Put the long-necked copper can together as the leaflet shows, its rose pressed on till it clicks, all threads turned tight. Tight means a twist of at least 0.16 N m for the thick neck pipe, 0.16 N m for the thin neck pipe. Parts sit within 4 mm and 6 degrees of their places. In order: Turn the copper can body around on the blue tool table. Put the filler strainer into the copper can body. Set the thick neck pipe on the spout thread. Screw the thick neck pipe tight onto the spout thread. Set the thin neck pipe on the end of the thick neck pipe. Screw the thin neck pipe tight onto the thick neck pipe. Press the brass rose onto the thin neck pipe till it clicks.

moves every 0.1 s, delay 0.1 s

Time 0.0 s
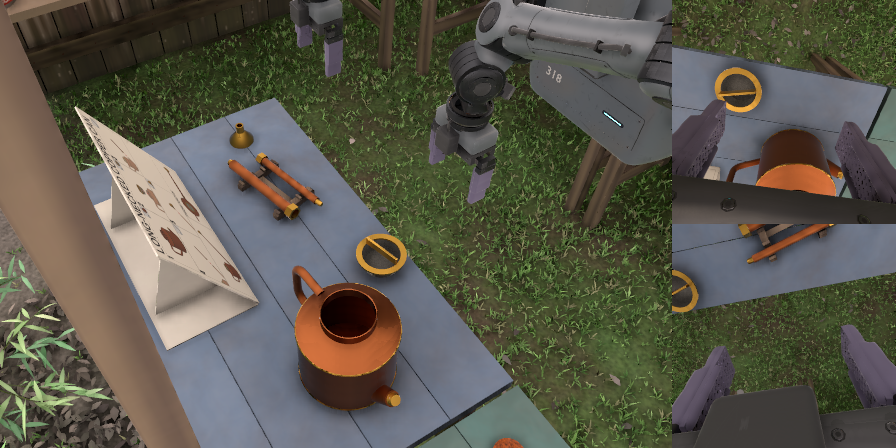C551 R490688500500600500448500585094e533598560 L548701435500600500552500415094e589600378

hold
R500498500 L500498500
R500494500e500494500 L500494500e500494500
R500489500e499488500 L500489500e499488500
R500484500e499483500 L500484500e499483500
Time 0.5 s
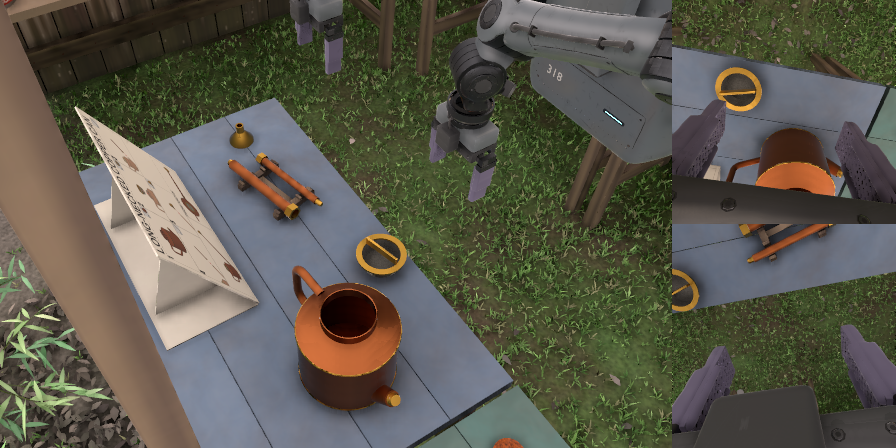C551 R490685500500600500448500585094e533596560 L548698435500600500552500415094e589597378

R500479500e500480500 L500480500e500480500
R500475500e502477500 L500475500e502477500
R500474500e502477499 L500473500e502477500
R500477500e501478500 L500477500e501478500
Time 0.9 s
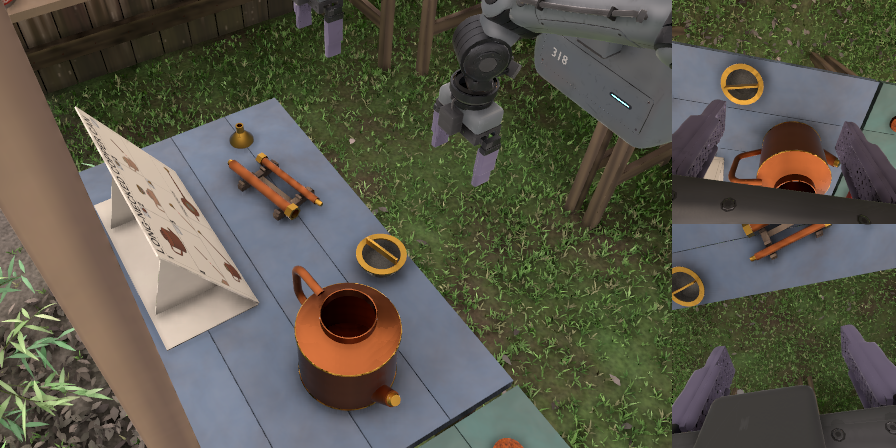C551 R490676500500600500448500585094e533589560 L548689435500600500552500415094e589590378

R500479500e500479500 L500480500e500479501
R500480500e500480500 L500480500e500480500
R500481500e499481500 L500481500e500481500
R500481500e500480500 L500480500e500480500
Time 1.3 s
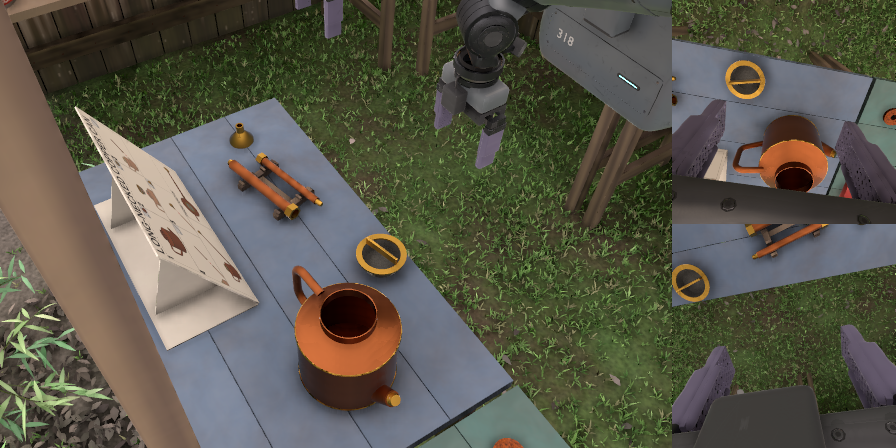C551 R490665500500600500448500585094e533577560 L548679435500600500552500415094e589578378

R500480500e500479500 L500479500e500479500
R500479500e500479500 L500479500e500479500
R500479500e500480500 L500480500e500480500
R500480500e500480500 L500480500e500480500
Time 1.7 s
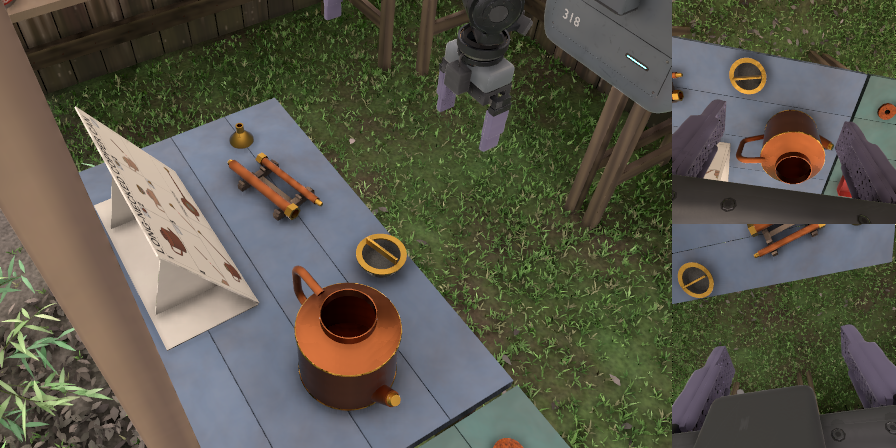C551 R490656500500600500448500585094e533568560 L548669435500600500552500415094e589569378

R500481500e499480500 L500481500e499480500
R500479500e500479500 L500479500e500479500
R500480500e500480500 L500480500e500480500
R500481500e500480500 L500481500e500481500
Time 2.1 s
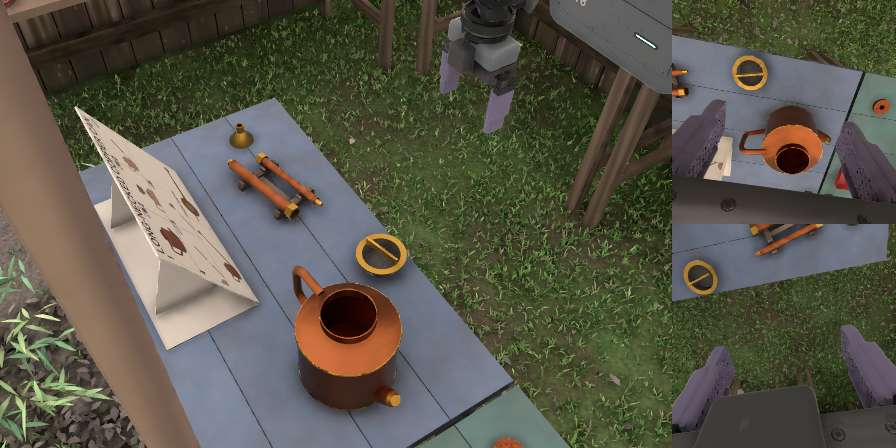C551 R490647500500600500448500585094e533559560 L548660435500600500552500415094e589560378

R500482500e499481500 L500482500e499481500
R500483500e498481500 L500483500e498481500
R500488500e497484500 L500488500e497485500
R500494500 L500494500e498492500
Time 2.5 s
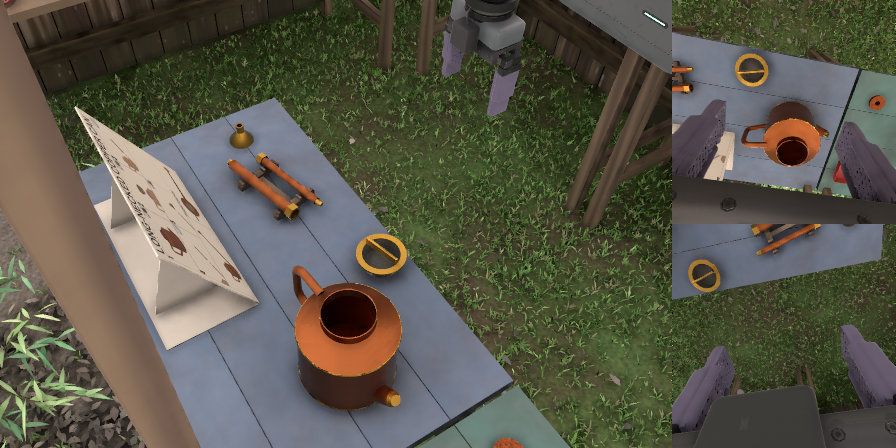C551 R490640500500600500448500585094e533551560 L548653435500600500552500415094e589552378

hold
hold
hold
hold
R501501501500499500460 L499501499500500500460
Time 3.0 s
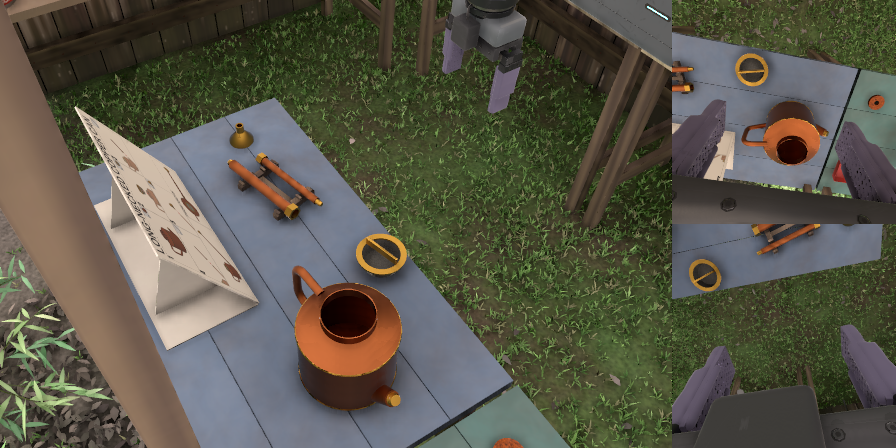C551 R490640500500600500448500585094e532550560 L548653435500600500552500415094e588552378

R506510504500496500460 L496506491500498500460
R512521509500493500460 L491511482500495500460
R517531513500490500500 L486517473500493500460
R521538516500487500500 L482521468500492500460
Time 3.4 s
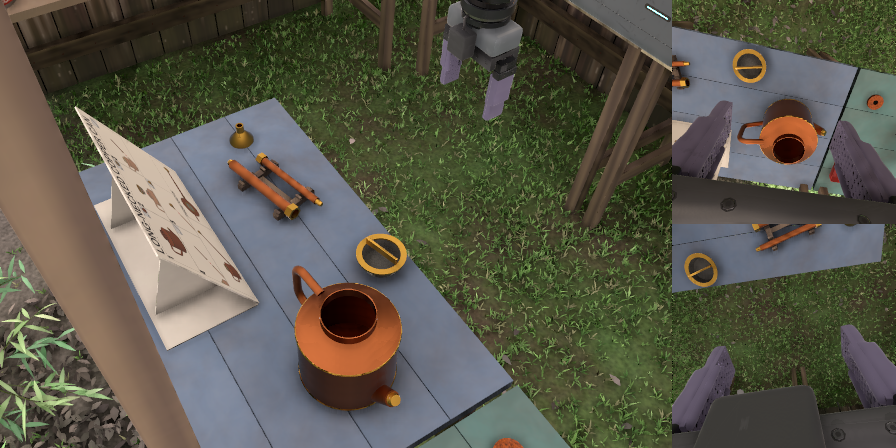C551 R494646503500600500442500581087e532555565 L546657429500600500556500417070e588555375

R524542518500485500460 L480524463500491500465
R525544519500485500469 L479525461500490500500
R525544518500485500500 L479526461500490500500
R525544518500484500500 L479526461499490501500
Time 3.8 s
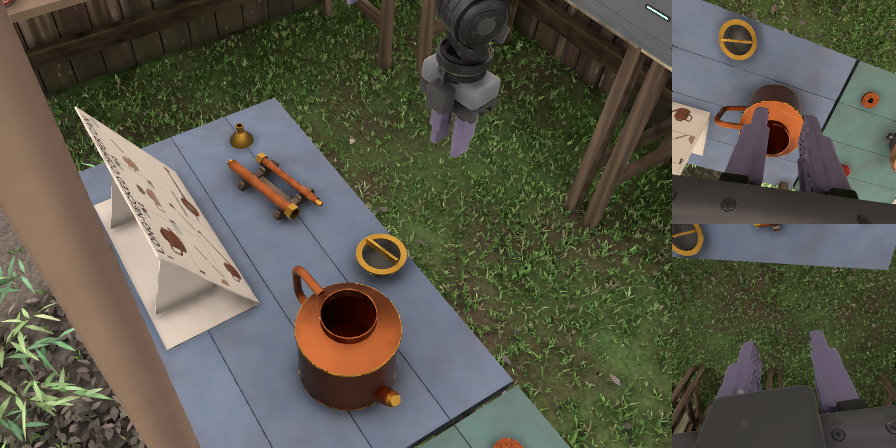C551 R503663510500600500427500568037e531563572 L538666415501600500566500425027e586561369

R526544519500484500500 L479526461499490501500
R524541518500486500500 L480524464500491500500
R516527513500491500500e502520511 L486517476500494500500
R507513507500495500500e502518509 L493509489500497501500
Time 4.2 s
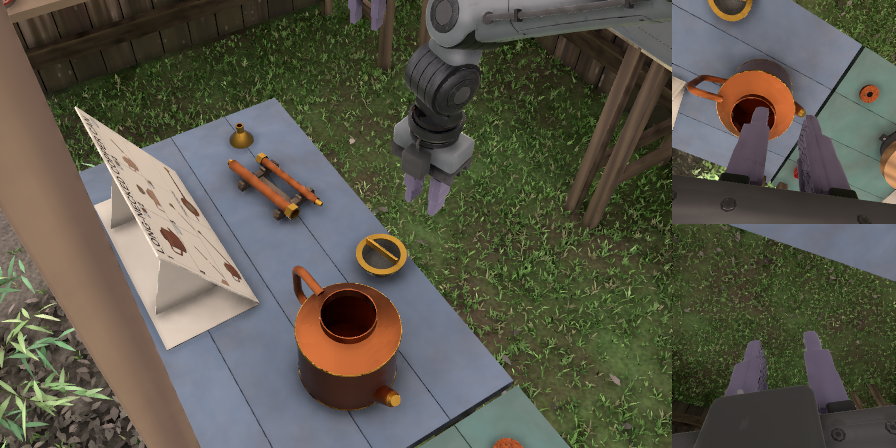C551 R515684518500600500412501548035e531578581 L528679397501600500577500436027e584571364

R503507504e501519508 L497505495500498501500
R503506503501498500500e500522508 L498504496500498500500
R503505504e503525511 L497504496
R504506504500498500500e505527511 L497505496499498500500
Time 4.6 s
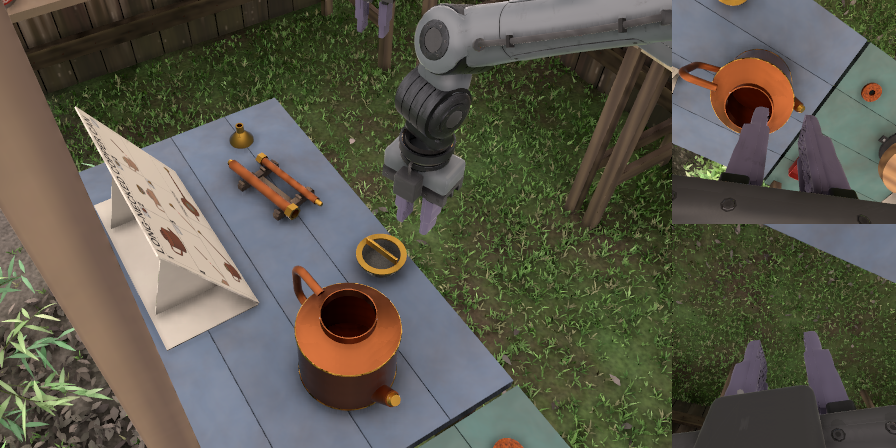C551 R516687520500600500410500544035e532587585 L527681394500600500579500439027e583573363

R504506502500498500500e504526509 L497505496
R503506503500498500500e505524508 L497505496500499500500
R503506504e506522507 L497505496500498500500
R503507502500498500500e504521506 L497505496500498500500
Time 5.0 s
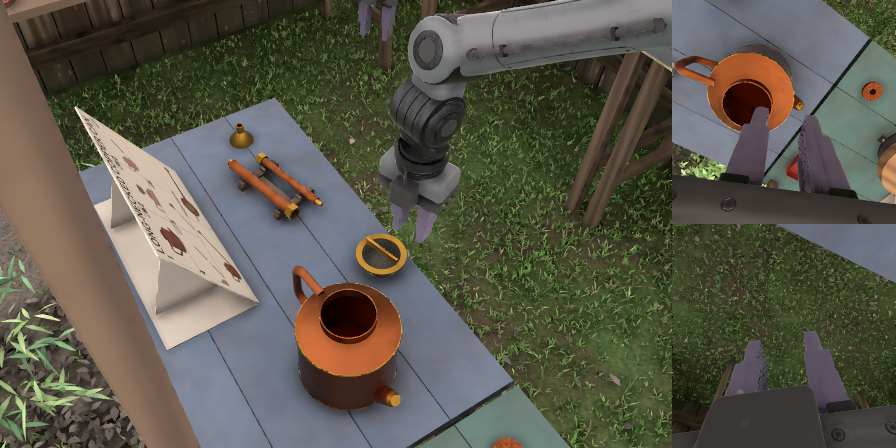C551 R518690522500600500409500542035e534597589 L525683393500600500580500440027e582575363

R504507501500497500500e502518502 L497505496
R504506503501497500500e502513504 L497505495500499500500
R504506503500498500500e503511503 L497505496500498500500
R505509503500497500500e504509504 L495507495500497500500
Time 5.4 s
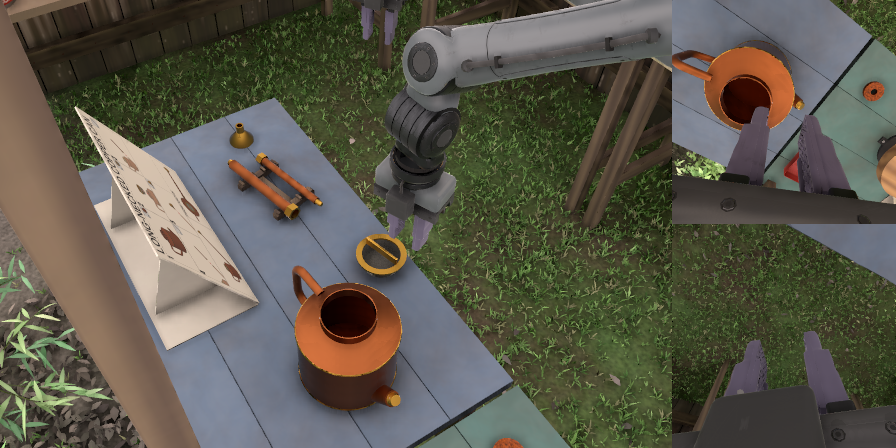C551 R520692523500600500408500538035e536604590 L524686391500600500582500442027e581576363

R513523507500491500500e506506505 L490521490500494500500
R521538511500486500500e506503505 L484536485500490500500
R521543505500483500500 L483542485500489501500
R517541494500481500500 L484540488500490501500
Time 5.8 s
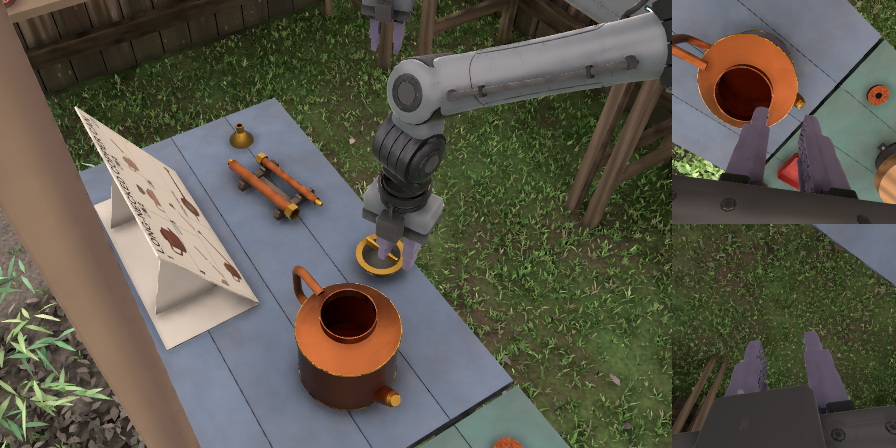C551 R526705526500600500403500523035e537606591 L519697386501600500588499452027e577587364

R511536479500481500500 L487532491500492500500
R506530468500482500500 L491523495500494500500
R500524457499483500500 L495512497
R496519450499483500500e461534455
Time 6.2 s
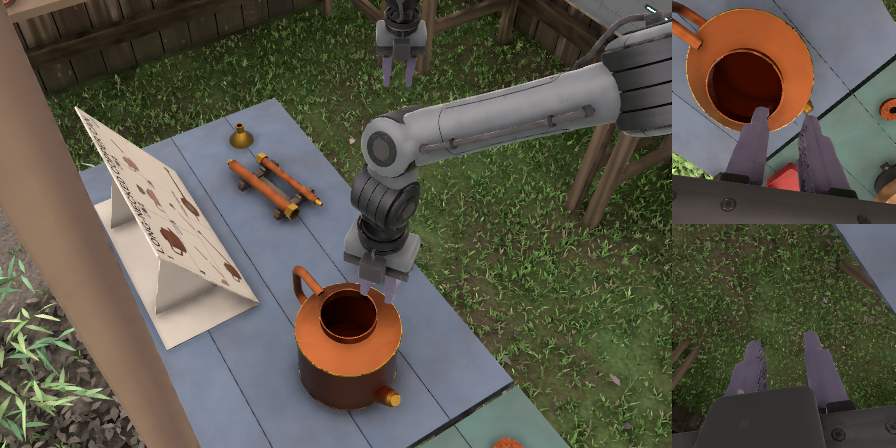C551 R530720515501600500400501495035e523620579 L514710383501600500592500462027e573596366

R493516448500484501500e461529447
R492514447500485501500
R492515448500485500500
R493515448500485500500
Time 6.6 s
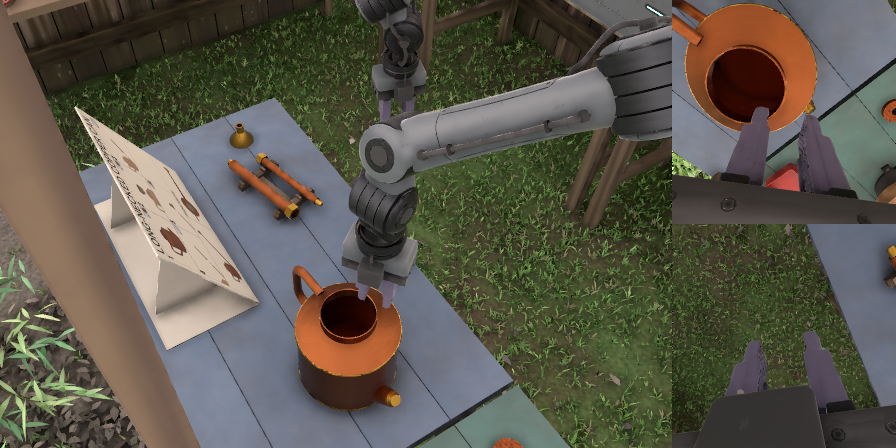C551 R527727492500600500404500471035e508632555 L514710382500600500592500462027e573596366

R493514448500485500500
R493514448500484500500
R493515448500484500500
R493515449500485500500e495510448
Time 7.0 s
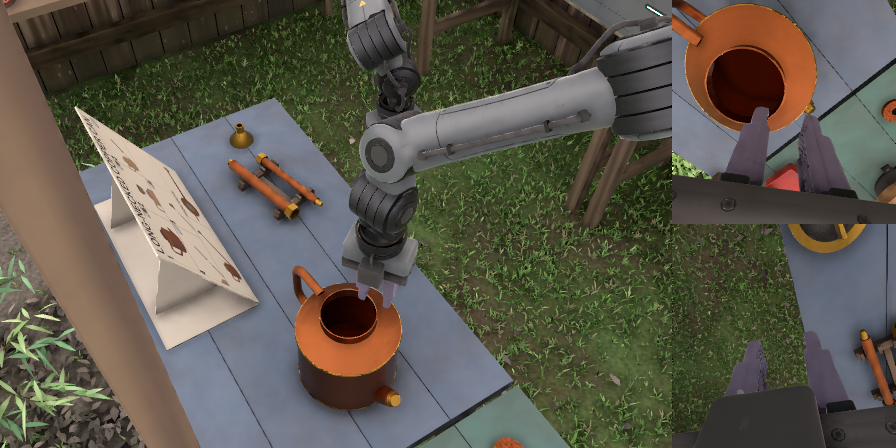C551 R524734469500600500414500449035e503640532 L514710382500600500592500462027e573596366

R493514451500486500500e498508451
R493512455499487501500e501506456
R495510463499489500500
R496507473500492500500
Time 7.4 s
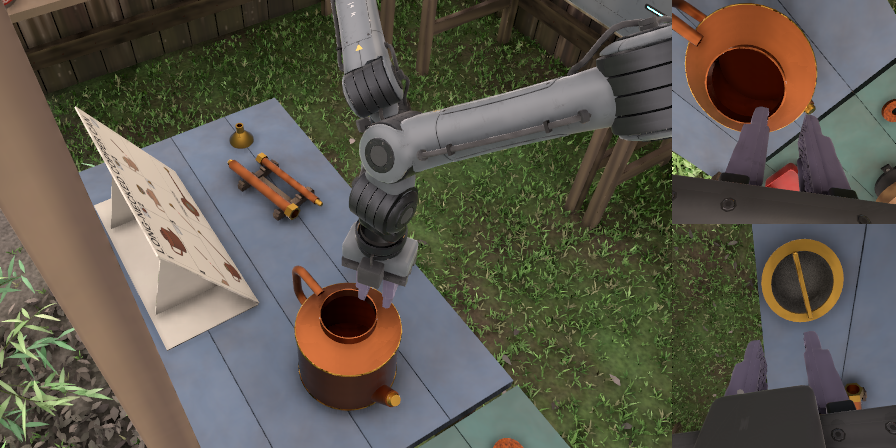C551 R521740448500600500427500432035e503643512 L514710382500600500592500462027e573596366

R498504487500496500500 L500500500
hold
R500500501
hold
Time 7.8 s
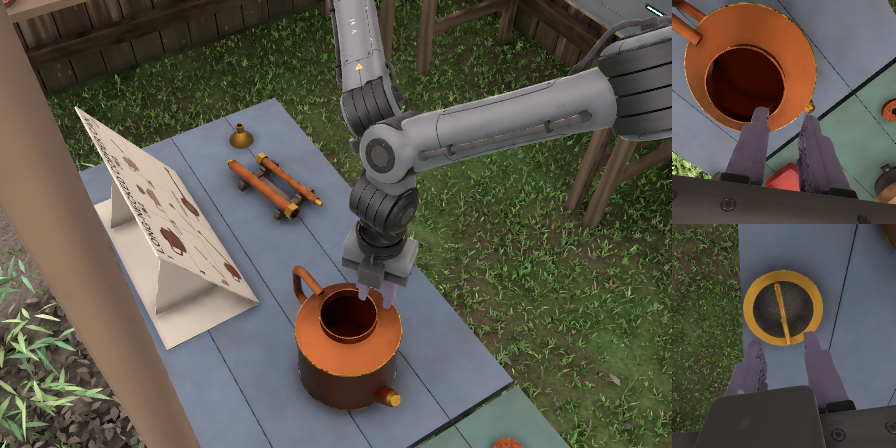C551 R521741443500600500430500428035e504644509 L514710382500600500592500462027e573596366

R500501499 L500501499
R500510500 L500509500
R500520501 L500519500
R501528501 L500527500500499500500
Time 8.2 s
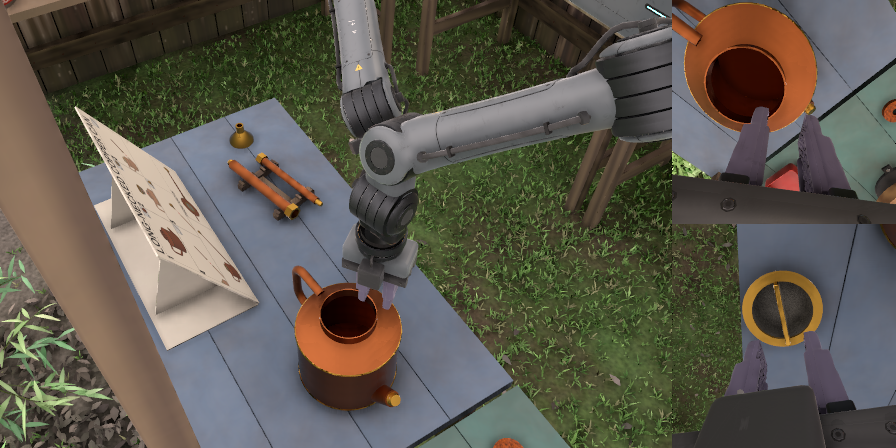C551 R520744443500600500430500428035e505646508 L514712382500600500592500462027e572599367

R500532500 L500531500
R500532500499500501500 L500530500
R500528500 L500526500500500501500
R500522500 L500521500
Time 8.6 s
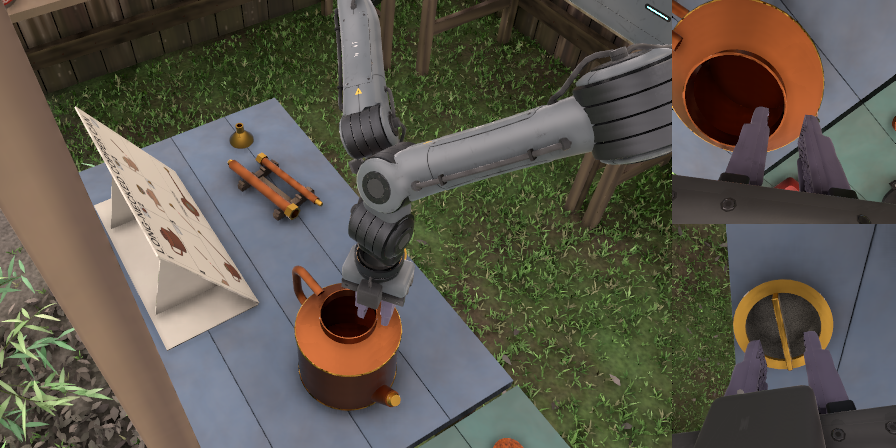C551 R521758443500600500430500428035e509652506 L514725382500600500593500462027e571609369

R500517500 L499516499
R500509500 L500509500
hold
L500500500
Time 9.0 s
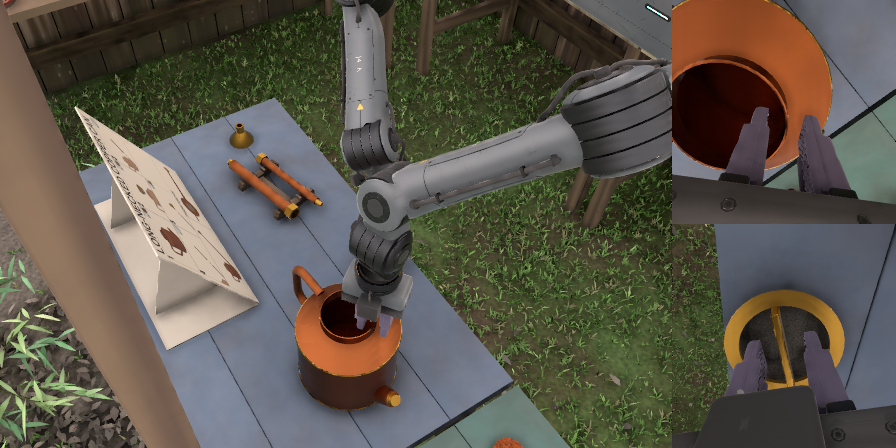C551 R521764443500600499430499428035e510654506 L514731382500600500593500463027e570612370

hold
R500500500500500500465 L500500500500500500472
hold
hold
hold
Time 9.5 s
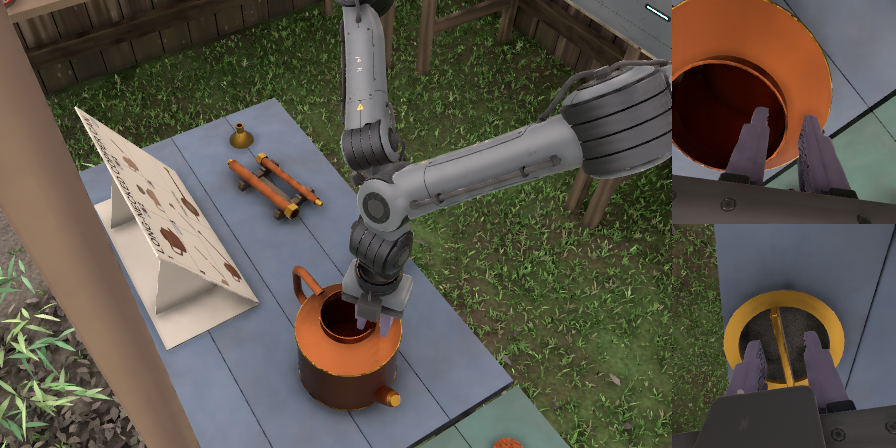C551 R521764443500600499430499428035e510654506 L514731382500600500593500463022e570612370

hold
R500500500
hold
hold
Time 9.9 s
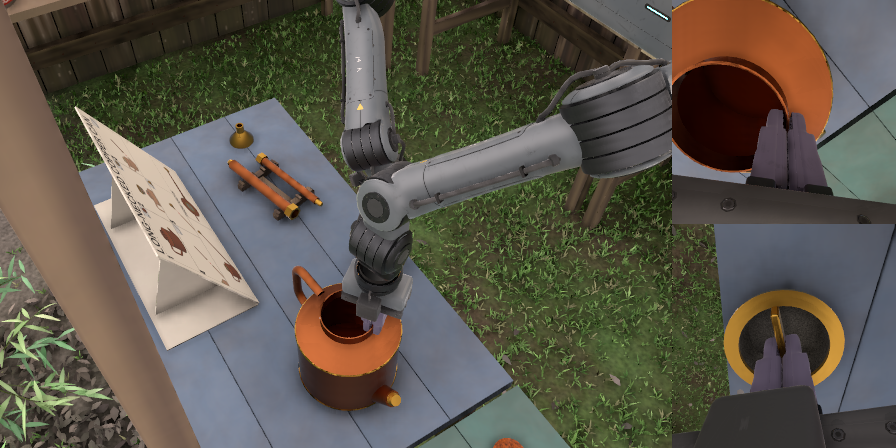C551 R521764443500600499430499428005e510654506 L514731382500600500592500462005e570612370

R500498500
R500490500
R500479500
R500468500e489484504
R500460500 L500499500
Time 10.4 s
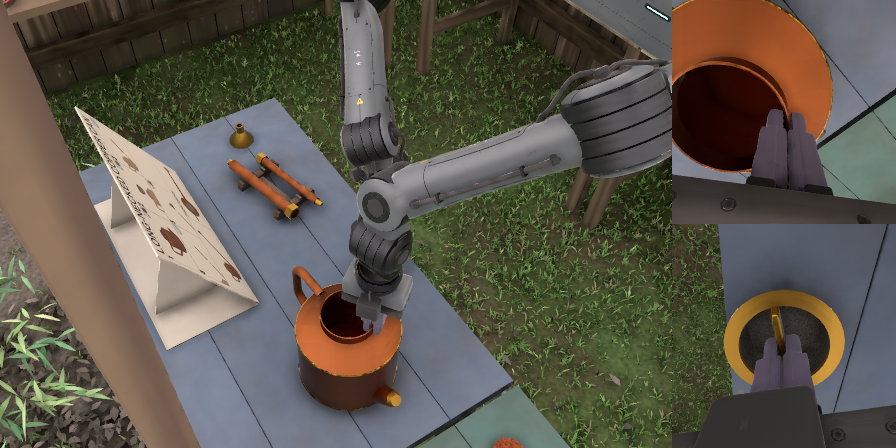C551 R521757444499600499430499428005e507650508 L514731382500600500592500462005e570612370

R500455499 L500492500
R500452500 L500485500500498500500
R499451499e485465498 L497484503500494501500
R498452499e483453492 L495485506500490502500
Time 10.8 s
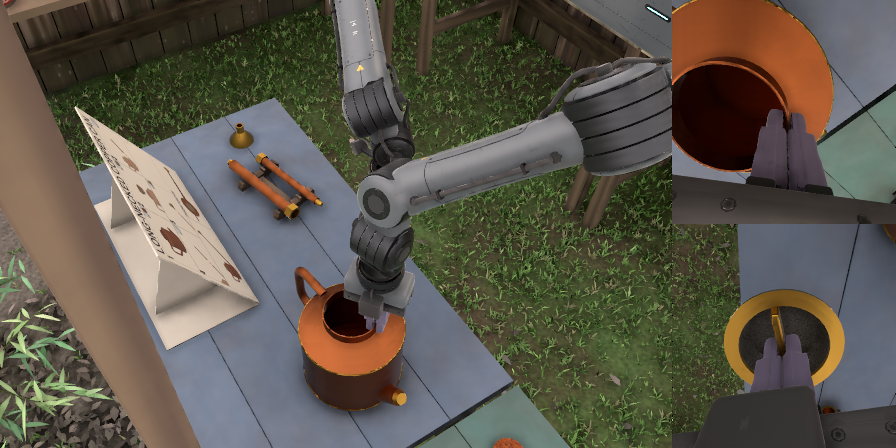C551 R521737444499600499430499428005e501639509 L515728383501600500593498464006e570610370

R499454499e486453492 L496489510500486502500
R500459500e490457493 L497494511501484502500
R500468500e493464495 L498497511501483501500
R500477500e496472496 L497497511501483501500
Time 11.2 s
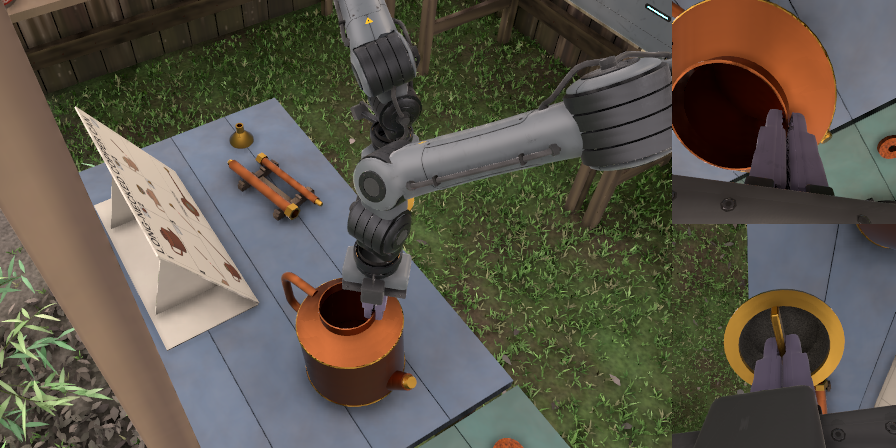C551 R521718444499600499430499428005e497620507 L514726387501600499599499486006e570611370

R499488499e498484498 L496496511500483502500
R499496499 L496497512501483503500
L496497511501483502500
L495496511501483502500
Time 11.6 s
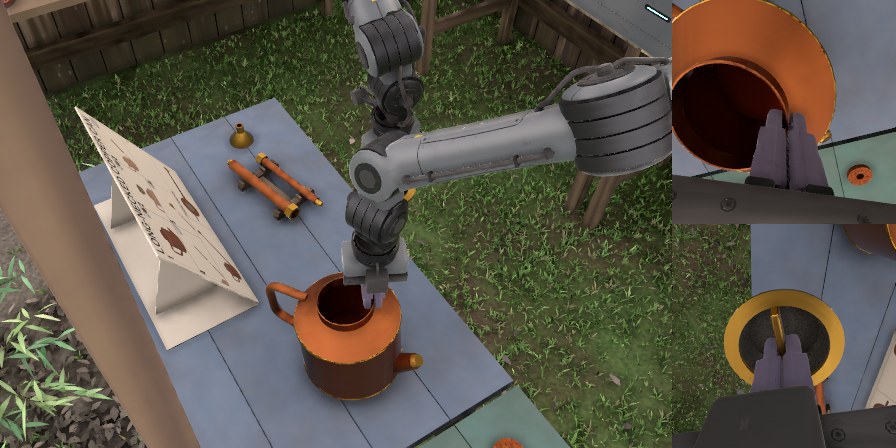C551 R521714444500600499430499428005e496616506 L513726392500600500599500514006e570614371

L494496511500483502500
L493497511500484502500
L494497511500484501500
L493497511499483502500
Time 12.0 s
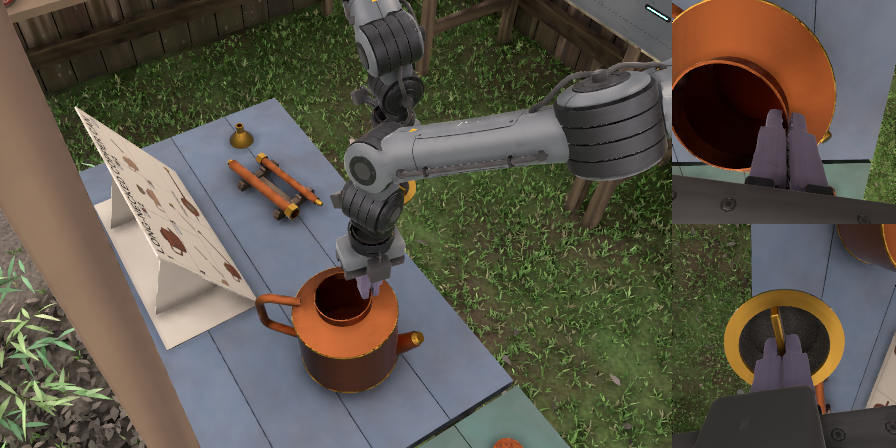C551 R521714444500600499430499428005e496616506 L511726397500600501592499539006e568616374

L493497509499485502500
L494498507500488502500
L496503504500492501500
L498509502499496501500
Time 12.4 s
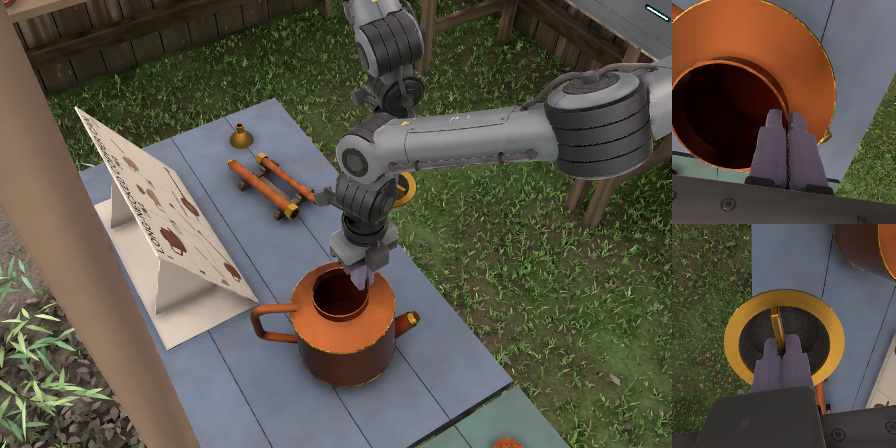C551 R521714444500600499430499428005e496616506 L509727401500600501581500559006e568620377

L498509501
L498506499
hold
L499499498
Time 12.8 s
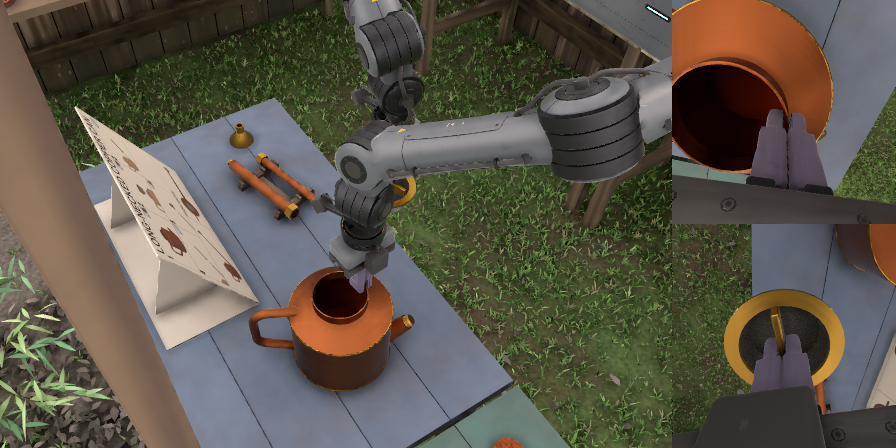C551 R521714444500600499430499428005e496616506 L508731402499600500580500560005e567622378

hold
hold
L499502499499499499535
hold
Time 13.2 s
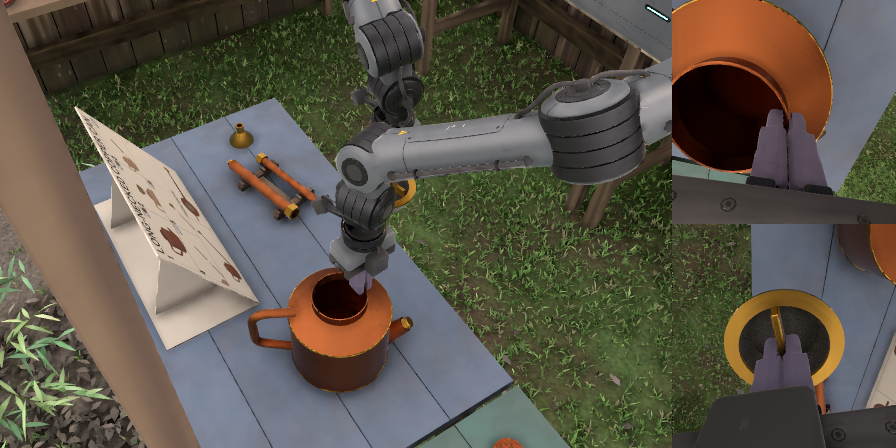C551 R521714443500600499430499428005e496616506 L508731401500600500580500560005e567622378

hold
hold
hold
hold
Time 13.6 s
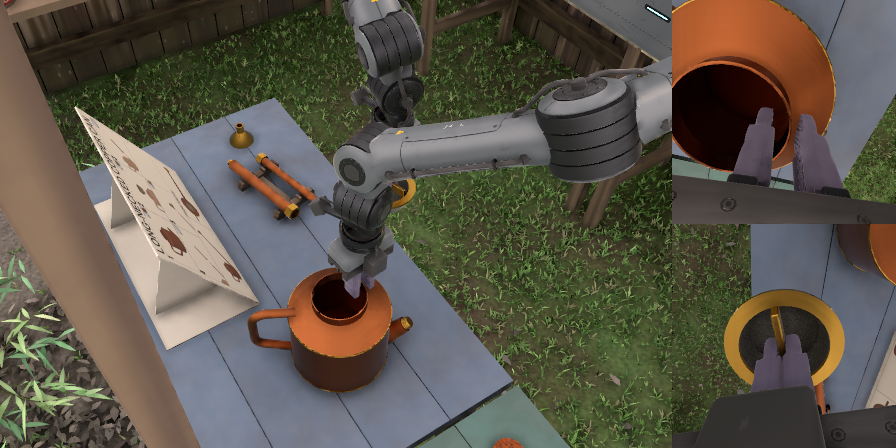C551 R521714443500600499430499428005e496616506 L508731401500600500579500561035e567622379

L501500501
hold
L500493500
L500482500
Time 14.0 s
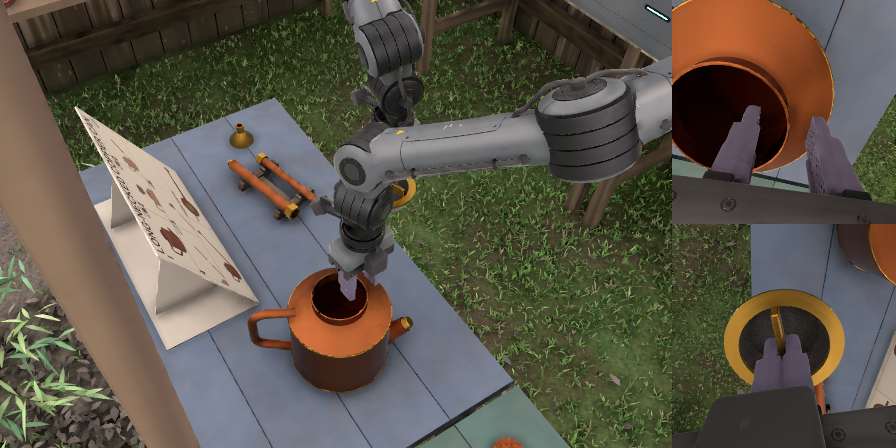C551 R521714444500600499430499428005e496616506 L508730401500600500579500561040e567622379

L500473499
L500469499
L501474496500496500500
L502484489501489501500
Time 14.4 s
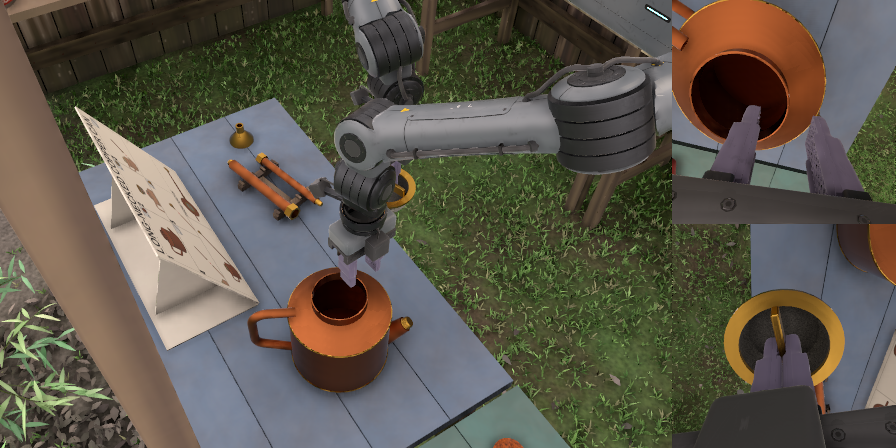C551 R521714443500600499430499428005e496616506 L508718401499600499578501563040e568614374

L503493483501484501500
L504498480500482501500
L504500481501482502500
L504500481501482502500
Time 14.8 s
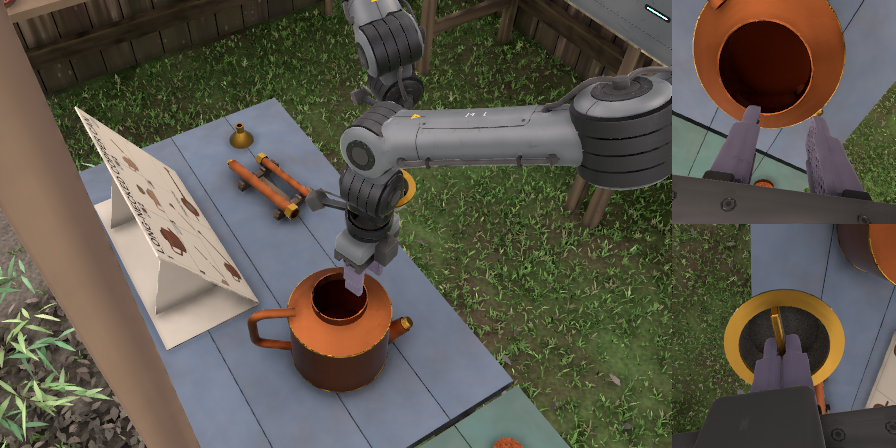C551 R521714444500600499430499428005e496616506 L510716393497600500559502581040e573614366

L503500480500482502500
L503501481500482502500
R498500496500498500500 L504501481501482502500
R495500489500494500500 L504500480501482502500
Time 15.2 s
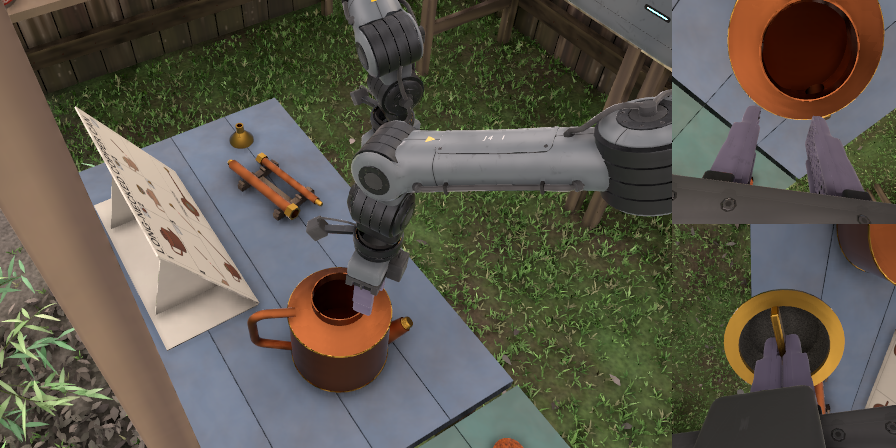C551 R520714443500600499431499427005e496616506 L512717384494600500535502594040e577616360

R492499480500490500500 L503500480501482502500
R489499474500487500500 L503500481501482502500
R487500470500484500500 L504500481501482502500
R486500468500483501500 L504500480502482502500
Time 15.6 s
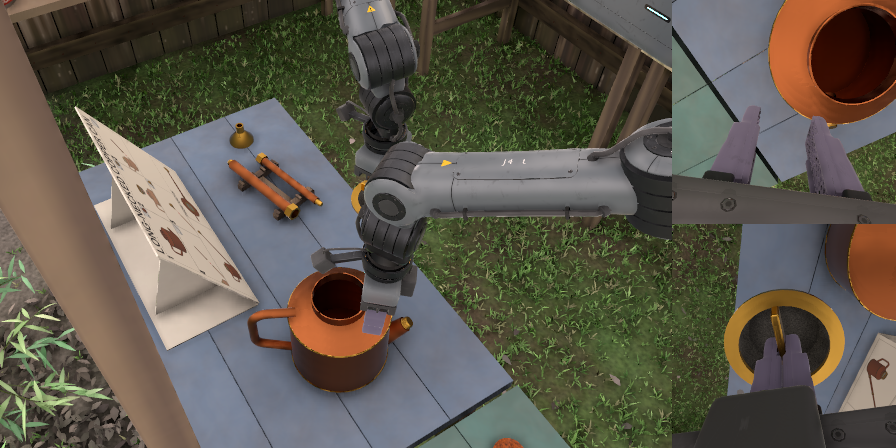C551 R516714432500600500446500416005e498615497 L513717375491600499507502600040e583617354

R486500467500483501500 L503500480502482502500
R485500467500483500500 L503500480501482502500
R485500468500483500500 L503500480502482503500
R486500468500482500500 L504501481502482503500
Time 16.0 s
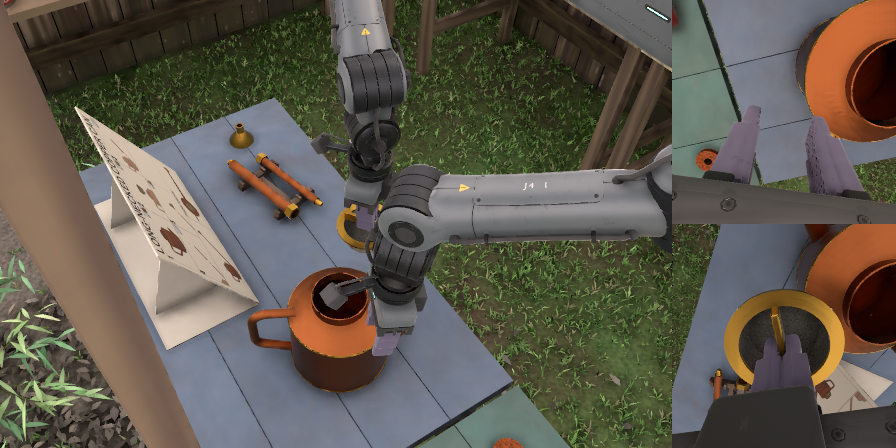C551 R510714418500600500470500405005e502614484 L514717367488599499480498598040e588619349

R486500467500482500500 L504501480502482502500
R485500467500483500500 L503500481502482502500
R486499468499483501500 L504500480502482502500e510500492
R488500470499484501500 L504500480503483502500
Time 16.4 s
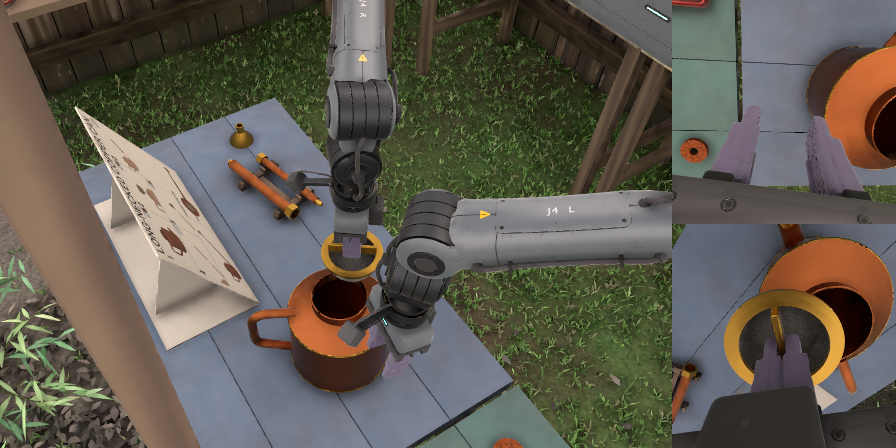C551 R504714404500600500497500400005e510614470 L516717358485599498454494588040e593620345

R489500475500487500500 L504500480503482502500
R491500480500490500500 L503500481503482502500
R494500488500493501500 L503500481503482503500
R497500495 L503500481503482503500
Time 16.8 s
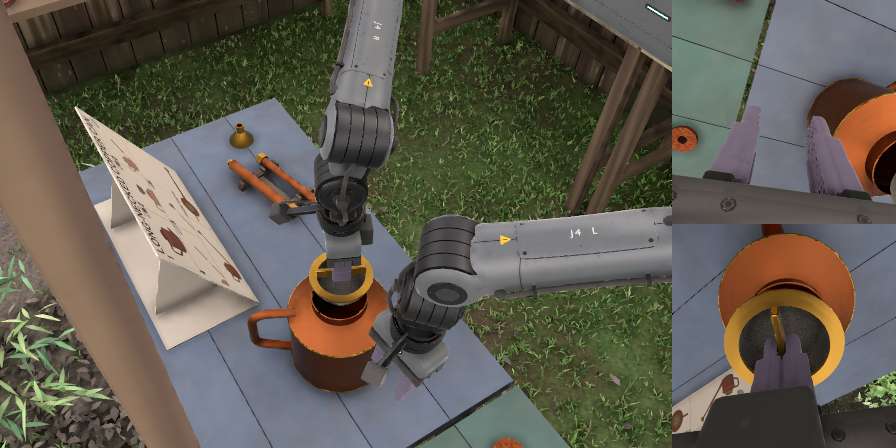C551 R500714395500600500512500401005e516614461 L518717350483598499434489575040e597621343

L504501485502487502500
L501500493501494501500
hold
hold
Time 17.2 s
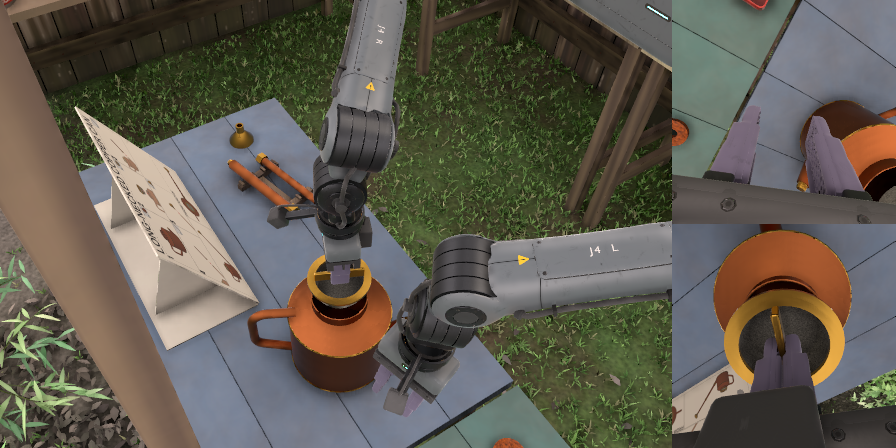C551 R500714395500600500513500401005e518615460 L519717345480598498423486563040e601623341

hold
R500507501
R500515501500499499500
R501518501
R500517500
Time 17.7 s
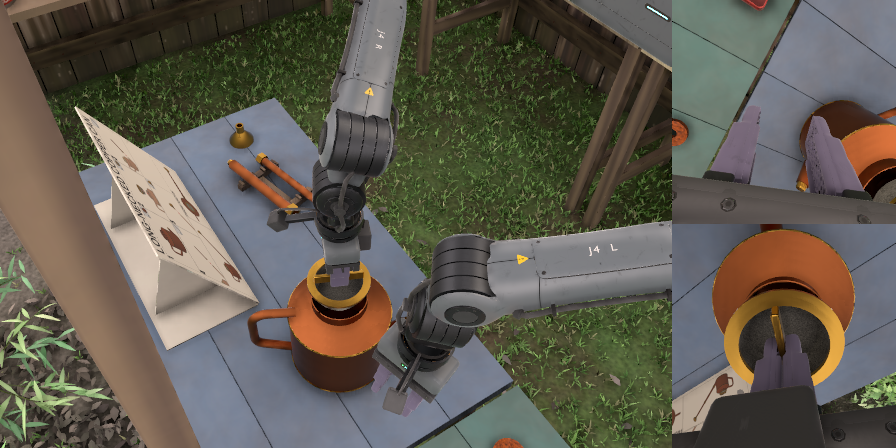C551 R500719395500600500514500401005e519618459 L519717345480598498424486563040e601623341

R500516499
R500515500
R500512500
R499508500
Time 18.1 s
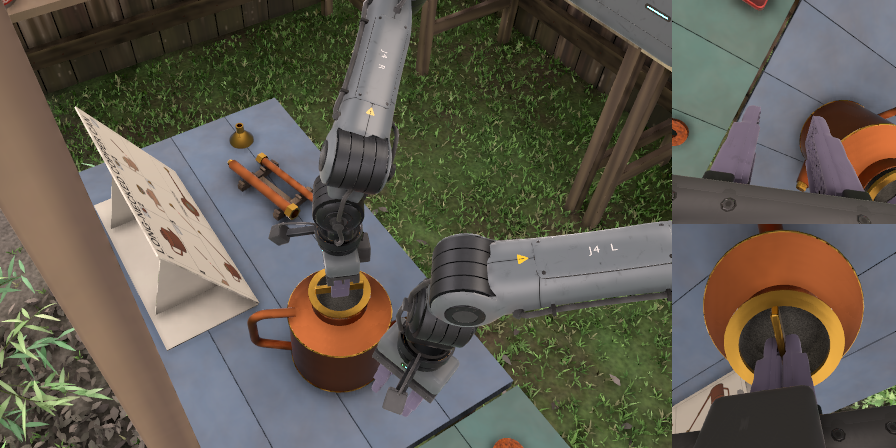C551 R500726395501600500514500401005e522623457 L519717345480598498424486563040e601623341

L500500500
R500501500
hold
hold
R500501500500500500535
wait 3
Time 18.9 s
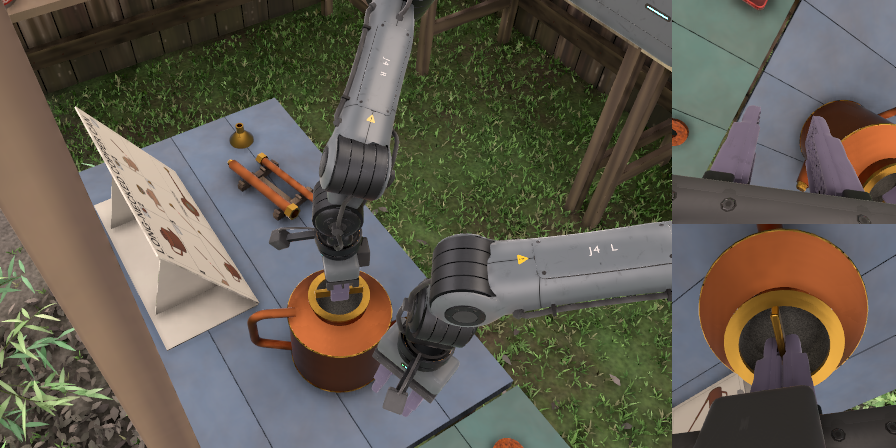C551 R499727395500600500514500401005e523624457 L519717345480598498424486563040e601623341

hold
hold
hold
hold
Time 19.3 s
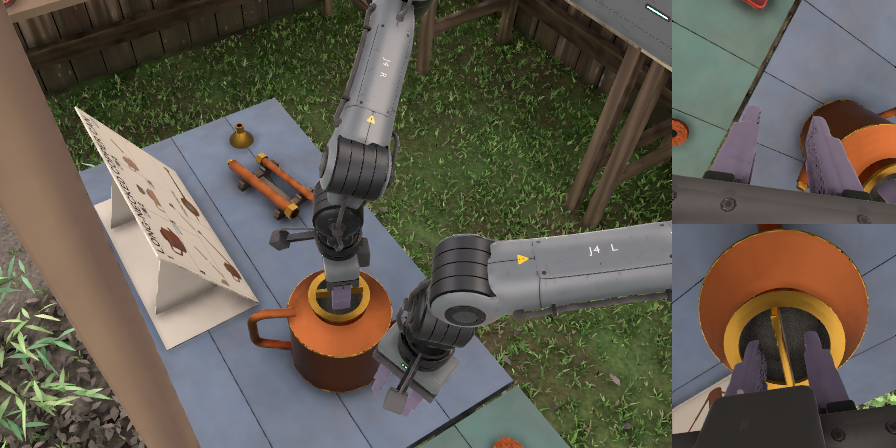C551 R499727395500600500514500401040e523624457 L519717345480598498424486563040e601623341

R500493500 L501500496501496500500
R500482500 L502500488502489501500
R499472500 L503500482503484502500
R500467501e487473507 L503500481503483502500
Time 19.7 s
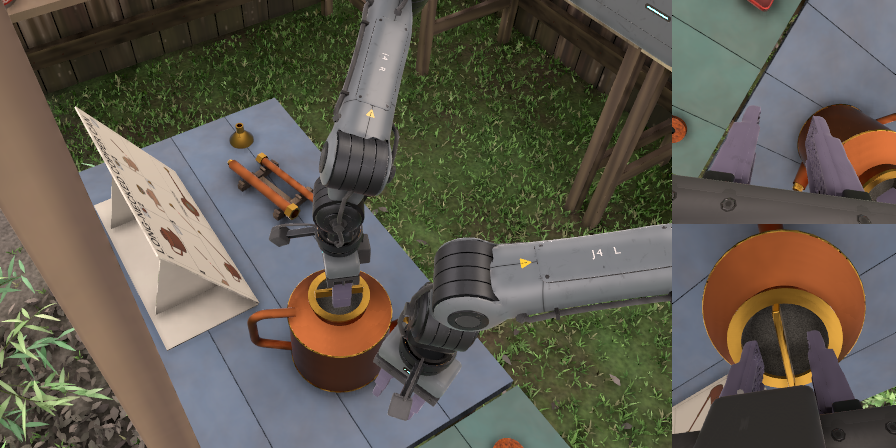C551 R499722395500600500514500401040e519619459 L519717342479598498417484554040e603623339

R498473507500496500500 L503500484502486502500
R493484517500489500500 L502500488502489502500
R489493525500484500500 L502500493502493501500
R487498528500481500500
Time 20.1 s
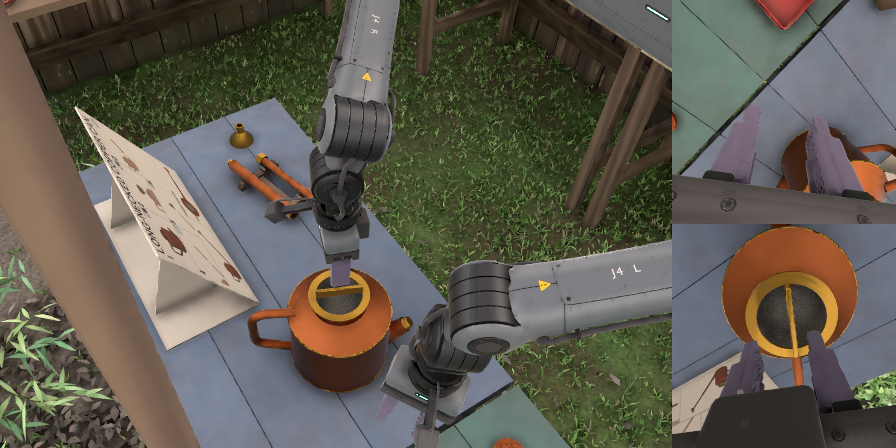C551 R497712400500600500525500403040e512610466 L521717336477597497409480536040e606625338

R487500528500481500500
R488500528500481500500 L500500500
R488500528500481500500
R487499529501481500500
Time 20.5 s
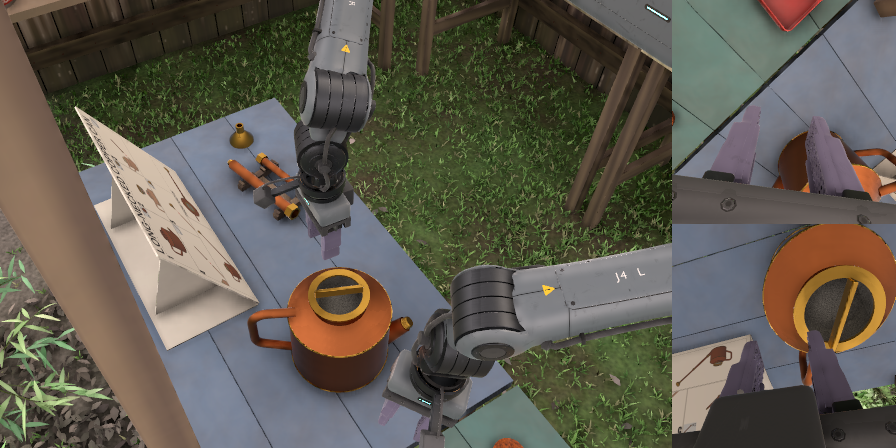C551 R492712412500600500552500415040e505605477 L521717335477597498409479535040e606625338

R488499528501481499500
R488499528500481499500e489495525
R487500529500481500500e488497528
R487500529500481500500e491497525
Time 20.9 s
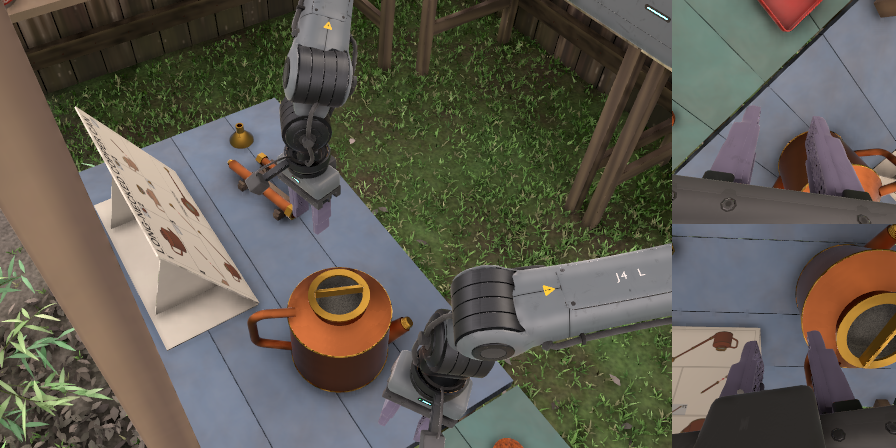C551 R486711425500600500574500433040e500602488 L521717335477597498409479535040e606624338

R488500527500481500500e492498525
R488500528500481500500e493499525
R488499528500482500500 L500500500
R488499526500483500500
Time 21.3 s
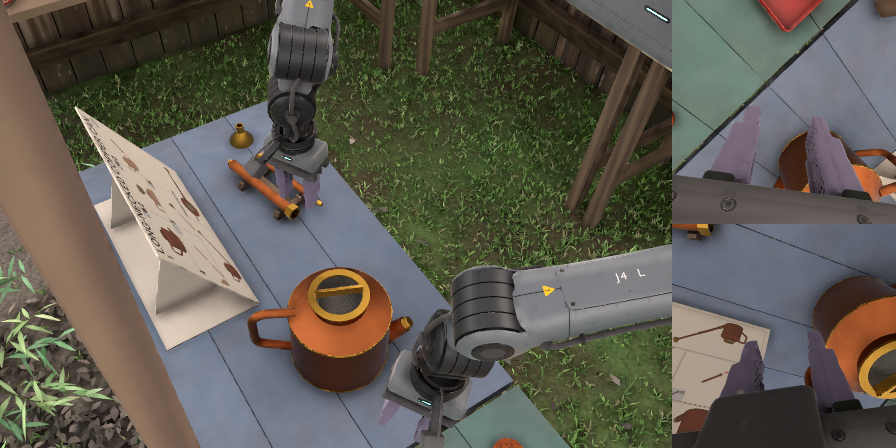C551 R481711437500600500591500457040e497601499 L521717335477597498409479535040e606624338

R490500522500485500500e496500520
R493500517500488500500e497502516
R495500511500493500500e498501511
R498500504500497500500
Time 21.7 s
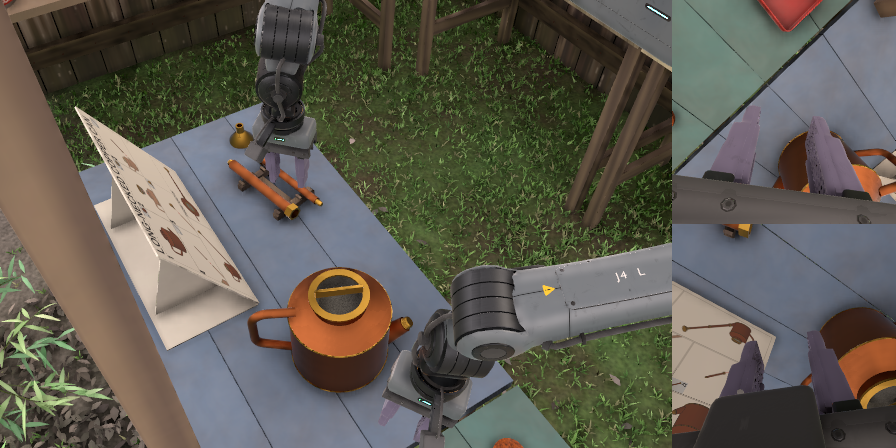C551 R477711446500600500597500477040e496601506 L521717335477597498409479535040e606624338

hold
R500500500
hold
B499497502
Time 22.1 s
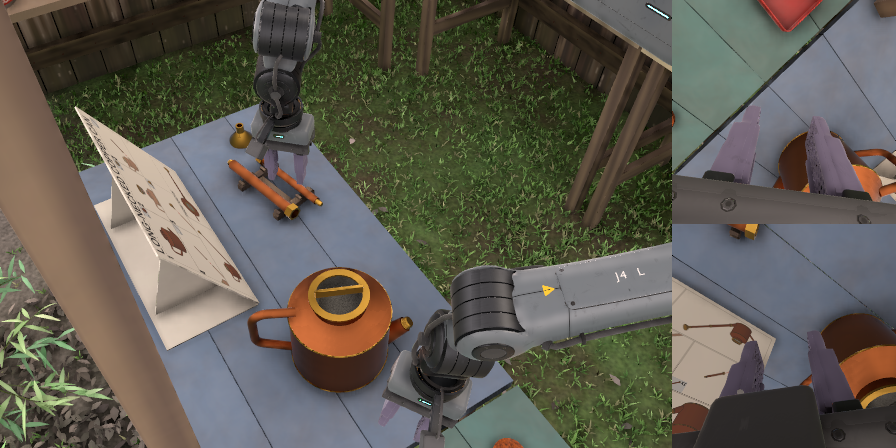C551 R477711446500600500598500478040e496601506 L521717335477597498409479535040e606624338

B496490509
B492479520
B488467530
B484457538
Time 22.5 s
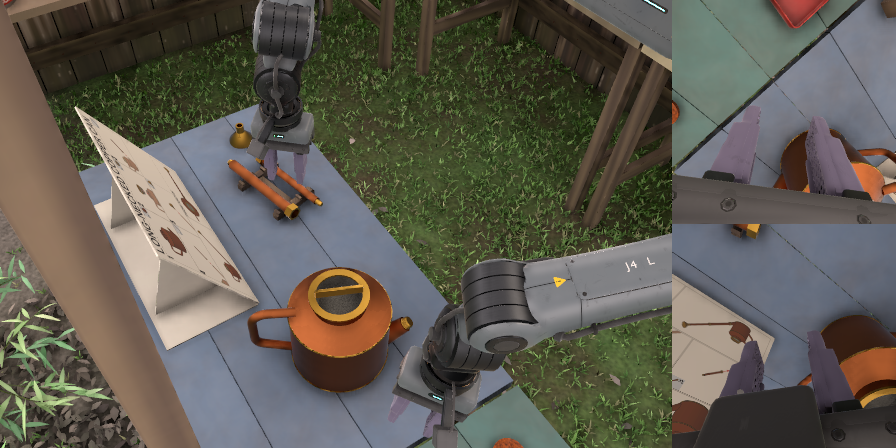C551 R476711447500600500599500484040e492601508 L527717338477597496407480530040e611624347

B482450545
B480444551
B479441554
B479439554
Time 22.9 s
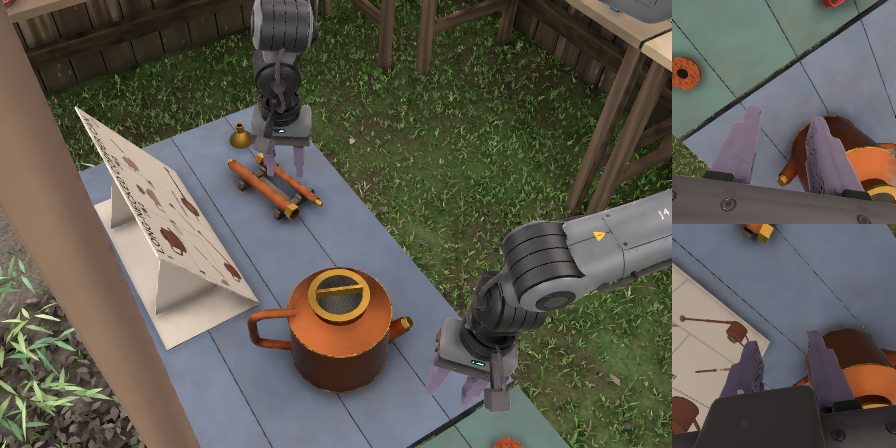C551 R476711451500600500600500499040e482601513 L542717351478597493403479516040e624624371

B480440553
R499500500 B481444550
B482450546
B485458539
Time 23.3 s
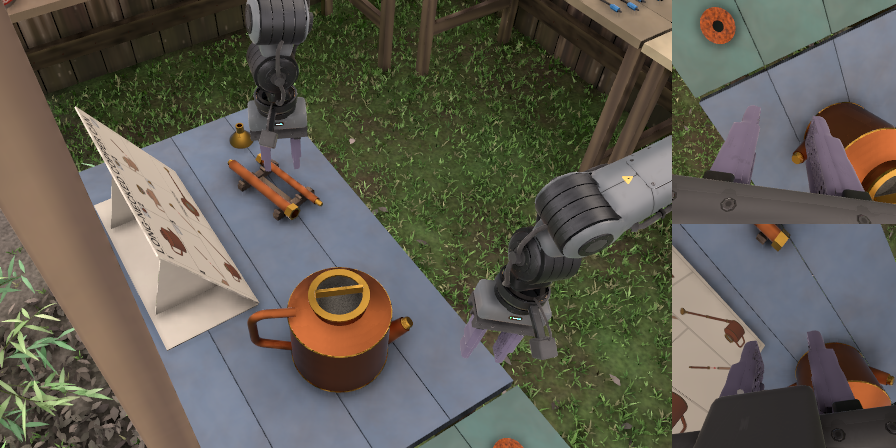C551 R474711454500600500599500514040e471601516 L554717366479597490402479501040e633624399

B488468530
B492478521
B496489511
hold
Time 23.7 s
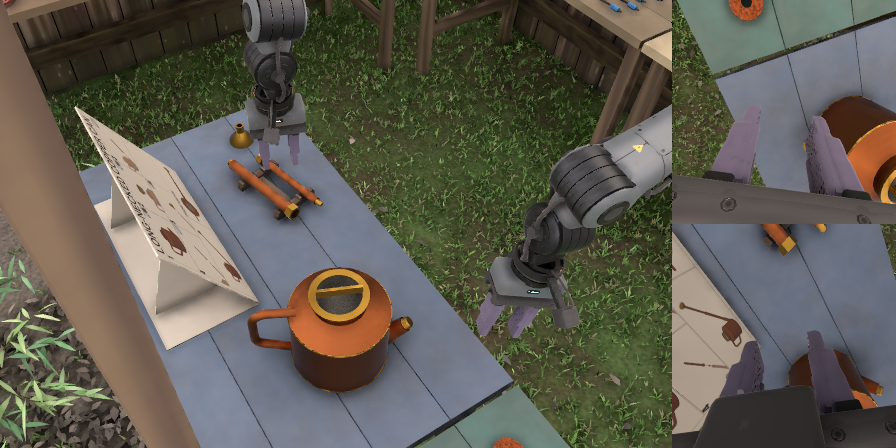C551 R473711456500600500598500521040e466601517 L559717373480597488402479494040e636624411

hold
hold
hold
hold
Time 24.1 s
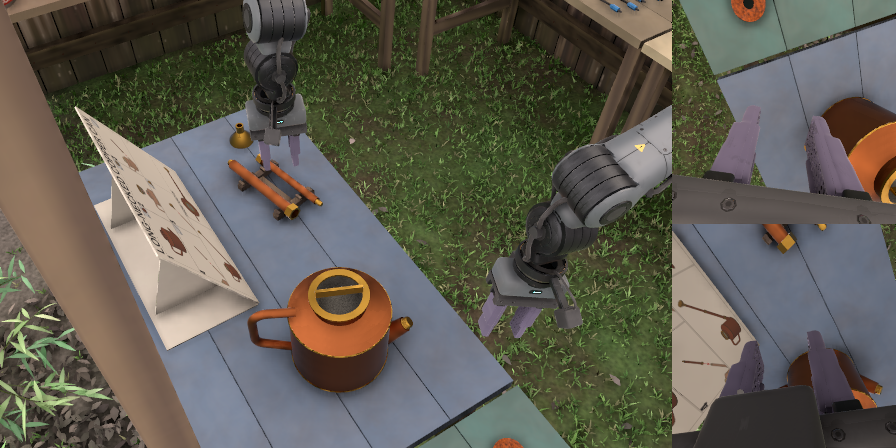C551 R473711455500600500598500521040e466601517 L560717372480597488402479494040e636624410

hold
R496505509500496500504 L502500504501497502510
R492511518500491500500e491506514 L504499508502494505500
R489517528500487500500e486512523 L507500513504491508500
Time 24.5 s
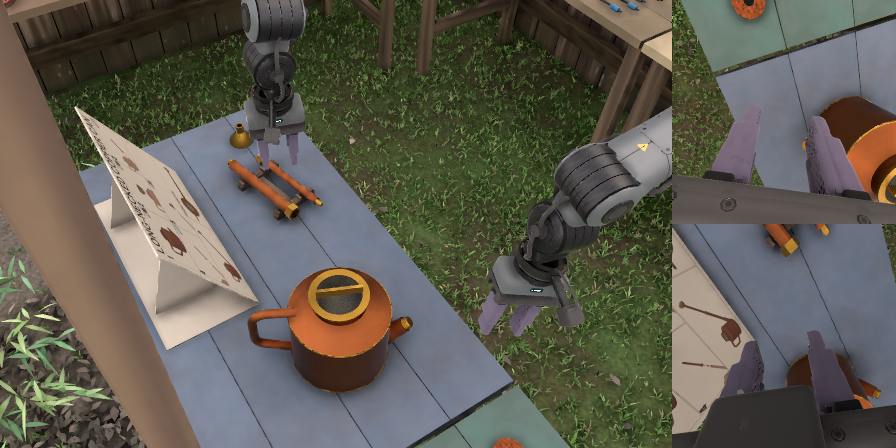C551 R471713459500600500596500527040e464602520 L560717374477597489403476489044e639625411

R487521533500485500500e484515528 L508499515505488509500
R485527536500483500500e486518528 L508499516505487510500
R485531536500482500500e488522527 L508498517505487511500
R486536533500484500500e491529529 L509497517506486511500
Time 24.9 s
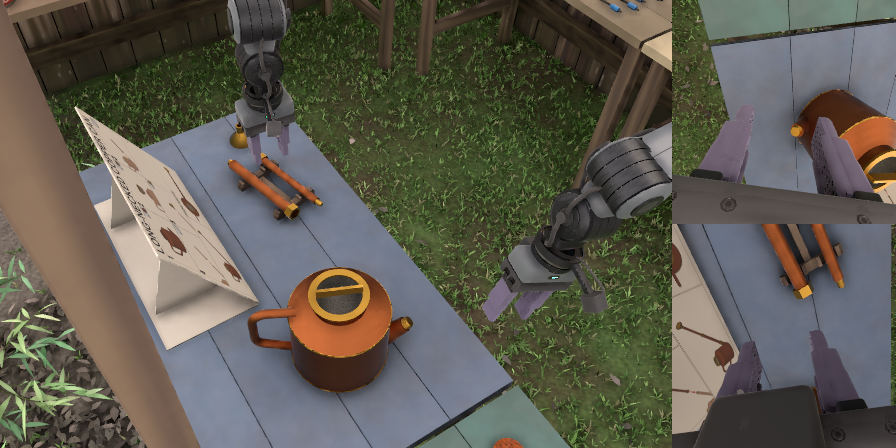C551 R465725474500600500586500550044e458610532 L564716381465593490412464469050e654628413

R487540531500486500500e495529523 L509498517506486510500
R488540527500487500500e499523513 L509498517506487511500
R489539522500489500500e501523509 L509499517507488511500
R493532518500492500500e501522510 L510498517508488511500
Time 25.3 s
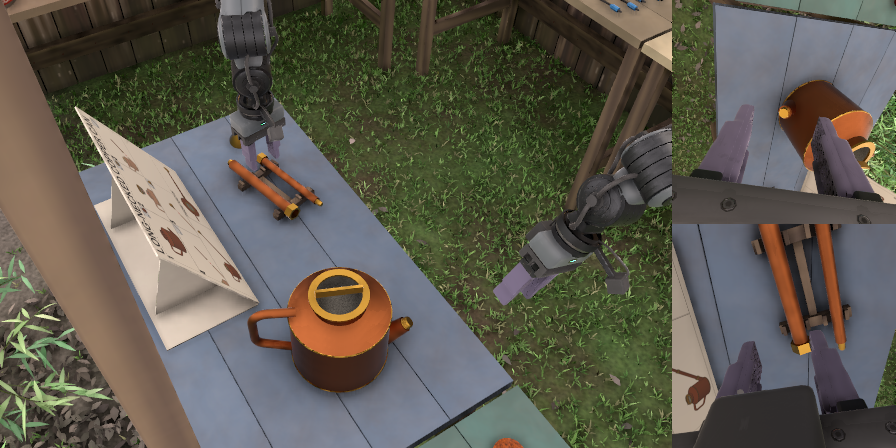C551 R460742486500600500575500566044e457621539 L568715389452587491427455449050e668629417

R495523513500494500500e501516508 L508497515507488510500
R497511506 L505498510505493506500
L501499503
R499499499
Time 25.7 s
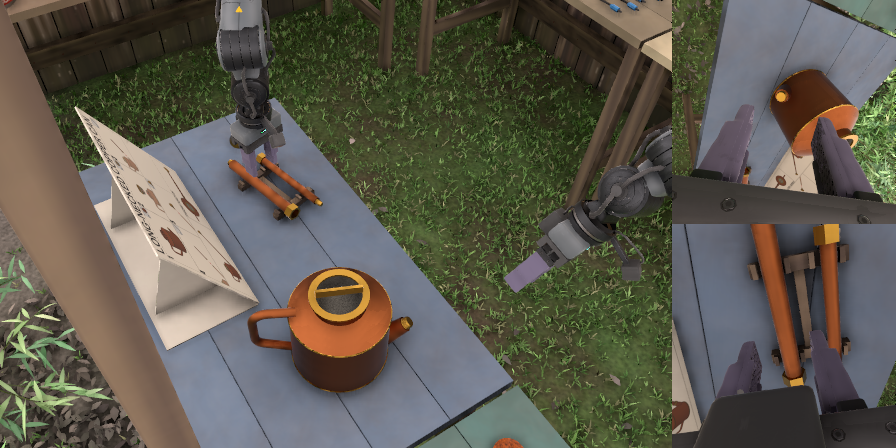C551 R458748489500600500571500570044e458626541 L570714393445583491438452438050e675630420

hold
R500502500 L501500502501499501500
R500509500 L504499507504495504500
R500518500500499500500 L507498513507491508500
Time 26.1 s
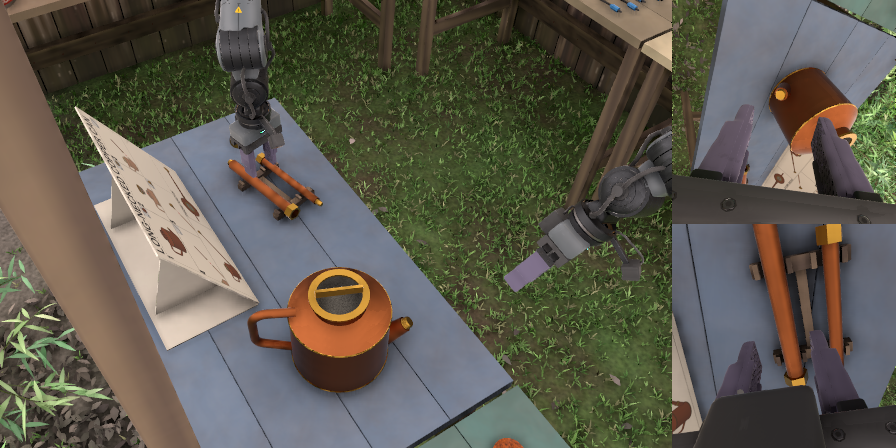C551 R458750489500600500571500570044e458627541 L570714394443582491441452434050e677630421

R501527501 L510499517509489510500
R501532500 L510498517509488511500
R500531500499500501500 L509497516508489510500
R500526500 L508497514508491509500
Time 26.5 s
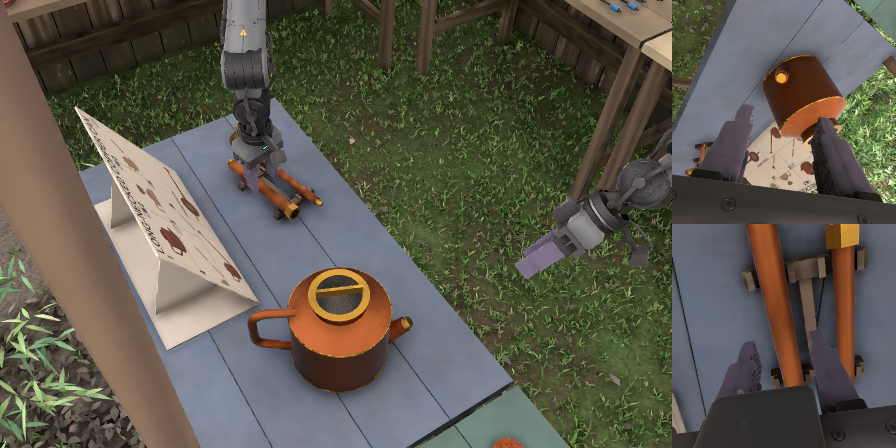C551 R458763489500600500571500571044e462635536 L575713402433574491461454420050e687629427

R500521500 L506497511507493508500
R500516499 L504498508505494506500
R499508500 L502499504
R499502500 L500500502
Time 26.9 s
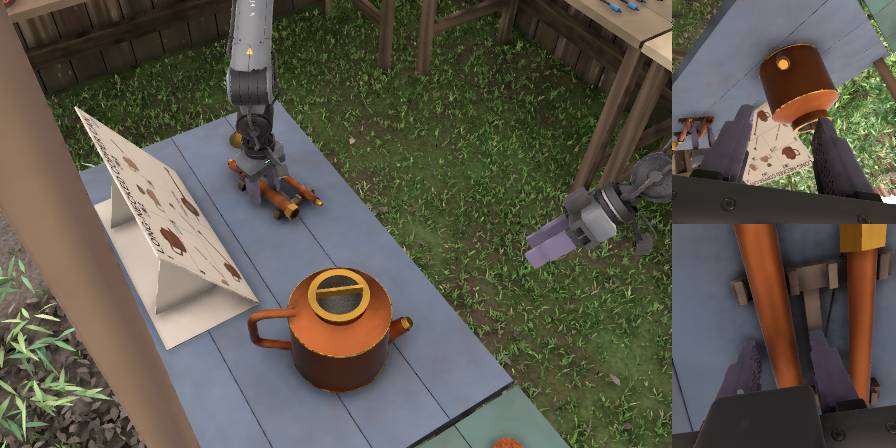C551 R458770489500600500571500571044e465640534 L577712405428568490472458414050e691628430

hold
R501500500
hold
hold
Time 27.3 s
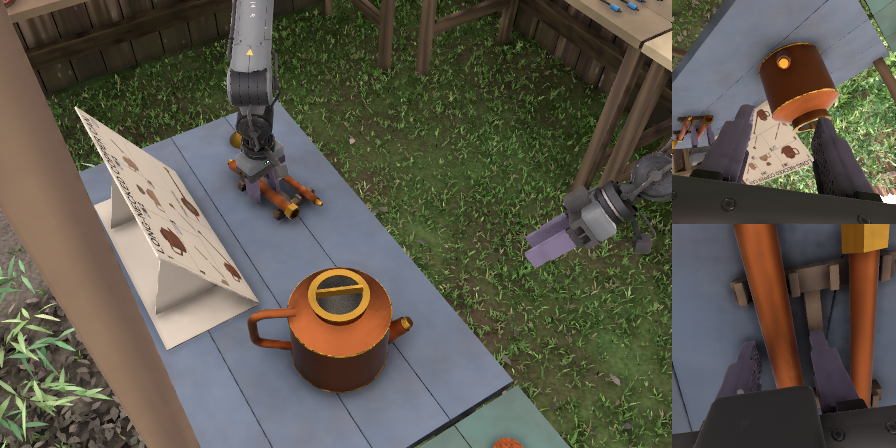C551 R458770489500600500571501571044e465640534 L577712405428568490472458414050e691628430

R500500500500500500460
R500500500500500500460
R500500500500500500460
hold
R500500500500500500469
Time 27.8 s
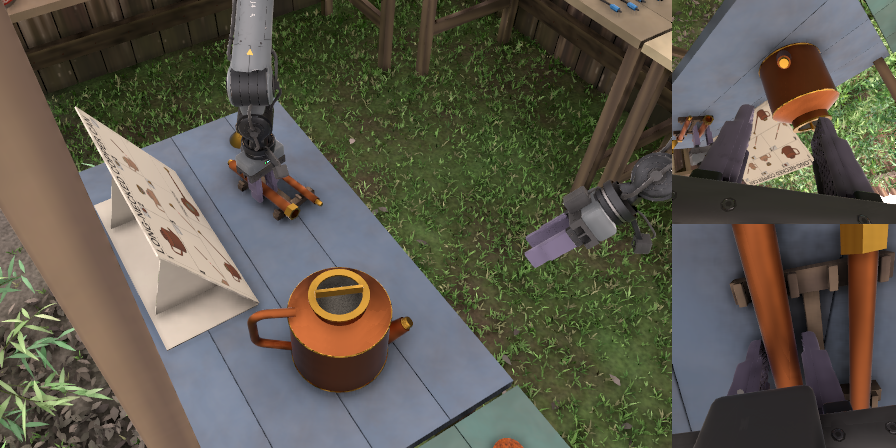C551 R458770489500600500571501571022e465640534 L577712405428568490472458414050e691628430

hold
R500493500 L500500500505495501500
R500482500 L500501500514487502500
R500469498500501499500 L500501501520482503500
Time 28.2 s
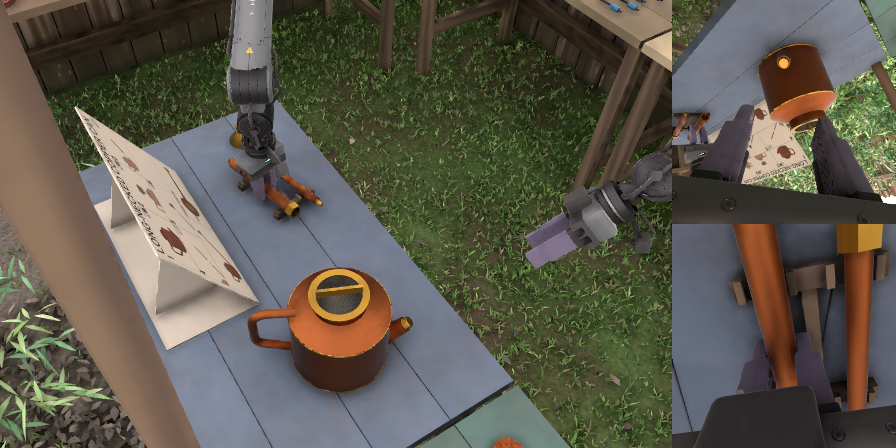C551 R459766489500600499570501571022e463638536 L577713405428568490481466408050e691629430

R503459496501503497500 L499500500521480503500
R510462493502507495500 L500499500516484502500
R517476488503512492500 L500500500508493501500
R523488485503515490500
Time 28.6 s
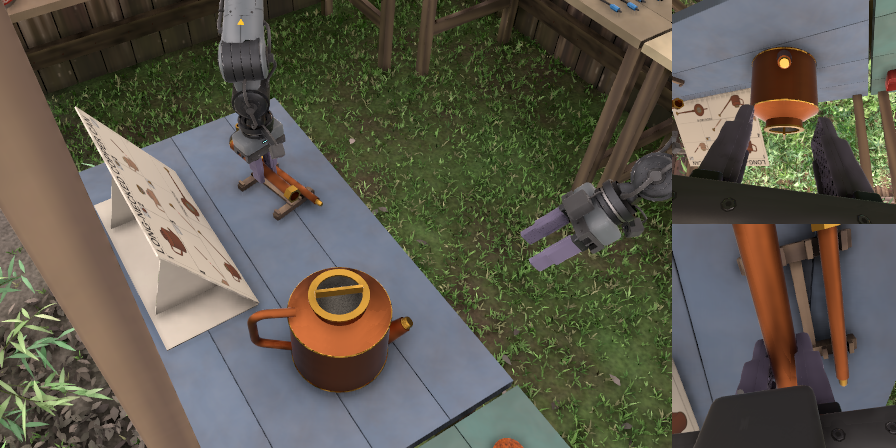C551 R463752487507600501578494563022e460630538 L576713406427568490503488401050e691629430

R523493483503515490500 L500499499500500500500
R522494485503515490500
R522495485503516489500
R522495484503516489500
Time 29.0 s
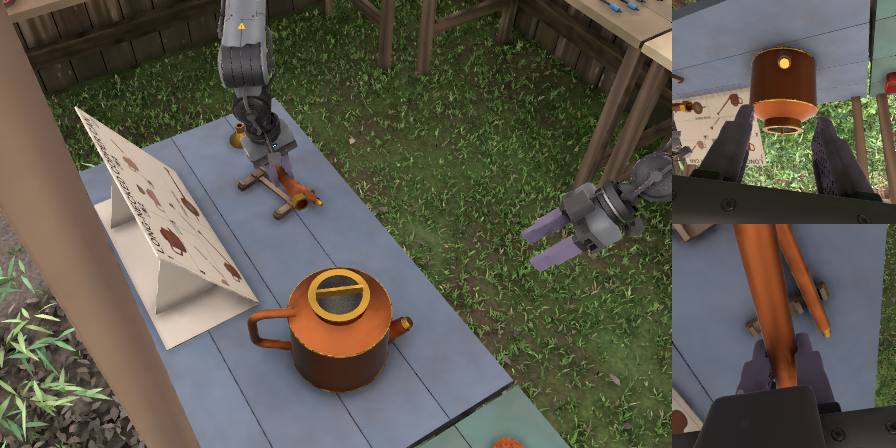C551 R473749479523597502588478542022e462632534 L576712405427568490503489401050e691629430

R522494483503515490500
R522494483503515490500
R522495484503515490500
R522494483503515490500
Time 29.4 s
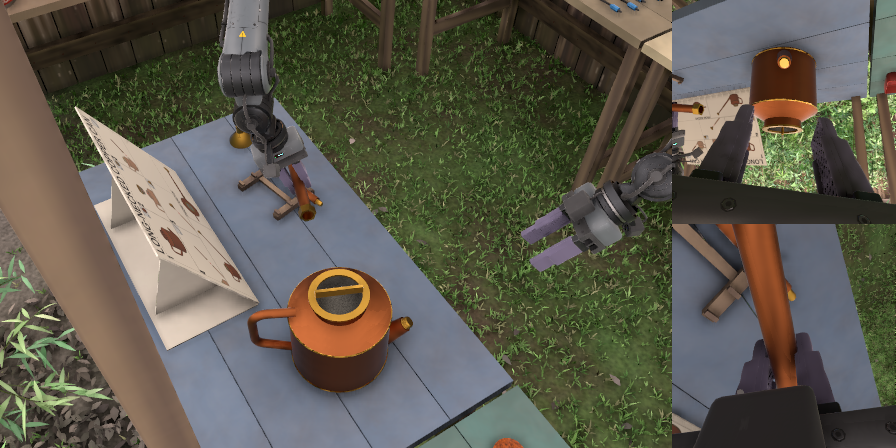C551 R481747473537593500591464522022e464635531 L576712405427568490503488401050e691629430

R522494483503515489500
R522494483502515489500
R521494483503516490500
R521494483503516490500
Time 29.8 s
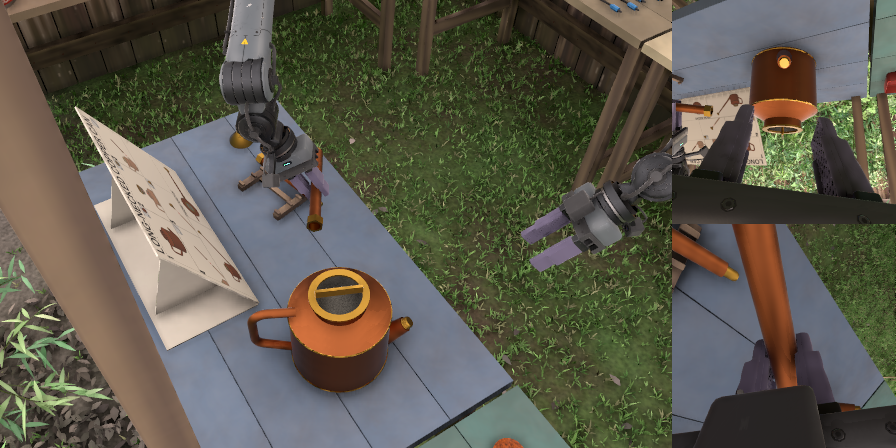C551 R492744465552585493585448496022e467640529 L577712406427568490503488401050e691629430

R521494483503515490500
R521493483503515490500
R521493482502515490500
R521494482502515489500
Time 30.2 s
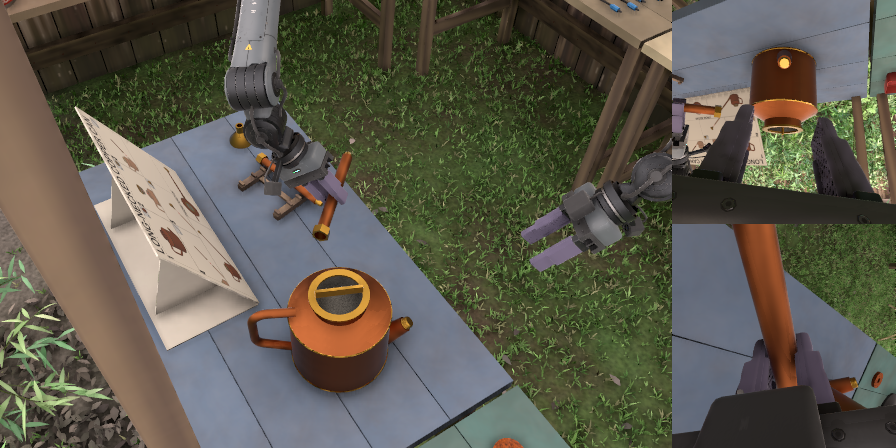C551 R502741457561577483573436475022e469645530 L576712405427568490503488401050e691629430

R521494482503516489500
R520493482503516490500
R520493482503515490500
R520494482503515490500
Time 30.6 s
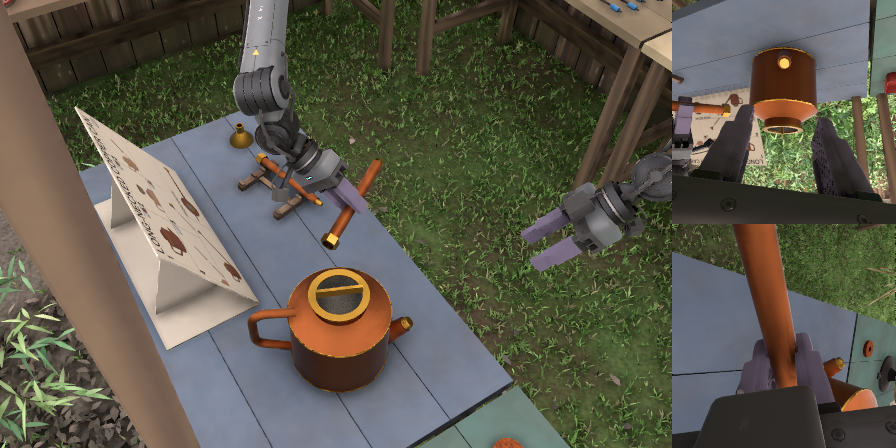C551 R511738449568568471554428456022e471651533 L576712405427568490503488401050e691629430

R521493482503516490500
R520493482502516490500
R518494482502516489500
R519494482503515489500
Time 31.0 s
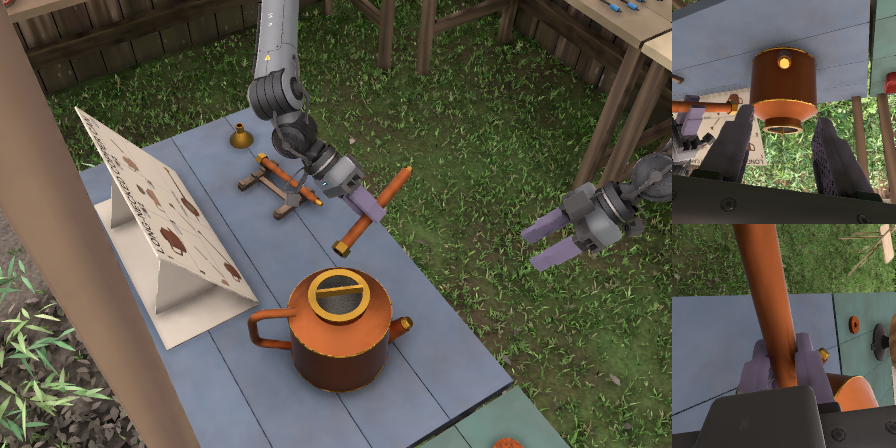C551 R520736441569559457530423443022e475658537 L576712406427568490503488401050e691629430

R520493482503515490500
R519494482503516490500
R519494482503516490500
R518494482502515490500
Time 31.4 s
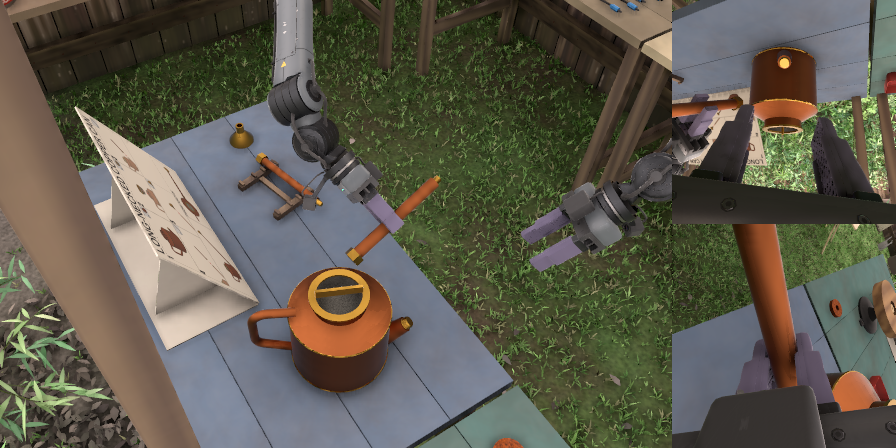C551 R528733433566550444503424435022e480665540 L576712406427568490503488401050e691629430

R518493482502515490500
R518494482503516489500
R518494482503516489500
R519494482503516490500
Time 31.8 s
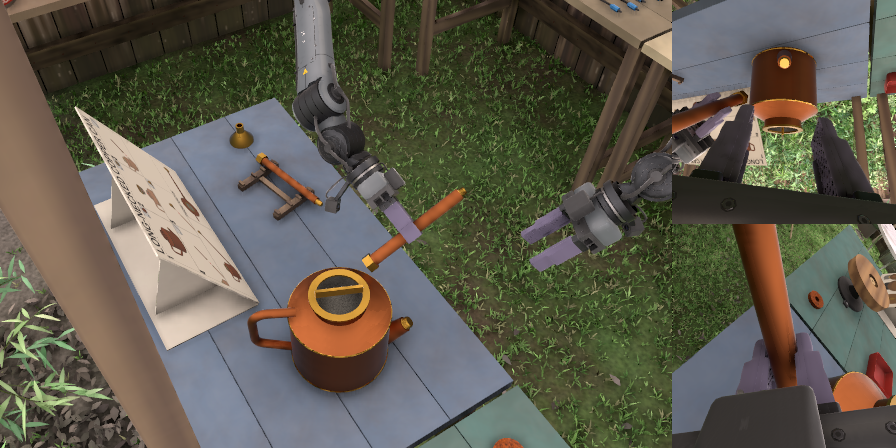C551 R536730425559543431475429434022e488673543 L576712405427568490503488401050e691629430

R519495481503515490500
R520499476502514491500
R522504469502512492500
R523510465502508495500
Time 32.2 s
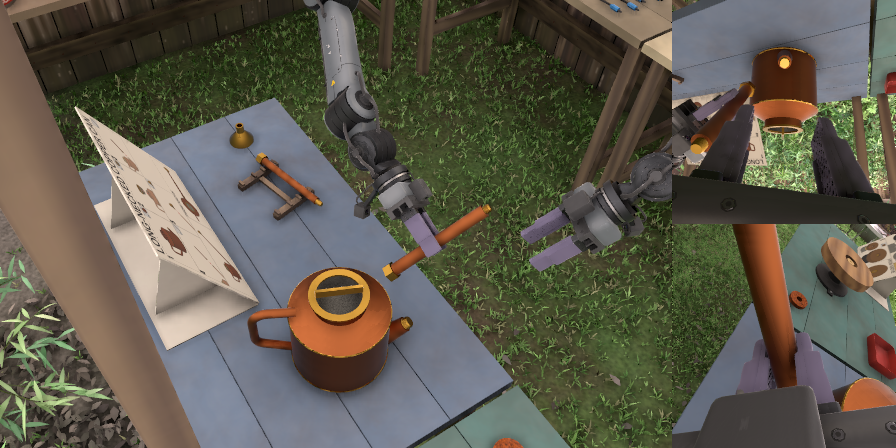C551 R545730414549539422453436439022e500679540 L576712406427568490503488401050e691629430

R520515464500504498500
R516515469
R514513476
R509508484
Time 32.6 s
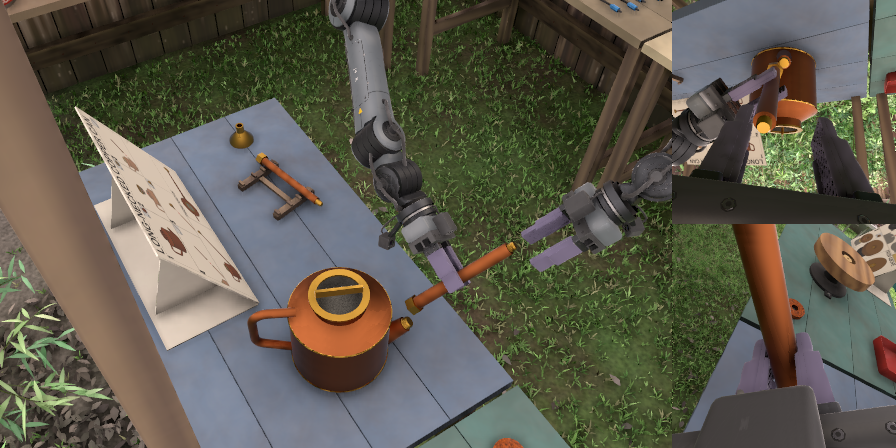C551 R553736401547537420449437441022e511678525 L576712405427568490503488401050e691629430

hold
R500501500
hold
hold
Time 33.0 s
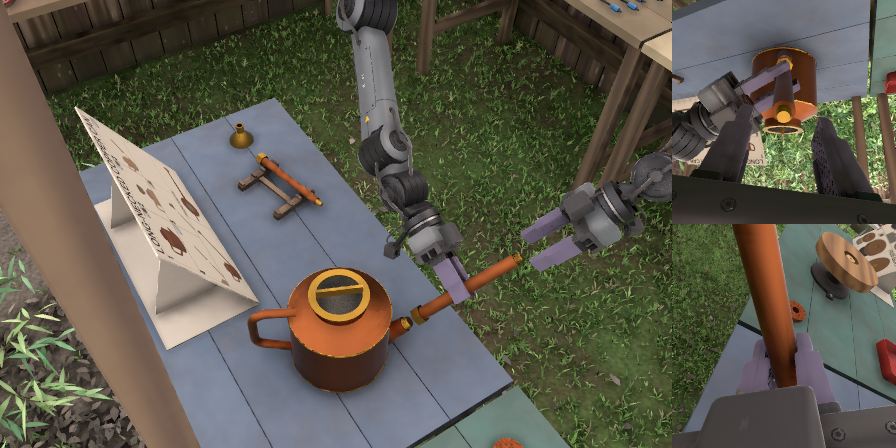C551 R554737399547538420449437441022e513677522 L576712406427568490503488401050e691629430

hold
hold
R499500499
hold
hold
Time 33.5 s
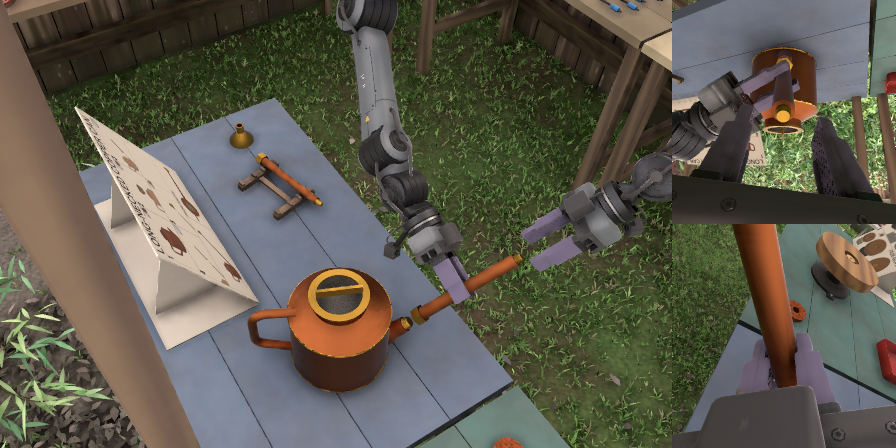C551 R554737399547538420449437441022e513677522 L576712405427568490503488401050e691629430

hold
R498502499 L500500500500500500486
R495505499 L499501500
R494506499 L493507499
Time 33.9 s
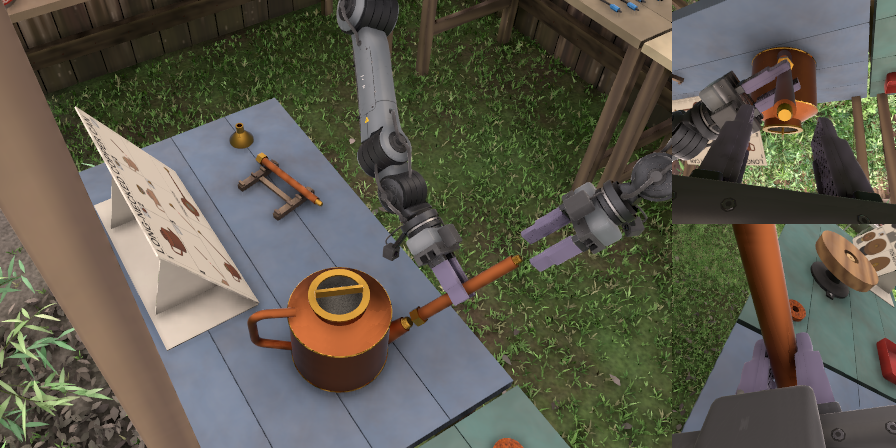C551 R553738398547538420449437441022e513677521 L576713405427568490503488401046e691629430

R494505499501500500500 L487513498
R494504499 L481517498
R495504499 L479520497
L478521497e477517492
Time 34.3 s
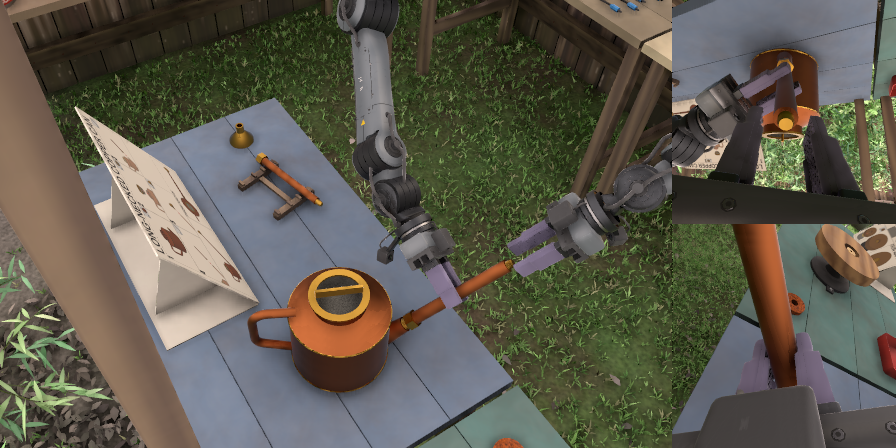C551 R550740398547538420449438440022e513675519 L569720404427568490502489401036e684636428

L479520497
L482517497
L486514499
L493507499
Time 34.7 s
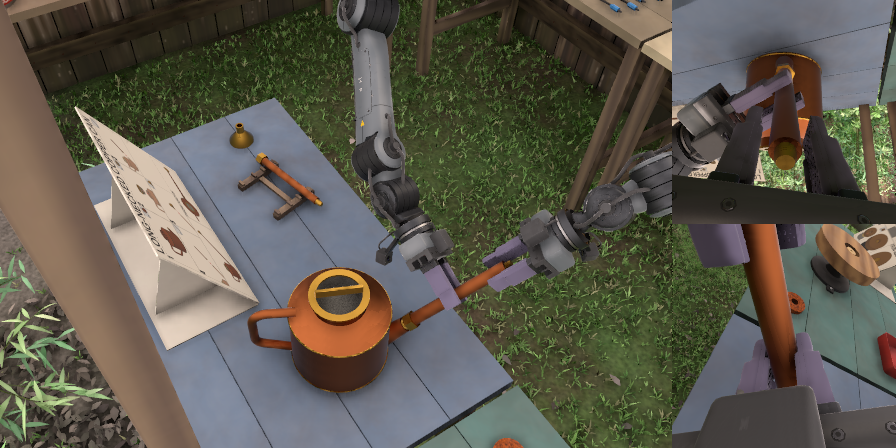C551 R550741398547538420450438440022e513676519 L561727403427568490502488401036e676643426

L498502500
hold
hold
L500500500500500500480
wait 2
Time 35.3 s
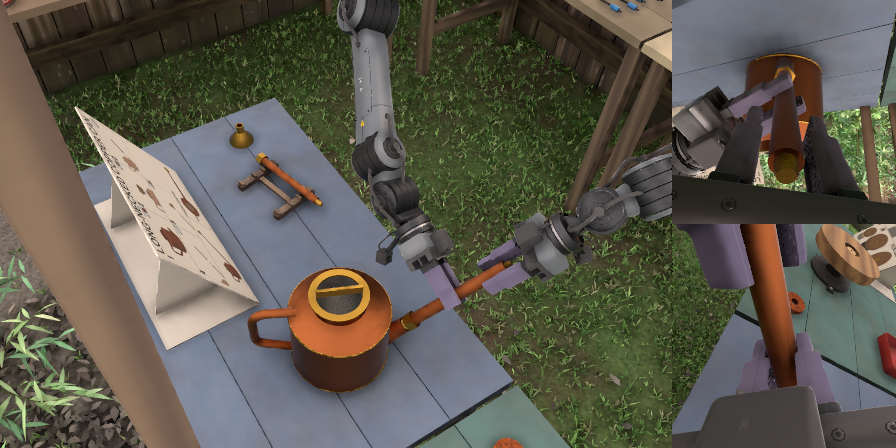C551 R550741398547538420450438440022e513676519 L561728403427568490502488401036e675643426

hold
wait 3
L499500501500500500492
hold
hold
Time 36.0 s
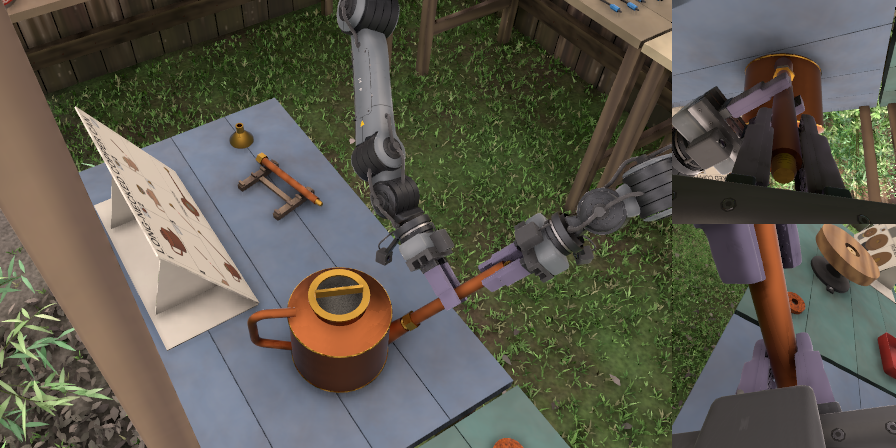C551 R550741398547538420450438440022e513676520 L561728403427568490503488401022e675643426

R499501500500501500518
hold
hold
hold
hold
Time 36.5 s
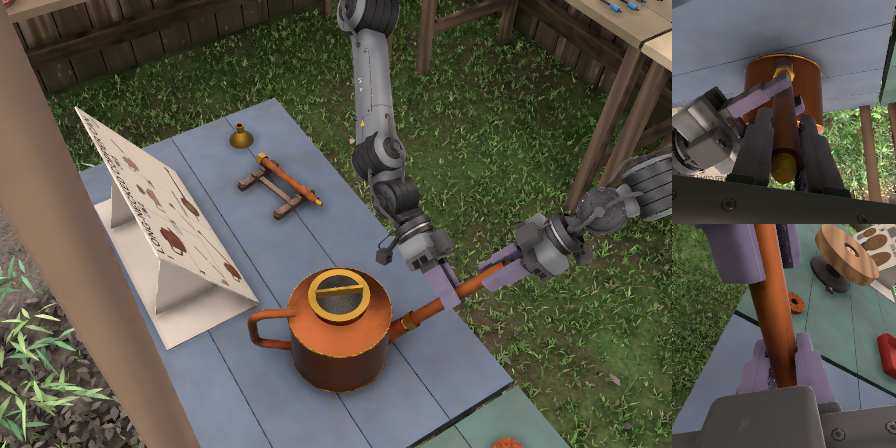C551 R550741398547538420449437441024e513676520 L561728403427568490502488401022e675643426

hold
hold
hold
R497497505 L499500500492508499500
R492493514 L499501500477522497500
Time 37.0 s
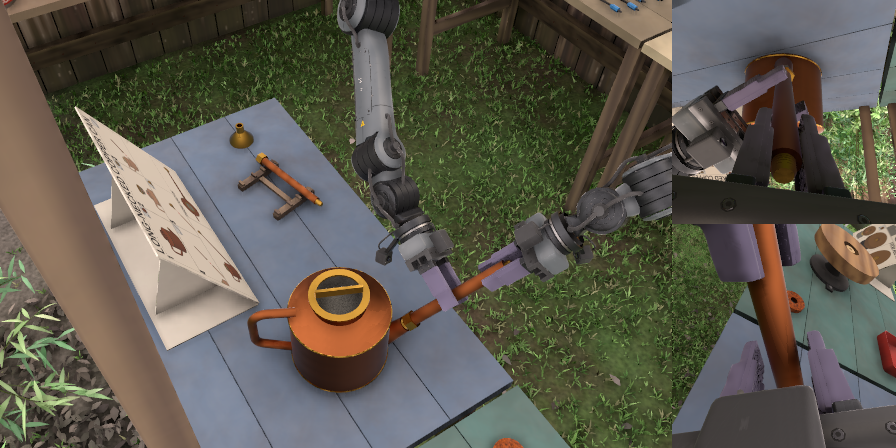C551 R550741398546538420449438441040e513676521 L560728403427568490501487401022e675643425

R486490524 L499501500466532495500
R482486530 L499501500463535495500
R479485533501500500500e471502539 L499501501463535495500
R478487536502500501500 L499501501463535495500
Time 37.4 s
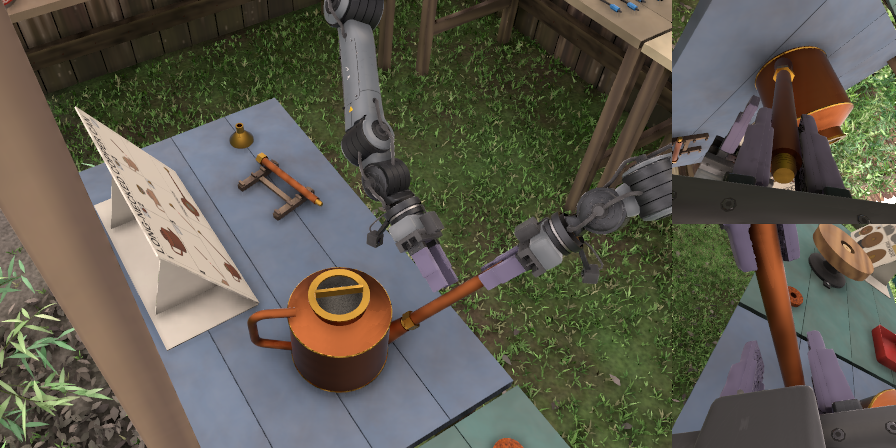C551 R544735409546539420449438441040e502679536 L560728403427568490457444429022e674640424

R475491537504501501500 L499501500463535495500
R472496539508503502500 L499501500462536495500e494491493
R469501539511504503500 L499501500462536495500
R468507538514505504500 L499501501463535495500
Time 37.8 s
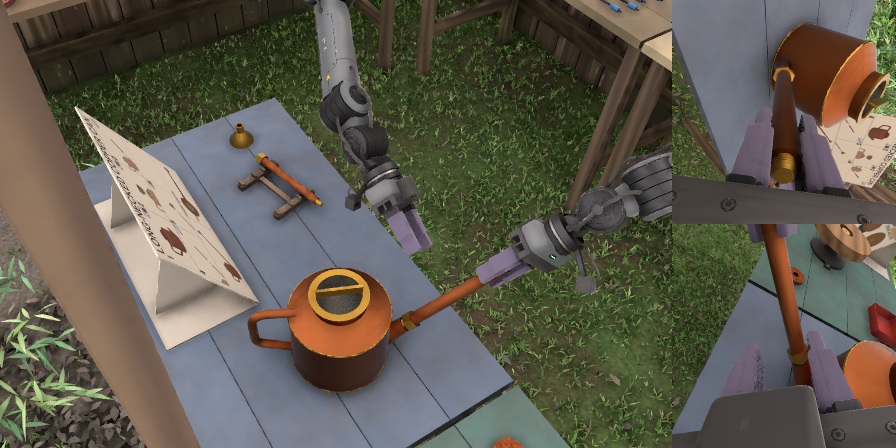C551 R532732426542547423449442437040e491677553 L560728403427568490432427499022e672637421

R467510537516506504500 L499501501463535495500
R467510537516506504500 L499501500462535495500
R467511537516506505500 L500502500463535495500
R467510538517506505500 L500502500463535495500
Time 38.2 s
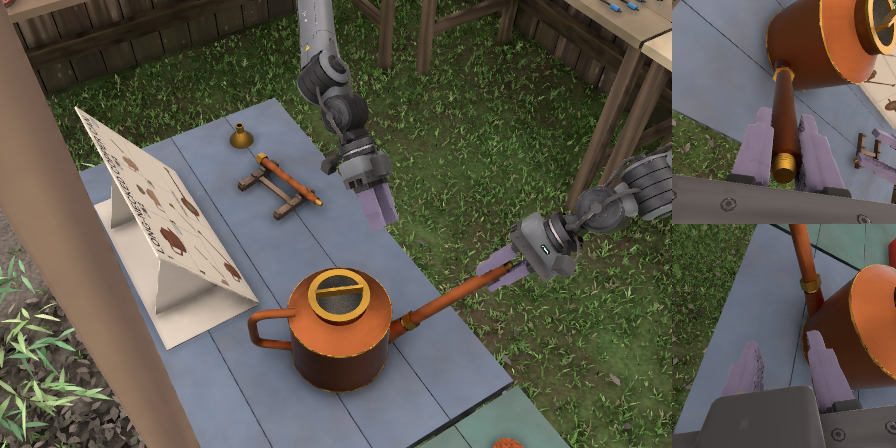C551 R518736442532567433446454429040e483671563 L560728403427568490446453570022e670634419

R467510538517506505500 L500502500462535495500e492491494
R467510538516506504500 L500502500462535495500
R468509538516506504500 L500502500463536495500
R467509539517506505500 L500502500463535495500
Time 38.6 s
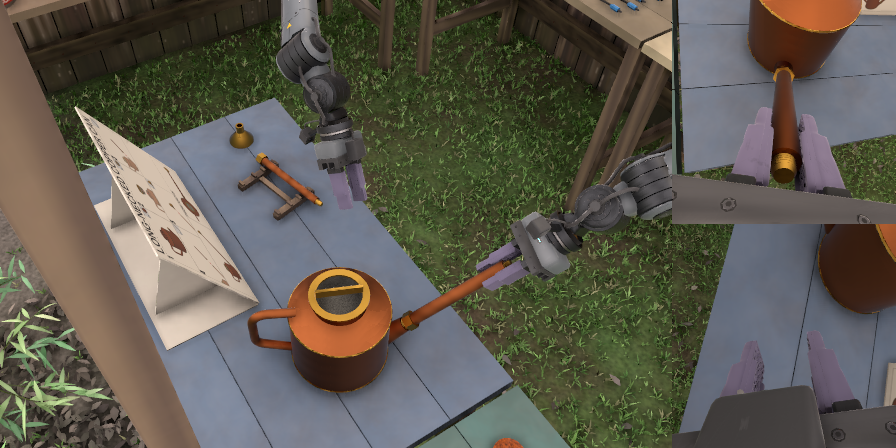C551 R503741459521583449442469425040e477665568 L560728403428568490492506600022e667630417

R467509539517505505500 L500502500462535495500
R468509539517505504500 L500502500462535495500
R468508539516506504500 L500502500471527496500
R467508539516506505500 L500501500486513498500
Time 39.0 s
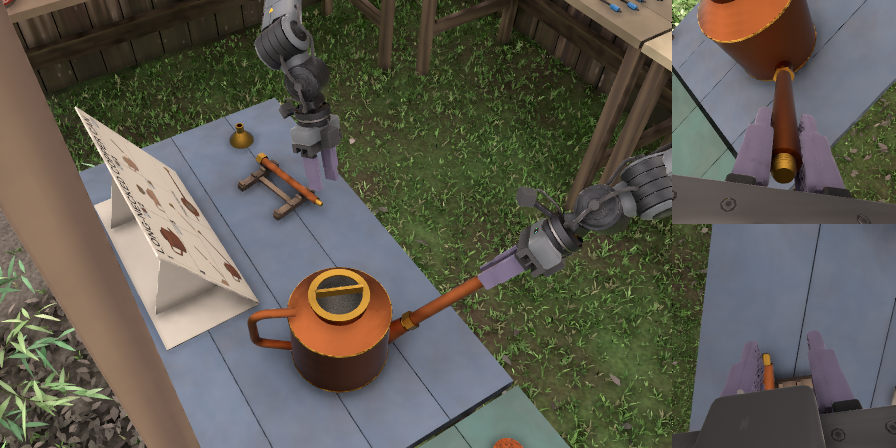C551 R489744476511595470437483424040e472660570 L560728403428568490541555573022e665627415

R469508538516506505500
R471507536516506504500
R475506531513505503500
R481505524510503503500
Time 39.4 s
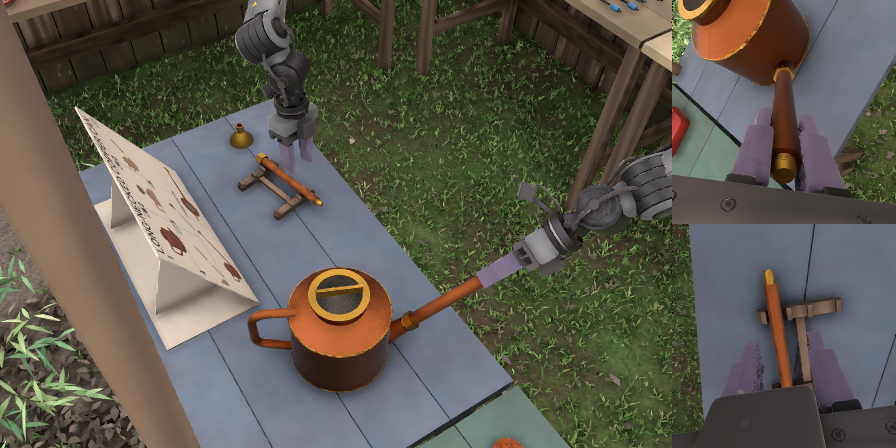C551 R476747491503599490432495427040e470658569 L560728403428568490547559566022e664627415

R488503515507502502500
hold
hold
R501500500
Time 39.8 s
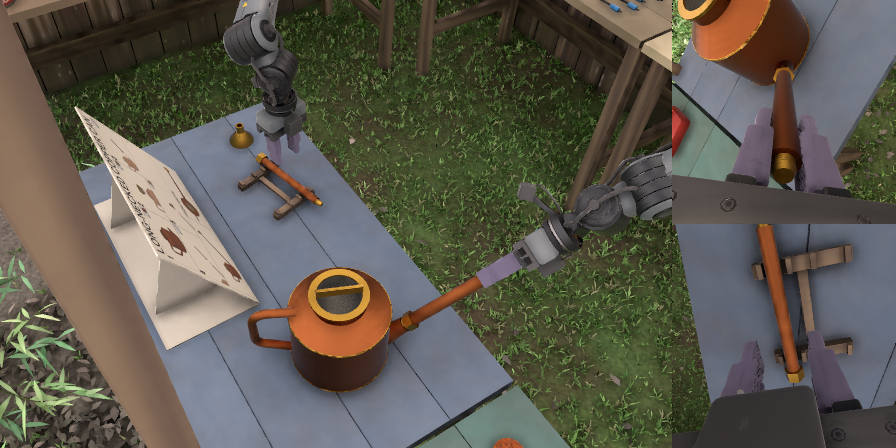C551 R471748498500600500429500430040e470657568 L560728403428568490547559566022e664627415

hold
hold
hold
R500500501
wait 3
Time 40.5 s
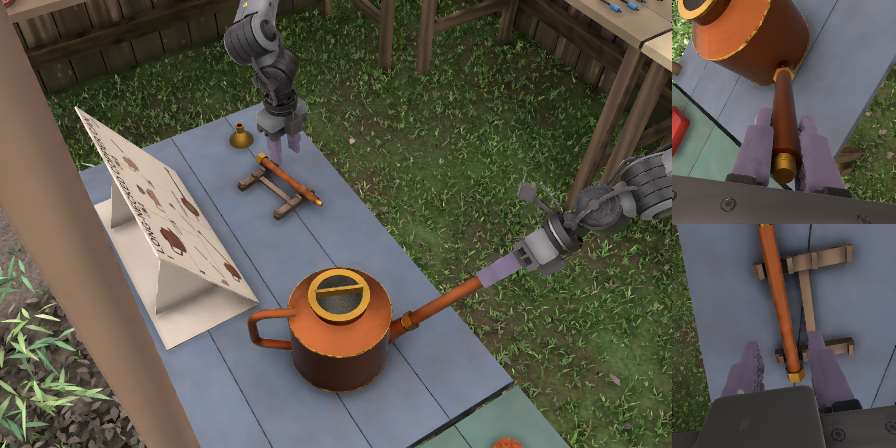C551 R471748498500600500429500430040e469657568 L560728403428568490547559566022e664627415

L500501500500500500510
hold
hold
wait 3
R500505500 L499500499509492501500
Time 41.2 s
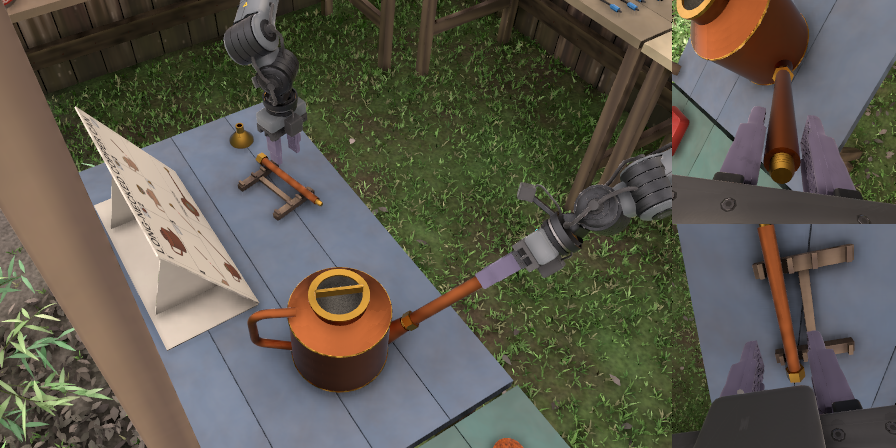C551 R471748498500600500429500430040e469657568 L560728403428568490547559566032e664627415

R500514500 L500500499524477503500
R501523500 L500500500535467505500e505506503
R501530501 L501500501538465505500
R500531500 L500499499538464505500
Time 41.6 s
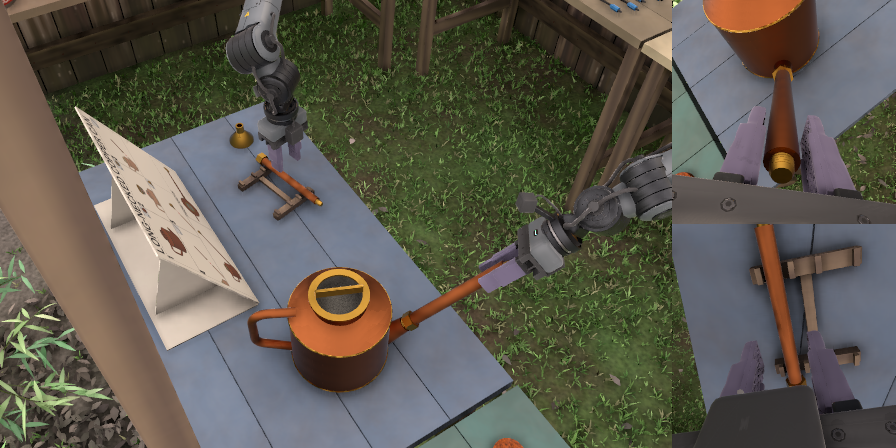C551 R471758498501600500429500430040e472660567 L560728403427568491508522597032e666630416

R499528500 L500500500538464505500
R500524500 L500500500538464505500
R500519501 L500500500538464505500
R500512500 L500500500538464505500
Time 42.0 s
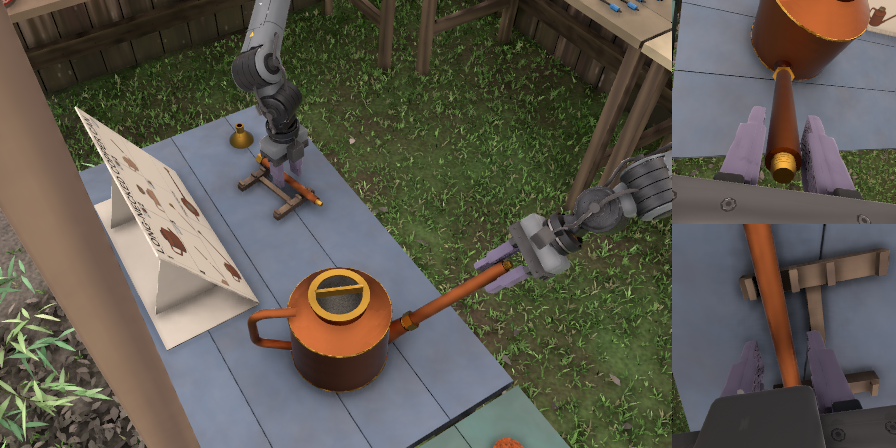C551 R471768498500600500429500430040e475664564 L560728403428568490456465583032e670634419

R500505500 L500500500538464505500
R500501500 L500500500538464505500
L500500500538464505500e502505503
L500500500538464505500
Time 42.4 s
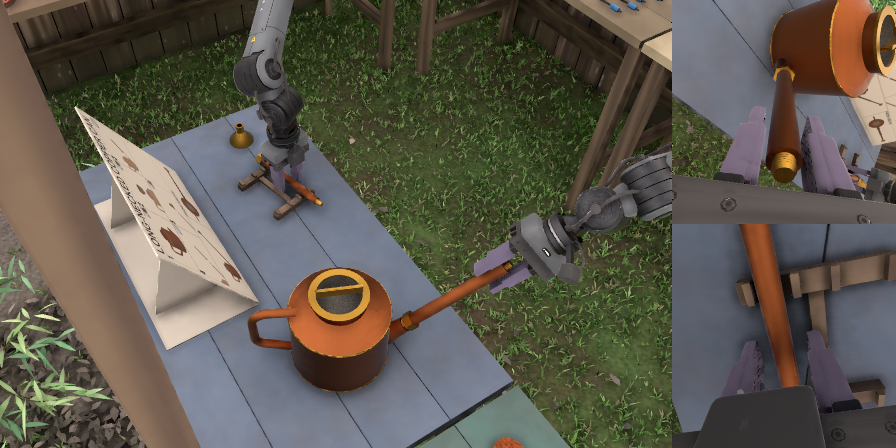C551 R471770498500600500429500430040e475664564 L560728403428568490431430518032e672637421

L499500499538464505500
L500501500538464505500
L500500500538464505500
L500499500539464505500
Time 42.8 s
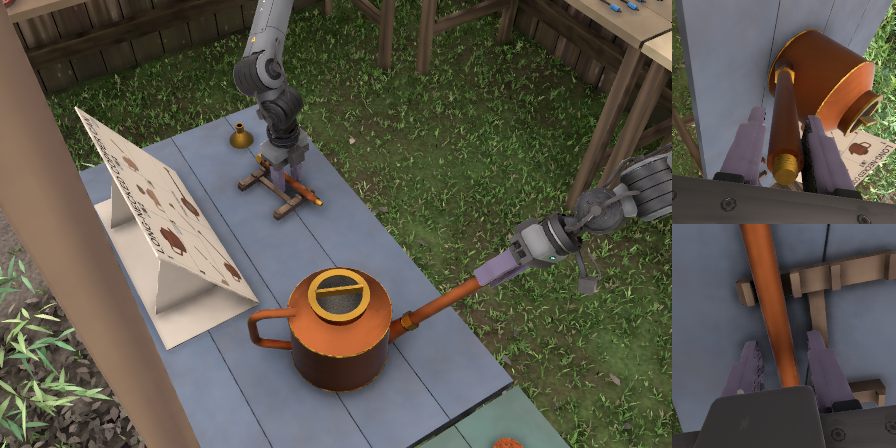C551 R471770498500600500429500430040e475664564 L560728403428568490448437442032e673640423

L500500500538464505500
L500500500538464505500
L500500501538464505500e502505504
L500500500538464505500
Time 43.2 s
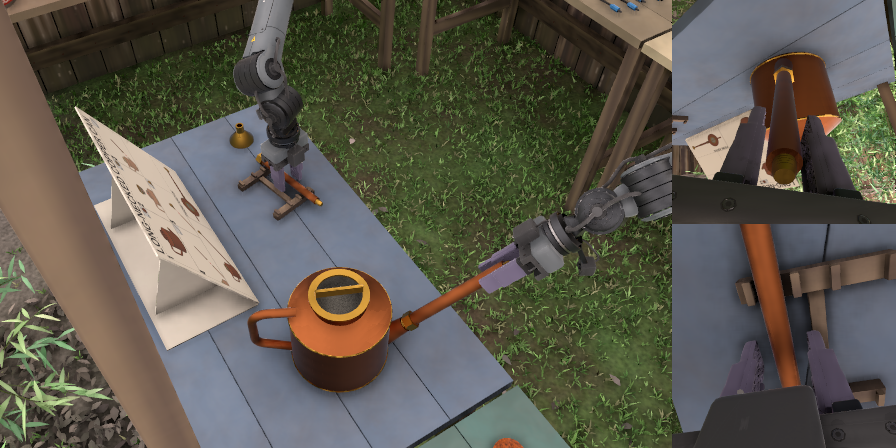C551 R471770498500600500429500430040e475664564 L560728403428569490497482402032e675643426

L499500500538464506500
L500500500538464506500
L500500500538465505500
L500500500538465505500
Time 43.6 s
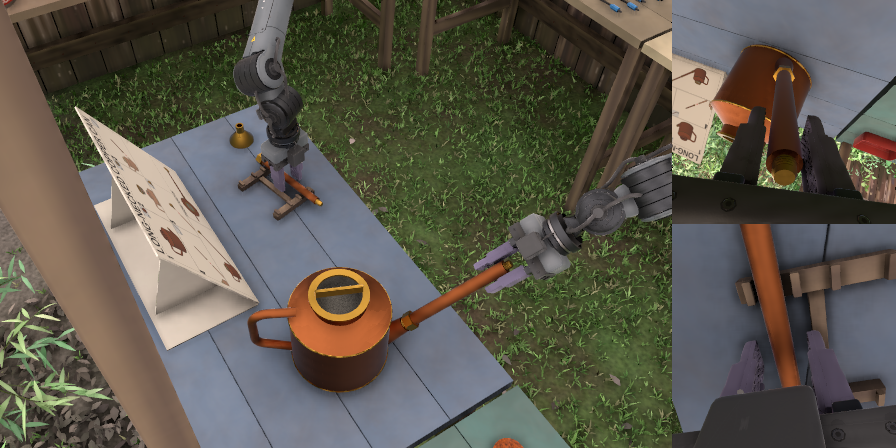C551 R471770498500600500429500430040e475664564 L560728403428568490547539421032e676647428

L500500500539464505500e502506504
L500500500530472504500
L500500500514487502500
hold
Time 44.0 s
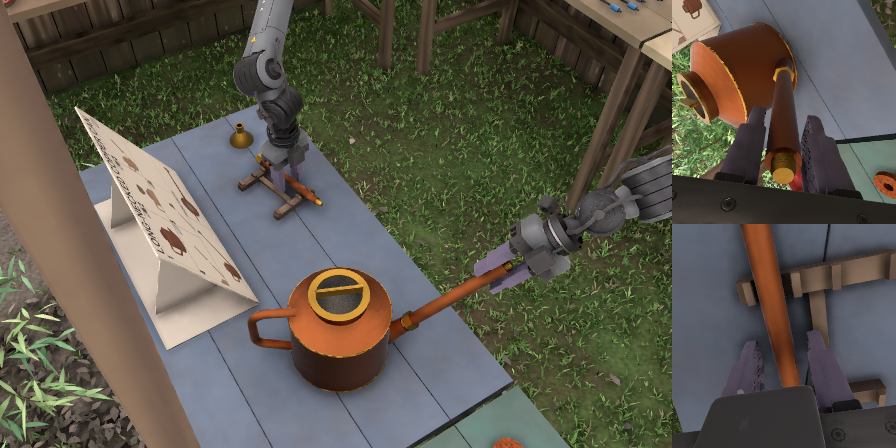C551 R471770498500600500429500430040e475665564 L560728403427568490567566466032e676649430

hold
hold
R500500500500499500460 L500499499500500500484
hold
hold
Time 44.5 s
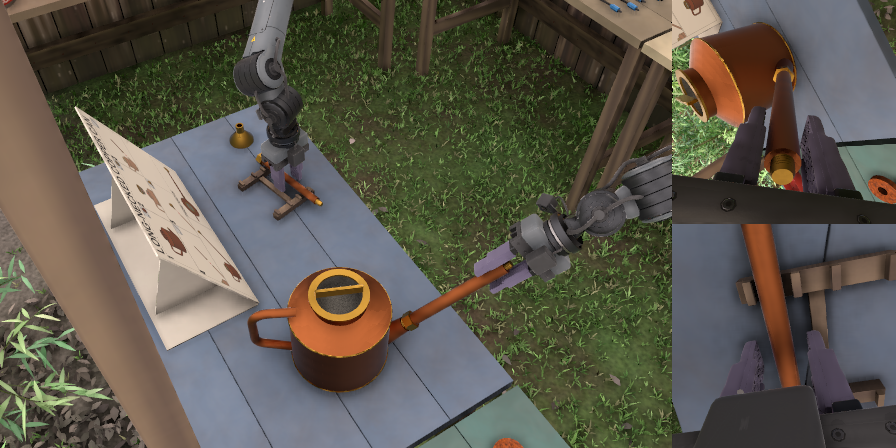C551 R471770498500600500430500429040e475664564 L560728403427568491567566466032e676649430

hold
hold
hold
hold
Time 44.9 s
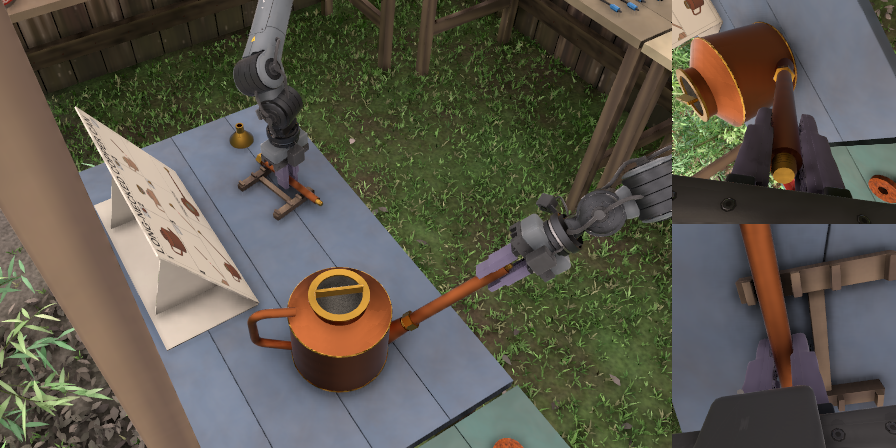C551 R471770498500600500430500429016e475664564 L560728403427568491567566466022e676649430

L500501500500500500492
R500494500 L500501500491508499500
R500482500 L500501500476522497500
R502469498e490487507 L500501500465532495500
R506458495498500500500 L500501500462535495500
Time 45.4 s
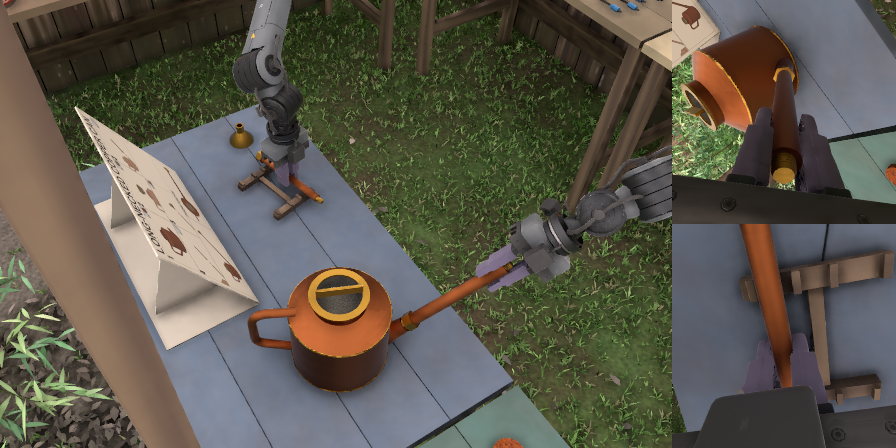C551 R471765498500600500430500429016e473662566 L560728403427568491558553438022e676647429

R515456490495498498500 L500501500461536495500
R528461483491496497500 L500501500461536495500
R538467477488495496500 L500501500462536495500
R543470474487495495500 L500501500462536495500
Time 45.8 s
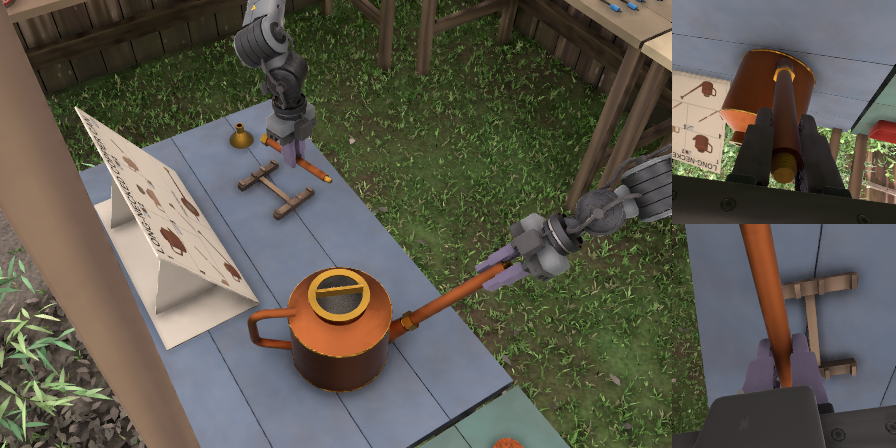C551 R480747492503599489432494427016e470658571 L560728403428568490513500401022e675644426

R543471473486495495500 L500501500461536495500e496490493
R543472473485495495500 L500501500462536495500
R544473474486495495500 L500501500462536495500
R544472473486494496500 L500501501462536495500
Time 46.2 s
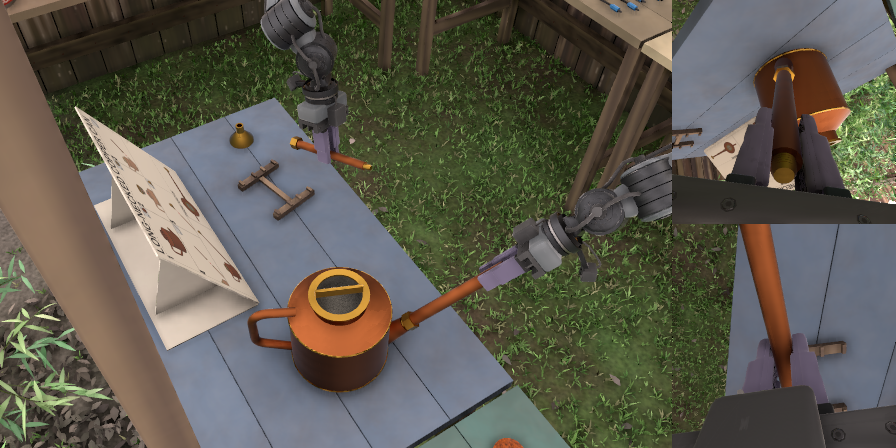C551 R499734481511595469437483424016e472659573 L560728403428568490461448424022e673640423

R543471473485494496500 L500501501462536495500
R543471474485495495500 L500501501461536495500
R544471474486495495500 L500501501462536495500
R544471474486494496500 L500501500462536495500
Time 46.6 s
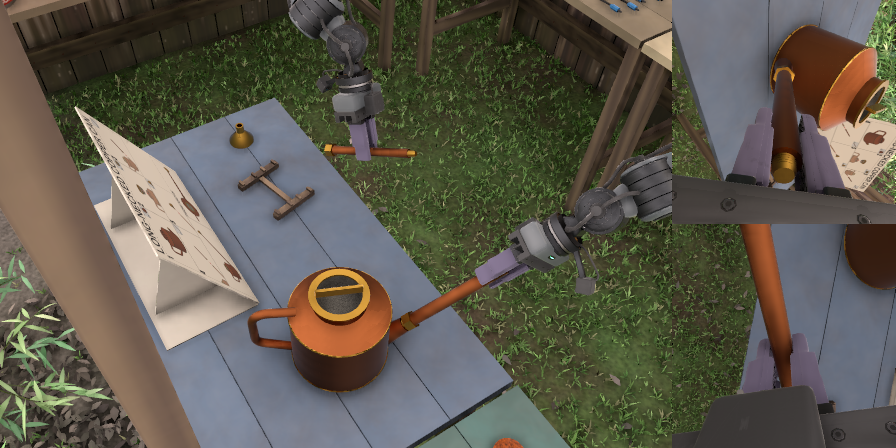C551 R518721469521585451442470424016e475663572 L560728403428568490432427494022e672638422

R544470474485494496500 L500501500462536495500e494491493
R543470474485495496500 L500501500462536495500
R543470475486495495500 L500501500462536495500
R544470475486495495500 L500501500461536495500
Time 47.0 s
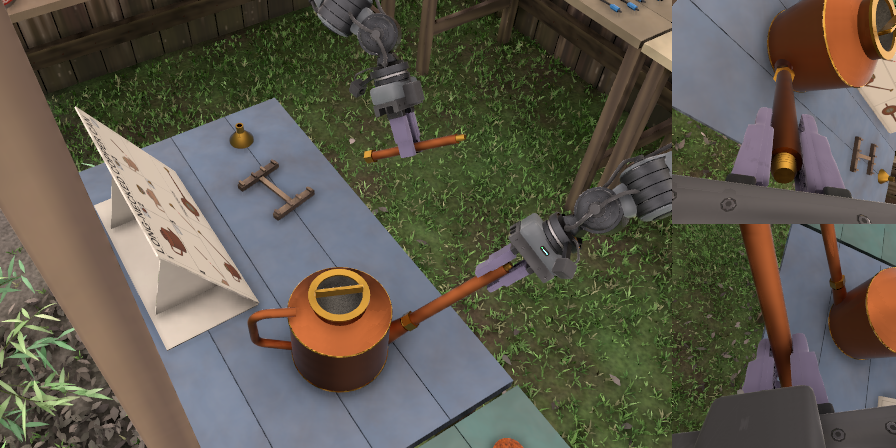C551 R538708457530571436446457427016e481670568 L560728403427568490444450567022e670634419

R544470475485495496500 L500501500461536495500
R544470475485495496500 L500501500462536495500
R542470476486495496500 L500501500462536495500e491490494
R540472478487495496500 L500501500462536495500
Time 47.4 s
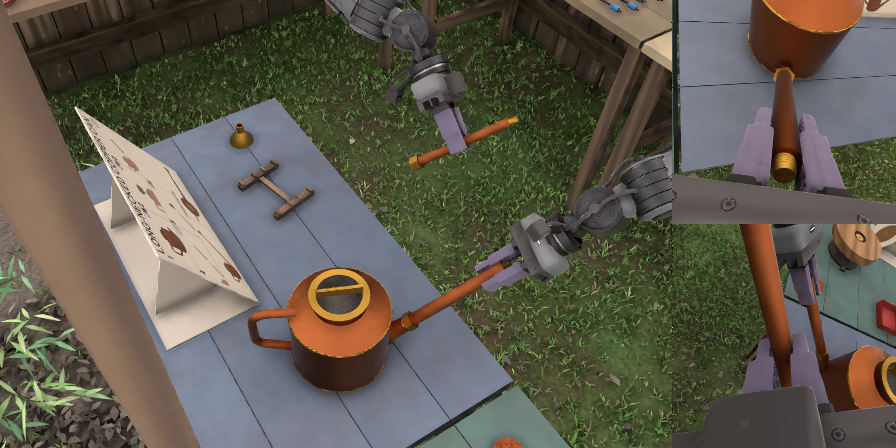C551 R557695446540554425449446434016e491677561 L560728403427568490490504599022e667631417

R535476481488495496500 L500501500461536495500
R527481486491496497500 L499501501461536495500
R516487491494498498500 L499500500470528496500
R506495496 L500501500486513498500
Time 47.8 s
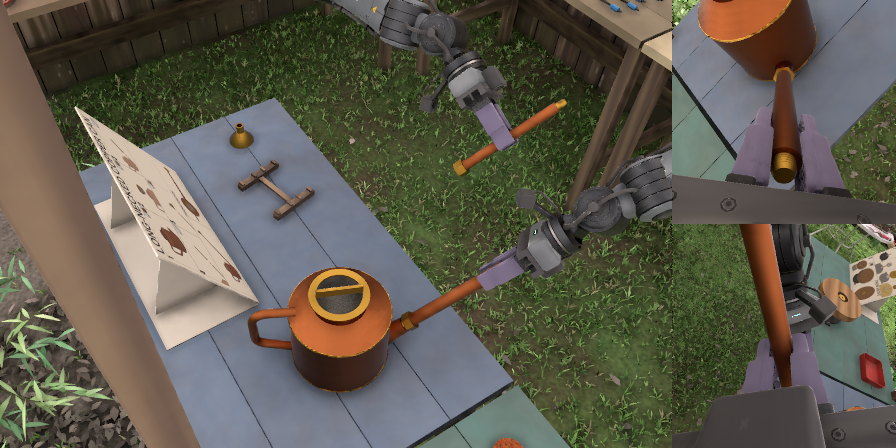C551 R571685439547539421450438440016e497681556 L560728403427568490541555573022e664627415

hold
hold
L500500500500500500500
hold
hold
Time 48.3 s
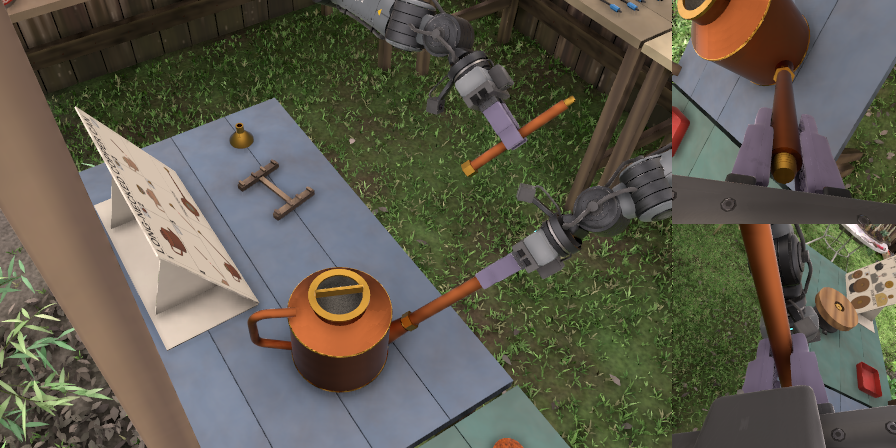C551 R572685438547538420450438440016e498681556 L560728403427568490547559566022e664627415

L500501500500500500510
hold
hold
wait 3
L499499500509492501500
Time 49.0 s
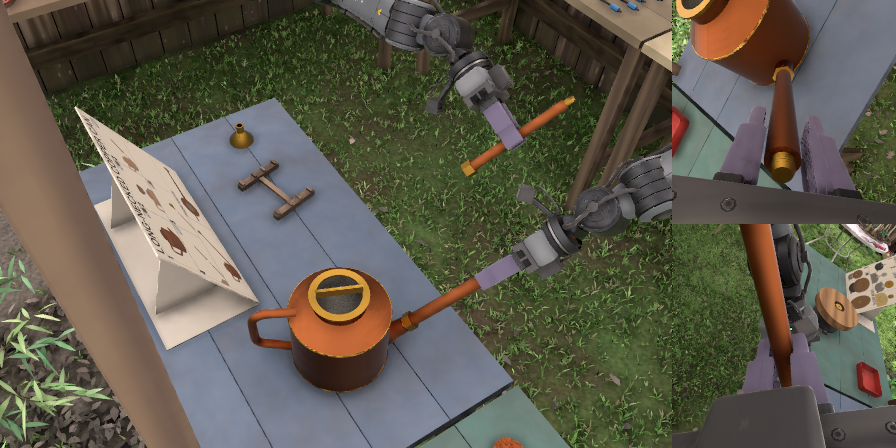C551 R572685438547538420450438440016e498681556 L560729403427568490547559566032e664627415

L499499501524477503500
L500500500535467504500
L501500500538464505500
L500500499538464505500e506506504
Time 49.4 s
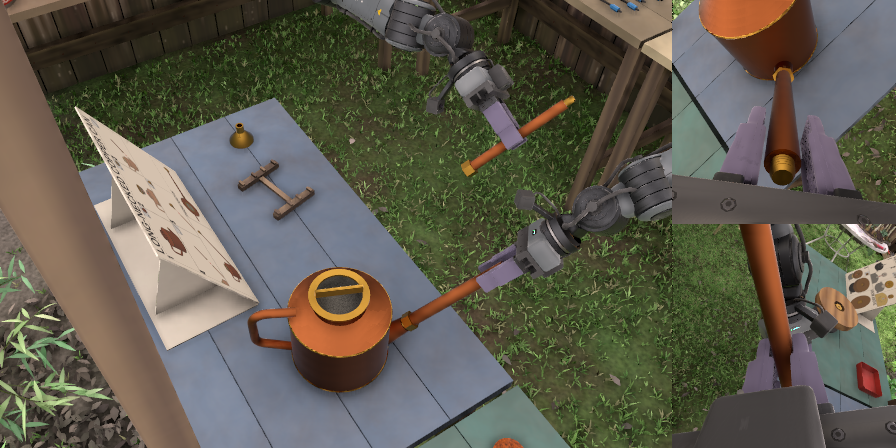C551 R572685438547538421450438440016e498681556 L560729403428568490514529595032e667630417

L500500500538464505500
L499499500538464505500
L500500501538464505500
L500500500538464505500
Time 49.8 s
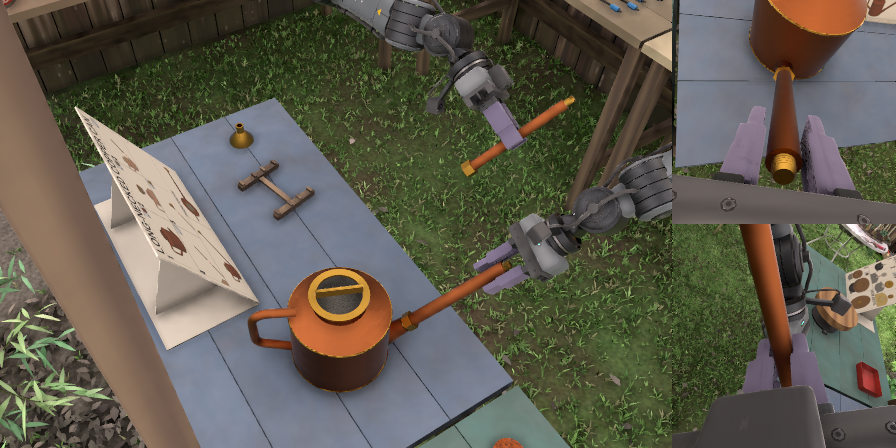C551 R572685438547538421450438440016e498681556 L560728403428568490467479592032e668633418

L500500500538464505500
L501500499538464505500
L500500500538464505500e504504503
L500501500538464505500
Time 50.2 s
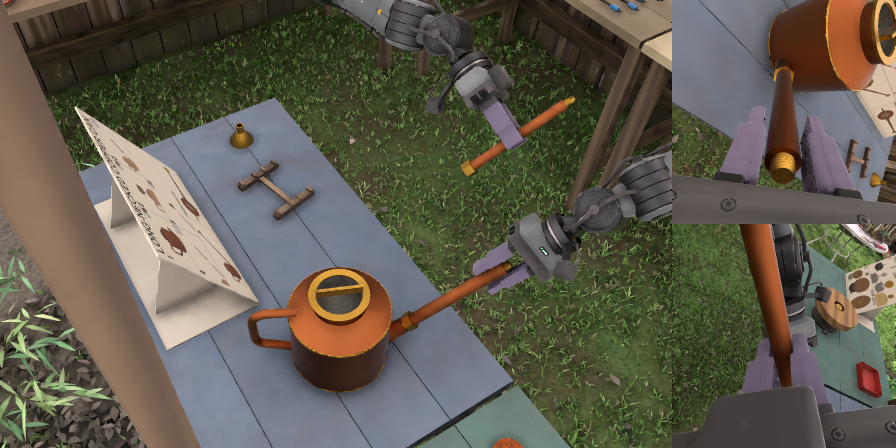C551 R572685438547538421450438440016e498681556 L560728403428568490432432528032e671637421

L499500499538464505500
L500500500538464505500
L500500500538464505500
L500500500538464505500
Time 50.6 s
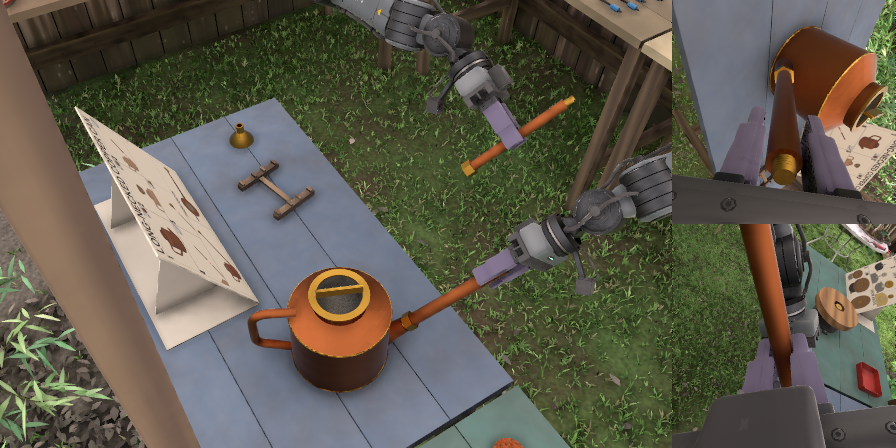C551 R572685438547538420450438440016e498681556 L560729403428568490440431459032e672640423

L500500500538464505500
L500500501538464505500
L500500501538464505500e502505504
L500500500538464505500
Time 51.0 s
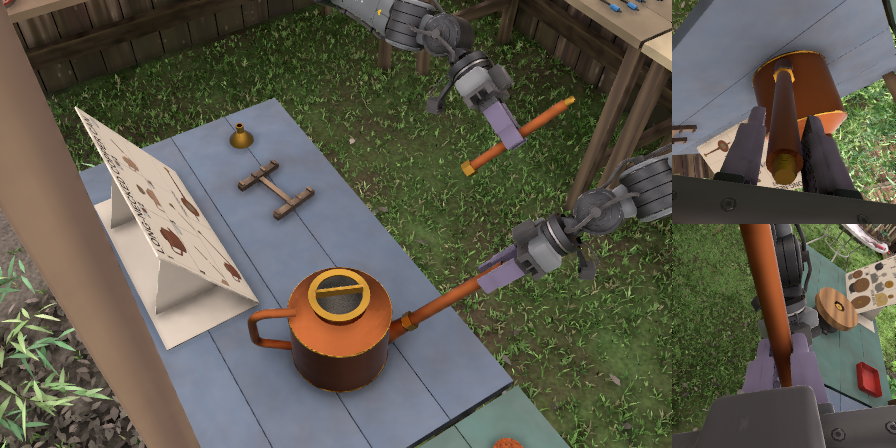C551 R572685438547538421450438440016e498681556 L560729403428568490490475404032e674644426

L500500499538464505500
L500500500539464506500
L500500500538464506500
L500500500538464505500
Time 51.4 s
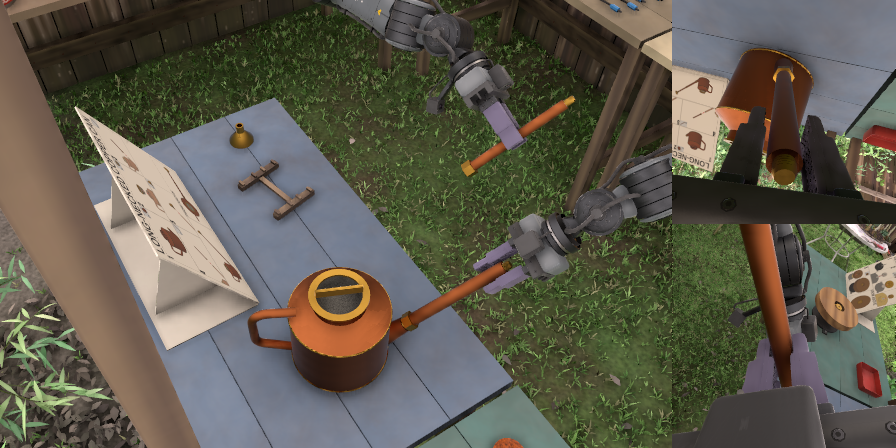C551 R572685438547538421450438440016e498681556 L560729403427568490542533415032e676647429

L500500500538464505500e501506504
L500500500529473504500
L500499500514487502500
hold
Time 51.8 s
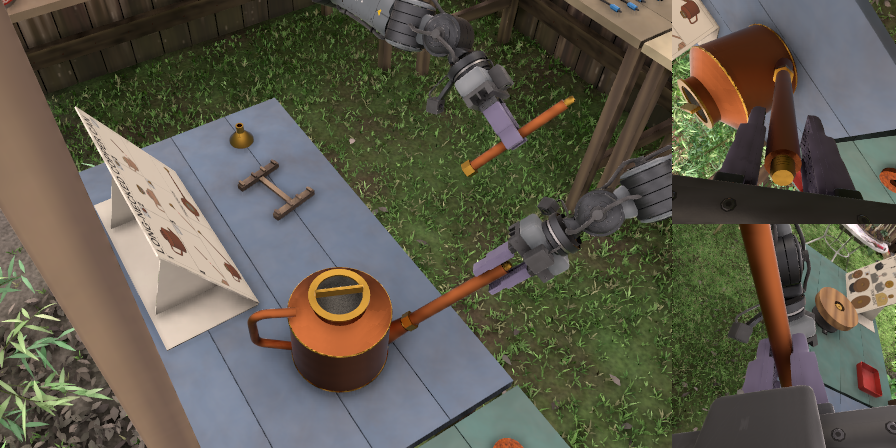C551 R572685438547538420450438440016e498681556 L560729403428568490566565462032e676649430

hold
hold
L500500500500500500484
hold
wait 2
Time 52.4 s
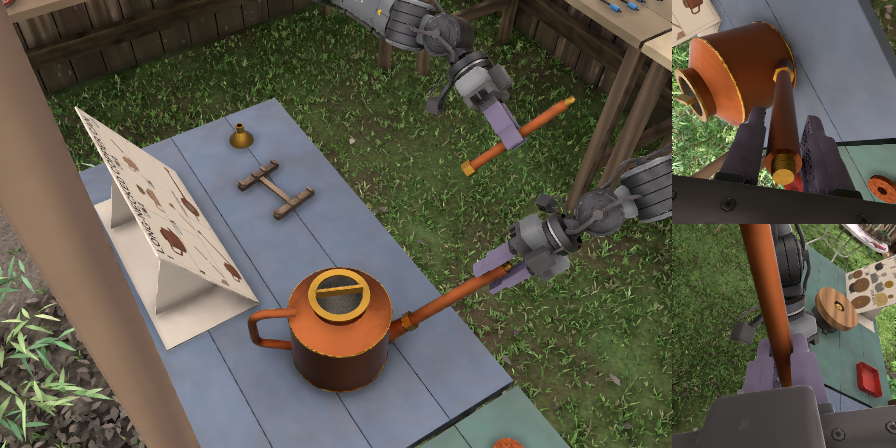C551 R572685438547538420450438440016e498681556 L560728403428568490567566466032e676649430

hold
hold
L500500500491509499500
L500500500476523497492
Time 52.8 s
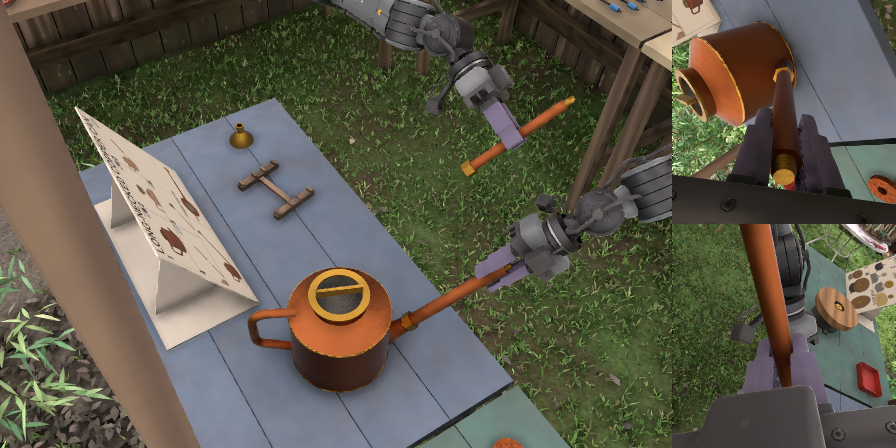C551 R572685438547538420450438440016e498681556 L560728403428568490567565464022e676649430

L499500500466532495500
L499500500463536495500
L500500500462536495500
L499500500462536495500
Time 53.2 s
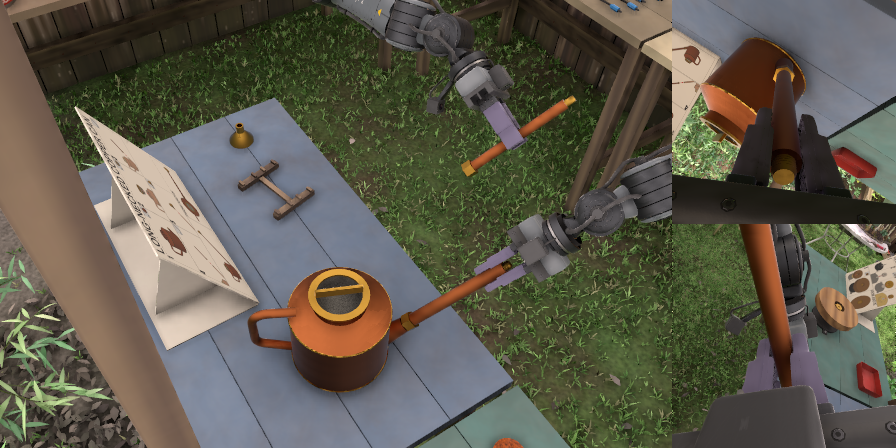C551 R572685438547538420450438440016e498681556 L560729403427568490539529413022e675646428

L499500500462536495500
L499500500462536495500e496490492
L499500500462536495500
L499500500462536495500
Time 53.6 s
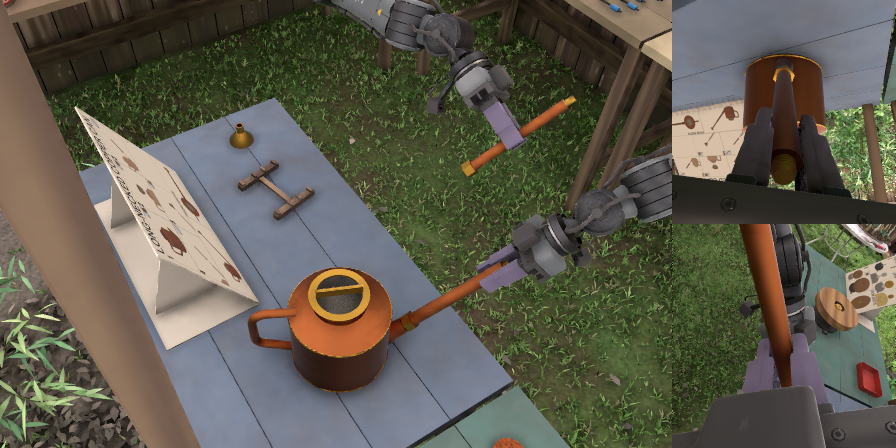C551 R572685438547538420449438440016e498681556 L560729403427568490486472405022e674642425

L499500500461536495500
L499500501461536495500
L499500501462536495500
L499501500462536495500
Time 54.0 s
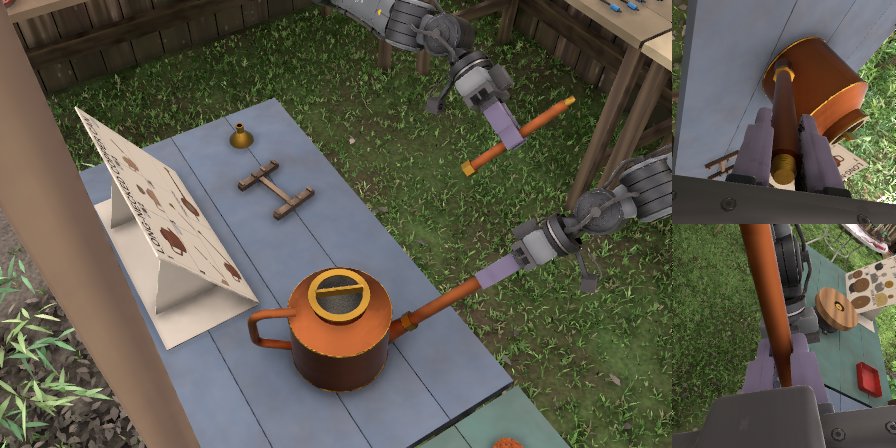C551 R572685438547538420450438440016e498681556 L560729403427568490442432455022e672640423

L500501500462536495500e494490493
R500500500 L500501500462536495500
L500501500462536495500
L500501500461536495500
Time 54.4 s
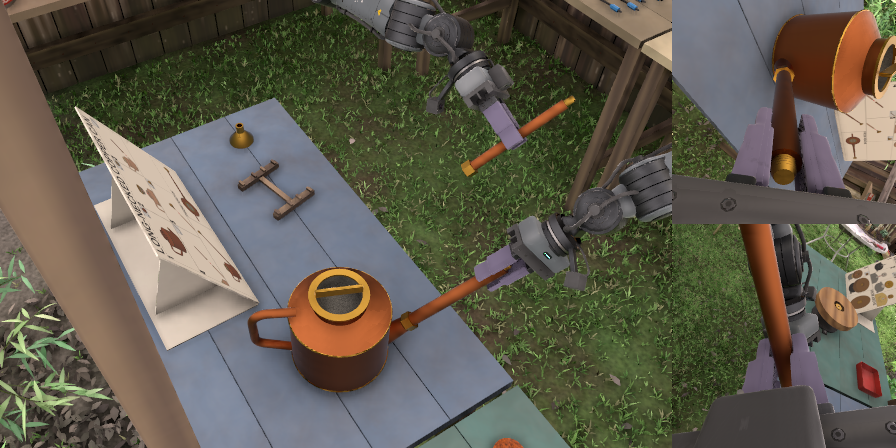C551 R572685438547538420450438440016e498681556 L560729403427568490432431523022e671636420

L500501500461536495500
L500501500462536495500
L500501500462536495500
L500501500462536495500
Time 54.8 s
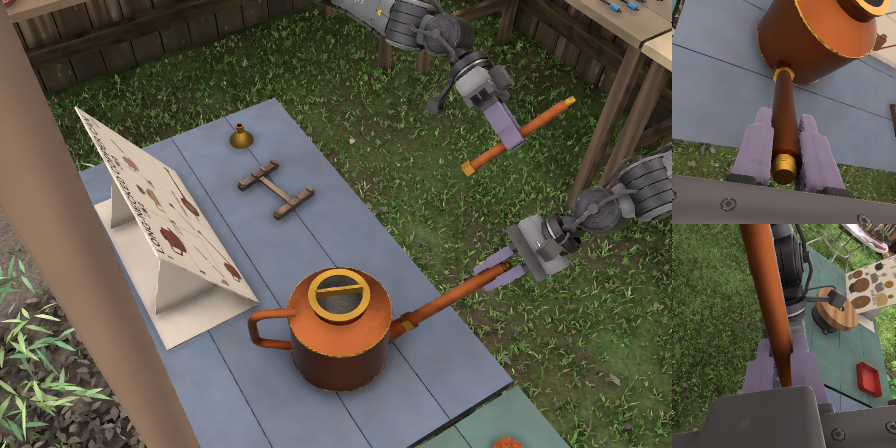C551 R572685438547538420450438440016e498681556 L559728403428568490465476590022e668633418

L500501500462536495500e491490494
L500501500462536495500
L500501499462536495500
L500501499462536495500
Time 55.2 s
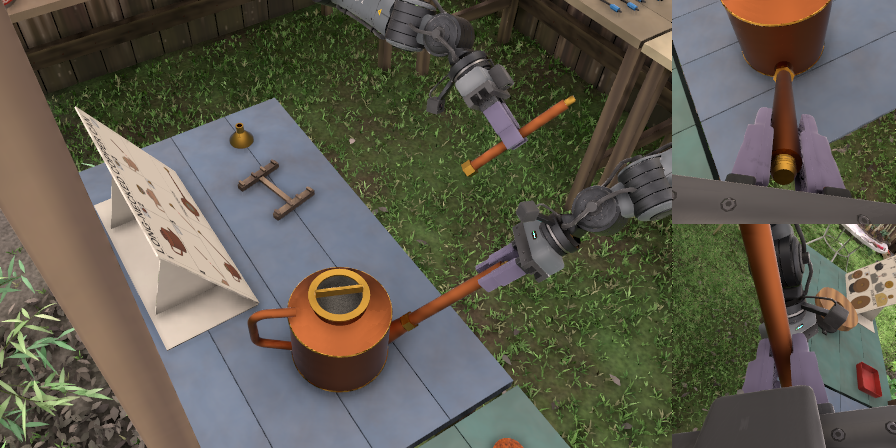C551 R572685438547538420450438440016e498681556 L559729403428568490518533593022e665629416

L500501499470528496500
L500501500486513498500
hold
hold
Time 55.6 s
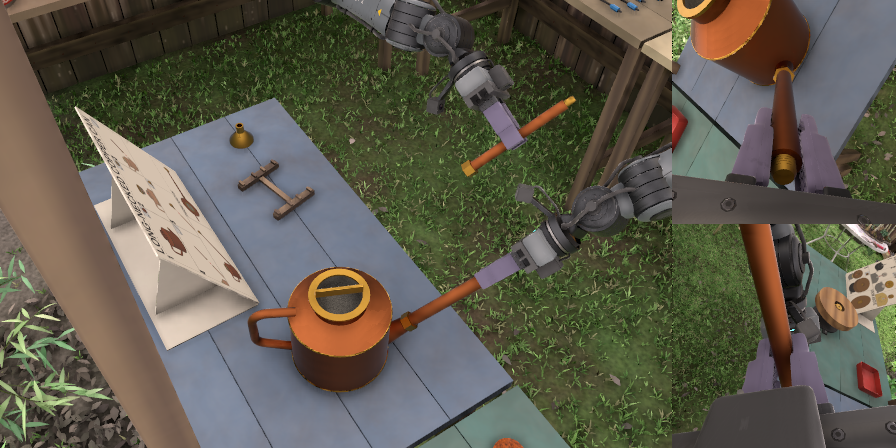C551 R572685438547538421450438440016e498681556 L559729403428568490546559566022e663627415

L500501500500500500510
hold
hold
hold
L500500500503497500500
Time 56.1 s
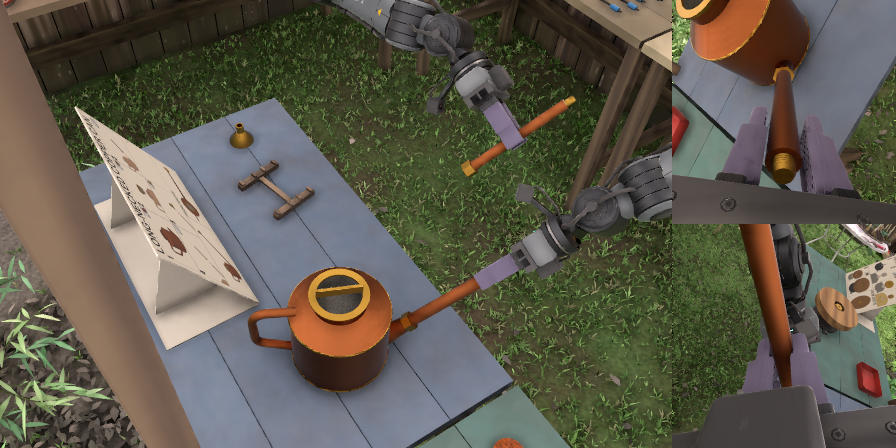C551 R572685438547538420450438440016e498681556 L559729403428568490547559566032e663627415

L500500500516485502500
L500500500530472504500
L500499500537465505500
L500499500538464505500e506507504
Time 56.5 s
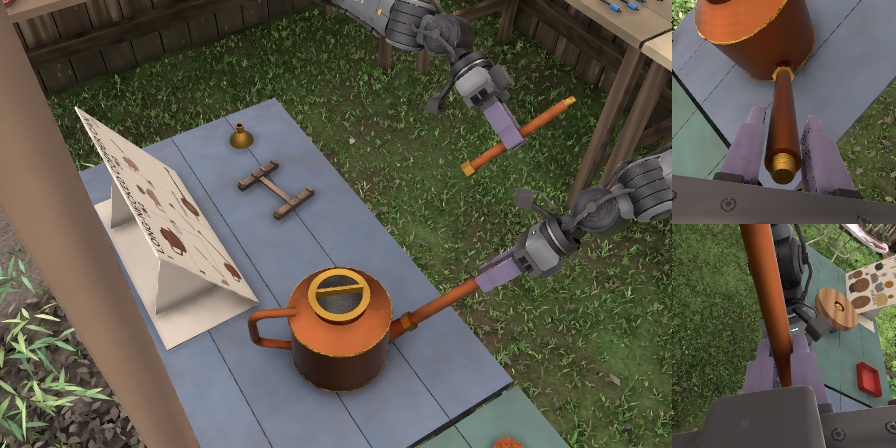C551 R572685438547538421450438440016e498681556 L560729403428568490522535591032e666630416

L500500500538464505500
L500500500538464505500
L500500500538464505500
L499500500538464505500
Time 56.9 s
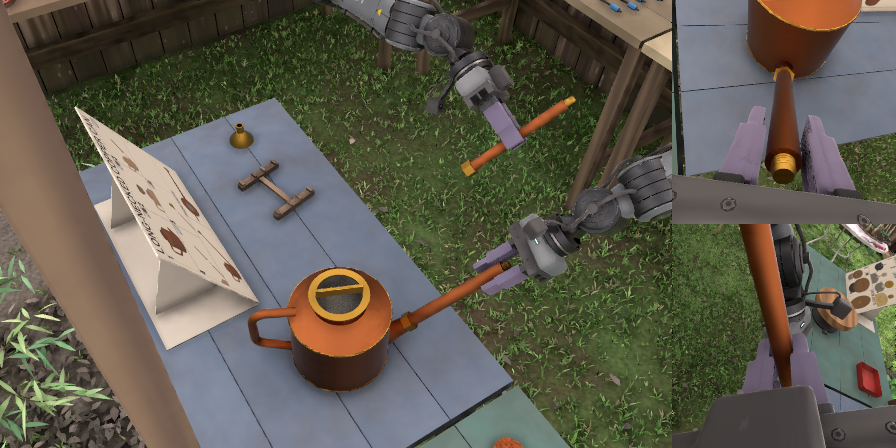C551 R572685438547538421450438440016e498681556 L560729403428568490468479592032e668634418

L500500500538464505500
L500500500538464505500e504506504
L500500500538464505500
L500500499538464505500
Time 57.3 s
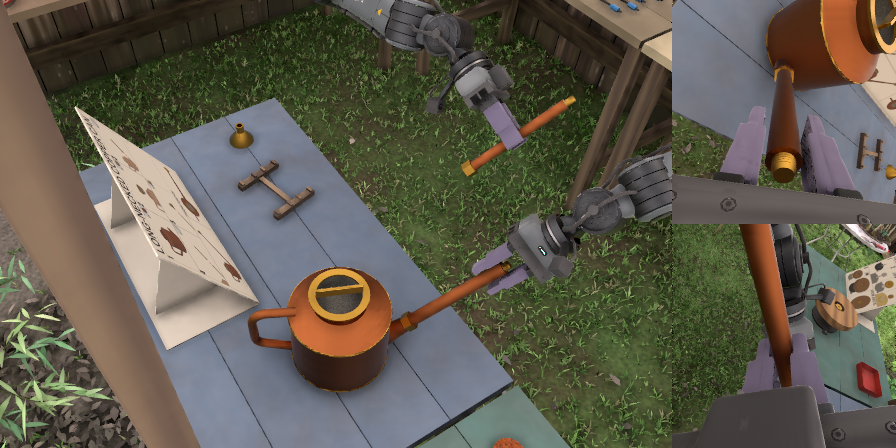C551 R572685438547538420450438440016e498681556 L559729403428568490434435538032e670637421

L500500500539463505500
L500500500539463505500
L500500500538464505500
L500500499538464505500e504505504
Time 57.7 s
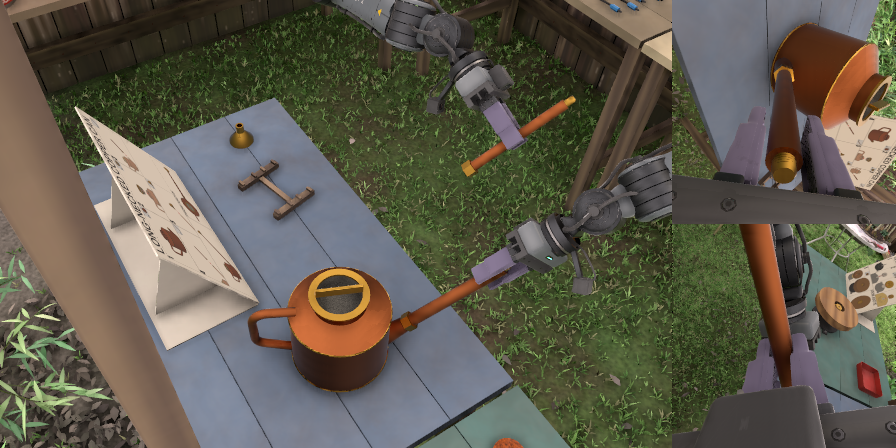C551 R572685438547538421450438440016e498681556 L559729403428568490440431459032e673641423

L500500500538465505500
L500500500538465505500
L500500500538464505500
L500500500538464505500
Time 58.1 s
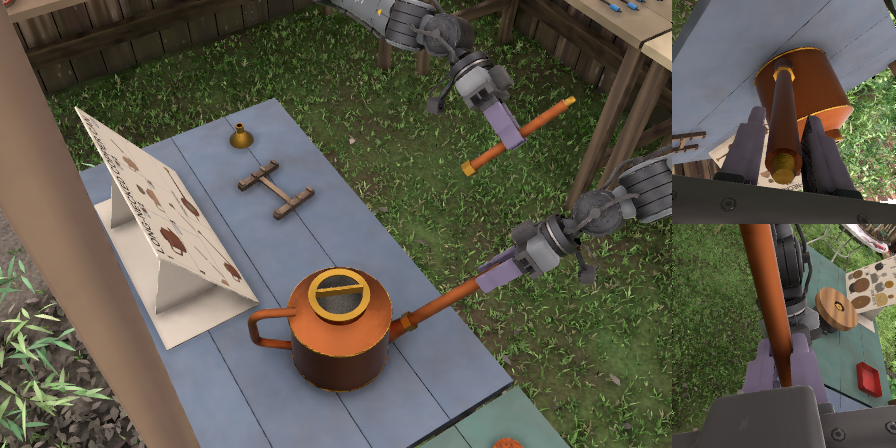C551 R572685438547538420450438440016e498681556 L559729403427568491483469406032e674644425

L500500500538464505500
L500500500538464505500e502506504
L500500500538464505500
L500499500538464505500
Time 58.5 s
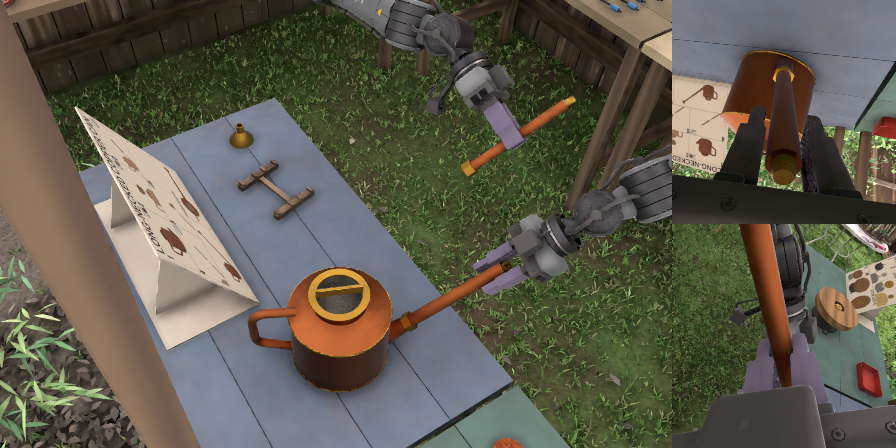C551 R572685438547538421450438440016e498681556 L560729403428568490536526410032e675647428

L499500500538464505500
L499500500536467505500
L500500500522479503500
L501500500508493501500
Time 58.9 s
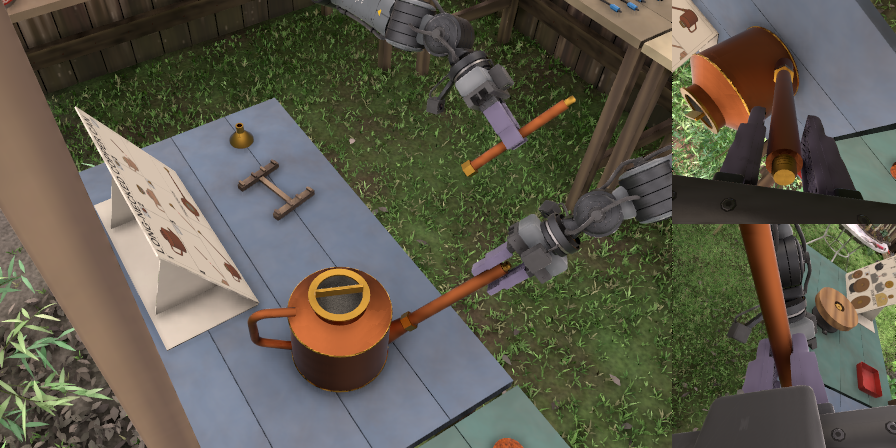C551 R572685438547538420450438440016e498681555 L559729403427568490566565463032e676650431

L500500500
hold
hold
hold
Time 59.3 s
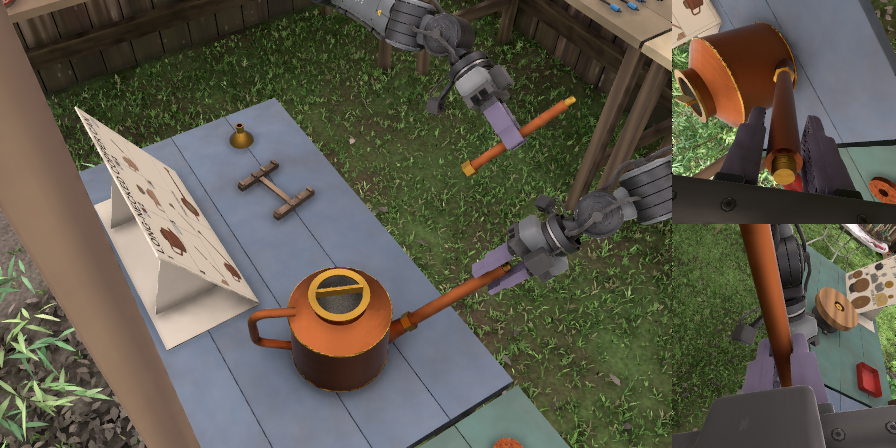C551 R572685438547538420450438440016e498681556 L559729403427568491567566466032e676651431

L500500500499500500484
hold
hold
hold
hold
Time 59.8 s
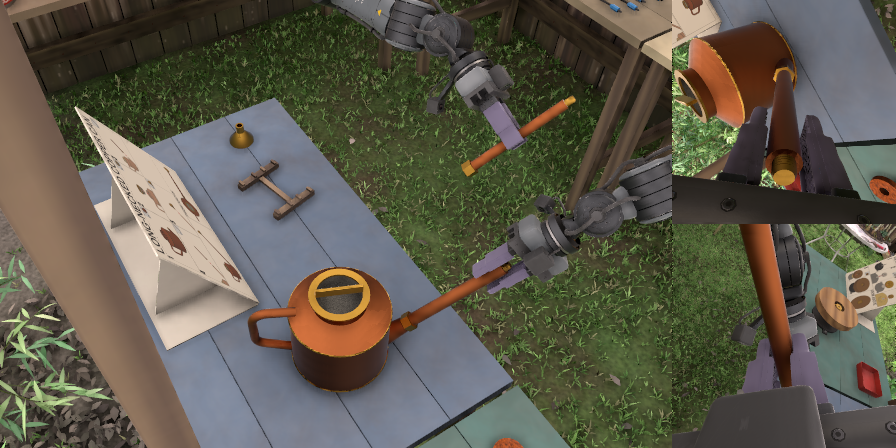C551 R572685438547538420450438440016e498681556 L559729403428568490567566466022e676651431

hold
L500500500492508499492
L500500500476522497500
L500500500465533495500e497490492
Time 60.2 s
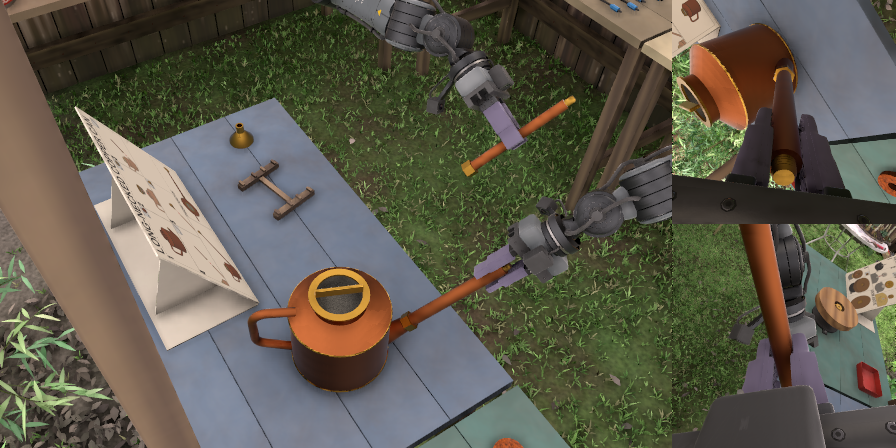C551 R572685438547538420450438440016e498681556 L559729403427568490561557446022e676650430

L500500500462536495500
L500500500462536495500
L500500500462536495500
L500500500462536495500
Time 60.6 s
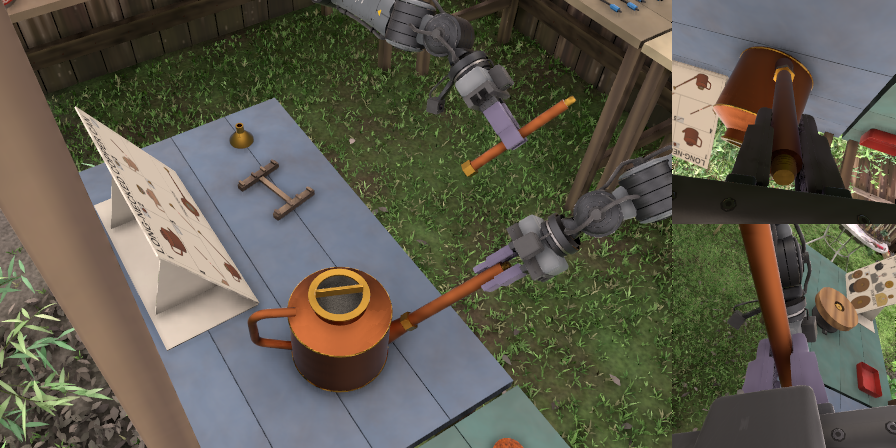C551 R572685438547538420450438440016e498681556 L559729403427568490520507402022e675646427

L500500500462536495500
L500500500462536495500e496490493
L500500500462536495500
L500500500462536495500
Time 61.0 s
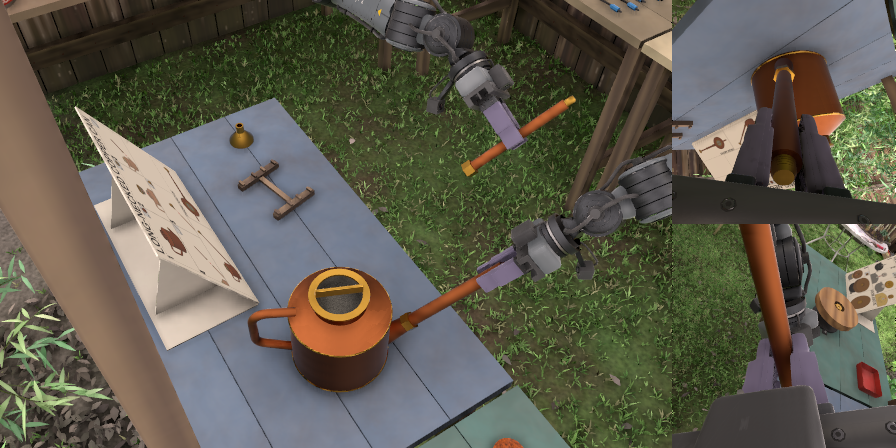C551 R572685438547538420450438440016e498681556 L559729403427568490467453418022e673642424

L500500500462536495500
L500500500461536495500
L500500500461536495500
L500500500462536495500e495490493
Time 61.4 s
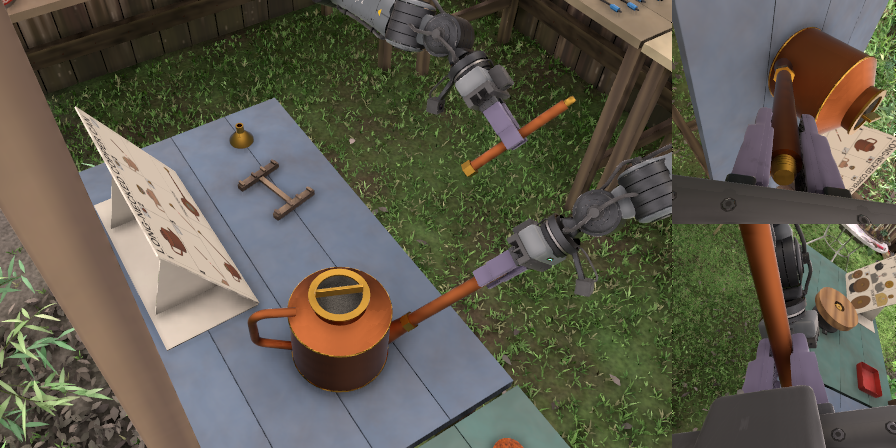C551 R572685438547538420450438440016e498681556 L559729403427568490434427484022e672639422

L500500500462536495500
L500500500462536495500
L500500500462536495500
L500500500462536495500
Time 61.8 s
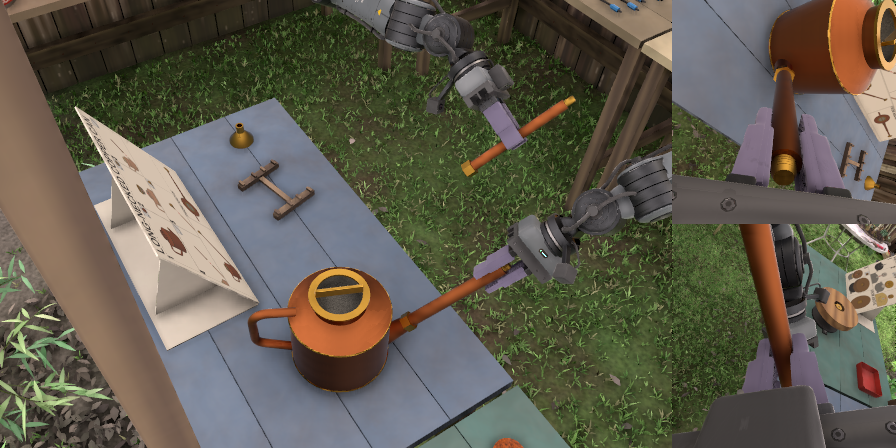C551 R572685438547538420450438440016e498681556 L559729403428568490441445559022e669635419

L500500500462536495500
L500500500462536495500e493491494
L500500500461536495500
L500500500462536495500
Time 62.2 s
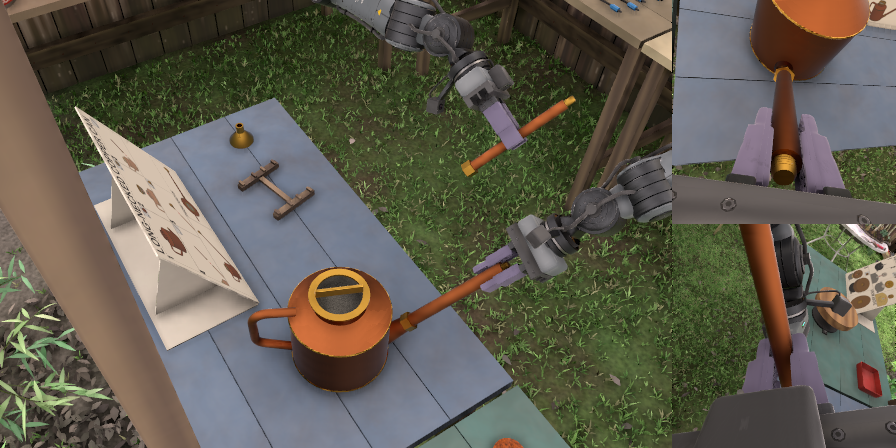C551 R572685438547538420450438440016e498681556 L559729403428568490484497599022e667632417

L500500500462536495500
L500500500461537495500
L500501500461537495500e490489494
L500500500470529496500
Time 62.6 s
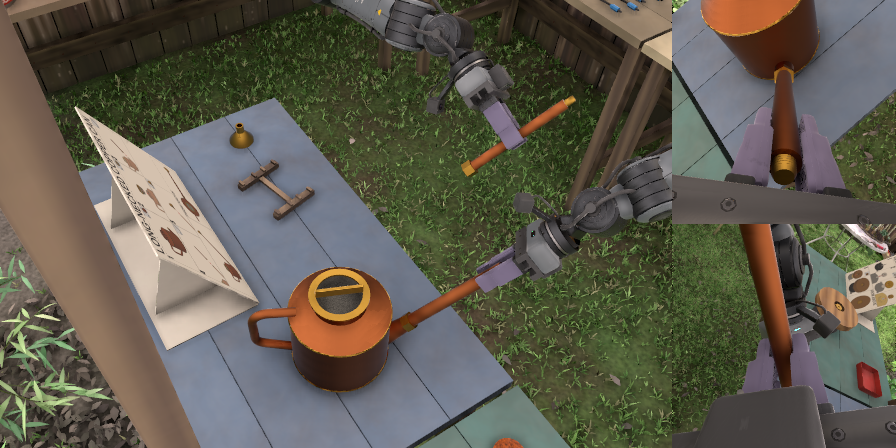C551 R572685438547538420450438440016e498681556 L559729403427568490537550578023e663628415

L500500500485514498500
hold
hold
L500500501500500500528
hold
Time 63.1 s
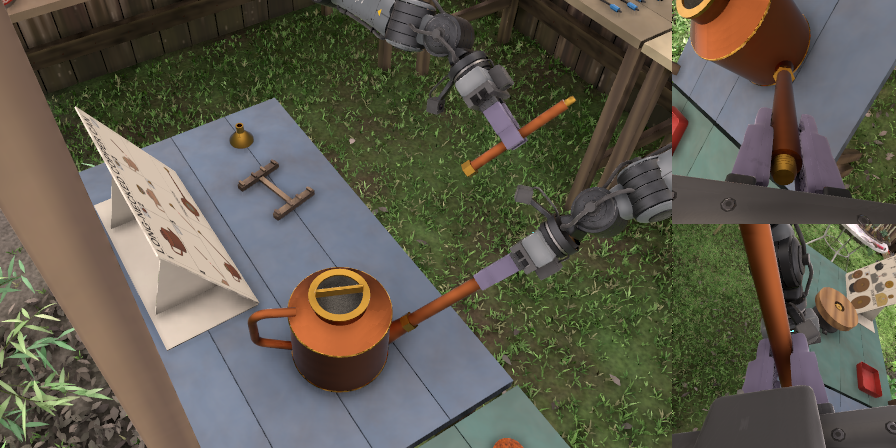C551 R572685438547538420450438440016e498681556 L559729403427568490546559567022e662627414

hold
hold
hold
L500500499
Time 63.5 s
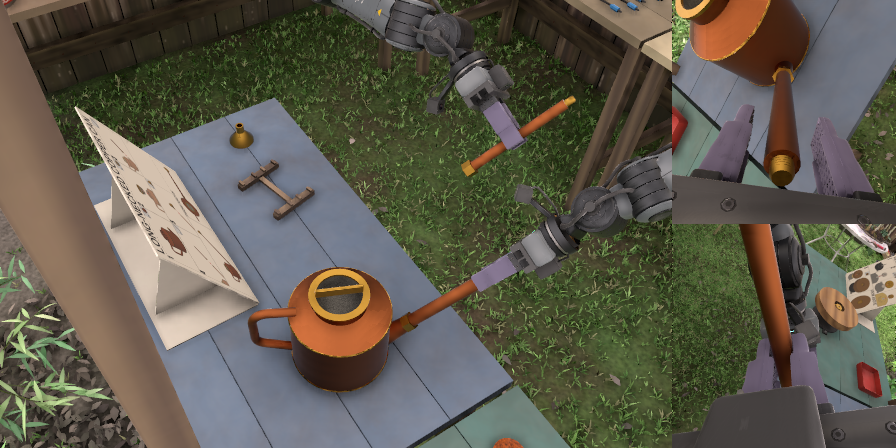C551 R572685438547538420450438440016e498681556 L559729403427568490546559566050e662627414

L501499499
L508493501502498500500
L516485502504496500500
L525477502507493501500
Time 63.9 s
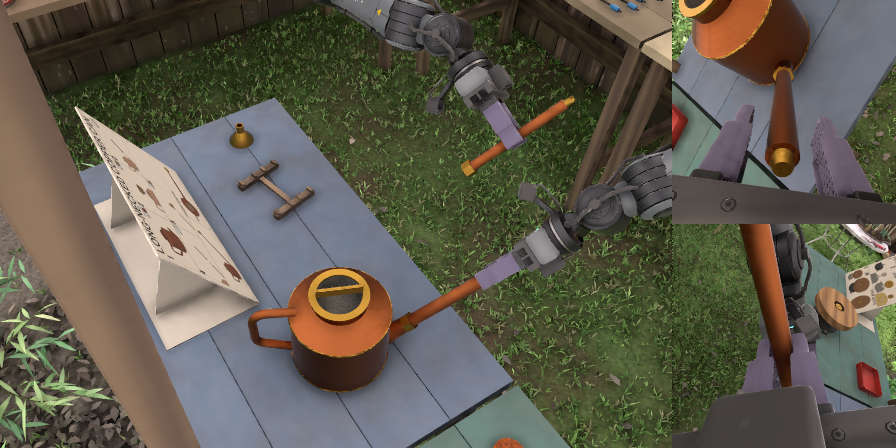C551 R572685438547538421450438440016e498681556 L563726404428568490544557570050e667625415

L530472503509492502500
L533469505510491501500
L534467505510491501500
L535466504511490502500
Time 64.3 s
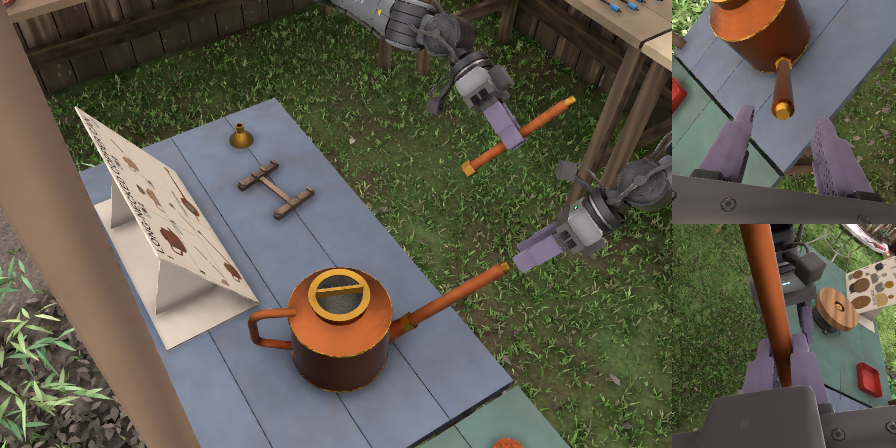C551 R572685438547538421450438440016e498681556 L577712405428568490533547582050e685617423

L536467504511490502500
L536467505511491501500
L535467505511491501500
L535467504511490501500
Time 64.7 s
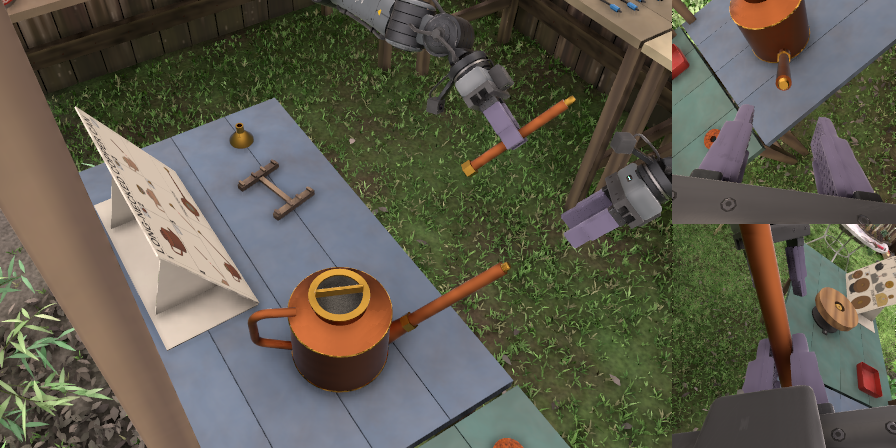C551 R572685438547538421450438440016e498681556 L593697408428568490519533593050e704611438

L535467504510490502500
L533469504509491502500
L530472504509492501500e521502538
L523477503508494501500
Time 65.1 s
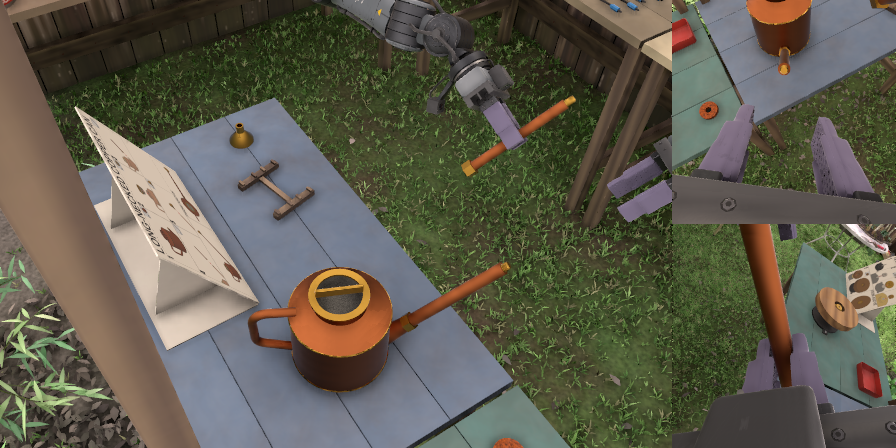C551 R572685438547538421450438440016e498681556 L607684409427568490504519598050e716610457

L517484502508493501500
L509492501517484502500
R501500499 L502497500528474504500
R505504491 L499500499533469504500
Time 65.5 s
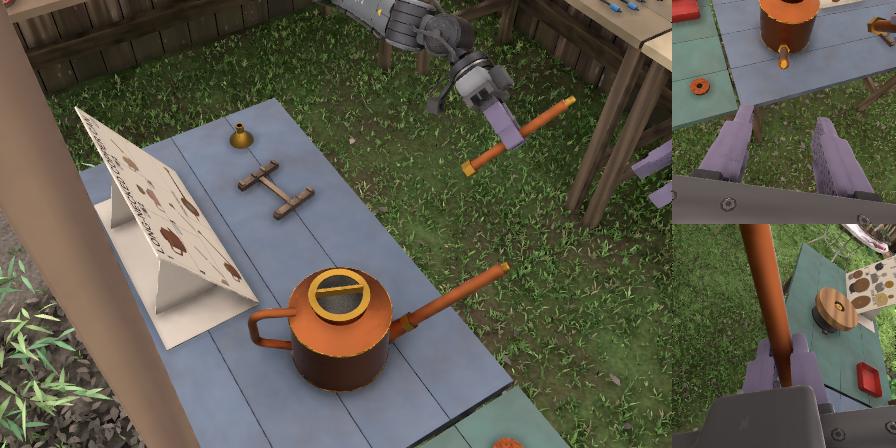C551 R572685438547538421450438440016e498681555 L612679410427568490480492598050e719610463

R511510481 L500500499534468504500e500504501
R517514470 L500500499534468505500
R520518464 L500500499534468505500
R521520460 L500500500535468504500
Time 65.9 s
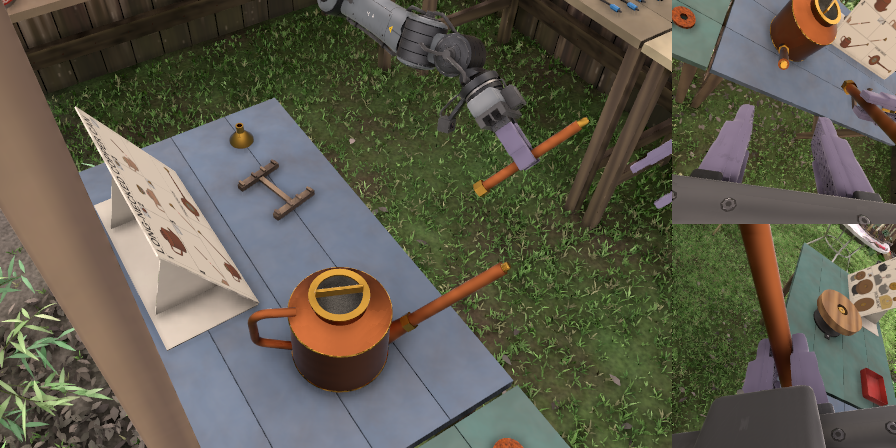C551 R579691426547538421450438440016e506683545 L612679410427568490442446561050e719611463

R522520460 L500499500534468504500e500504501
R521519462 L500500500534468505500
R520518466 L500500500534468505500
R516514473 L500500500535468504500
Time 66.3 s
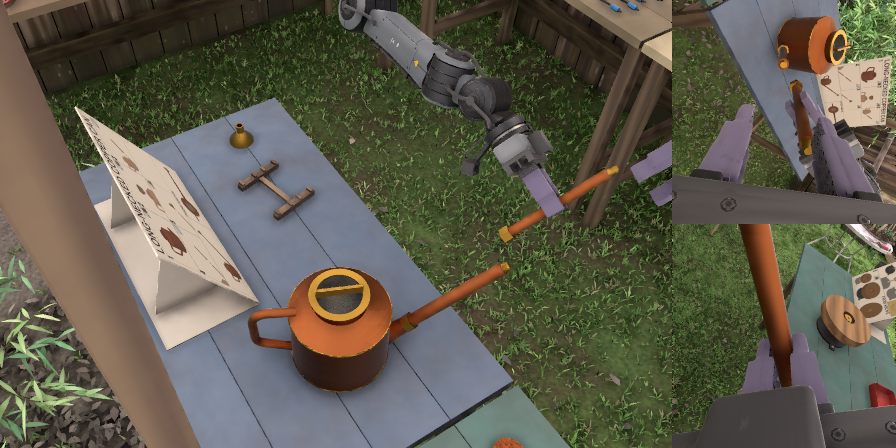C551 R588699410547538421450438440016e517683531 L612679410427568490432427494050e719612463

R511509480 L500500500532470504500e500504501
R505505489 L500501500520481503500
hold
L500500501501499500500
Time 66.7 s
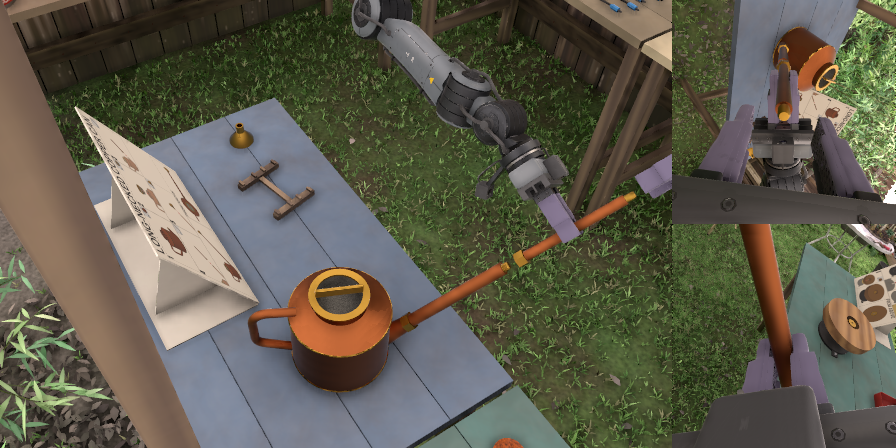C551 R591702404547538420450438440016e520681526 L612679410427568490443432454050e719613464

hold
hold
R497502500 L500500499500500500486
R494505500 L499501499
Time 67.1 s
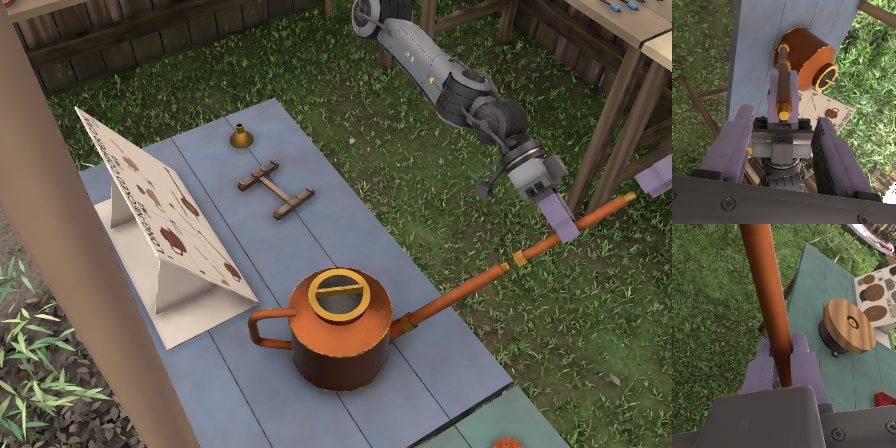C551 R591702404547538420450438440016e520681526 L612679410427568490443432453050e719613464

R492506499 L493506499
R493506499 L487513499
R494505499 L482517497
R495504499 L479520497
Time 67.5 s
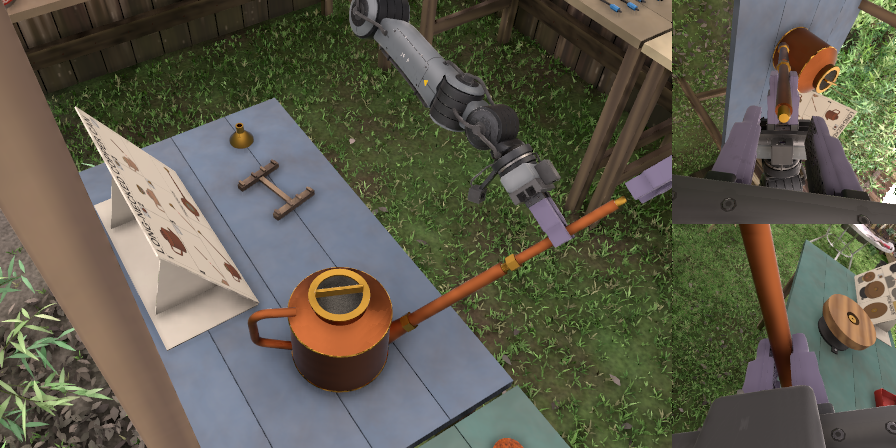C551 R588705404547538421450438440016e519681527 L607684409427568490443432453036e716612457

R497502499 L478521497
L479520497
L482517497500500499500
L486513498
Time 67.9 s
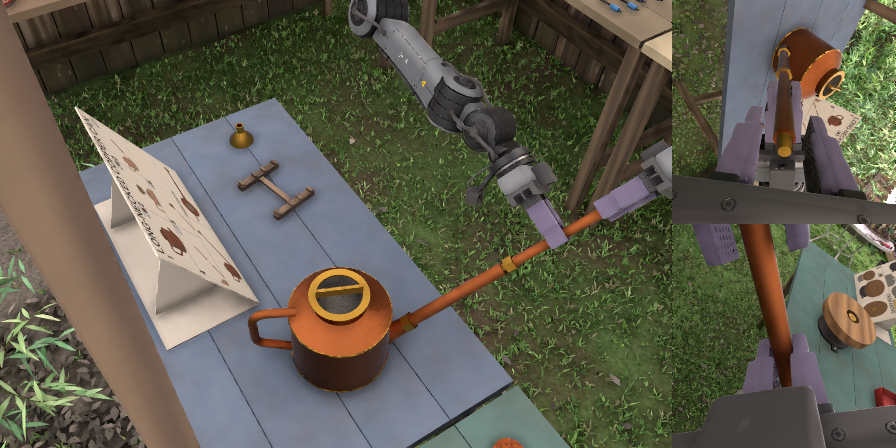C551 R587705404547538420449438440016e519681527 L598693408428568491442433454036e709611444

L492507499
R499501500
hold
hold
L500500500500500500464
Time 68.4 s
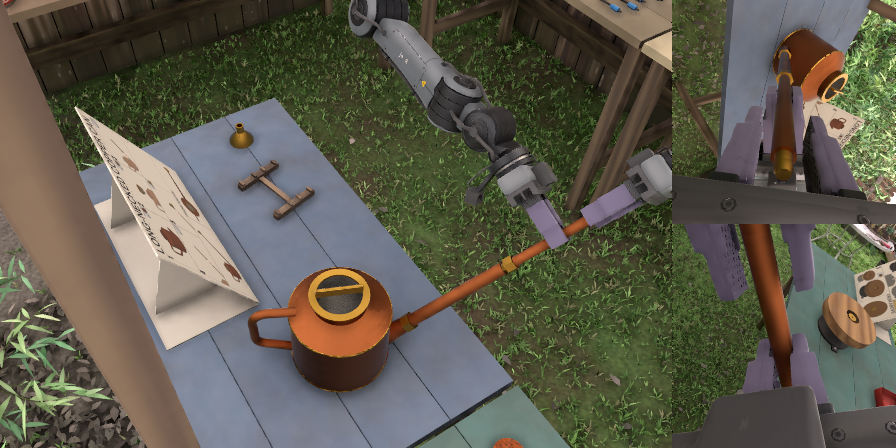C551 R587705404547538420450438440016e519681527 L596695408428569490442433454036e707611442

hold
hold
hold
hold
hold
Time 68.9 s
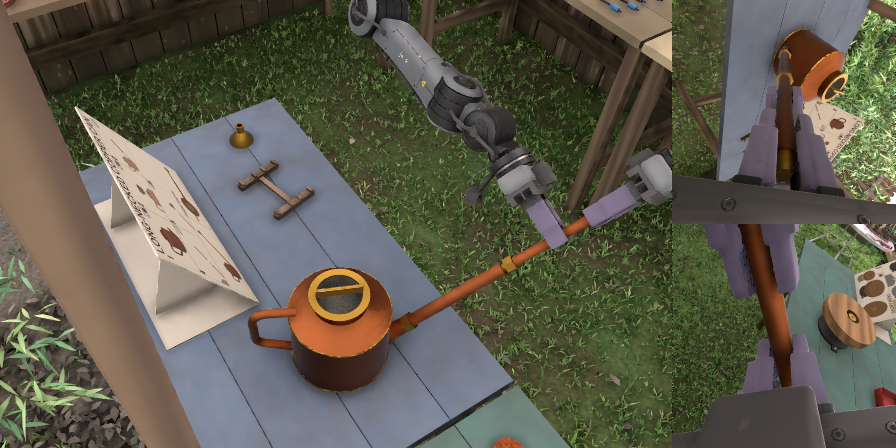C551 R587705404547538420450438440016e519681527 L596695408428569490442433454016e707611442

hold
hold
R499501500500500500530
hold
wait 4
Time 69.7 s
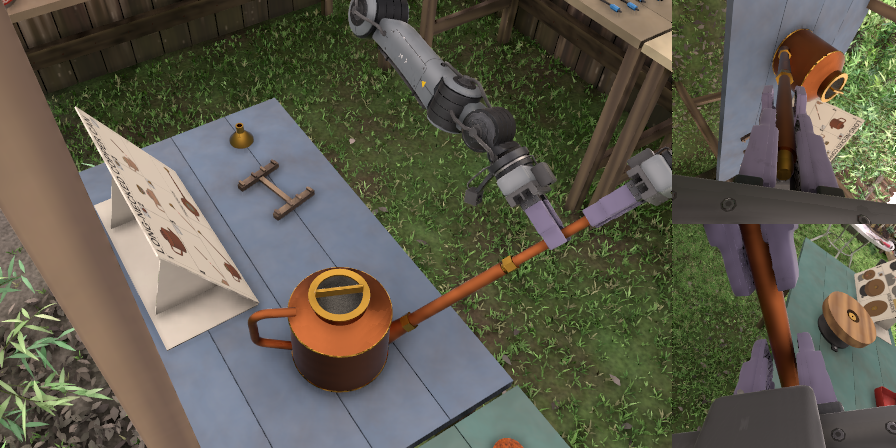C551 R587706404547538420449438440039e519681527 L596695408428569490442433454016e707611442

hold
hold
R497497505 L500500500491508499500
R491492515 L499500500476523497500
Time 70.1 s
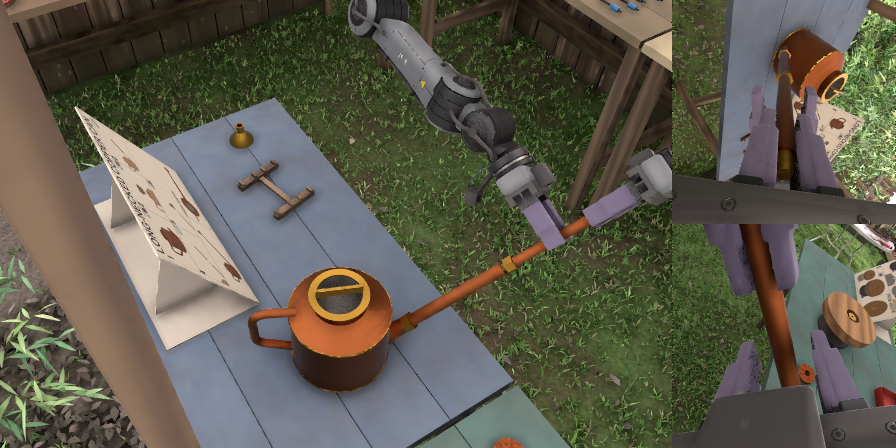C551 R587705405547538420449438440046e518682528 L596695408428568490440431460016e707611442

R485489525 L499500500466532496500
R482486531e476502527 L499501500463535496500
R479486535500500501500 L499501500463535495500
R476488537501500503500 L499500500463535495500
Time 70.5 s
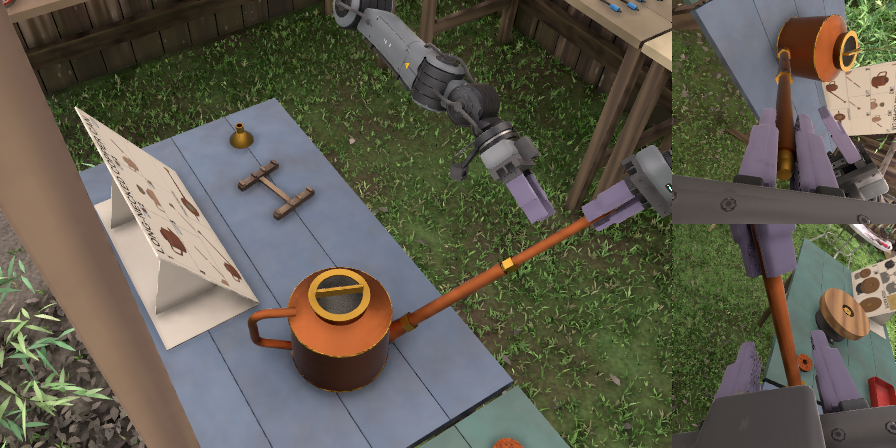C551 R579699417547539420450437440046e508683539 L596695408428568490433433532016e707611442

R473495538501499506500 L499501500463536495500
R469502538502499510500 L499501500462536495500
R465510538503499513500 L499501500462536495500
R463516538503498516500 L499501500463535495500
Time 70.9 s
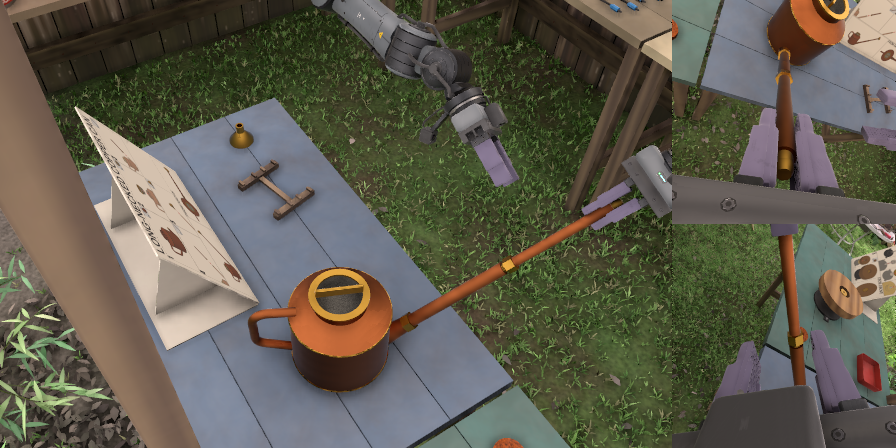C551 R565699435541547422459433438046e496680554 L596695408428568490464474590016e707610442

R462519537503498518500 L500501500463535495500
R462520537504498518500 L499501500462536495500
R462519537504498518500 L499501500462536495500
R461519537503498518500 L499501500463535495500
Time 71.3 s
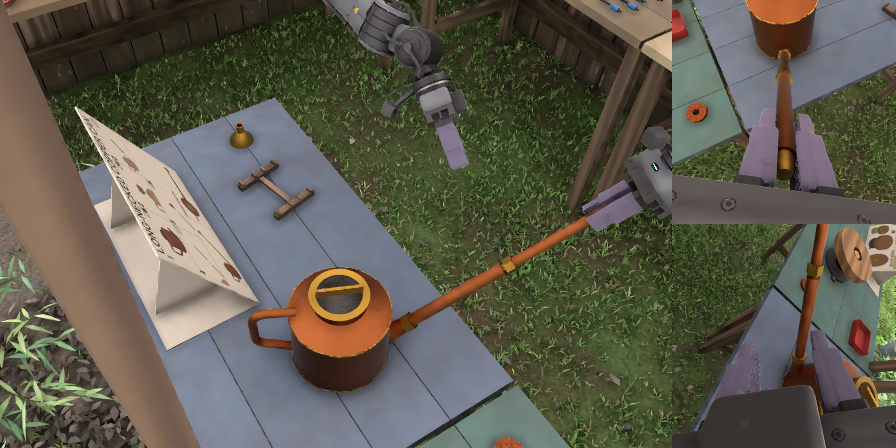C551 R548708451529561426481428433046e484673567 L596695408427568490516530594016e707610442

R461519538503499518500 L499501500471527496500
R461519538504499518500 L500501500486513498500
R462518537504498518500
R461518537503498518500 L499501499500500499500
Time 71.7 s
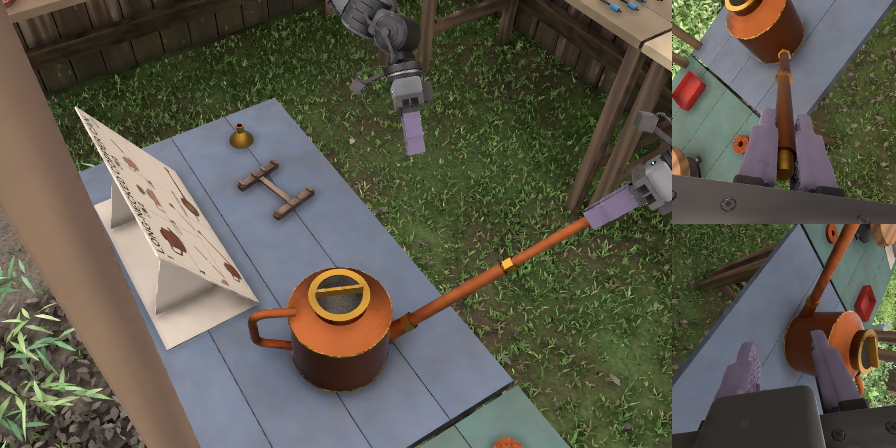C551 R531716468513570430502429429046e477663582 L596695408427568490539552576016e707610442

R461518537503499518500
R461518537504499518500 L500501500
R461517537504499518500
R461517537503499518500
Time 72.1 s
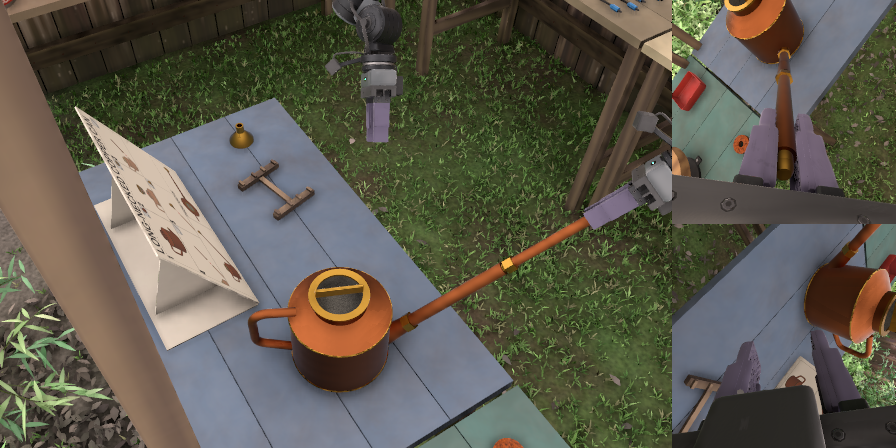C551 R514724484494575434522436426046e474653594 L596695408427568490539552576016e707610442

R461517538503498519500
R460517537503498519500
R460516537503499518500
R461516537504499518500e499489510
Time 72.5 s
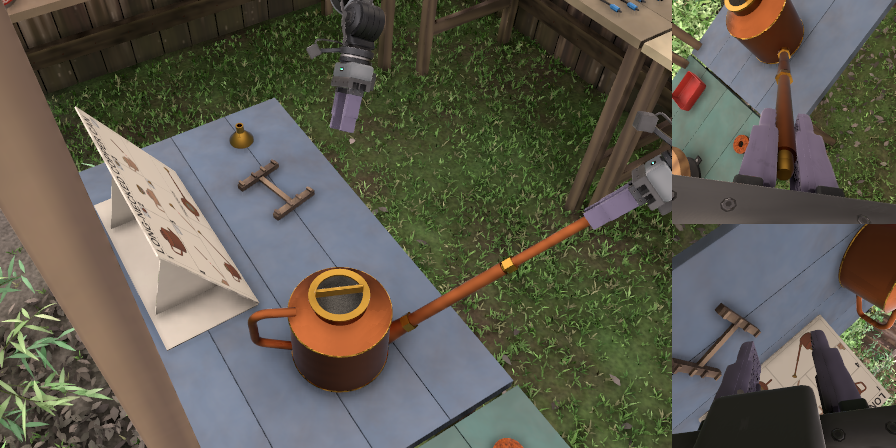C551 R496731501475574437540449424046e473646603 L596695408427568490539552576016e707610442

R461516537504499519500
R460516537503499519500
R461516538503498518500
R462515537503498518500
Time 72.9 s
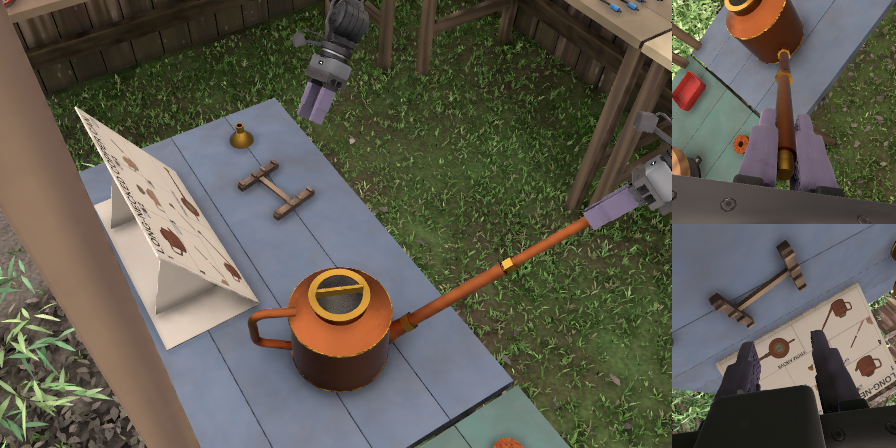C551 R479738517457567440555466423046e474643606 L596695408427568490539552576016e707611442

R461514536503499518500
R462515537504499518500
R463514536504499518500
R465513534503499517500
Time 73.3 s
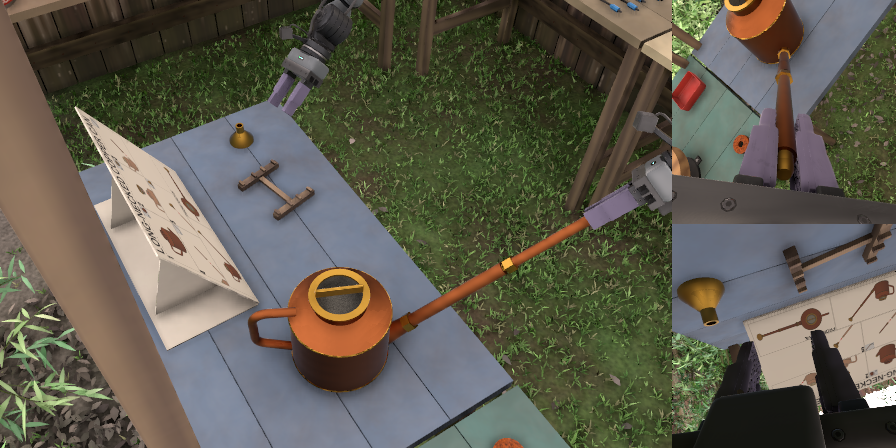C551 R462744533442556442563486424046e477645608 L596695408427568490539552576016e707611442

R470511529502499514500
R477509523502500511500
R486506514501500507500
R494502506501500503500
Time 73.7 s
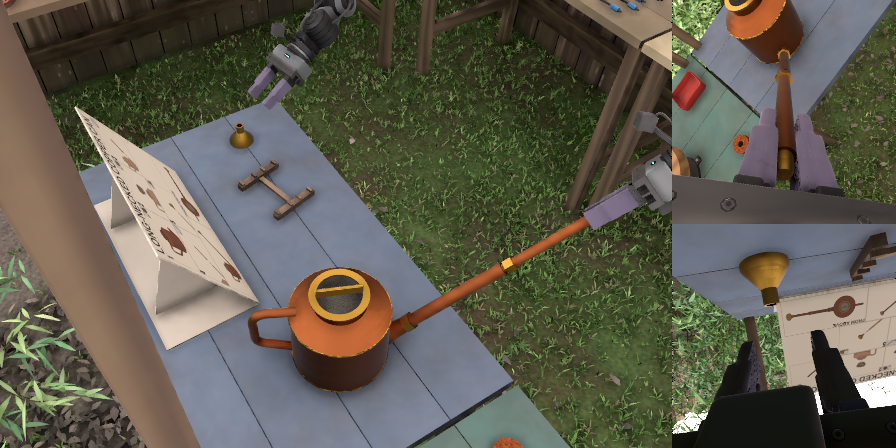C551 R452748543434547442565499424046e480649609 L596695408427568490539552576016e707611442

hold
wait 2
L499501500500500499511
hold
hold
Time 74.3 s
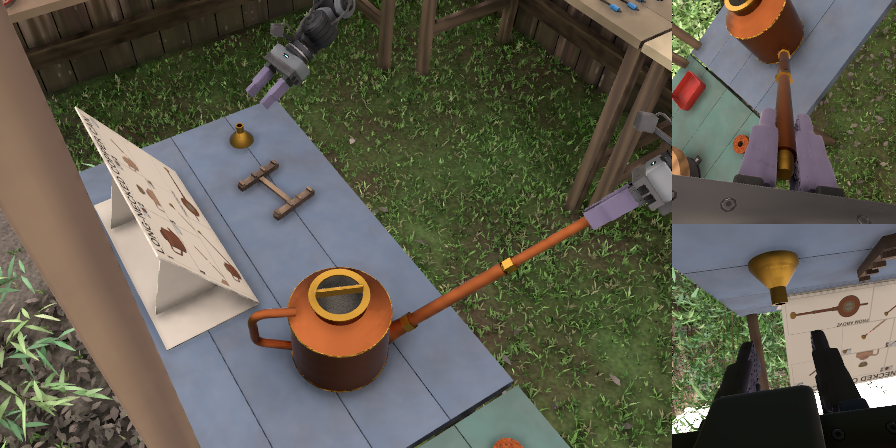C551 R451748544433547442565500424046e480649609 L596695408427568491539552576016e707611442

hold
hold
hold
R497503497 L500499500508492502500
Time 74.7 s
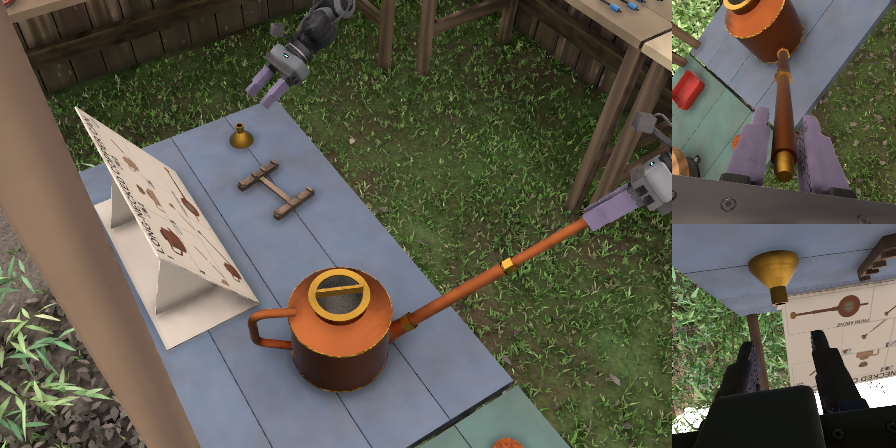C551 R451748544433547443565500424046e480649609 L595695408428569491539551576027e706611441

R492509493 L500499500523478504500
R486515488 L500500499534468504500
R482519485 L500500499538464504500
R481520484 L500500500538464505500
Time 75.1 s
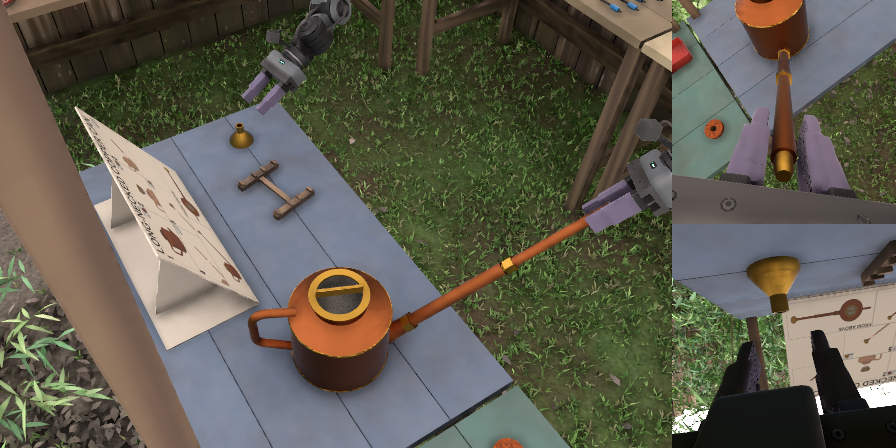C551 R447753540433547442565500424046e481654606 L595695407428569490505519598027e706611441

R483519486 L500500500538464505500
R486516489e502513486 L500500500538464505500
R489512491 L500500500538464505500
R492508494 L500500500538464505500
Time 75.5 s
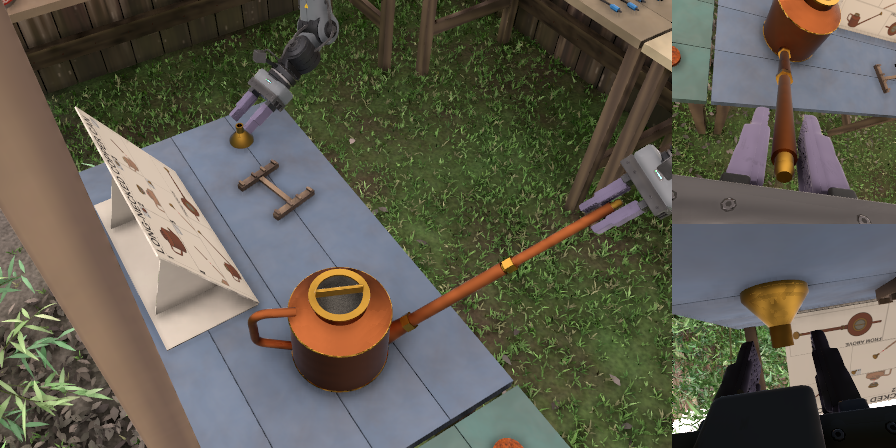C551 R440761534433547442565500424046e482659600 L595695408428568490454463581027e706610441

R497504498 L500500500538464505500
L500500500539464505500
L500500500538464505500
L500500500538464505500
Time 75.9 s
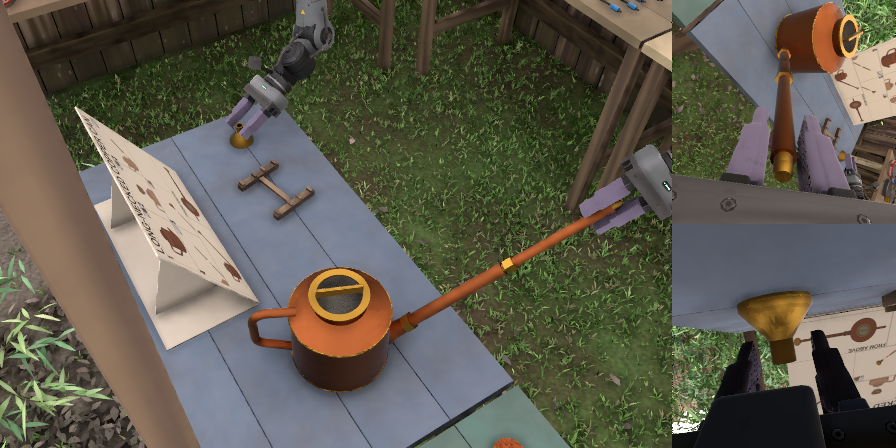C551 R438762533433547442565500424046e483660599 L595695407428568491431429514027e706610441

L500500500538464505500
L500500500538464505500
L500500500538464505500
L500500500538464505500
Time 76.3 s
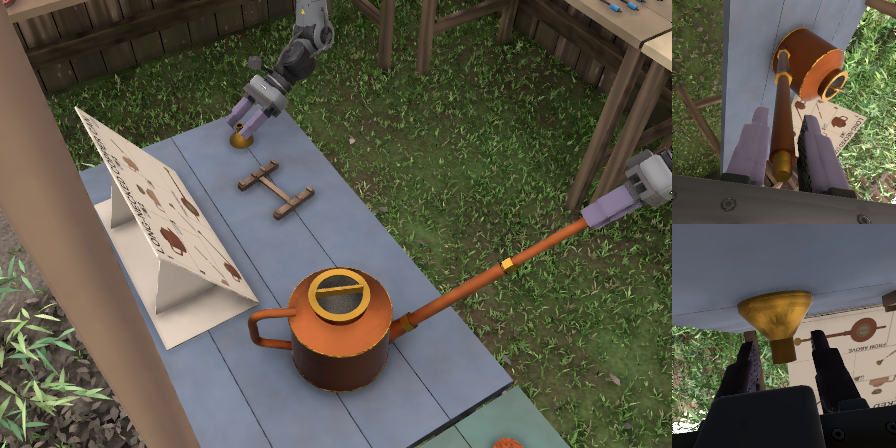C551 R438762533433547442565500424046e483660599 L595695407427568490450438440027e706610441

L500500500539464505500
L500500500539464505500
L500500500538464505500
L500500500538464505500
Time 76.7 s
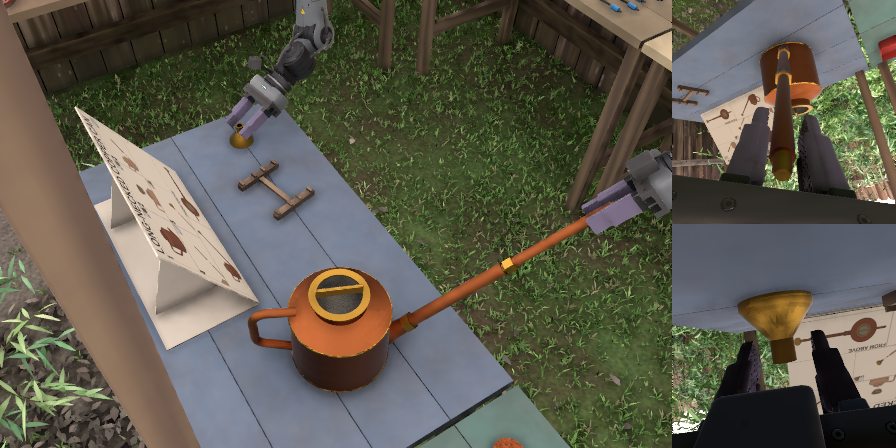C551 R438762533433547443565500424046e483660599 L595695407427568490499485401027e706610441

L500500500538464505500
L500500500538465505500
L500500501539465505500
L500500500539464505500
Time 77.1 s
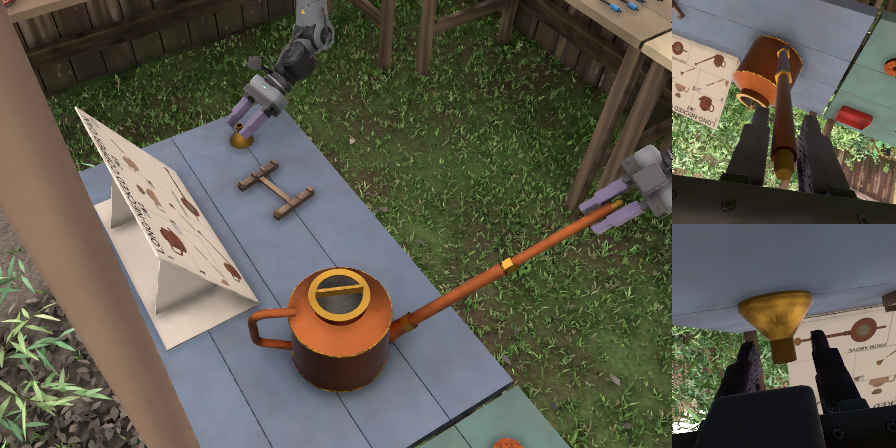C551 R438762533433547443565500424046e483660599 L595695408427568490548541423027e706610441

L500500500538464505500
L500500500538464505500
L500500500538464504500
L500500500529473503500
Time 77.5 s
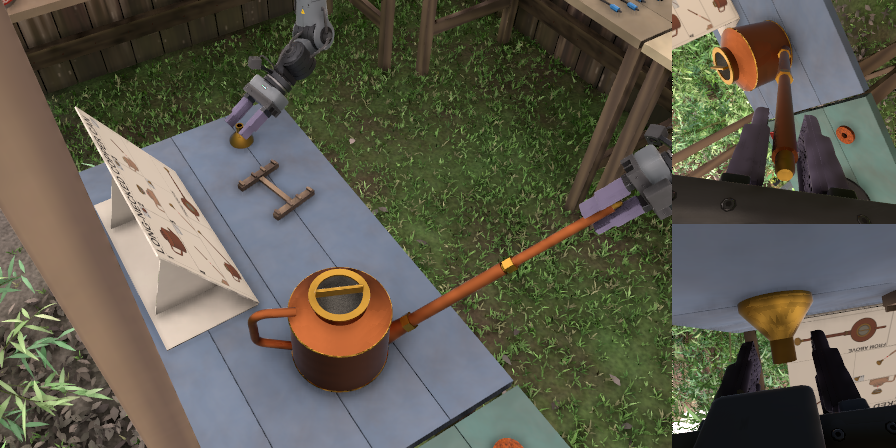C551 R438762533433547443565500424046e483660599 L595695408428568490569572491027e706610441

L500500500514487502500
hold
hold
R500500500499500500460 L500500500500500500473
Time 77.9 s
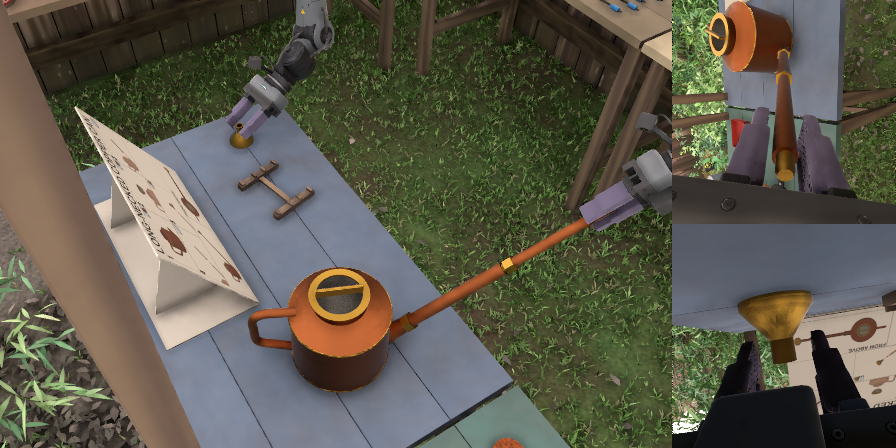C551 R438762533433547443565500424046e483660599 L595695408428568491566573518027e706610441

R500500500499500500460
R500500500500500500460
hold
hold
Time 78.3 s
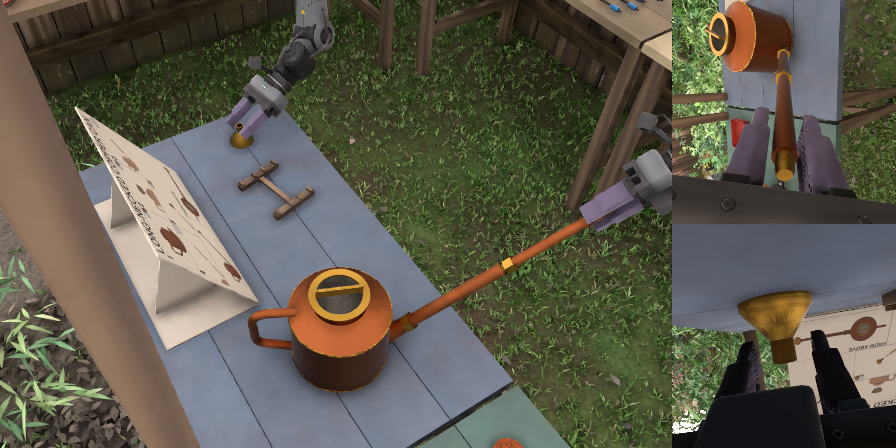C551 R438762533433547442565500424046e483660599 L595695408428568491566573518016e706610441

R500500500500500500461
hold
hold
R500498500 L500500500497502500500
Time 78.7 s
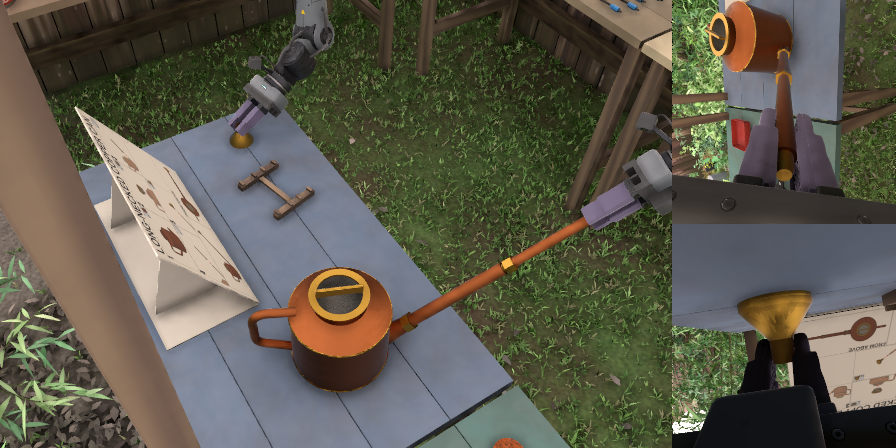C551 R438762533433547442565500424018e483660599 L595695408428568491566573518016e706610441

R500489500 L500500500484515498500
R500477500 L500500500469529496500
R501464499 L500500500463535495500
R505458496499500498500 L500500500462536495500
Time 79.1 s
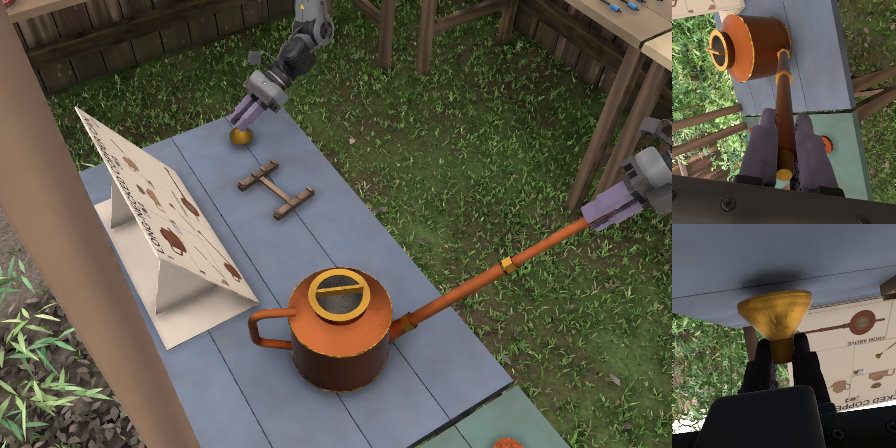C551 R439755533433547442565500424018e478652603 L595695408428568490568569476016e706610441

R518461489497499493500 L500500500462536495500
R532468483495497488500 L500500500462536495500
R540477479495496484500 L500500500462536495500
R543484477494496483500 L500500500462536495500
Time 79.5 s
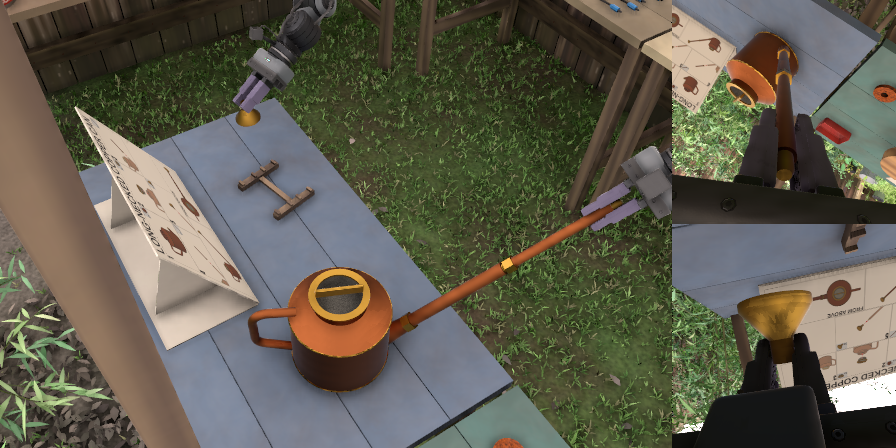C551 R449739528441553439566488426018e472638607 L595695408428568490541531414016e706610441

R544486476494496483500 L500500500462536495500
R544487476494496483500 L500500500462536495500
R543486476494496483500 L500500500462536495500
R544486476494496483500 L500500500462536495500
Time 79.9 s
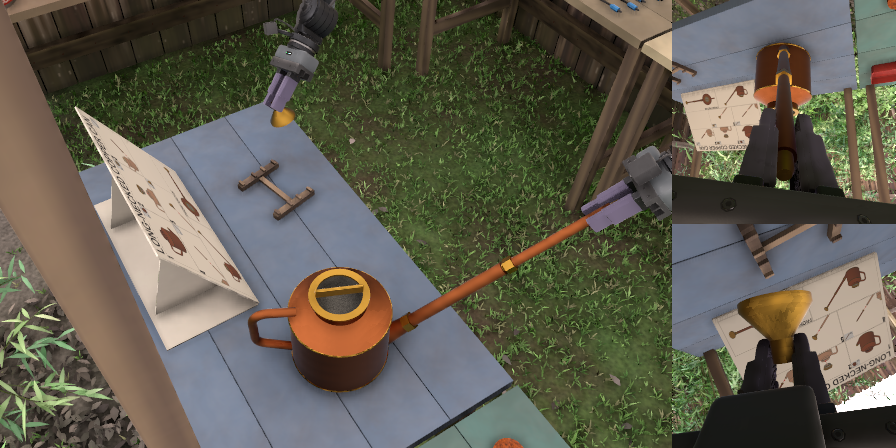C551 R468733518459560431564465431018e471634607 L595695408428568490489474404016e706610441

R544485477494496483500 L500500500462536495500
R544485477494496483500 L500500500462536495500
R543485476494497483500 L500500500462536495500
R544485476494497483500 L500500500462536495500
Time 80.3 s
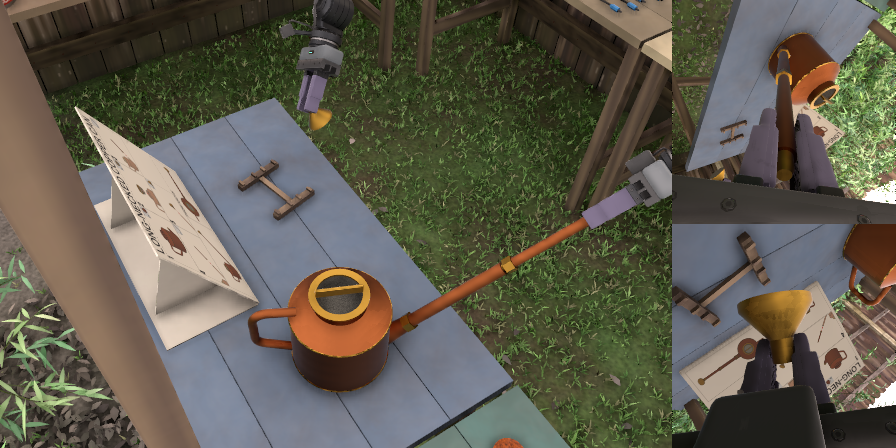C551 R485727509477562425557446438018e470633607 L595695408427568490448436444016e706610441

R544484477494496483500 L500500500461536495500
R544484478495496483500 L500500500462536495500
R543484477495496483500e499510492 L500500499462536495500
R543483477494496483500 L500500499462536495500
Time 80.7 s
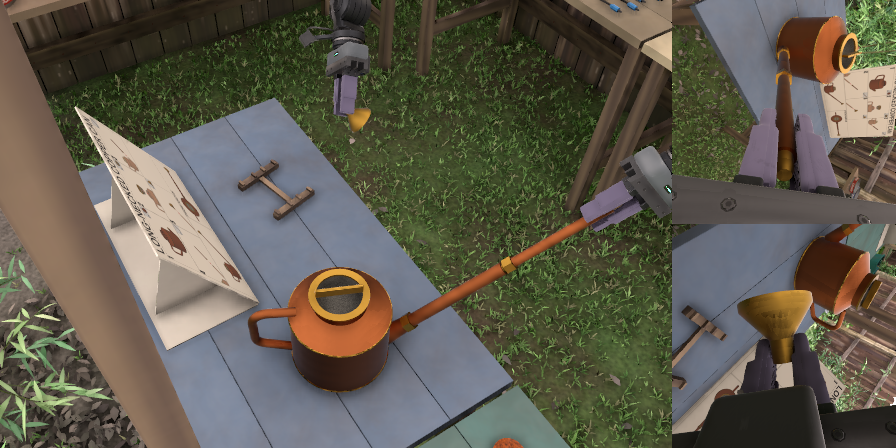C551 R507720497499558419541426446018e470638604 L595695408427568491433432529016e706610441

R543483477494496483500 L500500500461536495500
R544483477494496483500 L500500500461536495500
R543483477494497483500 L500500500462536495500
R543483478494497483500 L500500500462536495500
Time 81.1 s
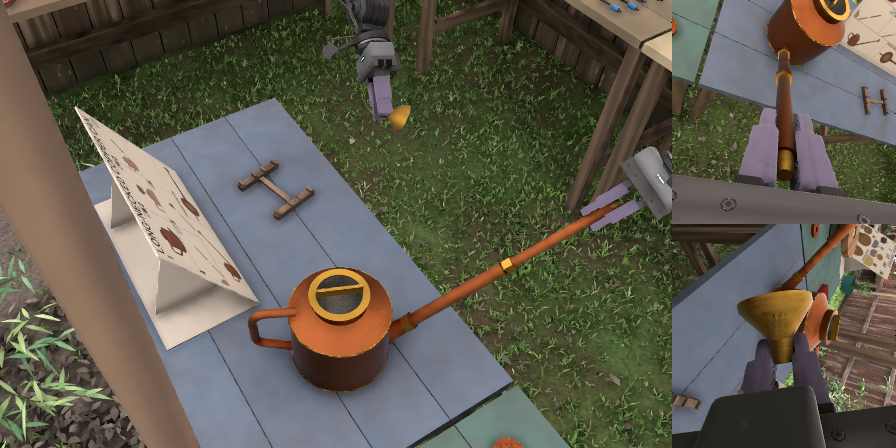C551 R526712487517548414523413456018e473647600 L595695408427568491463473589016e706610441

R543483478494496483500 L500500500462536495500
R543482478494496483500 L500500500462536495500
R542482478494496483500 L500500500461536495500
R542482478495496483500 L500500500464534495500
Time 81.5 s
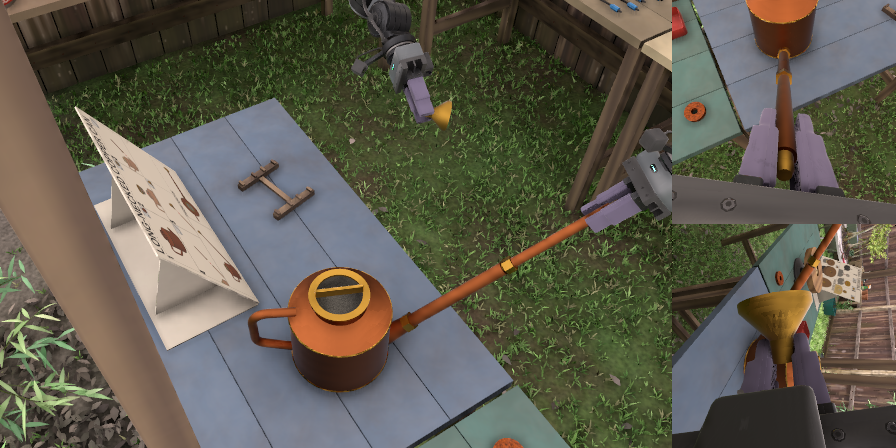C551 R545704477533534412501407464018e478659594 L595695407428568491515530594016e706610441

R542482478495496483500e516527479 L500500500478521497500
R542482478494497483500e519527478 L500500500
R542481479494497483500e522528477 L500500500499501500500
R542481479494496483500
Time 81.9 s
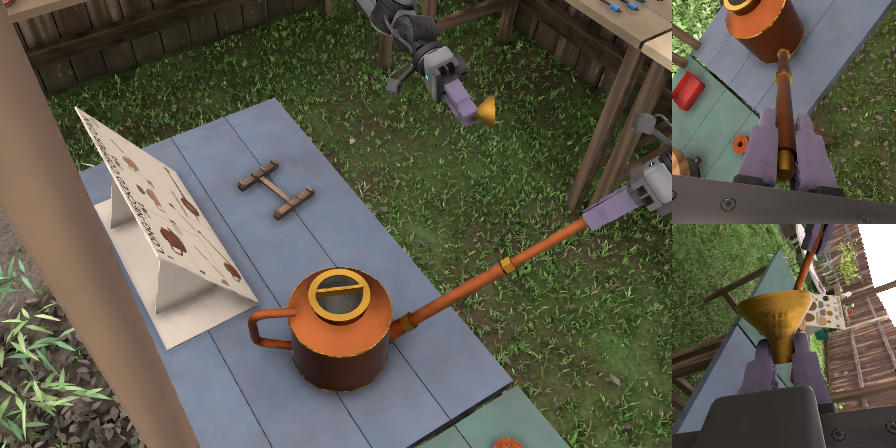C551 R564697468544516412478407472018e487671585 L595695407428568491539552576016e706610441

R541482479494496483500
R541482479495497483500
R541482479495497484500
R541481479494496484500
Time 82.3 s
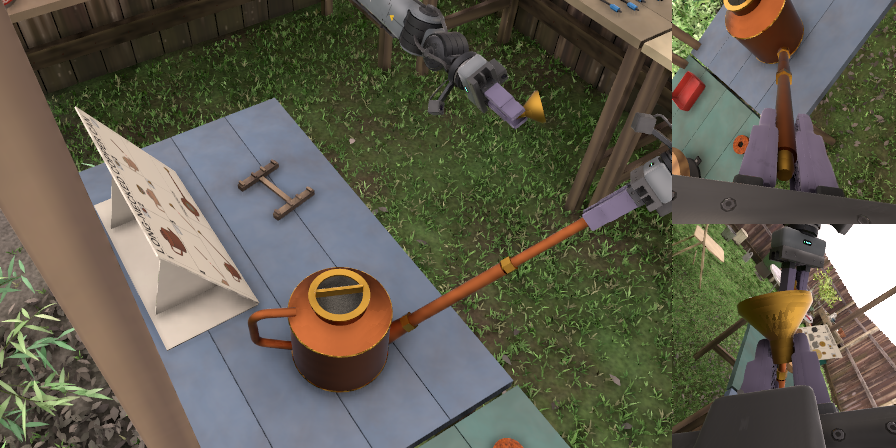C551 R582688458550497414456413478018e500682574 L595695407428568491539552576016e706611441

R538482480495496484500
R534484482495497485500
R527488486496498489500
R520491490497499492500
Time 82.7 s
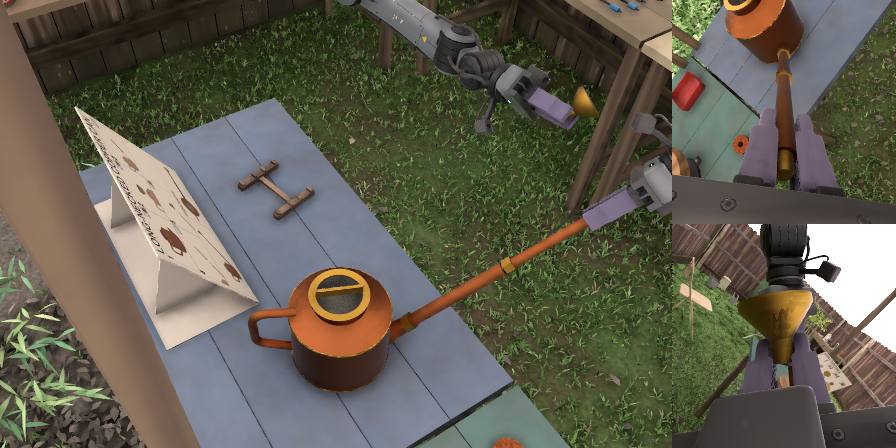C551 R599681450552478417438424482018e515688565 L595695407428568491539552576016e706611441

R510495495499499496500
hold
R499500500500500500500
hold
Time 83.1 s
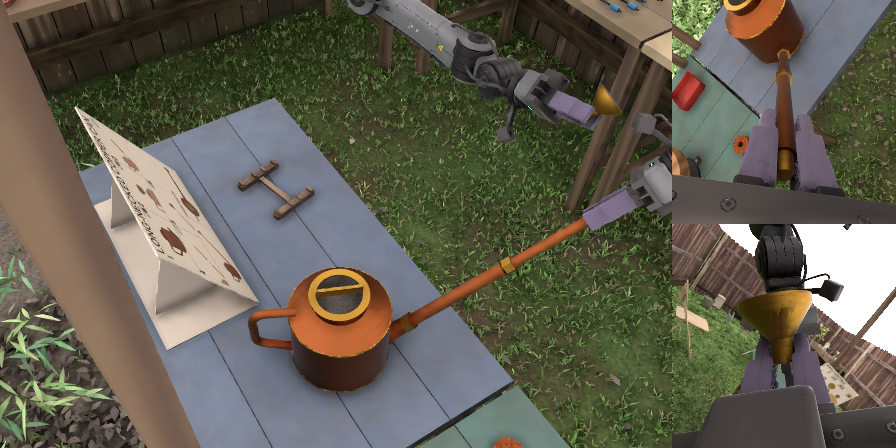C551 R602679448551474418434427482018e517689563 L595695407428568491539552576016e706610441

L500500500500500500511
hold
hold
hold
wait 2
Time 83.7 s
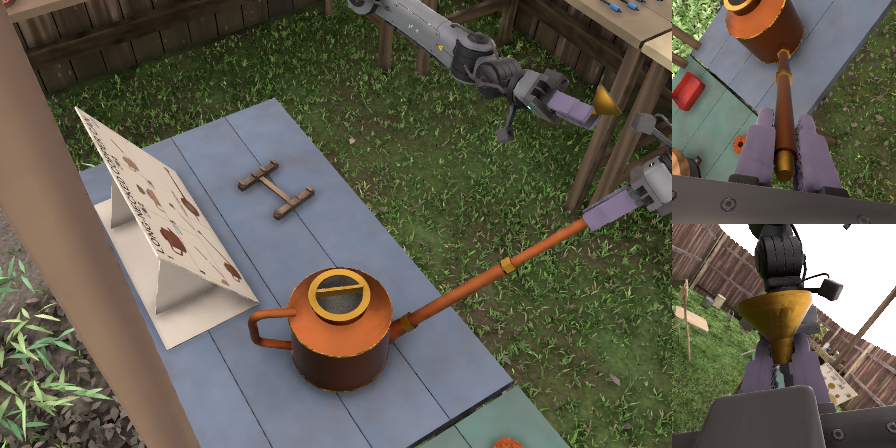C551 R602679448551474418434427482018e517689563 L595695407428568491539552576027e706610441

L500500500503497500500
L500500500516485502500
L500500500530472504500
L500500500537465505500
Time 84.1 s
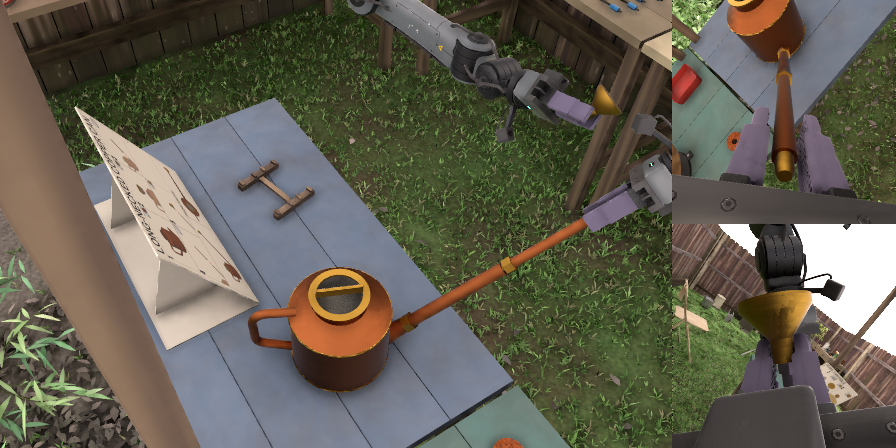C551 R602679448551474418434427482018e517689563 L595695407428568491525539589027e706611441

L500500500538464505500
L500500500538464505500
L500500500538464505500
L500500500538464505500
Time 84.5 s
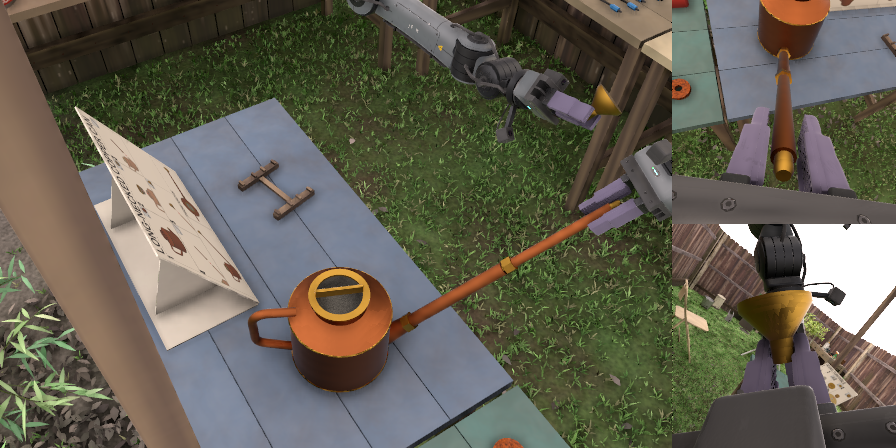C551 R602679448551474418434427482018e517689563 L595695407427568490472483594027e706610441

L500500500538464505500
L500500500538464505500
L500499500538464505500
L500499500538464505500
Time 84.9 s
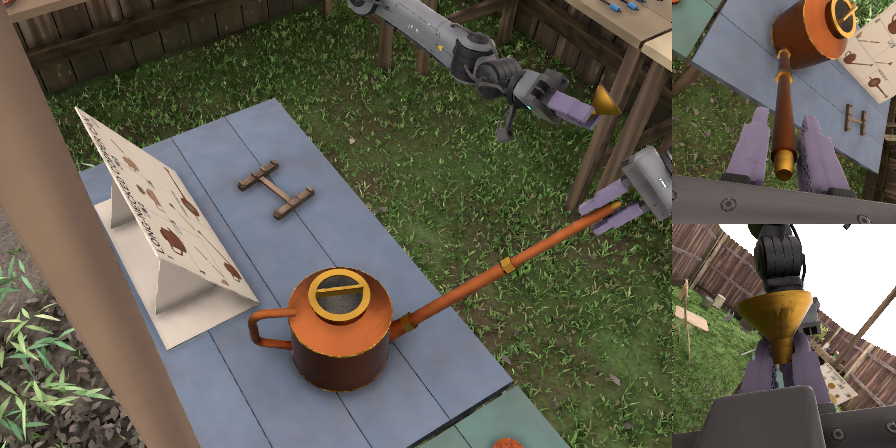C551 R602679448551474418434427482018e517689563 L595695408427568490435437543027e706610441

L500500500538464505500
L500501500539464505500
L500500500539465505500
L500500500538465505500
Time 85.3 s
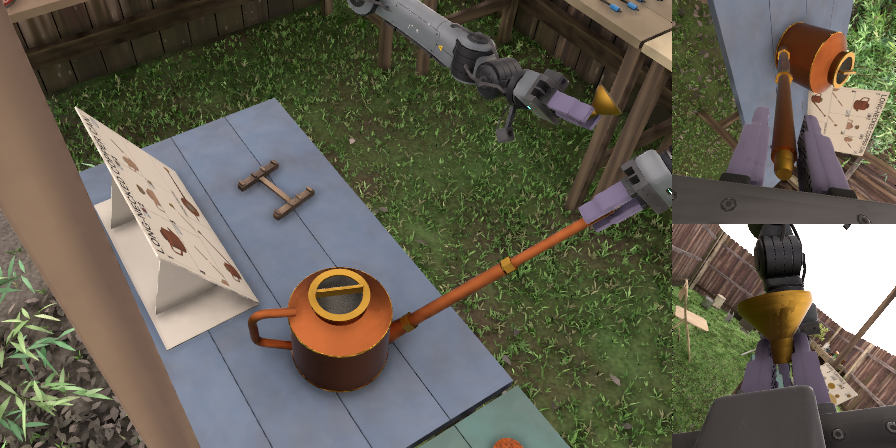C551 R602679448551474418434427482018e517689563 L595695408427568490438429465027e706610441

L500500500538464504500
L500500500538464504500
L500500500538464505500
L500500500538464505500
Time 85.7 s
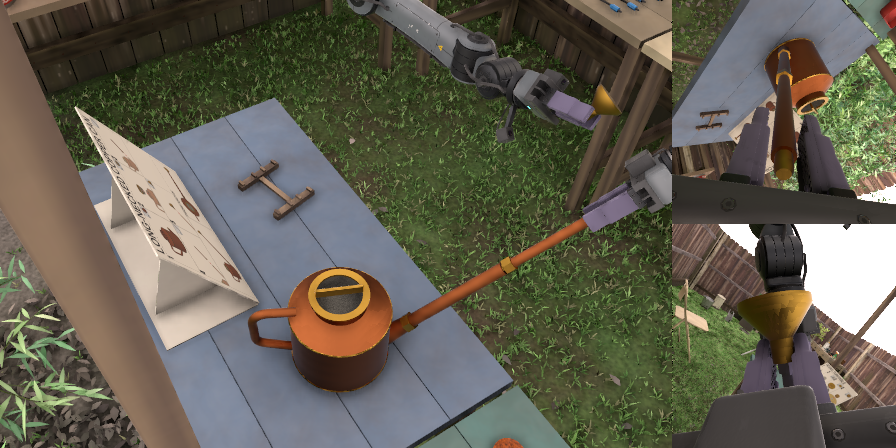C551 R602679448551474418434427482018e517689563 L595695408428568490472458414027e706610441

L500500500538464505500
L500500500538464505500
L500500500538464505500
L500500500538464505500
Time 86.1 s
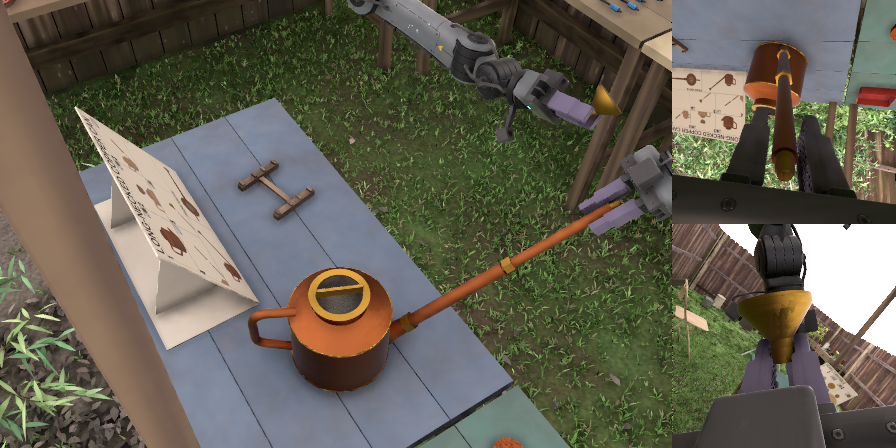C551 R602679448551474418434427482018e517689563 L595695408428568490532521408027e706610441

L500500500538464505500
L500500500538464505500
L500500500538464505500
L500500500538464505500
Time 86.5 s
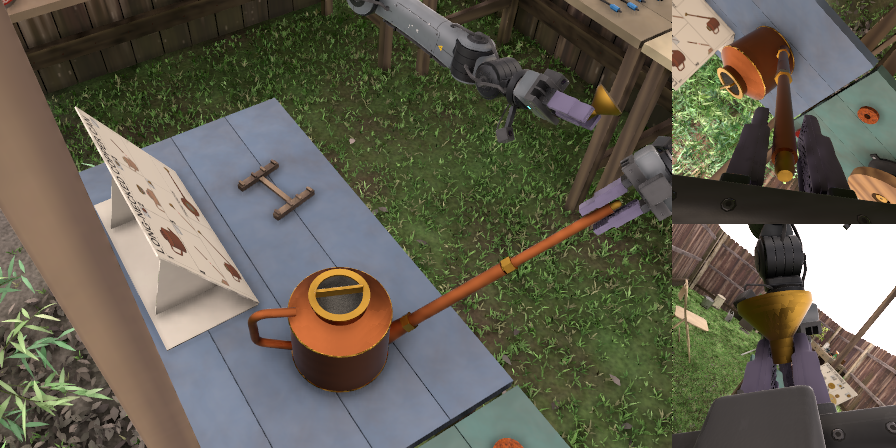C551 R602679448551474418434427482018e517689563 L595695408428568490566564462027e706610441

L500500500536467505500
L500500500522479503500
L500500500508493501500
hold
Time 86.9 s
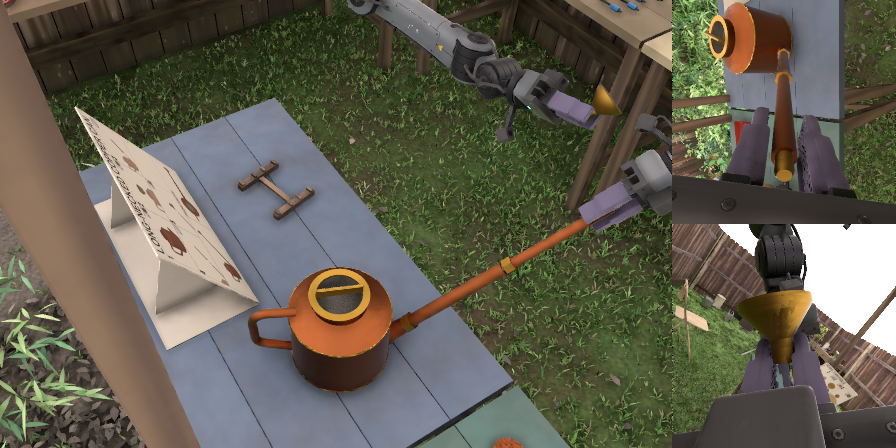C551 R602679448551474418434427482018e517689563 L595695408428568490566573518027e706610441

hold
L500500500500500500473
hold
hold
hold
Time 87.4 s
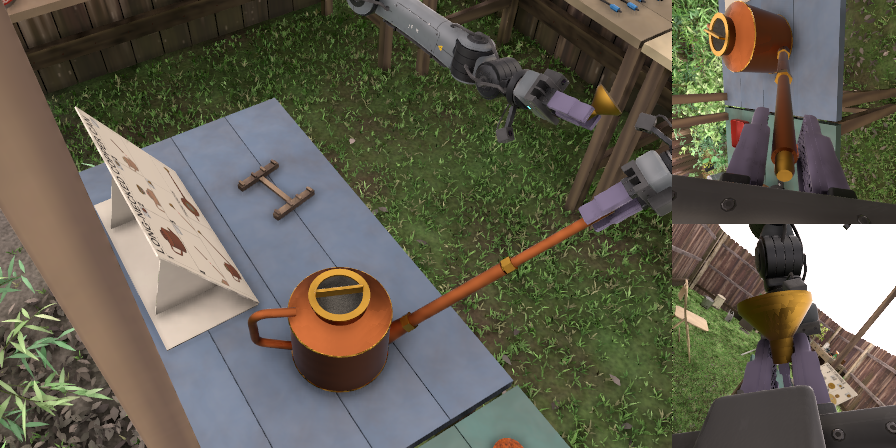C551 R602679448551474418434427482018e517689563 L595695408428568491566573519021e706610441

hold
hold
L500500500497503500500
L500500500484515498500
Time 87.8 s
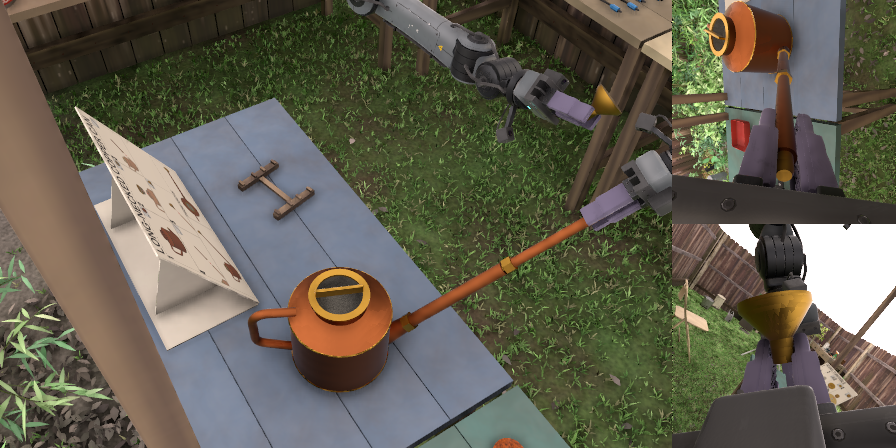C551 R602679448551474418434427482018e517689563 L595695408428568491567573516016e706610441

L500500500469528496500
L500500500463535495500
L500500499462536495500
L500500500462536495500
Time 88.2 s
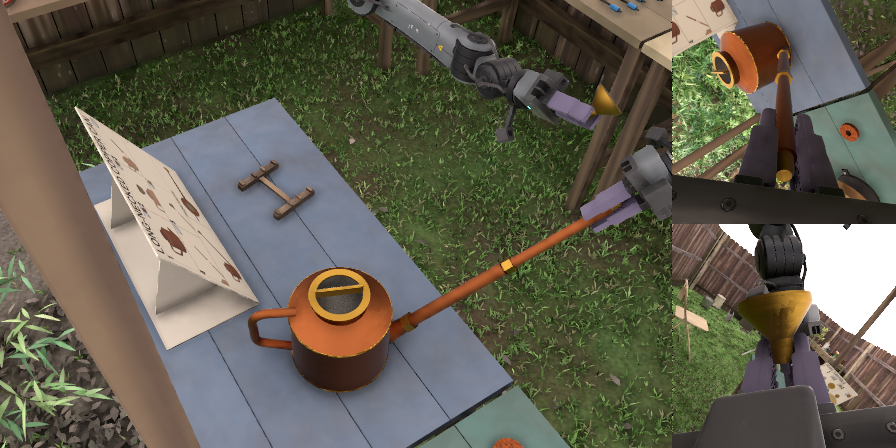C551 R602679448551474418434427482018e517689563 L595695407428568490562559449016e706610441

L499500500462536495500
L499500500462536495500
L500500500462536495500
L500500500462536495500
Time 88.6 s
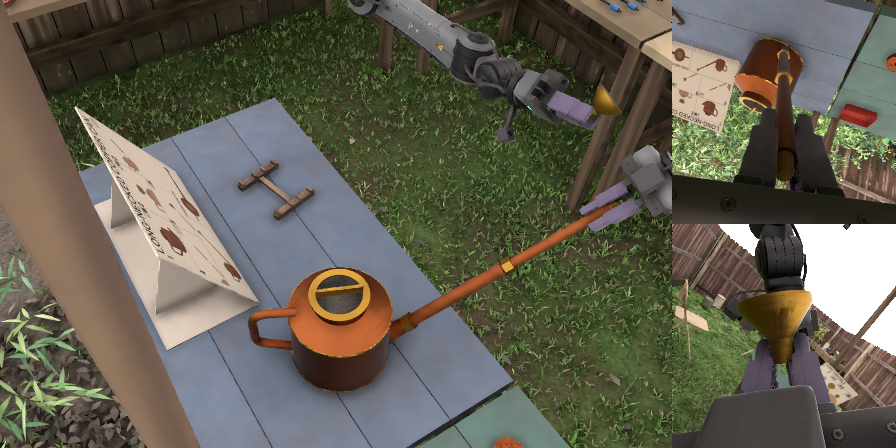C551 R602679448551474418434427482018e517689563 L595695407428568490523510403016e706610441

L500500500462536495500
L500500500462537495500
L500500500462536495500
L500500500462536495500
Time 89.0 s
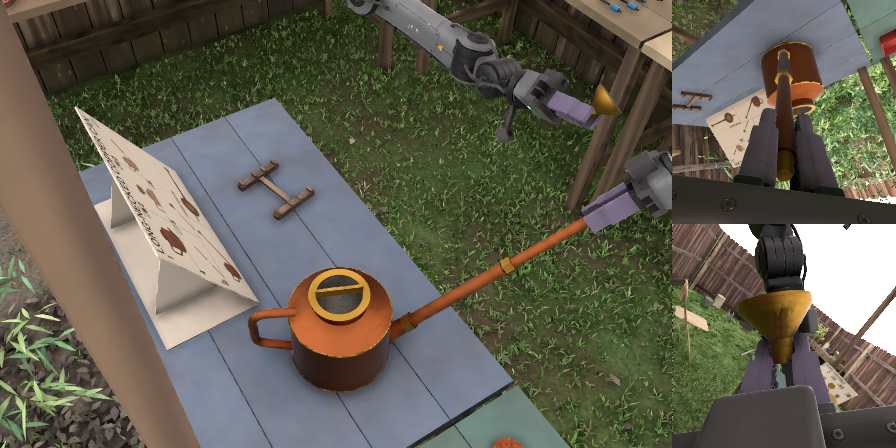C551 R602679448551474418434427482018e517689563 L595695407428568490469455416016e706611441

L500500500462536495500
L500500500462536495500
L500500500462536495500
L500500500462536495500
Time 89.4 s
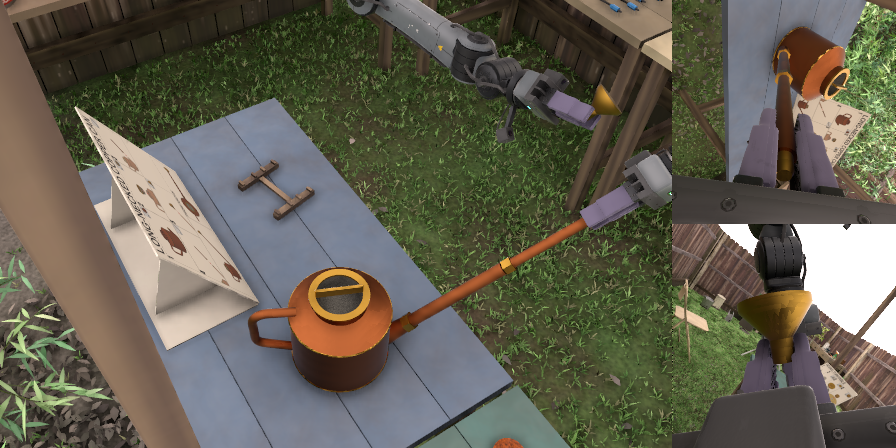C551 R602679448551474418434427482018e517689563 L595695407427568490434427480016e706611441

L500500500461536495500
L500500500462536495500
L500500500462536495500
L500500500461536495500
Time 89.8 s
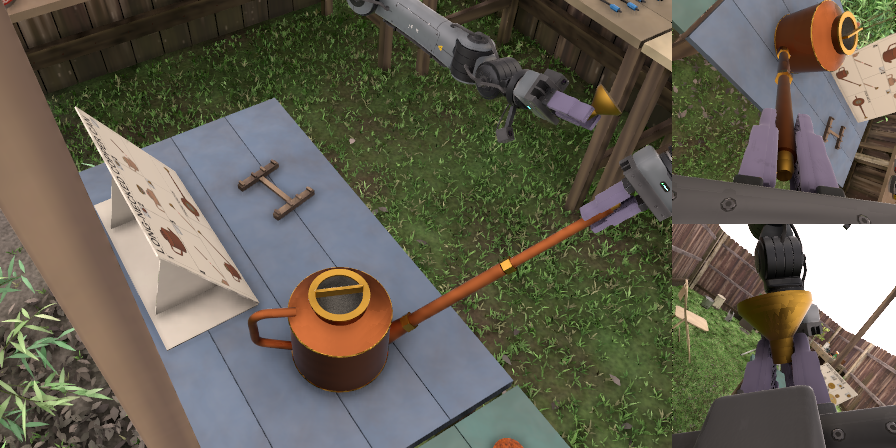C551 R602679448551474418434427482018e517689563 L595695407427568490440443556016e706611441

L500500500462536495500
L500500500462536495500
L500500500462536495500
L500500500461536495500
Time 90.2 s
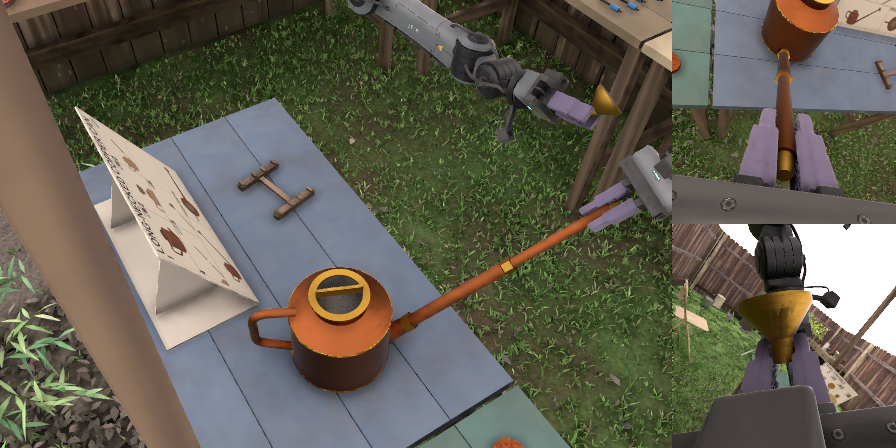C551 R602679448551474418434427482018e517689563 L595695407427568491481494598016e706611441

L500500500461536495500
L500500500462536495500
L500500500464533495500
L500500500478521497500
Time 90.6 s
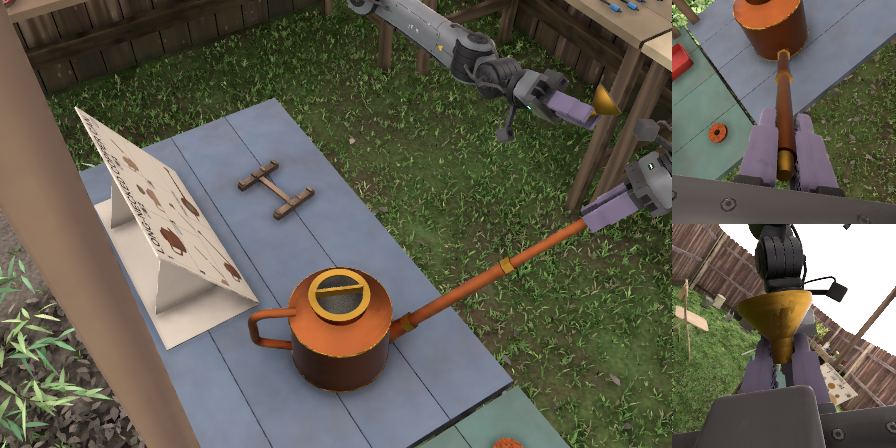C551 R602679448551474418434427482018e517689563 L595695408427568490533547582016e706611441

L500500499492507499500
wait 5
L500500499
hold
hold
L500500499500500500511
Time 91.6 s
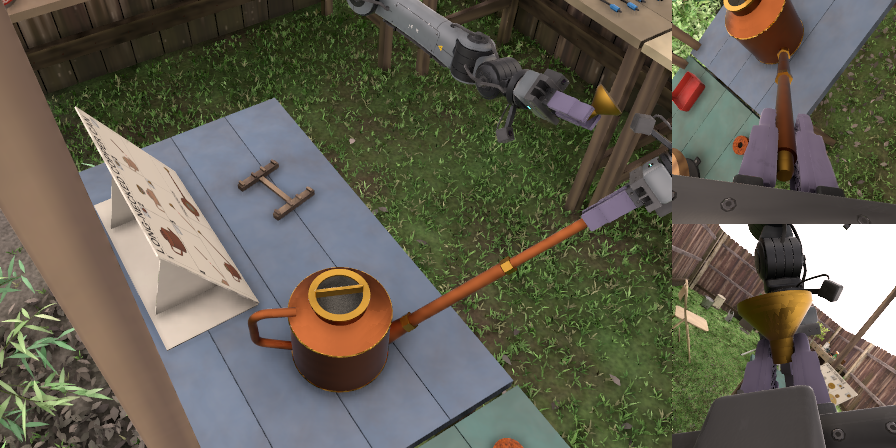C551 R602679448551474418434427482018e517689563 L595695407427568491539552576016e706611441

hold
hold
hold
hold
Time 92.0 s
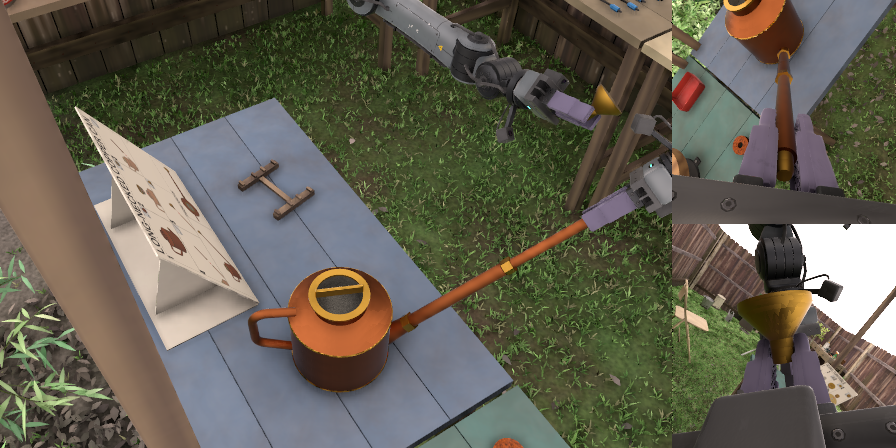C551 R602679448551474418434427482018e517689563 L595695407427568491539552576023e706611441

hold
L500500500508492501500
L500500500524477503500
L500500500535467504500
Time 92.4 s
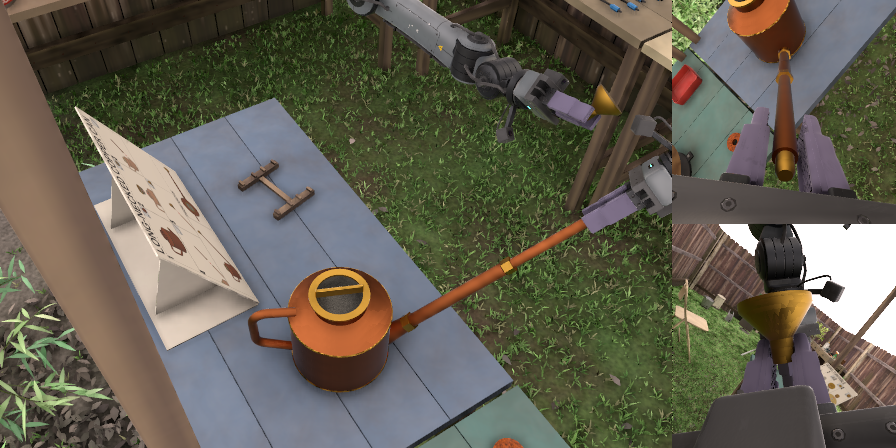C551 R602679448551474418434427482018e517689563 L595695407427568490525539589027e706611441

L500500500538465504500
L500500500538464505500
L500500500538464505500
L500500501538464505500
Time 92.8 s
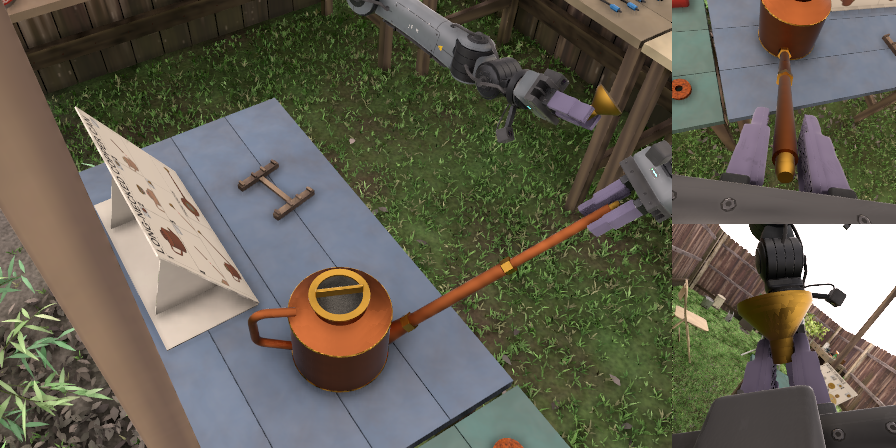C551 R602679448551474418434427482018e517689563 L595695407428568491471483594027e706611441

L500500500538464505500
L500500500538464505500
L500500499538464505500
L500500500538464505500
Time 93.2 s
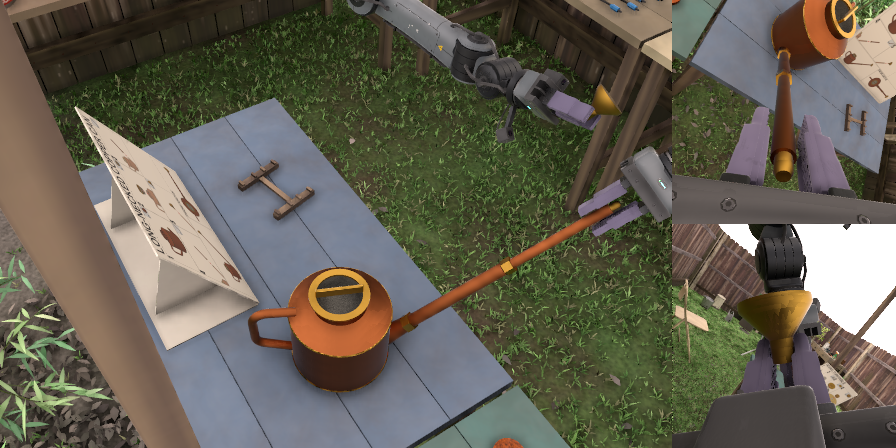C551 R602679448551474418434427482018e517689563 L595695407427568490435437543027e706611441

L500500500538464505500
L500500500538464504500
L500500500538464505500
L500500500538464505500
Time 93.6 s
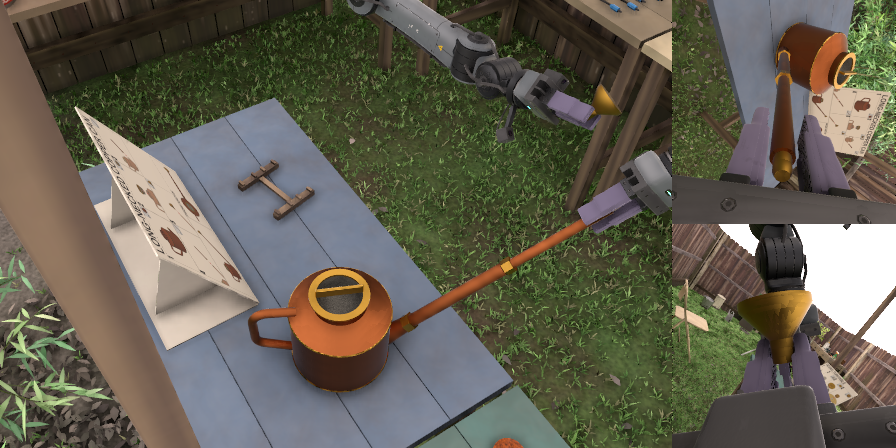C551 R602679448551474418434427482018e517689563 L595695407428568490435428475027e706611441

L500500500539464505500
L500500500538464505500
L500500500538464505500
L500500500538464505500
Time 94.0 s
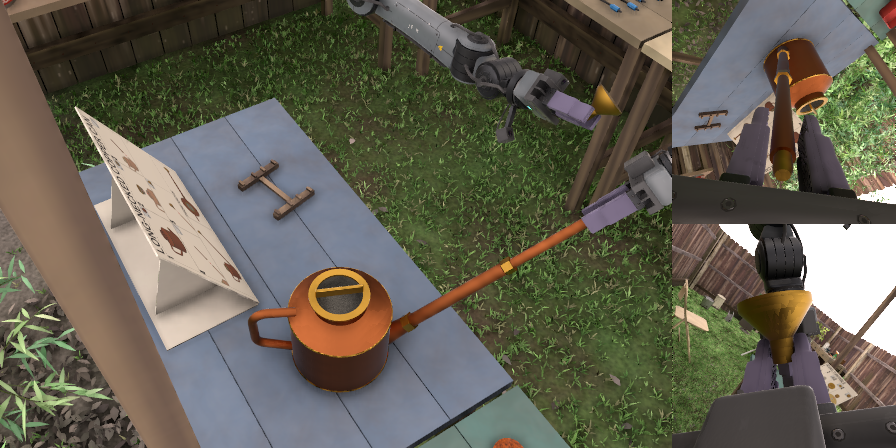C551 R602679448551474418434427482018e517689563 L595695407428568490479464409027e706611441

L500500500538465505500
L500500500538465505500
L500500500538464505500
L500500500538464505500
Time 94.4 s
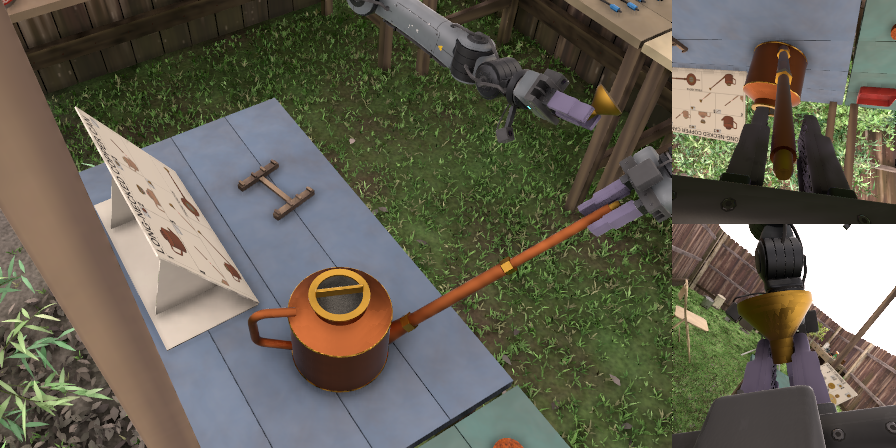C551 R602679448551474418434427482018e517689563 L595695407428568490532521408027e706611441

L500500500538464505500
L500500500539464505500
L500500500539464505500
L500500500538464505500
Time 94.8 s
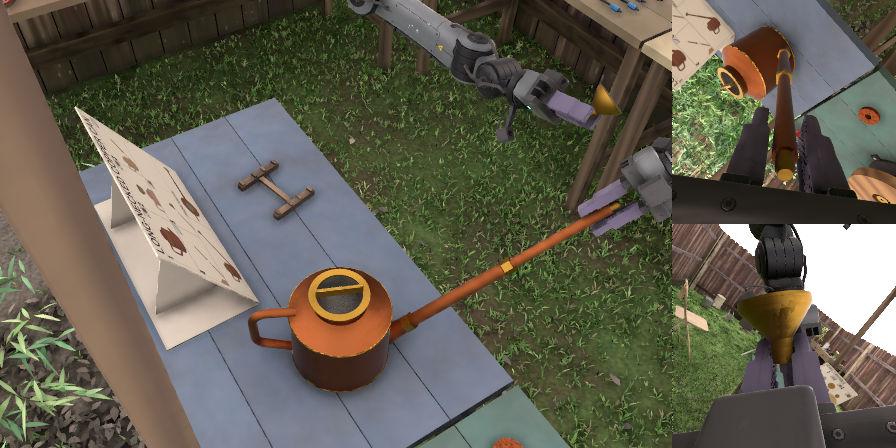C551 R602679448551474418434427482018e517689563 L595695407428568490566565463027e706611441

L500500500538464505500
L500500500529472504500
L500500500514487502500
hold
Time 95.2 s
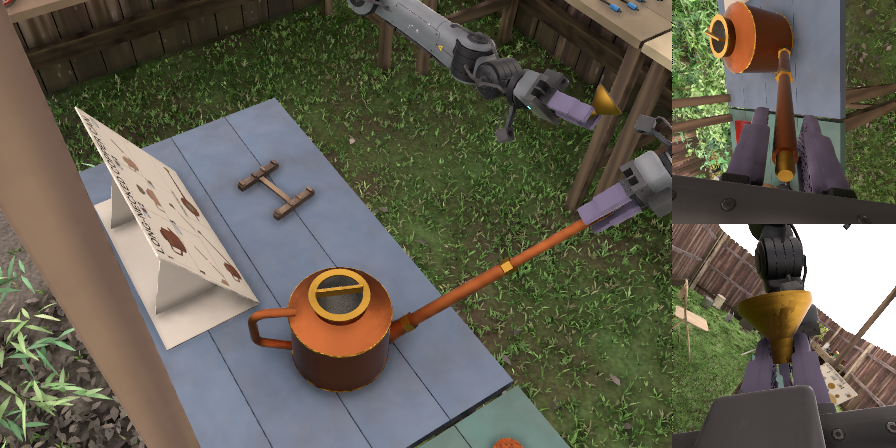C551 R602679448551474418434427482018e517689563 L595696407428568490566573518027e706611441

hold
hold
L500500500500500500473
hold
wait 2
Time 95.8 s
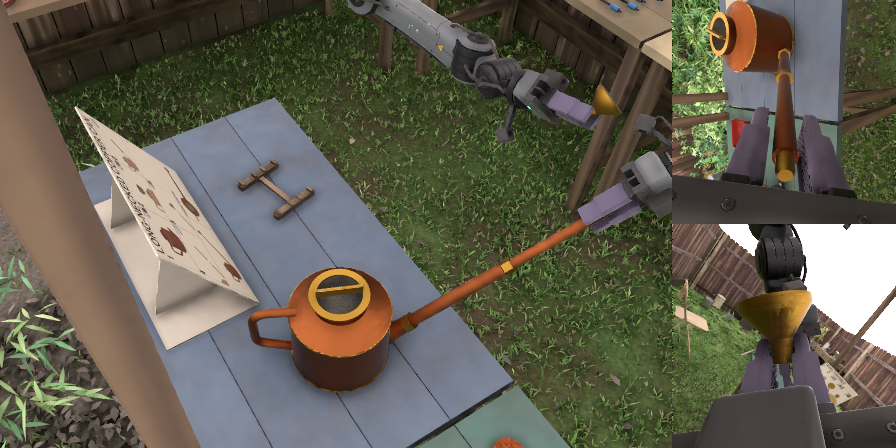C551 R602679448551474418434427482018e517689563 L595695407427568490566573518017e706611441

hold
hold
L500500500491508499500
L500500500476523497500
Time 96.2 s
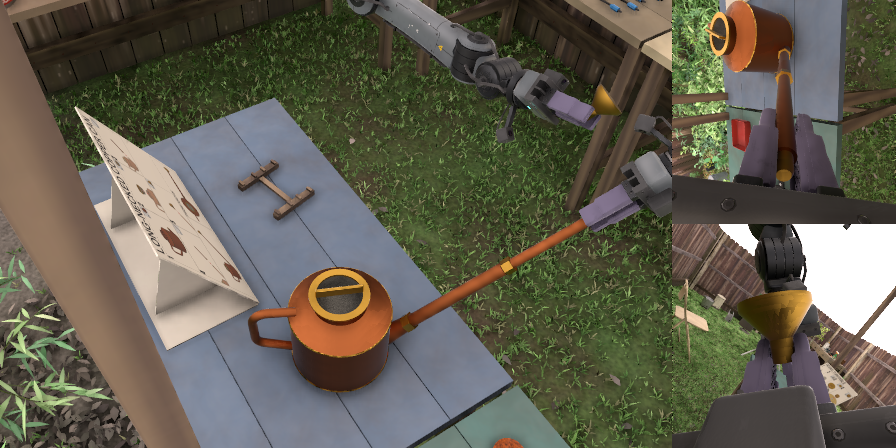C551 R602679448551474418434427482018e517689563 L595696407427568490567573511016e706611441

L500500500465533495500
L500500500462535495500
L500500500462536495500
L500500499462536495500
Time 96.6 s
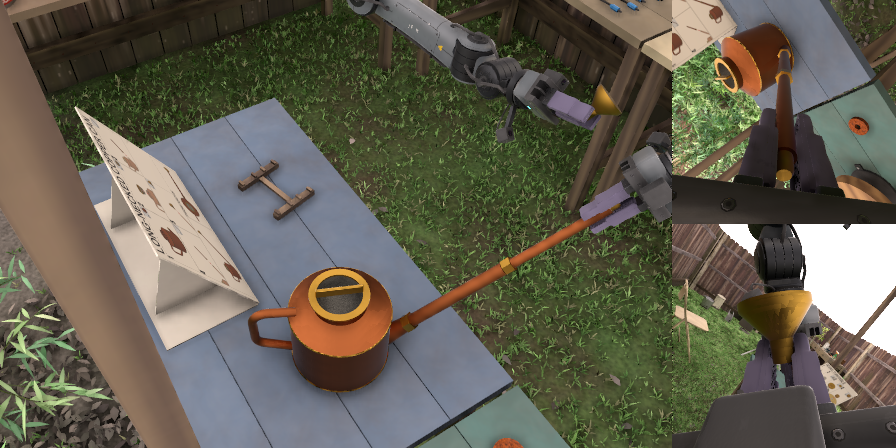C551 R602679448551474418434427482018e517689563 L595696407427568491559554440016e706611441

L500500500462536495500
L500500500462535495500
L500500500462536495500
L500500500461536495500
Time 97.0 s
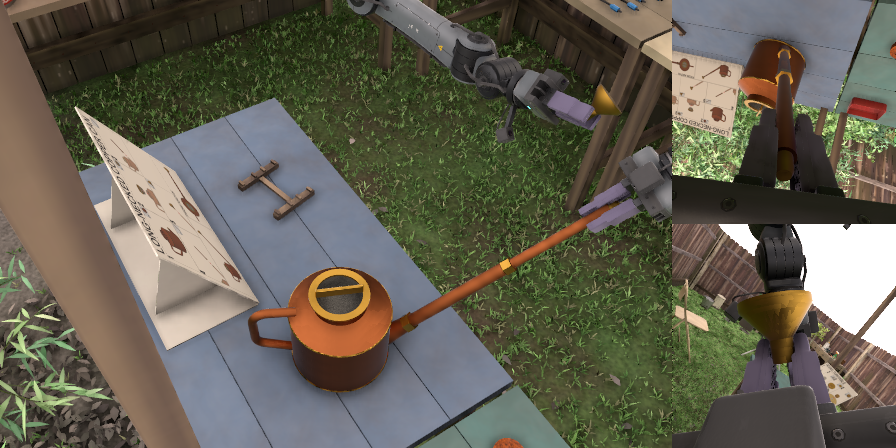C551 R602679448551474418434427482018e517689563 L595696407427568491515503401016e706611441

L500500500461536495500
L500500499462536495500
L500500499462535495500
L500500500462535495500
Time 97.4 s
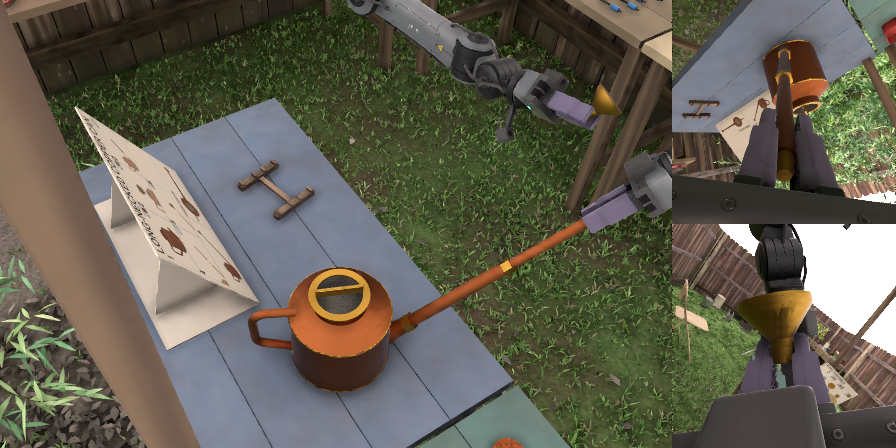C551 R602679448551474418434427482018e517689563 L595696407427568491463450422016e706611440

L500500500461536495500
L500500500461536495500
L500500500462536495500
L500500500462535495500
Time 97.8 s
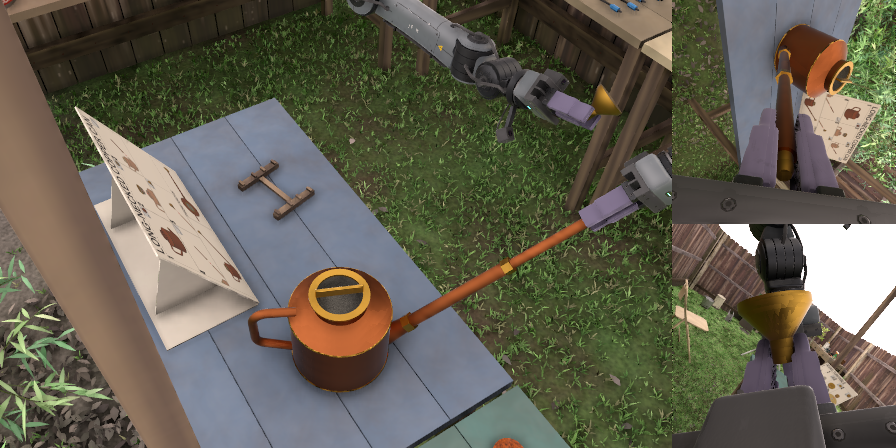C551 R602679448551474418434427482018e517689563 L595696407428568491432427490016e706611440

L500500500462536495500
L500500499461536495500
L500500500462536495500
L500500500462536495500
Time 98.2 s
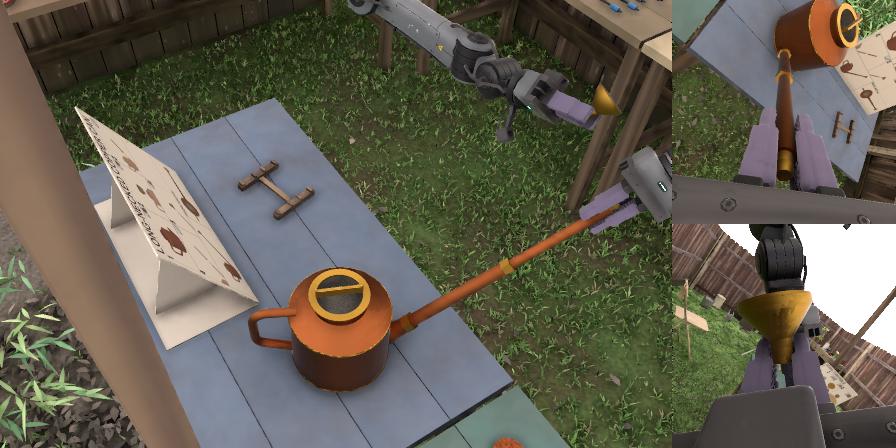C551 R602679448551474418434427482018e517689563 L595696407428568491443449564016e706611440

L500500500462536495500
L500500500462536495500
L500500500462536495500
L500500500461536495500
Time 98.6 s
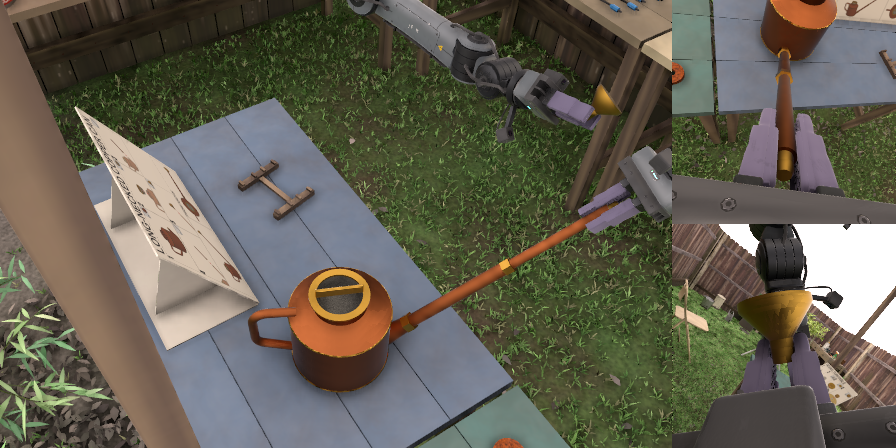C551 R602679448551474418434427482018e517689563 L595696407428568490488501599016e706611440

L500500500461537495500
L500500500461537495500
L500500500470528496500
L500500500485514498500
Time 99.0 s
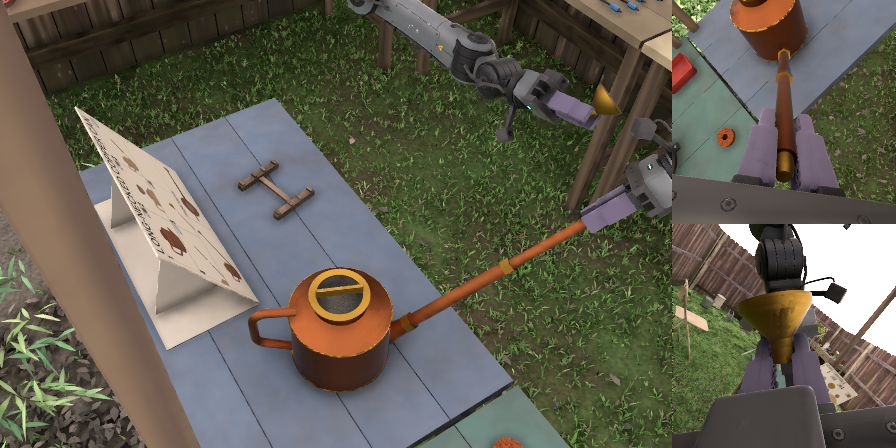C551 R602679448551474418434427482018e517689563 L595696407428568490536549579017e706611440

hold
hold
L500500500499501500534
hold
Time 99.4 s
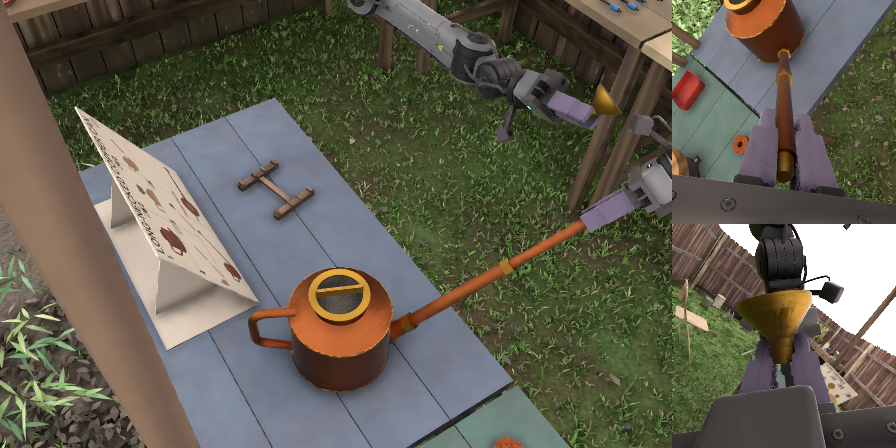C551 R602679448551474418434427482018e517689563 L595696407428568490539552576016e706611440

L500500500500500500500
hold
hold
hold
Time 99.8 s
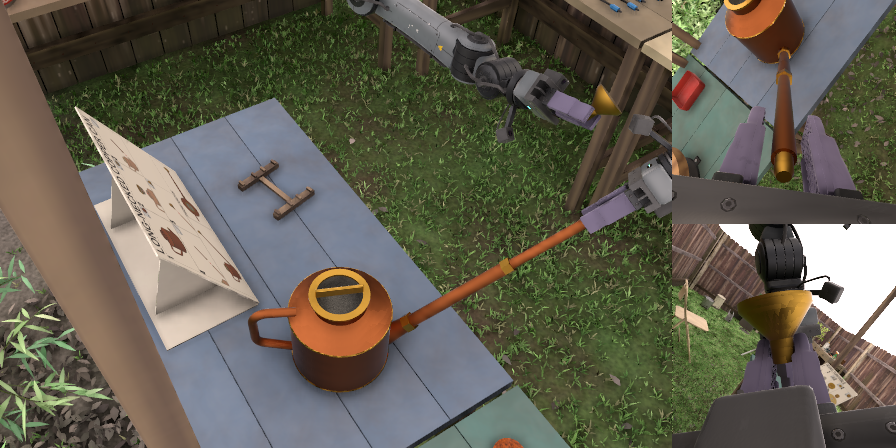C551 R602679448551474418434427482018e517689563 L595696407428568490539552576047e706611440

hold
hold
L500500500502498500500
L500500500514487502500
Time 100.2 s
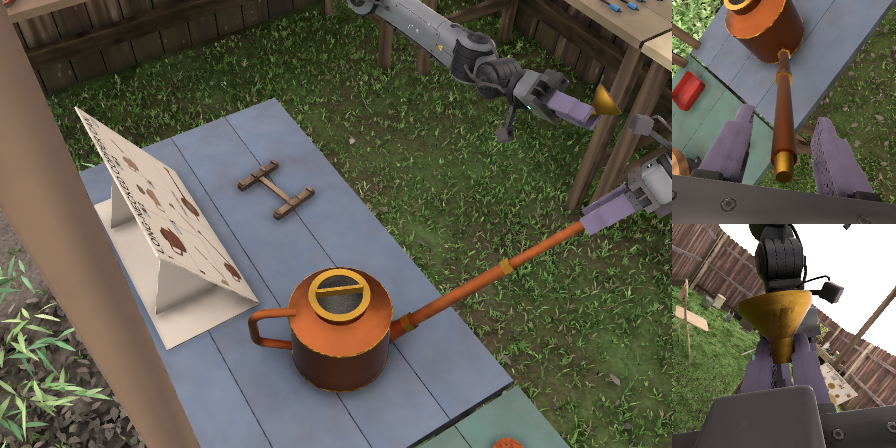C551 R602679448551474418434427482018e517689563 L595696407428568490538551577050e706611440

L499500499524477503500
L499501499519481499500
L499502499509490494500
L498503500505493489500
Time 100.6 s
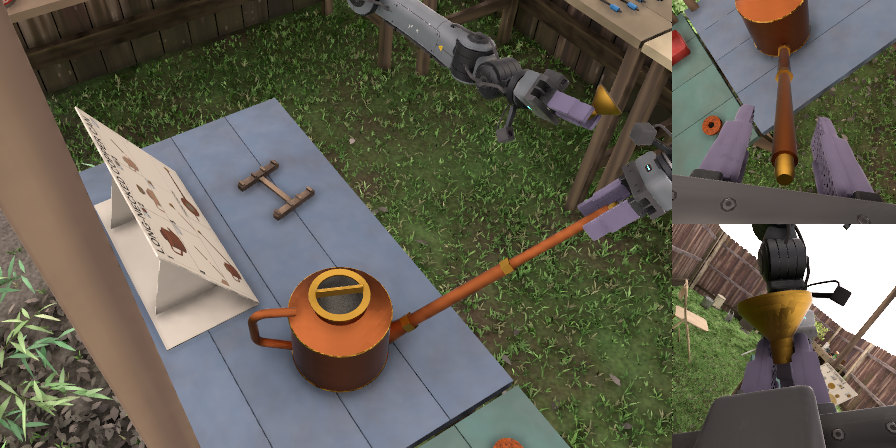C551 R602679448551474418434427482018e517689563 L594696407431572490516528595050e705612439

L498505500505493486500
L498504499505492485500
L498504499505492485500
L498504499506492484500
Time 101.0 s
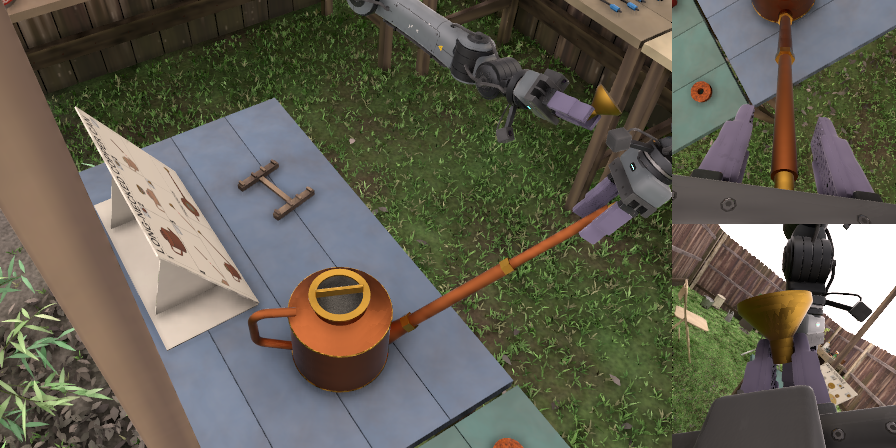C551 R602679448551474418434427482018e517689563 L593698407450586489510518598050e698620433

L499504499506491484500
L499504500506491484500
L499504500506492484500e461513477
L498503500506492484500e459503476
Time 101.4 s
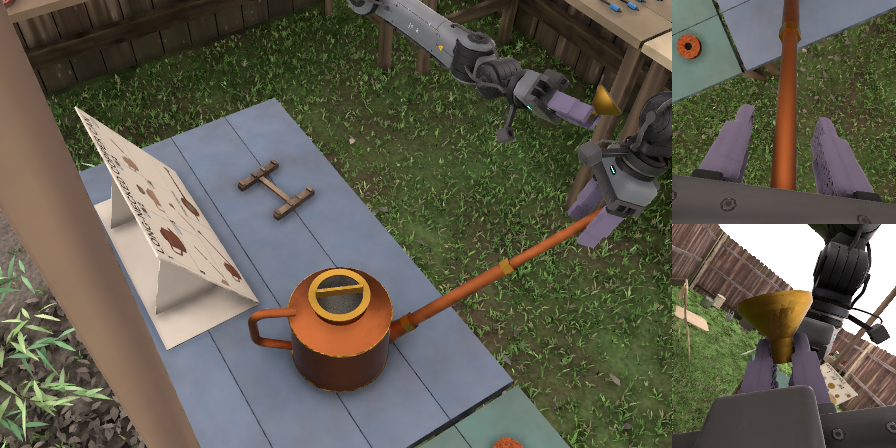C551 R602679448551474418434427482018e517689563 L593700407473596493499507600050e683628424

L497504500506492484500e457495476
L491510501505492485500e453489476
L485516500504493486500e448483477
L477522497503496490500e448485482
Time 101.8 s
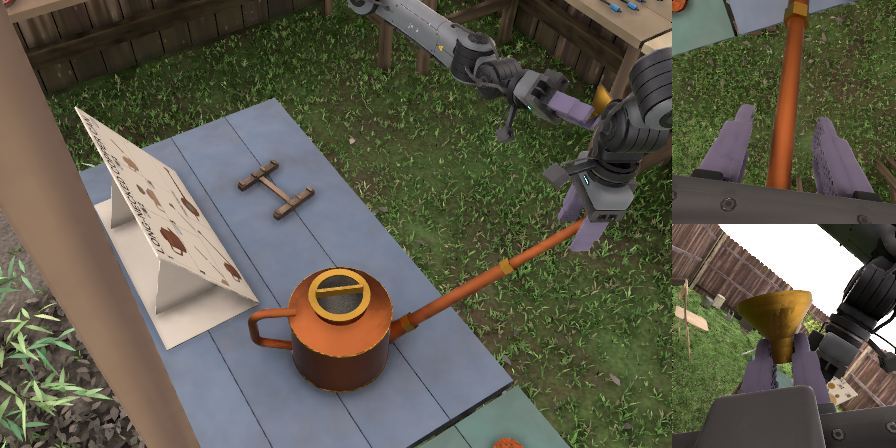C551 R602679448551474418434427482018e517689563 L589704407495600498488501599050e663623414

R500499498 L472526496501499494500e450491488
R502501489 L470529497501500495500e451493492
R504502477 L469530496501500496500e448492495
R506503463 L469529494500500497500e451502500
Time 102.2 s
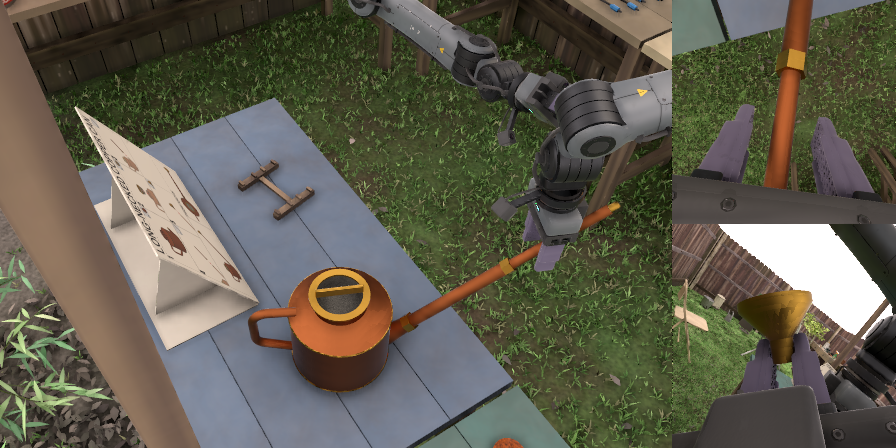C551 R603680443551473418434427483018e519690559 L576717405504600501487500599050e640619410

R508504455 L469529495500500497500e453512505
R508504451 L469530498500500496500
R508504450 L468529497500500497500
R507504453 L469529497500501497500
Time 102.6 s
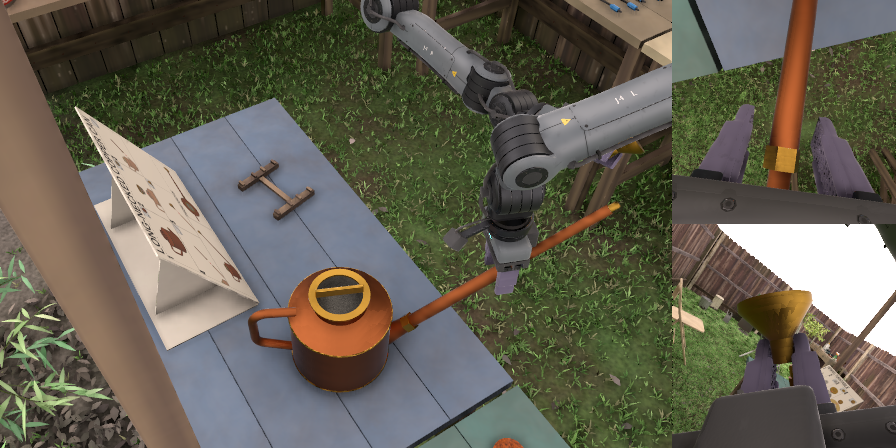C551 R607681422551473418434427483018e528688541 L562729403509600501487500599050e619626413

R508504458 L471528496500500497500
R506503467 L475524497500500497500
R504502475 L482518498
R502501487 L490509498
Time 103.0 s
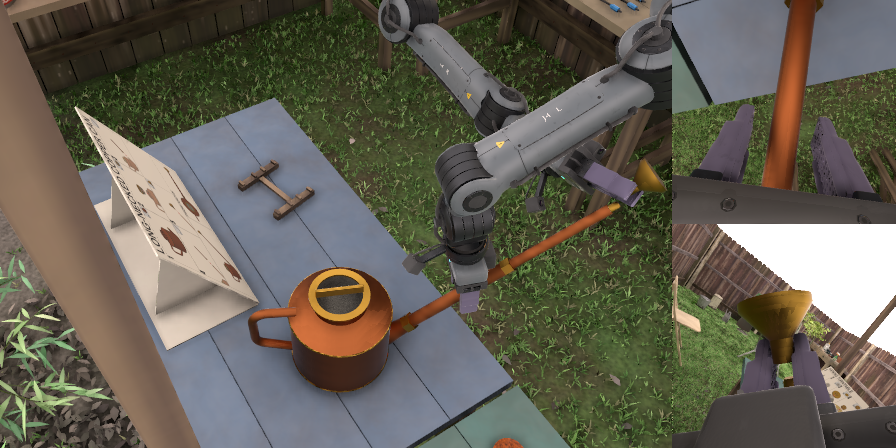C551 R609683407551473418434427482018e535684528 L551740402513599502488500599050e600633423

hold
hold
L500500500
L499500500500500500460
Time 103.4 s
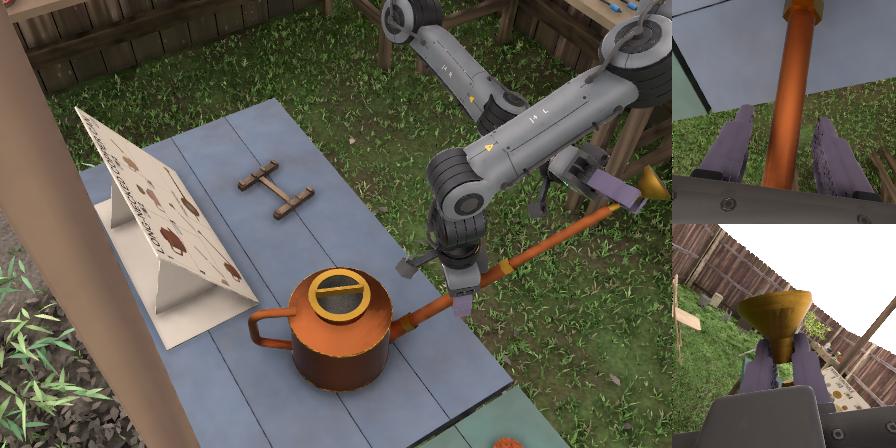C551 R610683406551474418434427482018e535684527 L551741401513599501488500599050e599634424

L500500500500500499460
L500500500500500499460
hold
L500500500500500500460
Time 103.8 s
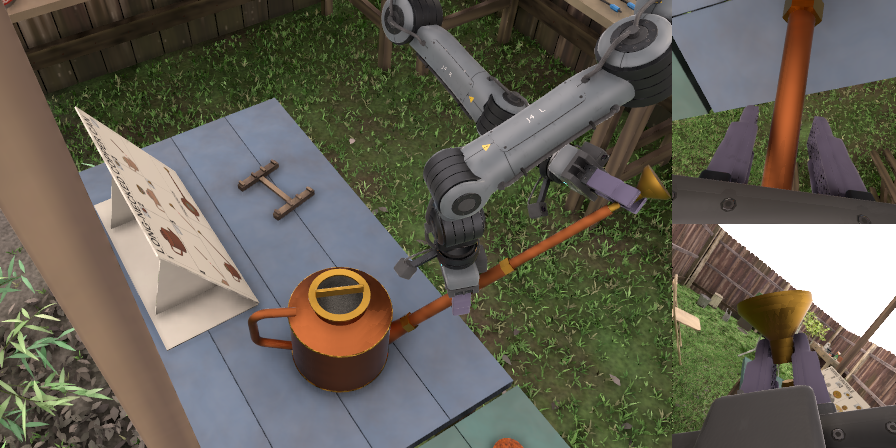C551 R610683406551474418434427482018e535684527 L551741401514599501488501599029e598634424

L500500500500500501471
hold
hold
hold
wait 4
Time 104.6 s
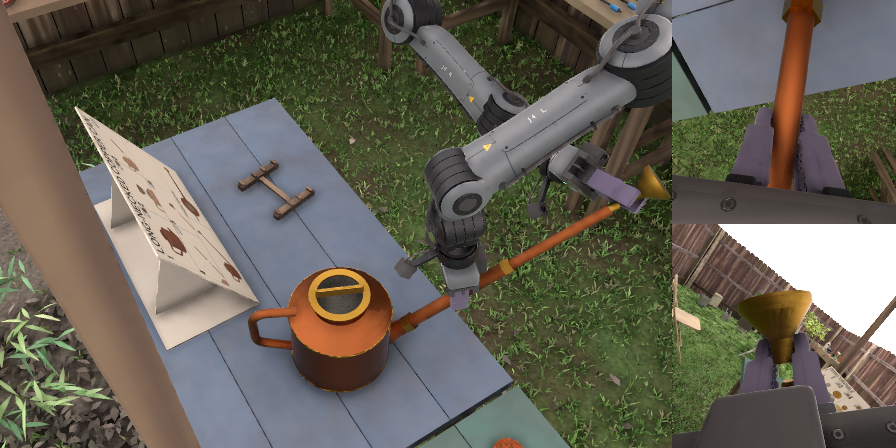C551 R610683406551474418434427482018e535684527 L550741401514599501488500599022e599634424

R498503500
R495505500
R493506499
R493506499
R493507499
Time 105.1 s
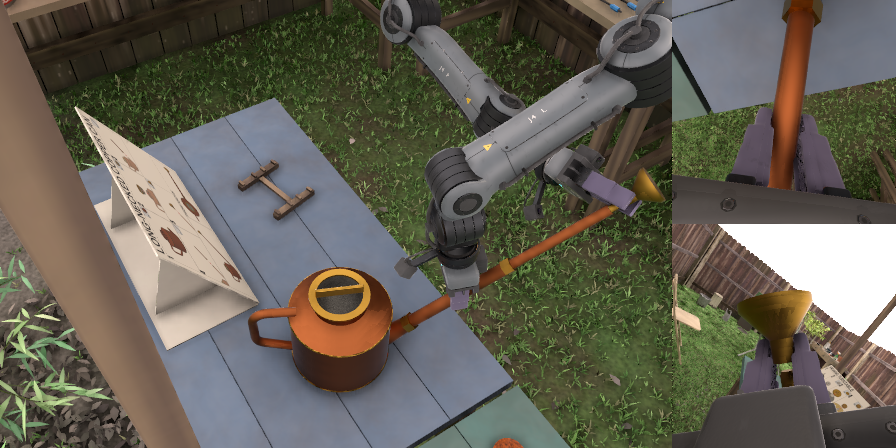C551 R607685405551474418434427482018e534684527 L550741401514599501488500599022e599634424

R494506499500501499500
R496504499
hold
hold
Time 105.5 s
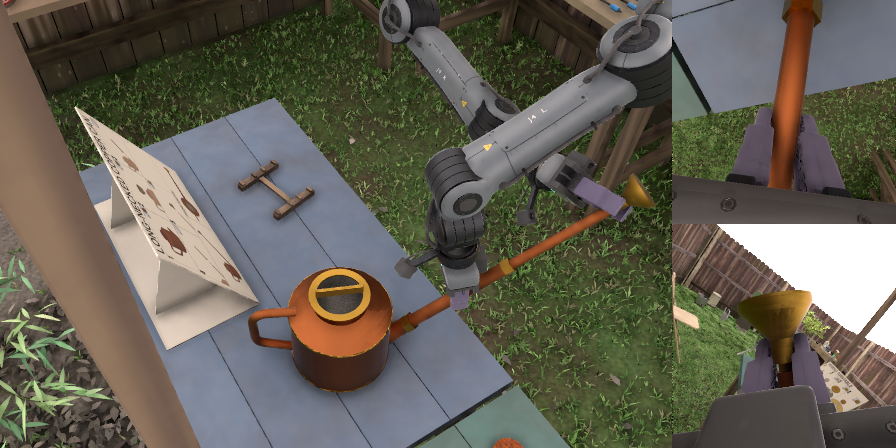C551 R605687405550473418433427483018e534684528 L550741401514599501488500599022e599634424

hold
R498502500
R496503500 L501500500
R496504499 L502499500
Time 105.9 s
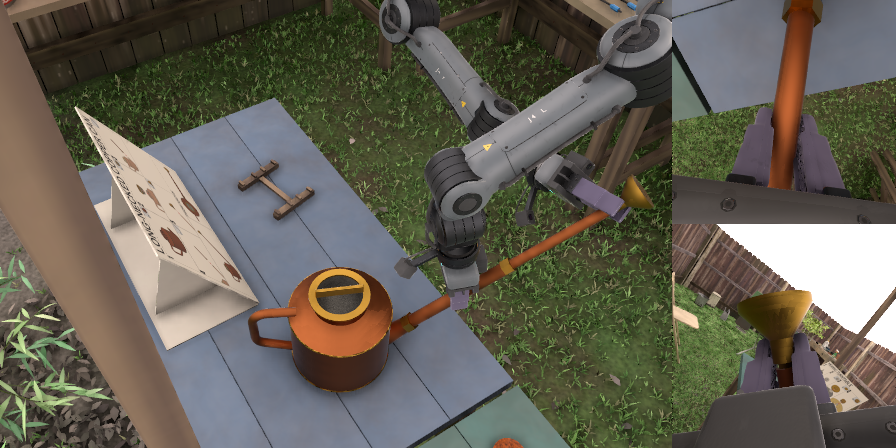C551 R604688405550473418433427483018e534684528 L550741401514599501488500599022e599634424

R496504499 L503498500
R494506499 L504497500
R492508499 L506496500
R490510499 L507494500
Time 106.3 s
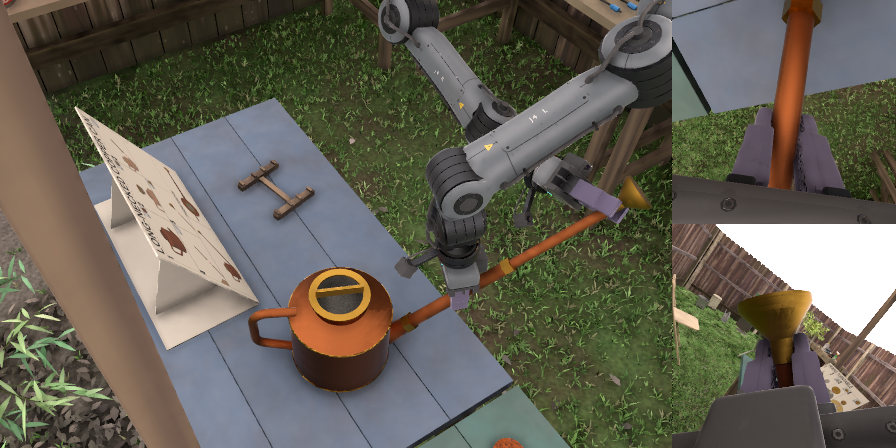C551 R604688405551472419433428483018e534684527 L551741401513599501488501599022e600633423

R489511498502501501500 L508494500
R488511498 L507494500
R488511498
R491509499 L505496499
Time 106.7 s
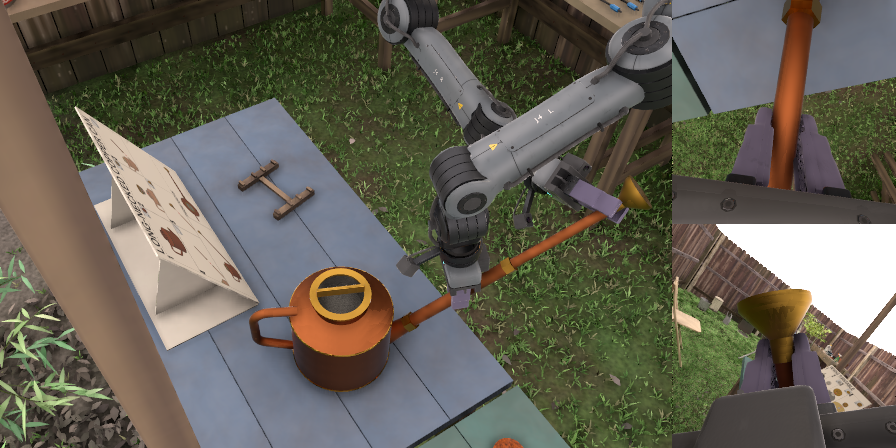C551 R604688405552472419433428482018e533683527 L551740402512599501488501599022e601633423

R493507499 L503497499
R496504499 L502499499
R498501500 L500501499
R500500500 L499502499
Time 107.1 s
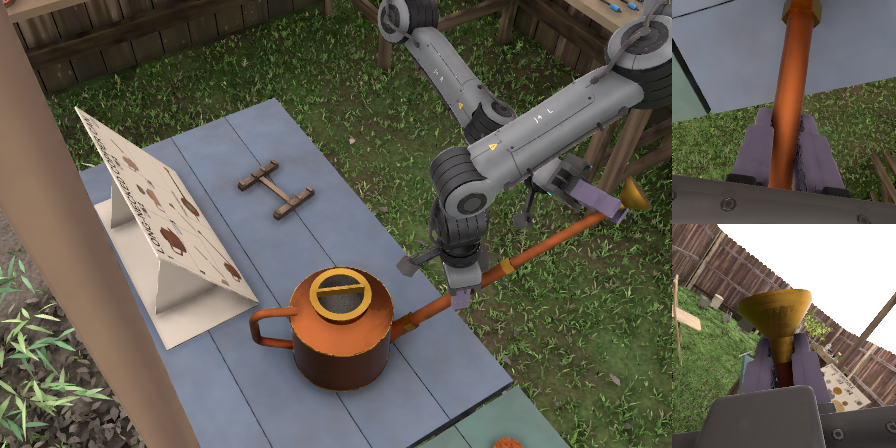C551 R604688405551473418434427482018e533684527 L551740402512599501488500599022e600633423

R501499500
L498502499
hold
hold
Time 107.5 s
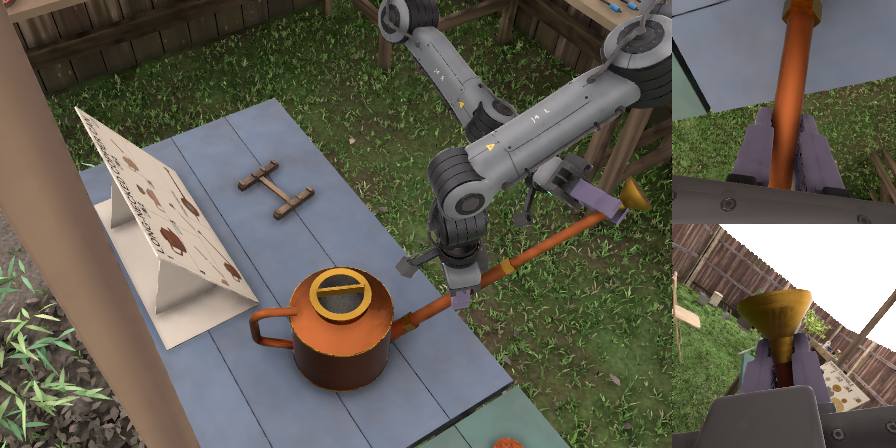C551 R604688405551474418434427482018e533684528 L551740402513599501488500599022e600633424

R501499500500500500532 L498502499500500499528
hold
hold
hold
hold
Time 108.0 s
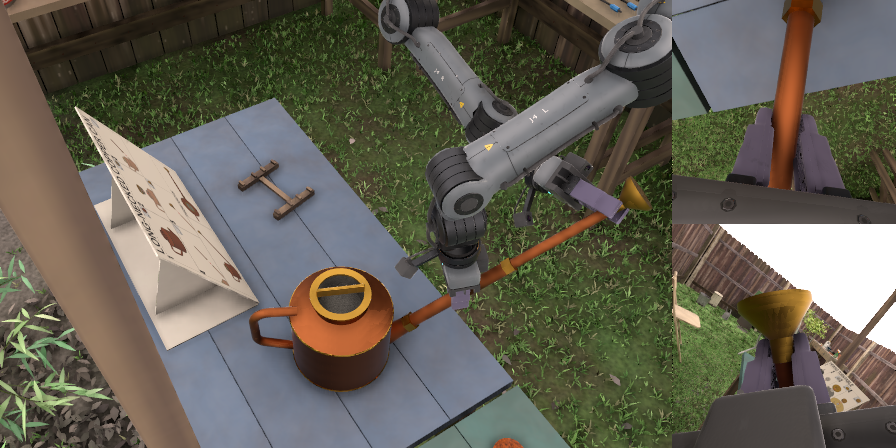C551 R605688405551474418434427482025e534684527 L551740401514599502488500599023e599634424

R499500500
hold
hold
R496502505 L499494500
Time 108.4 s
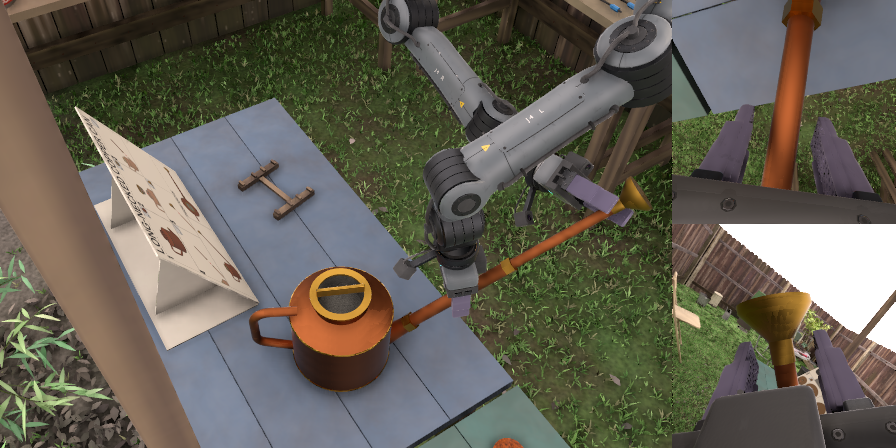C551 R605687405551474418434427482050e534684528 L550741401514599501488500599050e598634425

R491505515 L498484500
R486508524 L496474499
R482509530 L495468499e503477491
R479511533 L494463500e502469491
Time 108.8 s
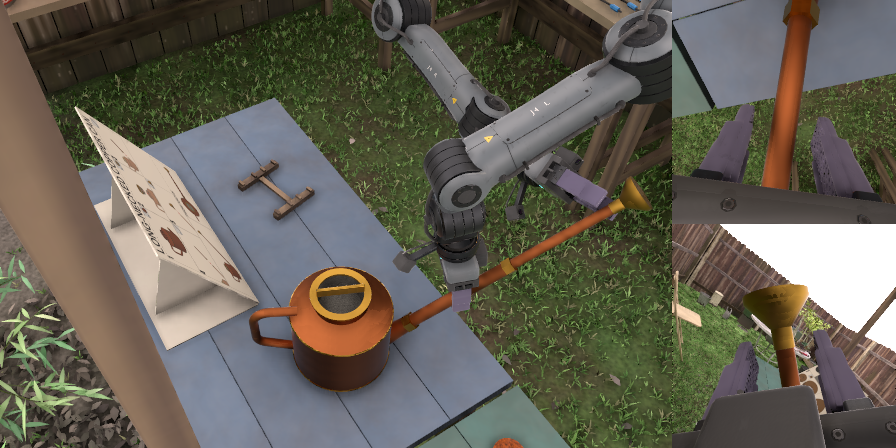C551 R600690413551474418434427482050e527687537 L549733401514599501488500599050e600627421

R478511535 L495461500e500466492
R481510532 L496465499e498468495
R485508526 L497472500e498476497
R490505516 L498482500e499485499
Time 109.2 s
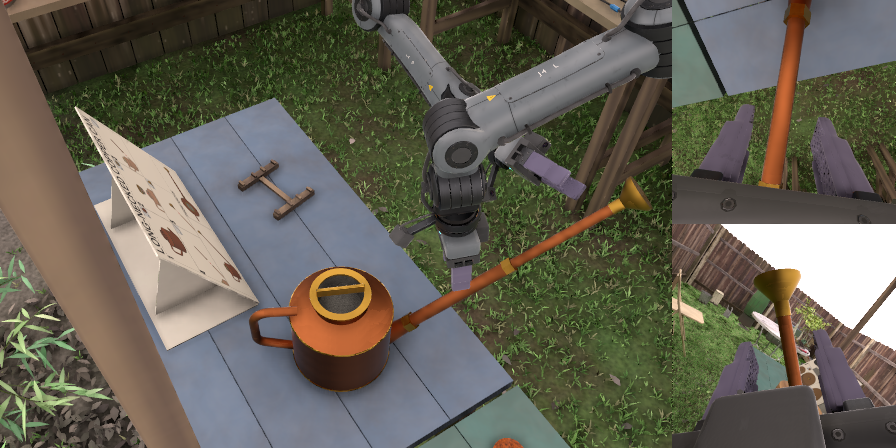C551 R591695427551474418434427482050e519688550 L547717401514599501488500599050e600614419

L499493500
hold
L500500500
R500500500
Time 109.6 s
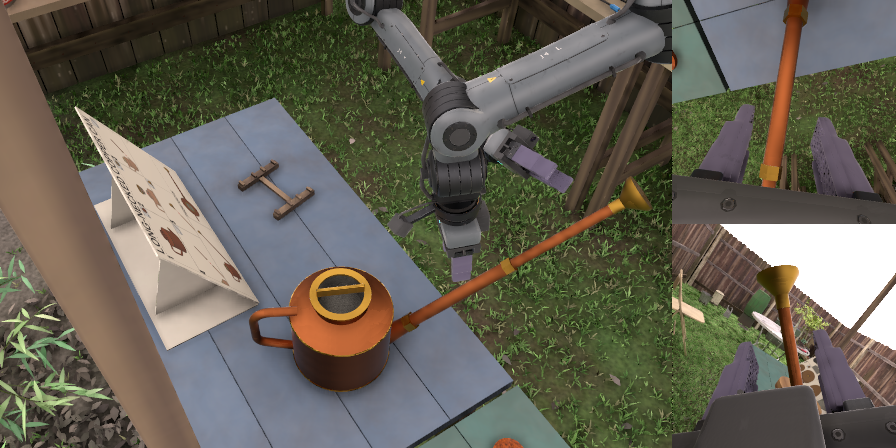C551 R590695430551474418434427482050e518688551 L547714401514599501488500599050e600612419

hold
hold
hold
hold
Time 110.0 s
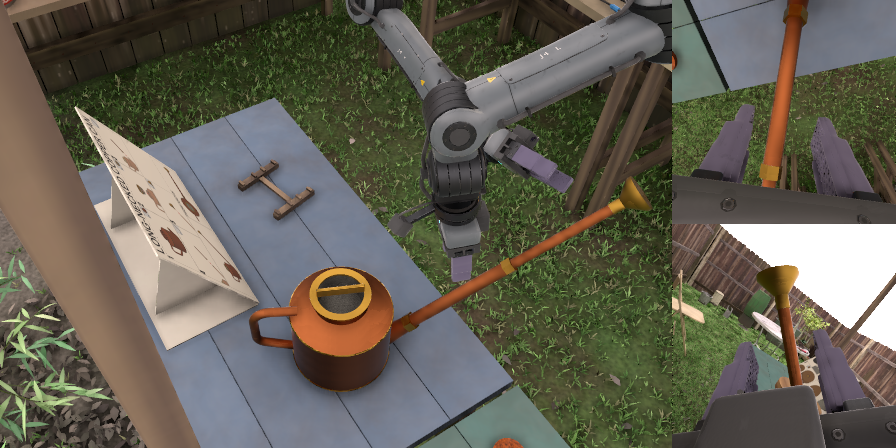C551 R590695430551474418434427482050e518688551 L547714401514599501488500599050e600612419

hold
hold
hold
hold
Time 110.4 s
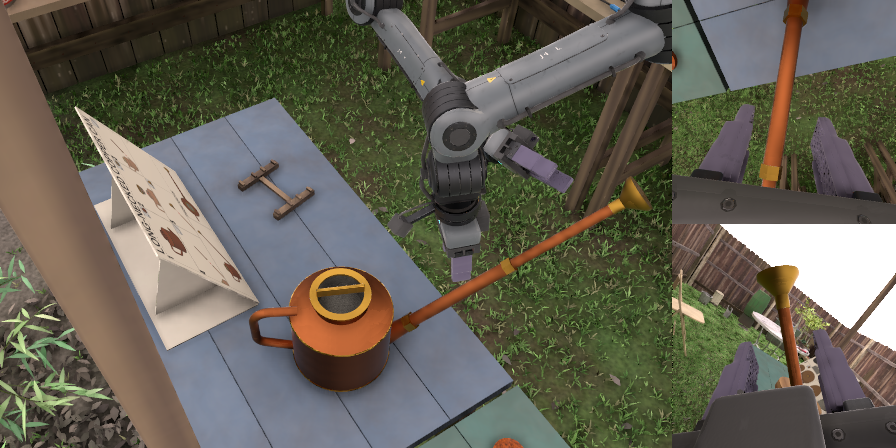C551 R590695430551474418434427482050e518688551 L547714401514599501488500599050e600612419

done
